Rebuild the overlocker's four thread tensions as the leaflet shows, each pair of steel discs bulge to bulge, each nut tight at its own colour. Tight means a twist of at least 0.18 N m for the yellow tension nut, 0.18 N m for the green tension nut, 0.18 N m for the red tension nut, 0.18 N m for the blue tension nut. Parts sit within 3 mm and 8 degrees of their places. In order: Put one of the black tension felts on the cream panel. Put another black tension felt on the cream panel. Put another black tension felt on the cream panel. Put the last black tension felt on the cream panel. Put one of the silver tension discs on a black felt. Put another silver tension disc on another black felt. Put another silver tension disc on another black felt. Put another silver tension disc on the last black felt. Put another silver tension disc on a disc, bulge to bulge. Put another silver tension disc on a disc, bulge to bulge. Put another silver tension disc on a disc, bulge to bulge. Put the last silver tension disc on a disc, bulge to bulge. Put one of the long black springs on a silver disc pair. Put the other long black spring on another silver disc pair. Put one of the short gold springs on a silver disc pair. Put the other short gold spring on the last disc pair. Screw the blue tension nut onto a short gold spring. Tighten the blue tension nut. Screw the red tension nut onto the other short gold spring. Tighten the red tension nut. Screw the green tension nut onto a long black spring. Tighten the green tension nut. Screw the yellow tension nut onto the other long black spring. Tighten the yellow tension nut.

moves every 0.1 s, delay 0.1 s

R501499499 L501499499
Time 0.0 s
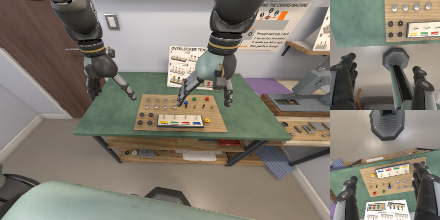C549 R533564316500600499401500517126t500425645i523574647m500574647r477574647e591484266 L455570332500600500598500483126t500576645i523426647m500426647r477426647e396493284

R501497499 L501497499
R500492499e500493501 L500492499e501493501
R500485498e500485502 L500484498e500485501
R500478498e500479501 L501478498e501479501
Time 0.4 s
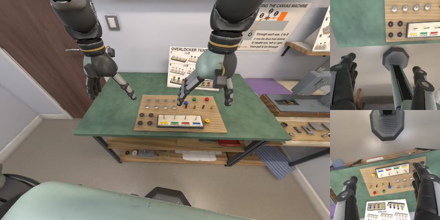C549 R533563316500600499401500517126t500425645i523574647m500574647r477574647e591485266 L455570332500600499598500483126t500576645i523426647m500426647r477426647e397494284

R501473498e498477499 L501473498e503476500
R501474499e498478499 L501474499e503477500
R501478499e499479501 L500477499e502479501
R501479499e499479501 L500478499e501479501
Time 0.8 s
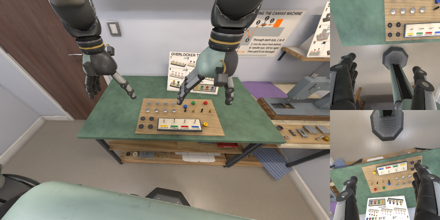C549 R533562316500600499401500517126t500425645i523574647m500574647r477574647e590485265 L455568332500600499598499483126t500576645i523426647m500426647r477426647e397493284

R500480499e500480501 L500480499e501480501
R500480499e500481502 L501481499e501480502
R501479498e500480501 L501479498e501479502
R501479498e500480501 L501478498e501479501
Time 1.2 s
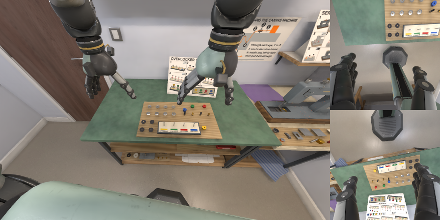C549 R533562316500600499401500517126t500425645i523574647m500574647r477574647e590485265 L455569332500600499598500483126t500576645i523426647m500426647r477426647e397493283

R501480498e500480501 L500479499e501480501
R500483499e501481503 L500483499e500481503
R500490499e501487504 L501490499e499487504
L501496499
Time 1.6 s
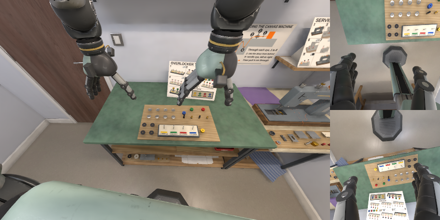C549 R533563316500600499401500517126t500425645i523574647m500574647r477574647e590485266 L455570332500600500598500483126t500576645i523426647m500426647r477426647e397493284

hold
hold
hold
hold
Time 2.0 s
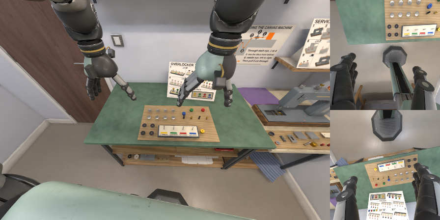C549 R533564316500600499401500517126t500425645i523574647m500574647r477574647e591484266 L455570332500600499598500483126t500576645i523426647m500426647r477426647e396493284

B502502501
B509510506
B520520513
B529530519
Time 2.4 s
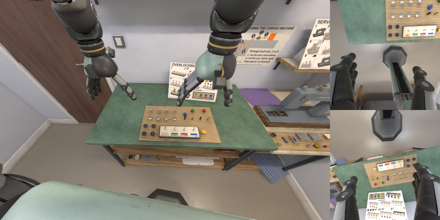C549 R533563317499600499401500517126t500425645i523574647m500574647r477574647e590484267 L455570332500600500598500483126t500576645i523426647m500426647r477426647e396493285

B536538524
B538542525
B539542526
B533535522
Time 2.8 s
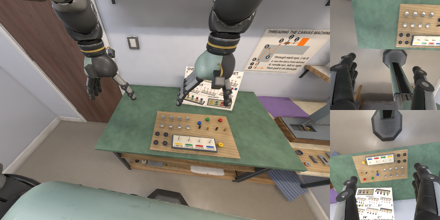C549 R533564317500600498401500517126t500425645i523574647m500574647r477574647e593484262 L455571332500600499599499483126t500576645i523426647m500426647r477426647e399493282

B527528518
B516517511
hold
hold
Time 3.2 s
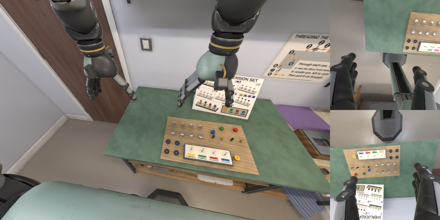C549 R534563315500600499401500517126t500425645i523574647m500574647r477574647e593484264 L456570331501600499598499483126t500576645i523426647m500426647r477426647e398492282

hold
hold
hold
hold
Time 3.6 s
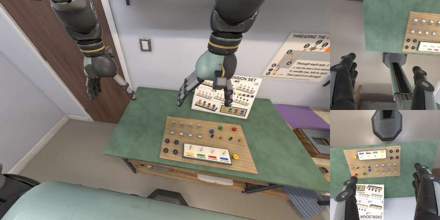C549 R533563316500600499401500517126t500425645i523574647m500574647r477574647e590484267 L455570332500600500598500483126t500576645i523426647m500426647r477426647e396493285

hold
hold
hold
hold
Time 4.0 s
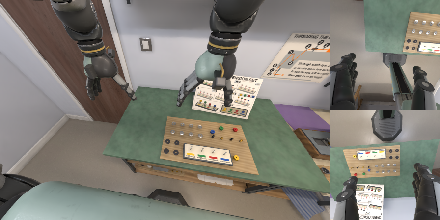C549 R533564316500600499401500517126t500425645i523574647m500574647r477574647e591484266 L455570332500600499598499483126t500576645i523426647m500426647r477426647e397493284

hold
Rr500506498
Rr500516492
Rr500516492
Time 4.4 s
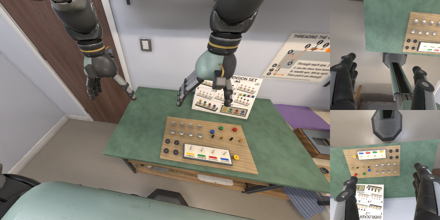C549 R533564316500600499401500517126t500425645i523574647m500574647r477580644e591484266 L455570332500600499598500483126t500576645i523426647m500426647r477426647e397493284

Rr500522486
hold
Rr500509493
Rr500504496
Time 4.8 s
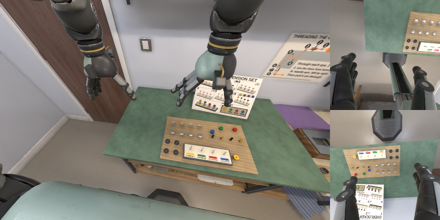C549 R533564316500600499401500517126t500424645i523574647m500574647r477599632e591484266 L455570332500600499598500483126t500576645i523426647m500426647r477426647e396493284

hold
R499500499t500502500i500498500m500498500
R491500499501500500500t500505500i500495500m500495500
R480499500t500508500i500492500m500492500
R466499501501497500500t500510500i500490500m500490500
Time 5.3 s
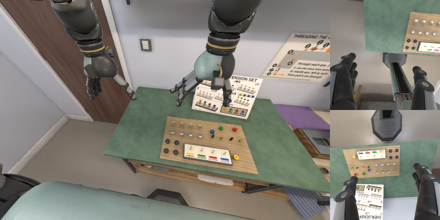C549 R531564316500600499401500517126t500427645i523571647m500571647r477599633e590484267 L455570332500600499598500483126t500576645i523426647m500426647r477426647e396493284

R456504502500494500500t500510500i500490500m500490500
R456518502500492501500t500509500i500490500m500490500e469505521
R463533501500490501500t500507499i500490499m500490499
R476546501500488501500t500506499i500489499m500489499
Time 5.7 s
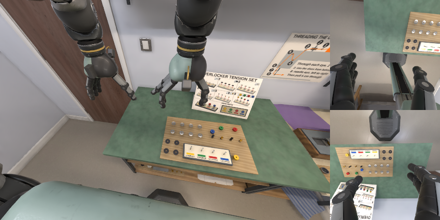C549 R515567318500600500400500510102t500438646i523559647m500559647r477599633e578484274 L455570332500600499598500483126t500576645i523426647m500426647r477426647e397493284

R486552501501488501500t500506500i500489500m500489500
R491555500501488501500t500507500i500489500m500489500e492521527
R493554499500489501500t500508500i500489500m500489500e491522525
R494555499500489501500t500509500i500489500m500489500e491524525
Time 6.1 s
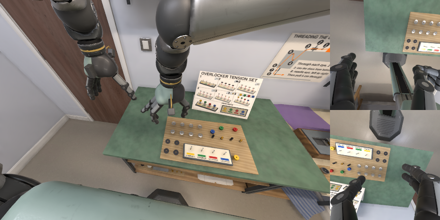C549 R506588319500600500400500492083t500445645i523545647m500545647r477599633e572493286 L455570332500600499598500483126t500576645i523426647m500426647r477426647e397493284

R495554499501488501500t500510499i500489500m500489500e490525524
R497554499501488501500t500510499i500488500m500488500e489526523
R498554499500489501500t500510500i500490500m500490500e488529522
R498553499500489501500t500510500i500495500m500495500e487530521
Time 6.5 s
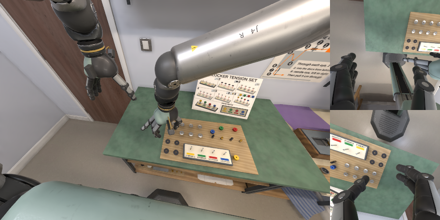C549 R504613319499600500403499474059t500455645i523532647m500532647r477599633e567504296 L455570332500600499598499483126t500576645i523426647m500426647r477426647e397493284

R499554500500489501500t500510500i500496500m500496500e487532520
R499554500501489501500t500511500i500498500m500498500e486533518
R500554499501488501500t500503500i500497500m500497500e486534516
R500550499501488501500t500512497i500489497m500489497r500502499e487533514
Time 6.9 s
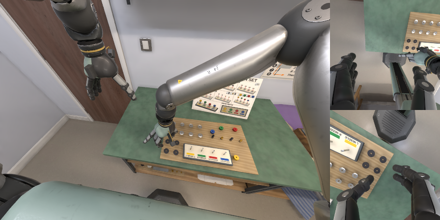C549 R503637319498600499409498459042t500466645i523526646m500526646r477599633e560517305 L455570332500600499598500483126t500576645i523426647m500426647r477426647e397493284

R500544499500489501500t500502500i500500501m500500501r500504496
R500533499500492501500t500504501i500503501m500503501e497531510
R501524499501494500500t500501501e501527508
R502513499e501515504
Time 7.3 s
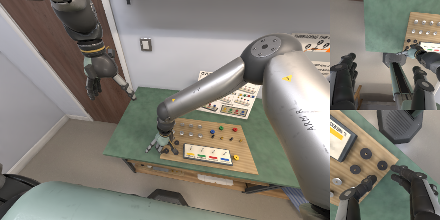C549 R502657319498600498417497445033t500472644i523523647m500523647r477601630e556531310 L455570332500600499598499483126t500576645i523426647m500426647r477426647e397493284

R501503499500499500500e501507502
Re502503501
hold
hold
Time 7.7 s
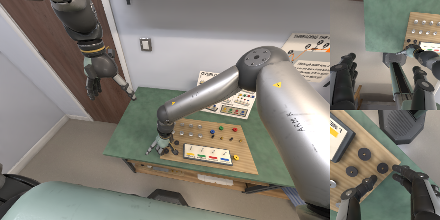C549 R502660319498600498418497442034t500473645i523525647m500525647r477602629e557536312 L455570332500600500598500483126t500576645i523426647m500426647r477426647e397493284

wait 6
R501499498
hold
hold
R502500499
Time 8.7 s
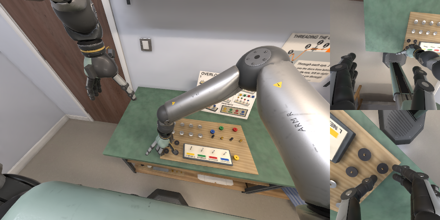C549 R502660319498600498418497442034t500473645i523525647m500525647r477603629e557535312 L455570332500600499598500483126t500576645i523426647m500426647r477426647e397493284

R504505498
R506511497
R506513497
R504511498t500501500i500498500m500498500
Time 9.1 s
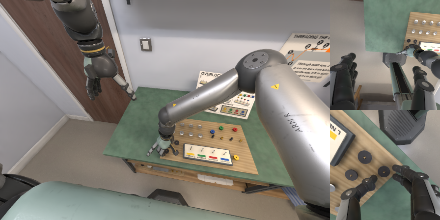C549 R504663318498600498418497442034t500473645i523525647m500525647r477603629e558537312 L455570332500600499598499483126t500576645i523426647m500426647r477426647e397493284

R502507499t500505500i500494500m500494500e503510502
R501504498
Rt500505500i500494500m500494500
Rt500500501i500494500m500499500
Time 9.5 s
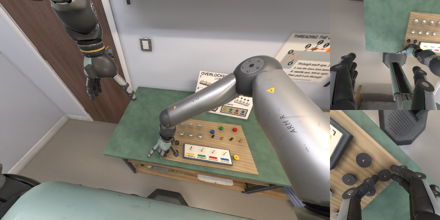C549 R505666318498600498418497442027t500476645i523520647m500521647r477603629e559541313 L455570332500600499598500483126t500576645i523426647m500426647r477426647e397493284

Rt500499500i500494500
Ri500494500
Ri500494499
Ri500494500
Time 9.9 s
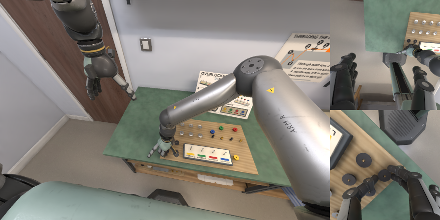C549 R505666318498600498418497442028t500475645i523514647m500521647r477603629e559541313 L455570332500600499598499483126t500576645i523426647m500426647r477426647e397493284

Ri500494500
Ri500494500
Ri500493499
R501500500t500505499i500495498m500495499r500499501
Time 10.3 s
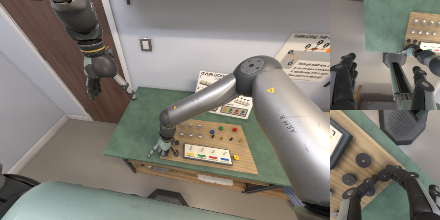C549 R505666318498600498418497442028t500475645i523510648m500521647r477603629e559541313 L455570332500600499598499483126t500576645i523426647m500426647r477426647e397493284

R501499500t500510497i500492496m500492497r500496503
R501493500t500513496i500490495m500490497r500494505
R502484499t500510497i500491496m500492497r500494505
R508473499t500507498i500494497m500493498r500494505
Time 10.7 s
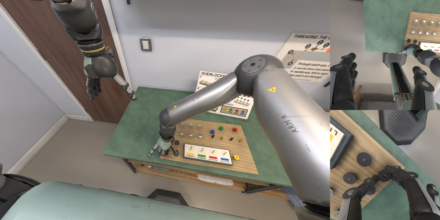C549 R505664318498600498418497442024t500477645i523508647m500519647r477598632e559540313 L455570332500600499598499483126t500576645i523426647m500426647r477426647e397493284

R516466498r500494505
R530469500m500494498r500493504e529472491
R541478500t500508497i500493497m500493498r500493504e536478490
R548488501500500500500i500494497m500494498r500493504e540485489
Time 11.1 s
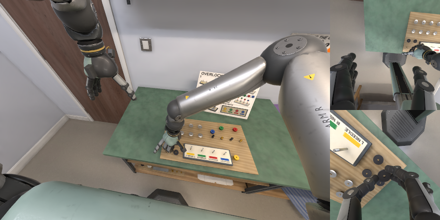C549 R514652318498600499418497442025t500477645i523509647m500519646r477590638e568530310 L455570332500600499598499483126t500576645i523426647m500426647r477426647e397493284

R550496501r500494504e545497490
R548500501t500508498r500494503e547507490
R543501500i500494498r500494503e544512489
R531503500r500494503e531514492
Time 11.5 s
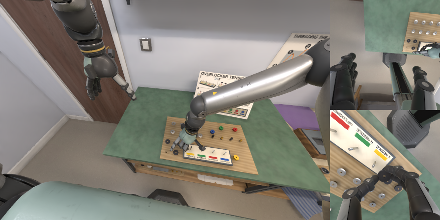C549 R534650318497600498418497442025t500477644i523509646m500519646r477583642e587527305 L455570332500600499598499483126t500576645i523426647m500426647r477426647e396493284

R517505500e516513497
R507504499
hold
hold
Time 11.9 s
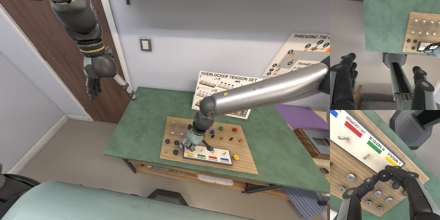C549 R541652318497600498418497442025t500477645i523509647m500519646r477578645e597532302 L455570332500600499598500483126t500576645i523426647m500426647r477426647e396493284

hold
hold
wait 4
R499500499
R498500499
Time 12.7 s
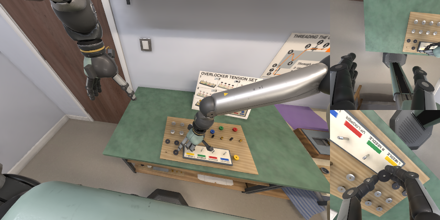C549 R541652318498600498418497442025t500477645i523509647m500519646r477578645e597532302 L455570332500600499598500483126t500576645i523426647m500426647r477426647e396493284

R497501498
R499502498
R500503499
R501503500
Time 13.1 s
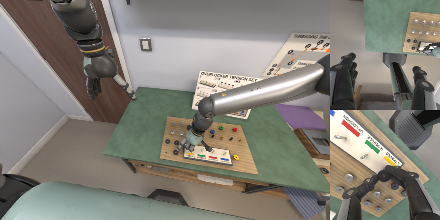C549 R540653318498600498418497442025t500477645i523509647m500519646r477578645e596532303 L455570332500600499598500483126t500576645i523426647m500426647r477426647e396493284

R501503499
R500504499
R500504499
R500504499e503508501
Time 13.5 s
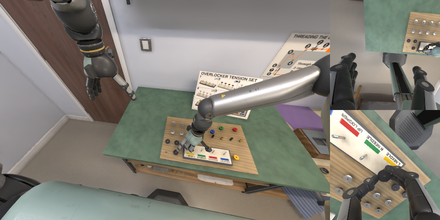C549 R540655318498600498418497442025t500477645i523509647m500519646r477578645e595534303 L455570332500600499598500483126t500576645i523426647m500426647r477426647e396493284

R501504499e504512501
R501505499e504512501
R501505499e503510501
R500504499
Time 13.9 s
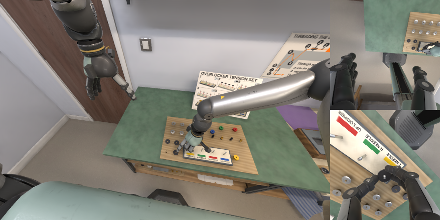C549 R540657318498600498418497442025t500477645i523509647m500519646r477578645e597538304 L455570332500600499598500483126t500576645i523426647m500426647r477426647e396493284

R500504499
R500505499
R500505499i500495498m500493498
R500504499e502509501
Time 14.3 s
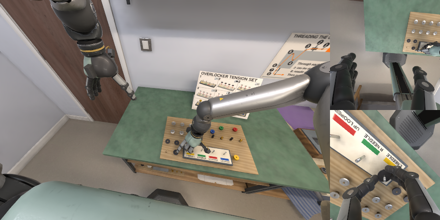C549 R540659318498600498418497442025t500477645i523509647m500519646r477578645e597540304 L455570332500600499598500483126t500576645i523426647m500426647r477426647e396493284

R501504499t500504499i500497499m500497499e504510500
R501504499t500501500i500499500m500500501
R501503499t500499500i500501500m500501500
R500501499
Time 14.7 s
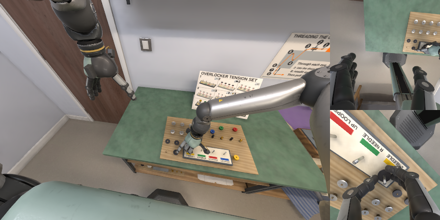C549 R540661318498600498418497442026t500476645i523510647m500520647r477578645e598543304 L455570332500600499598500483126t500576645i523426647m500426647r477426647e396493284

Rt500499499i500501499m500501499
Rt500499500
Rt500495500i500505500m500505500r500502499
Rt500494500i500510500m500505500r500512494
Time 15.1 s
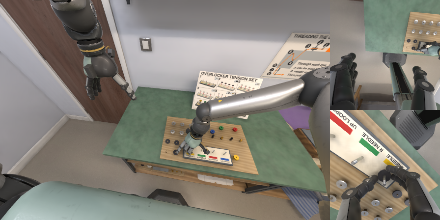C549 R540661318498600498418497442029t500475645i523511647m500521646r477578645e598543304 L455570332500600499598500483126t500576645i523426647m500426647r477426647e396493284

Rt500496500i500512500r500514492
Ri500510500m500501500r500514492
Rt500501500r500513491
R499496500t500502500r500510492
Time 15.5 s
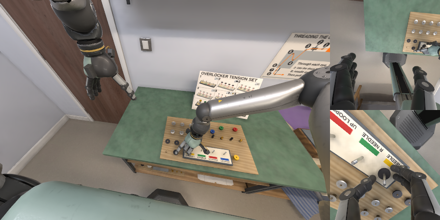C549 R540661318498600498418497442038t500470645i523522647m500526646r477591638e598543304 L455570332500600499598500483126t500576645i523426647m500426647r477426647e396493284

R495489501t500503500r500507494
R484485505
R468485512
R457490517
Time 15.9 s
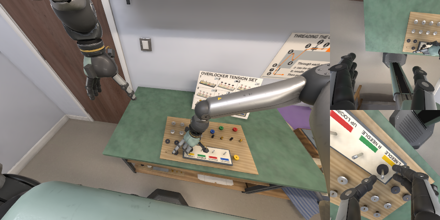C549 R536658320497600499418497442035t500472645i523525647m500525646r477602630e595541305 L455570332500600499598500483126t500576645i523426647m500426647r477426647e396493284

R451495519e454502515
R451502519e452506513
R455508518e454511510
R466512514
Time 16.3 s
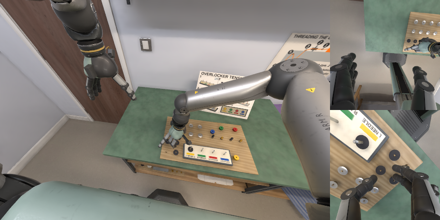C549 R517656329498600498418497442035t500473645i523525647m500525646r477602629e577542311 L455570332500600499598500483126t500576645i523426647m500426647r477426647e397493284

R482514507
R494512502
R499506500
hold
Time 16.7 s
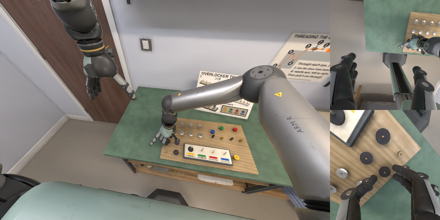C549 R507662333498600498418498442035t500473645i523525647m500525646r477602629e566548313 L455570332500600499598500483126t500576645i523426647m500426647r477426647e397493283

hold
hold
R501503499
R501507499
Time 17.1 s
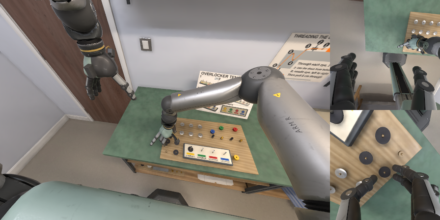C549 R507662333498600499418498442035t500473645i523525647m500525646r477602629e566548313 L455570332500600499598500483126t500576645i523426647m500426647r477426647e397493284

R501509499
R501508499t500501500i500498500m500499500
R501505499t500505500i500494500m500495500
hold
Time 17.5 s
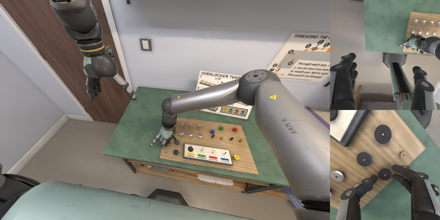C549 R507666333498600498418497442034t500473645i523525647m500525646r477602629e565550314 L455570332500600499598500483126t500576645i523426647m500426647r477426647e397493283

R500500498t500505500i500494500m500495500
Rt500505500i500494500m500495500
Rt500499500i500494500m500499500
R501499499t500499500i500494500m500501500
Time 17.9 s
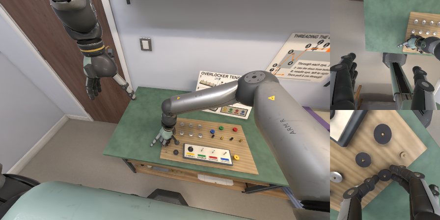C549 R507666333498600499418498442026t500477645i523518647m500521647r477602629e565551314 L455570332500600499598500483126t500576645i523426647m500426647r477426647e397493284

Ri500494500
Rt500504499i500498499m500497499
Rt500509498i500496498m500493499r500497503
Rt500512496i500494496m500491497r500494505
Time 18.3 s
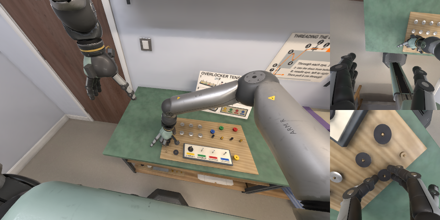C549 R507666333498600499418498442027t500476645i523514647m500521647r477602629e565551314 L455570332500600499598500483126t500576645i523426647m500426647r477426647e397493284

Rt500509497i500494497m500493498r500494505
Rt500509497i500494498m500493498r500494505
R501498499r500494505
R501491499r500494505
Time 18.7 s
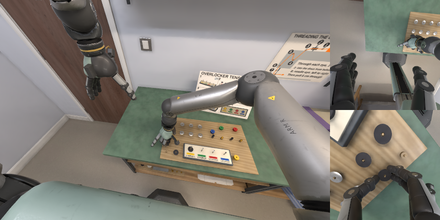C549 R507666333498600499418498442023t500479645i523513646m500520647r477597634e565551314 L455570332500600499598500483126t500576645i523426647m500426647r477426647e397493284

R502482498
R510471496m500492498r500496503
R520465493
R533469488e533475492
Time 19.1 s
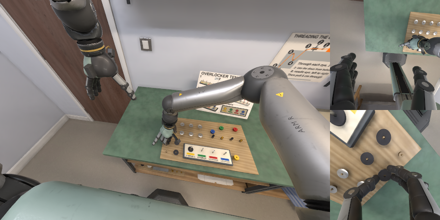C549 R509659333498600499418498442024t500479645i523513646m500520647r477589640e569546313 L455570332500600499598499483126t500576645i523426647m500426647r477426647e397493283

R543478484t500509497m500491497e542477488
R549486483t500508498m500492498
R550494483t500509497m500491497
R551498483t500508497m500492497
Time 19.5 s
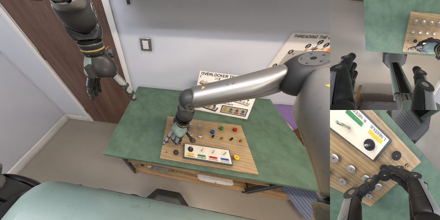C549 R525649327497600499418497442023t500479645i523513646m500520647r477589640e586537308 L455570332500600499598499483126t500576645i523426647m500426647r477426647e397493284

R550500482e542496479
R549502483t500508498e538497478
R544503484i500495498
R531506488
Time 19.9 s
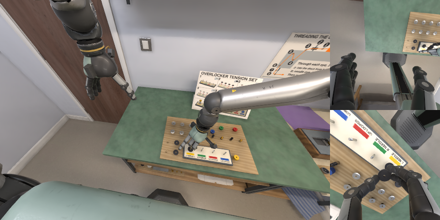C549 R547649319497600499418497442023t500479645i523513646m500520646r477589640e605535298 L455570332500600499598499483126t500576645i523426647m500426647r477426647e396493284

R517508493e515510492
R507506497e506510498
hold
hold
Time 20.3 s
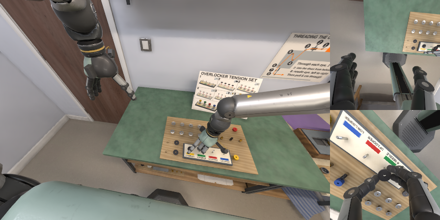C549 R555652315497600498418497442023t500478645i523513646m500519646r477589640e613538293 L455570332500600499598500483126t500576645i523426647m500426647r477426647e396493284

hold
hold
hold
hold
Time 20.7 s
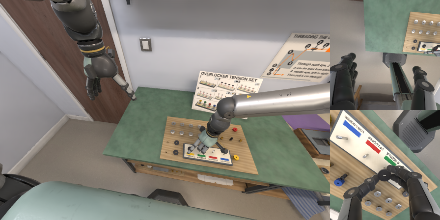C549 R555652315497600498418497442023t500478645i523513646m500519646r477589640e613538293 L455570332500600499598500483126t500576645i523426647m500426647r477426647e396493284

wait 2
R500500500
hold
R499501500
R499502499
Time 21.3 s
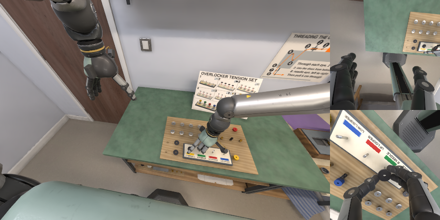C549 R555652316497600498418497442023t500478645i523513646m500519646r477589640e613538293 L455570332500600499598500483126t500576645i523426647m500426647r477426647e396493284

R500503499
R500503499
R500504499
R500504499
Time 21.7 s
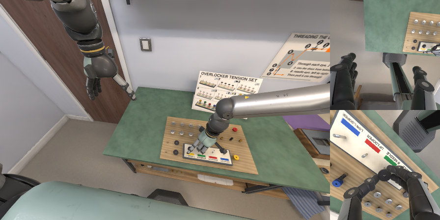C549 R555654316497600498418497442023t500478645i523513646m500519646r477589640e613539294 L455570332500600499598500483126t500576645i523426647m500426647r477426647e396493284

R500504499
R500504499
R500504499
R500504499e500508501
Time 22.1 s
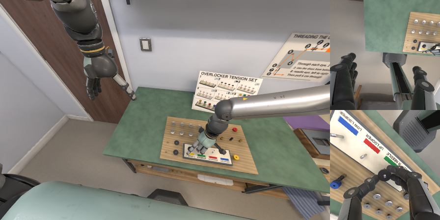C549 R555656316498600498418497442023t500478645i523513646m500519646r477589640e613541294 L455570332500600499598500483126t500576645i523426647m500426647r477426647e396493284

R500505499e503511500
R501505499e502512500
R501504499e502509500
R500504499e500507501
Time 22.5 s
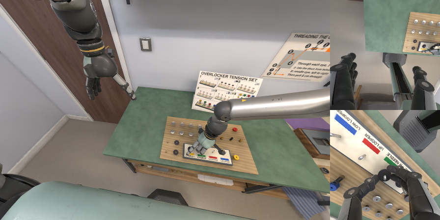C549 R555658316498600498418497442023t500478645i523513646m500519646r477589640e613544294 L455570332500600499598500483126t500576645i523426647m500426647r477426647e396493284

R500504499
R500505499
R500504499t500505498i500498499m500496499
R500504499t500501500i500499500m500499500
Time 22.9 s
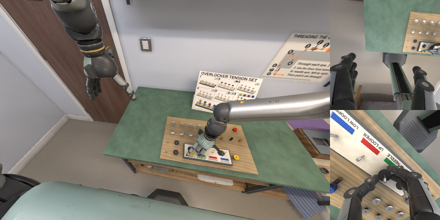C549 R555661316498600498418497442024t500478645i523513646m500520646r477589640e614547295 L455570332500600499598500483126t500576645i523426647m500426647r477426647e396493284

R500503499t500499500i500501500m500501500
Rt500499500
R500500499t500499500i500501500m500501500
Rt500499500i500501500m500501500
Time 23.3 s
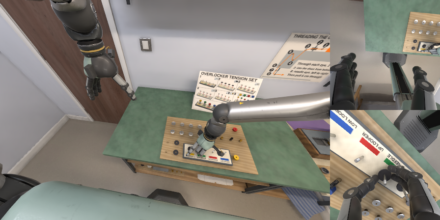C549 R555662316498600498418497442027t500476645i523515647m500521647r477589640e613548295 L455570332500600499598500483126t500576645i523426647m500426647r477426647e396493284

Rt500495500i500505500m500505500r500501499
Rt500494500i500511500m500505500r500507495
Rt500496500i500509500r500506496
Rm500501500r500511491
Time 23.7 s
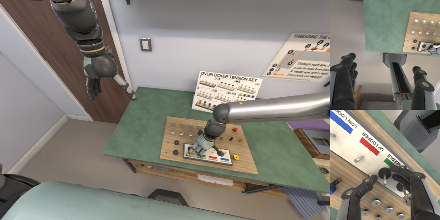C549 R555662316497600498418497442035t500472645i523522647m500525647r477591639e613548295 L455570332500600499598500483126t500576645i523426647m500426647r477426647e396493284

Rm500499500
R500495499r500507494
R499487499r500505496
R491478499t500501500
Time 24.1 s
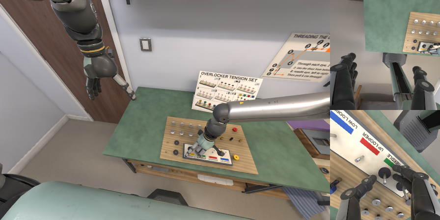C549 R555660316497600498418497442036t500471645i523525647m500525647r477600631e614547295 L455570332500600499598500483126t500576645i523426647m500426647r477426647e396493284

R478471499t500502500
R465473497
R454482497e465489521
R447493497e456496525
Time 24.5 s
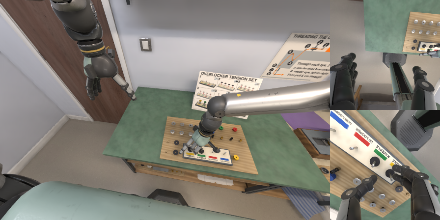C549 R544650316497600499418497442034t500473645i523525647m500525647r477602629e609542298 L455570332500600500598500483126t500576645i523426647m500426647r477426647e396493284

R447503498e451506525
R454514498e456513521
R462525498
R476529498
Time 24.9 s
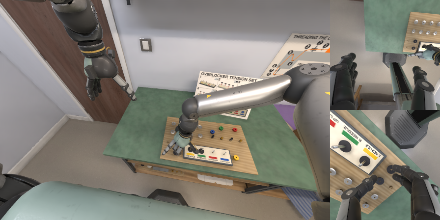C549 R523654316498600498418498442034t500473645i523525647m500525647r477602630e589543308 L455571332500600499598500483126t500576645i523426647m500426647r477426647e397493284

R490524498
R498515498
R502506499
R502501499
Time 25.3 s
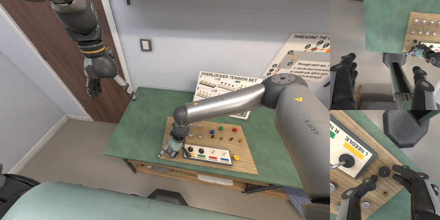C549 R518663315498600498418497442034t500473645i523525647m500525647r477602630e582552311 L455571332500600499598500483126t500576645i523426647m500426647r477426647e396493284

hold
hold
R500503499
R501507499
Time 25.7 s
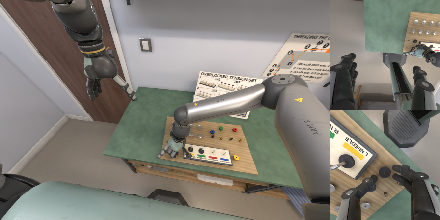C549 R518663315498600499418497442034t500473645i523525647m500525647r477602630e582552311 L455571332500600499598499483126t500576645i523426647m500426647r477426647e396493284

R501508499
R500507500t500503500i500498500m500498500
R500505499t500506500i500495500m500495500
R501502499i500495500m500495500
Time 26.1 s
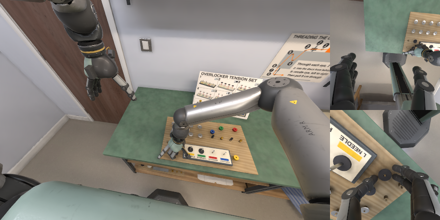C549 R518667316498600498418497442032t500475645i523524647m500524647r477602630e581554311 L455571332500600499598500483126t500576645i523426647m500426647r477426647e396493284

Rt500506500i500495500m500495500
R501500499t500503500i500495500m500499500
Rt500500499i500495500
Ri500495500
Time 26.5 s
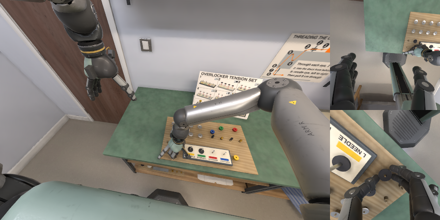C549 R518667316498600499418497442025t500479646i523518647m500522647r477602630e581555311 L455571332500600499598500483126t500576645i523426647m500426647r477426647e396493284

Ri500494500
Rt500506499i500498499m500496499
Rt500511497i500496498m500493498r500497503
Ri500496497r500493506
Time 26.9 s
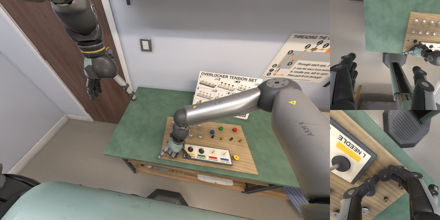C549 R518667316498600499418497442024t500479645i523516647m500521647r477602630e581555311 L455571332500600499598499483126t500576645i523426647m500426647r477426647e396493284

Ri500494498m500493498r500493506
Ri500494498r500493506
R500498498r500493505
R501490498r500494504
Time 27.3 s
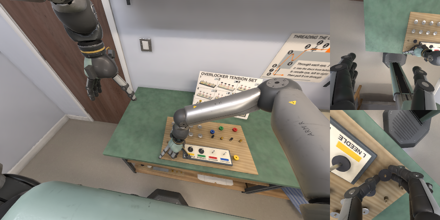C549 R518667316498600499418497442023t500480645i523516646m500521647r477594636e581555311 L455571332500600499598500483126t500576645i523426647m500426647r477426647e396493284

R503481499
R511469498t500509497i500493498m500492498r500495503
R522462498r500495503e525471490
R535466498t500510497r500495503e536471484
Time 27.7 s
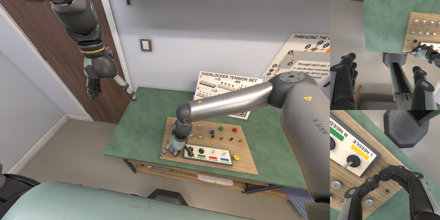C549 R523655315498600499418497442023t500480645i523516646m500520647r477587641e588546309 L455570332500600499598499483126t500576645i523426647m500426647r477426647e397493284

R547475498t500511496i500492497m500491497r500496502
R554486498t500512496m500490497
R556494498r500498501
R556499498r500497501e544496470
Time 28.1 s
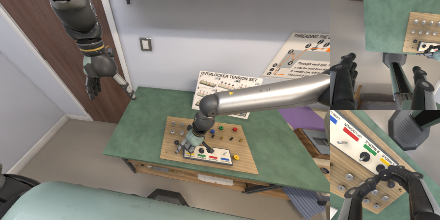C549 R542647314497600499419497442022t500480645i523516646m500520647r477583643e603540301 L455570332500600499598499483126t500576645i523426647m500426647r477426647e396493284

R555502497t500508498i500495498m500493498
R552506498r500497501
R548510498r500497501
R533514498t500508497
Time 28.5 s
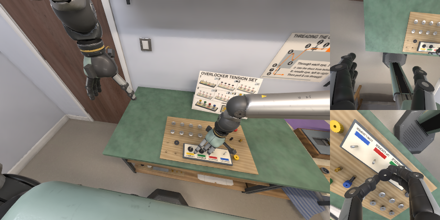C549 R564649314497600498419497442023t500480645i523516646m500520647r477579644e621540287 L455570332500600499598500483126t500576645i523426647m500426647r477426647e396493284

R517515499
R505509499
hold
hold
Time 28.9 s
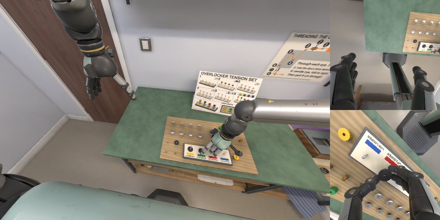C549 R571654313497600498418497442023t500480645i523516646m500520647r477578645e626543281 L455570332500600499598500483126t500576645i523426647m500426647r477426647e396493284

hold
hold
hold
hold
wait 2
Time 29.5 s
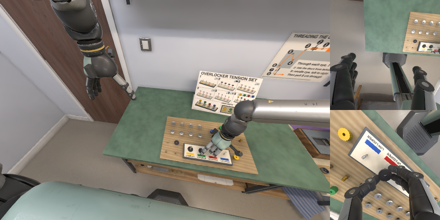C549 R571654313497600498418497442023t500480645i523516646m500520647r477578645e626543282 L455570332500600499598500483126t500576645i523426647m500426647r477426647e396493284

hold
hold
R499499499
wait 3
R499500500
R499501501
hold
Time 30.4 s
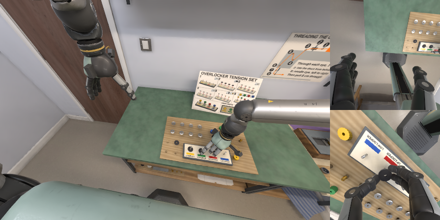C549 R571654313497600498418497442023t500480645i523516646m500520647r477578645e626544282 L455570332500600499598500483126t500576645i523426647m500426647r477426647e396493284

R500502500
R500503499
R500503499
R500503499
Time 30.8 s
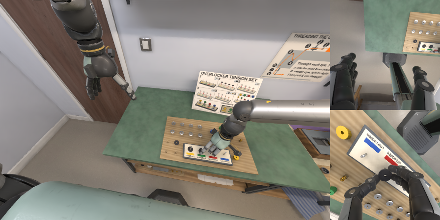C549 R571655314497600498418497442023t500480645i523516646m500520647r477578645e626544282 L455570332500600499598500483126t500576645i523426647m500426647r477426647e396493284

R500504499
R500504499
R500504499
R500505499
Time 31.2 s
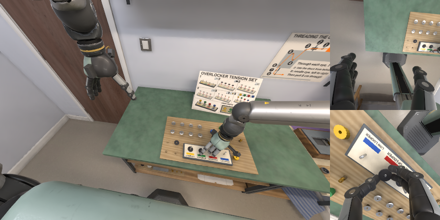C549 R571657314497600498418497442023t500480645i523516646m500520647r477578645e626545283 L455570332500600499598500483126t500576645i523426647m500426647r477426647e396493284

R500505499
R500504499
R500504499
R500505499t500504499i500497499m500496499
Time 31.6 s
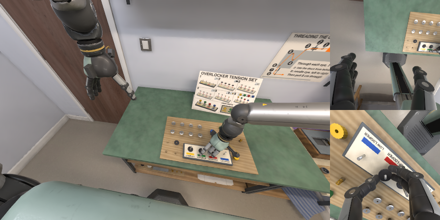C549 R571660314497600498418497442023t500480645i523516646m500520647r477578645e625547283 L455570332500600499598500483126t500576645i523426647m500426647r477426647e396493284

R500505499t500499500i500499500m500499500
R499503499i500501500m500501500
R499501499
R500499499t500499500i500501500m500501500
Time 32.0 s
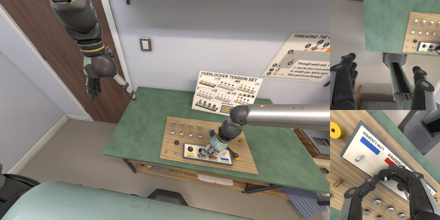C549 R571662314497600498418497442025t500479645i523517647m500521647r477578645e625548284 L455570332500600499598500483126t500576645i523426647m500426647r477426647e396493284

Ri500501500m500501500
Rt500495500i500505500m500505500r500502499
Rt500494500i500509500r500512494
Rt500494500i500507500m500503500r500517491
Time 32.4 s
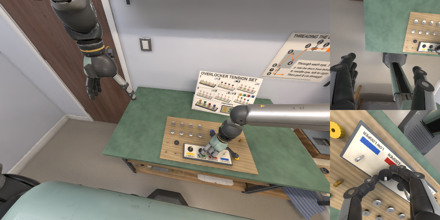C549 R571661314497600498418497442028t500477645i523519647m500524647r477578645e625548284 L455570332500600499598500483126t500576645i523426647m500426647r477426647e396493284

Rt500497500i500503500m500500499r500516490
R500497499t500499500r500512491
R499490499m500499500r500509493
R495481501t500501500
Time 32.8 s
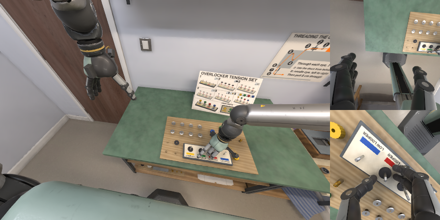C549 R571661314497600498418497442035t500472645i523525647m500526646r477596635e625548284 L455570332500600499598500483126t500576645i523426647m500426647r477426647e396493284

R486472504r500503497
R475469507r500501499
R464475510
R456482513e465487529
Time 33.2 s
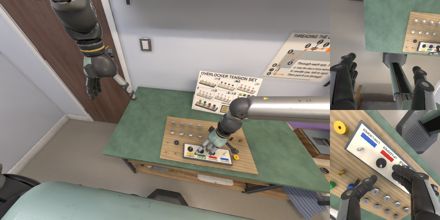C549 R565651316497600499418497442034t500473645i523525647m500525647r477602630e622542286 L455570332500600500598500483126t500576645i523426647m500426647r477426647e396493284

R452490514
R452495514
R453500514
R454505513
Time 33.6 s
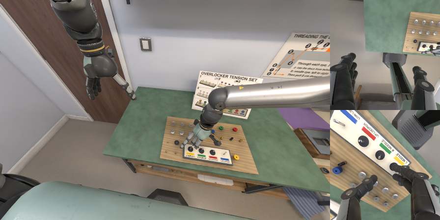C549 R545646322498600498418497442034t500473645i523525647m500525647r477603629e607539298 L455570332500600499598500483126t500576645i523426647m500426647r477426647e397493284

R454512513
R459520512e459515519
R469528509e467519514
R480531506e478522509
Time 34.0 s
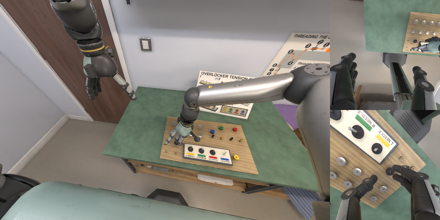C549 R526651329498600498418497442034t500473645i523525647m500525647r477603629e589544308 L455570332500600500598500483126t500576645i523426647m500426647r477426647e397493284

R492526502e488519505
R499516500e495511502
hold
R501502498
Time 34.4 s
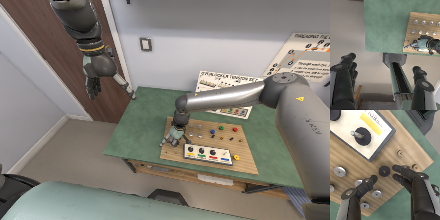C549 R521662331498600498418497442034t500473645i523525647m500525647r477603629e581551311 L455570332500600500598500483126t500576645i523426647m500426647r477426647e397492283

hold
hold
R501499499
hold
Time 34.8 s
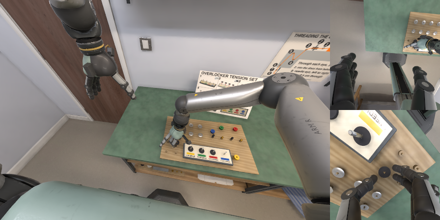C549 R521662331498600499418497442034t500473645i523525647m500525647r477603629e581551311 L455569332500600499598499483126t500576645i523426647m500426647r477426647e397492283

R502499499
R502499498
hold
R501499499
hold
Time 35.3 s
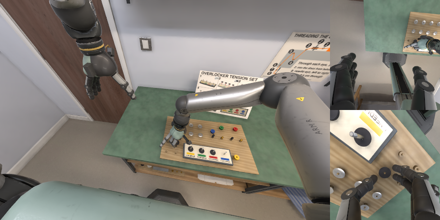C549 R521662331498600499419497442034t500473645i523525647m500525647r477603629e582551311 L455569332500600499598500483126t500576645i523426647m500426647r477426647e397492283

hold
R501502499
R501506499
R500508499
R500508499t500501500i500499500m500499500
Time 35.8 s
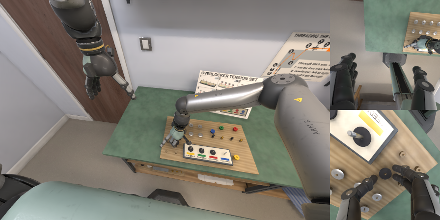C549 R521664331498600498418497442034t500473645i523525647m500525647r477603629e582552311 L455569332500600499598500483126t500576645i523426647m500426647r477426647e397492283

R500505499t500505500i500495500m500495500
R501502499i500495500m500495500
R501501499t500505500i500495500m500495500
Rt500505500i500495500m500494500
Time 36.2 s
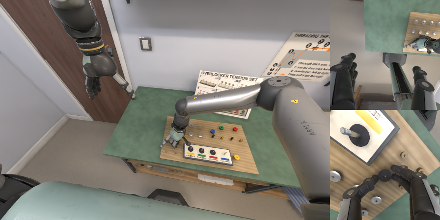C549 R521666331498600499419497442027t500477645i523521647m500522647r477603629e581554311 L455569332500600499598500483126t500576645i523426647m500426647r477426647e397492283

Rt500499500i500495500m500499500
Rt500499500i500495500
Ri500494500
Ri500494500
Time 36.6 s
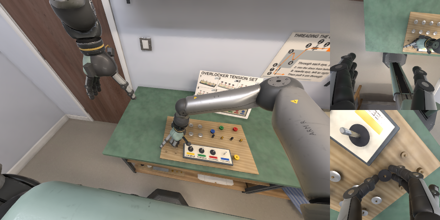C549 R521666331498600499418498442026t500477645i523516647m500521647r477603629e581554311 L455569332500600499598500483126t500576645i523426647m500426647r477426647e397492283

Rt500502499i500499499m500497499
Rt500507498i500497498m500493498r500497502
Rt500511497i500494497m500490497r500494505
Rt500513496i500491497m500490497r500494505
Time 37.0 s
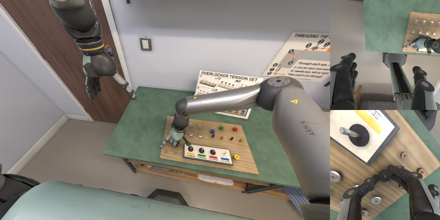C549 R521666331498600499418498442025t500478645i523514646m500520647r477601631e581554311 L455569332500600499598500483126t500576645i523426647m500426647r477426647e397492283

R501499499t500510497i500493497m500491497r500494505
R501493499t500507498i500495499m500492498r500494505
R501485499r500493505
R507475497r500493504
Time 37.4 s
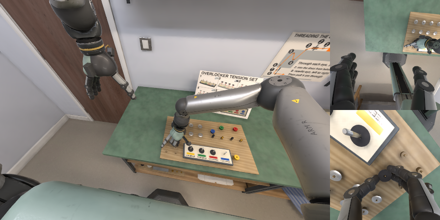C549 R521664331498600499418498442024t500479645i523513646m500520647r477594637e581553311 L455569332500600499598500483126t500576645i523426647m500426647r477426647e397492283

R516466494i500495498r500494504
R528466491r500493504
R538473488t500509497i500494497m500491497r500493504e537479484
R546481486t500510497i500493497m500490497r500495502e541483480
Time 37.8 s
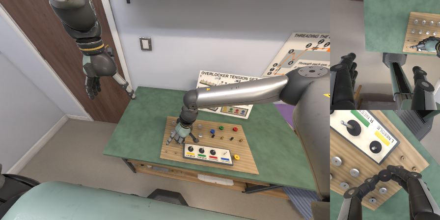C549 R530651328498600499419498442024t500479645i523513647m500520647r477585642e590545308 L455569332500600499598499483126t500576645i523426647m500426647r477426647e397492283

R548489485r500496502e542489477
R549494485r500497501e540494475
R549496485r500496502e540496472
R549498485r500497501e538498470
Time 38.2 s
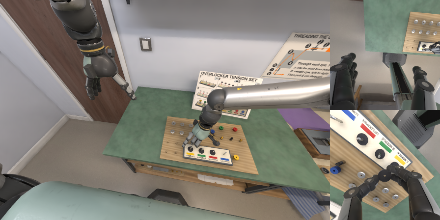C549 R550647322497600499418497442023t500479645i523513646m500520647r477580644e608540297 L455570332500600499598500483126t500576645i523426647m500426647r477426647e396493284

R549500485e536500468
R549501486e534502466
R550504485e532504464
R547506486e530510464
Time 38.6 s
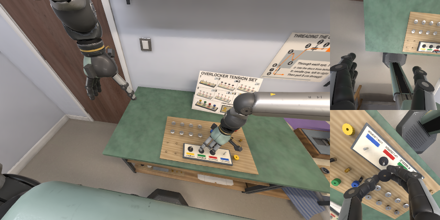C549 R571648315497600499419497442023t500479645i523513646m500520647r477577645e625540283 L455570332500600499598499483126t500576645i523426647m500426647r477426647e396493284

R542509486e526518466
R529512490
R515513495
R505509498t500511496m500490497
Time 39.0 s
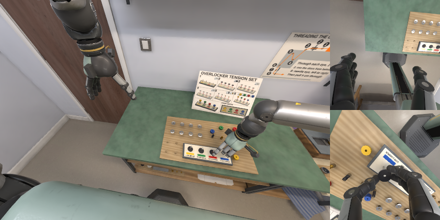C549 R586652311497600499419496442023t500479645i523513646m500520647r477577645e635545268 L455570332500600500598500483126t500576645i523426647m500426647r477426647e396493284

hold
hold
hold
hold
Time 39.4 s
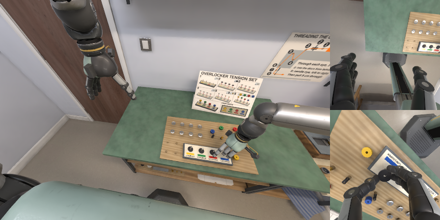C549 R587654310497600498419497442023t500479644i523513646m500520647r477577645e636546268 L455570332500600499598500483126t500576645i523426647m500426647r477426647e396493284

hold
hold
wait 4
R498500499
hold
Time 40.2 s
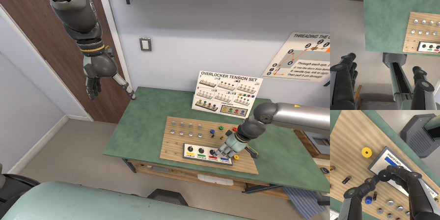C549 R587654310497600499418497442023t500479644i523513646m500520647r477577645e636546268 L455570332500600499598500483126t500576645i523426647m500426647r477426647e396493284

hold
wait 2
R499500499
R499501500
R499502500
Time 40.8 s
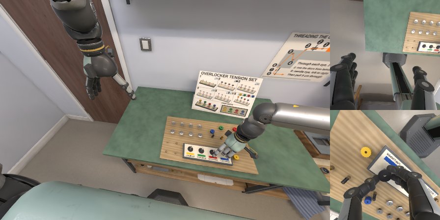C549 R586654310497600498418497442023t500479644i523513646m500520647r477577645e636547268 L455570332500600499598500483126t500576645i523426647m500426647r477426647e396493284

R499502499
R500502499
R500503499
R499504499
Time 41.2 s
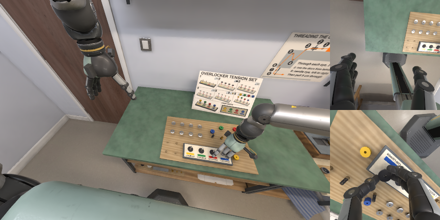C549 R586656310497600498419497442023t500479644i523513646m500520647r477577645e636547269 L455570332500600499598500483126t500576645i523426647m500426647r477426647e396493284

R500499499
hold
hold
hold
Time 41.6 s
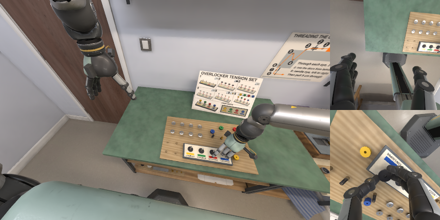C549 R586656310497600499419497442023t500479644i523513646m500520647r477577645e636547269 L455570332500600499598500483126t500576645i523426647m500426647r477426647e396493284

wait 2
Rt500509497i500495498m500491497
R499499499t500507498i500497499m500492497
R499500499
Ri500496499
R499501500
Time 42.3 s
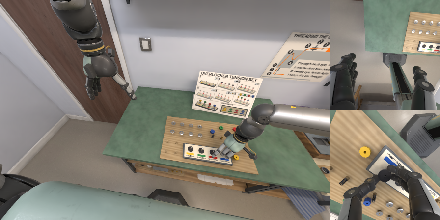C549 R586656310497600498418497442023t500479645i523514646m500520647r477577645e635548269 L455570332500600499598500483126t500576645i523426647m500426647r477426647e396493284

R499502500
R500503499
R500504499
R500504499
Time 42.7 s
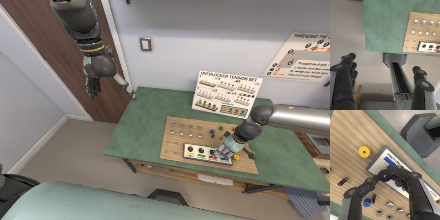C549 R586657310497600498419497442023t500479645i523514647m500520647r477577645e635548269 L455570332500600499598500483126t500576645i523426647m500426647r477426647e396493284

R500504499
R500504499e500506501
R499504499e500508501
R499505499t500507498m500493498e500509501
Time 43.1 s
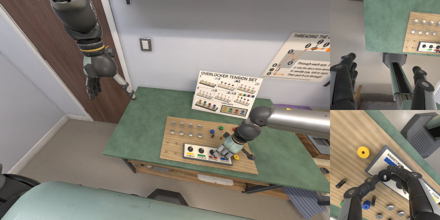C549 R586660311497600498418497442023t500479645i523514647m500520647r477577645e635550270 L455570332500600499598500483126t500576645i523426647m500426647r477426647e396493284

R500504499t500503499i500498499m500497499e499508501
R500504499t500499500i500501500m500501500
R499502499
Rt500499500i500501500m500501500
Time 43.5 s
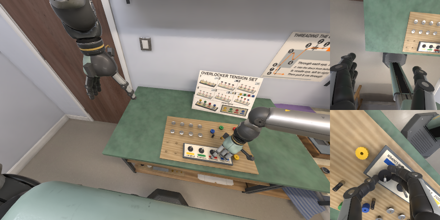C549 R586661310497600498418497442026t500478645i523515647m500521647r477577645e635552269 L455569332500600499598500483126t500576645i523426647m500426647r477426647e396492284

R500499499t500499500i500501500
Rt500497500i500503500m500502500
Rt500494500i500507500m500505500r500506497
Rt500493500i500510500r500513493
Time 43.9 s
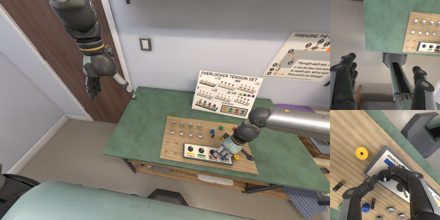C549 R586661310497600498419497442029t500476645i523517647m500523647r477578645e636552269 L455569332500600499598500483126t500576645i523426647m500426647r477426647e396492284

Rt500494500i500507500m500502500r500514492
Rt500496500r500513492
R499496500t500501500m500498500r500510493
R497489500t500503500r500508494
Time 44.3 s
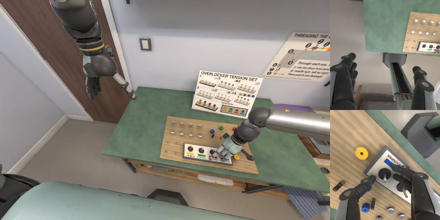C549 R586661310497600498418497442038t500470645i523525647m500526647r477593636e636552269 L455569332500600499598500483126t500576645i523426647m500426647r477426647e396492284

R491482504t500504500m500499500r500507495
R480477510r500505496
R469477515r500503498
R460481520
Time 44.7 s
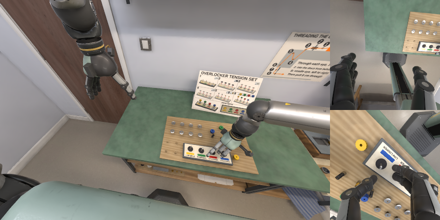C549 R578652315497600499419497442033t500474645i523525647m500525647r477601631e631548275 L455569332500600500598500483126t500576645i523426647m500426647r477426647e396492284

R457488523r500503497e469491538
R455492524r500502498
R455494523r500502498
R455496523
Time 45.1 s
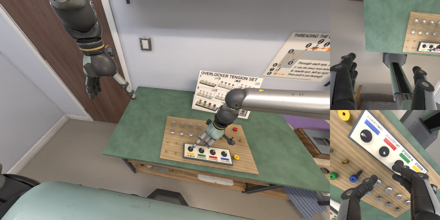C549 R562648324498600498418497442033t500474645i523525647m500525647r477601631e621546287 L455569332500600499598500483126t500576645i523426647m500426647r477426647e397492283

R455498523
R455500524e458501528
R455502523500500501500e457502525
R456503523
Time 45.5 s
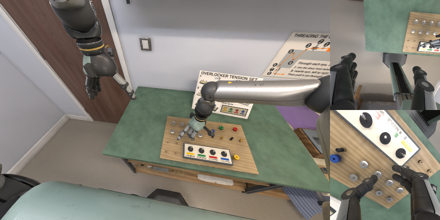C549 R543648336498600498419497442033t500474645i523525647m500525647r477601631e604546301 L455569332500600500598500483126t500576645i523426647m500426647r477426647e396492283

R457505523
R457508523
R460514521
R466521518
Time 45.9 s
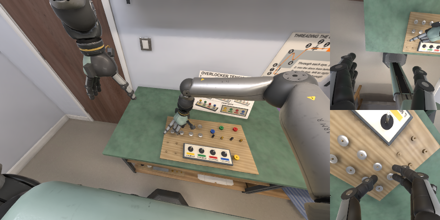C549 R524651346497600498418497442033t500474645i523525647m500525647r477601631e584549310 L455569332500600499598500483126t500576645i523426647m500426647r477426647e397492283

R476524513
R488520506
R497514502
hold
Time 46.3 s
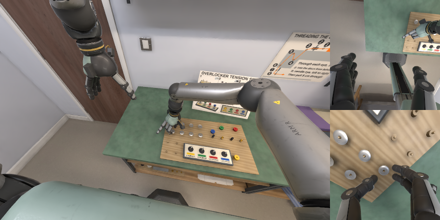C549 R516661352498600498419497442033t500474645i523525647m500525647r477601631e570557313 L455569332500600499598500483126t500576645i523426647m500426647r477426647e397492283

hold
R501499499
hold
hold
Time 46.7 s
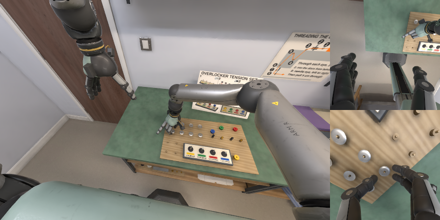C549 R515662352497600498419497442033t500474645i523525647m500525647r477601631e570558313 L455569332500600499598500483126t500576645i523426647m500426647r477426647e397492283

hold
R502499498
hold
hold
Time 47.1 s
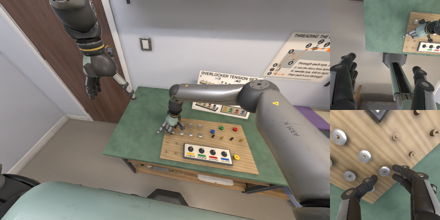C549 R516662352497600498419497442033t500474645i523525647m500525647r477601631e571558313 L455569332500600499598500483126t500576645i523426647m500426647r477426647e397492283

hold
R501503499
R501507499
R501509499
R500507499t500501500i500498500m500498500r500502498
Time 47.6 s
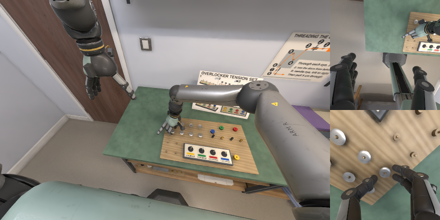C549 R516664352497600498419497442033t500474645i523525647m500525647r477601631e571559313 L455569332500600499598500483126t500576645i523426647m500426647r477426647e397492283

R500504499t500505500i500495500m500495500
R501502499i500495500m500495500
Rt500504500i500495500m500495500
Rt500504500i500495500m500495500
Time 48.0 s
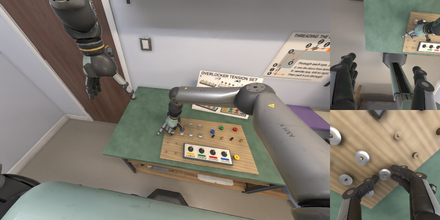C549 R516666352497600498419497442026t500477645i523521647m500521647r477600631e570560313 L455569332500600499598500483126t500576645i523426647m500426647r477426647e397492283

Rt500504500i500495500m500498500
Rt500499500i500495500m500500499
Ri500495500m500500499
Ri500494500
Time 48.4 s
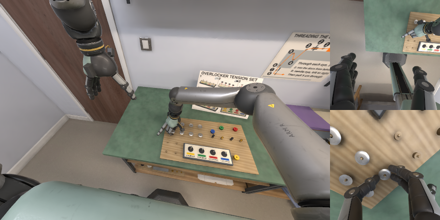C549 R516666352497600498419497442023t500479645i523516647m500520647r477600631e570560313 L455569332500600499598500483126t500576645i523426647m500426647r477426647e397492283

Rt500504499i500498499m500497499r500502498
Rt500509498i500496498m500493499r500499500
Rt500510497i500496497m500492498r500496504
Ri500495498r500494505
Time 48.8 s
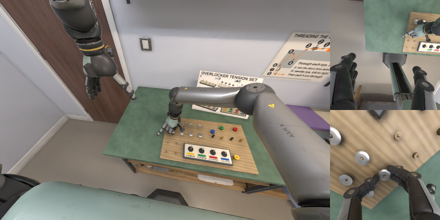C549 R516666352497600498419497442022t500479645i523513647m500519646r477599633e570560313 L455569332500600499598500483126t500576645i523426647m500426647r477426647e397492283

R501498498i500495498m500492497r500494504
R501491498r500495504
R502482498r500496503e502486501
R507472491r500495503
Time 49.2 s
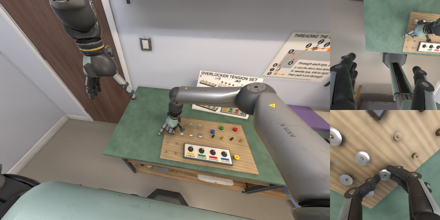C549 R516665352497600498419497442021t500480645i523512646m500519647r477591638e570560313 L455569332500600499598500483126t500576645i523426647m500426647r477426647e397492283

R513466482r500497502
R522470472t500508497
R529480463t500510497i500494498m500491497r500498501
R532490458t500511497i500493498m500490497r500499501
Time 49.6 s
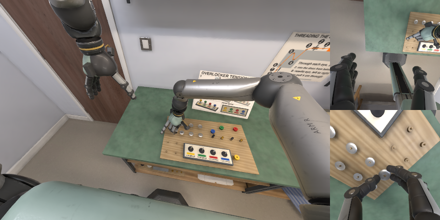C549 R521652345497600499419497442021t500480644i523512646m500519646r477588641e581550311 L455569332501600499598499483126t500576645i523426647m500426647r477426647e397492283

R533496457t500511496m500489496r500499501
R532499459r500499500
R528501464r500501499e530498485
R519504474
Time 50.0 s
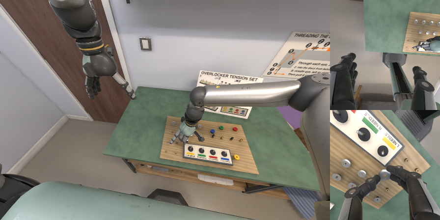C549 R534649327497600499418497442020t500481645i523512646m500519646r477587642e599549304 L455569332500600499598499483126t500576645i523426647m500426647r477426647e396492283

R511505484
R505504492
R502501498
hold
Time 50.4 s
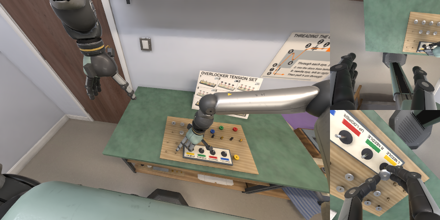C549 R540652319497600498418497442020t500481644i523512646m500519646r477584643e605549301 L455569332500600499598500483126t500576645i523426647m500426647r477426647e396492284

hold
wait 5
R500500499
hold
R500501499
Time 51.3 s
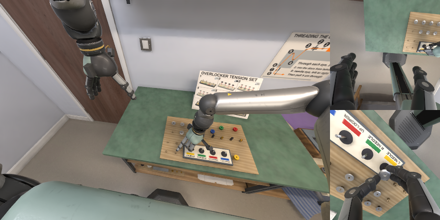C549 R540652319497600498419497442020t500481644i523512646m500519646r477584643e605549301 L455569332500600499598500483126t500576645i523426647m500426647r477426647e396492283

R500502499
R500503499
R500503499
R500502499
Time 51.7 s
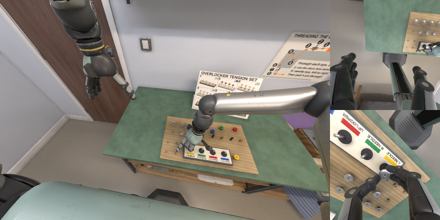C549 R540653319497600498419497442020t500481644i523512646m500519646r477584643e605550301 L455569332500600499598500483126t500576645i523426647m500426647r477426647e396492283

R500502499
R500503499
R500504499
R501505499
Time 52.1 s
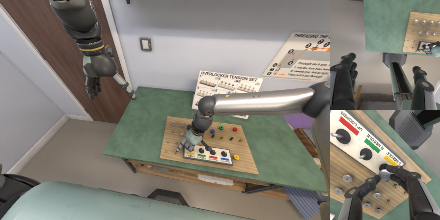C549 R540654319497600498418497442020t500481644i523512646m500519646r477584643e605551301 L455569332500600499598500483126t500576645i523426647m500426647r477426647e396492283

R501505499
R500504499
R500504499
R500504499
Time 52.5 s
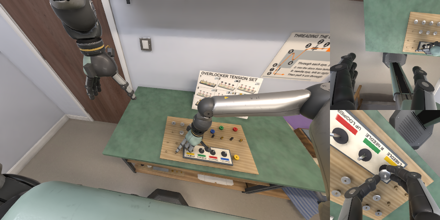C549 R540657319497600498418497442020t500481644i523512646m500519646r477584643e605553302 L455569332500600499598500483126t500576645i523426647m500426647r477426647e396492283

R501505499i500495498m500488496
R501505499
R500504499
R500504499t500505498i500497499m500494498r500503498
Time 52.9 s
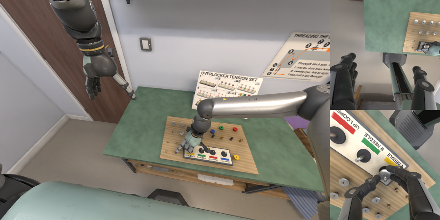C549 R540659319497600498419496442020t500481644i523512646m500519646r477584643e604554302 L455569332500600499598500483126t500576645i523426647m500426647r477426647e396492283

R500505499t500499500i500499500m500499500r500501500
R500504499i500501500m500501500
hold
Rt500500499i500501500m500501500
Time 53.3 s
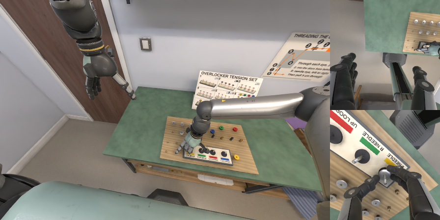C549 R540661319497600498419497442023t500479645i523513647m500520647r477584643e604556302 L455569332500600499598500483126t500576645i523426647m500426647r477426647e396492283

Rt500499500i500502500m500501500
Rt500495500i500507500m500505500r500504497
Rt500493500i500512499m500507499r500511493
Rt500492501i500510500m500504500r500511493
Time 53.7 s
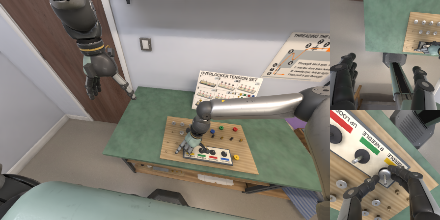C549 R540661319497600498419497442027t500478644i523516647m500522647r477585643e604556302 L455569332500600499598500483126t500576645i523426647m500426647r477426647e396492283

Ri500505500m500501500r500511492
Rt500495500m500498500r500507494
R501495499r500507494
R501488499m500499500r500507494
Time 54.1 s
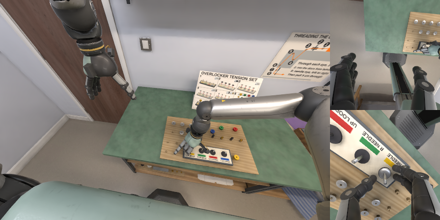C549 R540661319497600498419497442037t500471645i523525646m500526646r477596635e604556302 L455569332500600499598500483126t500576645i523426647m500426647r477426647e397492284

R498484508t500502500
R492486524t500505500r500503497
R487491538
R484496546e471497514
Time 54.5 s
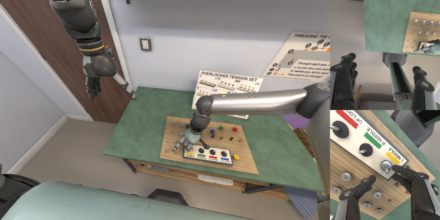C549 R538656324497600498418497442036t500471645i523525646m500525646r477602629e602553303 L455569332500600500598500483126t500576645i523426647m500426647r477426647e396492284

R484502546e468500514
R486508543e466506513
R490512533e473509511
R495515517
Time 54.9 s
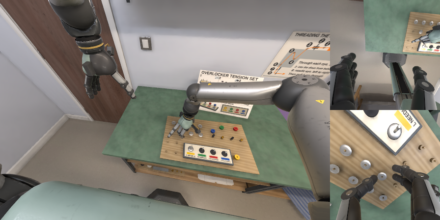C549 R532656344497600498419496442033t500474645i523525646m500525646r477603629e589552309 L455569332500600499598500483126t500576645i523426647m500426647r477426647e397492283

R499514505
hold
hold
hold
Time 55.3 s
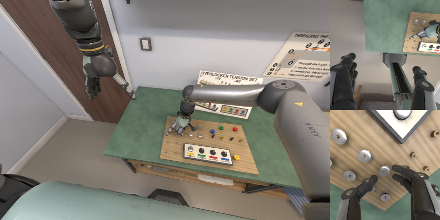C549 R531662349497600498419497442033t500474645i523525646m500525646r477603629e584556310 L455569332500600499598500483126t500576645i523426647m500426647r477426647e397492283

hold
R501503499
R501507499
R500509498
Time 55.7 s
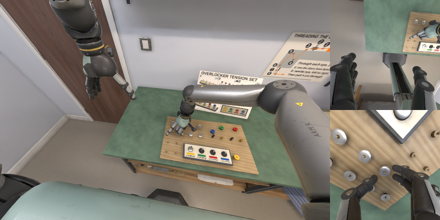C549 R531662349497600498419497442033t500474645i523525646m500525646r477603629e585556310 L455569332500600499598500483126t500576645i523426647m500426647r477426647e397492283

R500507499t500501500i500499500m500499500
R501505499t500504500i500496500m500495500
hold
R500500499t500504500i500496500m500495500
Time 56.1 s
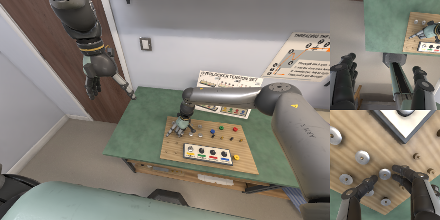C549 R531666349497600498419497442031t500475645i523524646m500523646r477603629e584559310 L455569332500600499598500483126t500576645i523426647m500426647r477426647e397492283

R500500499t500504500i500496500m500495500
Rt500504500i500496500m500495500
Rt500499500i500496500m500501500
Rt500499500i500496500m500501500
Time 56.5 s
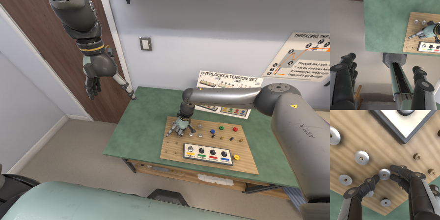C549 R531666349497600498419497442022t500479645i523519646m500519647r477603629e584559310 L455569332500600499598500483126t500576645i523426647m500426647r477426647e397492283

Ri500496500
Ri500496500
Ri500498500
Rt500505499i500498499m500496499r500499501
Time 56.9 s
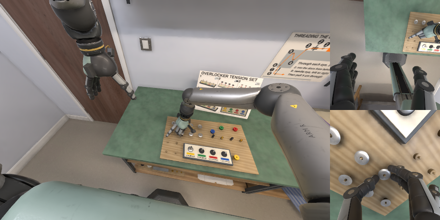C549 R531666349497600498419497442024t500478645i523515647m500520647r477603629e584559310 L455569332500600499598500483126t500576645i523426647m500426647r477426647e397492283

Rt500508498i500495498m500493498r500494505
R501498499t500505499i500497499m500496499
R501491498t500505498i500496498m500496498r500494505
R502482497t500506498i500495498m500495498r500494505
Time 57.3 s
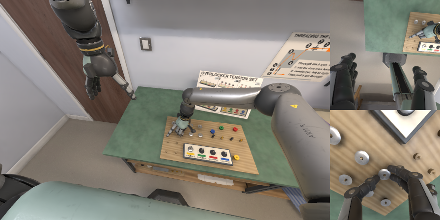C549 R531666349497600498419497442021t500479645i523514646m500518647r477598633e584559310 L455569332500600499598500483126t500576645i523426647m500426647r477426647e397492283

R507471491t500507497m500494498r500493505
R514465483r500493505
R522471472t500508497i500494498m500494498r500493504e532481487
R529482463t500509497i500493498m500493498r500493504e537485483
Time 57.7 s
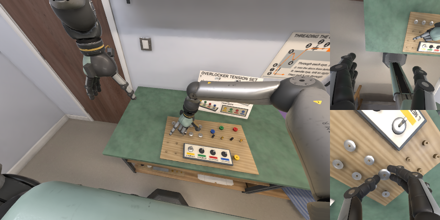C549 R535653344497600499419497442020t500480644i523514646m500518646r477590639e590552308 L455569332500600499598499483126t500576645i523426647m500426647r477426647e397492283

R532490459t500510497m500492498r500493504
R533496458i500492497m500491497r500493504
R532501458
R528501463
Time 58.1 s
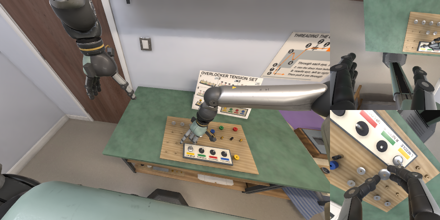C549 R548650326497600499419497442020t500480644i523514646m500518646r477582644e607548299 L455569332500600499598500483126t500576645i523426647m500426647r477426647e396492283

R520503473
R512505484
R505504493
hold
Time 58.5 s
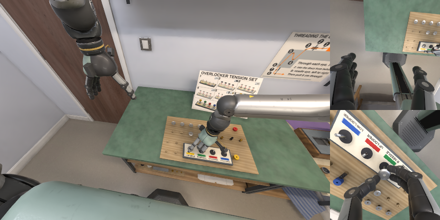C549 R555651316497600498418496442020t500480644i523514646m500518646r477580644e618549292 L455569332500600499598500483126t500576645i523426647m500426647r477426647e396492284

hold
hold
hold
hold
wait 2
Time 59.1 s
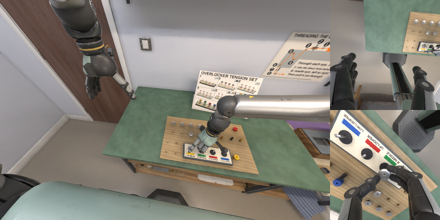C549 R555651316497600498419496442020t500480644i523514646m500518646r477580644e618549291 L455569332500600499598500483126t500576645i523426647m500426647r477426647e396492283

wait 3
R499500499
R499501499
R499502499
R500502499
R500502499
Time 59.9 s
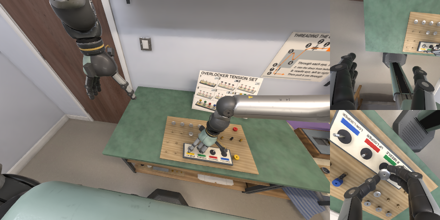C549 R555652316497600498419496442020t500480644i523514646m500518646r477580644e618550292 L455569332500600499598500483126t500576645i523426647m500426647r477426647e396492283

R500502499
R500503499
R500503499
R500503499
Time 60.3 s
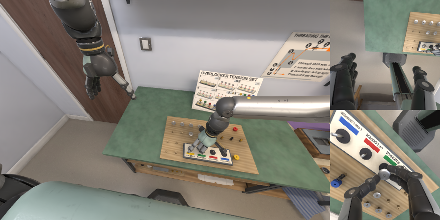C549 R555653316497600498419496442020t500480644i523514646m500518646r477580644e617550292 L455569332500600499598500483126t500576645i523426647m500426647r477426647e396492283

R500504499
R500504499
R500505499
R500505499
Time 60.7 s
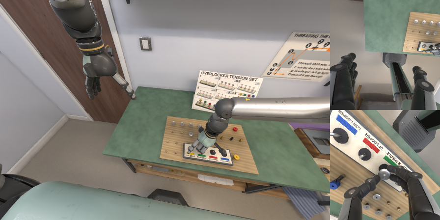C549 R555655316497600498418496442020t500480644i523514646m500518646r477580644e617552292 L455569332500600499598500483126t500576645i523426647m500426647r477426647e396492283

R500505499
R500504499
R500504499e498498502
R500504499e497501502
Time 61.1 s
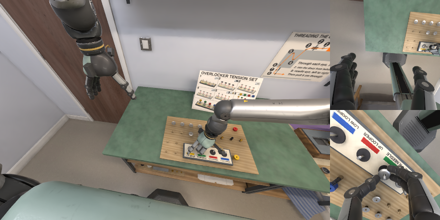C549 R555658316497600498418496442020t500480644i523514646m500518646r477580644e617553292 L455569332500600499598500483126t500576645i523426647m500426647r477426647e396492283

R500504499t500508497i500494498m500494498r500499500e499503501
R500505499t500503499i500498499m500498499
R500504500t500499500i500501500m500501500r500501500
R500502499r500501500
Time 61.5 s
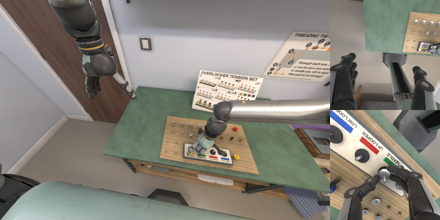C549 R555660316497600498418496442020t500480644i523514646m500518646r477579645e616553293 L455569332500600499598500483126t500576645i523426647m500426647r477426647e397492283

Rt500499500m500501500
Rt500499500i500501500
Rt500497500i500503500m500503500
Rt500494500i500508500m500504500r500507496
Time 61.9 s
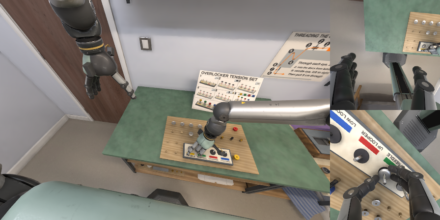C549 R555660316497600498419496442024t500478645i523516646m500520646r477580645e616554293 L455569332500600499598500483126t500576645i523426647m500426647r477426647e397492283

Rt500495500i500508500m500504500r500512493
Rt500498500r500513492
Rr500512492
R500498500r500509493
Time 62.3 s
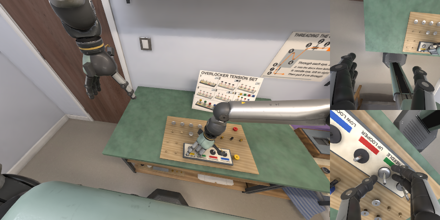C549 R555660316497600498418496442032t500473645i523523646m500524646r477591639e616554293 L455569332500600499598500483126t500576645i523426647m500426647r477426647e397492283

R499493502r500508494
R498487506
R493485519
R489487533r500503497
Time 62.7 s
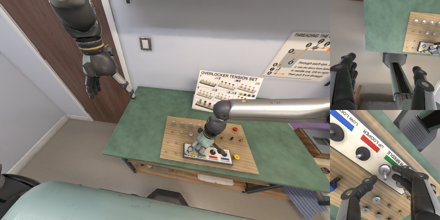C549 R554658318497600498419496442033t500473645i523524646m500524646r477600632e616552293 L455569332500600499598500483126t500576645i523426647m500426647r477426647e396492283

R486492542
R484498545r500501499
R485505542e467502520
R487511537
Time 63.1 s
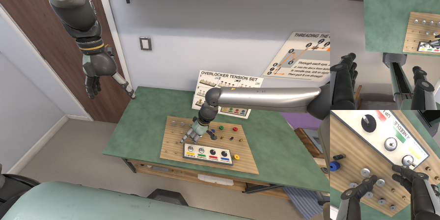C549 R549655335497600498419496442033t500473645i523524646m500524646r477602629e606551300 L455569332500600499598500483126t500576645i523426647m500426647r477426647e397492283

R493514522
R498515508
hold
R501502499
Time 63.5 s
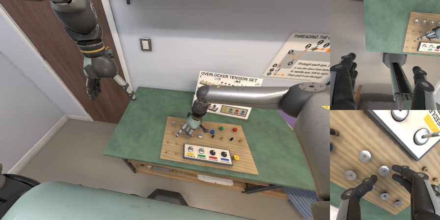C549 R546662346497600498419496442033t500473645i523524646m500524646r477602629e597555305 L455570331500600499598500483126t500576645i523426647m500426647r477426647e396493283

hold
hold
R501503499
R501507499
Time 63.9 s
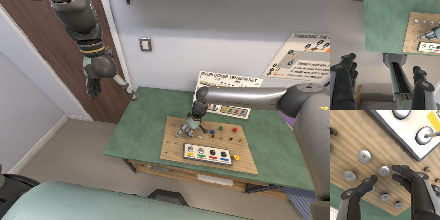C549 R546663346497600498419497442033t500473645i523524646m500524646r477602629e597556306 L455570332500600499598500483126t500576645i523426647m500426647r477426647e396493284

R500509499
R500507499t500501500i500499500m500499500
R500504499t500504500i500496500m500496500
R500502499
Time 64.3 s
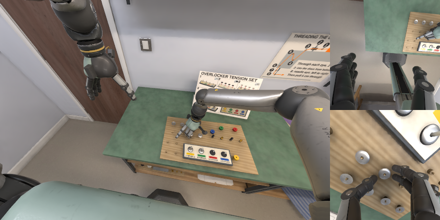C549 R546666346497600498419497442033t500474645i523524646m500524646r477602629e596558306 L455570332500600499598500483126t500576645i523426647m500426647r477426647e396493284

Rt500504500i500496500m500496500
Rt500504500i500496500m500496500
Rt500504500i500496500m500496500
Rt500501500i500496500m500499500
Rt500499500i500496500m500501500
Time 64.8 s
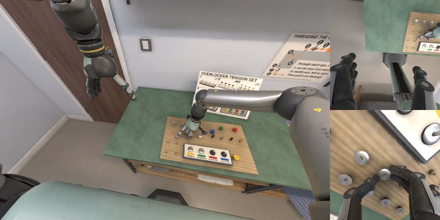C549 R546667346497600498419497442023t500479645i523518646m500519647r477602629e596558306 L455570332500600499598500483126t500576645i523426647m500426647r477426647e396493284

Ri500496500
Ri500495500
Rt500501500i500500499m500499500
Rt500505499i500498499m500496499r500498502
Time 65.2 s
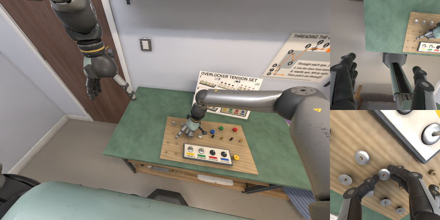C549 R546667346497600498419497442025t500477645i523514647m500520647r477602629e596558306 L455570332500600499598500483126t500576645i523426647m500426647r477426647e396493284

Rt500508498i500497499m500494499r500494505
R501498499t500505498i500497499m500496499r500494505
R501491499t500505498i500496499m500496499r500494505
R502482497t500506498i500495498m500495498r500494505
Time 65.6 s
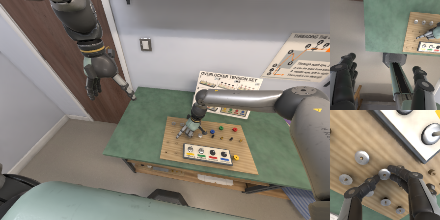C549 R546666346497600498419497442021t500479644i523515646m500518647r477597634e596558306 L455570332500600499598500483126t500576645i523426647m500426647r477426647e396493284

R506470490t500507498i500494498m500494498r500493505
R513463482t500508498r500493505
R523469471i500493498m500493498
R530479462t500509497m500492498r500495503e538485475
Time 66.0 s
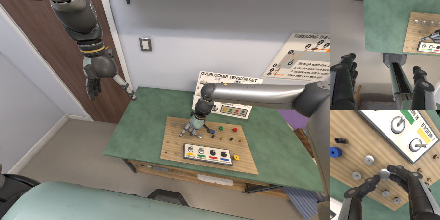C549 R550653341497600499419497442020t500480644i523514646m500518646r477590639e603552302 L455570332500600499598499483126t500576645i523426647m500426647r477426647e396493283

R534490458t500510496i500492497m500491497e537491472
R534497458e536497470
R532503459r500497502e534503469
R529507462r500497502e528503471
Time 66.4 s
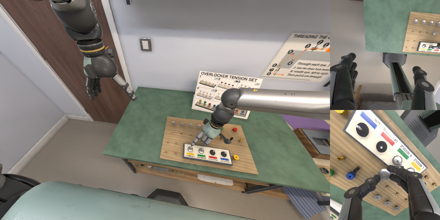C549 R563650323497600499419497442020t500480644i523514646m500518646r477586642e619548290 L455570332500600499598500483126t500576645i523426647m500426647r477426647e396493284

R521511472e519507479
R510511487500500499500t500510497r500500499
R503508495
Rr500499500
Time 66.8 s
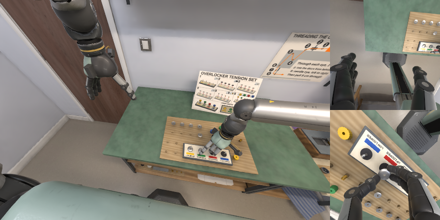C549 R570654313497600499418497442020t500480644i523514646m500518646r477583643e628550281 L455570332500600500598500483126t500576645i523426647m500426647r477426647e396493284

Rr500496502
Rr500495503
hold
R500499499
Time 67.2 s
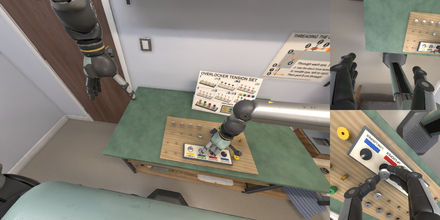C549 R571654313498600498418497442020t500480644i523513646m500518646r477580645e628550280 L455570332500600499598500483126t500576645i523426647m500426647r477426647e396493284

R500499499
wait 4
R499499499
hold
hold
hold
R499500500
R499501500
R499501500
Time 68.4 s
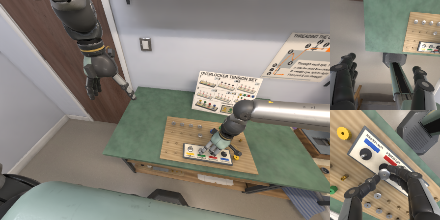C549 R570654314498600498418497442020t500480644i523513646m500518646r477578645e628550281 L455570332500600499598500483126t500576645i523426647m500426647r477426647e396493284

R500502499
R500502499
R500502499
R500502499
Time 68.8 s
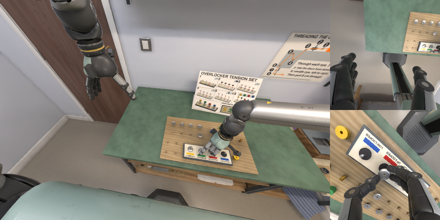C549 R570655314498600498418497442020t500480644i523513646m500518646r477578645e628551281 L455570332500600499598500483126t500576645i523426647m500426647r477426647e396493284

R500503499
R499503499
R500504499
R500505499
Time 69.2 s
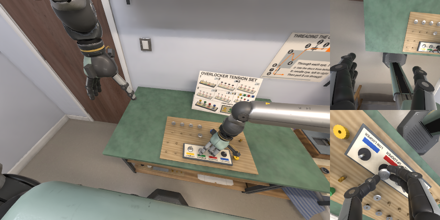C549 R570657314498600498418497442020t500480644i523513646m500517646r477578645e627552281 L455570332500600499598500483126t500576645i523426647m500426647r477426647e396493284

R500505499
R500505499
R500505499
R499505499t500505499i500496499m500496499
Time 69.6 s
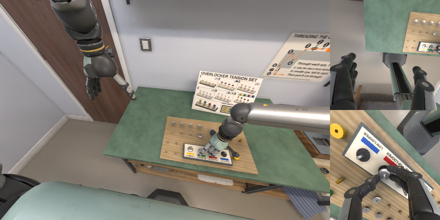C549 R570659314498600498418497442020t500480644i523513646m500517646r477578645e627553282 L455570332500600499598500483126t500576645i523426647m500426647r477426647e396493284

R499505499t500499500i500499500m500499500
R500503499i500501500m500501500
hold
Rt500500499i500501500m500501500
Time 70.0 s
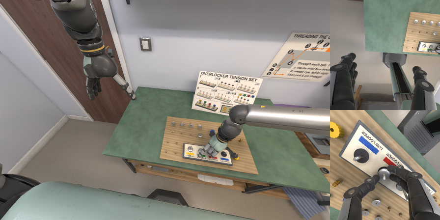C549 R570661314498600498418497442022t500478645i523514646m500518646r477578645e627554282 L455570332500600499598500483126t500576645i523426647m500426647r477426647e396493284

Rt500499500i500501500m500502500
Rt500495500i500506500m500505500r500502499
Rt500494500i500510500m500505500r500512493
Rt500496500r500517489
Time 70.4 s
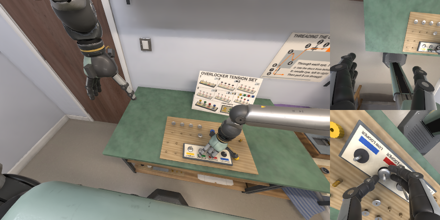C549 R570661314498600498418497442026t500477645i523517646m500521646r477579645e627554282 L455570332500600499598500483126t500576645i523426647m500426647r477426647e396493284

Rt500499500i500505500r500517489
Rr500513491
R499496501t500501500r500508494
R499488502r500504496
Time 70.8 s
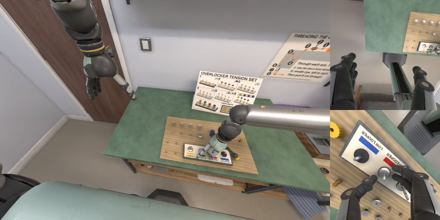C549 R570661314498600498418497442033t500473645i523525646m500524647r477598633e627554282 L455570332500600499598500483126t500576645i523426647m500426647r477426647e396493284

R495482512r500502498
R490481526r500502498
R486485538r500503498e478490523
R483492546r500504496e471493528
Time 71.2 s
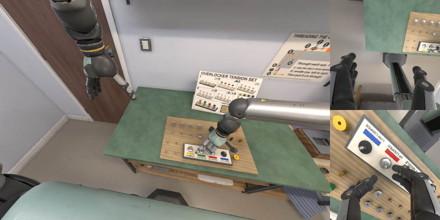C549 R568655320498600499418497442033t500474645i523525646m500524647r477600632e624551285 L455570332500600500598500483126t500576645i523426647m500426647r477426647e396493284

R483502547r500502498e467502529
R484513542e470508526
R489519530
R495518515
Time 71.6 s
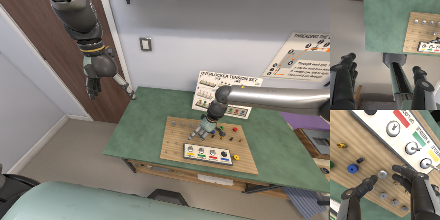C549 R562656339498600498418497442033t500474645i523525646m500524647r477602629e612551296 L455570332500600499598500483126t500576645i523426647m500426647r477426647e396493283

R499514503501500501500
hold
hold
hold
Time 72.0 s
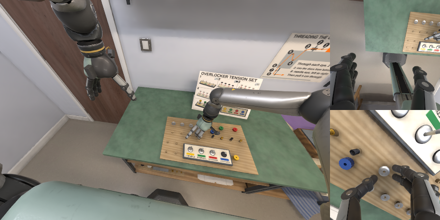C549 R561663343497600498418497442033t500474645i523525646m500524647r477602629e608555299 L455570332500600499598500483126t500576645i523426647m500426647r477426647e396493284

hold
R500503499
R500507499
R501509499
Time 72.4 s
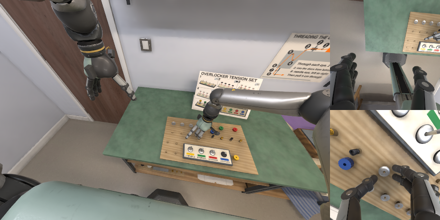C549 R561664344497600499418497442033t500474645i523525646m500524647r477602629e608556299 L455570332500600499598500483126t500576645i523426647m500426647r477426647e396493284

R501508499t500501500i500499500m500498500
R500505499t500504500i500495500m500495500
R500502499
Rt500504500i500495500m500495500
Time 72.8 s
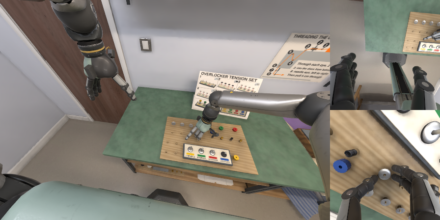C549 R561667344497600499418497442028t500476645i523522646m500521647r477602629e608558299 L455570332500600499598500483126t500576645i523426647m500426647r477426647e396493284

Rt500504500i500495500m500495500
Rt500504500i500495500m500495500
Rt500499500i500495500m500500499
Rt500499500i500495500
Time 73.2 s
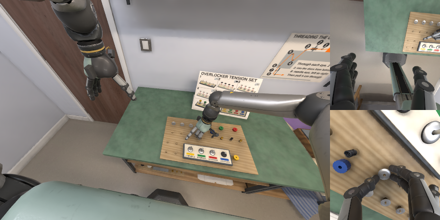C549 R561667344497600499418497442022t500478645i523516647m500518647r477602629e608558299 L455570332500600499598500483126t500576645i523426647m500426647r477426647e396493284

Ri500495500
Rt500502500i500499500m500499500
Rt500507498i500497498m500495499r500497503
Rt500510497i500495497m500493498r500494505
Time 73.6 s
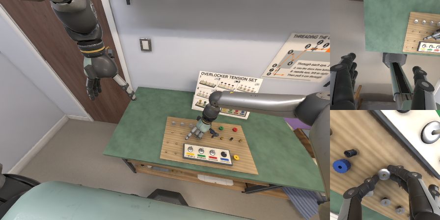C549 R561667344497600499418497442023t500478645i523514647m500519646r477602629e608558299 L455570332500600499598500483126t500576645i523426647m500426647r477426647e396493284

Rt500507498i500496498m500495499r500494505
R500498499t500507497i500495498m500494498r500494505
R500490498r500494505
R501481497t500507498r500494505
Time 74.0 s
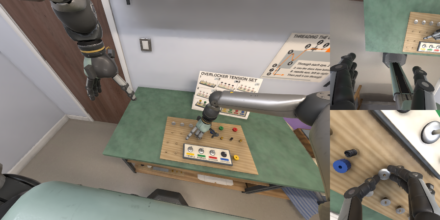C549 R561666344497600499418497442020t500480644i523514646m500518646r477596635e608558299 L455570332500600499598500483126t500576645i523426647m500426647r477426647e396493284

R507470491r500494504
R514464482
R523469471i500494498r500497502e527480477
R530479462t500509497i500493498m500493498r500496502
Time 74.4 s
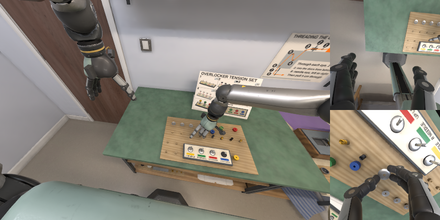C549 R565654338497600499418497442020t500480644i523514646m500517646r477589640e614551295 L455570332500600499598499483126t500576645i523426647m500426647r477426647e396493283

R533491459t500510497m500492498
R535498457t500509497m500493498r500497502
R534503457499500499500t500507498i500494498m500494498r500496502
R529506463t500506498i500495498
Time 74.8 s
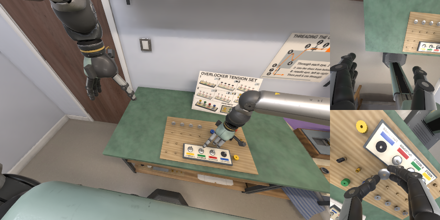C549 R578650320497600499418497442020t500480644i523514646m500517646r477586642e629548279 L455570332500600499598500483126t500576645i523426647m500426647r477426647e396493284

R520510474r500498501
R510511486r500498501
R503507495r500498501
R500502498m500495498
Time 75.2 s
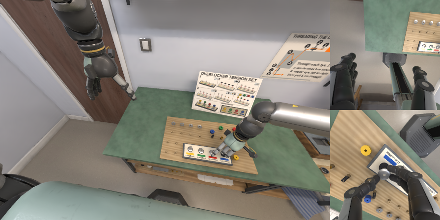C549 R586654311497600498418497442020t500480645i523514646m500517646r477582644e636551268 L455570332500600500598500483126t500576645i523426647m500426647r477426647e396493284

hold
R500499499
hold
hold
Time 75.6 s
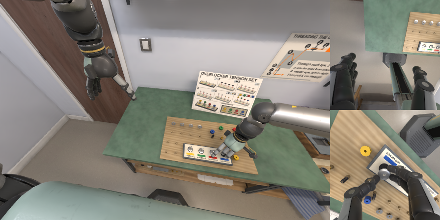C549 R586655311497600498418497442020t500480645i523514646m500517646r477581644e636551268 L455570332500600499598500483126t500576645i523426647m500426647r477426647e396493284

hold
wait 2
R499500499
R499501500
R499501500
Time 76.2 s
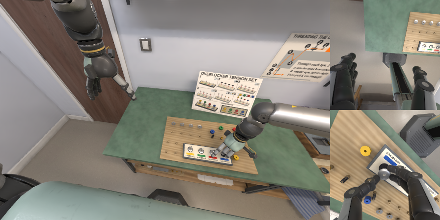C549 R586655311497600498418497442020t500480645i523514646m500517646r477581644e636551268 L455570332500600499598500483126t500576645i523426647m500426647r477426647e396493284

R499502499
R499502499
R499502499
R500502499
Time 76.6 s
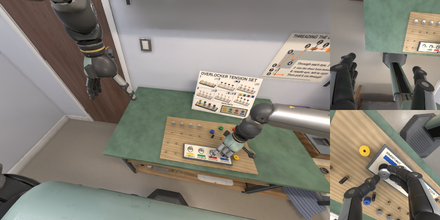C549 R586656311498600498418497442020t500480645i523514646m500517646r477581644e636552269 L455570332500600499598500483126t500576645i523426647m500426647r477426647e396493284

R500502499
R499503500
R499504499e499498503
R500505499
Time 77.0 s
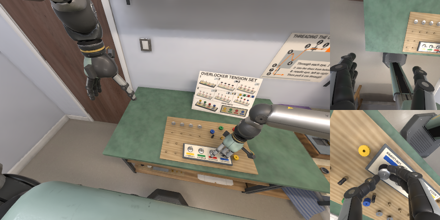C549 R585658311497600498418497442020t500480645i523514646m500517646r477581644e636552269 L455570332500600499598500483126t500576645i523426647m500426647r477426647e396493284

R500505499
R499505499
R499504499
R500505499t500503499i500497499m500497499
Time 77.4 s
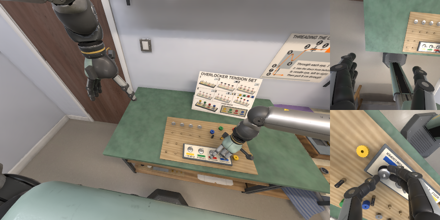C549 R585661311497600498418497442020t500480645i523514646m500517646r477581644e635553270 L455571332500600499598500483126t500576645i523426647m500426647r477426647e396493284

R500505499t500501500i500500501m500500501
R500503499t500499500i500501500m500501500
R499501499
Rt500499500i500501499m500501499
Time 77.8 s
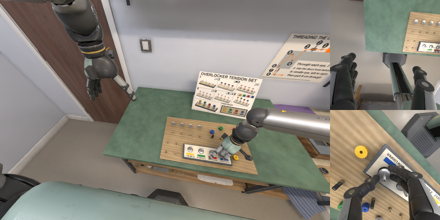C549 R586663311498600498418497442023t500478645i523515647m500519646r477581644e635554270 L455571332500600499598500483126t500576645i523426647m500426647r477426647e396493284

Rt500499500m500501500
Rt500495500i500505500m500505500r500501499
Rt500494500i500509500r500511493
Rt500493500r500514492
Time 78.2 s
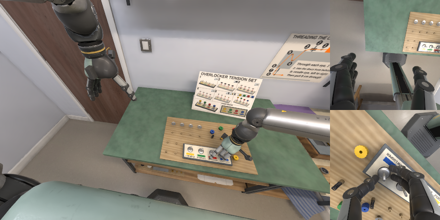C549 R585663311498600498418497442027t500476645i523518646m500521646r477581644e635554270 L455571332500600499598500483126t500576645i523426647m500426647r477426647e396493284

Rt500494500i500505500r500516490
Rr500512491
R499495500
R498487501
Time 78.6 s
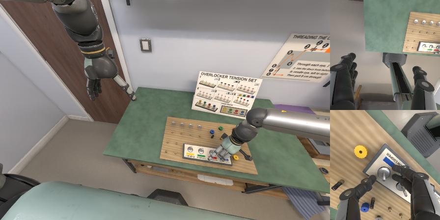C549 R585662311498600498418497442036t500470645i523524646m500524646r477598633e635554270 L455571332500600499598500483126t500576645i523426647m500426647r477426647e396493284

R491478506t500502500r500504496
R480471515t500504500
R469471524
R462477530500500500500e472486536
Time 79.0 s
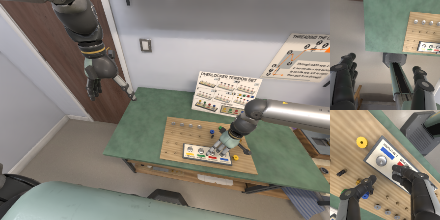C549 R580653316497600499418497442034t500472645i523525646m500524646r477599633e633551273 L455571332500600500598500483126t500576645i523426647m500426647r477426647e396493284

R458485533e466488539
R457490534
R457493533
R456496533
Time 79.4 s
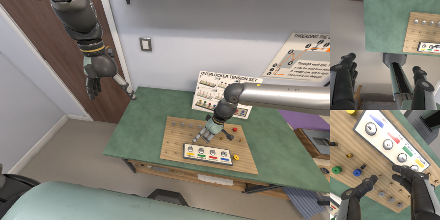C549 R562646331498600498418497442033t500473645i523525646m500524646r477598633e620545289 L455570332500600499598500483126t500576645i523426647m500426647r477426647e396493284

R456498534
R458500533
R458502533
R459504533e449506522
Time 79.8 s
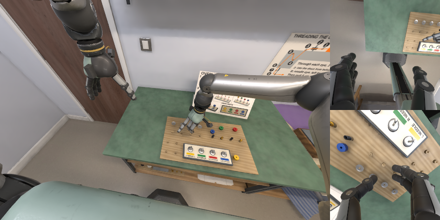C549 R544646346498600498418497442032t500473645i523525646m500524646r477598633e600546303 L455570332500600499598500483126t500576645i523426647m500426647r477426647e396493283

R458507534e446506519
R459512533501500501500
R463518529
R468526525
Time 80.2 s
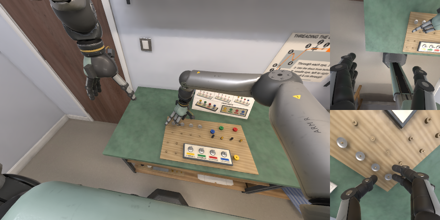C549 R524652363497600498418497442032t500473645i523525646m500524646r477598633e571552313 L455570332500600500598500483126t500576645i523426647m500426647r477426647e397493283

R479529517
R491525508
R499516502
hold
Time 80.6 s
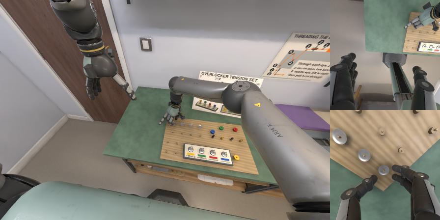C549 R518662369497600498418497442032t500473645i523525646m500524646r477598633e560559314 L455570331500600499598499483126t500576645i523426647m500426647r477426647e397493283

hold
R501499498500500500500
hold
hold
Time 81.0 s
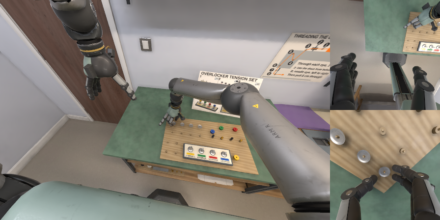C549 R518663369497600498418497442032t500473645i523525646m500524646r477598633e559560314 L455570331500600499598500483126t500576645i523426647m500426647r477426647e396493283

hold
hold
R502498499
hold
hold
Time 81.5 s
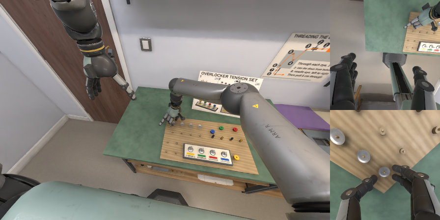C549 R518663369497600498418497442032t500473645i523525646m500524646r477598633e559560314 L455570332500600499598500483126t500576645i523426647m500426647r477426647e397493283

R501499498
hold
R501500498
R501503498
R501507498
R501508499
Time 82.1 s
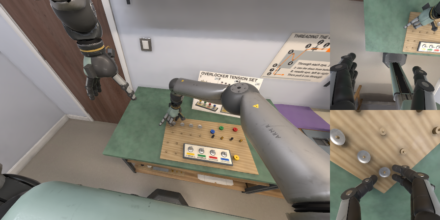C549 R519664369498600498418497442032t500473645i523525646m500524646r477598633e559561314 L455570332500600499598500483126t500576645i523426647m500426647r477426647e397493283

R501507499t500501500i500499500
R501505498t500504500i500496500m500496500
R501502498
Rt500504500i500496500
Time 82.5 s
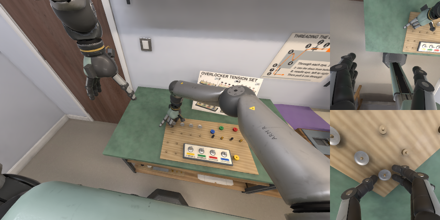C549 R519667369497600498418497442031t500474645i523524646m500523646r477598633e558563313 L455570332500600499598500483126t500576645i523426647m500426647r477426647e397493283

Rt500504500i500496500m500496500
Rt500504500i500496500
Rt500499500i500496500m500501500
Rt500499500i500496500
Ri500496500m500501500
Ri500496500
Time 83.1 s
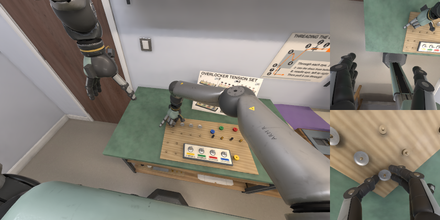C549 R519667369497600498418497442025t500478645i523516646m500521646r477598633e558563313 L455570332500600499598500483126t500576645i523426647m500426647r477426647e397493283

Ri500496500
Ri500495500
Ri500495500
Ri500495500
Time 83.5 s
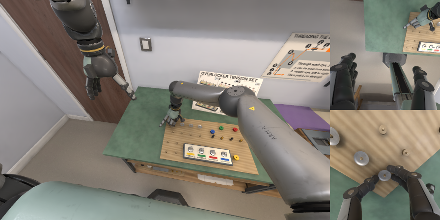C549 R519667369497600498418497442026t500477645i523512647m500521646r477598633e558563313 L455570332500600499598500483126t500576645i523426647m500426647r477426647e397493283

Ri500495500
Ri500494500
Rt500503499i500497498m500498499r500504497
Rt500506498i500496497m500496499r500502499
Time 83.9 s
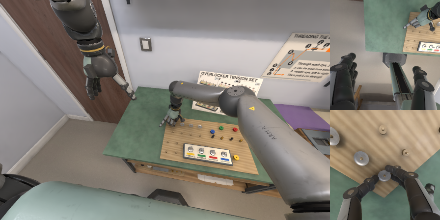C549 R519667369497600498418497442026t500477645i523509648m500521646r477598633e558563314 L455570332500600499598500483126t500576645i523426647m500426647r477426647e397493283

Rt500509497i500494496m500494498r500497502
Rm500495499r500493506
Rm500495499r500493506
Rt500507498i500495498r500495503
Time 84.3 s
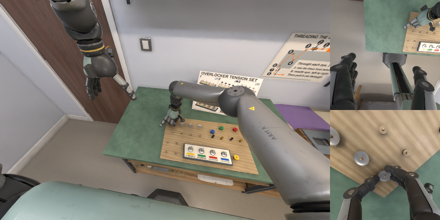C549 R519667369498600498418497442023t500479644i523508646m500520646r477594637e558563313 L455570332500600499598500483126t500576645i523426647m500426647r477426647e397493283

R501498499
R501491498r500499501
R502482496
R506472488
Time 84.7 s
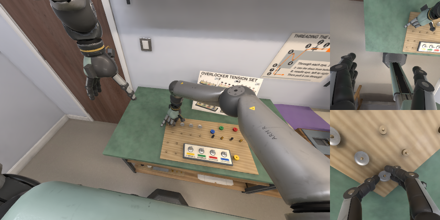C549 R519665368498600498418497442023t500479644i523508646m500520646r477586642e559562314 L455570332500600499598500483126t500576645i523426647m500426647r477426647e397493283

R510468477
R516471465i500494498m500494498r500501499e543478496
R520480456t500508498m500493498e548482493
R523489452t500510497i500492497m500492497e545490490
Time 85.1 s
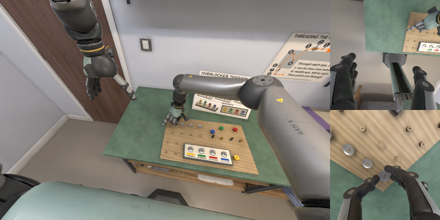C549 R523653359497600499418497442023t500479644i523508646m500520646r477588641e573553313 L455570331500600499598499483126t500576645i523426647m500426647r477426647e397493283

R523495451
R522499451t500510497m500491498
R521500452
R522501452t500509497i500493497m500493498
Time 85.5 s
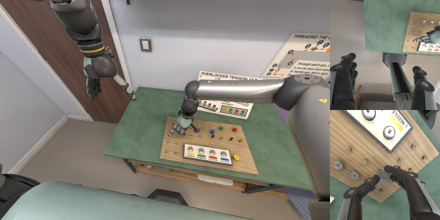C549 R531651339497600499418497442022t500479644i523507646m500519646r477585643e593550307 L455570332500600499598499483126t500576645i523426647m500426647r477426647e396493284

R520501456t500507498i500495498m500494498
R515503468e518500490
R509505481
R503503492
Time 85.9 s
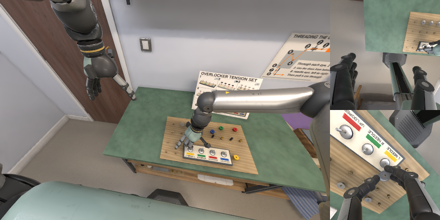C549 R539651321497600499418497442022t500479644i523507646m500519646r477585643e605551301 L455570332500600499598500483126t500576645i523426647m500426647r477426647e396493284

hold
hold
hold
hold
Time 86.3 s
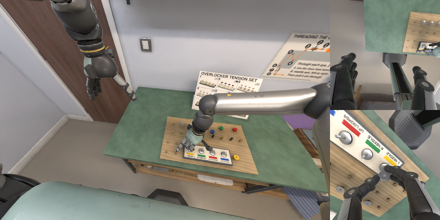C549 R540652319497600498418496442022t500479644i523507646m500519646r477585643e606551301 L455570332500600499598500483126t500576645i523426647m500426647r477426647e396493284

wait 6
R500500499
hold
hold
hold
R500500499
R500501498
R500501498
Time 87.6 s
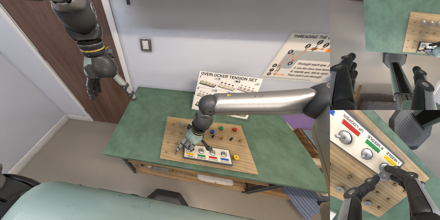C549 R540653319497600498418496442022t500479644i523507646m500519646r477585643e605552301 L455570332500600499598500483126t500576645i523426647m500426647r477426647e396493284

R500502498
R500503499
R501503499
R501503499
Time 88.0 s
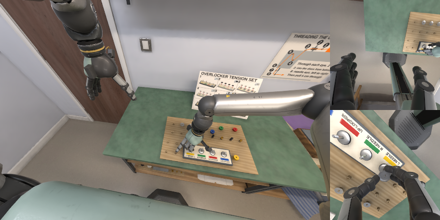C549 R540654319497600498418497442022t500479644i523507646m500519646r477585643e605552301 L455570332500600499598500483126t500576645i523426647m500426647r477426647e396493284

R500504499
R500504499
R500505498
R500505499
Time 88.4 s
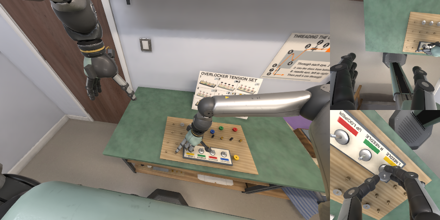C549 R540656319497600498418496442022t500479644i523507646m500519646r477585643e605554301 L455570332500600499598500483126t500576645i523426647m500426647r477426647e396493284

R500504499
R501504499i500496499m500493498
R501505499
R500505499
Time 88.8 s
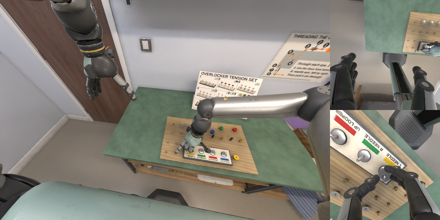C549 R540658318497600498418496442022t500479645i523508646m500519646r477585643e605555301 L455570332500600499598500483126t500576645i523426647m500426647r477426647e396493284

R500505499
R500505499t500504499i500497499m500497499r500502499
R500505499t500501500i500500499m500499500r500501500
R500503499t500499500i500501500m500501500
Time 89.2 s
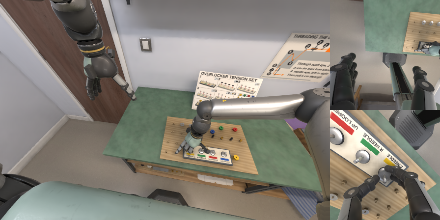C549 R540661318497600498418496442023t500479645i523508647m500519646r477585643e605557302 L455570332500600499598500483126t500576645i523426647m500426647r477426647e396493284

Ri500501500
R501500499t500499500i500501500m500501500r500499500
Rt500499500i500502500m500501500r500500501
Rt500495500i500506500m500505500r500502499
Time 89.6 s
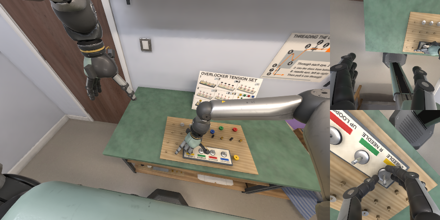C549 R540662318497600498418496442026t500477645i523510647m500521646r477585643e604558302 L455570332500600499598500483126t500576645i523426647m500426647r477426647e396493284

R500499499t500493500i500512500m500508500r500510493
Rt500495500i500512500m500505500r500507495
Rt500498500i500510500m500502500r500512491
Rt500501500m500498500
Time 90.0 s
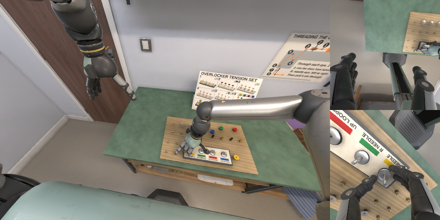C549 R540662318497600498418496442037t500472645i523519647m500527647r477589640e604558302 L455570332500600499598500483126t500576645i523426647m500426647r477426647e396493284

R500495500t500502500
R500487500m500498500r500505496
R499477507t500502500r500504497
R498468518r500504497e495477502
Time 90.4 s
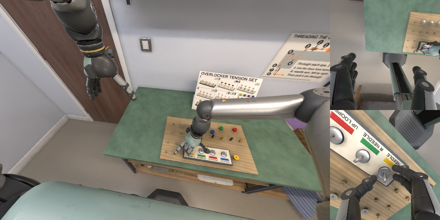C549 R540659319497600498418497442035t500473645i523525647m500525646r477596635e605556301 L455570332500600499598500483126t500576645i523426647m500426647r477426647e396493284

R495467531r500504497e485467506
R493476542r500504496e478473509
R492486549r500504496e474486511
R493495551r500503497
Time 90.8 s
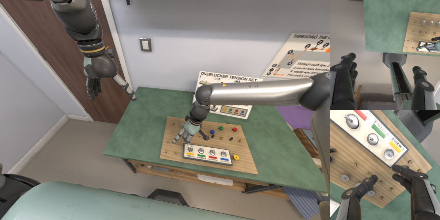C549 R538647332497600498418497442033t500474645i523525647m500525646r477600632e599545304 L455570332500600500598500483126t500576645i523426647m500426647r477426647e396493284

R493502553
R492510551
R493520544
R495531534
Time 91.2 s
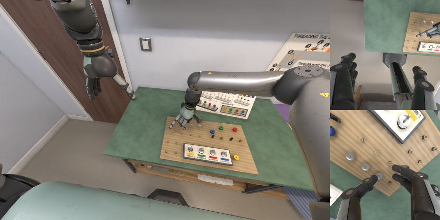C549 R535648355497600497418496442033t500474645i523525647m500525646r477602629e585546309 L455570332500600499598500483126t500576645i523426647m500426647r477426647e396493283

R497533521
R500528509
R501517501
R501507498
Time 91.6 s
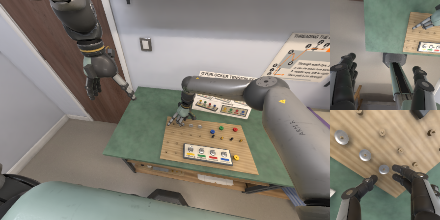C549 R534661366497600497418496442033t500474645i523525647m500525646r477602629e574556312 L455570331500600499598500483126t500576645i523426647m500426647r477426647e397493283

R501501498
hold
hold
R501503499
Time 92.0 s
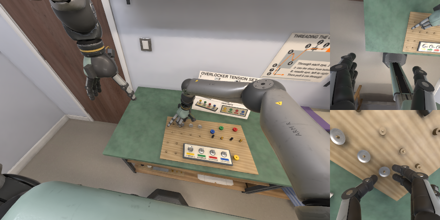C549 R534663366497600498418497442033t500474645i523525647m500525646r477602629e574557313 L455570332500600500598500483126t500576645i523426647m500426647r477426647e396493283

R501507499
R501508498
R501507499t500502500i500497500m500499500
R501505499t500505500i500494500m500495500
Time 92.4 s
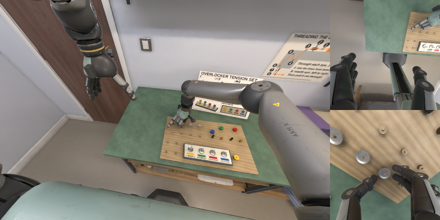C549 R534665366497600498418497442033t500474645i523525647m500525646r477602629e573559313 L455570332500600499598499483126t500576645i523426647m500426647r477426647e396493283

R500503498t500505500
Rt500505500i500494500m500495500
Rt500505500i500494500m500495500
Rt500505500i500494500m500495500
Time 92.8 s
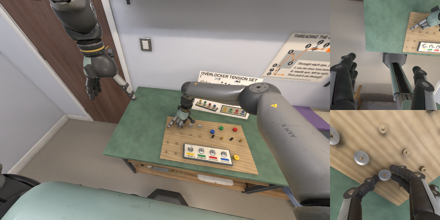C549 R534667366498600498418497442024t500478645i523519647m500520646r477602629e573560313 L455570332500600499598500483126t500576645i523426647m500426647r477426647e396493283

Rt500500499i500494500m500501500
Rt500503499i500498499m500498499
Rt500507498i500495498m500494498r500497503
Rt500512496i500493496m500491497r500494505
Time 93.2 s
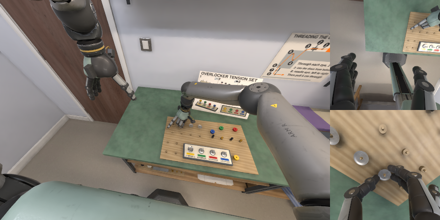C549 R534667366498600498418497442023t500479645i523515647m500519647r477602629e573560313 L455570332500600499598500483126t500576645i523426647m500426647r477426647e396493283

Rt500510497i500494497m500493498r500494505
R501499499r500494505
Rr500494505
Rr500493505
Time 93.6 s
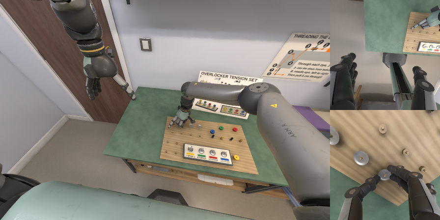C549 R534667366497600498418497442020t500480645i523514646m500518646r477596634e573560313 L455570332500600499598500483126t500576645i523426647m500426647r477426647e396493283

Ri500494498r500493505
R501495499
R501487498r500495503
R503477492
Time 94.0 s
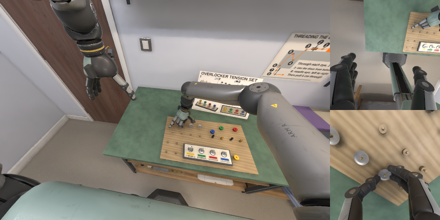C549 R534666366497600498418497442020t500481645i523514646m500518646r477589640e573559313 L455570332500600499598500483126t500576645i523426647m500426647r477426647e396493283

R508468483
R514469472r500498501
R519476460r500497501
R522485453t500510497i500493498m500492498
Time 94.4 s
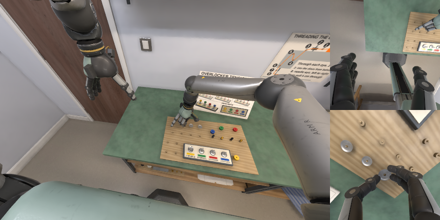C549 R537655359497600499418497442020t500481645i523514646m500518646r477585642e584551310 L455570331500600499598499483126t500576645i523426647m500426647r477426647e397493283

R524492451t500511496i500492497m500491497r500497501
R523496452t500512496r500496502
R522499451i500491497r500496502e536497480
R522500451e533497479
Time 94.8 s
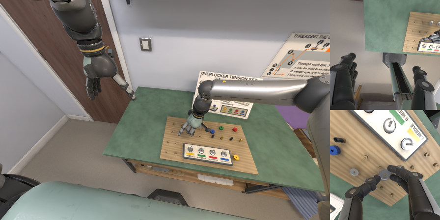C549 R545650339497600499418497442020t500481645i523514646m500518647r477581644e603548302 L455570332500600499598499483126t500576645i523426647m500426647r477426647e396493284

R521501453e530499479
R517502462
R511505475
R506505487
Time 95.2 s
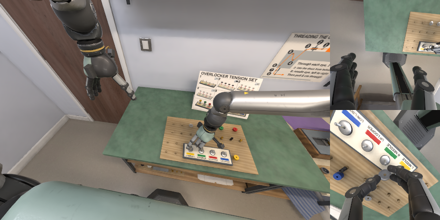C549 R554651319497600499418497442019t500481645i523514646m500518647r477578645e616548293 L455570332500600499598500483126t500576645i523426647m500426647r477426647e396493284

hold
R500500499
hold
hold
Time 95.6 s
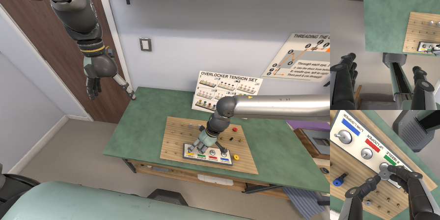C549 R555652316497600498418496442019t500481645i523514646m500518647r477578645e618549292 L455570332500600499598500483126t500576645i523426647m500426647r477426647e396493284

hold
hold
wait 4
R500500500
R500501501
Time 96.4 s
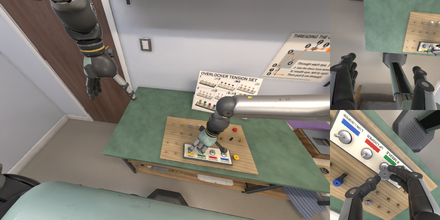C549 R555652316497600498418496442019t500481645i523514646m500518647r477578645e617549292 L455570332500600499598500483126t500576645i523426647m500426647r477426647e396493284

R500502500
R500503499
R500503498
R500503498
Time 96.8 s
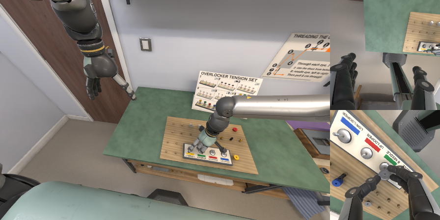C549 R555653317497600498418496442019t500481645i523514646m500518647r477578645e617549292 L455570332500600499598500483126t500576645i523426647m500426647r477426647e396493284

R500504499
R500505499
R500505499
R500505499
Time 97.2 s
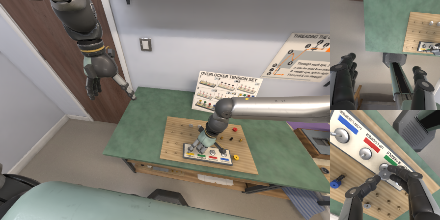C549 R555655317497600498418496442019t500481645i523514646m500518647r477578645e617551292 L455570332500600499598500483126t500576645i523426647m500426647r477426647e396493284

R500505499
R500505499
R500504499
R500504499
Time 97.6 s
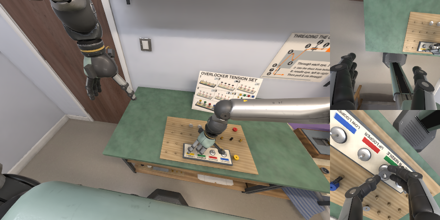C549 R555658316497600498418496442019t500481645i523514646m500518647r477578645e617552293 L455570332500600499598500483126t500576645i523426647m500426647r477426647e396493284

R500505499
R500505499t500506498i500496499m500495498
R500505499t500501500i500499500m500499500
R500503499t500499500i500501500m500501500
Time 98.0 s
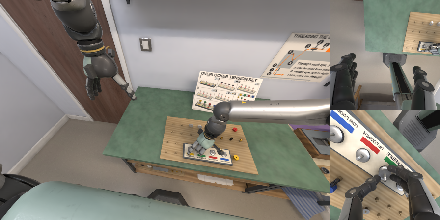C549 R555660316497600498418496442020t500481645i523515647m500519647r477578645e616554293 L455570332500600499598500483126t500576645i523426647m500426647r477426647e396493284

R500501499
Rt500499500i500501500m500501500
Rm500501500
Rt500495500i500505500m500505500r500502499
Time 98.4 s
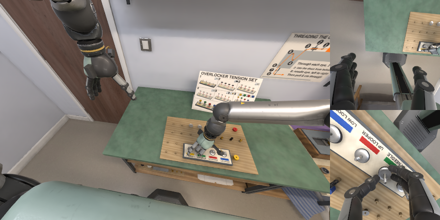C549 R555661316497600498418496442023t500479645i523516647m500520647r477578645e616554293 L455570332500600499598500483126t500576645i523426647m500426647r477426647e396493284

Rt500493499i500510499r500513493
Rt500495500i500508500r500516491
Rt500498500i500504500m500501500r500515491
Rr500511492
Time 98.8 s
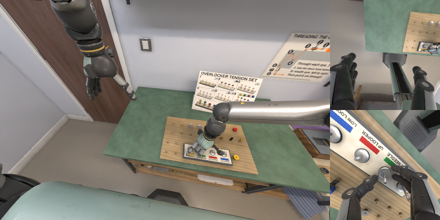C549 R555661316497600498418496442033t500474645i523524646m500525647r477589640e616554293 L455570332500600499598500483126t500576645i523426647m500426647r477426647e396493284

R500495499r500508493
R500487499r500504496
R500476504r500504496
R498465513r500502498e497477501
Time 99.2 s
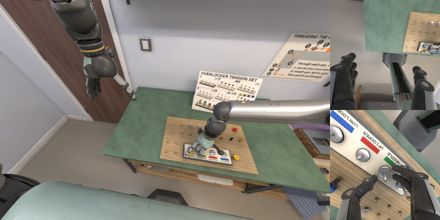C549 R555659316497600498418496442033t500474645i523525647m500525647r477597634e617553293 L455570332500600499598500483126t500576645i523426647m500426647r477426647e396493284

R495467527
R493478541
R492489550r500504497
R491495555
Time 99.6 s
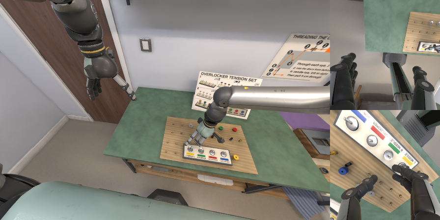C549 R553647328497600498418496442033t500474645i523525647m500525647r477595635e613546296 L455570332500600500598500483126t500576645i523426647m500426647r477426647e396493284

R491502553r500505496
R491509552r500504496e460506522
R493520545r500504497
R495530534
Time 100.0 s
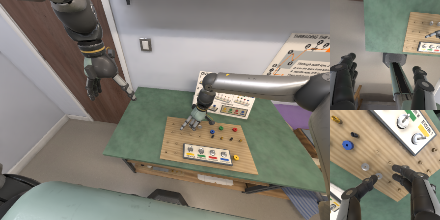C549 R550648352497600497418496442033t500474645i523525647m500525647r477600632e598547304 L455570332500600499598500483126t500576645i523426647m500426647r477426647e396493284

R497534522
R500528510
R501517502
R501507498
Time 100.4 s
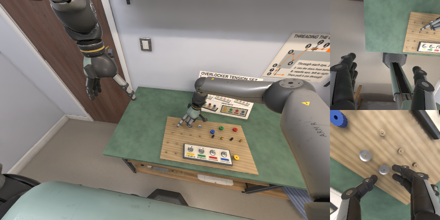C549 R549661363497600497419496442033t500474645i523525647m500525647r477602629e587555309 L455570331500600499598500483126t500576645i523426647m500426647r477426647e396493283

R501501498
hold
hold
R501503499
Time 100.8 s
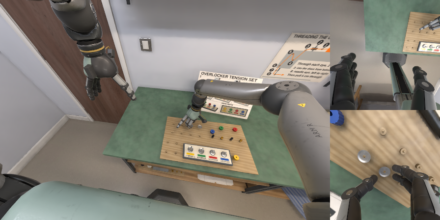C549 R549663363497600498418497442033t500474645i523525647m500525647r477602629e587556310 L455570332500600500598500483126t500576645i523426647m500426647r477426647e396493284

R501507499
R500509498
R501507499t500502500i500498500m500498500
R501504499t500505500i500495500m500494500
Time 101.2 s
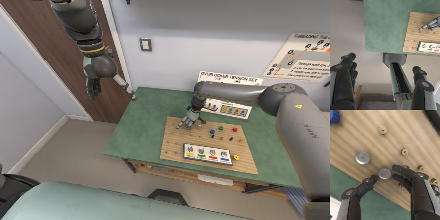C549 R549666363497600498418497442033t500474645i523524647m500524647r477602629e586559310 L455570332500600499598500483126t500576645i523426647m500426647r477426647e396493283

R500502499t500505500i500495500
Rt500505500i500495500m500494500
Rt500505500i500495500m500494500
Rt500502500i500495500m500497500
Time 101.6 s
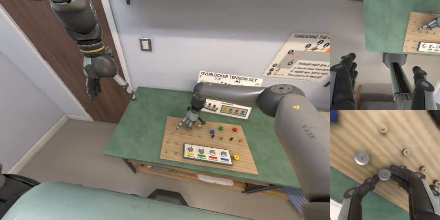C549 R549667363497600498418497442023t500478645i523519647m500519647r477602629e586559310 L455570332500600499598500483126t500576645i523426647m500426647r477426647e396493283

Rt500500499i500495500m500499499
Ri500495500
Rt500501500i500499500m500498499
Rt500506499i500497499m500494499r500499501
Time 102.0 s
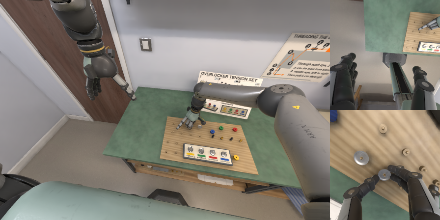C549 R549667363497600498418497442023t500478645i523515647m500519647r477602629e586559310 L455570332500600499598500483126t500576645i523426647m500426647r477426647e396493283

Rt500510498i500495498m500492498r500494505
Rt500510497m500492498
Ri500494497r500494505
R501498498t500509497i500493497m500491497r500494505
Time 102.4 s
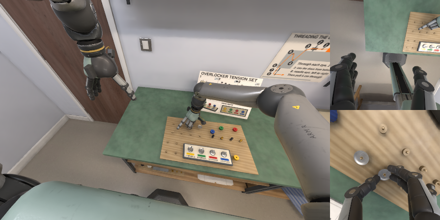C549 R549667363497600498418497442020t500480645i523514647m500518647r477598633e586559310 L455570332500600499598500483126t500576645i523426647m500426647r477426647e396493283

R501491498r500494505
R502483496i500494498r500493505
R507474487
R512470476
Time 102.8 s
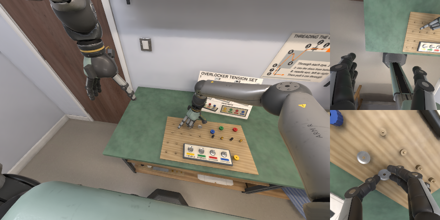C549 R549662362497600498418497442020t500480645i523514646m500518647r477590639e588557309 L455570331500600499598499483126t500576645i523426647m500426647r477426647e396493283

R517475464r500497502e536480484
R521484455t500510496i500493497m500491497e541486479
R523492452500500500500t500512496i500492497m500490497e539492477
R523496452m500489497e537496475
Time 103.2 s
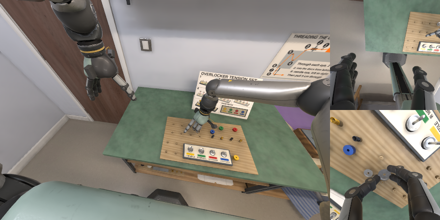C549 R556653346497600499418497442019t500480645i523514646m500518647r477587641e603549302 L455570332500600499598499483126t500576645i523426647m500426647r477426647e396493284

R522498452e535498474
R522500451m500489496r500501500e534500472
R521501454e529500473
R519502458r500502499
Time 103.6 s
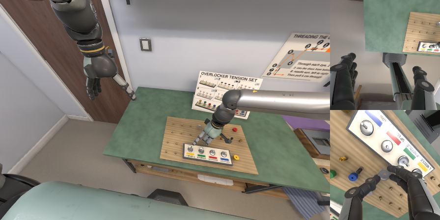C549 R566653325497600499418497442019t500480645i523514646m500517647r477588641e620547290 L455570332500600499598500483126t500576645i523426647m500426647r477426647e396493284

R514503470
R508505482
R503504492
hold
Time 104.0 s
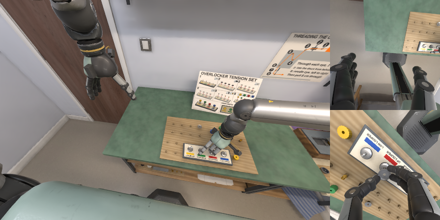C549 R570654314497600499418497442019t500480645i523514646m500517647r477589640e628549281 L455570332500600500598500483126t500576645i523426647m500426647r477426647e396493284

hold
hold
hold
hold
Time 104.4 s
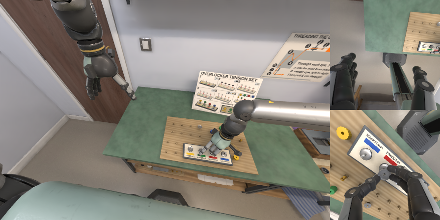C549 R570654313497600498418497442019t500480645i523514646m500517647r477589640e628549281 L455570332500600499598500483126t500576645i523426647m500426647r477426647e396493284

hold
hold
R500499499
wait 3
R499500500
R499501500
R499502499
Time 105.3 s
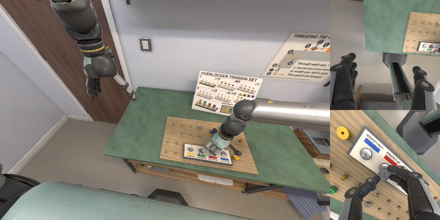C549 R570655314497600498418497442019t500480645i523514646m500517647r477589640e628549281 L455570332500600499598500483126t500576645i523426647m500426647r477426647e396493284

R500503499
R500503499
R500503499
R500503499
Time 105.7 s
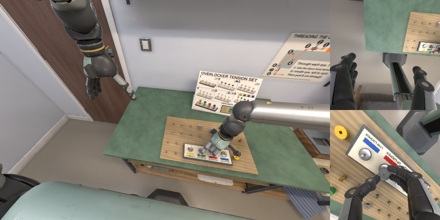C549 R570656314497600498418497442019t500480645i523514646m500517647r477589640e628550281 L455570332500600499598500483126t500576645i523426647m500426647r477426647e396493284

R500504500
R500504500
R500504499
R500504499
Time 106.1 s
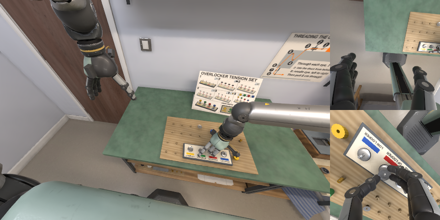C549 R570658314497600498418497442019t500480645i523514646m500517647r477589640e627551282 L455570332500600499598500483126t500576645i523426647m500426647r477426647e396493284

R500504499
R500504499
R500504499t500506498i500496499m500495498
R500504499t500501500i500499500m500499500
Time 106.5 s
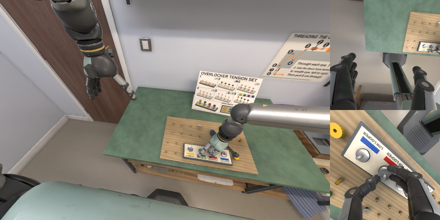C549 R570660314497600498418497442019t500480645i523514646m500517647r477589640e627552282 L455570332500600499598500483126t500576645i523426647m500426647r477426647e396493284

R500503499t500499500i500501500m500501500
hold
Rt500499500i500501500m500501500
hold
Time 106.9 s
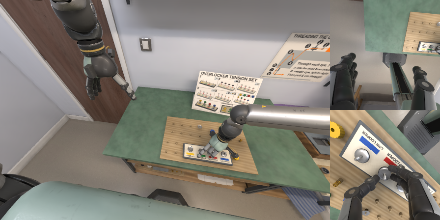C549 R570661314497600498418497442023t500479645i523516647m500519647r477589640e627553282 L455570332500600499598500483126t500576645i523426647m500426647r477426647e396493284

Rt500495499i500505499m500505499r500501499
Rt500493499i500510499m500506499r500507495
Rt500495500i500508500m500505500r500510492
Rt500498500m500502500
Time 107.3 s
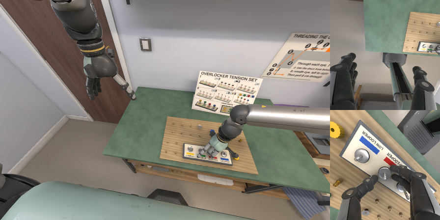C549 R570661314497600498418497442032t500474645i523522646m500524647r477593637e627553282 L455570332500600499598500483126t500576645i523426647m500426647r477426647e396493284

Rt500501500
R499495500t500501500r500505496
R499488501r500505496
R498480508
R497473519r500504496
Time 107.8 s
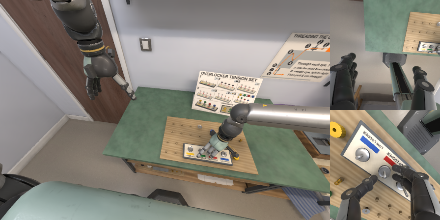C549 R570659314497600498418497442033t500474645i523525646m500525647r477598634e627552282 L455570332500600499598500483126t500576645i523426647m500426647r477426647e396493284

R494474531r500504496e486483514
R493481542e477486522
R491489548r500502498
R491496551
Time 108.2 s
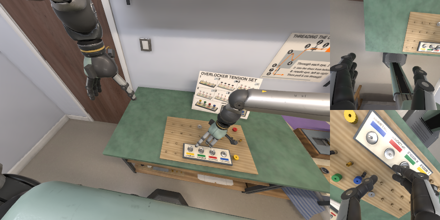C549 R568650327497600498418497442033t500474645i523525646m500525647r477602630e622546287 L455570332500600500598500483126t500576645i523426647m500426647r477426647e396493284

R492502549
R492507548
R493515542
R494525534
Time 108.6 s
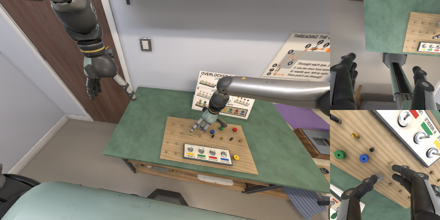C549 R565650349497600498418496442033t500474645i523525646m500525647r477602629e609547298 L455570332500600499598500483126t500576645i523426647m500426647r477426647e396493284

R497527522
R499522509
R501514502
R501506499
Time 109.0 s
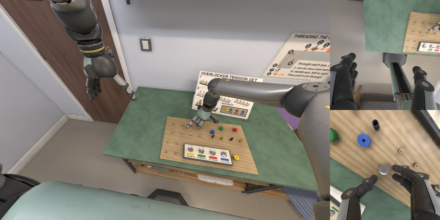C549 R564661360497600498418497442033t500474645i523525646m500525647r477602629e599555304 L455570331500600499598500483126t500576645i523426647m500426647r477426647e396493283

hold
hold
hold
R500503499
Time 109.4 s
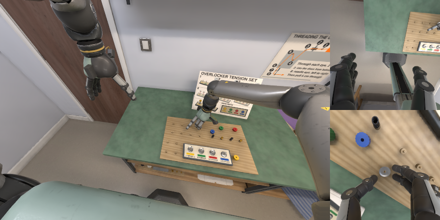C549 R564663360497600499418497442033t500474645i523525646m500525647r477602629e599556305 L455570332500600499598500483126t500576645i523426647m500426647r477426647e396493284

R500507498
R500509498
R501508499t500501500i500499500m500498500e495504504
R501505499t500505500i500495500m500495500e496502502
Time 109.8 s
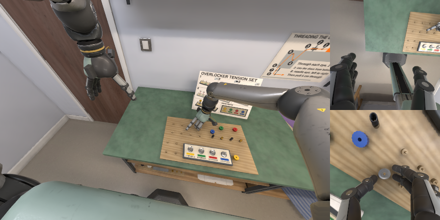C549 R564666360498600498418497442033t500474645i523525646m500524647r477602629e598558305 L455570332500600499598500483126t500576645i523426647m500426647r477426647e396493284

R500501499m500495500e497500502
Rt500504500i500495500m500495500e498501502
Rt500504500i500495500m500495500
Rt500504500i500495500m500495500
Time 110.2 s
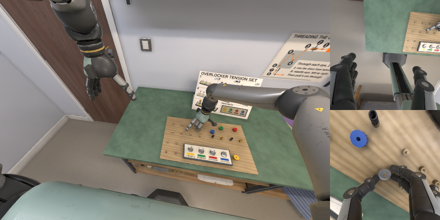C549 R564667360497600499418497442023t500478645i523519646m500519647r477602629e597557305 L455570332500600499598500483126t500576645i523426647m500426647r477426647e396493284

Rt500499500i500495500m500499500
Rt500499500i500495500m500500499
Ri500495500
Rt500506499i500498499m500495499r500499501
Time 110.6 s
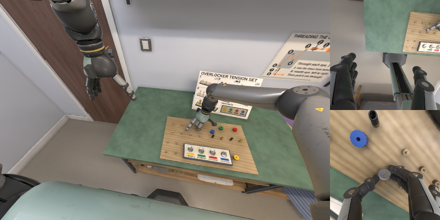C549 R564667360497600499418497442023t500478645i523515647m500519647r477602629e598557305 L455570332500600499598500483126t500576645i523426647m500426647r477426647e396493283

Rt500510497i500497498m500492498r500496504
Rt500509497r500494505
Rt500509497i500495498r500494505
R500498499m500492497r500494505
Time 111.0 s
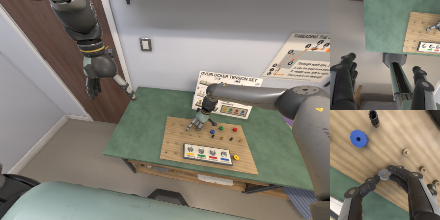C549 R564667360497600499418497442020t500480645i523514646m500518647r477598633e598557305 L455570332500600499598500483126t500576645i523426647m500426647r477426647e396493283

R501492498r500494505
R502483496r500493505
R506474487
R511470475
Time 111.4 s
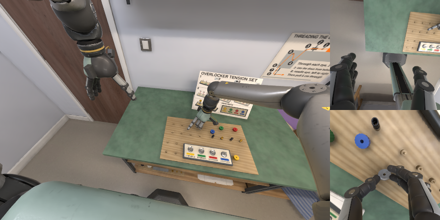C549 R565662359498600499418497442020t500480645i523514646m500518646r477591639e599555304 L455570331500600499598500483126t500576645i523426647m500426647r477426647e396493283

R518476463t500509497i500494498m500491498r500496503
R521484456t500510496i500493497m500491497r500495503
R523492453t500511496m500490497r500497502e536492471
R523496452r500500499e534494469
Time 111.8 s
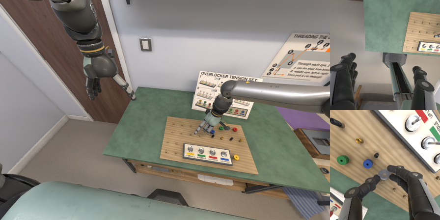C549 R573653340497600499418497442019t500480644i523514646m500518647r477585642e618548291 L455570332500600499598500483126t500576645i523426647m500426647r477426647e396493284

R522499452t500509497i500495498m500491497r500499500e530498469
R522500453t500508498
R522500455t500507498i500496499m500492498r500495502
R520502457r500495502
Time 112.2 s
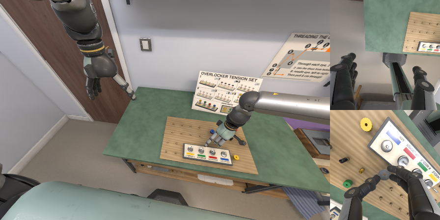C549 R581652322497600499418497442020t500480645i523514646m500517647r477585642e628547280 L455570332500600499598500483126t500576645i523426647m500426647r477426647e396493284

R514503469r500495502
R508505481
hold
R500501498
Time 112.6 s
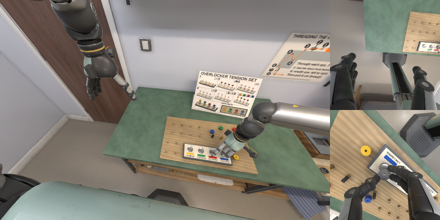C549 R586654311497600499418497442020t500480645i523514646m500517647r477579644e636549268 L455570332500600500598500483126t500576645i523426647m500426647r477426647e396493284

hold
hold
hold
hold
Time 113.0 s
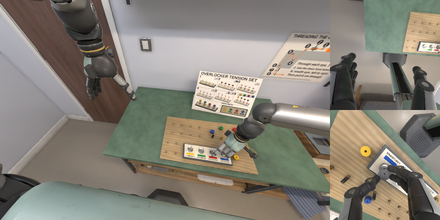C549 R586654311497600498418497442020t500480645i523514646m500517647r477579644e636549268 L455570332500600499598500483126t500576645i523426647m500426647r477426647e396493284

hold
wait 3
R499500500
R498501500
R499502500
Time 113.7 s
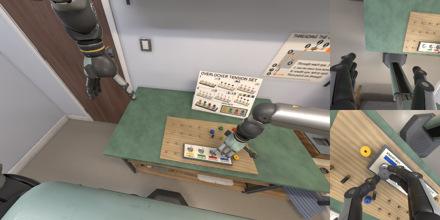C549 R586655311497600498418497442020t500480645i523514646m500517647r477579644e636549268 L455570332500600499598500483126t500576645i523426647m500426647r477426647e396493284

R500503500
R500503499
R499503499
R499503499
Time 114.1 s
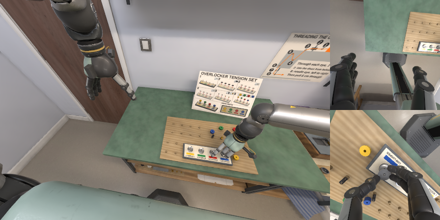C549 R586656311497600498418496442020t500480645i523514646m500517647r477579644e636550269 L455570332500600499598500483126t500576645i523426647m500426647r477426647e396493284

R500503499
R500504499m500491497r500499501
R500504499
R499504499
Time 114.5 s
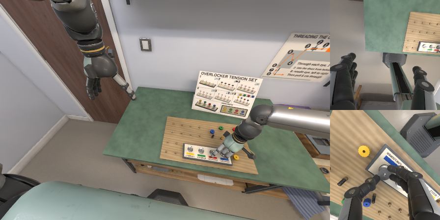C549 R586658311497600498418497442020t500480645i523514646m500517647r477579644e636551269 L455570332500600499598500483126t500576645i523426647m500426647r477426647e396493284

R499504499
R500504499
R500504500t500504499i500498499m500496498
R500504500t500501500i500499500m500499500
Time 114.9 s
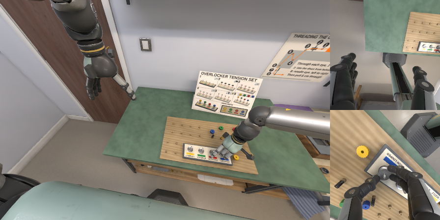C549 R586660311497600498418497442020t500480645i523514646m500517647r477578645e635552269 L455570332500600499598500483126t500576645i523426647m500426647r477426647e396493284

R499502499t500499500i500501500m500501500
hold
Rt500499500i500501500m500501500
R500500499t500499500i500501500m500501500
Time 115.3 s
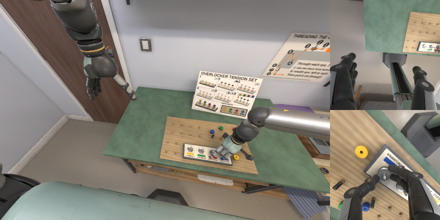C549 R586661311497600498418497442023t500478645i523516646m500519647r477578645e635553270 L455570332500600499598500483126t500576645i523426647m500426647r477426647e396493284

Rt500495500i500506500m500505500r500502499
Rt500494500i500509500m500506500r500513493
Rt500496500i500507500m500504500r500514492
Rt500499500m500502499r500514492
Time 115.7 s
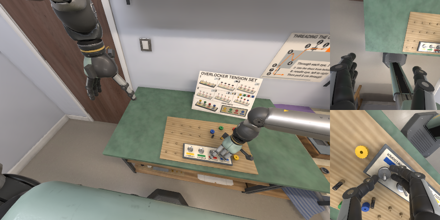C549 R586661311497600498418497442030t500475645i523520646m500523647r477582644e635553270 L455570332500600499598500483126t500576645i523426647m500426647r477426647e396493284

Rr500512491
R500495499r500510492
R500489499r500507494
R499481499e500488499
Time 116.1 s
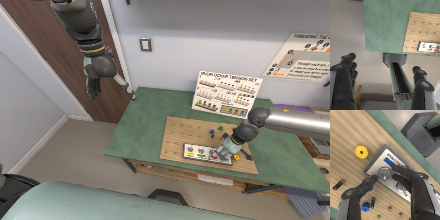C549 R586661311497600498418497442033t500473645i523524647m500525646r477598633e635552269 L455570332500600499598500483126t500576645i523426647m500426647r477426647e396493284

R499473499r500502498
R500473499
R500479499r500501499
R499486499
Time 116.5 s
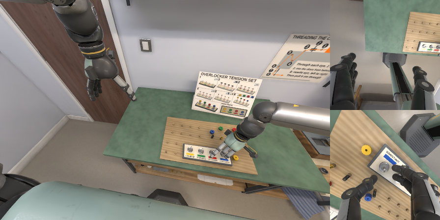C549 R586652311497600499418497442033t500473645i523524647m500525646r477602630e636548267 L455571332500600499598500483126t500576645i523426647m500426647r477426647e396493284

R500494499
hold
hold
hold
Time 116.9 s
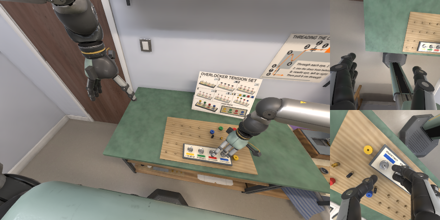C549 R586649311497600498418497442033t500473645i523524647m500525646r477602629e637547267 L455571332500600499598500483126t500576645i523426647m500426647r477426647e396493284

hold
Ri500501500
Rt500493502i500511502m500507502
Rt500477505i500537503m500523505
Rt500461502i500556496m500537502
Rt500461499i500557486m500540498
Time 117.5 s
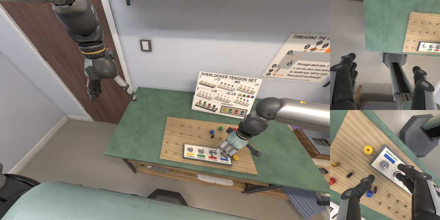C549 R586649311497600498418497442060t500461649i523548651m500539650r477602629e637547267 L455571332500600499598500483126t500576645i523426647m500426647r477426647e396493284

Rt500469495i500542481m500528496
hold
Rt500490497i500510492m500505498
Rt500496498i500505495
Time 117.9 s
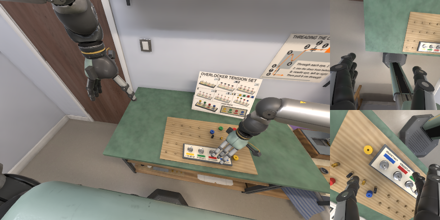C549 R586649311497600498418497442126t500427646i523599633m500573647r477602629e637547267 L455571332500600499598500483126t500576645i523426647m500426647r477426647e396493284

R499499500t500500499m500499499
R498499506t500505500m500495500
R496499513t500508500m500492500
R494499524500502500500t500510500m500491500
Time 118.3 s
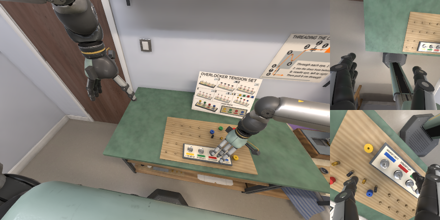C549 R585649313497600498418497442124t500428645i523598633m500570647r477602629e636547268 L455571332500600500598500483126t500576645i523426647m500426647r477426647e396493284

R492500534500505500500t500510500m500490500
R491502542500508500500t500509500m500490500e478498531
R491505542500510500500t500507500m500489500
R492513536501511500500t500506499m500489500
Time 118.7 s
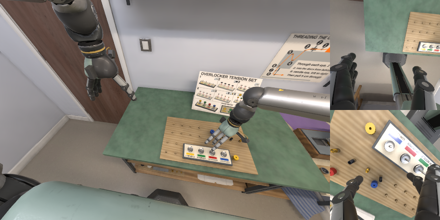C549 R583649329497600498414496450100t500439646i523598633m500557647r477602629e629545278 L455570332500600499598500483126t500576645i523426647m500426647r477426647e396493284

R494522526501511500500t500506499m500489500
R498523514500509500500t500507500m500489500
R499517504501507500500t500508500m500489500
R500508499t500509500m500488500
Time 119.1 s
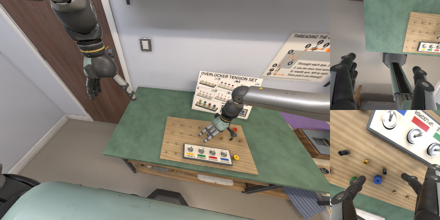C549 R581657339497600498407496463080t500446645i523598633m500544647r477602629e622550287 L455570332500600499598500483126t500576645i523426647m500426647r477426647e396493283

Rt500509500m500488500
R500499499t500509500m500488500
Rt500509500m500488500
Rt500509500m500488500
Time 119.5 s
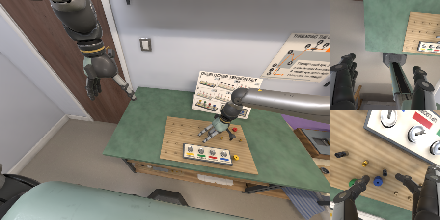C549 R581659339497600499406497465056t500456645i523598633m500530647r477602629e622552288 L455570332500600500598500483126t500576645i523426647m500426647r477426647e396493284

Rt500509500m500494500
Rt500510500m500495500
Rt500511500
Rt500512500
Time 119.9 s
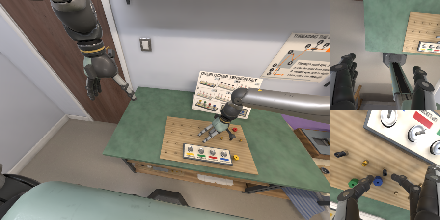C549 R581659339497600499406497465037t500466645i523598633m500521647r477602629e622552287 L455570332500600499598500483126t500576645i523426647m500426647r477426647e396493284

Rt500506499m500498499
Rt500504499i500504497m500493498r500499501
Rt500502500i500505496m500499500r500501500
R500500499t500505500m500501501
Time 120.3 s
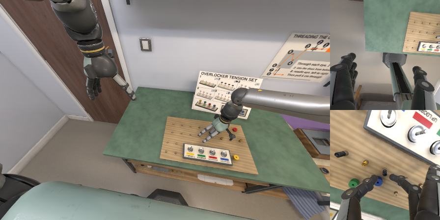C549 R581659339497600499406497465024t500474645i523599632m500516646r477602629e622552287 L455570332500600499598500483126t500576645i523426647m500426647r477426647e396493284

R500504499t500504499i500501499m500498499r500499501
R500509499t500501500i500501499m500502500r500499500
R500511499t500501500m500501500
R500510499m500500501r500501499
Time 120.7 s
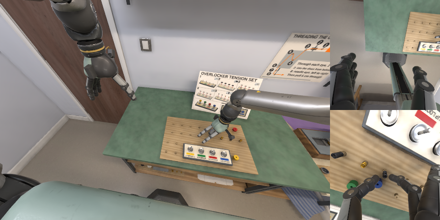C549 R581662339497600499406497465022t500477645i523601631m500517646r477601630e622553288 L455570332500600499598500483126t500576645i523426647m500426647r477426647e396493284

R500506499t500505500m500496500
R500503499
R500501499t500505500m500495500
Rt500505500m500496500
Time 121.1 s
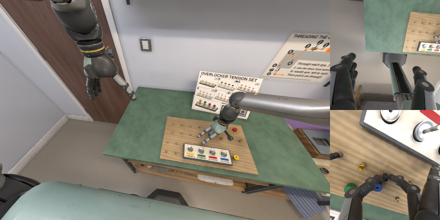C549 R581664339497600499406497465016t500481645i523601631m500514646r477603629e621555288 L455570332500600499598500483126t500576645i523426647m500426647r477426647e396493284

Rt500505500m500496500
Rt500505500m500495500
Rt500505500m500500501
Rt500502499m500496498r500499501
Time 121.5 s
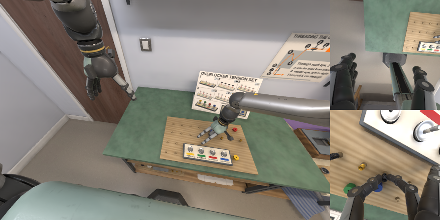C549 R581664339497600499406497465008t500485645i523601631m500511647r477603629e621555288 L455570332500600499598500483126t500576645i523426647m500426647r477426647e396493284

Rt500504497i500499501m500490495r500496503
Rt500506497i500495504m500485493r500494505
Rt500507497i500493506m500487494r500494505
Ri500493506m500488495r500494505
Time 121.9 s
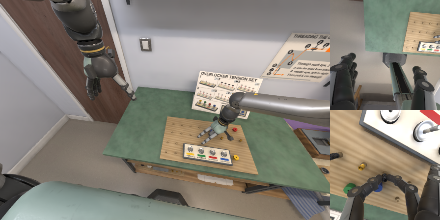C549 R581664339497600499406497465006t500486644i523598634m500510646r477598632e621555288 L455570332500600499598500483126t500576645i523426647m500426647r477426647e396493284

R500498499t500508497i500494505r500494505
R500492499i500495504r500493505
R499484498r500493504
R493475495r500493504e500485499
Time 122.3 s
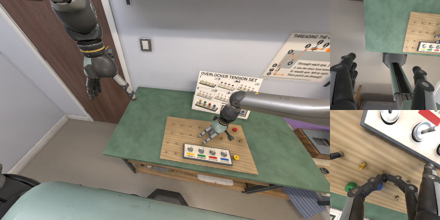C549 R581662339497600500406497465006t500486644i523591639m500510646r477591638e621554288 L455570332500600499598500483126t500576645i523426647m500426647r477426647e396493284

R486469491i500499500r500493504
R475471486r500493504
R465478481r500493504
R459486478
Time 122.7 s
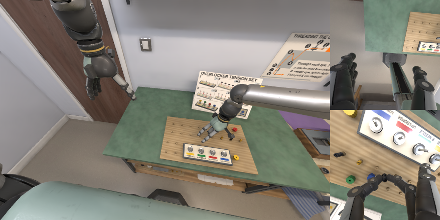C549 R573650335497600500406497465006t500486644i523585642m500510646r477583643e622548287 L455570332500600499598500483126t500576645i523426647m500426647r477426647e396493284

R459493477
R458498476r500498501e482499516
R457500476e478499518
R460501478
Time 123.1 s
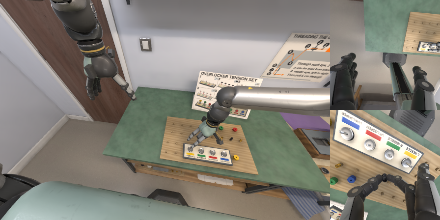C549 R554648325497600500406497465006t500486644i523584643m500510646r477579645e616547292 L455570332500600499598500483126t500576645i523426647m500426647r477426647e396493284

R465501480
R475503485
R486505491
R495503496
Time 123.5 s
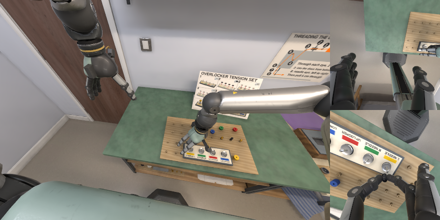C549 R541649318497600500406497465006t500486644i523584643m500510646r477578645e607548300 L455570332500600499598500483126t500576645i523426647m500426647r477426647e397493284

R499501498
hold
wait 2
R500500499
R499500498
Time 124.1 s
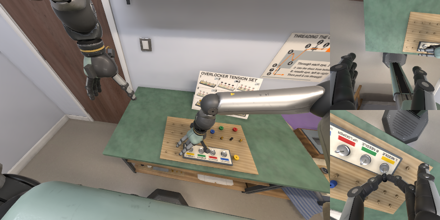C549 R540650318497600499406497465006t500486644i523584643m500510646r477578645e607549300 L455570332500600499598500483126t500576645i523426647m500426647r477426647e396493284

R499501498
R500502498
R501503499
R501503499
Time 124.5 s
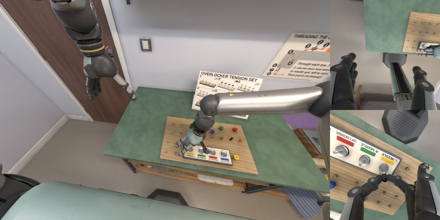C549 R540651317497600499406497465006t500486644i523584643m500510646r477578645e606549300 L455570332500600499598500483126t500576645i523426647m500426647r477426647e396493284

R500504499
R500504499
R500504499
R500505499
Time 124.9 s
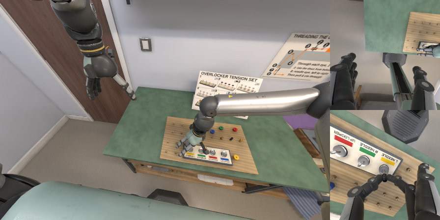C549 R540653317497600499406497465006t500486644i523584643m500510646r477578645e606551300 L455570332500600499598500483126t500576645i523426647m500426647r477426647e396493284

R501505499
R501504499
R500504499
R500505499
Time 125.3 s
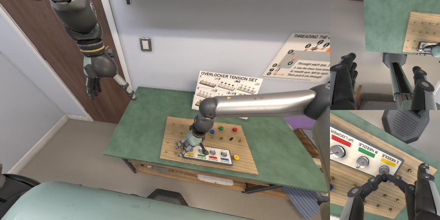C549 R540655317497600499406497465006t500486644i523584643m500510646r477578645e606552301 L455570332500600499598500483126t500576645i523426647m500426647r477426647e396493284

R500505499
R500505499t500506498i500504498m500491497
R500504499t500502499i500501499m500497499
R500504499t500499500i500499500m500500499
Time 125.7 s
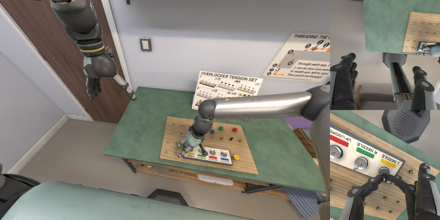C549 R540657318497600499406497465007t500486644i523585642m500510646r477578645e606554301 L455570332500600499598500483126t500576645i523426647m500426647r477426647e396493284

Rm500500499
Rt500499500i500500501m500501500
R501499499t500499500i500502499m500501500
Rt500496500i500504498m500504500r500504498
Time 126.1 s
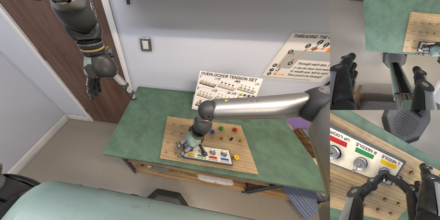C549 R540658317497600499406497465010t500484645i523584643m500512646r477578645e605555301 L455570332500600499598500483126t500576645i523426647m500426647r477426647e396493284

Rt500494500i500508495m500507500r500511494
Rt500495500i500512492r500514492
Rt500498500i500512491r500513492
Rt500499500r500513491
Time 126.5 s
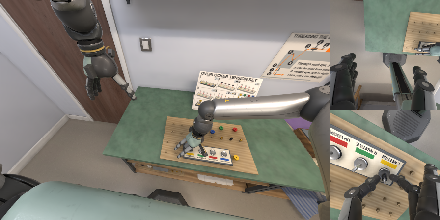C549 R540658317497600499406497465021t500479645i523594637m500518646r477590639e606555301 L455570332500600499598500483126t500576645i523426647m500426647r477426647e396493284

R500498499i500506495r500510492
R500491499i500504496r500507494
R501482499i500503497
R508473500500501500500r500504496
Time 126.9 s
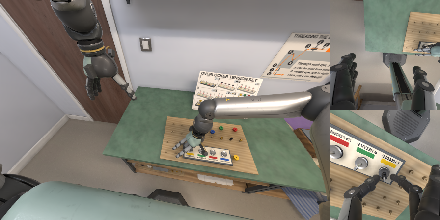C549 R540656318497600500406497465022t500479645i523601631m500519646r477599632e606554301 L455570332500600499598500483126t500576645i523426647m500426647r477426647e396493284

R518469503e516478488
R534476508500501500500e524481481
R546489510499501500500
R553495512499502500500
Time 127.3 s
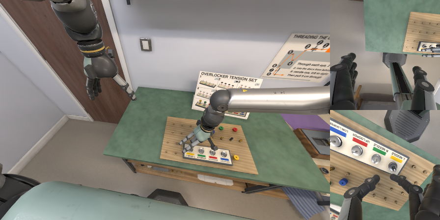C549 R551646320497600500406497466022t500479645i523602629m500519646r477599632e613546295 L455570332500600499598499483126t500576645i523426647m500426647r477426647e396493284

R555497512500502500500
R554498513
R552499512500502499500e520499477
R553501512e517499479
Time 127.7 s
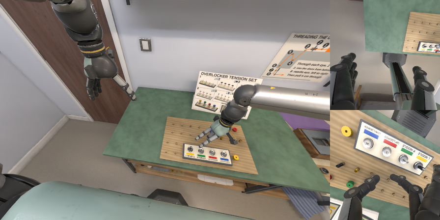C549 R574645325496600499405496468022t500479645i523602629m500519646r477599632e625546283 L455570332500600499598500483126t500576645i523426647m500426647r477426647e396493284

R551503512500502499500e513501483
R551506513e512504485
R550511512500502500500e508504489
R545519510
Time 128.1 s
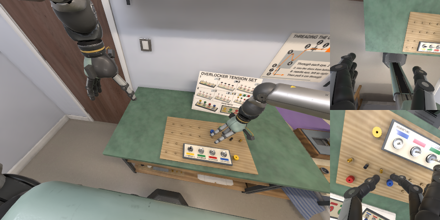C549 R596647331497600499404496471022t500479645i523602629m500519646r477599632e632546274 L455570332500600500598500483126t500576645i523426647m500426647r477426647e396493284

R535524509501501499500
R521523505501502499500
R508519501
R501510500
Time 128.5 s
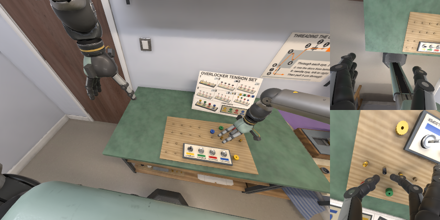C549 R609657334496600499404496474022t500479645i523602629m500519646r477599632e633550273 L455570332500600499598500483126t500576645i523426647m500426647r477426647e396493284

R499503499
hold
hold
hold
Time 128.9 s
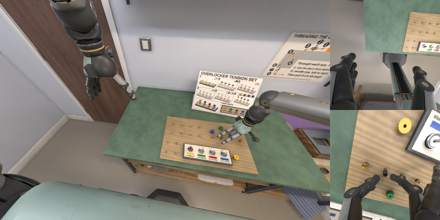C549 R609659334497600499404497474022t500479645i523602629m500519646r477599632e633551273 L455570332500600499598500483126t500576645i523426647m500426647r477426647e396493284

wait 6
R499498499
hold
hold
hold
R499504499
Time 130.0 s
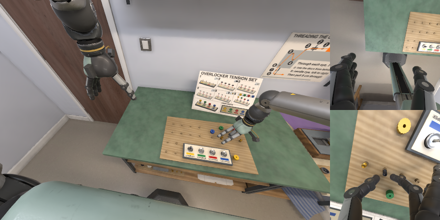C549 R609658334497600499404497474022t500479645i523602629m500519646r477599632e633551273 L455570332500600499598500483126t500576645i523426647m500426647r477426647e396493284

R499509499
R499511499
R499510499t500501500m500499500r500503497
R499506499t500504500m500496500
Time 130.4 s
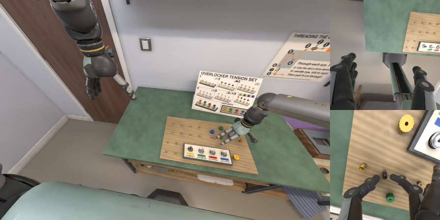C549 R609662334497600499404497474022t500479645i523602629m500519646r477599632e633553274 L455570332500600499598500483126t500576645i523426647m500426647r477426647e396493284

R500503499
Rt500504500m500496500
Rt500504500m500496500
Rt500504500m500496500
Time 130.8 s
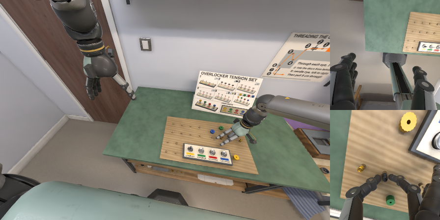C549 R609664334497600499404497473014t500483645i523602629m500515646r477599633e632554274 L455570332500600499598500483126t500576645i523426647m500426647r477426647e396493284

Rt500504500m500496500
Rt500504500m500496500
Rt500501500m500499500
Rt500503498i500498502m500494497r500503497
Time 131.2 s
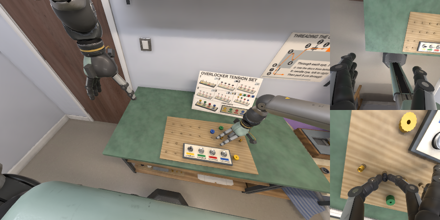C549 R609664334497600499404497474008t500486645i523602629m500512647r477599633e632554274 L455570332500600499598500483126t500576645i523426647m500426647r477426647e396493284

Rt500506497i500494505m500489495r500499500
Rt500508496i500494505m500487494r500496503
Rt500507497i500494505m500489495r500495504
R499498499t500507497i500494505m500488495r500497502
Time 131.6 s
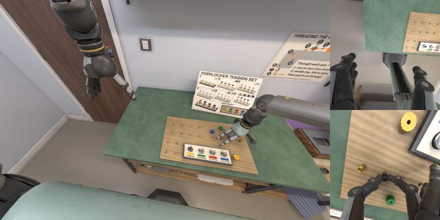C549 R609664334497600499404497474006t500487644i523597634m500511646r477593637e632554274 L455570332500600499598500483126t500576645i523426647m500426647r477426647e396493284

R499490499i500493505r500498501
R497481498i500493505r500498501
R487471495i500493504r500496503
R475465490i500494504r500494503
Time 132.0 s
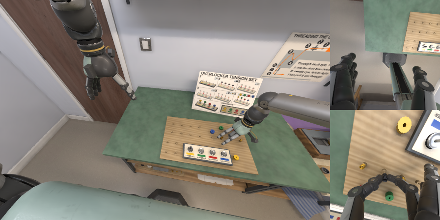C549 R608659333497600500404497474006t500487644i523590639m500511646r477589639e633552273 L455570332500600499598500483126t500576645i523426647m500426647r477426647e396493284

R463471485i500495503r500496502e498487501
R453481482i500496502r500499500e494489508
R448490480i500498501r500497502
R448495480i500498501r500495502
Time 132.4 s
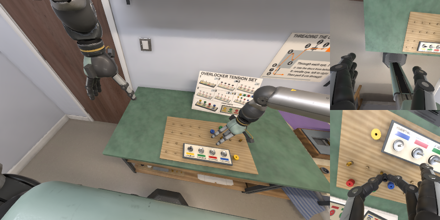C549 R588648327497600500404497474006t500487644i523583643m500511646r477585642e632547275 L455570332500600500598500483126t500576645i523426647m500426647r477426647e396493284

R448498480i500498501r500496502
R449499480
R449500480r500497501e479500525
R454501482e477499525
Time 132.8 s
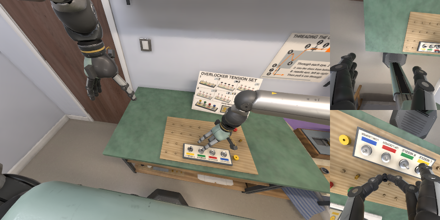C549 R569648319497600500404497474006t500487644i523582644m500511646r477581644e627548281 L455570332500600499598500483126t500576645i523426647m500426647r477426647e396493284

R466503486i500498501
R480505492
R492504496
hold
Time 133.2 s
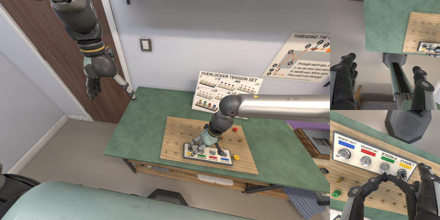C549 R556649315498600499404497474006t500487644i523580644m500511646r477578645e620548290 L455570332500600499598500483126t500576645i523426647m500426647r477426647e396493284

R500499499
hold
hold
R500500499
R500501498
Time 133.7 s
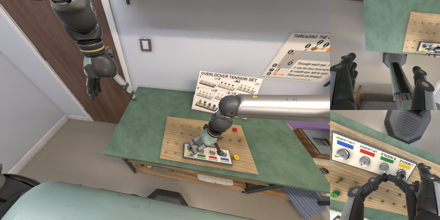C549 R556649315497600499404497474006t500487644i523580645m500511646r477578645e619548290 L455570332500600499598500483126t500576645i523426647m500426647r477426647e396493284

R500502498
R500503499
R500503499
R500502499
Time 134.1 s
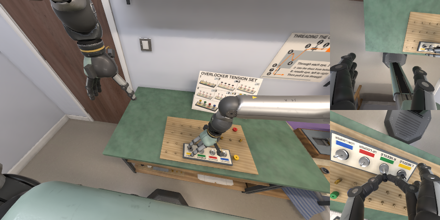C549 R556650315497600499404497474006t500487644i523580645m500511646r477578645e619549290 L455570332500600499598500483126t500576645i523426647m500426647r477426647e396493284

R500503499
R500504499
R500505499
R500505499
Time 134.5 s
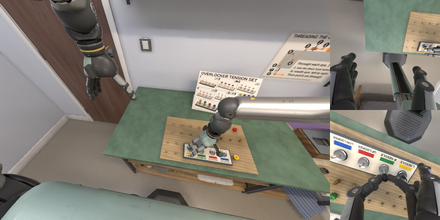C549 R556652315497600499404497474006t500487644i523580645m500511646r477578645e619550290 L455570332500600499598500483126t500576645i523426647m500426647r477426647e396493284

R500505499
R500504499
R500504499
R500505498
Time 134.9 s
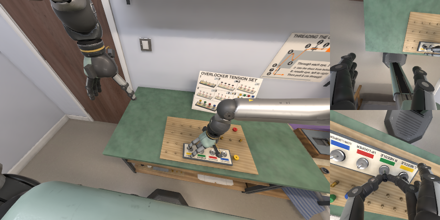C549 R556655315497600499404497474006t500487644i523580645m500511646r477578645e619552291 L455570332500600499598500483126t500576645i523426647m500426647r477426647e396493284

R500505498
R500505499t500505498m500491497
R500504499t500502499m500497499
R500504499t500499500m500501500
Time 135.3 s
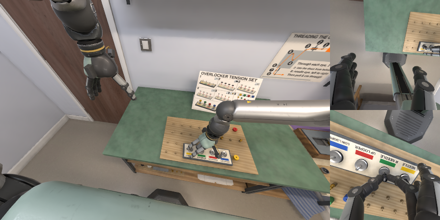C549 R556657315497600499404497474006t500487644i523580645m500511646r477578645e619553291 L455570332500600499598500483126t500576645i523426647m500426647r477426647e396493284

hold
Rt500499500m500501500
Rt500499500
Rt500497500m500503500
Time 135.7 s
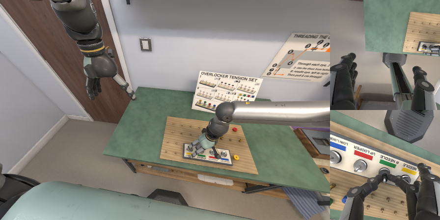C549 R556658315497600499404497474010t500485644i523580645m500512646r477578645e618554291 L455570332500600499598500483126t500576645i523426647m500426647r477426647e396493284

R500500499t500494500i500507496m500506500r500508496
Rt500495500i500513492r500516491
Ri500514492r500517490
Ri500513491r500515490
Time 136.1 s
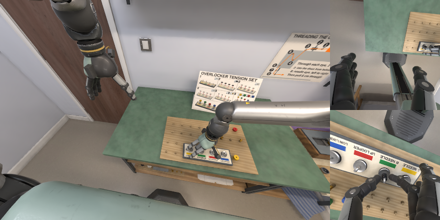C549 R556658315497600499404497474020t500480644i523588640m500518646r477588640e618554291 L455570332500600499598500483126t500576645i523426647m500426647r477426647e396493284

R500498499i500511492m500501500r500510493
R500491499r500507495
R501483500i500505496
R507475503
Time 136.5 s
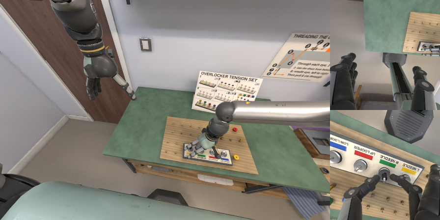C549 R556657315497600499404497473022t500479644i523600631m500519646r477601631e619553291 L455570332500600499598500483126t500576645i523426647m500426647r477426647e396493284

R516471508r500502498e510480489
R530478516
R541489522
R546497524
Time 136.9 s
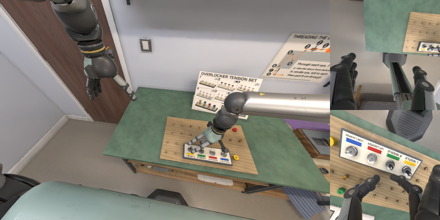C549 R563647319497600500404497473022t500479644i523603629m500519646r477601631e623547286 L455571332500600499598500483126t500576645i523426647m500426647r477426647e396493284

R546499526
R545504525
R543510524e503503496
R535520519e500507501
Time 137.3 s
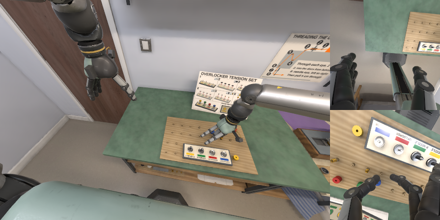C549 R582647330497600499404496473022t500479644i523602629m500519646r477601631e629547279 L455571332500600499598500483126t500576645i523426647m500426647r477426647e396493284

R527527515e497513505
R515526508e498513505
R505519502e498510504
R500509500
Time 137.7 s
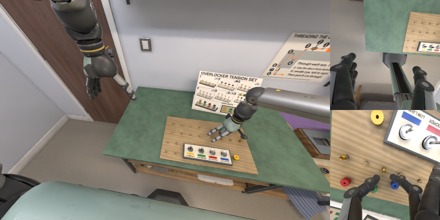C549 R595657336497600499404496473022t500479644i523602629m500519646r477601631e628551280 L455570332500600499598500483126t500576645i523426647m500426647r477426647e396493284

hold
hold
hold
hold
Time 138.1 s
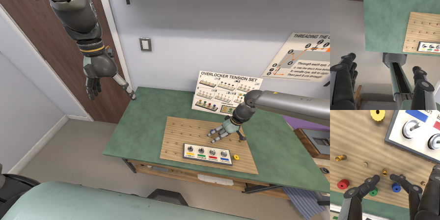C549 R595660337497600499404497474022t500479644i523602629m500519646r477601631e628552280 L455570332500600500598500483126t500576645i523426647m500426647r477426647e396493284

hold
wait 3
R500504499
R500509499
R500510499
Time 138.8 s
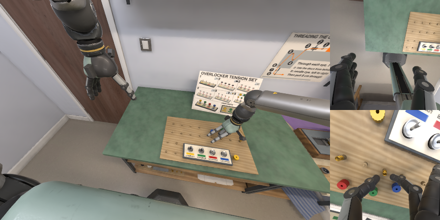C549 R595660337497600500404497474022t500479644i523602629m500519646r477601631e628552281 L455570332500600499598500483126t500576645i523426647m500426647r477426647e396493284

R500509499t500501500m500499500r500502498
R500506499t500504500m500496500
R499502499
R499500499t500504500m500496500
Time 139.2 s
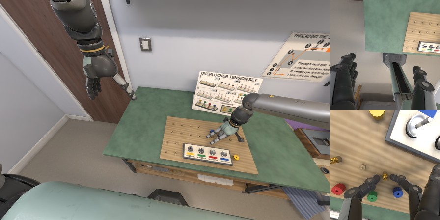C549 R595664336497600499404497474020t500480644i523602629m500518646r477600631e628555281 L455570332500600499598500483126t500576645i523426647m500426647r477426647e396493284

Rt500504500m500496500
Rt500504500m500496500
Rt500504500m500496500
Rt500504500m500495500
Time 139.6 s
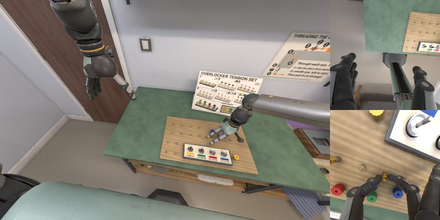C549 R595665336497600499404497474010t500485644i523602629m500513646r477600631e628555281 L455570332500600499598500483126t500576645i523426647m500426647r477426647e396493284

Rt500501500m500497499
Rt500503499i500498501m500493497r500501499
Rt500506497i500495504m500488494r500497502
Rt500507497i500494505r500494505
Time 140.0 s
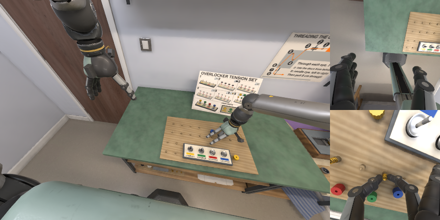C549 R595665336497600499404497474008t500486645i523602630m500511647r477600632e628555281 L455570332500600499598500483126t500576645i523426647m500426647r477426647e396493284

Rt500509497i500494505m500488495r500494505
R500498499i500494505r500496503
R500493499t500508497i500493505r500496503
R499485498i500493504
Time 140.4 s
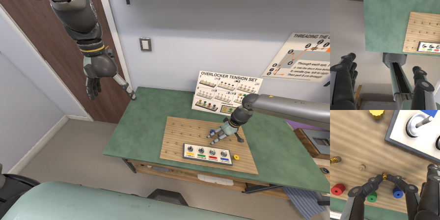C549 R595665336497600499404497474006t500487645i523595636m500511646r477593638e628555281 L455570332500600499598500483126t500576645i523426647m500426647r477426647e396493284

R495474494i500494504
R490467489i500493504r500498501
R482470480i500493504
R473479471i500496502e504489494
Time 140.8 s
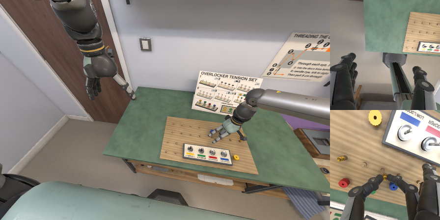C549 R593655334497600500404497473006t500487645i523587641m500511646r477589640e629550278 L455570332500600499598500483126t500576645i523426647m500426647r477426647e396493284

R469488467i500497502r500497501e502493497
R468496466i500497501r500496502e499498501
R469502467r500495503
R472504471i500499500r500495503
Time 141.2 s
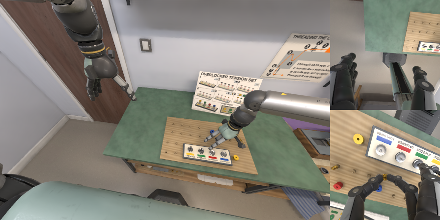C549 R580650321497600500404497474006t500487645i523581644m500511646r477585642e631548276 L455571332500600499598500483126t500576645i523426647m500426647r477426647e396493284

R481506480i500498501
R490508488
R496506495
R499502498
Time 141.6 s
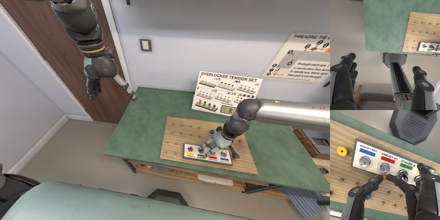C549 R572652312497600500404497474006t500487645i523579645m500511646r477581644e630550278 L455570332500600499598500483126t500576645i523426647m500426647r477426647e396493284

hold
hold
hold
R500500499
R500501499
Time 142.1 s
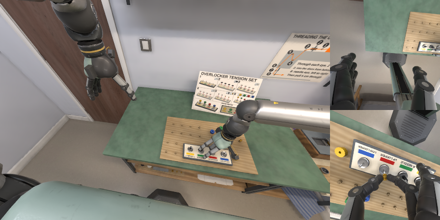C549 R571653312497600499404497474006t500487645i523578645m500511646r477581644e630550278 L455570332500600499598500483126t500576645i523426647m500426647r477426647e396493284

R500502499
R500502499
R500503499
R500503499
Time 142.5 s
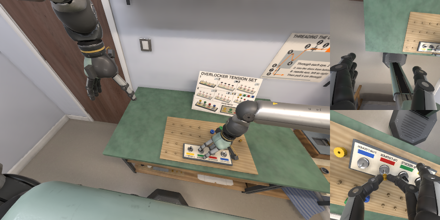C549 R571654312497600499404497474006t500487645i523578645m500511646r477581644e630551278 L455570332500600499598500483126t500576645i523426647m500426647r477426647e396493284

R500504499
R499504499
R499504499
R500504500
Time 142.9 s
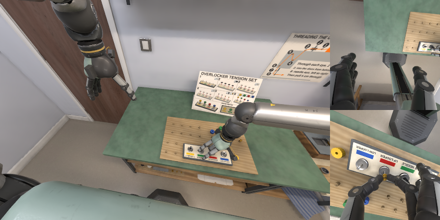C549 R571656312497600499404497474006t500487645i523578645m500511646r477581644e629552279 L455570332500600499598500483126t500576645i523426647m500426647r477426647e396493284

R500505500
R500505499t500506498m500491497
R500505499t500502499m500497499
R500504499t500499500m500500499
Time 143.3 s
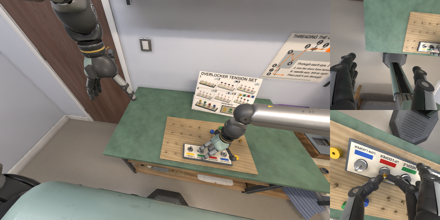C549 R571658312497600499404497474006t500487645i523578645m500511646r477581644e629553279 L455570332500600499598500483126t500576645i523426647m500426647r477426647e396493284

Rm500500499
R500500499t500499500m500500499
Rt500499500m500501500
Rt500497500m500503500
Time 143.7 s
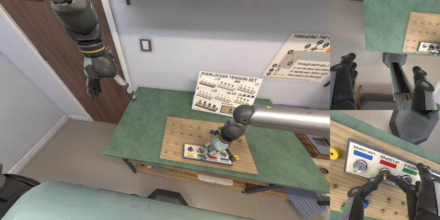C549 R571659312497600499404497474010t500485645i523578645m500513646r477581644e629554279 L455570332500600499598500483126t500576645i523426647m500426647r477426647e396493284

Rt500493500i500508496m500506500r500507496
Rt500495500i500514492r500512493
Ri500517489r500516489
Ri500513491r500514490
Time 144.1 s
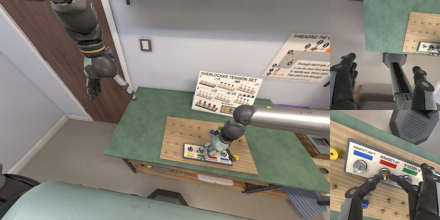C549 R571659312497600499404497474020t500480645i523587640m500518646r477589640e629554279 L455570332500600499598500483126t500576645i523426647m500426647r477426647e396493284

R499498499t500499500i500511492
R499492499r500506495
R501483500i500505496
R507474501500498500500e504483493
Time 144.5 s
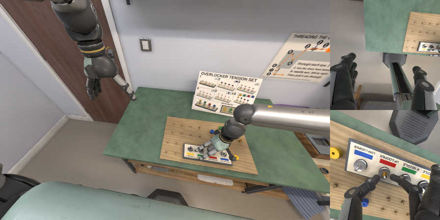C549 R571657312497600500404497474022t500479645i523600631m500519646r477601631e629553279 L455570332500600499598500483126t500576645i523426647m500426647r477426647e396493284

R515469504500496500500r500502498
R529476510500495500500i500501499
R541488515500494500500
R549495518500493500500
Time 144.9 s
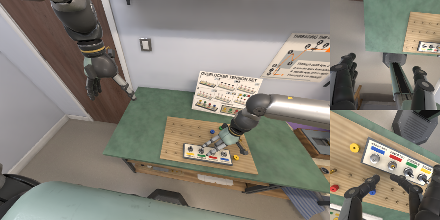C549 R580647316497600500405497468022t500479645i523602630m500519646r477601631e633547273 L455570332500600499598500483126t500576645i523426647m500426647r477426647e396493284

R550498518499492499500r500503497
R549500518500492499500e504499492
R547501518500492500500e503498494
R547505518500492500500e501499498
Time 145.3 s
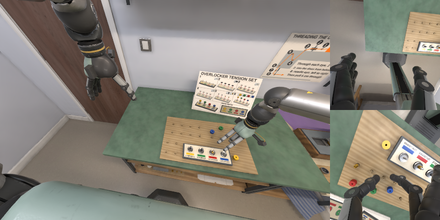C549 R602647324497600499410496457022t500479645i523602629m500519646r477601631e637547266 L455570332500600499598500483126t500576645i523426647m500426647r477426647e396493284

R546510517501492499500
R539519515501493499500
R528526511500493499500
R516525506500494499500
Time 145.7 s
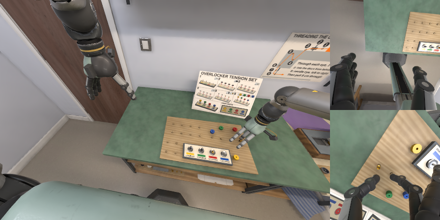C549 R620653331496600498415496447022t500479645i523602629m500519646r477601631e637548266 L455570332500600500598500483126t500576645i523426647m500426647r477426647e396493284

R505519501501496499500
R500510499
R499502499501499500500
hold
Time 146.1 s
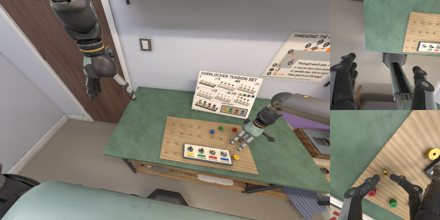C549 R623660332497600498418497442022t500479645i523602629m500519646r477601631e635551269 L455570332500600499598500483126t500576645i523426647m500426647r477426647e396493284

hold
hold
hold
hold
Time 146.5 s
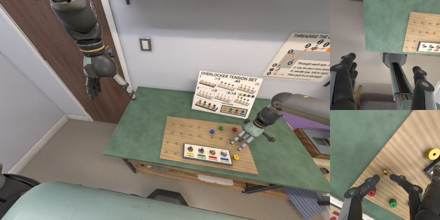C549 R623660332497600499419497442022t500479645i523602629m500519646r477601631e636551269 L455570332500600499598500483126t500576645i523426647m500426647r477426647e396493284

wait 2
R499503499
R500508499
R500510499
R499509499t500502500m500499501r500502498
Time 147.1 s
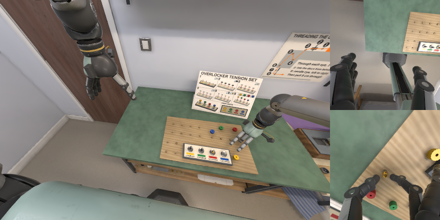C549 R623662331497600498419497442022t500479645i523602629m500519646r477601631e635552269 L455570332500600499598500483126t500576645i523426647m500426647r477426647e396493284

R499505499t500505500m500496501
R499502499m500496500
Rt500505500m500494500
Rt500505500m500494500
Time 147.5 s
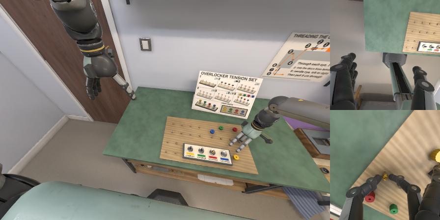C549 R623665331497600498419497442015t500483645i523602629m500516647r477600631e635554270 L455570332500600499598500483126t500576645i523426647m500426647r477426647e396493284

R500499499t500505500m500495500
Rt500505500
Rt500502499m500494498r500502498
Rt500505497i500496504m500489495r500499500
Rt500507496i500494505m500485493r500496503
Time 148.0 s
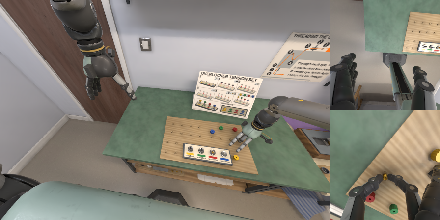C549 R623665331497600499419497442009t500486646i523602629m500513648r477600632e635554270 L455570332500600499598500483126t500576645i523426647m500426647r477426647e396493284

Rt500508496i500494505r500494504
Rt500509497i500494505r500496503
Rt500507498i500494505m500489496r500498502
R499498499t500503499i500493505m500494498
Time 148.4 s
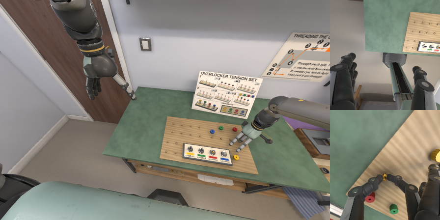C549 R623665331497600499419497442006t500487644i523596635m500511646r477590639e635554270 L455570332500600499598500483126t500576645i523426647m500426647r477426647e396493284

R499491499i500497502r500503498
R498482498i500501499r500503497
R489473493i500501499r500503498
R478469486
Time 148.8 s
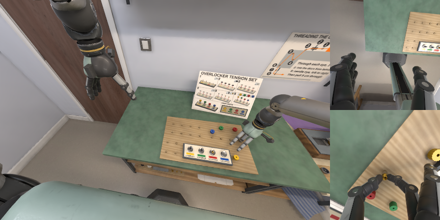C549 R623661331497600499419497442007t500486645i523591638m500511647r477592638e636552269 L455570332500600499598500483126t500576645i523426647m500426647r477426647e396493284

R468475479t500505498i500498501r500503498e504487490
R460484474i500497502m500492497
R455493471i500496502m500493497r500500499
R454498472t500505498i500496502m500492497r500499500
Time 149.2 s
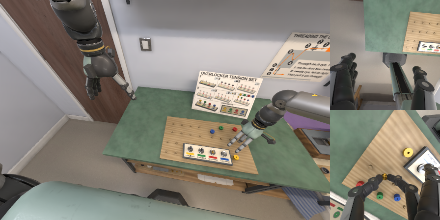C549 R610651324497600499419497442007t500486645i523590639m500511647r477593637e638547263 L455570332500600499598500483126t500576645i523426647m500426647r477426647e396493284

R456500473t500504499m500494498
R461501475r500496503
R472503482i500501500
R484505489i500502499r500496502
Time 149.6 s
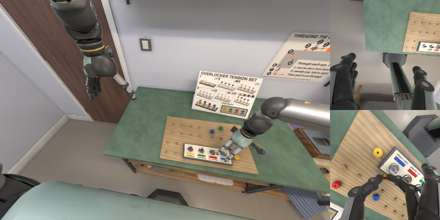C549 R591651312497600499418497442007t500486645i523586641m500512647r477591638e638548264 L455570332500600499598500483126t500576645i523426647m500426647r477426647e396493284

R493504495r500499500
R498501498
hold
hold
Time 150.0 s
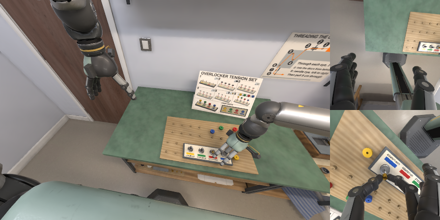C549 R587652310497600499419497442007t500486645i523588640m500512647r477588639e637549266 L455570332500600499598500483126t500576645i523426647m500426647r477426647e396493284

R499499499
R498500499
R498501499
R499502499
R500503499
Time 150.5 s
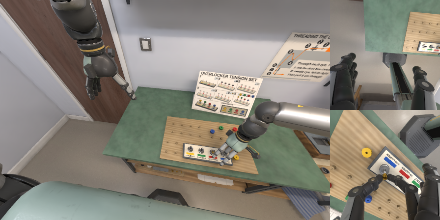C549 R587652310497600499419497442007t500486645i523588640m500512647r477589639e637549266 L455570332500600499598500483126t500576645i523426647m500426647r477426647e396493284

R500503499
R500503499
R499504499
R499504499
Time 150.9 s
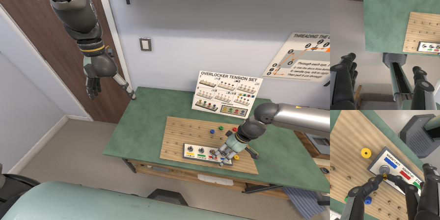C549 R587654310497600498419497442007t500486645i523588640m500512647r477589639e637550266 L455570332500600499598500483126t500576645i523426647m500426647r477426647e396493284

R500504499e497500504
R500505499e498498504
R500504500e497502504
R499505499t500502499m500497499e498504503
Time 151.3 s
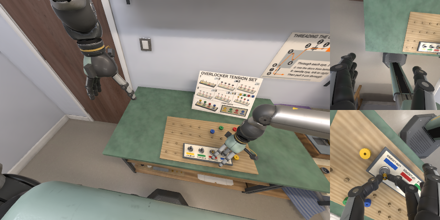C549 R587657310497600498419497442007t500486645i523588640m500512647r477589639e637551267 L455570332500600499598500483126t500576645i523426647m500426647r477426647e396493284

R499505499t500499500m500499500e498504503
R500502499m500501500
R500501499t500499500
Rt500499500m500501500
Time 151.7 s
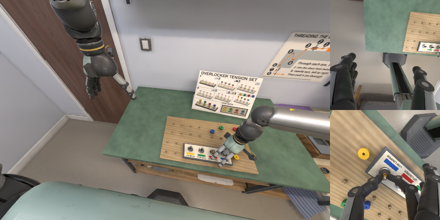C549 R587658310497600498419497442010t500485645i523588640m500513647r477589639e636551268 L455569332500600499598500483126t500576645i523426647m500426647r477426647e396492284

Rt500499500m500501500
Rt500495500i500501499m500505500r500501499
Rt500494500i500508495m500506500r500507495
Rt500496500i500511493r500509494
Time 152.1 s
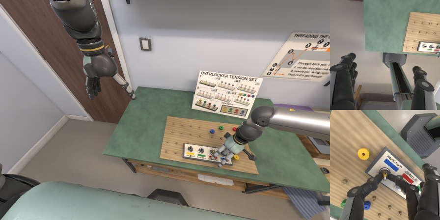C549 R587658310497600498419497442013t500483645i523588640m500514647r477589639e636551268 L455569332500600499598500483126t500576645i523426647m500426647r477426647e396492284

Ri500510492r500510493
Ri500506495m500501499r500507495
R500496499i500504496r500505496
R500491499i500503498
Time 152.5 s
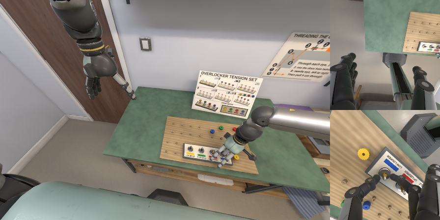C549 R587658310497600498419497442022t500480645i523598633m500519647r477600632e636551268 L455569332500600499598500483126t500576645i523426647m500426647r477426647e396493284

R500484499i500504496
R499477499r500501499
R499477498
R500481499
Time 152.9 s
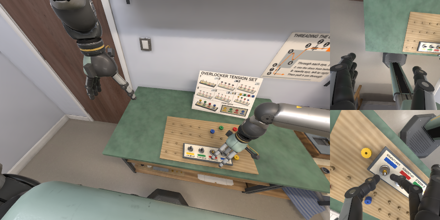C549 R587652309497600499419497442022t500480645i523601631m500519646r477602630e637549266 L455569332500600499598500483126t500576645i523426647m500426647r477426647e396492284

R500489499
R499495499
hold
hold
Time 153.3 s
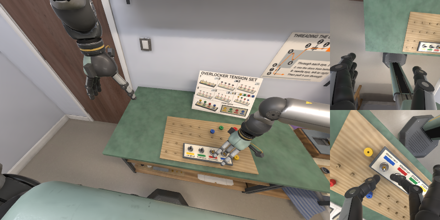C549 R587647309497600499419497442022t500480645i523602629m500519646r477602629e638547265 L455569332500600499598500483126t500576645i523426647m500426647r477426647e396493284

hold
Rt500497501i500499501m500503501r500499501
Rt500484504i500493506m500516504r500492506
Rt500467505i500482513m500535505r500482513
Rt500453500i500476515m500542501r500476515
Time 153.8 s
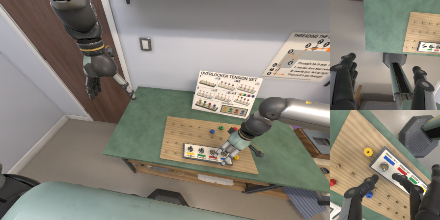C549 R587647309497600498419497442039t500472648i523599632m500529649r477598633e637547265 L455569332500600499598500483126t500576645i523426647m500426647r477426647e396492284

Rt500457496i500479512m500538496r500479512
Rt500472494i500487506m500524495r500487506
Rt500485495
hold
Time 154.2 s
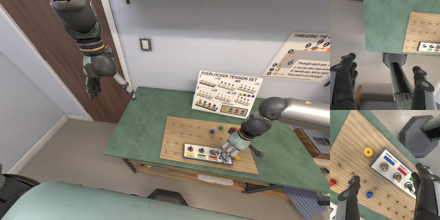C549 R587647309497600498419497442126t500428647i523575646m500572648r477575646e637547265 L455569332500600499598500483126t500576645i523426647m500426647r477426647e396492284

Rt500497499
R500499502t500502499i500496500m500497499r500497500
R499499507t500507500i500493500m500493500r500493500
R497499515500494499500t500510500i500491500m500491500r500490500
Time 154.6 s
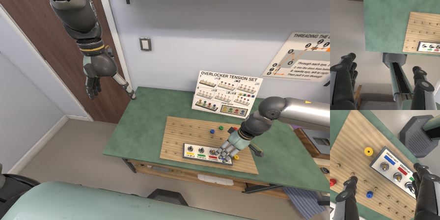C549 R587647310497600498419497442126t500426645i523571647m500571647r477572647e637547265 L455569332500600499598500483126t500576645i523426647m500426647r477426647e396493284

R496499523500484499500t500510500i500490500m500490500r500490500e486494523
R496499531500471500500t500509500i500490500m500490500r500490500e483491526
R496499537501459500500t500508500i500490500m500490500r500490500
R495500540501451499500t500506500i500489500m500490500r500489500
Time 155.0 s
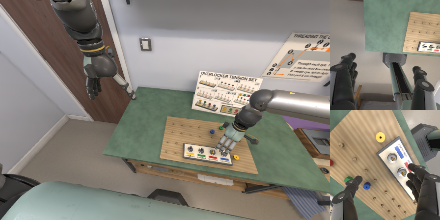C549 R586647322498600498441497419103t500438645i523559647m500559647r477559647e633545273 L455570332500600499598500483126t500576645i523426647m500426647r477426647e396493284

R494501540501448499500t500506500i500489500m500489500r500489500
R495505538501449500500t500507500i500489500m500489500r500489500e473494529
R495510537501448500500t500508500i500489500m500489500r500489500
R496516532502448500500t500509500i500488500m500489500r500489500
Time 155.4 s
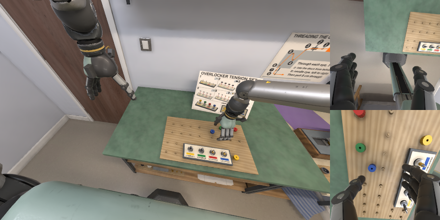C549 R584650340500600497514498401083t500445646i523546647m500546647r477546647e622542286 L455570332500600500598500483126t500576645i523426647m500426647r477426647e396493284

R497522522502448500500t500509500i500488500m500489500r500488500e482512518
R499522512501454500500t500510499i500488500m500489500r500488500e490514511
R500518504501464500500t500510499i500495500m500495500r500495500e493510507
R501510500501478500500t500510500i500495500m500494500r500495500
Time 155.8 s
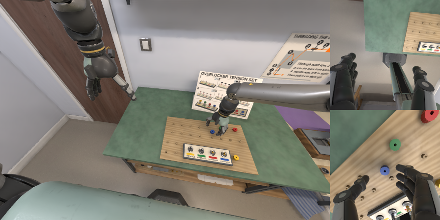C549 R583659348500600498576499434060t500455645i523532647m500533647r477532647e614546294 L455570332500600499598500483126t500576645i523426647m500426647r477426647e396493284

R500503499501490500500t500510500m500495500r500496500
Rt500510500
R500499498t500502499i500498499m500498499r500498499
Rt500505499i500496499m500496499r500497499
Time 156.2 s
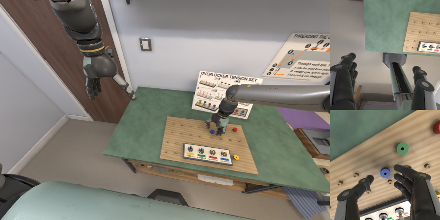C549 R583660348500600499584499446045t500466645i523529647m500528647r477528647e613546295 L455570332500600500598500483126t500576645i523426647m500426647r477426647e396493284

Rt500503500i500499500m500500499r500500499
Rt500501500m500499500
R500499499t500504499i500499500m500499500r500499500
Rt500502500i500501500m500501500r500501500
Rt500502500i500499500m500500501r500500501
Ri500501500m500502500
R500502499m500501500r500501500
R500508499
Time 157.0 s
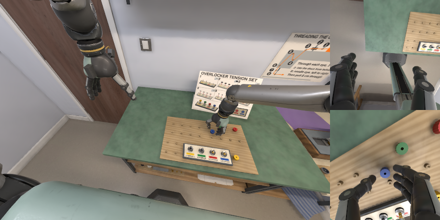C549 R584660348500600499584499446039t500470645i523527646m500527647r477527647e613546295 L455570332500600499598500483126t500576645i523426647m500426647r477426647e396493284

R499511499e498514503
R499512499e499517502
R500510499t500503500i500497500m500497500r500497500e498512502
R501506499t500506500i500493500m500493500r500493500e500506501
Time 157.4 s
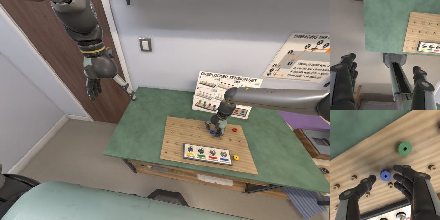C549 R583665348500600499584499446040t500470645i523528646m500528647r477528646e613551295 L455570332500600499598500483126t500576645i523426647m500426647r477426647e396493284

Rt500509500i500490500m500490500r500490500
Rt500511500i500489500m500489500r500489500
R499499499t500511500i500490500m500489500r500489500
Rt500498500i500495500m500500499r500496500
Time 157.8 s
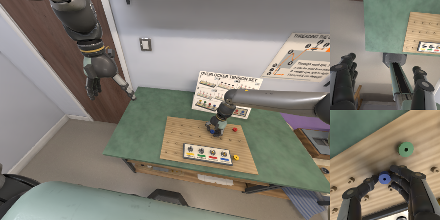C549 R583667348500600499584500446025t500477645i523518647m500520647r477519646e613552295 L455570332500600499598500483126t500576645i523426647m500426647r477426647e396493284

R500500499i500496500m500500499r500496500
Rt500505498i500500499m500494498r500500499
Rt500511497i500498499m500493499r500498499
Rt500514496i500497498m500492498r500497498
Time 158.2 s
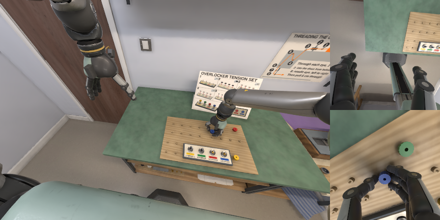C549 R583667348500600499584499446025t500477645i523513646m500520647r477513646e613552295 L455570332500600499598500483126t500576645i523426647m500426647r477426647e396493284

Rt500511497i500497499m500491498r500498499
Rm500489497
Rt500508498m500487496
R500496499
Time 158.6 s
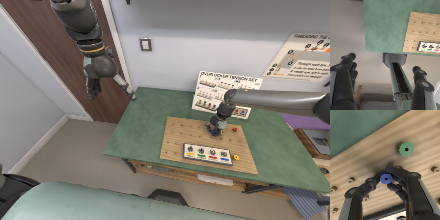C549 R583667349500600499584499446023t500481644i523510645m500522648r477511645e613552295 L455570332500600499598500483126t500576645i523426647m500426647r477426647e396493284

R500488498
R501477494500496500500
R502466486500488500500
R503465474500479499500
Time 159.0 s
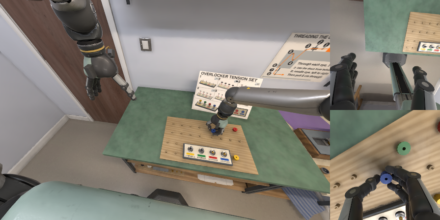C549 R583662347500600499585499448023t500481645i523510645m500522648r477511645e615549294 L455570332500600499598500483126t500576645i523426647m500426647r477426647e396493283

R504473461500470498500
R505484451499465498500e522488475
R505493448499463498500e524499473
R505499449499463498500
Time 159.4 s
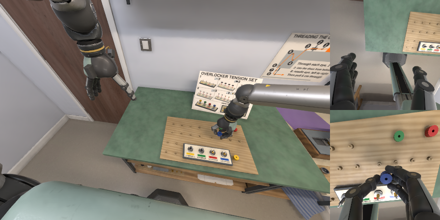C549 R585650330503600500600497493023t500481645i523510645m500522648r477511645e626540281 L455570332500600499598500483126t500576645i523426647m500426647r477426647e396493284

R505501451500463498500e522508472
R504502461500468498500e519511476
R503504474500475498500
R501504487500484499500
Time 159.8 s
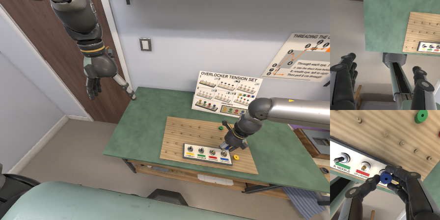C549 R586650312504600502592495539023t500481645i523510645m500522648r477511645e633543272 L455570332500600499598500483126t500576645i523426647m500426647r477426647e396493284

R499502495499494500500
hold
hold
R500500499500500500500
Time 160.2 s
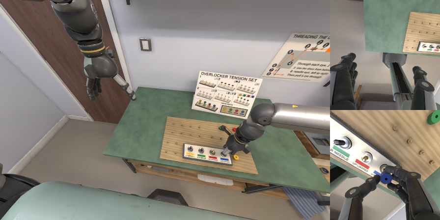C549 R586652309505600502585495552023t500481645i523510645m500522648r477511645e635544270 L455570332500600499598500483126t500576645i523426647m500426647r477426647e396493284

hold
R500499499
hold
hold
hold
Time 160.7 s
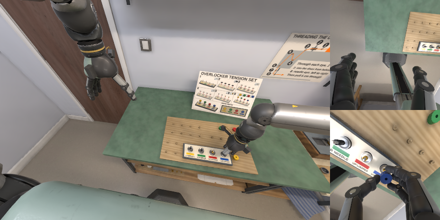C549 R587652309505600502585495552023t500481645i523510645m500522648r477511645e634544270 L455570332500600499598500483126t500576645i523426647m500426647r477426647e396493284

hold
R499500499
R499502499
R500503499
R500503499
R500503499
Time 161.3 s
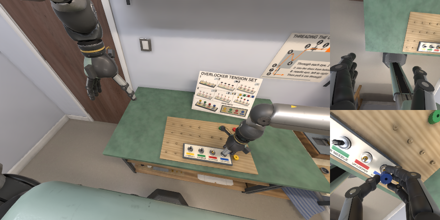C549 R586653309505600502585495552023t500481645i523510645m500522648r477511645e634545270 L455570332500600499598500483126t500576645i523426647m500426647r477426647e396493284

R499503499
R499503499
R499502499
hold
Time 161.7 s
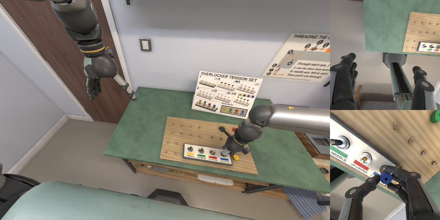C549 R586654309505600502585495552023t500481645i523510645m500522648r477511645e634546271 L455570332500600499598500483126t500576645i523426647m500426647r477426647e396493284

hold
R500500500500523501500t500509497m500486496r500499500
R500500500500547502500i500499500
R500499500500557502500t500510497m500485496r500498500e500503501
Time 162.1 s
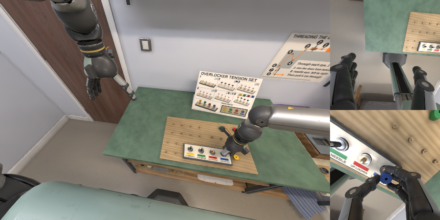C549 R586655309504600502591495541023t500481645i523510645m500522648r477511645e634546271 L455570332500600499598500483126t500576645i523426647m500426647r477426647e396493284

R500499500500557502500
R500500500501556502500
R500500500501557502500
R501500499501557502500t500509497m500487496e502505496
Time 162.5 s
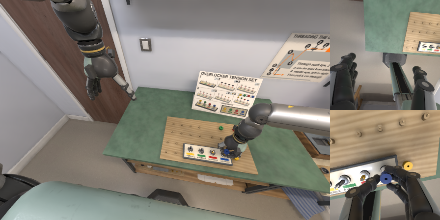C549 R586655309502600499591498459022t500481645i523509645m500522648r477509645e635548270 L455570332500600499598500483126t500576645i523426647m500426647r477426647e396493284

R501500499501556501500
R500500499501556501500t500508497i500501500r500501500
R500500499501557501500m500488496e501505498
R501500499501557501500t500507497
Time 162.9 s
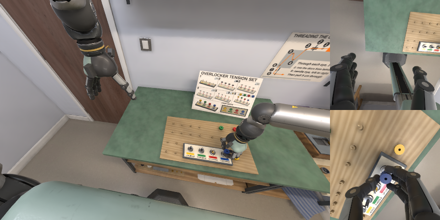C549 R587654310500600499529499404022t500481645i523509645m500521648r477509645e636550268 L455570332500600499598500483126t500576645i523426647m500426647r477426647e396493284

R500500499500557500500t500509497m500488496
R500500499500556500500t500510496i500499500m500487496e501502500
R500500499500556500500t500511496r500499500
R500500499501556501500
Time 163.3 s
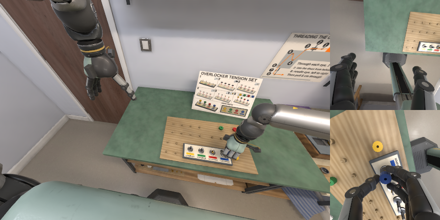C549 R587655310500600499447499415023t500480645i523509645m500521647r477510645e637552267 L455570332500600499598500483126t500576645i523426647m500426647r477426647e396493284

R500499498501557501500t500511496m500487496
R500499498500557500500e501502499
R500500498500556500500
R500499498500555500500
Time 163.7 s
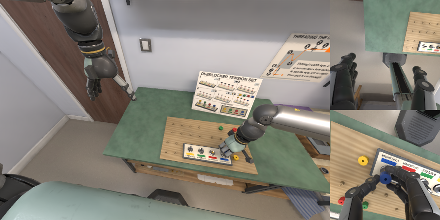C549 R587655310499600500401499484022t500481645i523509645m500521647r477509645e637554266 L455570332500600499598500483126t500576645i523426647m500426647r477426647e396493284

R500499498500556501500e500502500 Le500500502
R499500498500556501500
R499500498500555500500
R499499498500557500500
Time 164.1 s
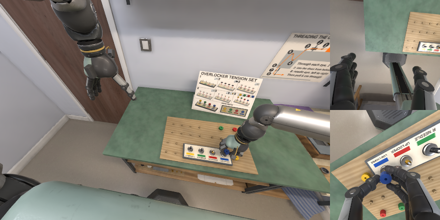C549 R587655309499600500422499563022t500481645i523509645m500521647r477509645e638555265 L455570332500600499598500483126t500576645i523426647m500426647r477426647e396493284

R499499498500557500500e500502501
R499500499500556500500
R498500499500553500500t500508498m500489497
R499499499501534500500t500503499m500496499
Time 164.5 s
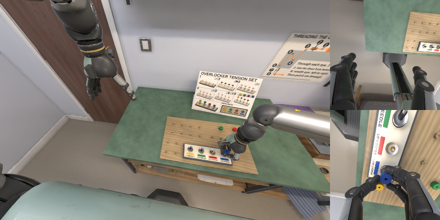C549 R587655309500600500496500600022t500481645i523509645m500521648r477509645e638557265 L455570332500600499598500483126t500576645i523426647m500426647r477426647e396493284

R499499499500512500500t500499500m500501500
Ri500501500r500501500
Rt500499500i500502500r500502500
R500500499t500499500m500501500
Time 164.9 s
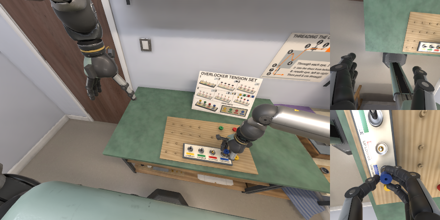C549 R587655309500600500527500596026t500480645i523509645m500523648r477509645e638558265 L455570332500600499598500483126t500576645i523426647m500426647r477426647e396493284

R500500499501496500500t500497500i500504500m500503500r500504500
R500499499500476500500t500492500i500510501m500506499r500510501e499497502
R500499500500455500500i500514502m500505499r500513502
R500499501500444499500m500502499r500511501e498495503
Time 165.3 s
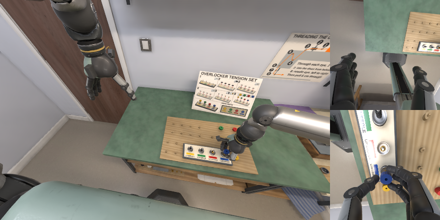C549 R587655309500600500503500600034t500475645i523516645m500527647r477516645e638557265 L455570332500600499598500483126t500576645i523426647m500426647r477426647e396493284

R500500499500442499500t500499500i500507501m500498500r500507501
R499499499500443500500
R500499500500443500500i500502500m500498500e499495502
R501499500500443499500r500501500
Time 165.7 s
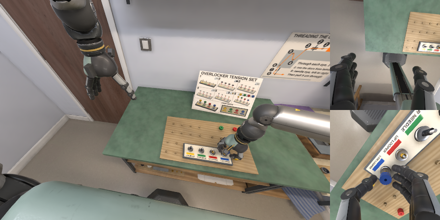C549 R587655309500600500433500574037t500472645i523524647m500527647r477525646e638556265 L455570332500600499598500483126t500576645i523426647m500426647r477426647e396493284

R500499500500443499500
R499499499500443500500
R500499500500443500500e499494502
R500499500500442499500
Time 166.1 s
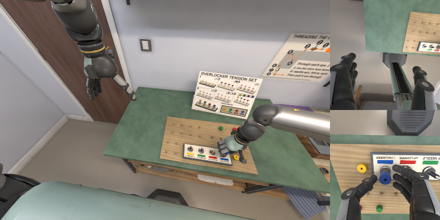C549 R587655309499600500400499497036t500473645i523525647m500526647r477525646e638555265 L455570332500600499598500483126t500576645i523426647m500426647r477426647e396493284

R499499500500442499500
R499499499500443499500
R499499499500443500500e498496503
R499499499500442500500
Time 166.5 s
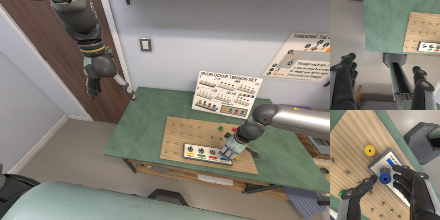C549 R587655310500600500437500422036t500473645i523526647m500526647r477525646e637553266 L455570332500600499598500483126t500576645i523426647m500426647r477426647e396493284

R499499499500443499500
R499500499500443499500e497495505
R499499499500442499500
R499499499500442500500
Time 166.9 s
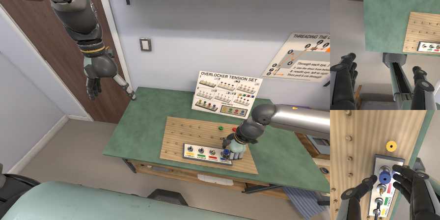C549 R587655309500600499519499402036t500473645i523526647m500526647r477526646e636551268 L455570332500600499598500483126t500576645i523426647m500426647r477426647e396493284

R500499499500443500500e498493503
R500499499500443499500
R499499499500443499500
R499500498500443500500
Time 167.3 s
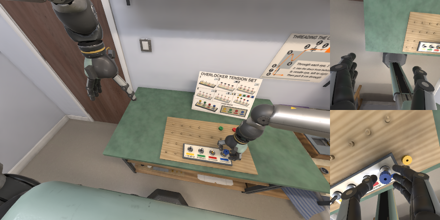C549 R587656309501600499592499462036t500473645i523526647m500526647r477526646e635549269 L455571332500600499598500483126t500576645i523426647m500426647r477426647e396493285

R500499499500443500500t500502500i500498500m500498500r500499500
R500499499500442499500t500506500i500495500m500494500r500495500e497494503
R500499498500446499500i500495500
R500499498500466500500t500506500i500495500m500494500r500495500
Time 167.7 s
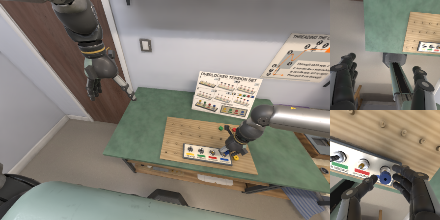C549 R587655309501600500594499535032t500474645i523524647m500524647r477524646e635547269 L455570332500600499598500483126t500576645i523426647m500426647r477426647e396493284

R499499499500488500500t500505500i500495500m500495500r500495500
Rt500501499i500499500m500498499r500501500
Rt500505498i500499499m500496498r500499499
R499499499500504500500t500509497i500497499m500494498r500497499
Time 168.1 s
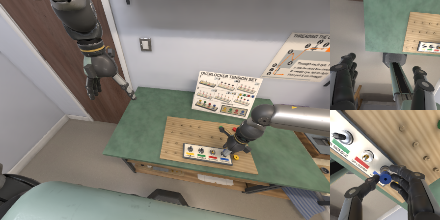C549 R587655309501600500579499562024t500479645i523518647m500521648r477519646e635546269 L455570332500600500598500483126t500576645i523426647m500426647r477426647e396493284

R499499499500524501500t500511496i500496499m500492498r500495499
R499499500500546501500e500501501
R500499500500556500500t500510496i500496499m500490497r500496499
R500499500500556500500m500489497
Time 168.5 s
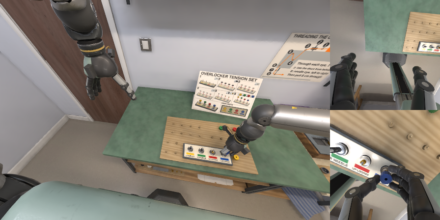C549 R586655309500600500596500529022t500482644i523516646m500522647r477516645e635547269 L455570332500600499598500483126t500576645i523426647m500426647r477426647e396493284

R500499500501558500500t500510497
R501499500501557500500e501504499
R501499500500557501500
R501499499500557501500
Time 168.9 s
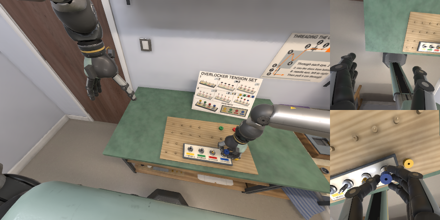C549 R586655309501600500585499447022t500482644i523513645m500522647r477514645e636549268 L455570332500600499598500483126t500576645i523426647m500426647r477426647e396493284

R501499499500559501500e500505499
R501499499500558500500
R501499498500558500500t500509497
R501499498501557500500t500508497i500501500m500490497r500501500e502502498
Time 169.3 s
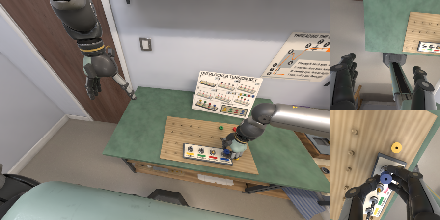C549 R587654310500600499514499401022t500482645i523513645m500522647r477513645e636550267 L455570332500600499598500483126t500576645i523426647m500426647r477426647e396493284

R500500498501558501500
R500500498500558501500t500508497
R500499497500558501500
R500499497500558500500t500509497e500502500 Le502501502
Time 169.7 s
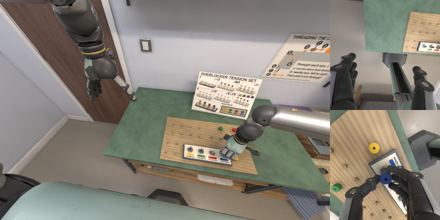C549 R587656310499600500435499424022t500481645i523514645m500521647r477514645e637554266 L455571332500600499598500483126t500576645i523426647m500426647r477426647e396493284

R499499498500557500500i500499500r500499500
R499499498500557500500t500510496m500490497
R499499497500557501500
R499499498501557501500e500502500 Le501501502
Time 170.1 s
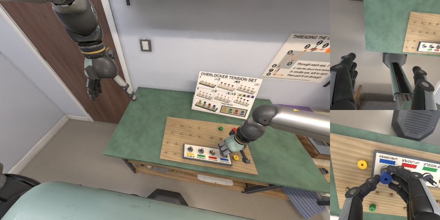C549 R587656309500600500400500502022t500481645i523513645m500521647r477514645e638555265 L455571332500600499598500483126t500576645i523426647m500426647r477426647e396493284

R498499498500557500500
R498499498500558500500t500509497m500489497
R498499499500557500500e500504501
R498499499501558501500
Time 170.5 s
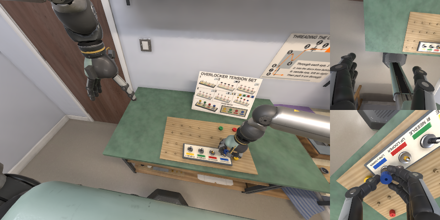C549 R587656309500600500436500577022t500482644i523513645m500522647r477513645e638557265 L455571332500600500598500483126t500576645i523426647m500426647r477426647e395494285

R498499499501558501500e499502502
R498499499500554500500t500506498m500492498
R499499500500534500500t500502499m500497499
R499499500500513500500t500499500m500500499
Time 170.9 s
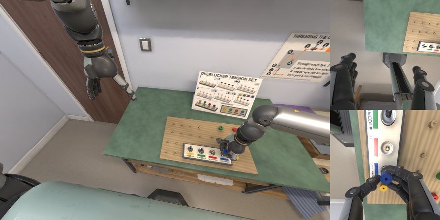C549 R587655309501600500521500598022t500482645i523513645m500522647r477513645e638558265 L455570332500600500598500483126t500576645i523426647m500426647r477426647e396493285

R499499500500503500500i500501500m500501500r500501500
R499499500500497500500t500499500i500502500r500502500
R500499500500476500500t500499500m500501500
R500499499500454500500t500497500i500504500m500503500r500504500e500495500
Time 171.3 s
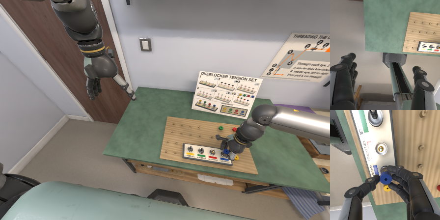C549 R587655309500600500520500598026t500480645i523514645m500523647r477514645e638558265 L455570332500600499598500483126t500576645i523426647m500426647r477426647e396493285

R500500499500445499500t500493500i500509501m500506500r500508501
R500499500500442499500t500492499i500509501m500504499r500509501
R500499499500442500500t500495500i500508501m500501499r500507501
R501499499500442500500t500498500m500498500e500495500
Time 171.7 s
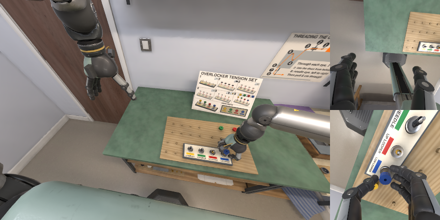C549 R587655309500600500451500587035t500474645i523521646m500528647r477521645e638556265 L455570332500600499598500483126t500576645i523426647m500426647r477426647e396493284

R501500499500442499500r500503501
R500499500500442499500
R499499500500443499500
R499499500500443500500e497495504
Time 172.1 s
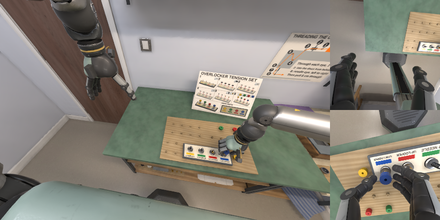C549 R587655309500600500402500518036t500472645i523525646m500526647r477525646e638555265 L455570332500600500598500483126t500576645i523426647m500426647r477426647e396493285

R500499500500442500500
R500499500500442499500
R499499499500442499500e497496505
R499499499500443499500
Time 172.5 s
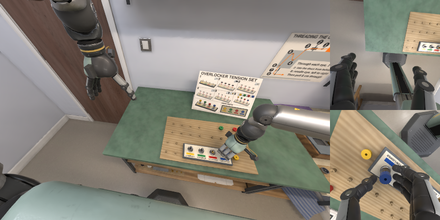C549 R587655310500600500430500429036t500472645i523525646m500526647r477526647e637553266 L455570332500600499598500483126t500576645i523426647m500426647r477426647e396493284

R499499499500442499500
R499500499500442500500e497495504
R499499499500443500500
R499499499500443499500
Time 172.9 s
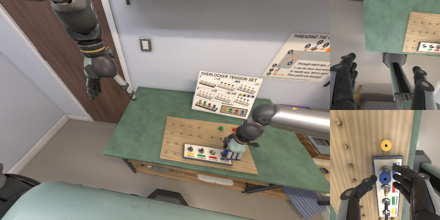C549 R587655309500600499499499400036t500472645i523525646m500526647r477526647e637551267 L455570332500600499598500483126t500576645i523426647m500426647r477426647e396493284

R499499499500443499500
R500499499500443499500e497495504
R500499499500443500500
R499499499500443500500
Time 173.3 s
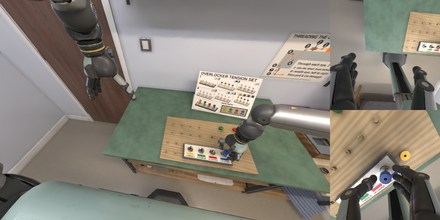C549 R587655309500600499575499434036t500472645i523525646m500526647r477526647e636549268 L455570332500600499598500483126t500576645i523426647m500426647r477426647e396493284

R500499499500443499500e498494503
R500500498500443499500t500501500i500499501m500498500r500498500
R499499498500443500500t500504500i500496500m500494499r500495500
R499499498500447500500m500494500e498494502
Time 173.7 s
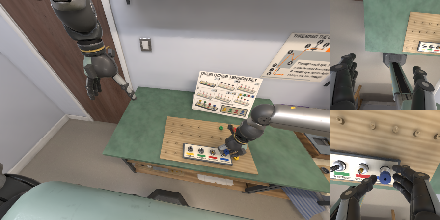C549 R587655309501600500599499515035t500472645i523525646m500525647r477526647e635547269 L455570332500600500598500483126t500576645i523426647m500426647r477426647e396493284

R500499499500466499500t500504500i500495500m500495500r500495500
Rt500504500i500496500m500501500r500495500
R499499499500498500500t500504500i500496500m500501499r500496500
Rt500504500i500496500r500497500
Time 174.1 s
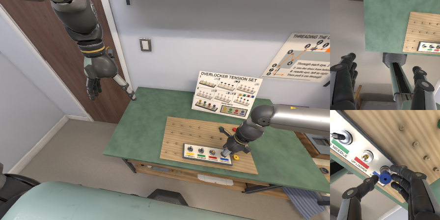C549 R587655309501600500579499561027t500477645i523520646m500522647r477520647e635546269 L455570332500600499598500483126t500576645i523426647m500426647r477426647e396493285

Rt500501500i500499500m500498500r500499500
R500499499500505500500t500504498i500498499m500495499r500498499
R500499500500525500500t500508497i500497499m500493499r500496499
R499500500500546501500t500510496i500496498m500492498r500495498
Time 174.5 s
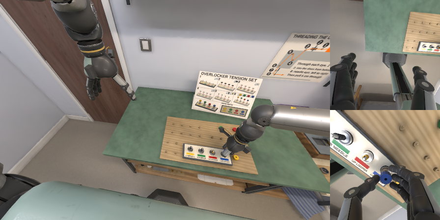C549 R587655309501600500580499560025t500479645i523517646m500522647r477517646e635546269 L455570332500600499598500483126t500576645i523426647m500426647r477426647e396493285

R499500500500555501500i500497499
R500499500500557500500t500509497i500497499m500492498r500497499e500503501
R500499500500558500500
R500499500501557500500i500499500
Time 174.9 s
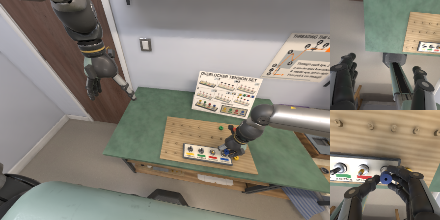C549 R586655309500600499599500488023t500481644i523513645m500522647r477512645e635548269 L455570332500600499598500483126t500576645i523426647m500426647r477426647e396493285

R501499499501558500500m500491498e502504498
R501499499500557501500
R501500499500558501500t500509497i500499500
R501499499500557500500e501504499
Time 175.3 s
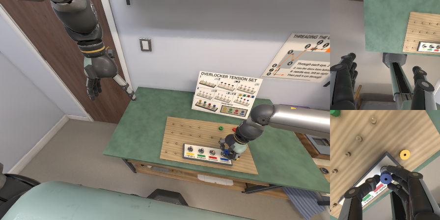C549 R587656310500600499555499416023t500481644i523512645m500522647r477511644e636550268 L455570332500600499598500483126t500576645i523426647m500426647r477426647e396493284

R501499498500556500500r500499500
R500499498501558500500
R500499498501558500500m500490497e502502498
R500500498500558501500
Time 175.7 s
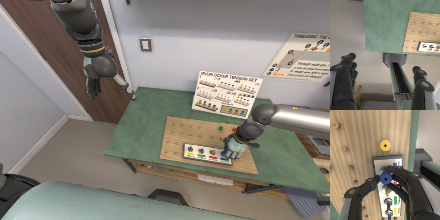C549 R587655310500600500472500404023t500481644i523512645m500522647r477511644e637552267 L455570332500600499598500483126t500576645i523426647m500426647r477426647e396493284

R500500498500558501500t500510497
R500499498500557500500
R499499497500558500500e500502499 Le502501502
R499499498501558501500
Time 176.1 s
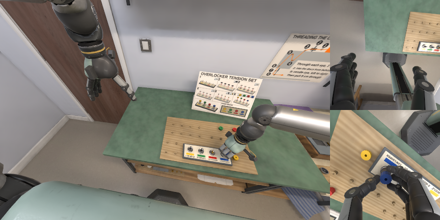C549 R587656310500600500409500459023t500481644i523512645m500522647r477510644e637555266 L455571332500600499598500483126t500576645i523426647m500426647r477426647e395494285

R499499498501557501500
R499499498500556500500e500504502
R498500498500558500500
R498500499500558500500t500508497e500501502
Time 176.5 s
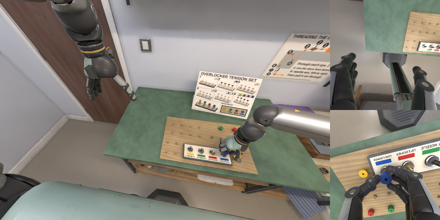C549 R587656309500600500410500543023t500482644i523512645m500522647r477510644e638556265 L455570332500600500598500483126t500576645i523426647m500426647r477426647e395494285

R498499499500557501500
R498499499500557501500r500501500
R498500499501557500500
R498499500501553500500t500505498m500493498e499502502
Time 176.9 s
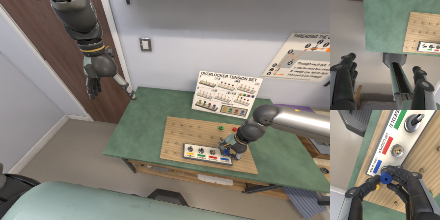C549 R587655309500600500475500597023t500482644i523512645m500522647r477510644e638557265 L455570332500600500598500483126t500576645i523426647m500426647r477426647e396493285

R499499500500535500500t500502499m500497499r500499500 Le502497499
R499500500500514500500t500499500m500501500r500499500
Ri500501500r500501500
R500499500500496500500t500499500i500502500m500501500
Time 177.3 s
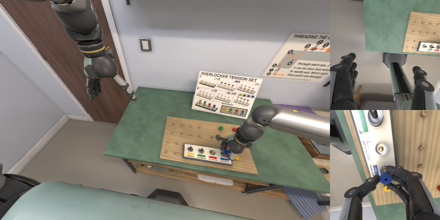C549 R587655309501600500527500596025t500480644i523512645m500523647r477510644e638558265 L455570332500600499598500483126t500576645i523426647m500426647r477426647e396493284

R500499500500475500500t500499500m500501500r500502500e499496502
R500499499500454500500t500497500i500504500m500503500r500504500
R500499499500444499500t500493500i500510501m500506500r500510501
R500500499500443499500t500492500i500510502m500504500r500511502e499496503
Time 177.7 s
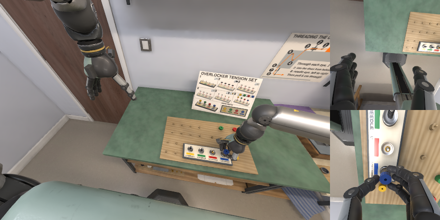C549 R587655309500600500491500600028t500478645i523514645m500524647r477513644e638557265 L455570332500600499598500483126t500576645i523426647m500426647r477426647e396493284

R500499499500443500500t500495501i500508502m500501500r500510502
R500499500500442500500t500498500i500505501m500499500
R501499500500442499500m500498499
R500499500500443499500m500498500e498494504
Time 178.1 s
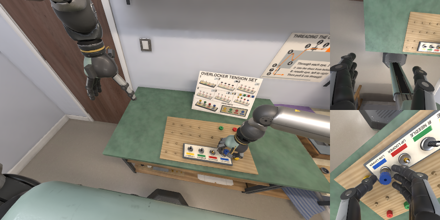C549 R587655309499600501418499557038t500472645i523524647m500528647r477524646e638556265 L455570332500600499598500483126t500576645i523426647m500426647r477426647e396493284

R500499500500442499500i500501500r500501500
R500499499500442499500
R499500499500441499500
R499499499500442500500e498495503
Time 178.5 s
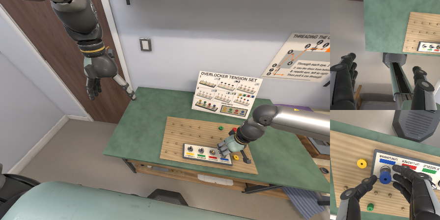C549 R587655309500600500403500476036t500472645i523525647m500526647r477525647e638554265 L455570332500600499598500483126t500576645i523426647m500426647r477426647e396493284

R499499500499443500500
R499499500500442499500
R499500499500442499500e498496504
R499499499500442499500
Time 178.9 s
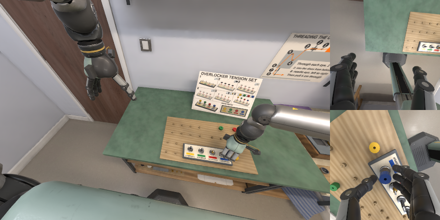C549 R587656310499600499456499410036t500472645i523526647m500526647r477526647e637553267 L455570332500600499598500483126t500576645i523426647m500426647r477426647e396493284

R499499499500441500500
R499499499500442500500e498494503
R500499499500443499500
R499499499500442499500
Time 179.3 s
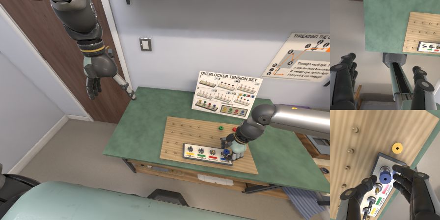C549 R587655309500600499540499408036t500472645i523526647m500526647r477526647e636550268 L455570332500600499598500483126t500576645i523426647m500426647r477426647e396493284

R499500498500444500500
R500499499500443500500e497495503
R500499499500442499500
R500499498500443499500t500501500i500498500m500498500r500498500
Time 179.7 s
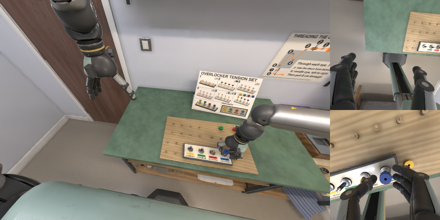C549 R587655309500600499596500472036t500472645i523526647m500526647r477526647e636548269 L455570332500600499598500483126t500576645i523426647m500426647r477426647e396493284

R499499498500443500500t500505500i500495500m500494500r500495500e498495502
R499499499500447500500t500508500
R500499499500467500500t500504500i500495500m500494500r500495500
Rt500504500i500495500m500499500r500495500
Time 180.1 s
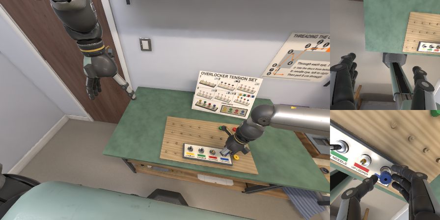C549 R587655309500600500585500553029t500476645i523522647m500522647r477522647e635546269 L455570332500600499598500483126t500576645i523426647m500426647r477426647e396493284

Rt500501500i500499500m500498499r500499500
R499499499500500500500t500504498i500499499m500496498r500499499
Rt500508497i500498499m500494498r500498499
R499499499500504500500t500511496i500496498m500492498r500496498
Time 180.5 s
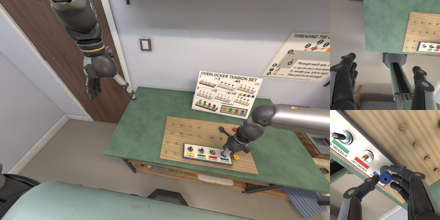C549 R587655309500600500579500562025t500479644i523518646m500521647r477518646e635546269 L455570332500600499598500483126t500576645i523426647m500426647r477426647e396493284

R499499499500524500500t500515494i500493498m500489497r500493498
R499499500500545500500t500515494m500488496r500494498e499503502
R500499500500556500500t500516494i500495499m500486496r500495499
R500499501501558500500t500516494i500496499m500485496r500496499
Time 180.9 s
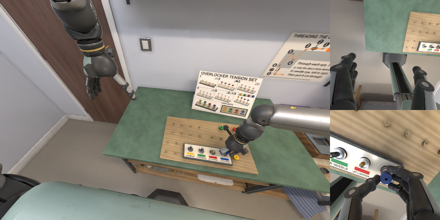C549 R586655309500600499598500520022t500482643i523512644m500522647r477512644e635547269 L455570332500600499598500483126t500576645i523426647m500426647r477426647e396492284

R501499500501557500500t500517493i500496499m500484495r500497499e501502500
R501499500500557501500t500516494m500483495
R502500500500558501500t500514495i500499500r500499500
R502499499500558500500t500512496i500501501m500485496r500501501
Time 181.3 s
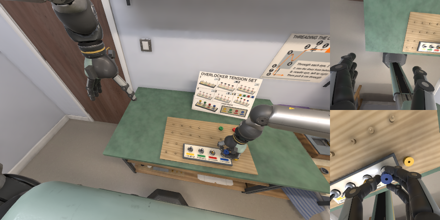C549 R586656310500600499579500438022t500483644i523508643m500523647r477509643e636550269 L455571332500600499598500483126t500576645i523426647m500426647r477426647e396493284

R502499498500557500500t500510496i500502501m500487497e501504498
R501500498501557501500t500509497i500503501m500488497r500502501
R501499498500557501500t500507497i500503501m500489497r500503501
R501500497500558500500t500506498i500503501m500490498r500503501e501501500
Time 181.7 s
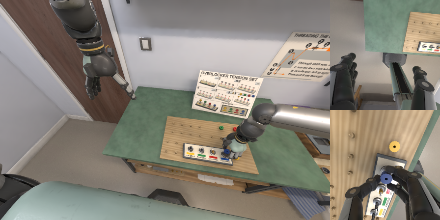C549 R587654310500600500505500400022t500482644i523510644m500522647r477510644e637550267 L455569332500600499598500483126t500576645i523426647m500426647r477426647e396492283

R501500497500559500500t500506498i500503501m500490497r500503501
R500500498500558500500
R500500497500557501500
R500500497500557501500e501503497
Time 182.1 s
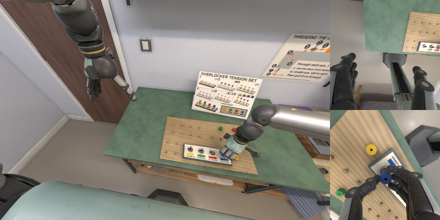C549 R587656310500600500427500432023t500481645i523513645m500521647r477513645e637554267 L455571332500600499598500483126t500576645i523426647m500426647r477426647e396493284

R500500497500558500500
R499500498500557500500t500508497m500490497
R499500498500558500500t500509497i500499500r500499500
R499500498501557501500e501503500
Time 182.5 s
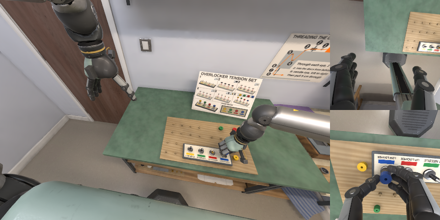C549 R587656309500600500401500512022t500481645i523514645m500521647r477513645e638555265 L455571332500600499598500483126t500576645i523426647m500426647r477426647e396493284

R499500498501557501500
R498499498500557501500
R498499498500558500500e499503503
R498500499500558500500
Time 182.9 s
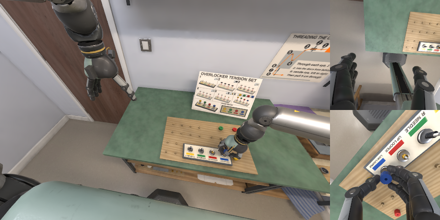C549 R587656309500600500445500583022t500481644i523513645m500522647r477513645e638557265 L455571332500600499598500483126t500576645i523426647m500426647r477426647e396493284

R498499499500558501500t500506498
R498499499500555501500t500505498m500492498e499502502
R499500500500535500500t500502499m500497499
R499500500501512500500t500499500m500500499
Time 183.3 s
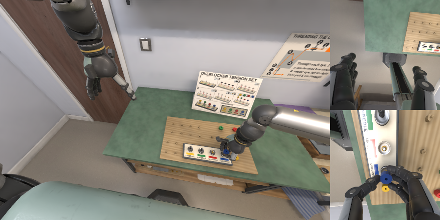C549 R587656309500600500522500598023t500481644i523513645m500522647r477513645e638558265 L455570332500600500598500483126t500576645i523426647m500426647r477426647e396493284

Ri500501500m500501500r500501500
R499499500500496500500t500499500i500502500m500501500r500502500
R500499500500476500500m500501500
R500499500500454499500t500497500i500504500m500503500r500504500
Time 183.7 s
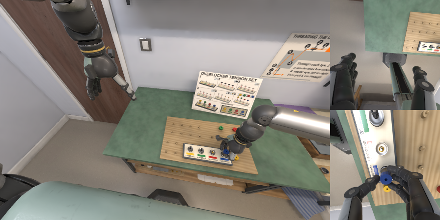C549 R587656309500600500520500598026t500480645i523514645m500523647r477514645e638558265 L455570332500600499598500483126t500576645i523426647m500426647r477426647e396493284

R501499499500444499500t500493500i500509501m500506500r500509501e499496502
R500499499500444499500t500492500i500510501m500504500r500510501
R500499499500442500500t500495500m500501500r500508501
R500500499500444500500t500498500m500498499e499495501
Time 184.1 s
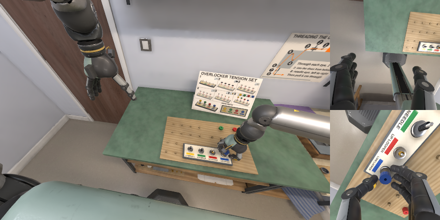C549 R587656309500600501441500581037t500473645i523522646m500528647r477522646e638557265 L455570332500600499598500483126t500576645i523426647m500426647r477426647e396493284

R500500500500444499500i500502500
R500499500500443499500
R500499500500443499500i500501500r500501500
R500499500500443499500e499494503
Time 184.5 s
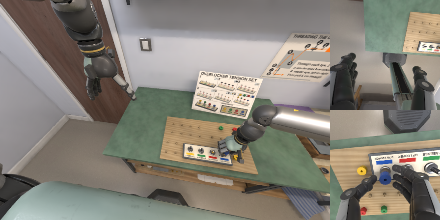C549 R587656309500600500400500509036t500472645i523525646m500526646r477525646e638555265 L455570332500600499598500483126t500576645i523426647m500426647r477426647e396493284

R499499500500442499500
R499499500500442500500
R499499499499443500500
R500499499500442499500e498494504
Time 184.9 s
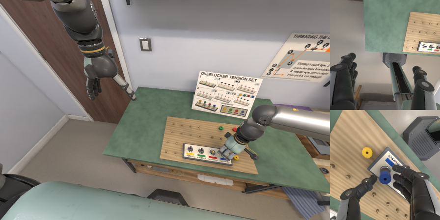C549 R587656310499600500429499430036t500472645i523525646m500526646r477526646e637554266 L455570332500600499598500483126t500576645i523426647m500426647r477426647e396493284

R499499499500442499500
R499499499500443499500
R499500499500442499500
R499499499500442500500e498494503
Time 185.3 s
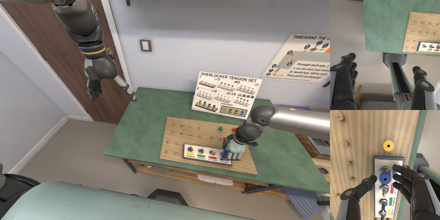C549 R587657310500600500518500402036t500472645i523525646m500526646r477526646e637552268 L455571332500600499598500483126t500576645i523426647m500426647r477426647e396493284

R499499498500443500500
R499499499500442499500
R499499499500443499500
R500499499500443500500e498493502
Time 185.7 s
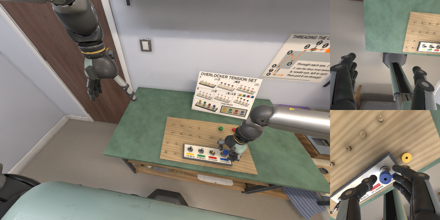C549 R587657309501600500581499442036t500472645i523525646m500526646r477526646e636551268 L455571332500600499598500483126t500576645i523426647m500426647r477426647e396493284

R500499498500444500500
R500499499500443499500t500502500i500499500m500499500r500499500
R499499498500442499500t500505500i500495500m500496500r500495500
R499500498500447499500t500508500i500492500m500492500r500492500
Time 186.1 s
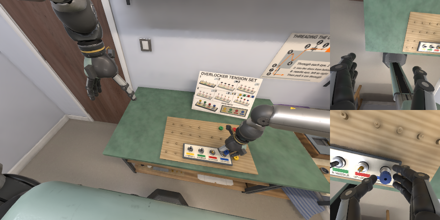C549 R587656309501600500597499523035t500473645i523525646m500526646r477525646e635548269 L455570332500600499598500483126t500576645i523426647m500426647r477426647e396493284

R499499499500466500500t500507500i500494500m500490500r500494500e498495502
R499499499500488500500t500504499i500499500m500499500r500499500
Rt500509496i500498498m500496498r500498498
Rt500516493i500494497m500492496r500494497
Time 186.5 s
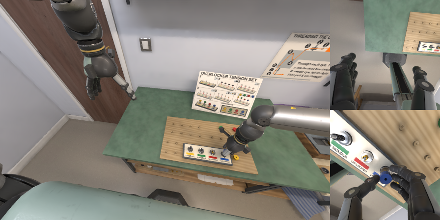C549 R586655309501600500580499560025t500480644i523519646m500522647r477519646e635546269 L455570332500600499598500483126t500576645i523426647m500426647r477426647e396493284

R499499499500504500500t500516493i500493497m500489496r500493497
R500499500500522500500t500517493i500492498m500486496r500492498
R500499501500541501500t500515494m500485496
R501499501500550501500t500515494m500484496r500496500
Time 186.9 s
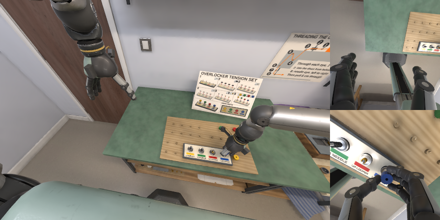C549 R586656309501600500591500541021t500484643i523511643m500523646r477511643e635546270 L455570332500600499598500483126t500576645i523426647m500426647r477426647e396493284

R501498501500553500500t500515494i500497500m500483495r500497500e500503501
R501499501500554500500t500516493m500482495
R501499500501553500500t500517493r500498500
R502499500501552500500i500498500m500481495e501502499
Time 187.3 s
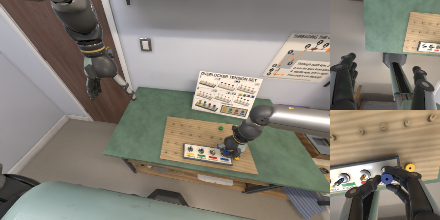C549 R586656309500600499594500465021t500484643i523508643m500523647r477508643e635549269 L455570332500600499598500483126t500576645i523426647m500426647r477426647e396493284

R502499499500552501500m500481494
R502499499500551501500r500499500
R502499498500552500500t500516494m500481494
R502499498500552500500t500515494i500501500
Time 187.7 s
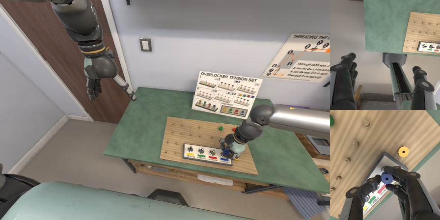C549 R586656310500600500542500409021t500484644i523506643m500523647r477507643e636551268 L455571332500600499598500483126t500576645i523426647m500426647r477426647e396493284

R502500497500553501500t500514495i500501501m500482495r500501501e500504498
R501500497500553501500t500512495i500502501m500483495r500502501
R501499496500553500500t500511496i500502501m500484496
R501500496500552500500t500510496i500502501m500486496r500502501e502503498
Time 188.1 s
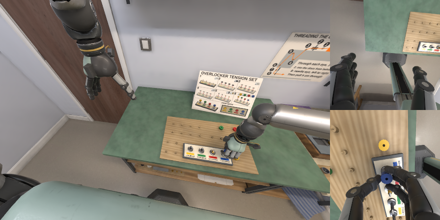C549 R587655310500600500466500406021t500483644i523508644m500523647r477508644e637552267 L455569332500600499598500483126t500576645i523426647m500426647r477426647e396493284

R500500497500553501500i500502501m500486496r500502501e500502499
R500500497500552501500t500509496
R499500497500552500500t500511496m500485496r500501500
R499500497500547500500t500518492i500497498m500482494r500497498
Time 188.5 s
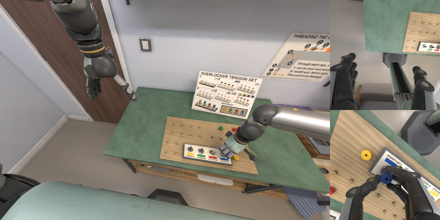C549 R588656310499600500409500458022t500483645i523510644m500522647r477510645e637554266 L455570332500600499598500483126t500576645i523426647m500426647r477426647e396493284

R500500497500542501500t500519491i500496498m500482494r500496498e500502499 Le502500502
R499500497500536501500t500520491i500496498m500481494r500496498
R499499497500531500500
R498499498500527500500
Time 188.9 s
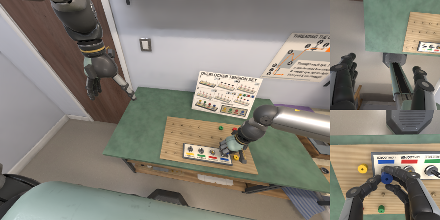C549 R588656309499600500401499516021t500484644i523506643m500523647r477506643e638555265 L455570332500600499598500483126t500576645i523426647m500426647r477426647e396493284

R498500498500525500500t500518492i500499500m500479493r500499500
R498500498500523500500
R498499498500521500500
R498499498500520500500e499499503
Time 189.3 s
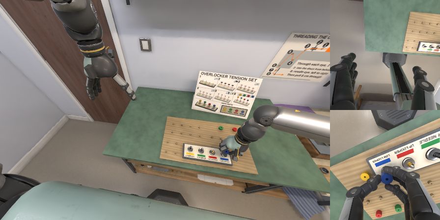C549 R588656309500600500413499550021t500484644i523505642m500523647r477505642e638556264 L455570332500600500598500483126t500576645i523426647m500426647r477426647e396493284

R498500499500519500500
R498500499500514500500
R498499499500510500500
R498499499500507500500
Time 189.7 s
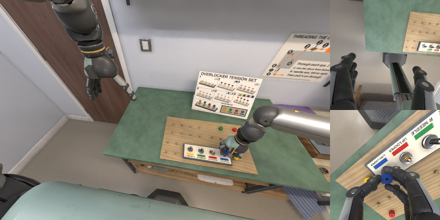C549 R588656309500600501428499569021t500484644i523505642m500523647r477505642e638556264 L455571332500600499598500483126t500576645i523426647m500426647r477426647e396493284

R498500499500507500500
R498500499500507500500
R498499499500507500500
R498499499500507500500
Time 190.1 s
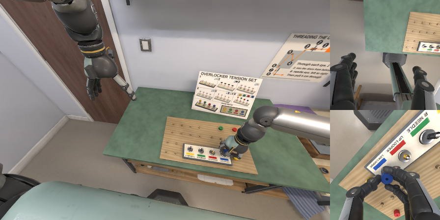C549 R588656309500600501435499576021t500484644i523505642m500523647r477505642e638557264 L455571332500600499598500483126t500576645i523426647m500426647r477426647e396493284

R499499499500498500500
hold
hold
hold
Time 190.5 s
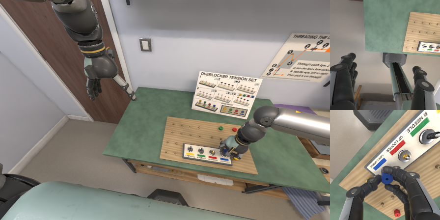C549 R588656309499600501434499576021t500484644i523505642m500523648r477505642e638557264 L455571332500600499598500483126t500576645i523426647m500426647r477426647e396493284

hold
R499499500500501499500t500510496m500486496
Rt500502500m500498500
Rt500499500i500501500m500501500r500501500
R499500499499501500500
R499500499t500500499i500502500m500501500r500502500
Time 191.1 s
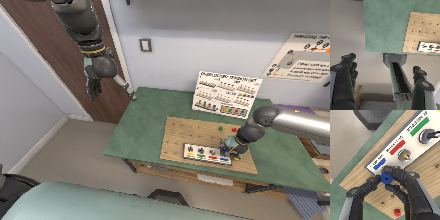C549 R588656309500600501435500576024t500483645i523505642m500525648r477505642e638557264 L455571332500600499598500483126t500576645i523426647m500426647r477426647e396493284

R499498499500500500500t500500499i500502500r500502500
R500493500t500496499i500505500m500504499r500505500
R501486501500497500500t500491500i500514502m500506499r500514502e499489501 Le500500501
R506477507500488500500t500487500i500517503m500507499r500518503e500480500
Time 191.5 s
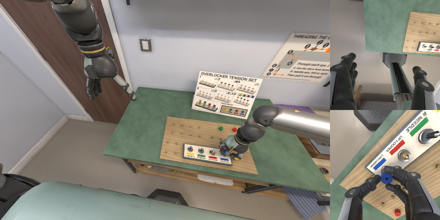C549 R588655309500600500435500576027t500481644i523508642m500526648r477508642e638557264 L455571332500600499598500483126t500576645i523426647m500426647r477426647e396493284

R512471514500477499500t500491500i500515503m500504499r500515503e498475501
R519474522500464499500t500496500i500510502m500500499r500509502e497480502
R523481528500454499500t500499501m500498500r500505501e496487505
R526487532500450499500i500503501m500497500e495489508
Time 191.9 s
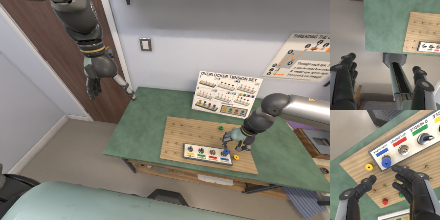C549 R593644315500600500414500551043t500471644i523525646m500532646r477525646e638547264 L455570332500600499598500483126t500576645i523426647m500426647r477426647e396493284

R527492533499449499500
R527496534499449499500m500498500
R527499535500448500500
R527504533501448500500e487495520
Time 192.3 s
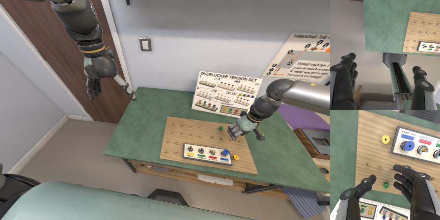C549 R605641330500600500403500477041t500470645i523528647m500529646r477527646e635544269 L455570332500600499598500483126t500576645i523426647m500426647r477426647e396493284

R527507534501447499500e484495523
R526513533501446499500e481500527
R523521530501446499500e479507529
R518528524501446499500e483517524
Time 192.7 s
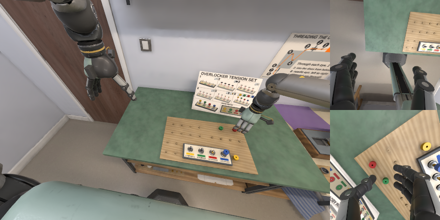C549 R617645344499600499448499415040t500470645i523528647m500528646r477527646e629543278 L455570332500600500598500483126t500576645i523426647m500426647r477426647e396493284

R511533514501447499500e487528518
R506530506501454500500e492525511
R502521501501464500500e495518506
R499509500501480500500e498512503
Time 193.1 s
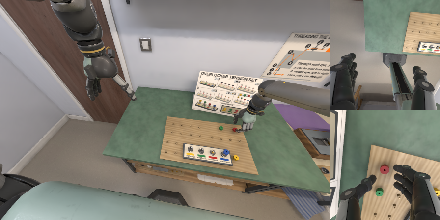C549 R623658352499600499522499402040t500470645i523528647m500528646r477527646e623551286 L455570332500600499598500483126t500576645i523426647m500426647r477426647e396493283

R499504498500492499500e498508503
Re498502503
hold
hold
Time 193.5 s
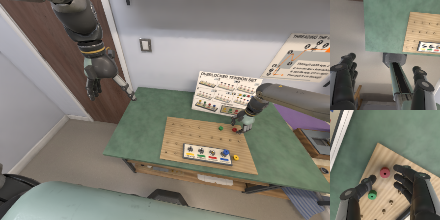C549 R624661352500600499539500408040t500470645i523528647m500528646r477527646e623554286 L455571332500600500598500483126t500576645i523426647m500426647r477426647e396493284

hold
hold
R499504499
R499510499
R500512499
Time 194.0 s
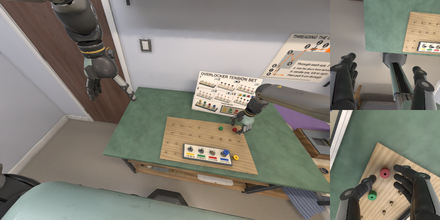C549 R623663352500600499539500408040t500470645i523528647m500528646r477527646e623555287 L455571332500600499598500483126t500576645i523426647m500426647r477426647e396493284

R500511500t500502500i500498500m500499500r500499501
R499507499t500506500i500495500m500495500r500496501
R499503499t500509500i500492500m500492500r500492500
R500500499501500500500t500511500i500490500m500490500r500490500
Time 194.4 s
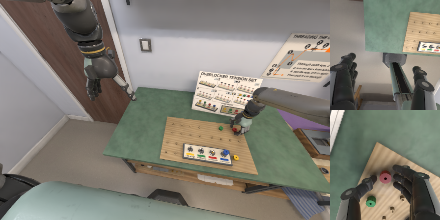C549 R623667352500600499539499408034t500474645i523525647m500526646r477525647e622558288 L455571332500600499598500483126t500576645i523426647m500426647r477426647e396493284

Rt500512500i500488500m500489500r500489500
Rt500501500i500500499m500501500r500500499
Rt500503498i500502499m500498499r500501499
Rt500506497i500501499m500495498r500501499
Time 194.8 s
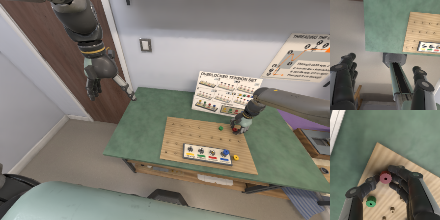C549 R624667352500600500539500408025t500479646i523517646m500522647r477517646e622558287 L455571332500600500598500483126t500576645i523426647m500426647r477426647e396493284

Rt500508496m500494498r500498499
Rt500509497i500496499m500492498r500496499
hold
Rt500507498m500491497
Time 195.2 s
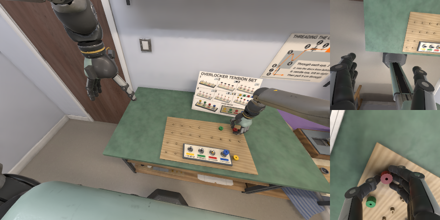C549 R623667352500600500539500408023t500482644i523516645m500523647r477516645e622558287 L455571332500600499598500483126t500576645i523426647m500426647r477426647e396493284

Rm500490497
R500498499i500499500m500489497r500499500
R499491498
R497482497500498500500
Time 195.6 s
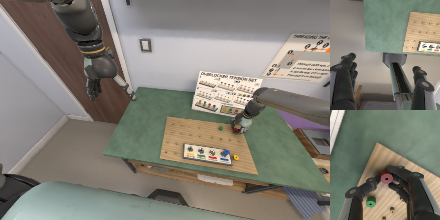C549 R623666352500600500539500408023t500482644i523514645m500523647r477514645e622557287 L455571332500600499598500483126t500576645i523426647m500426647r477426647e396493284

R490472492500491500500
R481467484499482500500
R471470475499471499500
R463480469499463499500
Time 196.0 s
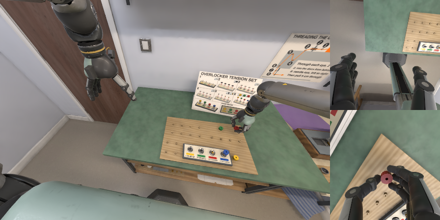C549 R618655348500600500556500417023t500482644i523514645m500523647r477514645e626551283 L455571332500600499598500483126t500576645i523426647m500426647r477426647e396493284

R458488467499459499500
R458493467499459499500e501487496
R459497466499459499500e499487498
R458498465499459498500
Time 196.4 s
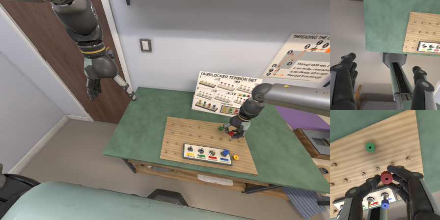C549 R599651334502600499594498465023t500482644i523514645m500523647r477514645e629543278 L455571332500600499598500483126t500576645i523426647m500426647r477426647e396493284

R458499466499460498500
R457500466500459499500e496504506
R458501466500458499500e495507508
R464502470500460499500
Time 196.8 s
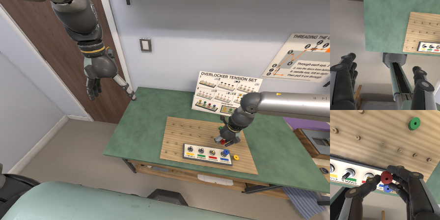C549 R581650319504600501596495527023t500482644i523514645m500523647r477514645e628541279 L455570332500600499598500483126t500576645i523426647m500426647r477426647e396493284

R473503478500467500500
R484505486500477500500
R493503494500488500500
R498501498
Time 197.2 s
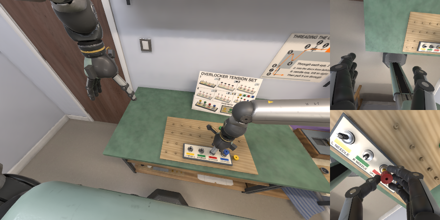C549 R571652312504600504576495565023t500482644i523514645m500523647r477514645e625542283 L455570332500600499598500483126t500576645i523426647m500426647r477426647e396493284

hold
hold
Rt500505499m500488496
hold
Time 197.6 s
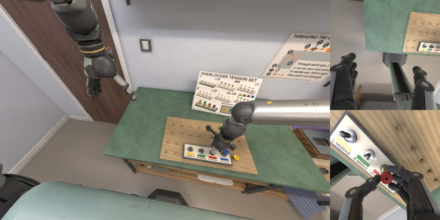C549 R571652312504600503575495566023t500482644i523514645m500523647r477514645e625542283 L455570332500600499598500483126t500576645i523426647m500426647r477426647e396493284

hold
hold
Rt500507498i500499500r500499500
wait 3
R500500498
R500502498
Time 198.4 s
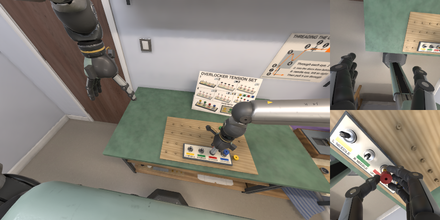C549 R571652312504600503575495566023t500481645i523513645m500522646r477513645e625542283 L455570332500600499598500483126t500576645i523426647m500426647r477426647e396493284

R500503498
R500503499
R500503499
R500503499
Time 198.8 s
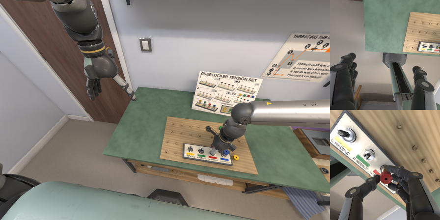C549 R571653311504600503575495566023t500481645i523513645m500522646r477513645e625543283 L455570332500600499598500483126t500576645i523426647m500426647r477426647e396493284

R500503499
R500502499
R500501499
hold
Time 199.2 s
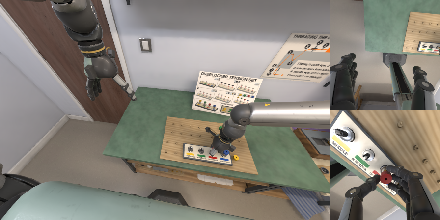C549 R571655311504600503575495566023t500481645i523513645m500522647r477513645e625544283 L455570332500600499598500483126t500576645i523426647m500426647r477426647e396493284

hold
R500499500500524501500t500509497i500499500m500488497r500499500
R500499500499547501500e498503503
R500500500499554502500
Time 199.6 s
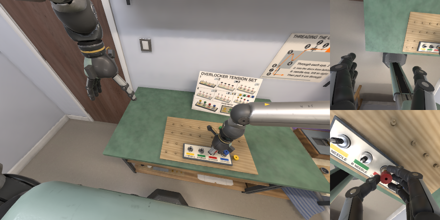C549 R571655311503600502589496546022t500482645i523513645m500522647r477512645e625545283 L455570332500600499598500483126t500576645i523426647m500426647r477426647e396493284

R500500500500556502500t500510497i500499500m500487496r500499500
R500499500501557502500e504507497
R501499500501557502500
R501500499501556502500
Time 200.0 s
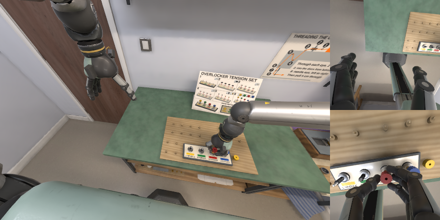C549 R571655312502600500594498465022t500482645i523512645m500522647r477512645e626547283 L455570332500600499598500483126t500576645i523426647m500426647r477426647e396493284

R501500499501557502500t500508497m500488496e505505495
R501500499501557501500i500501500r500501500
R501499499500556501500t500507497m500490497
R501499499500555501500m500490497
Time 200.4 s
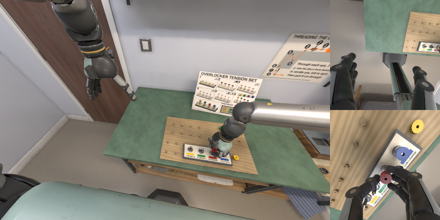C549 R571655312500600500536500407022t500481645i523512645m500521646r477512645e628550281 L455571332500600499598500483126t500576645i523426647m500426647r477426647e396493284

R501500499500557501500t500509497m500489497e502505498
R501500499500556500500t500511497i500499500r500499500
R501499498500556500500
R501500498500556500500m500488497e501505499
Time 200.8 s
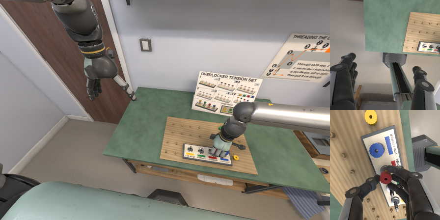C549 R572655312500600500454500411022t500481645i523512645m500521647r477512645e629553280 L455571332500600499598500483126t500576645i523426647m500426647r477426647e396493284

R500500498500556500500
R500500497501556500500t500508497m500490497
R500500497501556501500t500507497i500501500r500501500e502505499
R500500497500556501500t500506498i500502501m500491498r500502501e500498501 Le501500502
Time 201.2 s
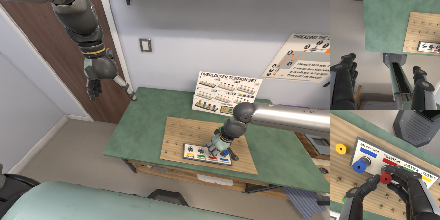C549 R572656312500600501403500477022t500481645i523511645m500522647r477511645e629556279 L455571332500600499598500483126t500576645i523426647m500426647r477426647e396493284

R500500498500555501500m500492498e498494503 Le501501502
R499499498500557500500m500490497r500501500
R499500498500556500500
R499500498500555501500e501505500
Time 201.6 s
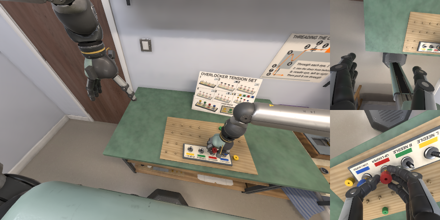C549 R572656312501600500418500557023t500481645i523513646m500522647r477513645e630555279 L455571332500600499598500483126t500576645i523426647m500426647r477426647e396493284

R499499498501556501500
R499500498501557500500e498494503 Le502501502
R499500498500553500500t500505498m500492498
R499499499500534501500t500501500m500497500e497496502
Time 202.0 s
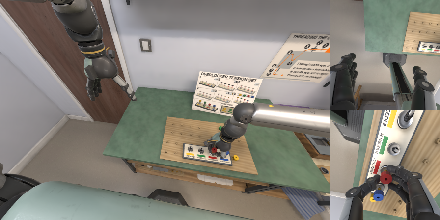C549 R572655311501600500488500599023t500481645i523513646m500522647r477513645e629555279 L455571332500600499598500483126t500576645i523426647m500426647r477426647e396493284

R499500499500512501500t500499500m500499500
Ri500501500m500501500r500501500
R500500499500496500500t500499500i500502500r500502500
R500500500500476499500t500499500i500502500m500501500r500502500
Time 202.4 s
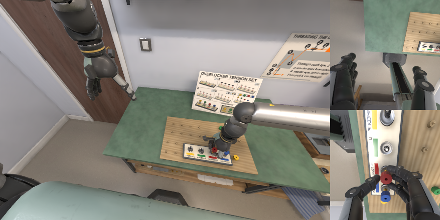C549 R571655311500600500507500600026t500480645i523513646m500523647r477513645e629553279 L455570332500600499598500483126t500576645i523426647m500426647r477426647e396493284

R500499500500454499500t500496500i500504500m500503499r500504500
R500499500500445500500t500492499i500509500m500506499r500508500
R501499500500443500500t500492499i500510500r500509501e499493501
R501499499500443499500t500495500i500508501m500503500r500508501
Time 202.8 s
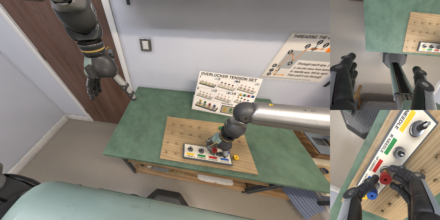C549 R572655312500600500444500583034t500475645i523520646m500527646r477519645e629553279 L455570332500600499598500483126t500576645i523426647m500426647r477426647e396493284

R500499500500442499500t500498500m500499500r500505501
R500500499500442500500m500498500e497496502
R500499500500443500500m500497500
R500499500500442499500
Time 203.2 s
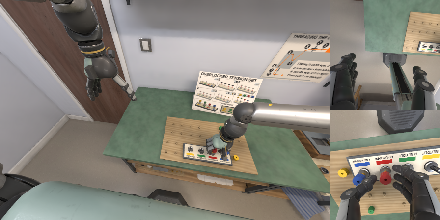C549 R572655312500600500401500510038t500472645i523525647m500528646r477525646e628550280 L455571332500600499598500483126t500576645i523426647m500426647r477426647e396493284

R499499499500443499500e496494504
R499499499500443499500
R499499500500442500500e498492502
R500499500500443500500
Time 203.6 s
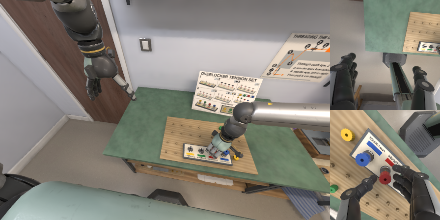C549 R571655312500600500428500431036t500472645i523525647m500526646r477525646e627548281 L455570332500600499598500483126t500576645i523426647m500426647r477426647e396493284

R500499499500442499500
R499500499500442499500e496493504
R499500499500443500500e499500501
R500499499500442499500
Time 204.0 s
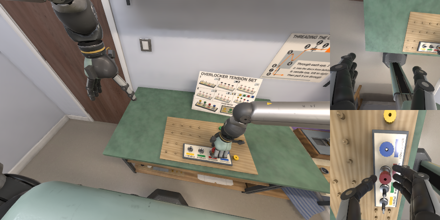C549 R571655312500600500505500400036t500472645i523525647m500526646r477525646e626545282 L455571332500600499598500483126t500576645i523426647m500426647r477426647e396493284

R500499498500442499500
R499499499500442500500
R499500499500443500500e499503501
R500499499500443499500e501505500
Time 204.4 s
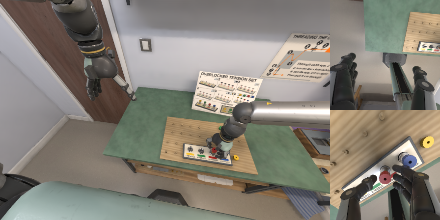C549 R571655312500600500580500440036t500472645i523525647m500526646r477525646e626545282 L455571332500600499598500483126t500576645i523426647m500426647r477426647e396493284

R500499498500443499500
R500499498500443500500
R499499499500442500500t500502500i500498500m500499500r500499500
R500500498500442499500t500505500i500495500m500496500r500496500e495492504
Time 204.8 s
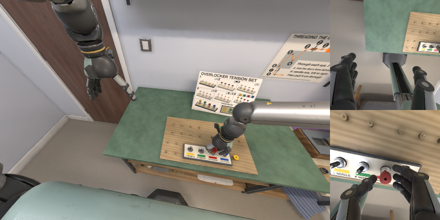C549 R571655312500600500597500522036t500472645i523525647m500526646r477525646e626545282 L455571332500600499598500483126t500576645i523426647m500426647r477426647e396493284

R500499498500447499500t500505500i500495500m500496500
R500499499500467500500t500505500i500495500m500496500r500496500
R500499499500488500500t500505500i500495500m500496500r500496500
Rt500505500m500501500r500496500
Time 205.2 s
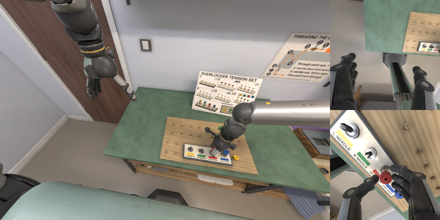C549 R571655311500600500566500575027t500477645i523520647m500523647r477521646e625542283 L455570332500600499598500483126t500576645i523426647m500426647r477426647e396493284

Rt500501500i500499500m500499500r500501500
R499500499500504500500t500503498i500499499m500498499r500500499
R499500500500524500500t500508497i500497499m500495499r500498499
R500499500500546501500t500510496i500495498m500493498r500495499
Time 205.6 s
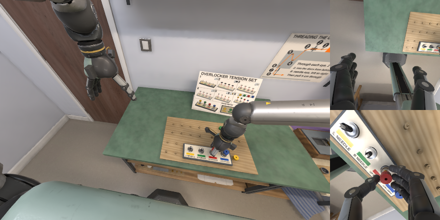C549 R571655311500600500571500571024t500480644i523517646m500523647r477520646e625542283 L455570332500600499598500483126t500576645i523426647m500426647r477426647e396493284

R500499500501556501500e504506497
R500499500501557500500t500510497i500497499m500492498r500496499
R500499500500558500500i500498500
R501499500500557501500e501507499
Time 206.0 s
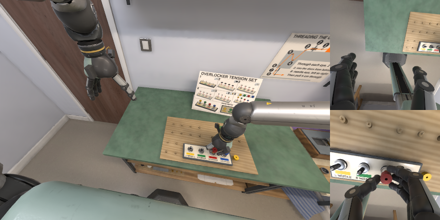C549 R571655312500600500600500495023t500482644i523513645m500522646r477515645e626545282 L455570332500600499598500483126t500576645i523426647m500426647r477426647e396493284

R501499499500557501500m500491498r500499500
R502499499500557500500i500499500r500499500
R502500499500557500500i500499500m500490498e502505499
R501499498500558500500t500510496
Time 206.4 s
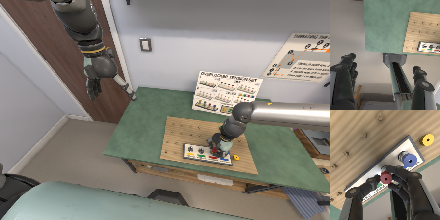C549 R571655312500600500561500421022t500482644i523512645m500522647r477513645e627548281 L455570332500600499598500483126t500576645i523426647m500426647r477426647e396493284

R501499498500557501500m500491498
R501500498500558501500t500509497e502505498
R501500497500558500500
R501500497500557500500t500508497m500492498
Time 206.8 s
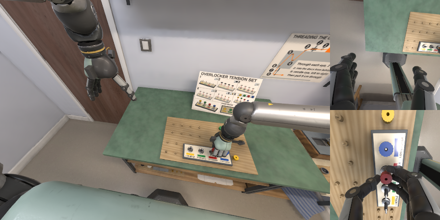C549 R571656312500600500479500402022t500482644i523511645m500522647r477513645e628551280 L455571332500600499598500483126t500576645i523426647m500426647r477426647e396493284

R500500497500558501500i500501500r500501501
R500500497500557501500e501505498
R500500497500558500500t500508497
R499499497500556500500
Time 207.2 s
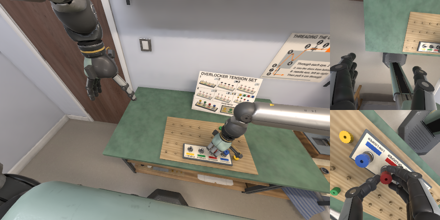C549 R572655312500600500412500453022t500482644i523512645m500522647r477514645e629553279 L455570332500600499598500483126t500576645i523426647m500426647r477426647e396493284

R499499497500556500500t500507498e500504500
R499500497500558501500
R498500498500558501500e500503501
R498499498500558500500e497494504 Le501500502
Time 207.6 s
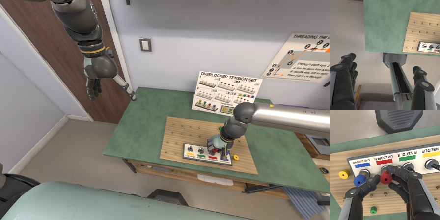C549 R572656312500600500407500536023t500482645i523512645m500522647r477514646e630555278 L455571332500600499598500483126t500576645i523426647m500426647r477426647e396493284

R498500498500557500500
R498500499501558500500e500502501
R499499499501558501500t500506498m500493498
R499499499500553501500t500505498m500495498e500503501
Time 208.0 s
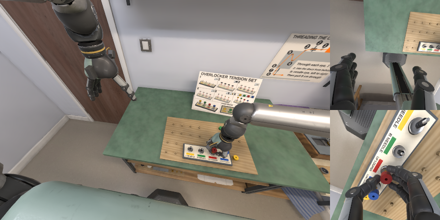C549 R572656311501600500466500594023t500482645i523512645m500522647r477514646e629555279 L455571332500600499598500483126t500576645i523426647m500426647r477426647e396494285

R499500500500535500500t500502499m500498499
R499500500500513500500t500499500m500499500
R499499500500503500500i500501500m500501500r500501500
R500499499500497500500t500499500i500502500r500502500
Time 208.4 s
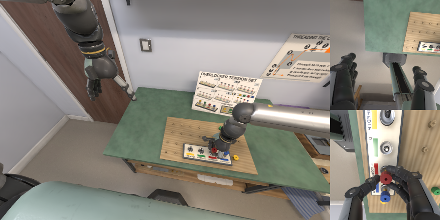C549 R572656312500600500508500600025t500480645i523512645m500523647r477514646e629556279 L455571332500600499598500483126t500576645i523426647m500426647r477426647e396494285

R500500499500476500500t500499500i500502500m500501500
R500500499500454500500t500497500i500504500m500503500r500504500
R500499500500445500500t500493500i500510501m500506500r500508501e498495502
R501499500500443499500t500492500i500510501m500505500r500508501
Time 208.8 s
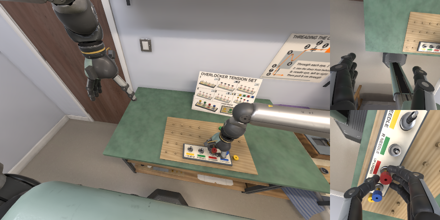C549 R571656312500600500463500593029t500478645i523515645m500525647r477517646e629556279 L455571332500600499598500483126t500576645i523426647m500426647r477426647e396493285

R500499500500442499500t500495500i500508501m500502500r500507501e498494503
R500499499500441500500i500505501m500499500
R500499499500443500500m500497500e499494501
R500499499500443499500
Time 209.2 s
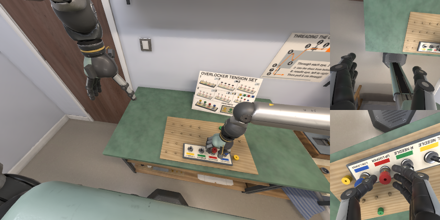C549 R572655312500600500405500532038t500472645i523525646m500528647r477525647e629553279 L455570332500600499598500483126t500576645i523426647m500426647r477426647e396493284

R500499500500441499500
R500499500500442500500e498492502
R500500499500443500500
R499500499500443499500
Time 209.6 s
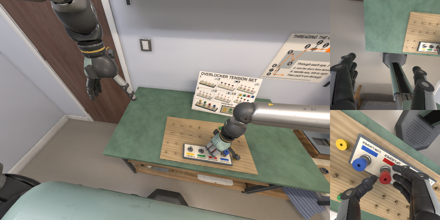C549 R572656312500600500414500448036t500472645i523525647m500526647r477525647e628550280 L455571332500600499598500483126t500576645i523426647m500426647r477426647e396494284

R499499499500441499500
R500499500500442500500e496493503
R500499499500443500500
R499499499500443499500
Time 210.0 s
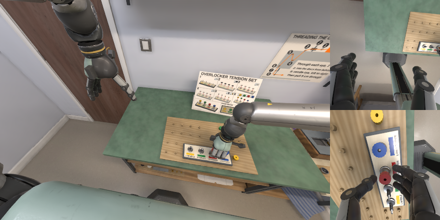C549 R572656312500600500485500401036t500472645i523525647m500526647r477525647e627548281 L455571332500600499598500483126t500576645i523426647m500426647r477426647e396493284

R499499499500443499500
R499499499500443500500e496492503
R499499499500442500500e499499501
R500499499500442500500
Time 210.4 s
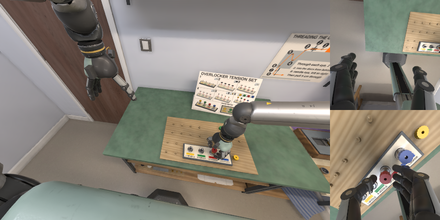C549 R571655312500600500565500424036t500472645i523525647m500526647r477525647e626545282 L455571332500600499598500483126t500576645i523426647m500426647r477426647e396493284

R500500498500442499500
R500500498500443499500
R500499498500443500500e500500500
R500499499500443500500t500502500i500498500m500497500r500498500e501505499
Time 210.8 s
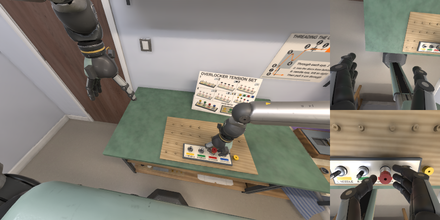C549 R571656312500600499600500501036t500472645i523525647m500526647r477525647e626545283 L455571332500600499598500483126t500576645i523426647m500426647r477426647e396493284

R500499499500442499500t500505500i500495500m500494500r500495500
R500500498500447499500t500505500r500495500
R500499499500466500500t500505500i500495500m500494500r500495500
R500499499500489500500t500505500i500495500m500499499r500495500
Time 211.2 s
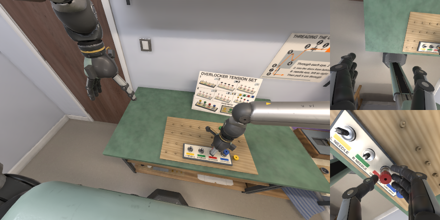C549 R571656312501600500569500572028t500476645i523521647m500522647r477521647e626545282 L455570332500600499598500483126t500576645i523426647m500426647r477426647e396493284

R499499499t500501500i500499500m500498499r500499500
Rt500503499i500499500m500496499r500499500
R499499499500504500500t500507497i500498499m500493498r500498499
R499499499500524501500t500511496i500496498m500491498r500495498
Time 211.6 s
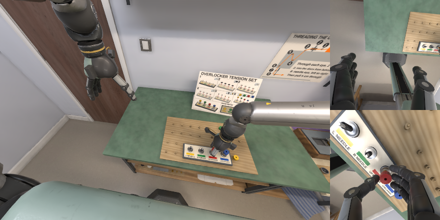C549 R571655312500600500567500575025t500479645i523519647m500522647r477519647e626545282 L455570332500600499598500483126t500576645i523426647m500426647r477426647e396493284

R499499499500546501500r500496498
R500499500500555500500i500496499m500490497r500496499e501505500
R500499500500558500500m500489497
R500499500501559500500t500509497
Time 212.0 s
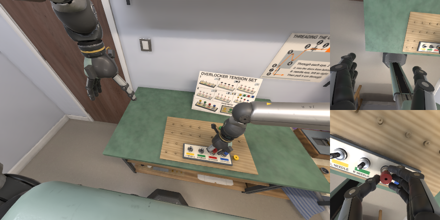C549 R571655312500600499598500517023t500481644i523514645m500522647r477514645e627547282 L455570332500600499598500483126t500576645i523426647m500426647r477426647e396493284

R501500500501557501500m500489497e502505498
R501499500500557501500r500499500
R501499499500557501500
R501500499500557500500t500510497i500499500m500489497
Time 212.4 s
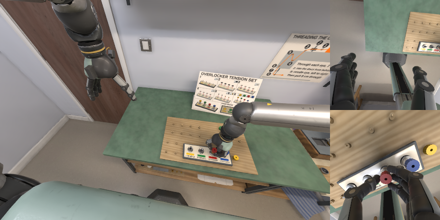C549 R571656312500600500577500436023t500481644i523513645m500522647r477513645e628549281 L455571332500600499598500483126t500576645i523426647m500426647r477426647e396493284

R501499499500557500500
R501499498500557501500e501505498
R501500498500557501500
R501500498500558500500
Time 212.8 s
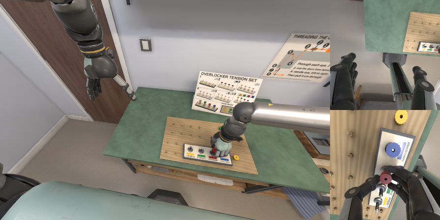C549 R571655312500600500502500400023t500481645i523512645m500521647r477512645e629552280 L455571332500600499598500483126t500576645i523426647m500426647r477426647e396493284

R501499498500558500500e501505499
R500499498500558501500
R500500498500558501500e501504499 Le502499502
R500500497500557500500
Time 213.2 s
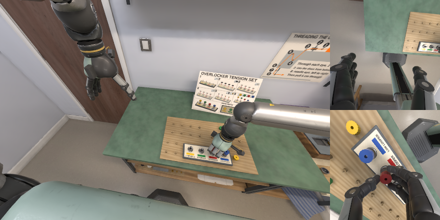C549 R572655312500600500425500434023t500481645i523512645m500521647r477512645e629555279 L455570332500600499598500483126t500576645i523426647m500426647r477426647e396493284

R500499497500558500500t500508497i500501500e500502501
R499499497500557500500e498494502 Le501500502
R499500498500557500500r500501500
R499500498500558501500r500500501e500501501 Le502500501
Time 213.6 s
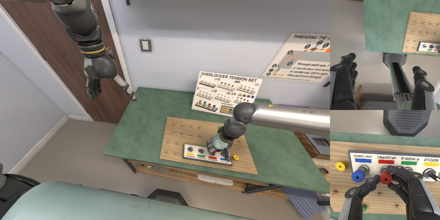C549 R572656312501600500403501525023t500481645i523513645m500522647r477512645e629555279 L455571332500600499598500483126t500576645i523426647m500426647r477426647e396493284

R499499498501558501500
R499499498501557500500e500504501
R498500498500556500500e497495504 Le502500502
R498500499500557501500
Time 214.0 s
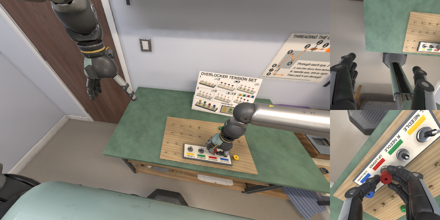C549 R572656312500600500447500585023t500481644i523513645m500522647r477512646e629556279 L455570332500600499598500483126t500576645i523426647m500426647r477426647e396493284

R499499499500554501500t500506498m500491497r500500499e499500501 Le501500502
R499499499500534500500t500502499m500497499r500500499
R499499500500513500500t500499500m500501500r500501500
Ri500501500
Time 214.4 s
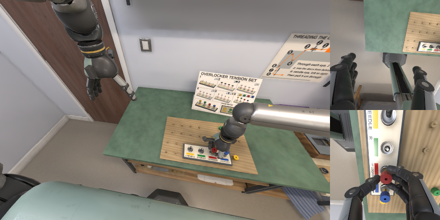C549 R571656311500600500507500600024t500481644i523513645m500523647r477512645e629555279 L455571332500600499598500483126t500576645i523426647m500426647r477426647e396493284

R500500499500496500500t500499500i500502500m500501500r500502501
R500500499500476500500t500499500i500502500m500501500
R500499499500455500500t500497500i500504500m500503500r500504500
R501499500500445499500t500493500i500508501m500506500r500510501e499495502
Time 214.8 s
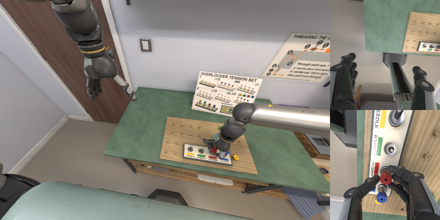C549 R571656311500600500483500599027t500479645i523515645m500524647r477514646e629555279 L455571332500600499598500483126t500576645i523426647m500426647r477426647e396493284

R501499500500443499500i500509501m500503499r500511500
R500499500500442500500t500496500i500507501m500500499e498494502
R500499499500442500500i500505501r500504500
R500499499500443500500r500502501e498493502
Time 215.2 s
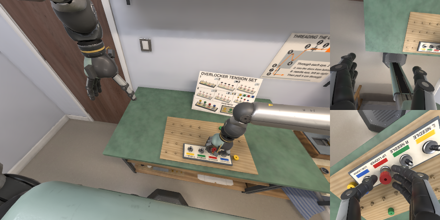C549 R572656312500600500414500551036t500473645i523523646m500527647r477524646e629553280 L455570332500600499598500483126t500576645i523426647m500426647r477426647e396493284

R500500499500442499500
R500499500500442499500
R499499500500442500500e498494502
R499499500500443500500
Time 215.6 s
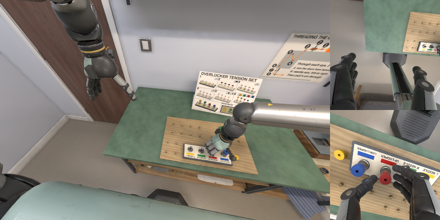C549 R572656312500600500405500468036t500473645i523525646m500527647r477526647e628550280 L455570332500600499598500483126t500576645i523426647m500426647r477426647e396493284

R500499499500442499500
R500499499500442499500e497494503
R499499499500442500500
R499500499500443500500e495492504
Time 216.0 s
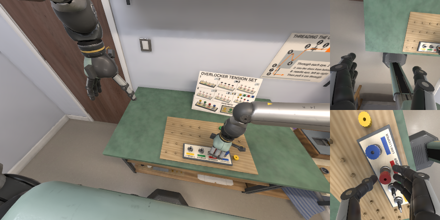C549 R572655312500600500464500407036t500473645i523525646m500527647r477526647e627547281 L455570332500600499598500483126t500576645i523426647m500426647r477426647e396493284

R500500499500443500500
R500499499500443499500e500501501
R499499499500442499500
R499499499500442500500
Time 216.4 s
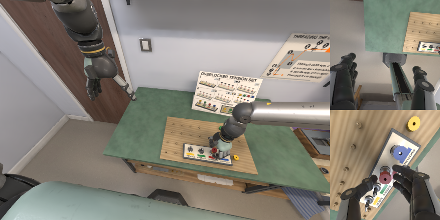C549 R571656312500600500547500412036t500473645i523525646m500527647r477526647e626546282 L455571332500600499598500483126t500576645i523426647m500426647r477426647e396493284

R499499499500442500500
R500500498500443499500
R500500498500442499500e501504500
R500499499500442500500
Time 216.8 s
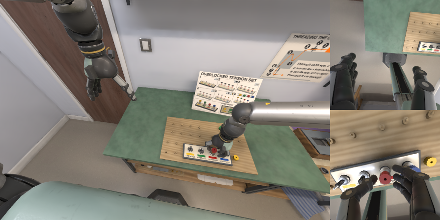C549 R571656312500600500598500480036t500473645i523525646m500527647r477526647e626545283 L455571332500600499598500483126t500576645i523426647m500426647r477426647e396493284

R500499498500443500500t500501500i500499500m500498500r500498500
R500499499500443500500t500504500i500496500m500495500r500494500
R500499498500446499500
R500499499500466499500t500504500i500496500m500495500r500494500
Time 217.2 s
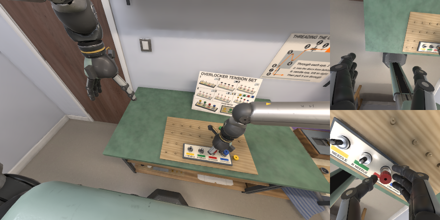C549 R571656312500600500580500561031t500475645i523523646m500524647r477522647e626545282 L455571332500600499598500483126t500576645i523426647m500426647r477426647e396493284

R499499499500488500500t500504500i500496500m500495500r500495500
Rt500504500i500496500m500500499
Rt500504501i500496501m500501500
Rt500502499i500501500m500497499r500498499
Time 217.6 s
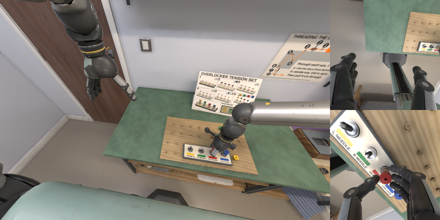C549 R571656312500600500566500575025t500479645i523519646m500522647r477517647e625544283 L455571332500600499598500483126t500576645i523426647m500426647r477426647e396493284

R500499499500504500500t500506498i500499499m500493499r500496499
R500500500500524500500t500511495i500496498m500490498r500494498e498500502
R500500500500546500500t500514494i500494497m500489497r500493497
R500499500501555501500i500495498
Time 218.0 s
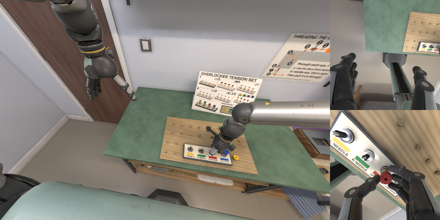C549 R571656312500600499582500557022t500481644i523516645m500521647r477513645e625544283 L455571332500600499598500483126t500576645i523426647m500426647r477426647e396493284

R500499500501558501500t500514495i500495499m500487497r500495499
R501499500500558500500e501505500
R501499500500557500500m500486496
R501499499500557501500t500513495m500487496
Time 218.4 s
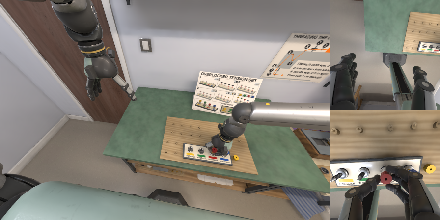C549 R571656312500600500597500475022t500482644i523511644m500522647r477507644e627547282 L455571332500600499598500483126t500576645i523426647m500426647r477426647e396493284

R501500499500558501500t500510497i500501501m500489497r500501501e502506498
R501500499500557500500t500508497i500503501m500490497r500503501
R501499498500557500500t500506498i500503501m500491498r500503501
R501500498500558501500t500505498i500503501m500492498r500503501
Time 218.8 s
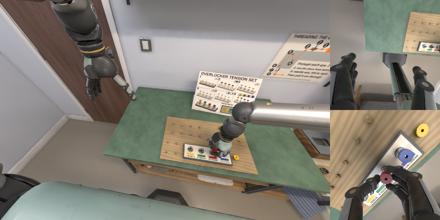C549 R571656312500600500543500410022t500482644i523512645m500522647r477508645e627549281 L455570332500600499598500483126t500576645i523426647m500426647r477426647e396493284

R501500498501557501500t500505499i500503501r500503501e501506498
R501499498500558500500
R501499498500558500500t500506498
R501500498500557501500e501505498
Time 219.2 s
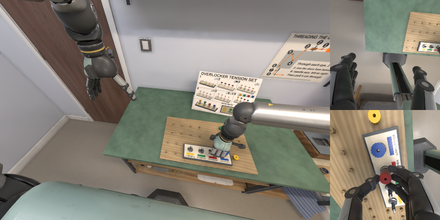C549 R572656312500600500459500409023t500480645i523515645m500521647r477511646e629552280 L455570332500600499598500483126t500576645i523426647m500426647r477426647e396493284

R500500498500557501500
R500500498500557500500
R500500498500558500500e501506500
R500500498500557500500
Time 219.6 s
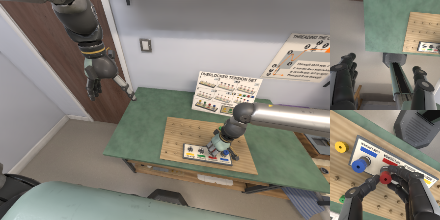C549 R572656312500600500404500472023t500481645i523515646m500521647r477511646e629555279 L455571332500600499598500483126t500576645i523426647m500426647r477426647e396493284

R500499498500557500500e501503500
R499500498501558501500e498495502 Le503501501
R499500498501557501500
R499499498500558500500i500499500e499501502
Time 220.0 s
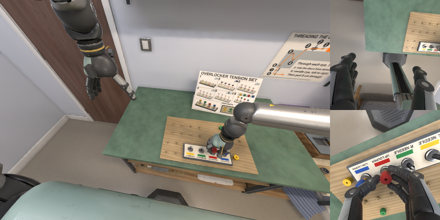C549 R572655312500600500416500555023t500481645i523515646m500521647r477511646e629555279 L455570332500600499598500483126t500576645i523426647m500426647r477426647e396493284

R499500498500557500500t500506498m500492498r500499500
R499500499500557501500e500503501
R499499499500553501500t500505499m500493498
R499499499500534500500t500502500m500498500
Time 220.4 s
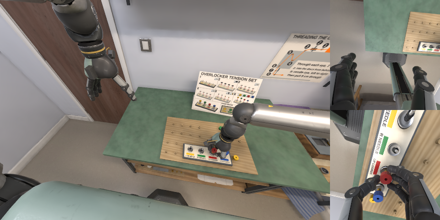C549 R572656311500600500487500599023t500481644i523514646m500522647r477511646e630556279 L455571332500600499598500483126t500576645i523426647m500426647r477426647e396493284

R499500499500513500500t500499500i500501500m500501500r500501500
Rr500502500
R500499500500496500500t500499500i500502500m500501500
R500499500500476500500t500499500i500502500r500503500
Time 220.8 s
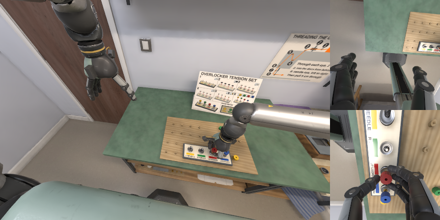C549 R571656311500600500507500600025t500480645i523515646m500523648r477512646e630557279 L455571332500600499598500483126t500576645i523426647m500426647r477426647e396493284

R500499500500454500500t500496500i500504500m500503500r500504500e500495503
R500499499501445500500t500492500i500508501m500506500r500510501
R501500499501442499500t500491500i500508501m500504500r500511501
R501500499500443499500t500495500i500506501m500501499r500509501e499494502
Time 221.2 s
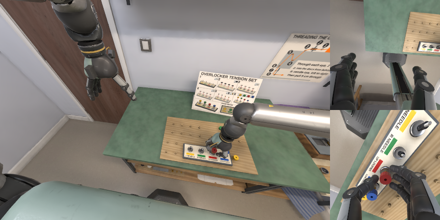C549 R572656312500600500435500576036t500474645i523522646m500528648r477520646e630556279 L455571332500600499598500483126t500576645i523426647m500426647r477426647e396493284

R500499500500442499500t500499500m500498499r500505500
R499499500500442499500i500502500
R500499499500443499500e497495503
R500499499499442499500r500501500
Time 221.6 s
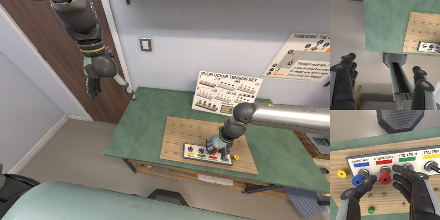C549 R572656312500600500401500510036t500472645i523525647m500526647r477525646e629553279 L455570332500600499598500483126t500576645i523426647m500426647r477426647e396493284

R500499500500443500500e499493501
R500500500500442500500
R500499500500442499500
R499499499500441499500e498493503
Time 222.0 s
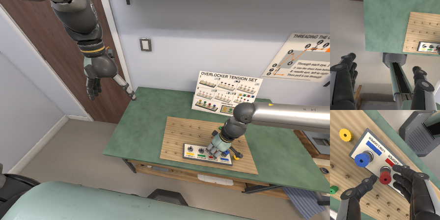C549 R572656312500600500427500432036t500472645i523525647m500526647r477526646e628550280 L455570332500600499598500483126t500576645i523426647m500426647r477426647e396493284

R499499499500441500500
R499499499500442499500
R499500499500443499500e496493504
R499499499500442500500
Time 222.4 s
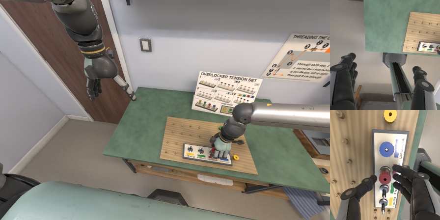C549 R571656312500600500507500400036t500472645i523526647m500526647r477526646e627549281 L455571332500600499598500483126t500576645i523426647m500426647r477426647e396493284

R500499499500443500500
R500499499500443499500e496493504
R500499499500443499500e497498503
R499499499500442499500
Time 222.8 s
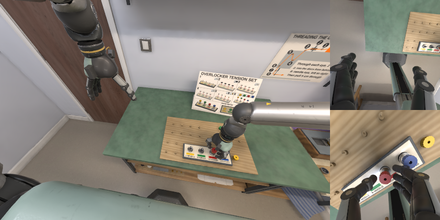C549 R571656312500600500580500440036t500472645i523526647m500526647r477526646e626546282 L455571332500600499598500483126t500576645i523426647m500426647r477426647e396493284

R500500498500443500500
R500499498500442500500
R500500498500442499500t500502500i500498500m500498500r500499500
R499499499500442499500t500505500i500495500m500494500r500495500
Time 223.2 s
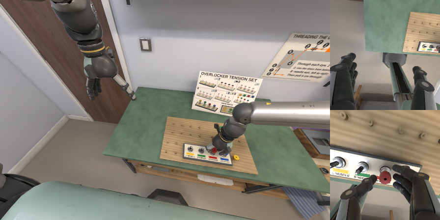C549 R571656312500600500598500522036t500472645i523525647m500526647r477526646e626544282 L455570332500600499598500483126t500576645i523426647m500426647r477426647e396493284

R499499498500445500500t500509500i500492500m500491500r500492500
R500499498500466500500t500505500i500495500m500495500r500494500
R500499499500488500500t500505500i500495500m500500499r500495500
Ri500499500m500498499r500498500
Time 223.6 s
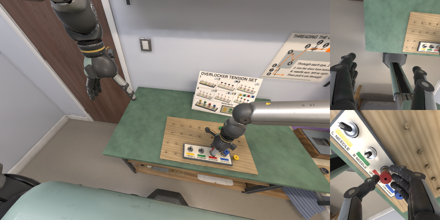C549 R571656311500600500566500575026t500479645i523519647m500522647r477519646e625543283 L455570332500600499598500483126t500576645i523426647m500426647r477426647e396493284

Rt500508497i500497499m500493498r500497499
R499500499500504500500t500515494i500493498m500489497r500494498
R499500499500522500500t500521490i500490496m500485495r500491496
R499499500500542500500t500519491e500503501
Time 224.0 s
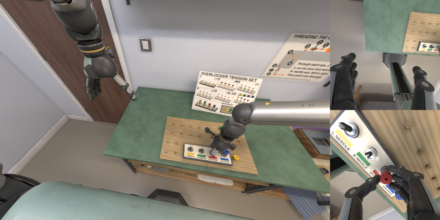C549 R571656311500600499570500571022t500482644i523514645m500523647r477514645e625543283 L455570332500600499598500483126t500576645i523426647m500426647r477426647e396493284

R500499501500551500500t500518492i500494498m500482495r500494498
R501499501501551500500
R501499501501553501500i500499500
R502499500500552501500m500481494e502506498
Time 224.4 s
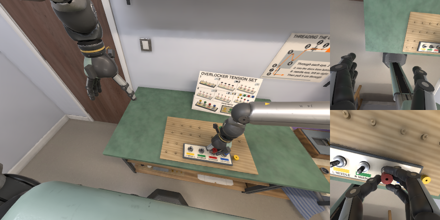C549 R571656312500600500600500505022t500484643i523507643m500523647r477507643e626545283 L455570332500600499598500483126t500576645i523426647m500426647r477426647e396493284

R502499500500553501500
R502499500500553500500
R502499499500554500500t500516494m500481495r500501501e503505498
R502499499500554500500t500515494i500501501m500482495
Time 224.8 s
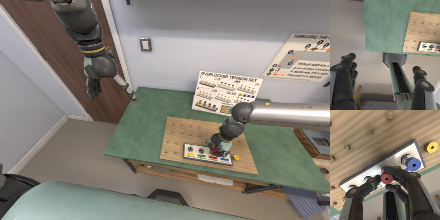C549 R571656312500600499573500432022t500484644i523507643m500523647r477507642e627548282 L455570332500600499598500483126t500576645i523426647m500426647r477426647e396493284

R502499498501552501500
R502499498501553501500t500514494m500483495r500501500e502505497
R502499497500552500500t500513494i500501500
R501499497500552500500t500512495i500502501m500485496r500502501
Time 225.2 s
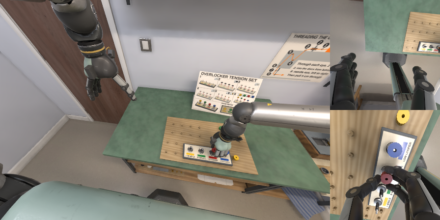C549 R571656313500600500504500400022t500483644i523508644m500523647r477508643e628550280 L455570332500600499598500483126t500576645i523426647m500426647r477426647e396493284

R501500497500553501500
R501499497500553501500e503504497
R501499497500552500500t500512495
R500500497500551500500t500514494i500499499m500484495r500499499
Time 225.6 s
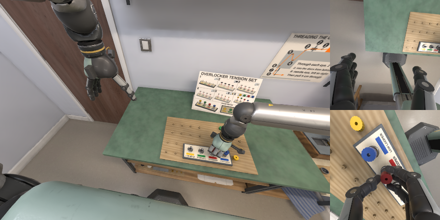C549 R572656312500600500432500427022t500483644i523509644m500523647r477509644e629553279 L455571332500600499598500483126t500576645i523426647m500426647r477426647e396493284

R500500497500548500500t500519492i500497499m500482494r500497499
R500499497500542500500e501502499
R500499497500535500500t500520491i500497499m500481494r500497499
R499499497500530500500m500480493
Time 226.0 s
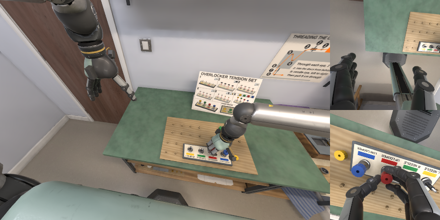C549 R572657312500600500401500486022t500484644i523507643m500523647r477507643e629555279 L455571332500600499598500483126t500576645i523426647m500426647r477426647e396493284

R499499497500527500500m500479493
R498499497500525500500t500518492
R498499497500522500500
R498499497500520500500e500499501
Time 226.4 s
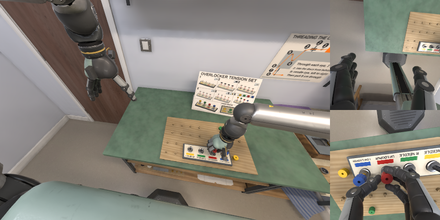C549 R572657312500600500403500525022t500484644i523506643m500523647r477506643e630557278 L455571332500600499598500483126t500576645i523426647m500426647r477426647e395493284

R498499498500520500500
R498499498500519500500
R498499498500514500500
R498499499500509500500
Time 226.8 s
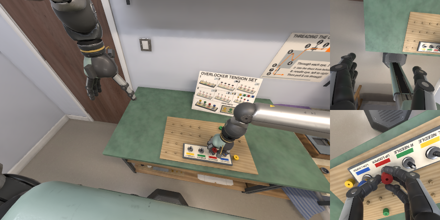C549 R572656311500600500414500552021t500484644i523506643m500523647r477506643e630556278 L455570332500600500598500483126t500576645i523426647m500426647r477426647e396493284

R498500499500508500500e498497503
R499499499500507500500
R499499500500506500500e497493503
R499499500501507500500
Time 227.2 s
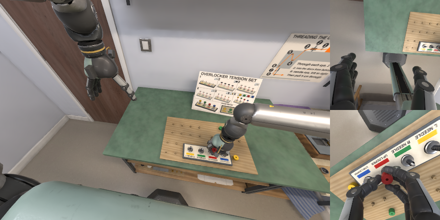C549 R572656311500600500420500561021t500485644i523506643m500523647r477506643e630556278 L455571332500600499598500483126t500576645i523426647m500426647r477426647e396493284

R499499500501507500500
R498499499500507500500t500518492i500499500m500478493r500499500
R498499500500507500500
R499500500500507500500
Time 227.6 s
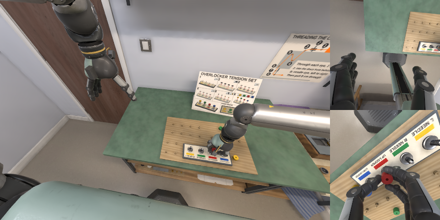C549 R572657311500600500427500568021t500485644i523505643m500523648r477505643e630555279 L455571332500600499598500483126t500576645i523426647m500426647r477426647e396493285

R499499500500507500500
R498499500500507500500e499498502
R498500500500507500500
R499499500500507500500
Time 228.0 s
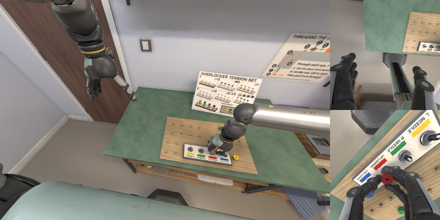C549 R572656311500600500434500575021t500485644i523505643m500523648r477505643e630555279 L455571332500600499598500483126t500576645i523426647m500426647r477426647e396493285

R499499500500507500500
R498500500501507500500
R498499500501507500500
R498499500500507500500
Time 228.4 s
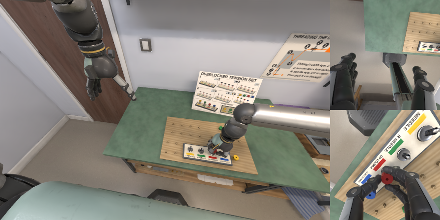C549 R572656311500600500442500581021t500485644i523505643m500523648r477505643e630555279 L455571332500600500598500483126t500576645i523426647m500426647r477426647e396493284

R498500500500507500500
R498499500500507500500
R499499500500507500500
R500500499500498500500t500517493m500477492
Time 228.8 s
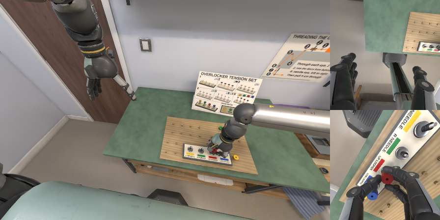C549 R572656311500600500450500586021t500485644i523505643m500524648r477505643e630555279 L455571332500600499598500483126t500576645i523426647m500426647r477426647e396493284

hold
hold
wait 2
R499499500500501500500t500511496m500484496
R499499500500502500500t500503499m500496499
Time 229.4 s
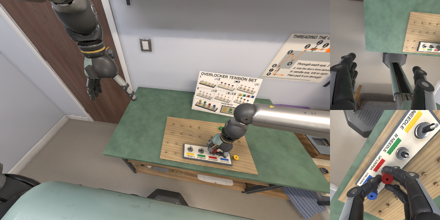C549 R572656311500600500447500585021t500485644i523505643m500524648r477505643e630556278 L455571332500600499598500483126t500576645i523426647m500426647r477426647e396493284

Rt500499500m500501500
Ri500501500r500501500
R499500499i500502500m500501500r500502500
R499499499t500500499
R500495499t500497499i500504500m500504499r500504500
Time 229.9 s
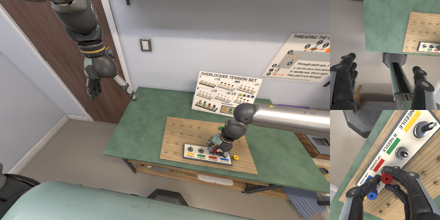C549 R572656311500600500448500586025t500483645i523506643m500526648r477506643e630556278 L455571332500600499598500483126t500576645i523426647m500426647r477426647e396493284

R500489500500497499500t500492500i500513502m500506499r500513502
R503481504501488499500t500487500i500518503m500507499r500518503e498481501
R506475509500478500500t500490500i500516503r500516503e499473499
R512474517500465500500t500494500i500511502m500501499r500510502e501476496
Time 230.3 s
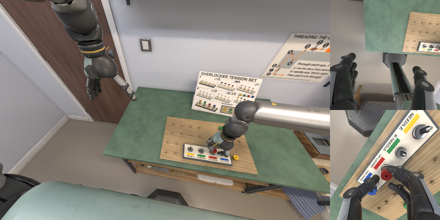C549 R572652312500600500442500581037t500476645i523516645m500531647r477517644e630552278 L455570332500600499598500483126t500576645i523426647m500426647r477426647e396493284

R517479524500456499500m500499500r500505501e500484498
R520484530500451499500m500497500r500503501e495488503
R521489533499449499500m500497500e495490505
R521494534500449499500i500501500m500497500e492492508
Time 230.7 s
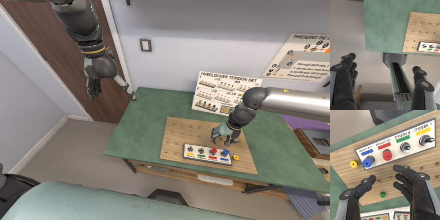C549 R579643322500600501406500533043t500470645i523527646m500531647r477527646e630544277 L455571332500600500598500483126t500576645i523426647m500426647r477426647e396493285

R521497534500449500500e490494511
R521500533500450500500m500498500e489494512
R521503533501449499500e487498515
R520507532501450499500
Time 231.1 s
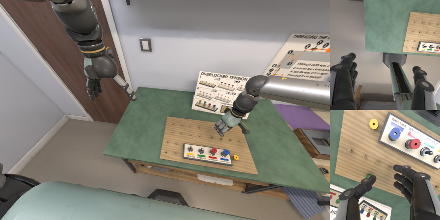C549 R589642337499600499409499459040t500470645i523528646m500528647r477527647e626540281 L455571332500600500598500483126t500576645i523426647m500426647r477426647e396493284

R519512530501451499500
R517519527501451500500
R514525522501451500500e484515518
R510528515501449499500e489522514
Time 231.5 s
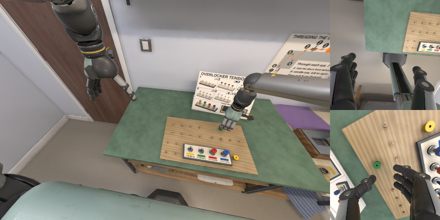C549 R598648350499600500460499408040t500470645i523528646m500528647r477527647e620542288 L455571332500600499598500483126t500576645i523426647m500426647r477426647e396493284

R505528508501451499500e493524510
R502522503501459499500e493515508
R500514500501470500500e494511505
R499506499501484500500e498506502
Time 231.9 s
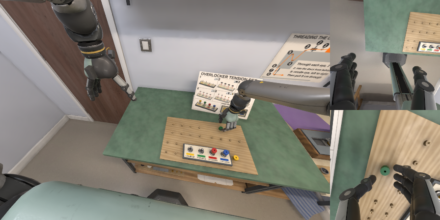C549 R601660355500600499529499404040t500470645i523528646m500528647r477527647e616550293 L455571332500600499598500483126t500576645i523426647m500426647r477426647e395493284

R500502498500494500500e498504502
hold
hold
hold
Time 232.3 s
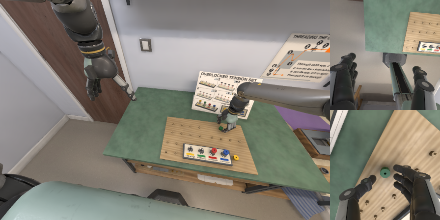C549 R601661355499600499543500410040t500470645i523528646m500528647r477527647e616551293 L455571332500600500598500483126t500576645i523426647m500426647r477426647e396493284

hold
hold
R500504499
R500510499
R500512499
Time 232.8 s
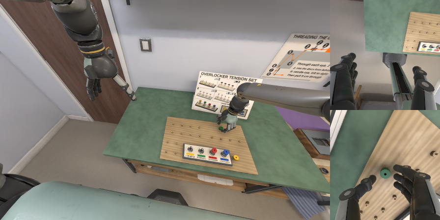C549 R601663355499600499543500410040t500470645i523528646m500528647r477527647e616552293 L455571332500600499598500483126t500576645i523426647m500426647r477426647e396493284

R500510500t500501500i500499500m500498500r500498500
R500507499t500504500i500495500m500495500r500494500
R500503499t500508500i500492500m500491500r500491500
Rt500511500i500489500m500489500r500489500
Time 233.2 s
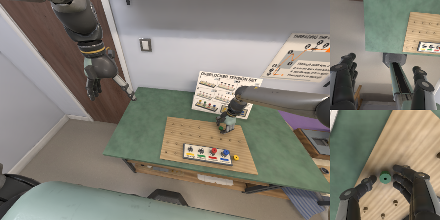C549 R601667355499600499543500410035t500472645i523525646m500525647r477524647e615554294 L455571332500600499598500483126t500576645i523426647m500426647r477426647e396493284

Rt500511500i500489500m500489500r500489500
Rt500505501i500495500m500499500r500494500
Rt500498500i500495500r500495500
Rt500503499i500499500m500494498r500499499
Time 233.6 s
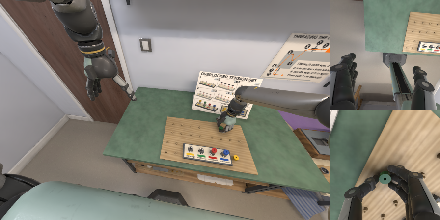C549 R601667356499600500543500410025t500478646i523515647m500521648r477513647e615555294 L455571332500600499598500483126t500576645i523426647m500426647r477426647e396493284

Rt500507497i500498499m500492498r500498499
Rt500512496i500497498m500491497r500497498
hold
Rm500490497r500497499
Rt500508497
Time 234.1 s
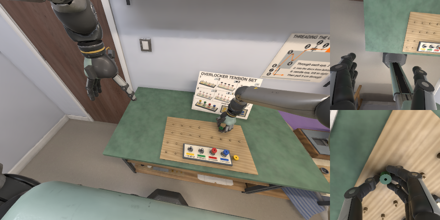C549 R601667355499600499543500410023t500480645i523511645m500521648r477510645e615555294 L455571332500600499598500483126t500576645i523426647m500426647r477426647e396493284

R499498499m500488497r500499500
R499492499
R499483498500499500500
R494472493500491499500
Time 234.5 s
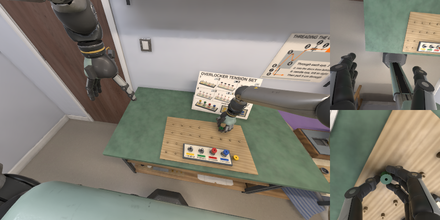C549 R601666355499600499543500410023t500481644i523511645m500522648r477509645e615554294 L455571332500600499598500483126t500576645i523426647m500426647r477426647e396493284

R487465486500481499500
R477467478500469499500e509481490
R469475470499460499500e507485491
R466484466498457499500
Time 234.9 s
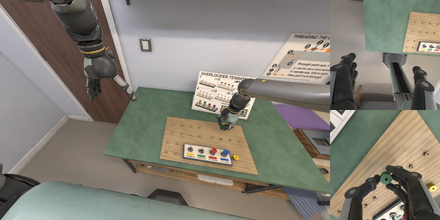C549 R595653350501600500567499425023t500481644i523511645m500522648r477509645e619545290 L455571331500600499598500483126t500576645i523426647m500426647r477426647e396493284

R464490466499457499500
R461495464499455499500
R462499463499455498500
R462500463500456498500t500507498m500486496
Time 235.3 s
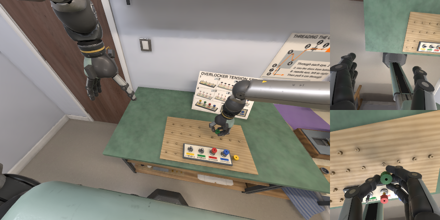C549 R579648336502600500598498482023t500481644i523511645m500522648r477509645e619539288 L455570332500600499598500483126t500576645i523426647m500426647r477426647e396493284

R462500465500456499500e488492509
R464500465500455499500e484491511
R468501469500458499500
R477503478500466499500
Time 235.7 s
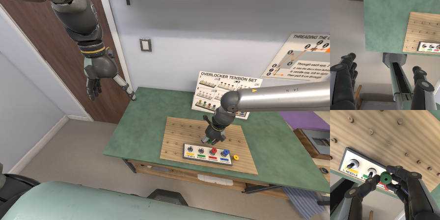C549 R563648321504600502587495548023t500481644i523511645m500521648r477509645e614535292 L455571332500600499598500483126t500576645i523426647m500426647r477426647e396493284

R487505487500476500500
R495504494500487500500
R499501497
hold
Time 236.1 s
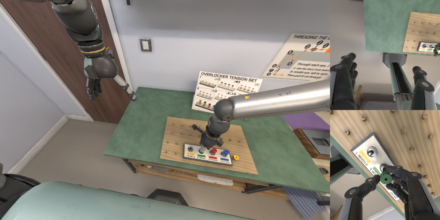C549 R556650314504600504563494578023t500481644i523511645m500521648r477509645e611535295 L455571332500600499598500483126t500576645i523426647m500426647r477426647e396493284

hold
hold
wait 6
R501500499
hold
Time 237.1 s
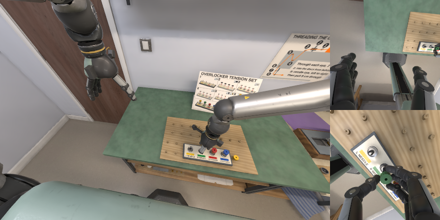C549 R556650314504600504563494578023t500481644i523511645m500521648r477509645e610535295 L455571332500600499598500483126t500576645i523426647m500426647r477426647e396493284

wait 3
R499500499
R499502499
R499503499
R500503499
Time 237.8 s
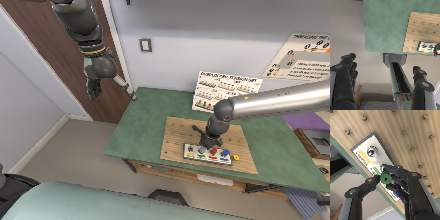C549 R556651314504600504563494578023t500481644i523511645m500521648r477509645e610536295 L455571332500600499598500483126t500576645i523426647m500426647r477426647e396493284

R500503499
R500503499
R500503499
R500502499
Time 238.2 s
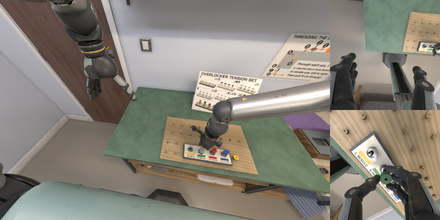C549 R555652314504600504563494578023t500481644i523511645m500521648r477509645e610537295 L455571332500600499598500483126t500576645i523426647m500426647r477426647e396493284

hold
hold
R501500500499523501500t500508497i500499500m500486495r500499499
R501500500499547502500t500509497m500485495e502505500
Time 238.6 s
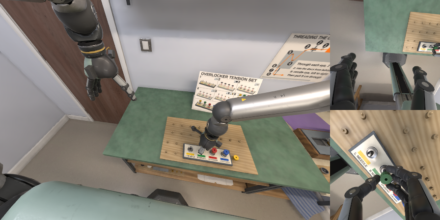C549 R555653314504600504563494578023t500481644i523511645m500521648r477509645e610537296 L455571332500600499598500483126t500576645i523426647m500426647r477426647e396493284

R501500500499556502500i500498500
R501499500500556502500i500499500
R501500500500556502500
R501500500500555502500
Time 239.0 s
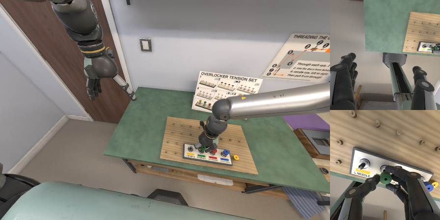C549 R556653315503600500599497513022t500481645i523509645m500521648r477508644e612540295 L455571332500600499598500483126t500576645i523426647m500426647r477426647e396493284

R501499499501556502500e507508496
R501500499501556502500
R501500499501556502500
R501500499501556501500e506507497
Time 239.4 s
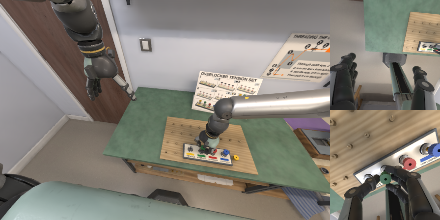C549 R556653315500600499576499435022t500480645i523509645m500521647r477507644e615545293 L455571332500600499598500483126t500576645i523426647m500426647r477426647e396493284

R501500499500555501500
R501500499500556500500
R501500498500556500500
R501500498500556501500e502505498
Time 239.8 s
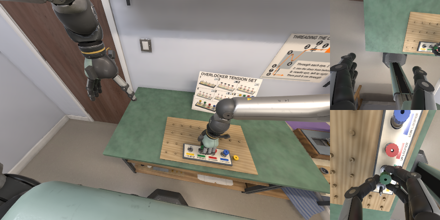C549 R556653315500600500502500400022t500480645i523509645m500521647r477507644e617549292 L455571332500600499598500483126t500576645i523426647m500426647r477426647e396493284

R501499498500556501500
R501499498500555500500
R500500498500556500500
R500500498501556500500e501502500
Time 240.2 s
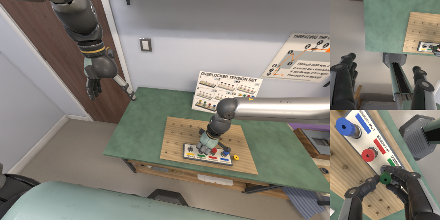C549 R556653315499600500427499432022t500480645i523509645m500521647r477507644e619551291 L455571332500600499598500483126t500576645i523426647m500426647r477426647e396493284

R500500498501555500500e498492502
R500499498500555500500
R500499498500555501500
R500500498500555501500e499505500
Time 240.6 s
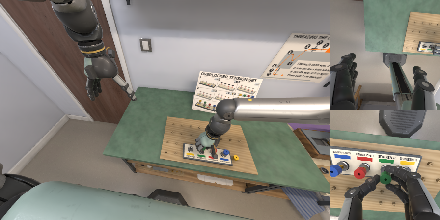C549 R556653314500600500400500510022t500480645i523509645m500521647r477507644e618551291 L455571332500600500598500483126t500576645i523426647m500426647r477426647e396493284

R500500498500555500500e497494503
R499499498500557500500e497494503
R499500498500556500500
R499500499500551501500t500507498m500489497e500506500
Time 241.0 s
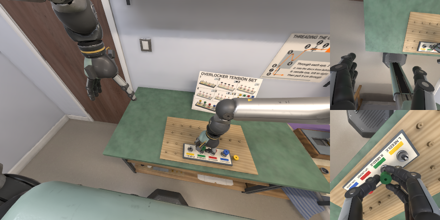C549 R556653314500600500441500581022t500481645i523509645m500521647r477507644e618551292 L455571332500600499598500483126t500576645i523426647m500426647r477426647e396493284

R500500499500534501500t500502499m500496499
R500499499500513500500t500499500m500501500
Ri500501500r500501500
R500500499500500500500t500499500i500502500r500502500
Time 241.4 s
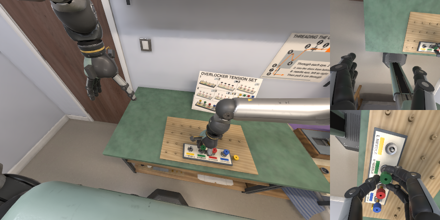C549 R556653314500600500488500599025t500480645i523509645m500523648r477507644e618552292 L455570332500600499598500483126t500576645i523426647m500426647r477426647e396493284

Rt500499500m500501500
R500500499500496500500t500497500i500504500m500503500r500504500
R501499499500476500500t500493500i500510501m500506499r500510501
R501499500500455500500t500493500i500513501m500505499r500514502e498493501
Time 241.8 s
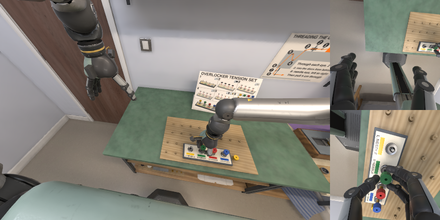C549 R556653314500600500485500599028t500479645i523512645m500524648r477510644e618552292 L455570332500600499598500483126t500576645i523426647m500426647r477426647e396493284

R501499500500444499500t500496500i500511501m500502499r500512502
R501499500500442499500m500498500r500508502
R500499500500442500500i500503501e498492501
R500499500500443500500m500498500r500502500
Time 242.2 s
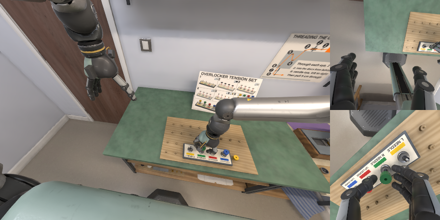C549 R556653314501600500421500561037t500473645i523524646m500528647r477523646e617550292 L455571332500600499598500483126t500576645i523426647m500426647r477426647e396493284

R501499499500442500500
R500500499500442500500r500501500
R500500499500443499500e495491503
R500499500501442499500
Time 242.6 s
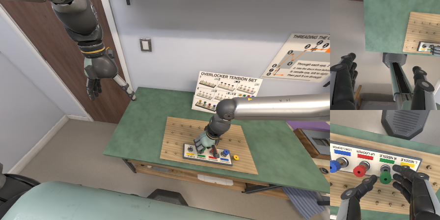C549 R556653315499600500402499480035t500473645i523526647m500526647r477525646e617547292 L455571332500600499598500483126t500576645i523426647m500426647r477426647e396493284

R499498500500442500500
R500499499500443500500e495492502
R500500499500442499500
R500500499500442499500
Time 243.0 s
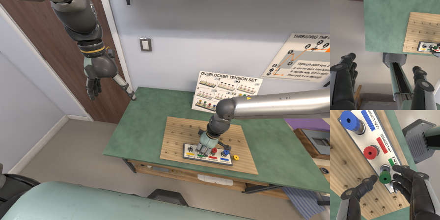C549 R556653315499600500452500412035t500473645i523526647m500526647r477525647e615543293 L455570332500600499598500483126t500576645i523426647m500426647r477426647e396493284

R499499499500443500500e495492502
R499499499500443500500
R500499499500443499500e500501501
R500499499500443500500
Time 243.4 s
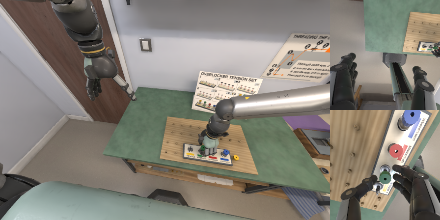C549 R556653315500600499537500407035t500473645i523526647m500526647r477525647e613539294 L455571332500600499598500483126t500576645i523426647m500426647r477426647e396493284

R500500499500443500500
R500500499501443500500e500500500
R500499498500443499500e502503500
R500499498500443499500
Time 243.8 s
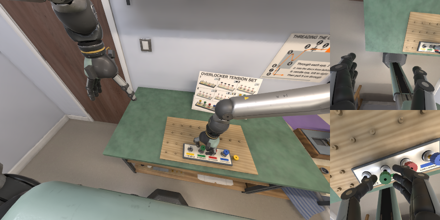C549 R556653315500600500595500468035t500473645i523526647m500526647r477525647e613539294 L455571332500600499598500483126t500576645i523426647m500426647r477426647e396493284

R500499499500442500500
R500499499500442500500t500502500i500498500m500498500r500498500
R500499498500443499500t500505500i500495500m500494500r500495500e493491503
R500500497500446499500i500495500r500495500
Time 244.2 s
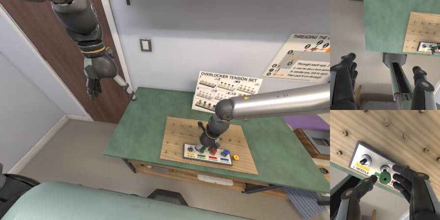C549 R556653315500600500586500550035t500473645i523525647m500526647r477525647e612538294 L455571332500600499598500483126t500576645i523426647m500426647r477426647e396493284

R500499498500466500500t500505500i500495500m500494500r500495500
Rt500505500i500495500m500499500r500495500
Rt500501500i500499500m500498499r500499500
R500500499500500500500t500504498i500499499m500496498r500499499
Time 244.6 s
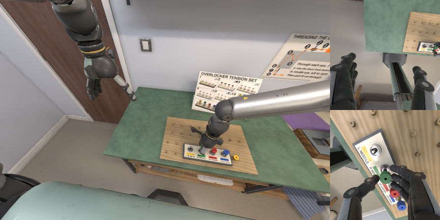C549 R556653314500600500550500587025t500479645i523519647m500522647r477519647e611536295 L455571332500600499598500483126t500576645i523426647m500426647r477426647e396493284

Rt500508497i500497499m500493498r500497499
R500499499500504500500t500510496i500496498m500493498r500496498
R500499499500524500500m500493498e501502500
R499499500501546500500t500509497i500497499m500491498r500497499
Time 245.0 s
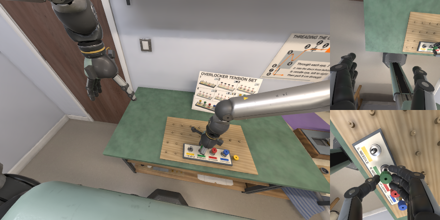C549 R556653314500600500556500583023t500481644i523516645m500522647r477516645e611536295 L455571332500600499598500483126t500576645i523426647m500426647r477426647e396493284

R500499500501556501500
R500499500500557501500e506508498
R500499500500558501500i500499500m500490497r500499500
R501499500500557500500t500509497
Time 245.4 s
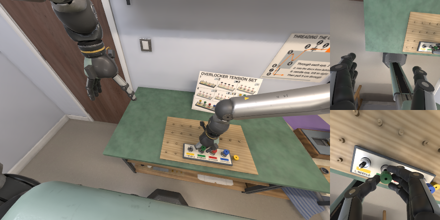C549 R555653314500600500600500506022t500481644i523514645m500522647r477514645e613540294 L455570332500600499598500483126t500576645i523426647m500426647r477426647e396493284

R501499500500558500500i500499500r500499500e504508499
R501499500500557500500
R501499500500558501500
R502499499501559501500m500490497e505508497
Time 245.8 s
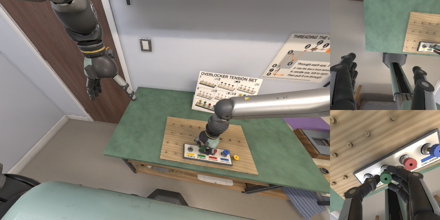C549 R556653315500600499576499435022t500481644i523513645m500521647r477513645e614543294 L455571332500600499598500483126t500576645i523426647m500426647r477426647e396493284

R502499499501558500500
R502499499500557500500
R502499498500558501500e505508497
R501499498500558501500
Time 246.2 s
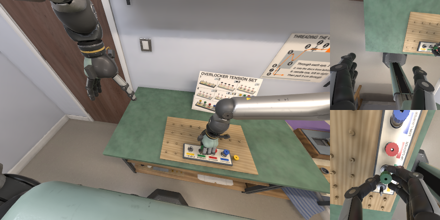C549 R556653315500600500500500400022t500481644i523513645m500521647r477513645e616547292 L455571332500600499598500483126t500576645i523426647m500426647r477426647e396493284

R501499498500558501500
R501499497500557500500e503505499
R501499497500558500500
R500499497500557500500
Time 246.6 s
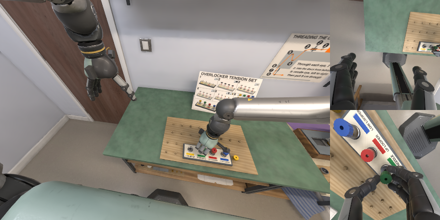C549 R556654315500600500424500435022t500481644i523513645m500521647r477513645e618550291 L455571332500600499598500483126t500576645i523426647m500426647r477426647e396493284

R500499497500557501500e502508498
R500499497500557501500e499501500
R500499497500558501500e496493502
R499499497500557500500
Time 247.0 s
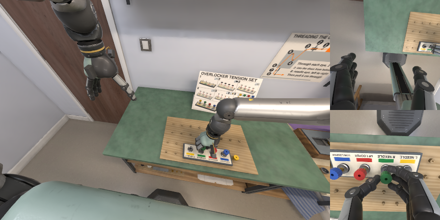C549 R556653315500600500401500516022t500482644i523513645m500522647r477513645e618552291 L455570332500600499598500483126t500576645i523426647m500426647r477426647e396493284

R499499498500558500500
R499499498500557501500e499505500
R498499498500557501500m500488497e498493502
R498499499500554500500t500507498m500491498
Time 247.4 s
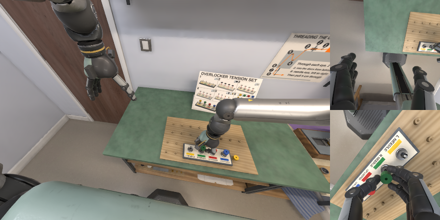C549 R556653314500600500448500586022t500482644i523513645m500522647r477513645e618552291 L455571332500600499598500483126t500576645i523426647m500426647r477426647e396493284

R499499499500534500500t500502499m500497499
R499499500501513500500t500499500m500501500
Ri500501500r500501500
R500499499500496500500i500502500m500501500r500502500e499495501
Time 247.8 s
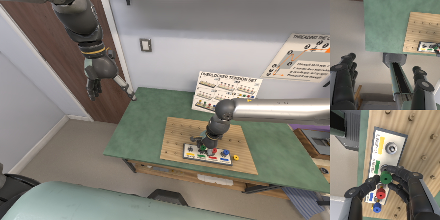C549 R556654314501600500487500599025t500480644i523513645m500523647r477513645e618552292 L455571332500600499598500483126t500576645i523426647m500426647r477426647e396493284

R500499499500476500500t500499500m500501500
R500499500500455500500t500497500i500504500m500503500r500504500
R501500500500444499500t500493500i500508501m500505500r500509501
R501500500500442499500t500492500i500509502r500509502e497492502
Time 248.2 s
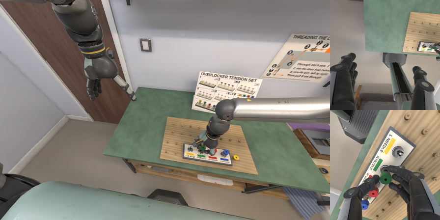C549 R556654314500600500445500584029t500478645i523516645m500525647r477516645e618550292 L455571332500600499598500483126t500576645i523426647m500426647r477426647e396493284

R501499499500443499500t500495500i500508501m500501499r500508501
R500499499500442500500i500505501m500499499r500505501e497491501
R500499499500442500500
R500499499500441499500m500499500
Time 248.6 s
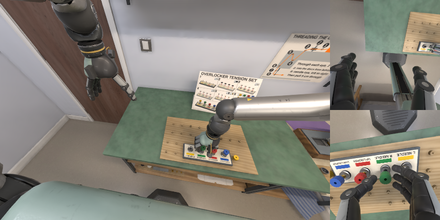C549 R556653315500600500401500512037t500472645i523525646m500527646r477525646e617546292 L455571332500600499598500483126t500576645i523426647m500426647r477426647e396493284

R500499499500442499500e495491503
R500500500500442499500i500501500
R500499500500444500500
R500499499500442500500e494492502
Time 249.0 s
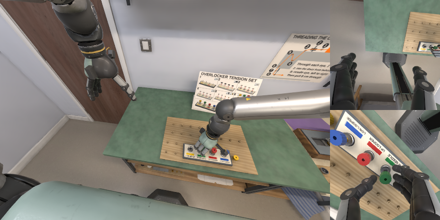C549 R556654315500600500426500432036t500472645i523525646m500526646r477525646e615543293 L455571332500600499598500483126t500576645i523426647m500426647r477426647e396493284

R500499499500442499500
R499499499500442499500
R499500499500443500500e501503500
R500499500500442500500
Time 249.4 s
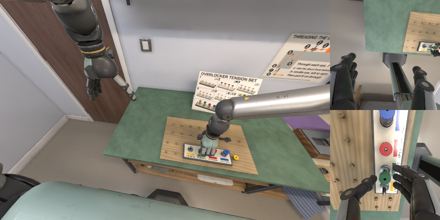C549 R556653315500600500505500400036t500472645i523526646m500526646r477525646e613540294 L455571332500600499598500483126t500576645i523426647m500426647r477426647e396493284

R500499499500443499500
R500499499500444499500
R500499499500443500500e500504500
R500500498500442500500
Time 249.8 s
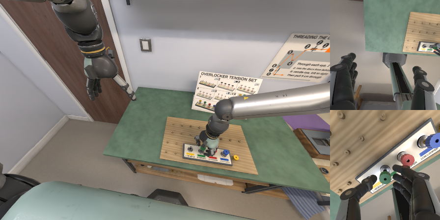C549 R556653315500600499579499439036t500472645i523526646m500526646r477525646e612539294 L455571332500600499598500483126t500576645i523426647m500426647r477426647e396493284

R500500498500443500500
R500499499500442500500e499502501
R500499498500443499500
R500500498500444499500t500501500i500499500m500499500r500499500
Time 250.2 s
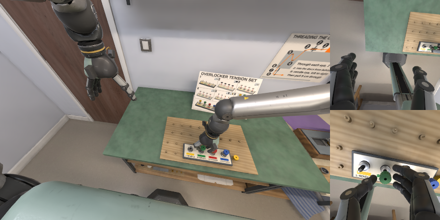C549 R556654314500600499598500521036t500472645i523526646m500526646r477525646e613540294 L455571332500600499598500483126t500576645i523426647m500426647r477426647e396493284

R500499499500443500500t500505500i500495500m500495500r500495500
R500499498500447500500t500508500
R500499498500467500500t500504500i500495500m500495500r500495500
R501499499500488500500t500504500i500495500m500500501r500495500
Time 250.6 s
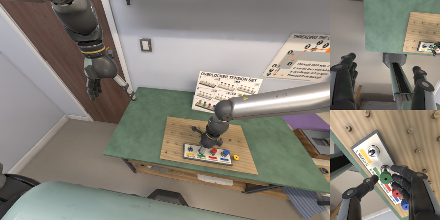C549 R556654314501600500553500585028t500477645i523522646m500523647r477521646e611537295 L455571332500600499598500483126t500576645i523426647m500426647r477426647e396493284

Rt500504500i500495500m500501500r500496500
Rt500502500i500500499m500498500r500500499
R500500499500504500500t500507498i500498499m500494498r500498499
R500500499500524500500t500511496i500496499m500492498r500496499
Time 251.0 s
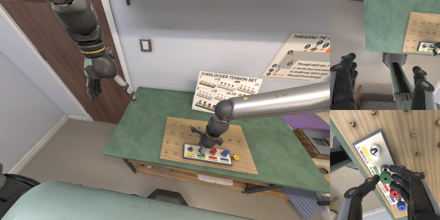C549 R556654314500600500552500586025t500480645i523518646m500522647r477518646e611537295 L455571332500600499598500483126t500576645i523426647m500426647r477426647e396493284

R500499499501546500500i500496499
R500499500501556501500i500496499m500491498r500496499
R500499500500558501500t500510497e503508499
R500499500500559501500
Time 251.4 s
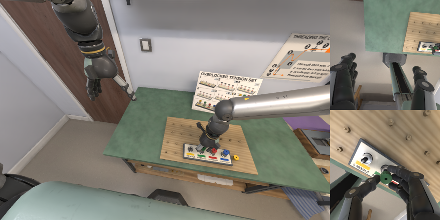C549 R556654314500600500593500537023t500481644i523514645m500522647r477514645e613540294 L455571332500600499598500483126t500576645i523426647m500426647r477426647e396493284

R501499500500557500500r500499500
R501499500500557500500i500499500m500490497r500499500
R501500500500557500500t500510496e504507499
R502500499500558501500r500499500
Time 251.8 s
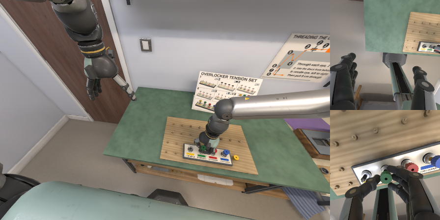C549 R556653315500600499588500453023t500482644i523513645m500522647r477513645e615544293 L455571332500600499598500483126t500576645i523426647m500426647r477426647e396493284

R502499499500557501500
R502499498500558500500e504508498
R502500498500558500500
R501500498500558500500e503505499
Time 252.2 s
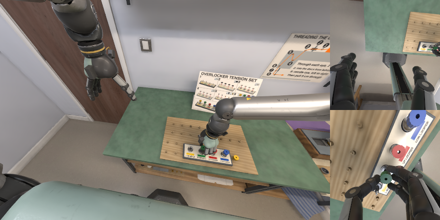C549 R556653315500600500521500402022t500482644i523512645m500522647r477512645e616547292 L455571332500600499598500483126t500576645i523426647m500426647r477426647e396493284

R501499498500558500500t500509497m500491498
R501499497500557500500r500501500
R501500497500558501500
R501500497500558501500e504507497
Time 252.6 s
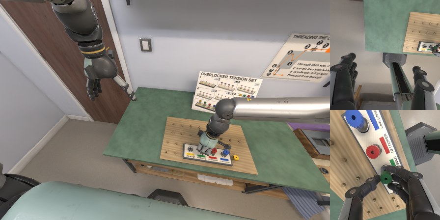C549 R556654315500600500440500420023t500481645i523512645m500522647r477512645e618551292 L455571332500600499598500483126t500576645i523426647m500426647r477426647e396493284

R500499497500558500500
R500499497500556500500e497496502
R499500497500556500500e496494503
R499500497500557500500
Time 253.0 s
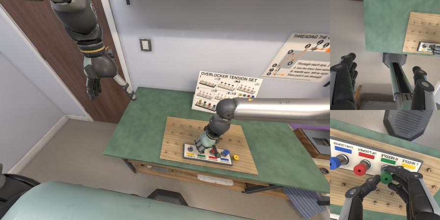C549 R557653315500600500400500506023t500482644i523512645m500522647r477513645e618551291 L455570332500600499598500483126t500576645i523426647m500426647r477426647e396493284

R499499498501557501500t500508497i500501500e501506499
R499499498501558501500e498498501
R499499498500557501500e495493503
R498500499500557501500
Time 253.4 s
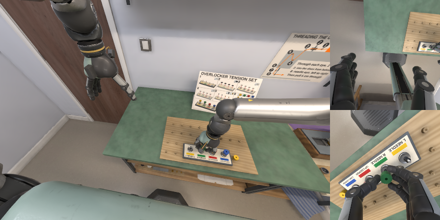C549 R556653314500600500431500572023t500482644i523513645m500522647r477513645e618552291 L455570332500600499598500483126t500576645i523426647m500426647r477426647e396493284

R499500499500554500500t500506498m500492498
R499499500500535500500t500502499m500498499
R499499500500512500500t500499500m500501500
Ri500501500r500501500
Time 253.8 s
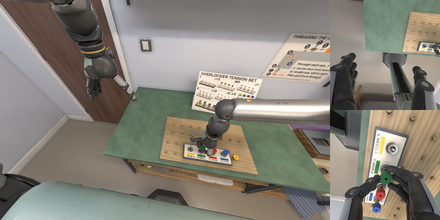C549 R556654314501600500487500599024t500481645i523513645m500523647r477513645e618553292 L455571332500600499598500483126t500576645i523426647m500426647r477426647e396493284

R500500500500496500500m500501500r500502500
R500500499500476500500t500499500i500502500m500501500r500502500e499494501
R500499499500455500500t500497500i500504500m500503500r500504500
R501499500500444500500t500493500i500509501m500506500r500509501
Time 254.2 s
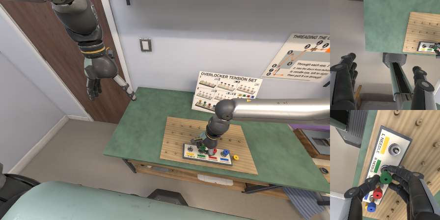C549 R556654314500600500464500593027t500479645i523515645m500524647r477514645e618552292 L455571332500600499598500483126t500576645i523426647m500426647r477426647e396493284

R501499500500443500500t500492499i500509501m500504499r500509501e497494501
R501499499500442500500t500495500i500507501m500501499r500508501
R500499499501441499500i500504501m500498499
R500500499500443499500m500498500r500503501e496491503
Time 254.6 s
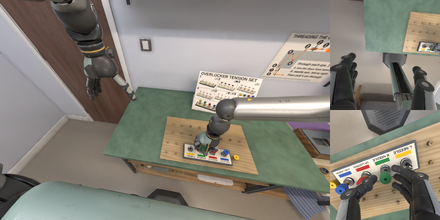C549 R556653314500600500405500532037t500473644i523524646m500528647r477524646e617549292 L455570332500600499598500483126t500576645i523426647m500426647r477426647e396493284

R500499500500443499500i500502501
R500499500500442500500
R500500499500442500500e497493501
R500499500500442499500
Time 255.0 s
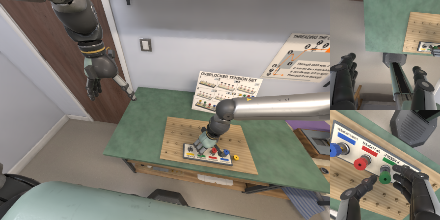C549 R556654315499600500413499450036t500472645i523526647m500526647r477526647e616546292 L455571332500600499598500483126t500576645i523426647m500426647r477426647e396493284

R499499500500442499500
R500499499500442500500e495491502
R500500499500442500500
R500499499500442499500
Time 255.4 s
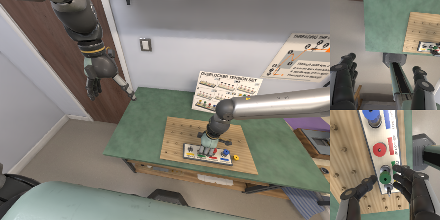C549 R556654315499600500483500402036t500472645i523526647m500526647r477526647e614542293 L455571332500600499598500483126t500576645i523426647m500426647r477426647e396493284

R499499499500442499500
R499499499500443500500e501502500
R500499499500442500500
R501500498500442500500
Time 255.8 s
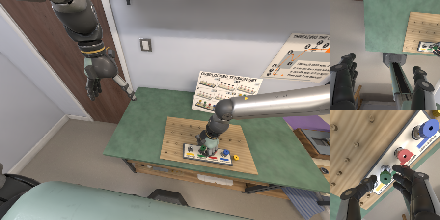C549 R556654315500600499564500423036t500472645i523526647m500526647r477526647e613540294 L455571332500600499598500483126t500576645i523426647m500426647r477426647e396493284

R500500498500442499500e497499502
R499499498500442499500e500503501
R500499499500443500500
R500499499500443500500
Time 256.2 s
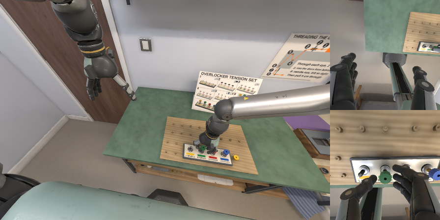C549 R556653314500600499600500500036t500472645i523526647m500526647r477526647e613540294 L455571332500600499598500483126t500576645i523426647m500426647r477426647e396493284

R500499498500443500500t500501500i500498500m500498500r500498500e501502500
R500499498500443500500t500505500i500495500m500495500r500495500
R501500499500447499500i500495500m500495500
R500500499500466499500t500505500i500494500m500495500r500495500
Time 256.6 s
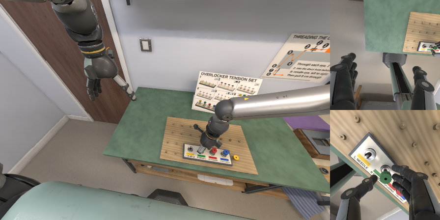C549 R556654314500600499566500575031t500474645i523523647m500523647r477523647e613540294 L455571332500600499598500483126t500576645i523426647m500426647r477426647e396493284

R500499499500487500500t500505500i500495500m500495500r500495500
Rt500505500i500496500m500499500r500495500
Rt500501500i500499500m500498500r500500499
R500500498500505500500t500504498i500498499m500496498r500499499
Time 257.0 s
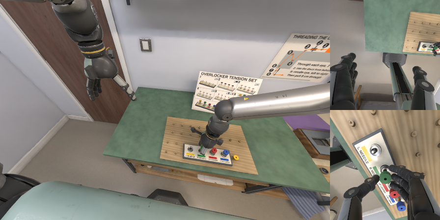C549 R556654314501600500549500587025t500479645i523517647m500522647r477518647e612539294 L455571332500600499598500483126t500576645i523426647m500426647r477426647e396493284

R500500499501524500500t500510496i500495498m500492497r500496498
R500499499501545501500t500516493i500492497m500488496r500492498
R500499500500555501500t500515494r500494498
R500499500500557501500t500516493i500495498m500487496r500495498e503507499
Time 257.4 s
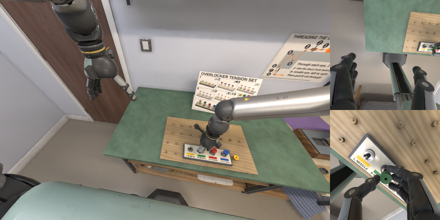C549 R556654314500600500583500556022t500481644i523512645m500521647r477513644e614541294 L455571332500600499598500483126t500576645i523426647m500426647r477426647e396493284

R500499500500557500500t500515494
R501499500500557500500t500516494i500497500m500486496r500497500
R502499500500557501500t500515494i500498500
R502499500500558501500t500514495e503507498
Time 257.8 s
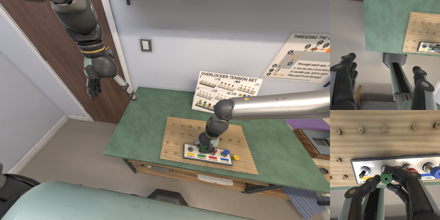C549 R556654315500600500596500473022t500482644i523508644m500522647r477509643e615545293 L455571332500600499598499483126t500576645i523426647m500426647r477426647e396493284

R502499499500557500500t500512495i500501500r500501500
R502499499500558500500t500510497i500502501m500488497r500502501
R502499498500558501500t500509497i500503501m500490497r500503501e504508497
R502499498500558501500t500508497m500489497r500503501
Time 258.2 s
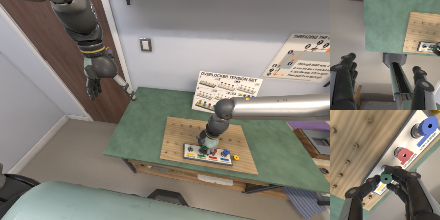C549 R556654315500600499542500409022t500482644i523508644m500522647r477510644e616548292 L455571332500600499598500483126t500576645i523426647m500426647r477426647e396493284

R502499498500558500500t500507498i500502501
R501499498500557500500i500502501m500490498r500502501e502507499
R501500497500557500500t500507498
R501500497500557501500
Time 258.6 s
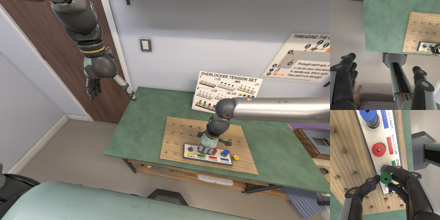C549 R556653315500600500457500410023t500481645i523511645m500521647r477512645e618551291 L455570332500600499598500483126t500576645i523426647m500426647r477426647e396493284

R501500498500556501500t500506498i500501500m500492498r500501500e501500499
R501500498500558500500t500505498i500502500m500493498r500502500e498493502
R500499497500558500500
R500499497500557500500t500504498e500504500
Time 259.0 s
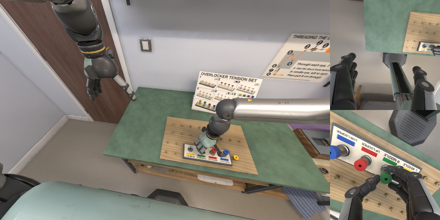C549 R556654315500600500403500474023t500481645i523512645m500522647r477514645e618552291 L455571332500600499598500483126t500576645i523426647m500426647r477426647e396493284

R500500498500557500500t500506498m500492498e500501501
R500500498500557501500t500508497i500499500m500490497r500498500e496494502
R499499498501558501500t500509497i500498500
R499499498500558500500m500489497
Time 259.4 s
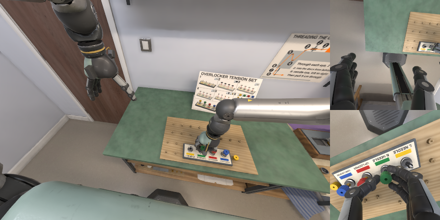C549 R556654314500600500417500555022t500481644i523513645m500522647r477514645e618551291 L455571332500600499598500483126t500576645i523426647m500426647r477426647e396493284

R499500499500559500500t500509497i500498500r500498500e501505501
R499500499500554501500t500507498m500491498
R499499499500534500500t500502499i500501500m500497499r500500499
R500499500500512500500t500499500m500501500r500501500
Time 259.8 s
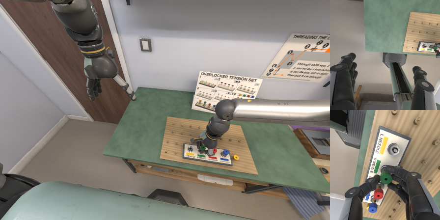C549 R556654314500600500483500598023t500481644i523511645m500522647r477512645e618554291 L455571332500600499598500483126t500576645i523426647m500426647r477426647e396493284

Ri500502500r500502500
R500500499500497500500t500499500i500502500m500501500r500503501
R500500499500476500500t500499500i500502500m500501500
R500499499500454500500t500497500i500504500m500503500r500504500e499493501
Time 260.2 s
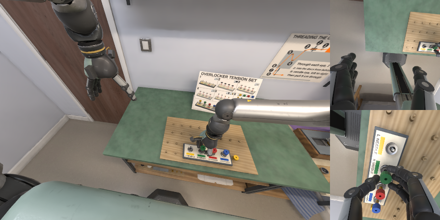C549 R556654314500600500481500598026t500479645i523513645m500523648r477514645e618554291 L455571332500600499598500483126t500576645i523426647m500426647r477426647e396493284

R501499499500445499500t500493500i500510501m500506500r500510501
R500499500501443499500t500493500i500511501m500504499r500510501
R500499500500442500500t500496500m500501499e498494501
R501499500500442500500m500498499r500504500
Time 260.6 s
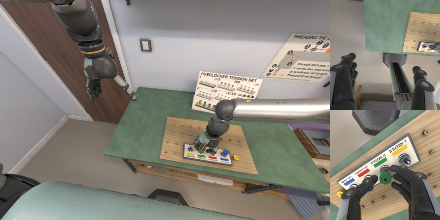C549 R556654314500600501415500553036t500474645i523522646m500528647r477523646e618552292 L455571332500600499598500483126t500576645i523426647m500426647r477426647e396493284

R501499500500442500500i500502500r500502500e498491501
R501499499500442499500m500499500
R500500499500442499500
R499500500500442500500e496493502
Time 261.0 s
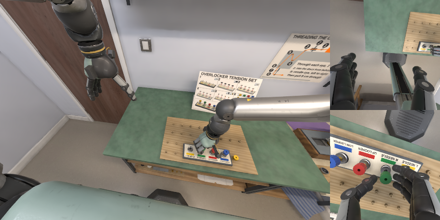C549 R556654315500600500405500469035t500473645i523525646m500526647r477525646e617548292 L455571332500600499598500483126t500576645i523426647m500426647r477426647e396493284

R500499500500443500500
R500499499500443499500
R499499499500443499500e494492504
R499499499500442500500
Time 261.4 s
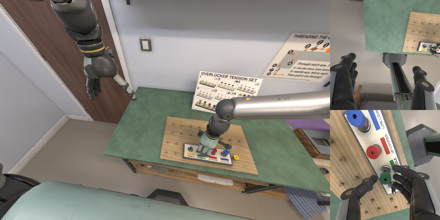C549 R556654315500600499463500407035t500473645i523525646m500526647r477525646e616545293 L455570332500600499598500483126t500576645i523426647m500426647r477426647e396493284

R500499499500443500500e495491502
R499500499500443500500
R500499499500442499500
R500499499501444500500
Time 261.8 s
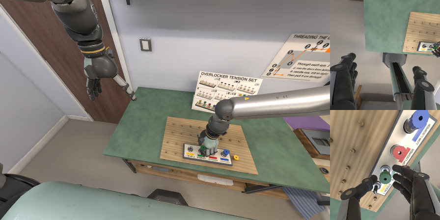C549 R556654315500600499546499411035t500473645i523525646m500526647r477525646e613541294 L455571332500600499598500483126t500576645i523426647m500426647r477426647e396493284

R500500498500442500500e501503500
R500499498500442499500
R500499499500441499500
R500499499500442500500e500502500
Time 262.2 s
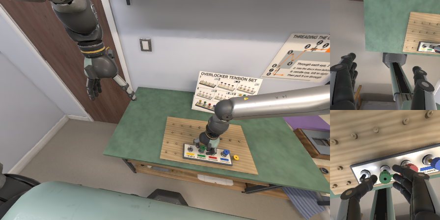C549 R556654315500600499597500477035t500473645i523525646m500526647r477525646e613540294 L455571332500600499598500483126t500576645i523426647m500426647r477426647e396493284

R500499499500442500500
R501500498500442500500t500501500i500499500m500498500r500499500
R500500498500442499500t500505500i500496500m500495500r500495500
R500499498500446499500t500508500i500492500m500492500r500492500
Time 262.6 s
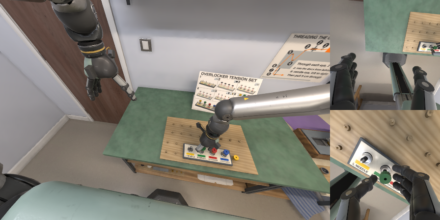C549 R556654314500600499580500559034t500473645i523525646m500525647r477525646e612540294 L455571332500600499598500483126t500576645i523426647m500426647r477426647e396493284

R500499498500466500500t500504500i500497500m500499500r500497500
R500499498500487500500t500504498m500498499r500499499
Rt500510496i500497499m500494498r500497499
Rt500517493i500492497m500489496r500493497
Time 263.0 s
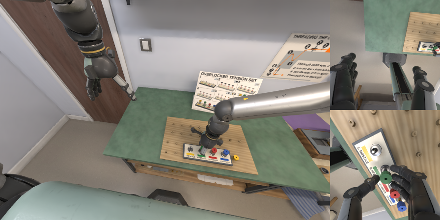C549 R556654314501600500549500587025t500480644i523520646m500523647r477520646e611538295 L455571332500600499598500483126t500576645i523426647m500426647r477426647e396493284

R500499499500504500500t500516493i500492497m500489496r500492497
R499499500500522501500t500517493i500492498m500485496r500492498
R500499501501542501500e503505499
R500499501501552501500m500483496
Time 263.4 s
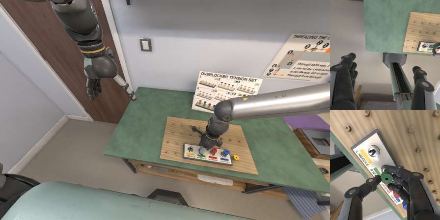C549 R556654314500600499567500575021t500484643i523511643m500523647r477511643e612539295 L455571332500600499598500483126t500576645i523426647m500426647r477426647e396493284

R500499501500554500500i500498500m500482495r500498500
R501499501500553500500t500516494i500498500r500498500
R501499501500554501500e504508498
R502499501500554501500t500517493m500481494
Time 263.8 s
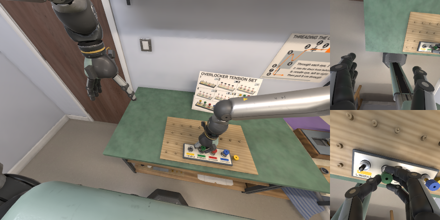C549 R555654314500600500600500504021t500484643i523509643m500523647r477508643e613542294 L455571332500600499598499483126t500576645i523426647m500426647r477426647e396493284

R502500500500553501500i500498500r500498500
R503500500500554500500e503507499
R503499499500553500500
R503500499500554500500t500516494i500501500r500501500
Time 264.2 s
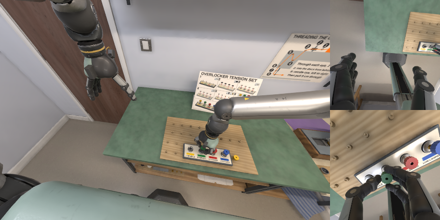C549 R555654315500600500574500432021t500484643i523507643m500523647r477507643e615545293 L455571332500600499598500483126t500576645i523426647m500426647r477426647e396493284

R503500498500554501500
R503500498500554501500t500514494m500482495e504507497
R503500497500553500500t500513494i500501500
R502500497500553500500t500513495i500501501m500483496r500501501
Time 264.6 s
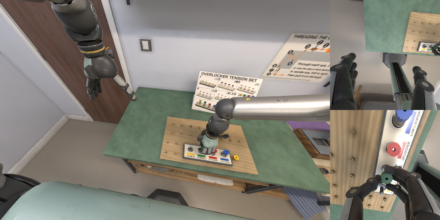C549 R556654316499600500503500400021t500484644i523508643m500523647r477508643e617548292 L455571332500600499598500483126t500576645i523426647m500426647r477426647e396493284

R502500497500554501500t500512495
R502500496500554501500i500501500m500484495e502505498
R501500496500552500500t500515494i500499500m500482495
R501500497500548500500t500518492i500498499m500481494r500498499
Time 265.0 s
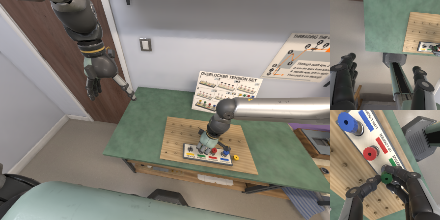C549 R556654315499600500430500428022t500483644i523509644m500523648r477509644e618551291 L455570332500600499598500483126t500576645i523426647m500426647r477426647e396493284

R501500497500542500500
R500500497500537500500t500519492i500497499m500479493r500496499
R500500497500531501500e499498500
R500500497500528501500e496491502
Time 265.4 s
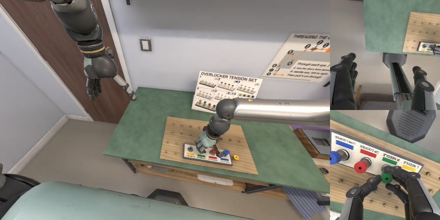C549 R557654315500600500402500480021t500484644i523507643m500523648r477506643e619553291 L455570332500600499598500483126t500576645i523426647m500426647r477426647e396493284

R499500497500525500500
R499500497500523500500
R499500497500521500500
R499500497500520500500
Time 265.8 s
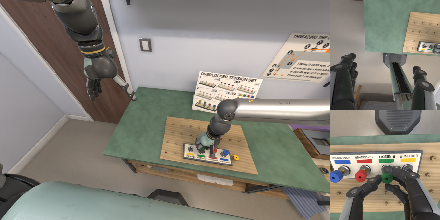C549 R557654315500600501401500515021t500485644i523505643m500523648r477505643e619552291 L455571332500600499598500483126t500576645i523426647m500426647r477426647e396493284

R499500498500520500500
R498500498500516500500e498500502
R498500498500511500500
R498500498500507500500
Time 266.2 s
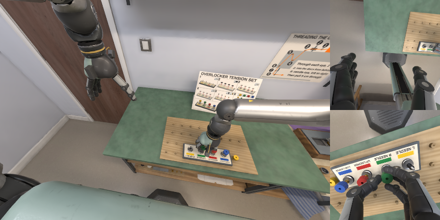C549 R557654314500600501408500539021t500485644i523505643m500524648r477505643e619553291 L455571332500600499598500483126t500576645i523426647m500426647r477426647e396493284

R499500498499507500500
R499500498499508500500
R498500498500508500500
R498500498500507500500t500517492m500477492
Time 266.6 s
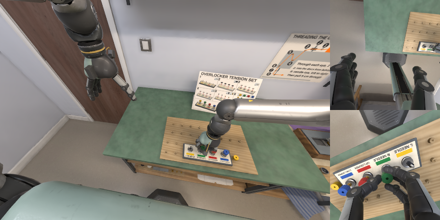C549 R557654314500600500412500548021t500485644i523505643m500524648r477505643e619553291 L455571332500600499598500483126t500576645i523426647m500426647r477426647e396493284

R498500498500507500500
R498500498500508500500
R498500498500508500500
R500499499500500500500
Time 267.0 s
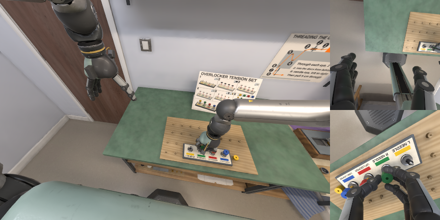C549 R557654314500600501418500557021t500485644i523505643m500524648r477505643e619553291 L455571332500600499598500483126t500576645i523426647m500426647r477426647e396493284

hold
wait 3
Rt500516493m500478493
R499499499500501500500t500508497m500489497
R499499499499502500500t500499500m500499500
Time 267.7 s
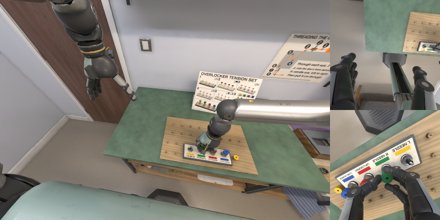C549 R557654314500600501416500555021t500485644i523505643m500524648r477505643e619553290 L455571332500600499598500483126t500576645i523426647m500426647r477426647e396493284

Ri500501500m500501500r500501500
hold
Rt500500499i500502500m500501500r500502500
R500498498t500499499i500503500r500503500
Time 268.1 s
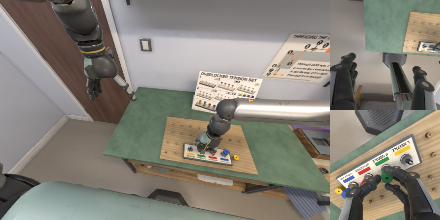C549 R557654314500600500417500556025t500482644i523506643m500526648r477505643e619553291 L455571332500600499598500483126t500576645i523426647m500426647r477426647e396493284

R500492498500499500500t500495500i500507501m500505499r500507501e500490500
R503483499500497500500t500490501i500515503m500506499r500516503e501477498
R510470498501489500500t500489501i500517503m500507499r500518503e507472490
R519463496500478500500i500514502m500503499r500514502e513466481
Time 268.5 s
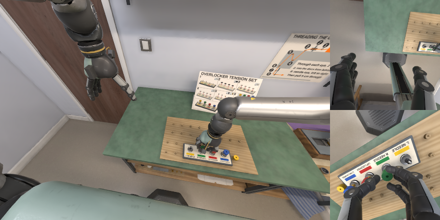C549 R557650314500600500416500555033t500478644i523513644m500529648r477512644e619549290 L455571332500600499598500483126t500576645i523426647m500426647r477426647e396493284

R533467493500464499500t500496500i500508501m500499499r500508501e519466471
R543475491500454499500i500504501m500497500r500504501e527481462
R548484490499451499500m500497500e532498458
R548494490499453499500m500497500e527506461
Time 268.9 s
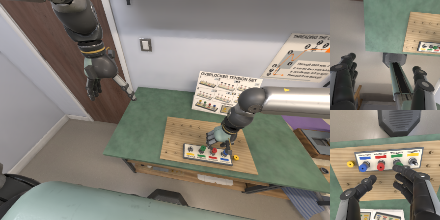C549 R571637312500600500400500507042t500471645i523526646m500531647r477526646e628536277 L455571332500600499598499483126t500576645i523426647m500426647r477426647e396493284

R548502491500453499500i500501500r500501500e523508462
R546508491500453499500e520510464
R541517492500453499500e514513472
R537528493500451499500e511514478
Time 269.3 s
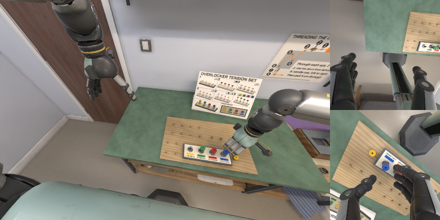C549 R590637308499600500419500442040t500471645i523527647m500529647r477527647e639540260 L455571332500600499598500483126t500576645i523426647m500426647r477426647e396493285

R528537494500451499500e507516488
R518542496500449499500e504522497
R509539497500454499500e502522502
R503528498501464499500e499517505
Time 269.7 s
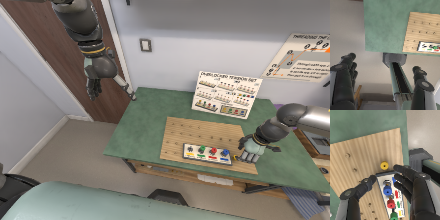C549 R603652305499600500480499402040t500471645i523528646m500528647r477528647e642548253 L455571332500600500598500483126t500576645i523426647m500426647r477426647e396493285

R499514499501478499500e499511504
R499505499501490499500
R499501499
hold
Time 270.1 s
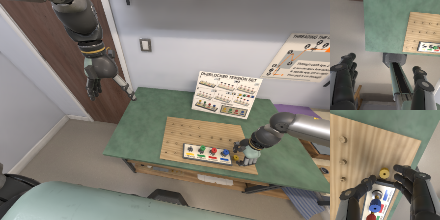C549 R604661305500600500517500401040t500471645i523528646m500528647r477528647e642553254 L455571332500600499598500483126t500576645i523426647m500426647r477426647e396493284

hold
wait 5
R499498499
hold
hold
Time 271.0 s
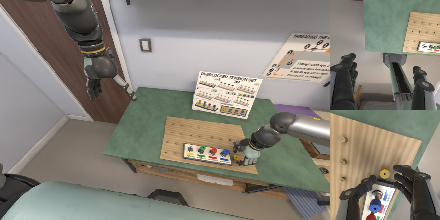C549 R604661305500600500516500401040t500471645i523528646m500528647r477528647e642553254 L455571332500600499598500483126t500576645i523426647m500426647r477426647e396493284

hold
R498505500
R498511500
R498513500
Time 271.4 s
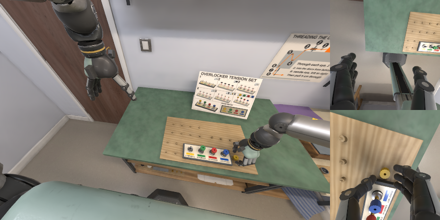C549 R604662305500600500516500401040t500471645i523528646m500528647r477528647e642553255 L455571332500600500598500483126t500576645i523426647m500426647r477426647e396493285

R498511500t500501500i500498500m500498500r500498500
R499507499t500505500i500495500m500494500r500495500
R500504499t500508500i500492500m500491500r500491500
Rt500511500i500490500m500489500r500489500
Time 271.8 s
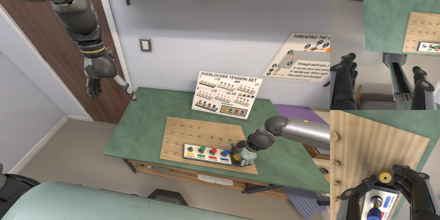C549 R603667305500600500516500401034t500473645i523525646m500525647r477525647e641555256 L455571332500600499598500483126t500576645i523426647m500426647r477426647e396493284

Rt500512500i500489500m500489500r500489500
R499499499t500501500i500500499m500499500r500500499
Rt500503498i500501499m500497498r500501499
Rt500506497i500501499m500494497r500500499
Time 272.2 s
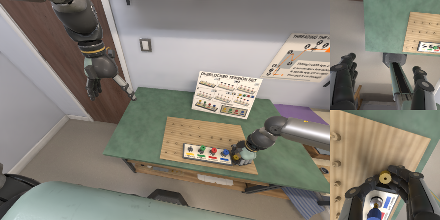C549 R603667305500600500516500401024t500479646i523517646m500521648r477516646e641555257 L455571332500600499598500483126t500576645i523426647m500426647r477426647e396493284

Rt500508496
Rt500509497i500496499m500492497r500496499
Rt500508498
Rt500506498m500490497
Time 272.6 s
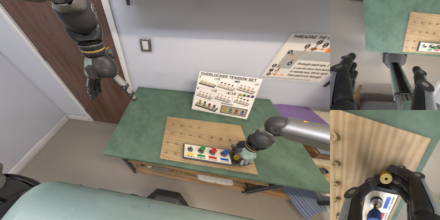C549 R603667305500600500516500401023t500481644i523516645m500522647r477515645e641555257 L455571332500600499598500483126t500576645i523426647m500426647r477426647e396493284

Ri500499500m500489497
R500498499t500506498
R499492499
R498483499500498500500
R494471500500490500500
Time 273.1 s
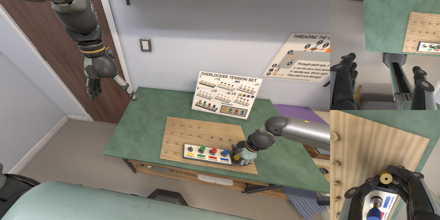C549 R603666305500600500517500401022t500481644i523514645m500522647r477514645e641555256 L455571332500600499598500483126t500576645i523426647m500426647r477426647e396493284

R488463501499481500500
R477463503499469500500e493481514
R466467505499459499500
R457475507499454499500
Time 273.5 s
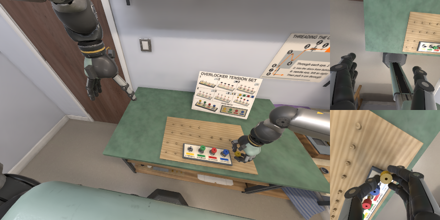C549 R598652307500600500543500410022t500481644i523514645m500522647r477513645e641549257 L455571332500600500598500483126t500576645i523426647m500426647r477426647e396493285

R453483508498454499500
R450490508499454498500e471486546
R450495507500455499500e466488545
R449498506500455499500e464491543
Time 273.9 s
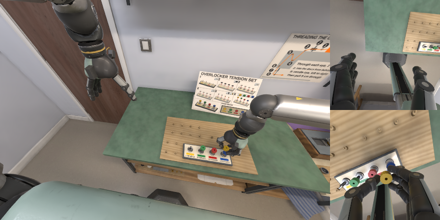C549 R579644310502600499591498459022t500481644i523514645m500522647r477513645e632542273 L455571332500600499598500483126t500576645i523426647m500426647r477426647e396493284

R450500506500455499500e462494540
R450502507500455499500
R450503508500455499500
R454506507500454499500
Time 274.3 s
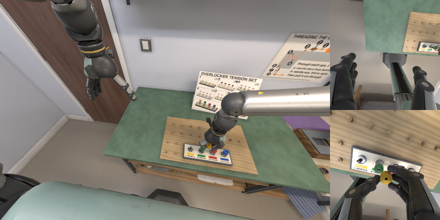C549 R557644314504600501597496526022t500481644i523514645m500522647r477513645e616539292 L455570332500600500598500483126t500576645i523426647m500426647r477426647e396493284

R460510505501455500500
R474513503501464500500
R488513501501474500500e487504508
R497507500500487500500
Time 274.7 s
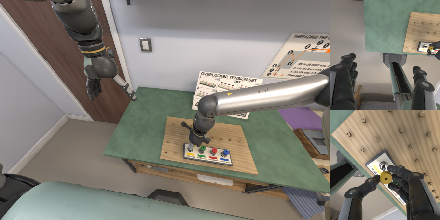C549 R541648317503600504562495578022t500481644i523514645m500522647r477513645e601540302 L455571332500600499598500483126t500576645i523426647m500426647r477426647e396493284

hold
hold
hold
hold
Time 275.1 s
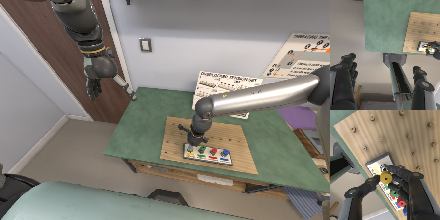C549 R540650317503600504553495585022t500481644i523514645m500522647r477513645e599541303 L455571332500600499598500483126t500576645i523426647m500426647r477426647e396493284

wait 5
R501500499
hold
hold
hold
R501500498t500505499m500488496
R502501497
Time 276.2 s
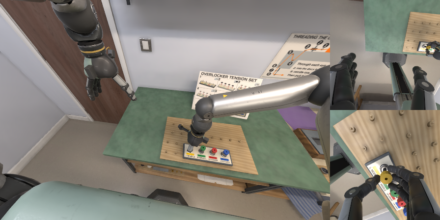C549 R540651317503600504553495585022t500481644i523514645m500522647r477513645e599541303 L455571332500600499598500483126t500576645i523426647m500426647r477426647e396493284

hold
R501502499
R500503499
R500503499
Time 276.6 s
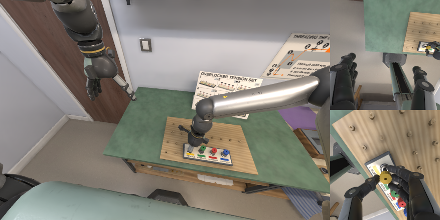C549 R541652317503600504553495585023t500480645i523514645m500521647r477513645e600541303 L455571332500600499598500483126t500576645i523426647m500426647r477426647e396493284

R500503499
R500503499
R501502499
hold
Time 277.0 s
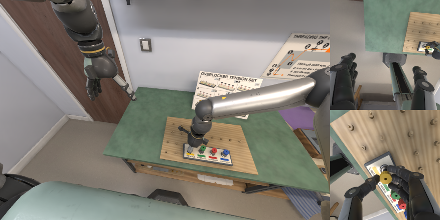C549 R540653317503600504553495585022t500481645i523514645m500521647r477513645e599543303 L455571332500600499598500483126t500576645i523426647m500426647r477426647e396493284

hold
R500500499500523501500t500508498i500499500m500488497r500499500
R499500499499546502500t500509497i500498500r500498500
R500500500499555502500m500487496
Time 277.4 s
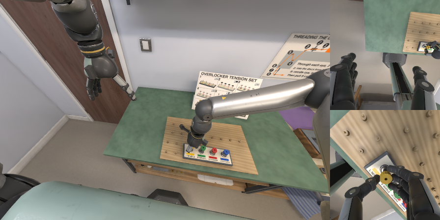C549 R540653317503600503572496570022t500481645i523514645m500521647r477513645e600544303 L455571332500600499598500483126t500576645i523426647m500426647r477426647e396493284

R500500500500555502500i500498500m500486496r500498500
R500500500500557502500e503510499
R501500500500556502500
R501500500500557502500t500507498i500501500m500489497r500501500
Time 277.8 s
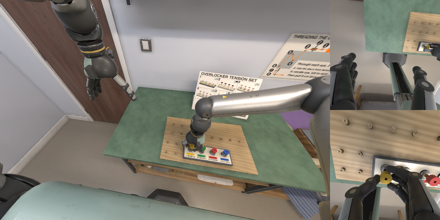C549 R540653317502600500600498494022t500481645i523512645m500521647r477511645e602548303 L455571332500600499598500483126t500576645i523426647m500426647r477426647e396493284

R501500500500556502500t500506498
R501500500501556501500m500490497e503502499
R501500500501555501500t500506498m500489497e499494500
R501500499500556501500
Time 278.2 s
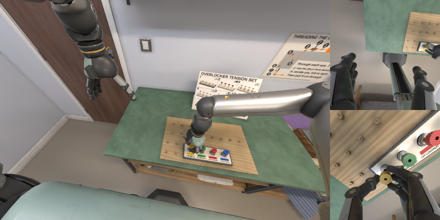C549 R540653318500600500561500421022t500481645i523513645m500521647r477512645e604552302 L455571332500600499598500483126t500576645i523426647m500426647r477426647e396493284

R501500499500556501500t500507498e502505499
R502500500500557500500m500489497e499497501
R502500499500556500500t500508498e498496501
R501500499500556500500
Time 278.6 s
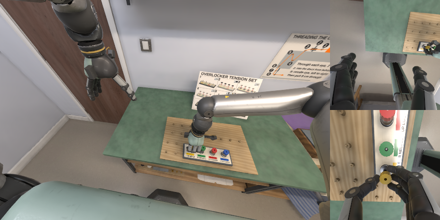C549 R540654318500600500482500402022t500481645i523513645m500521647r477512645e604551302 L455571332500600499598500483126t500576645i523426647m500426647r477426647e396493284

R502500499500556501500e501504499
R502500499500556501500e499496500
R502500498500556500500t500507497m500490497
R501500498500555500500t500505498i500501500m500491497r500501500
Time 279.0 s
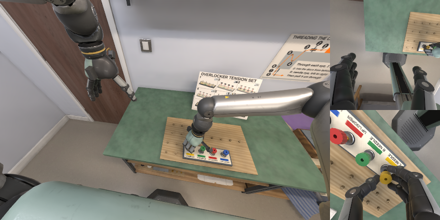C549 R541654318500600500415500448022t500481645i523513645m500521647r477512645e604551302 L455571332500600499598500483126t500576645i523426647m500426647r477426647e396493284

R501500498500556501500e501499499
R501500498500556501500m500490497e500493500
R501500497500557500500t500507498i500499500m500489497r500499500
R501500497500557500500t500509497m500488496e500505500
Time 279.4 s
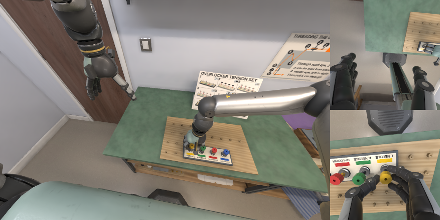C549 R541654318500600500408500539022t500481645i523514645m500521647r477513645e605551301 L455571332500600500598500483126t500576645i523426647m500426647r477426647e396493284

R501500497500557500500i500498500m500487496e498497501
R500500498500556501500i500499500
R500500498500551501500t500506498m500491498e501505499
R500500498500533500500t500502499m500497499
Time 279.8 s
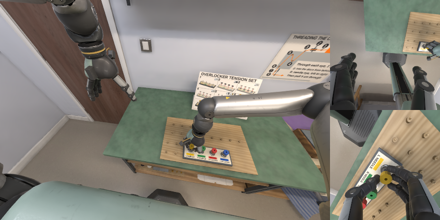C549 R541654317500600500458500591022t500481645i523512645m500521647r477512645e605552301 L455571332500600499598499483126t500576645i523426647m500426647r477426647e396493284

R500500499500513500500t500499500i500501500m500501500r500501500
Ri500502500
R500499499500496500500t500499500r500502500
R500499499500476500500t500499500i500502500m500501500r500502500
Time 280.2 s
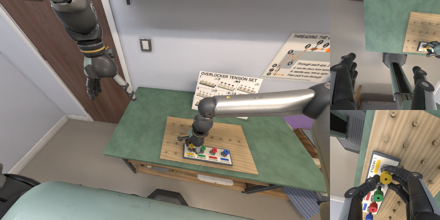C549 R541653317500600500477500597025t500480645i523513645m500523647r477512645e605552301 L455570332500600499598500483126t500576645i523426647m500426647r477426647e396493284

R500499500501454499500t500496500i500504500m500503500r500504500
R500499500501443499500t500492500i500509501m500506500r500510501e496491502
R500499500500443500500i500509501r500510501
R500499500500444500500i500508501m500502499r500508501e496489501
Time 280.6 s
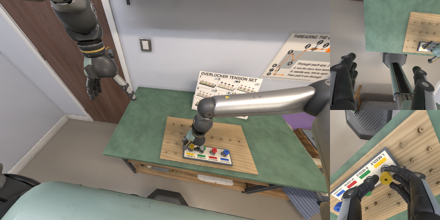C549 R541653317500600500421500562034t500475645i523519645m500527647r477519646e604550302 L455570332500600499598500483126t500576645i523426647m500426647r477426647e396493284

R501500499500442499500t500498500m500499499
R500500499500442499500m500497500r500503501
R500499500500443500500m500498500e495489501
R500499500500443500500
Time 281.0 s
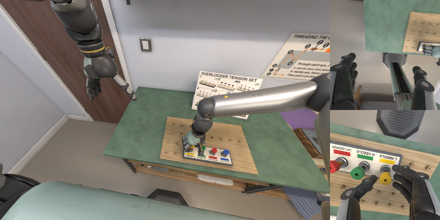C549 R541654317500600500402500480037t500472645i523525646m500527647r477525647e602545302 L455570332500600499598500483126t500576645i523426647m500426647r477426647e396493284

R500499499500443499500
R500500499500443499500e493489502
R500499500500443500500
R500499499500442500500
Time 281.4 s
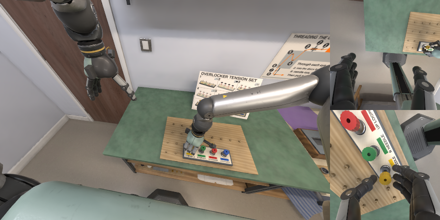C549 R541654318500600500452500413036t500472645i523525646m500526647r477526647e600540303 L455570332500600499598500483126t500576645i523426647m500426647r477426647e396493284

R500499499500442499500e491488502
R500499499500443499500
R500499499500442500500
R500500498500442500500
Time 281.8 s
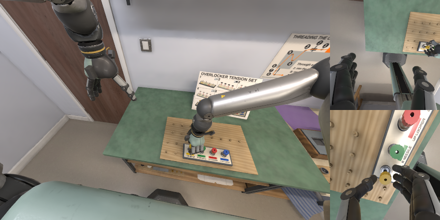C549 R541654318501600500535500406036t500472645i523525646m500526647r477526647e596536303 L455571332500600499598500483126t500576645i523426647m500426647r477426647e396493284

R500499499500442500500e498498500
R500500498500443500500
R500500498500443500500e498497500
R500499499501442500500e500501500
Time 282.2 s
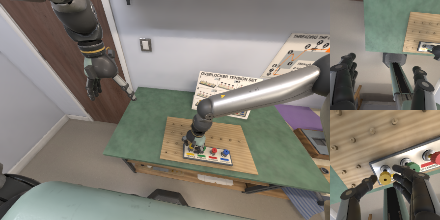C549 R540654317500600500594500467036t500472645i523525646m500526647r477526647e595533303 L455571332500600499598500483126t500576645i523426647m500426647r477426647e396493284

R500499499501443499500
R501499498500443499500e502501500
R501499498500441499500t500502500i500499501m500498500r500498500e502503500
R501500498500442500500t500505500i500496501m500495500r500494500
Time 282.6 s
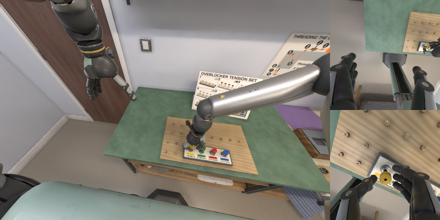C549 R541653317500600500586500551036t500472645i523525646m500526647r477526647e595533303 L455571332500600499598500483126t500576645i523426647m500426647r477426647e396493284

R501500498500446500500i500495500
R500499499500466500500t500505500i500494500m500495500r500494500
R500499499500488500500t500505500i500494500m500495500r500495500
Rt500505500m500500499
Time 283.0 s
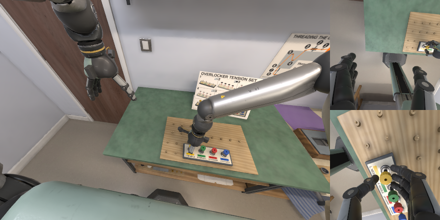C549 R540654317500600500541500591027t500478645i523520647m500522647r477519647e594531303 L455571332500600499598500483126t500576645i523426647m500426647r477426647e396493284

Rt500502499i500499499m500498499r500499499
R500499499500504500500t500505498i500499499m500496499r500498499
R500499499500524500500t500509496i500497498m500493498r500496498
R500499499500546500500m500493498
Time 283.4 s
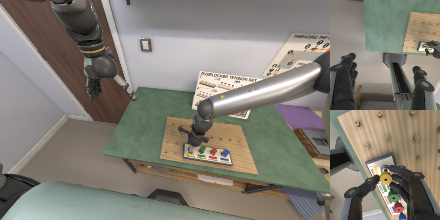C549 R540654317500600500547500588024t500480644i523517646m500522647r477516646e594531303 L455571332500600499598500483126t500576645i523426647m500426647r477426647e396493284

R500499500500555501500t500510497i500496499m500491498r500496499e506510500
R500499500500556501500
R501499500500558500500t500509497
R501499500500557500500i500498500m500490498r500498500
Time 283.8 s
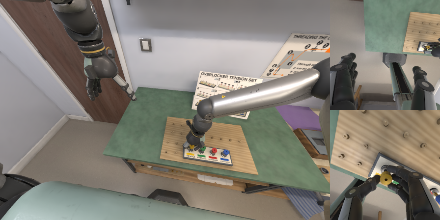C549 R540654317500600500596500527023t500482644i523513645m500522647r477512645e597536303 L455571332500600499598500483126t500576645i523426647m500426647r477426647e396493284

R501499500500558500500t500509497e505511500
R502499499500558501500m500489497
R502500499501557501500
R502500499500557500500m500490497e506510499
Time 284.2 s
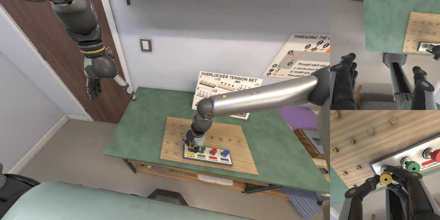C549 R540654318500600500583500443022t500481644i523512645m500521647r477511645e600541303 L455571332500600499598499483126t500576645i523426647m500426647r477426647e396493284

R502499499500558500500t500508497
R501499499500558500500m500492498
R501500498500557501500t500507498i500501501r500501501e504510499
R502500498500558501500
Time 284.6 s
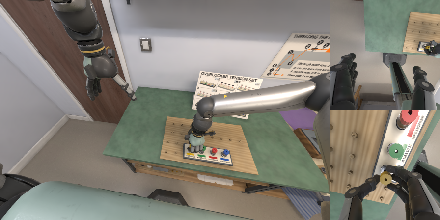C549 R541653318500600500511500401023t500481644i523511645m500521647r477510645e602545302 L455570332500600499598499483126t500576645i523426647m500426647r477426647e396493284

R501499498500558501500i500501500r500501500
R501499498500559500500t500506498e504511499
R501500498500557500500i500501500m500493498r500501500
R501500498500557500500t500505498e504509499
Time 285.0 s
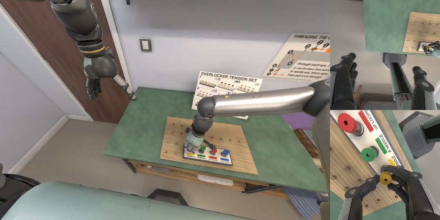C549 R541653318500600500431500428023t500481645i523513645m500521647r477511645e604550302 L455570332500600499598500483126t500576645i523426647m500426647r477426647e396493284

R501500498500557501500t500506498e502501499
R500499498500556500500m500492498e499496501
R500499498500557500500t500507498e498500501
R500500498500559500500
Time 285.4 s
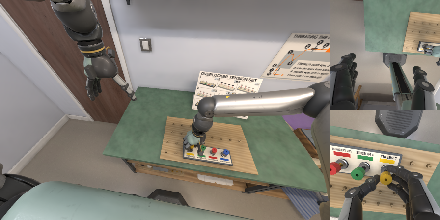C549 R541654317500600500400500505023t500481645i523513645m500522647r477512645e605551301 L455570332500600499598500483126t500576645i523426647m500426647r477426647e396493284

R500500498501558501500e499498500
R500499498501558501500t500506498e499495500
R499499498500558500500
R499500499500554501500t500504499m500493498
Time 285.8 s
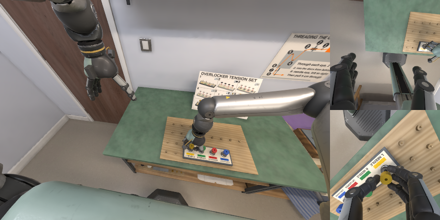C549 R541653317500600500440500580023t500481645i523513645m500522647r477512645e605551301 L455570332500600499598500483126t500576645i523426647m500426647r477426647e396493284

R500499499500534501500t500501500m500498500e502504499
R500499499500513500500t500499500m500501500
Ri500501500r500501500
R500500499500496500500i500502500m500501500r500502500
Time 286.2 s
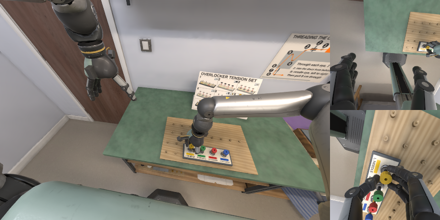C549 R541654317500600500478500597025t500480645i523513645m500523648r477512645e605553301 L455571332500600499598500483126t500576645i523426647m500426647r477426647e396493284

R501500500500476500500t500499500i500502500m500501500r500502500
R501500500500454500500t500497500i500504500m500503500r500504500
R501499499500444500500t500493500i500509501m500506500r500509501e497490501
R501499499500443499500t500491500i500509501m500504500r500510501
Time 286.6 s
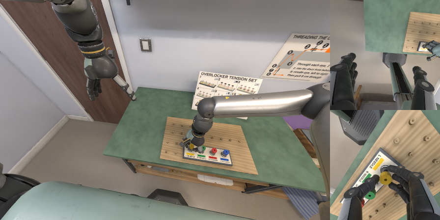C549 R541654317500600500436500577029t500478645i523516646m500525648r477515645e605552301 L455571332500600499598500483126t500576645i523426647m500426647r477426647e396493284

R500499500500443499500t500495500i500507501m500501499r500508501
R500499500500442500500t500498500i500504500m500498499r500505500e497490501
R500499499500443500500r500503500
R500499499500442500500t500501500
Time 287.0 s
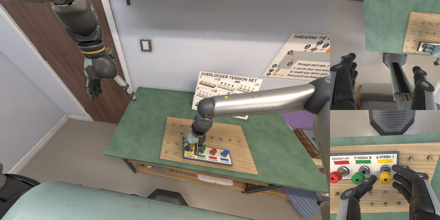C549 R541654317500600500400500491037t500472645i523525646m500526647r477525646e603547302 L455571332500600499598500483126t500576645i523426647m500426647r477426647e396493284

R500499499500442500500i500501500e495488501
R501500500501442499500
R500499500501443499500
R499499499500443500500
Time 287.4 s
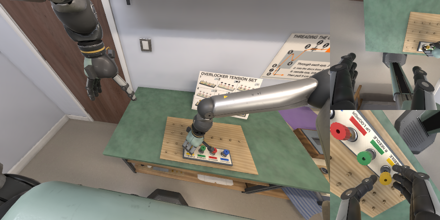C549 R541654318500600500443500418036t500472645i523525646m500526647r477526646e600542303 L455571332500600499598500483126t500576645i523426647m500426647r477426647e396493284

R500499499500443500500e493488501
R500500499500443499500
R500499499500442499500
R500499499500443500500
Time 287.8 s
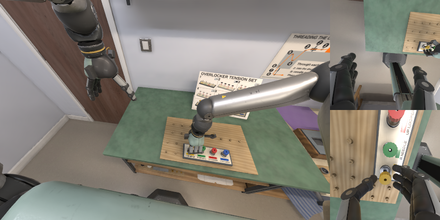C549 R540654318500600500515500401036t500473645i523525646m500526647r477526646e598538303 L455571332500600499598500483126t500576645i523426647m500426647r477426647e396493284

R500499499500442500500e493487500
R500500498500443499500
R500499499500442499500e498498501
R500499499500442500500
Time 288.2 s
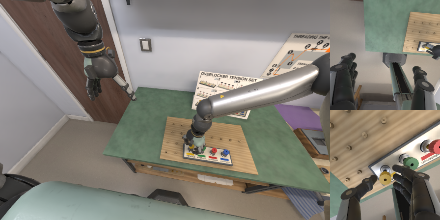C549 R540654317500600500586499448036t500473645i523525646m500526647r477526646e594533303 L455571332500600499598500483126t500576645i523426647m500426647r477426647e396493284

R501500498500444500500e501500500
R501500498500443500500e502503500
R501499499500443500500
R501499499500443500500t500502500i500499500m500498500r500499500
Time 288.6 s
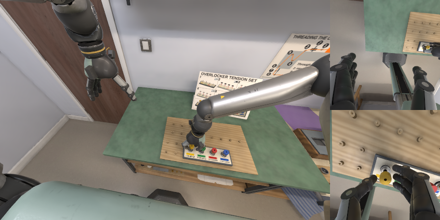C549 R540654317500600500595500531036t500473645i523525646m500526647r477526646e595534303 L455571332500600499598500483126t500576645i523426647m500426647r477426647e396493284

R500499498501442499500t500505500i500496500m500495500r500496500
R500499498501447499500t500505500m500495500
R500499498500466500500t500505500i500496500m500495500r500496500
R501499499500488500500t500505500i500496500m500499500r500496500
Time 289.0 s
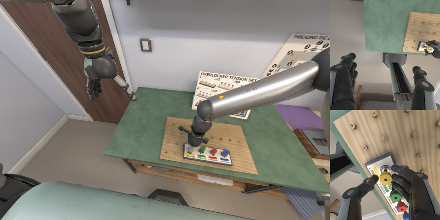C549 R541654317500600500544500590028t500477645i523522646m500522647r477522646e592530304 L455571332500600499598500483126t500576645i523426647m500426647r477426647e396493284

Rt500505500i500496500r500496500
Rt500501500i500496501r500496501
R500500499500504500500t500504499i500499500m500496499r500499500
R500500499500524501500t500508497i500498499m500493498r500498499
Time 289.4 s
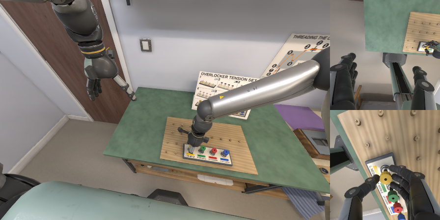C549 R541654317500600500541500591026t500479645i523518647m500523647r477518647e592530304 L455571332500600499598500483126t500576645i523426647m500426647r477426647e396493284

R500500500500546501500t500512495i500497498m500492498r500497498e506509500
R500499500500555500500t500510496m500492498
R500499500500557500500t500511496i500497499m500490498r500497499
R501499500500558501500
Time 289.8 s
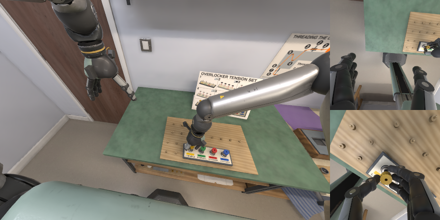C549 R540654317500600500588500547023t500482644i523515645m500522647r477516645e594532304 L455571332500600499598500483126t500576645i523426647m500426647r477426647e396493284

R501499500500558501500e508511499
R502499500500558500500
R502499499500557500500r500499500
R502499499500557501500m500490497e506511499
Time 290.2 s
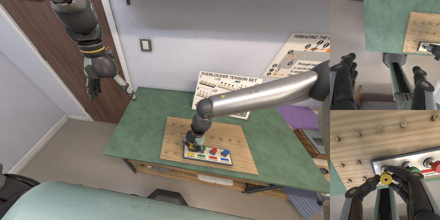C549 R540654318500600500593500463022t500482644i523514645m500522647r477514645e598538303 L455570332500600499598499483126t500576645i523426647m500426647r477426647e396493284

R502499499500558501500
R502499498500558500500
R501499498500557500500
R501499498501557501500e504509499
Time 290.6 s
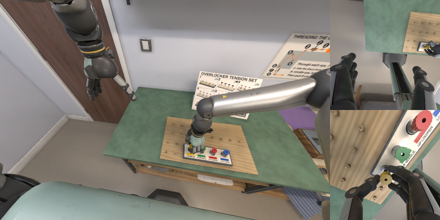C549 R540654318500600500531500405022t500482645i523514645m500522647r477513645e600543303 L455571332500600499598500483126t500576645i523426647m500426647r477426647e396493284

R501499498501557501500
R501499498500558501500
R501500497500558501500
R501499497500558500500e503510499
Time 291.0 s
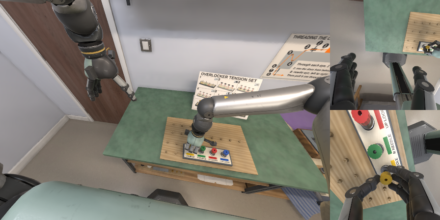C549 R541655318500600500448500415022t500482644i523514645m500522647r477513645e603548302 L455571332500600499598500483126t500576645i523426647m500426647r477426647e396493284

R500499498500557500500
R500499498500557501500e502507499
R500499497500558501500
R500499498500558500500e498497501
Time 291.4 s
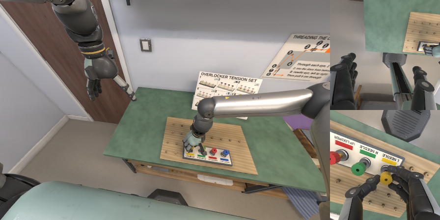C549 R541655317500600500401500485022t500482644i523514645m500522647r477513645e605552301 L455572332500600499598500483126t500576645i523426647m500426647r477426647e396494284

R500499498500557500500
R499499498500557500500e501503500
R499499498500557501500e499501500
R499499499501558500500e496496502
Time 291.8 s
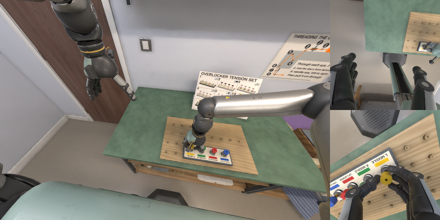C549 R541654317500600499424500565022t500482644i523514645m500522647r477513645e605552301 L455570332500600500598500483126t500576645i523426647m500426647r477426647e396493284

R499499499501554500500t500507498m500491498
R500499500500535500500t500503499m500497499e501502500
Rt500499500m500501500
R500499500500502500500i500501500r500501500
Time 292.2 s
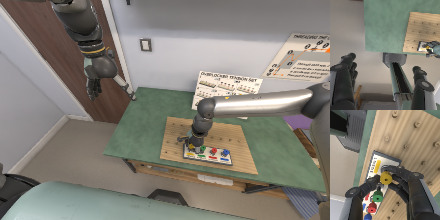C549 R541654317500600500477500597023t500481645i523514645m500522647r477513645e605552302 L455571332500600499598500483126t500576645i523426647m500426647r477426647e396493284

R500499500500497500500i500502500m500501500r500502500
R500499499500476500500t500500499m500501500
R501499499500454500500t500498499i500504500m500503500r500504500e497491501
R501500500500444500500t500493500i500508501m500506500r500508501
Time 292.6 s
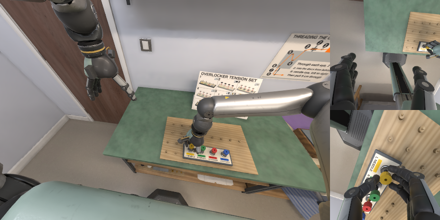C549 R541654317500600500454500589027t500479645i523516645m500524647r477515645e604551302 L455571332500600499598500483126t500576645i523426647m500426647r477426647e396493284

R501500500500442500500t500492500i500508501m500504499r500509501
R501500499500443500500t500495500i500507501m500501499r500507501e496491501
R500499499501443499500t500498500i500504501m500498499
R500499499501442499500m500498500r500503501
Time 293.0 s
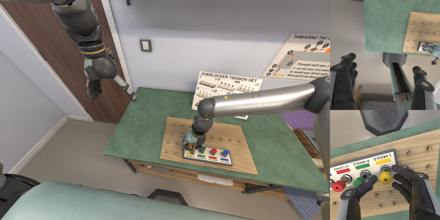C549 R541655317500600500403500524037t500473645i523524646m500527646r477524646e603547302 L455571332500600499598500483126t500576645i523426647m500426647r477426647e396493284

R500499499500441499500e493489502
R500499499499443500500i500501500
R500499500500444500500
R500499500500443500500e494489501
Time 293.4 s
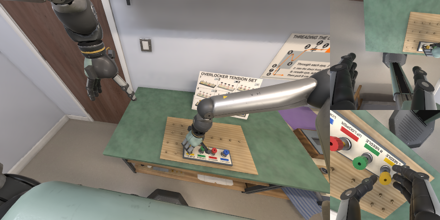C549 R541654318500600500419500441035t500473645i523525646m500526646r477526647e601543303 L455571332500600499598500483126t500576645i523426647m500426647r477426647e396493284

R500500499500441499500
R500499499500443499500
R500499499500443500500e492488501
R500499499500441500500
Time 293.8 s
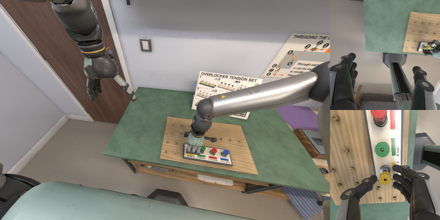C549 R541654318500600500505500400035t500473645i523526646m500526647r477526647e597536303 L455571332500600499598500483126t500576645i523426647m500426647r477426647e396493284

R500499499500443500500
R500500498500443500500e498497500
R500500498501444500500e499500500
R500499499501443500500
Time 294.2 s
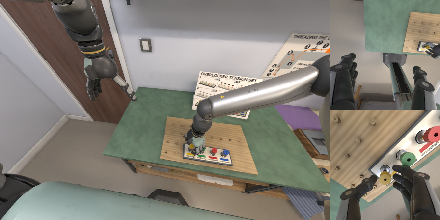C549 R540654317500600500571500430035t500473645i523526646m500526647r477526647e595534303 L455571332500600499598499483126t500576645i523426647m500426647r477426647e396493284

R501499499500441499500e502501500
R500499498500441499500
R500500498500442499500e500503501
R501499499500443500500e502503500
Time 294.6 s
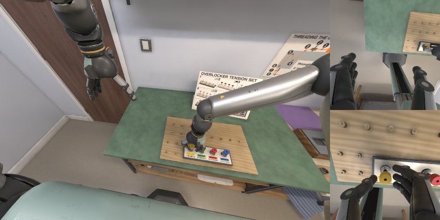C549 R540654317500600500600500510035t500473645i523526646m500526647r477526647e595533303 L455571332500600499598500483126t500576645i523426647m500426647r477426647e396493284

R501499499500442500500t500501500i500499500m500498500r500498500
R501500498500443500500t500504500i500496500m500495500r500495500
R500500498500447499500r500495500
R500499498500467499500t500504500i500496500m500495500r500495500
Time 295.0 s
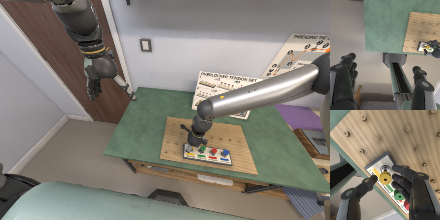C549 R540655317500600500557500582031t500475645i523524646m500523647r477523647e594532303 L455571332500600499598500483126t500576645i523426647m500426647r477426647e396493284

R500499499500488500500t500504500i500496500m500495500r500495500
Rt500504500i500496500m500499500r500496500
Rt500504501i500496501m500500499r500497500
R500499498500504500500t500502500i500499500m500497499
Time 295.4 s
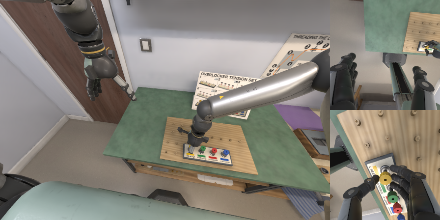C549 R541654317500600500540500592025t500479645i523519646m500522647r477518647e593531304 L455571332500600499598500483126t500576645i523426647m500426647r477426647e396493284

R500499499500524500500t500508497i500497498m500492498r500496498
R500499499500546501500t500514494i500494497m500488497r500492497
R500500499501556501500t500515493i500494497m500488496e507512500
R501499500501556500500t500515494i500494499m500486496r500494498
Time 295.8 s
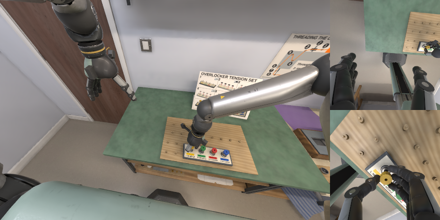C549 R540654317500600500577501564022t500482644i523514645m500522647r477512645e595533303 L455571332500600499598499483126t500576645i523426647m500426647r477426647e396493284

R501499500500558500500
R501499500500557501500e507511499
R502499500500558501500t500513495m500485496r500499500
R502499499500558501500t500512496m500486496
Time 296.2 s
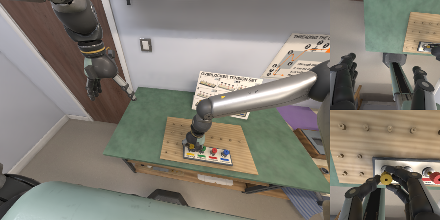C549 R540654317500600500599500484022t500482644i523510644m500522647r477508643e598538303 L455571332500600499598499483126t500576645i523426647m500426647r477426647e396493284

R502499499500558501500t500510496i500501500r500501501
R502499499500558500500t500510497i500502501m500488497e504510500
R502499499500558500500t500509497i500503501m500490498r500502501
R501499498500558500500t500508497m500489497r500502501
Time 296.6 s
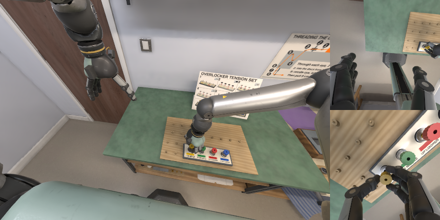C549 R540654318500600500551500414022t500481644i523511644m500521647r477509644e600543303 L455571332500600499598500483126t500576645i523426647m500426647r477426647e396493284

R501500498500556501500t500507498i500502501m500491498r500502501e506510498
R502500498500557501500t500506498i500502501r500502501
R501499498500557501500m500492498r500502501
R501500498500559500500t500505498i500502500e502510500
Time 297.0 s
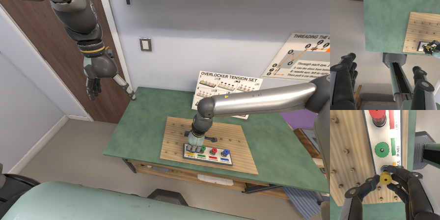C549 R541654318500600500468500405023t500481645i523513645m500521647r477511645e603547302 L455570332500600499598500483126t500576645i523426647m500426647r477426647e396493284

R501500498500558500500m500493498r500502500
R501500498500557500500t500504498
R501499498500557500500t500505498m500492498e503509498 Le502501502
R501499498501557501500t500507498i500499500m500491498r500499500e498496500
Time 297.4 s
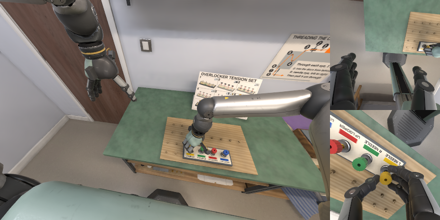C549 R541655318500600499407500464023t500480645i523515645m500521647r477512645e605553301 L455571332500600499598499483126t500576645i523426647m500426647r477426647e396493284

R500500498501557501500t500510496i500498499m500489497r500497499
R500499498500557500500t500511496i500497499e501504500
R500499498500558501500t500510497e499501500
R500499498500557501500t500509497i500499500e496494501
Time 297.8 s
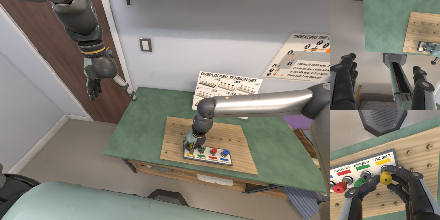C549 R541654317500600500412500547022t500481644i523513645m500521647r477510645e605552301 L455570332500600499598500483126t500576645i523426647m500426647r477426647e396493284

R499499499500557500500t500508497
R499500499500554500500t500506498m500492498
R500500499500534501500t500502499m500497499
R500499500500513501500t500499500m500501500r500501500
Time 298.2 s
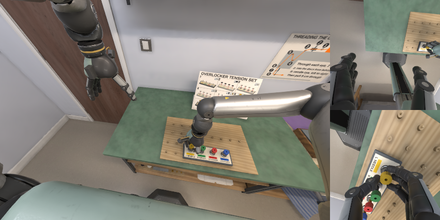C549 R541654317500600500472500596023t500481644i523512645m500522648r477510644e605553302 L455571332500600499598500483126t500576645i523426647m500426647r477426647e396493284

Ri500501500
R500500499500496500500i500502500m500501500r500502500
R500500499500475499500t500499500m500501500r500502500e498494502
R501499499500454499500t500497500i500504500m500503500r500504500
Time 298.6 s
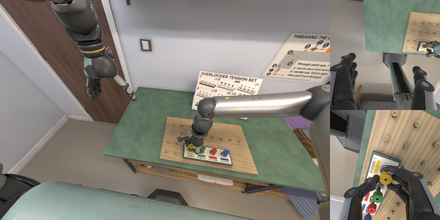C549 R541654317500600500471500596026t500480645i523514645m500523648r477511644e605554301 L455571332500600499598500483126t500576645i523426647m500426647r477426647e396493284

R501499499500444500500t500493500i500508501m500506500r500510501e497489501
R501499500500442500500t500492500i500509501m500503499r500512501
R501499500500442500500t500495500i500508501m500501499r500510501
R500500500500443499500t500498500i500505501m500499499r500506501e496489502
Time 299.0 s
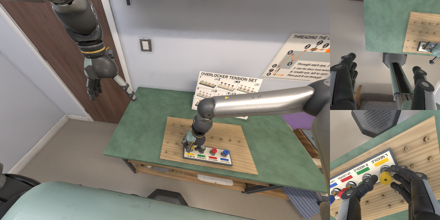C549 R541654317500600500410500543036t500473645i523521645m500527647r477521645e604550302 L455571332500600499598500483126t500576645i523426647m500426647r477426647e396493284

R500499499501442499500i500503501
R500499499500443500500
R500499499500442500500e495489501
R500500500500443499500i500501500
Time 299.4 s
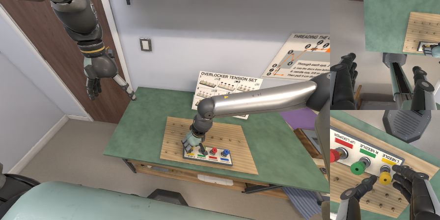C549 R541654317500600500409500459036t500472645i523525646m500526647r477525646e602545302 L455570332500600499598500483126t500576645i523426647m500426647r477426647e396493284

R500499500500442499500
R500499499500441500500e494489501
R500499499500443500500
R500499499500442500500
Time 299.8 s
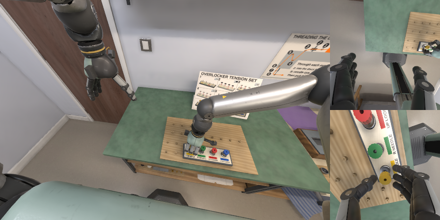C549 R541654317500600500473500404036t500472645i523526646m500526647r477525646e599540303 L455571332500600499598500483126t500576645i523426647m500426647r477426647e396493284

R500500499500443500500e492489501
R500500499501443499500
R500499499501443499500
R500499498500443500500e499498500
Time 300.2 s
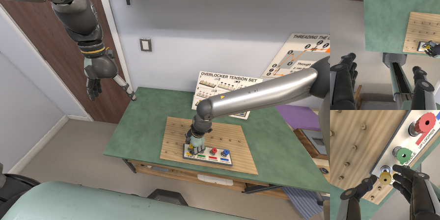C549 R540654318500600500556500417036t500472645i523526646m500526647r477525646e596535303 L455571332500600499598500483126t500576645i523426647m500426647r477426647e396493284

R500499498500443500500
R501499498500442500500e499499500
R501499499500442499500e502504500
R500500499500443499500
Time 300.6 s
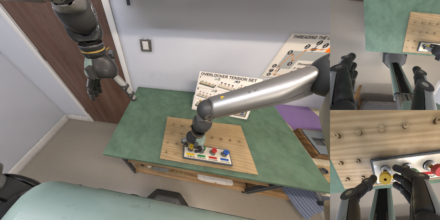C549 R540654317500600500599500489036t500472645i523526646m500526647r477525646e595534303 L455571332500600499598500483126t500576645i523426647m500426647r477426647e396493284

R500500498500443500500e501502500
R501499498500443500500t500501500i500499500m500498500r500499500
R501499498500443499500t500505500i500495500m500495500r500496500
R500499498500446499500t500508500i500492500m500492500r500492500
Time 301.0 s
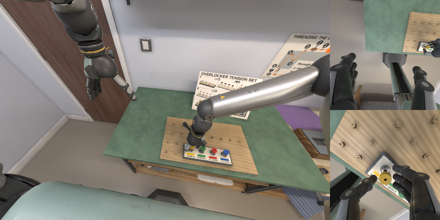C549 R541654317500600500574500568035t500473645i523525646m500525647r477525646e595534303 L455571332500600499598500483126t500576645i523426647m500426647r477426647e396493284

R500499498500466500500t500510500m500495500r500491500
R500500498500488500500t500505500i500495500m500499500r500496500
Rt500505500i500495500m500500499r500496500
Rt500506498i500497499m500494498r500498499
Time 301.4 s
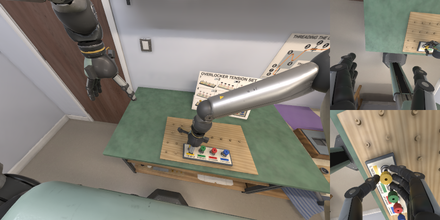C549 R540654317500600500539500592025t500480645i523518647m500523647r477517646e593531304 L455571332500600499598500483126t500576645i523426647m500426647r477426647e396493284

R500499499500504501500t500513495i500494498m500488497r500494498
R500499500500523501500t500520490i500492496m500484495r500491496
R500499500500542500500t500519491r500493497
R500499501501550500500i500494498m500482495r500494498
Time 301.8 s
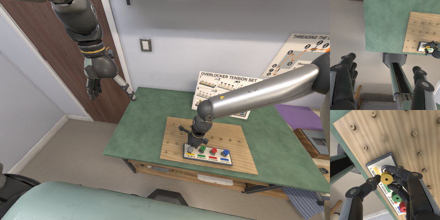C549 R540654317500600499560501580022t500483644i523510644m500523647r477510643e594532304 L455571332500600499598500483126t500576645i523426647m500426647r477426647e396493284

R501499502501552500500t500518492
R501499501500554501500i500498500
R502499501500553501500
R502499501500554500500t500516493e505509500
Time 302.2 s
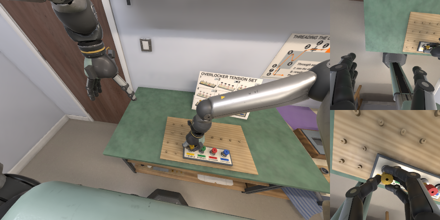C549 R540655317500600500599500515022t500484644i523506643m500524647r477506642e597538304 L455571332500600499598499483126t500576645i523426647m500426647r477426647e396493284

R503499501500553500500t500515494i500501501r500501501
R503499500500553500500t500514494m500483495r500502501
R503499499500553501500t500514495i500502501r500502501
R503499499500553501500t500513495m500484496e506509498
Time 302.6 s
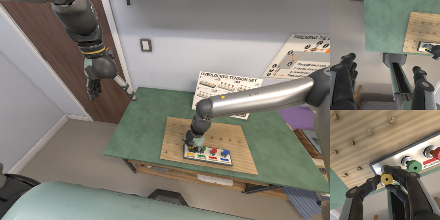C549 R540655318500600500581500441022t500483644i523507643m500523647r477507643e600542303 L455571332500600499598499483126t500576645i523426647m500426647r477426647e396493284

R503499499500553500500r500502501
R503499498500553500500t500512495i500502500m500485496
R503499498500553500500m500486496
R503500497500552500500t500511496i500502501r500501501e503507499
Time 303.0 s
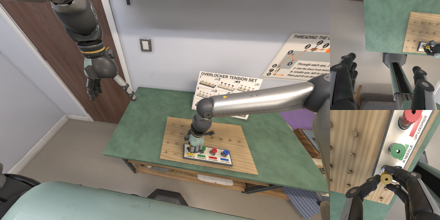C549 R540655318500600500514500401022t500483645i523509644m500523647r477508644e602546302 L455571332500600499598499483126t500576645i523426647m500426647r477426647e396493284

R502500497500553500500m500487496
R502499497500552501500
R502499497500551501500t500514494i500499499m500486495r500499499
R502500497500547500500t500519491i500496498m500483494r500496498
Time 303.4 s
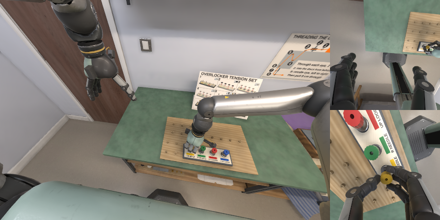C549 R541654318500600500440500420022t500482645i523510645m500523647r477509645e604550301 L455571332500600499598500483126t500576645i523426647m500426647r477426647e396493284

R501500497500542500500t500520491i500495498m500482494e500505500
R501499497500536500500m500481494r500496499
R500499497500532500500e500499500
R500499497500528500500m500480494e498494501
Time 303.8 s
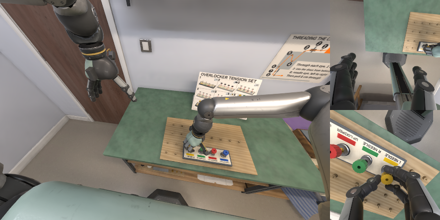C549 R541656318500600500405500468021t500484644i523506643m500523647r477505643e605554301 L455572332500600499598500483126t500576645i523426647m500426647r477426647e396494284

R500499497500525500500i500499500
R499499497500523500500
R499499498500521500500i500499500m500478493e498501501
R499499498500520500500
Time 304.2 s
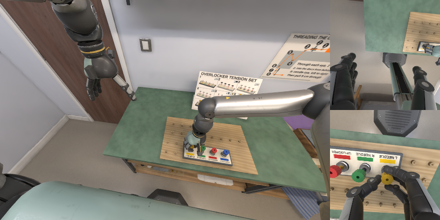C549 R542655317500600500400500503021t500485644i523505643m500524648r477504643e605552301 L455571332500600499598500483126t500576645i523426647m500426647r477426647e396493284

R499499498500520500500
R499499498500520500500
R499499498500520500500
R499499499500515500500
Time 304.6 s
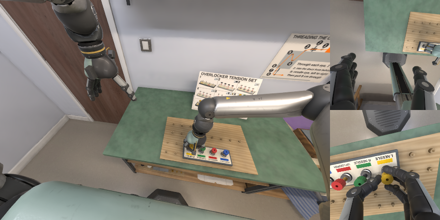C549 R542655317500600500407500536021t500485644i523505643m500524648r477504643e606554301 L455571332500600499598500483126t500576645i523426647m500426647r477426647e396493284

R499499499500510500500
R499499499500508500500e498497501
R499499499501507500500e495492502
R499499499501507500500
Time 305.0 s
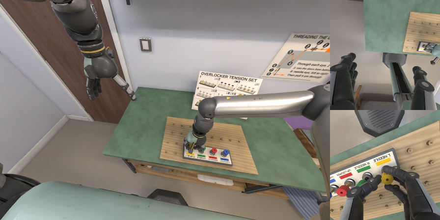C549 R541654317500600500411500546021t500485644i523505643m500524648r477504643e606553301 L455570332500600499598500483126t500576645i523426647m500426647r477426647e396493284

R499499499500507500500e495495502
R499499499500507500500
R499499500500507500500
R499499500500507500500
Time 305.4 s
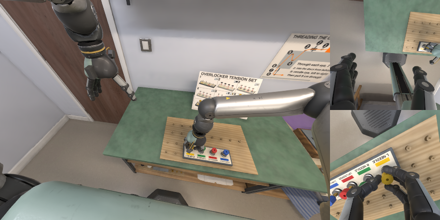C549 R541655317500600500416500554021t500485644i523505643m500524648r477504643e605551301 L455571332500600499598500483126t500576645i523426647m500426647r477426647e396493284

R499499500500507500500
R499499499500508500500
R500499499500499500500
hold
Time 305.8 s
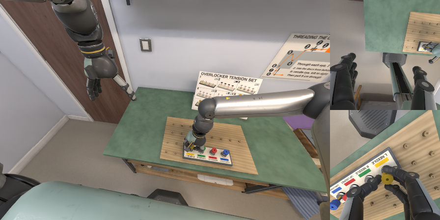C549 R541655317500600500419500559021t500485644i523505643m500524648r477504643e605552301 L455571332500600499598500483126t500576645i523426647m500426647r477426647e396493284

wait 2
Rt500517493m500477492
Rt500512495m500483495
Rt500503499m500495499
R500499499501501499500t500499500m500501500
Ri500501500r500501500
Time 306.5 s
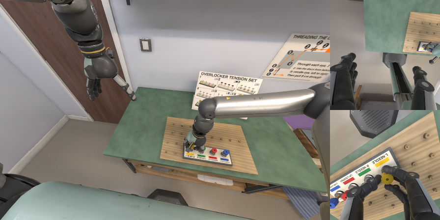C549 R542655317500600500419500558023t500484644i523505643m500525648r477504643e605552301 L455571332500600499598500483126t500576645i523426647m500426647r477426647e396493284

R500500499i500502500m500501500r500502500
Rt500499499
R500498499t500497499i500504500m500503499r500504500
R500491499t500492500i500512502m500505499r500512502
R500482499500498500500t500496500i500509502m500500499r500509502
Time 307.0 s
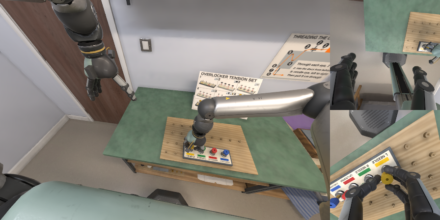C549 R541654317501600501419500559027t500482644i523507643m500526648r477506643e605551301 L455571332500600499598500483126t500576645i523426647m500426647r477426647e396493284

R501470498500492500500t500495501i500510503m500501500r500511503e501470496
R502460498500486500500t500494501i500511502m500503500r500511502e501458493
R505454496500479500500t500491501i500513502m500507500r500513502e504458488
R510451493499473500500t500489500i500514501m500510499r500514501e507453481
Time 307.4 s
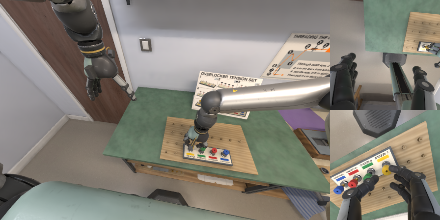C549 R542643317500600501413500549035t500476645i523519646m500529647r477519646e605540299 L455571332500600499598500483126t500576645i523426647m500426647r477426647e396493284

R520458488499471499500t500488500i500513500m500511499r500513500e515461475
R529467484500470499500t500487500i500513500m500511500r500513500e525475469
R536483481500471500500e532490467
R537494481499472500500i500506500m500504500r500506500
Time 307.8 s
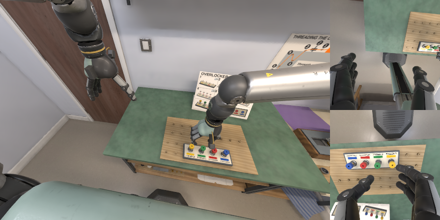C549 R550624312500600501400500509060t500463645i523535646m500541647r477535646e613524288 L455571332500600499598499483126t500576645i523426647m500426647r477426647e396493284

R528499485499478499500m500500499
R518500490500484499500m500498500
R507500496500492499500
Rm500497500
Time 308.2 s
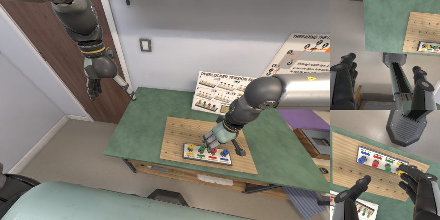C549 R561623306499600501403500475068t500458645i523541646m500544646r477541646e623524278 L455571332500600499598500483126t500576645i523426647m500426647r477426647e395493285

Rm500498500
R500499499500500500500
hold
hold
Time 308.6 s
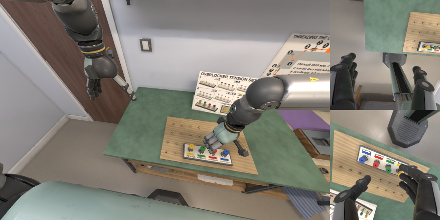C549 R562623306500600500404500472066t500458645i523541646m500541647r477541646e624524277 L455571332500600499598500483126t500576645i523426647m500426647r477426647e396493284

hold
hold
hold
hold
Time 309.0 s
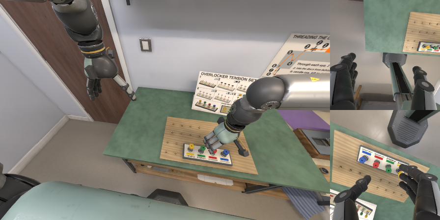C549 R562623306500600500404500472066t500458645i523541646m500541647r477541646e623524277 L455571332500600499598500483126t500576645i523426647m500426647r477426647e396493284

hold
hold
hold
hold
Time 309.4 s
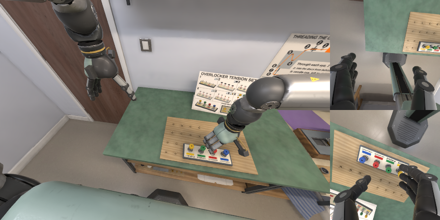C549 R562623306500600500404500472066t500458645i523541646m500541647r477541646e623524277 L455571332500600499598500483126t500576645i523426647m500426647r477426647e396493284

done
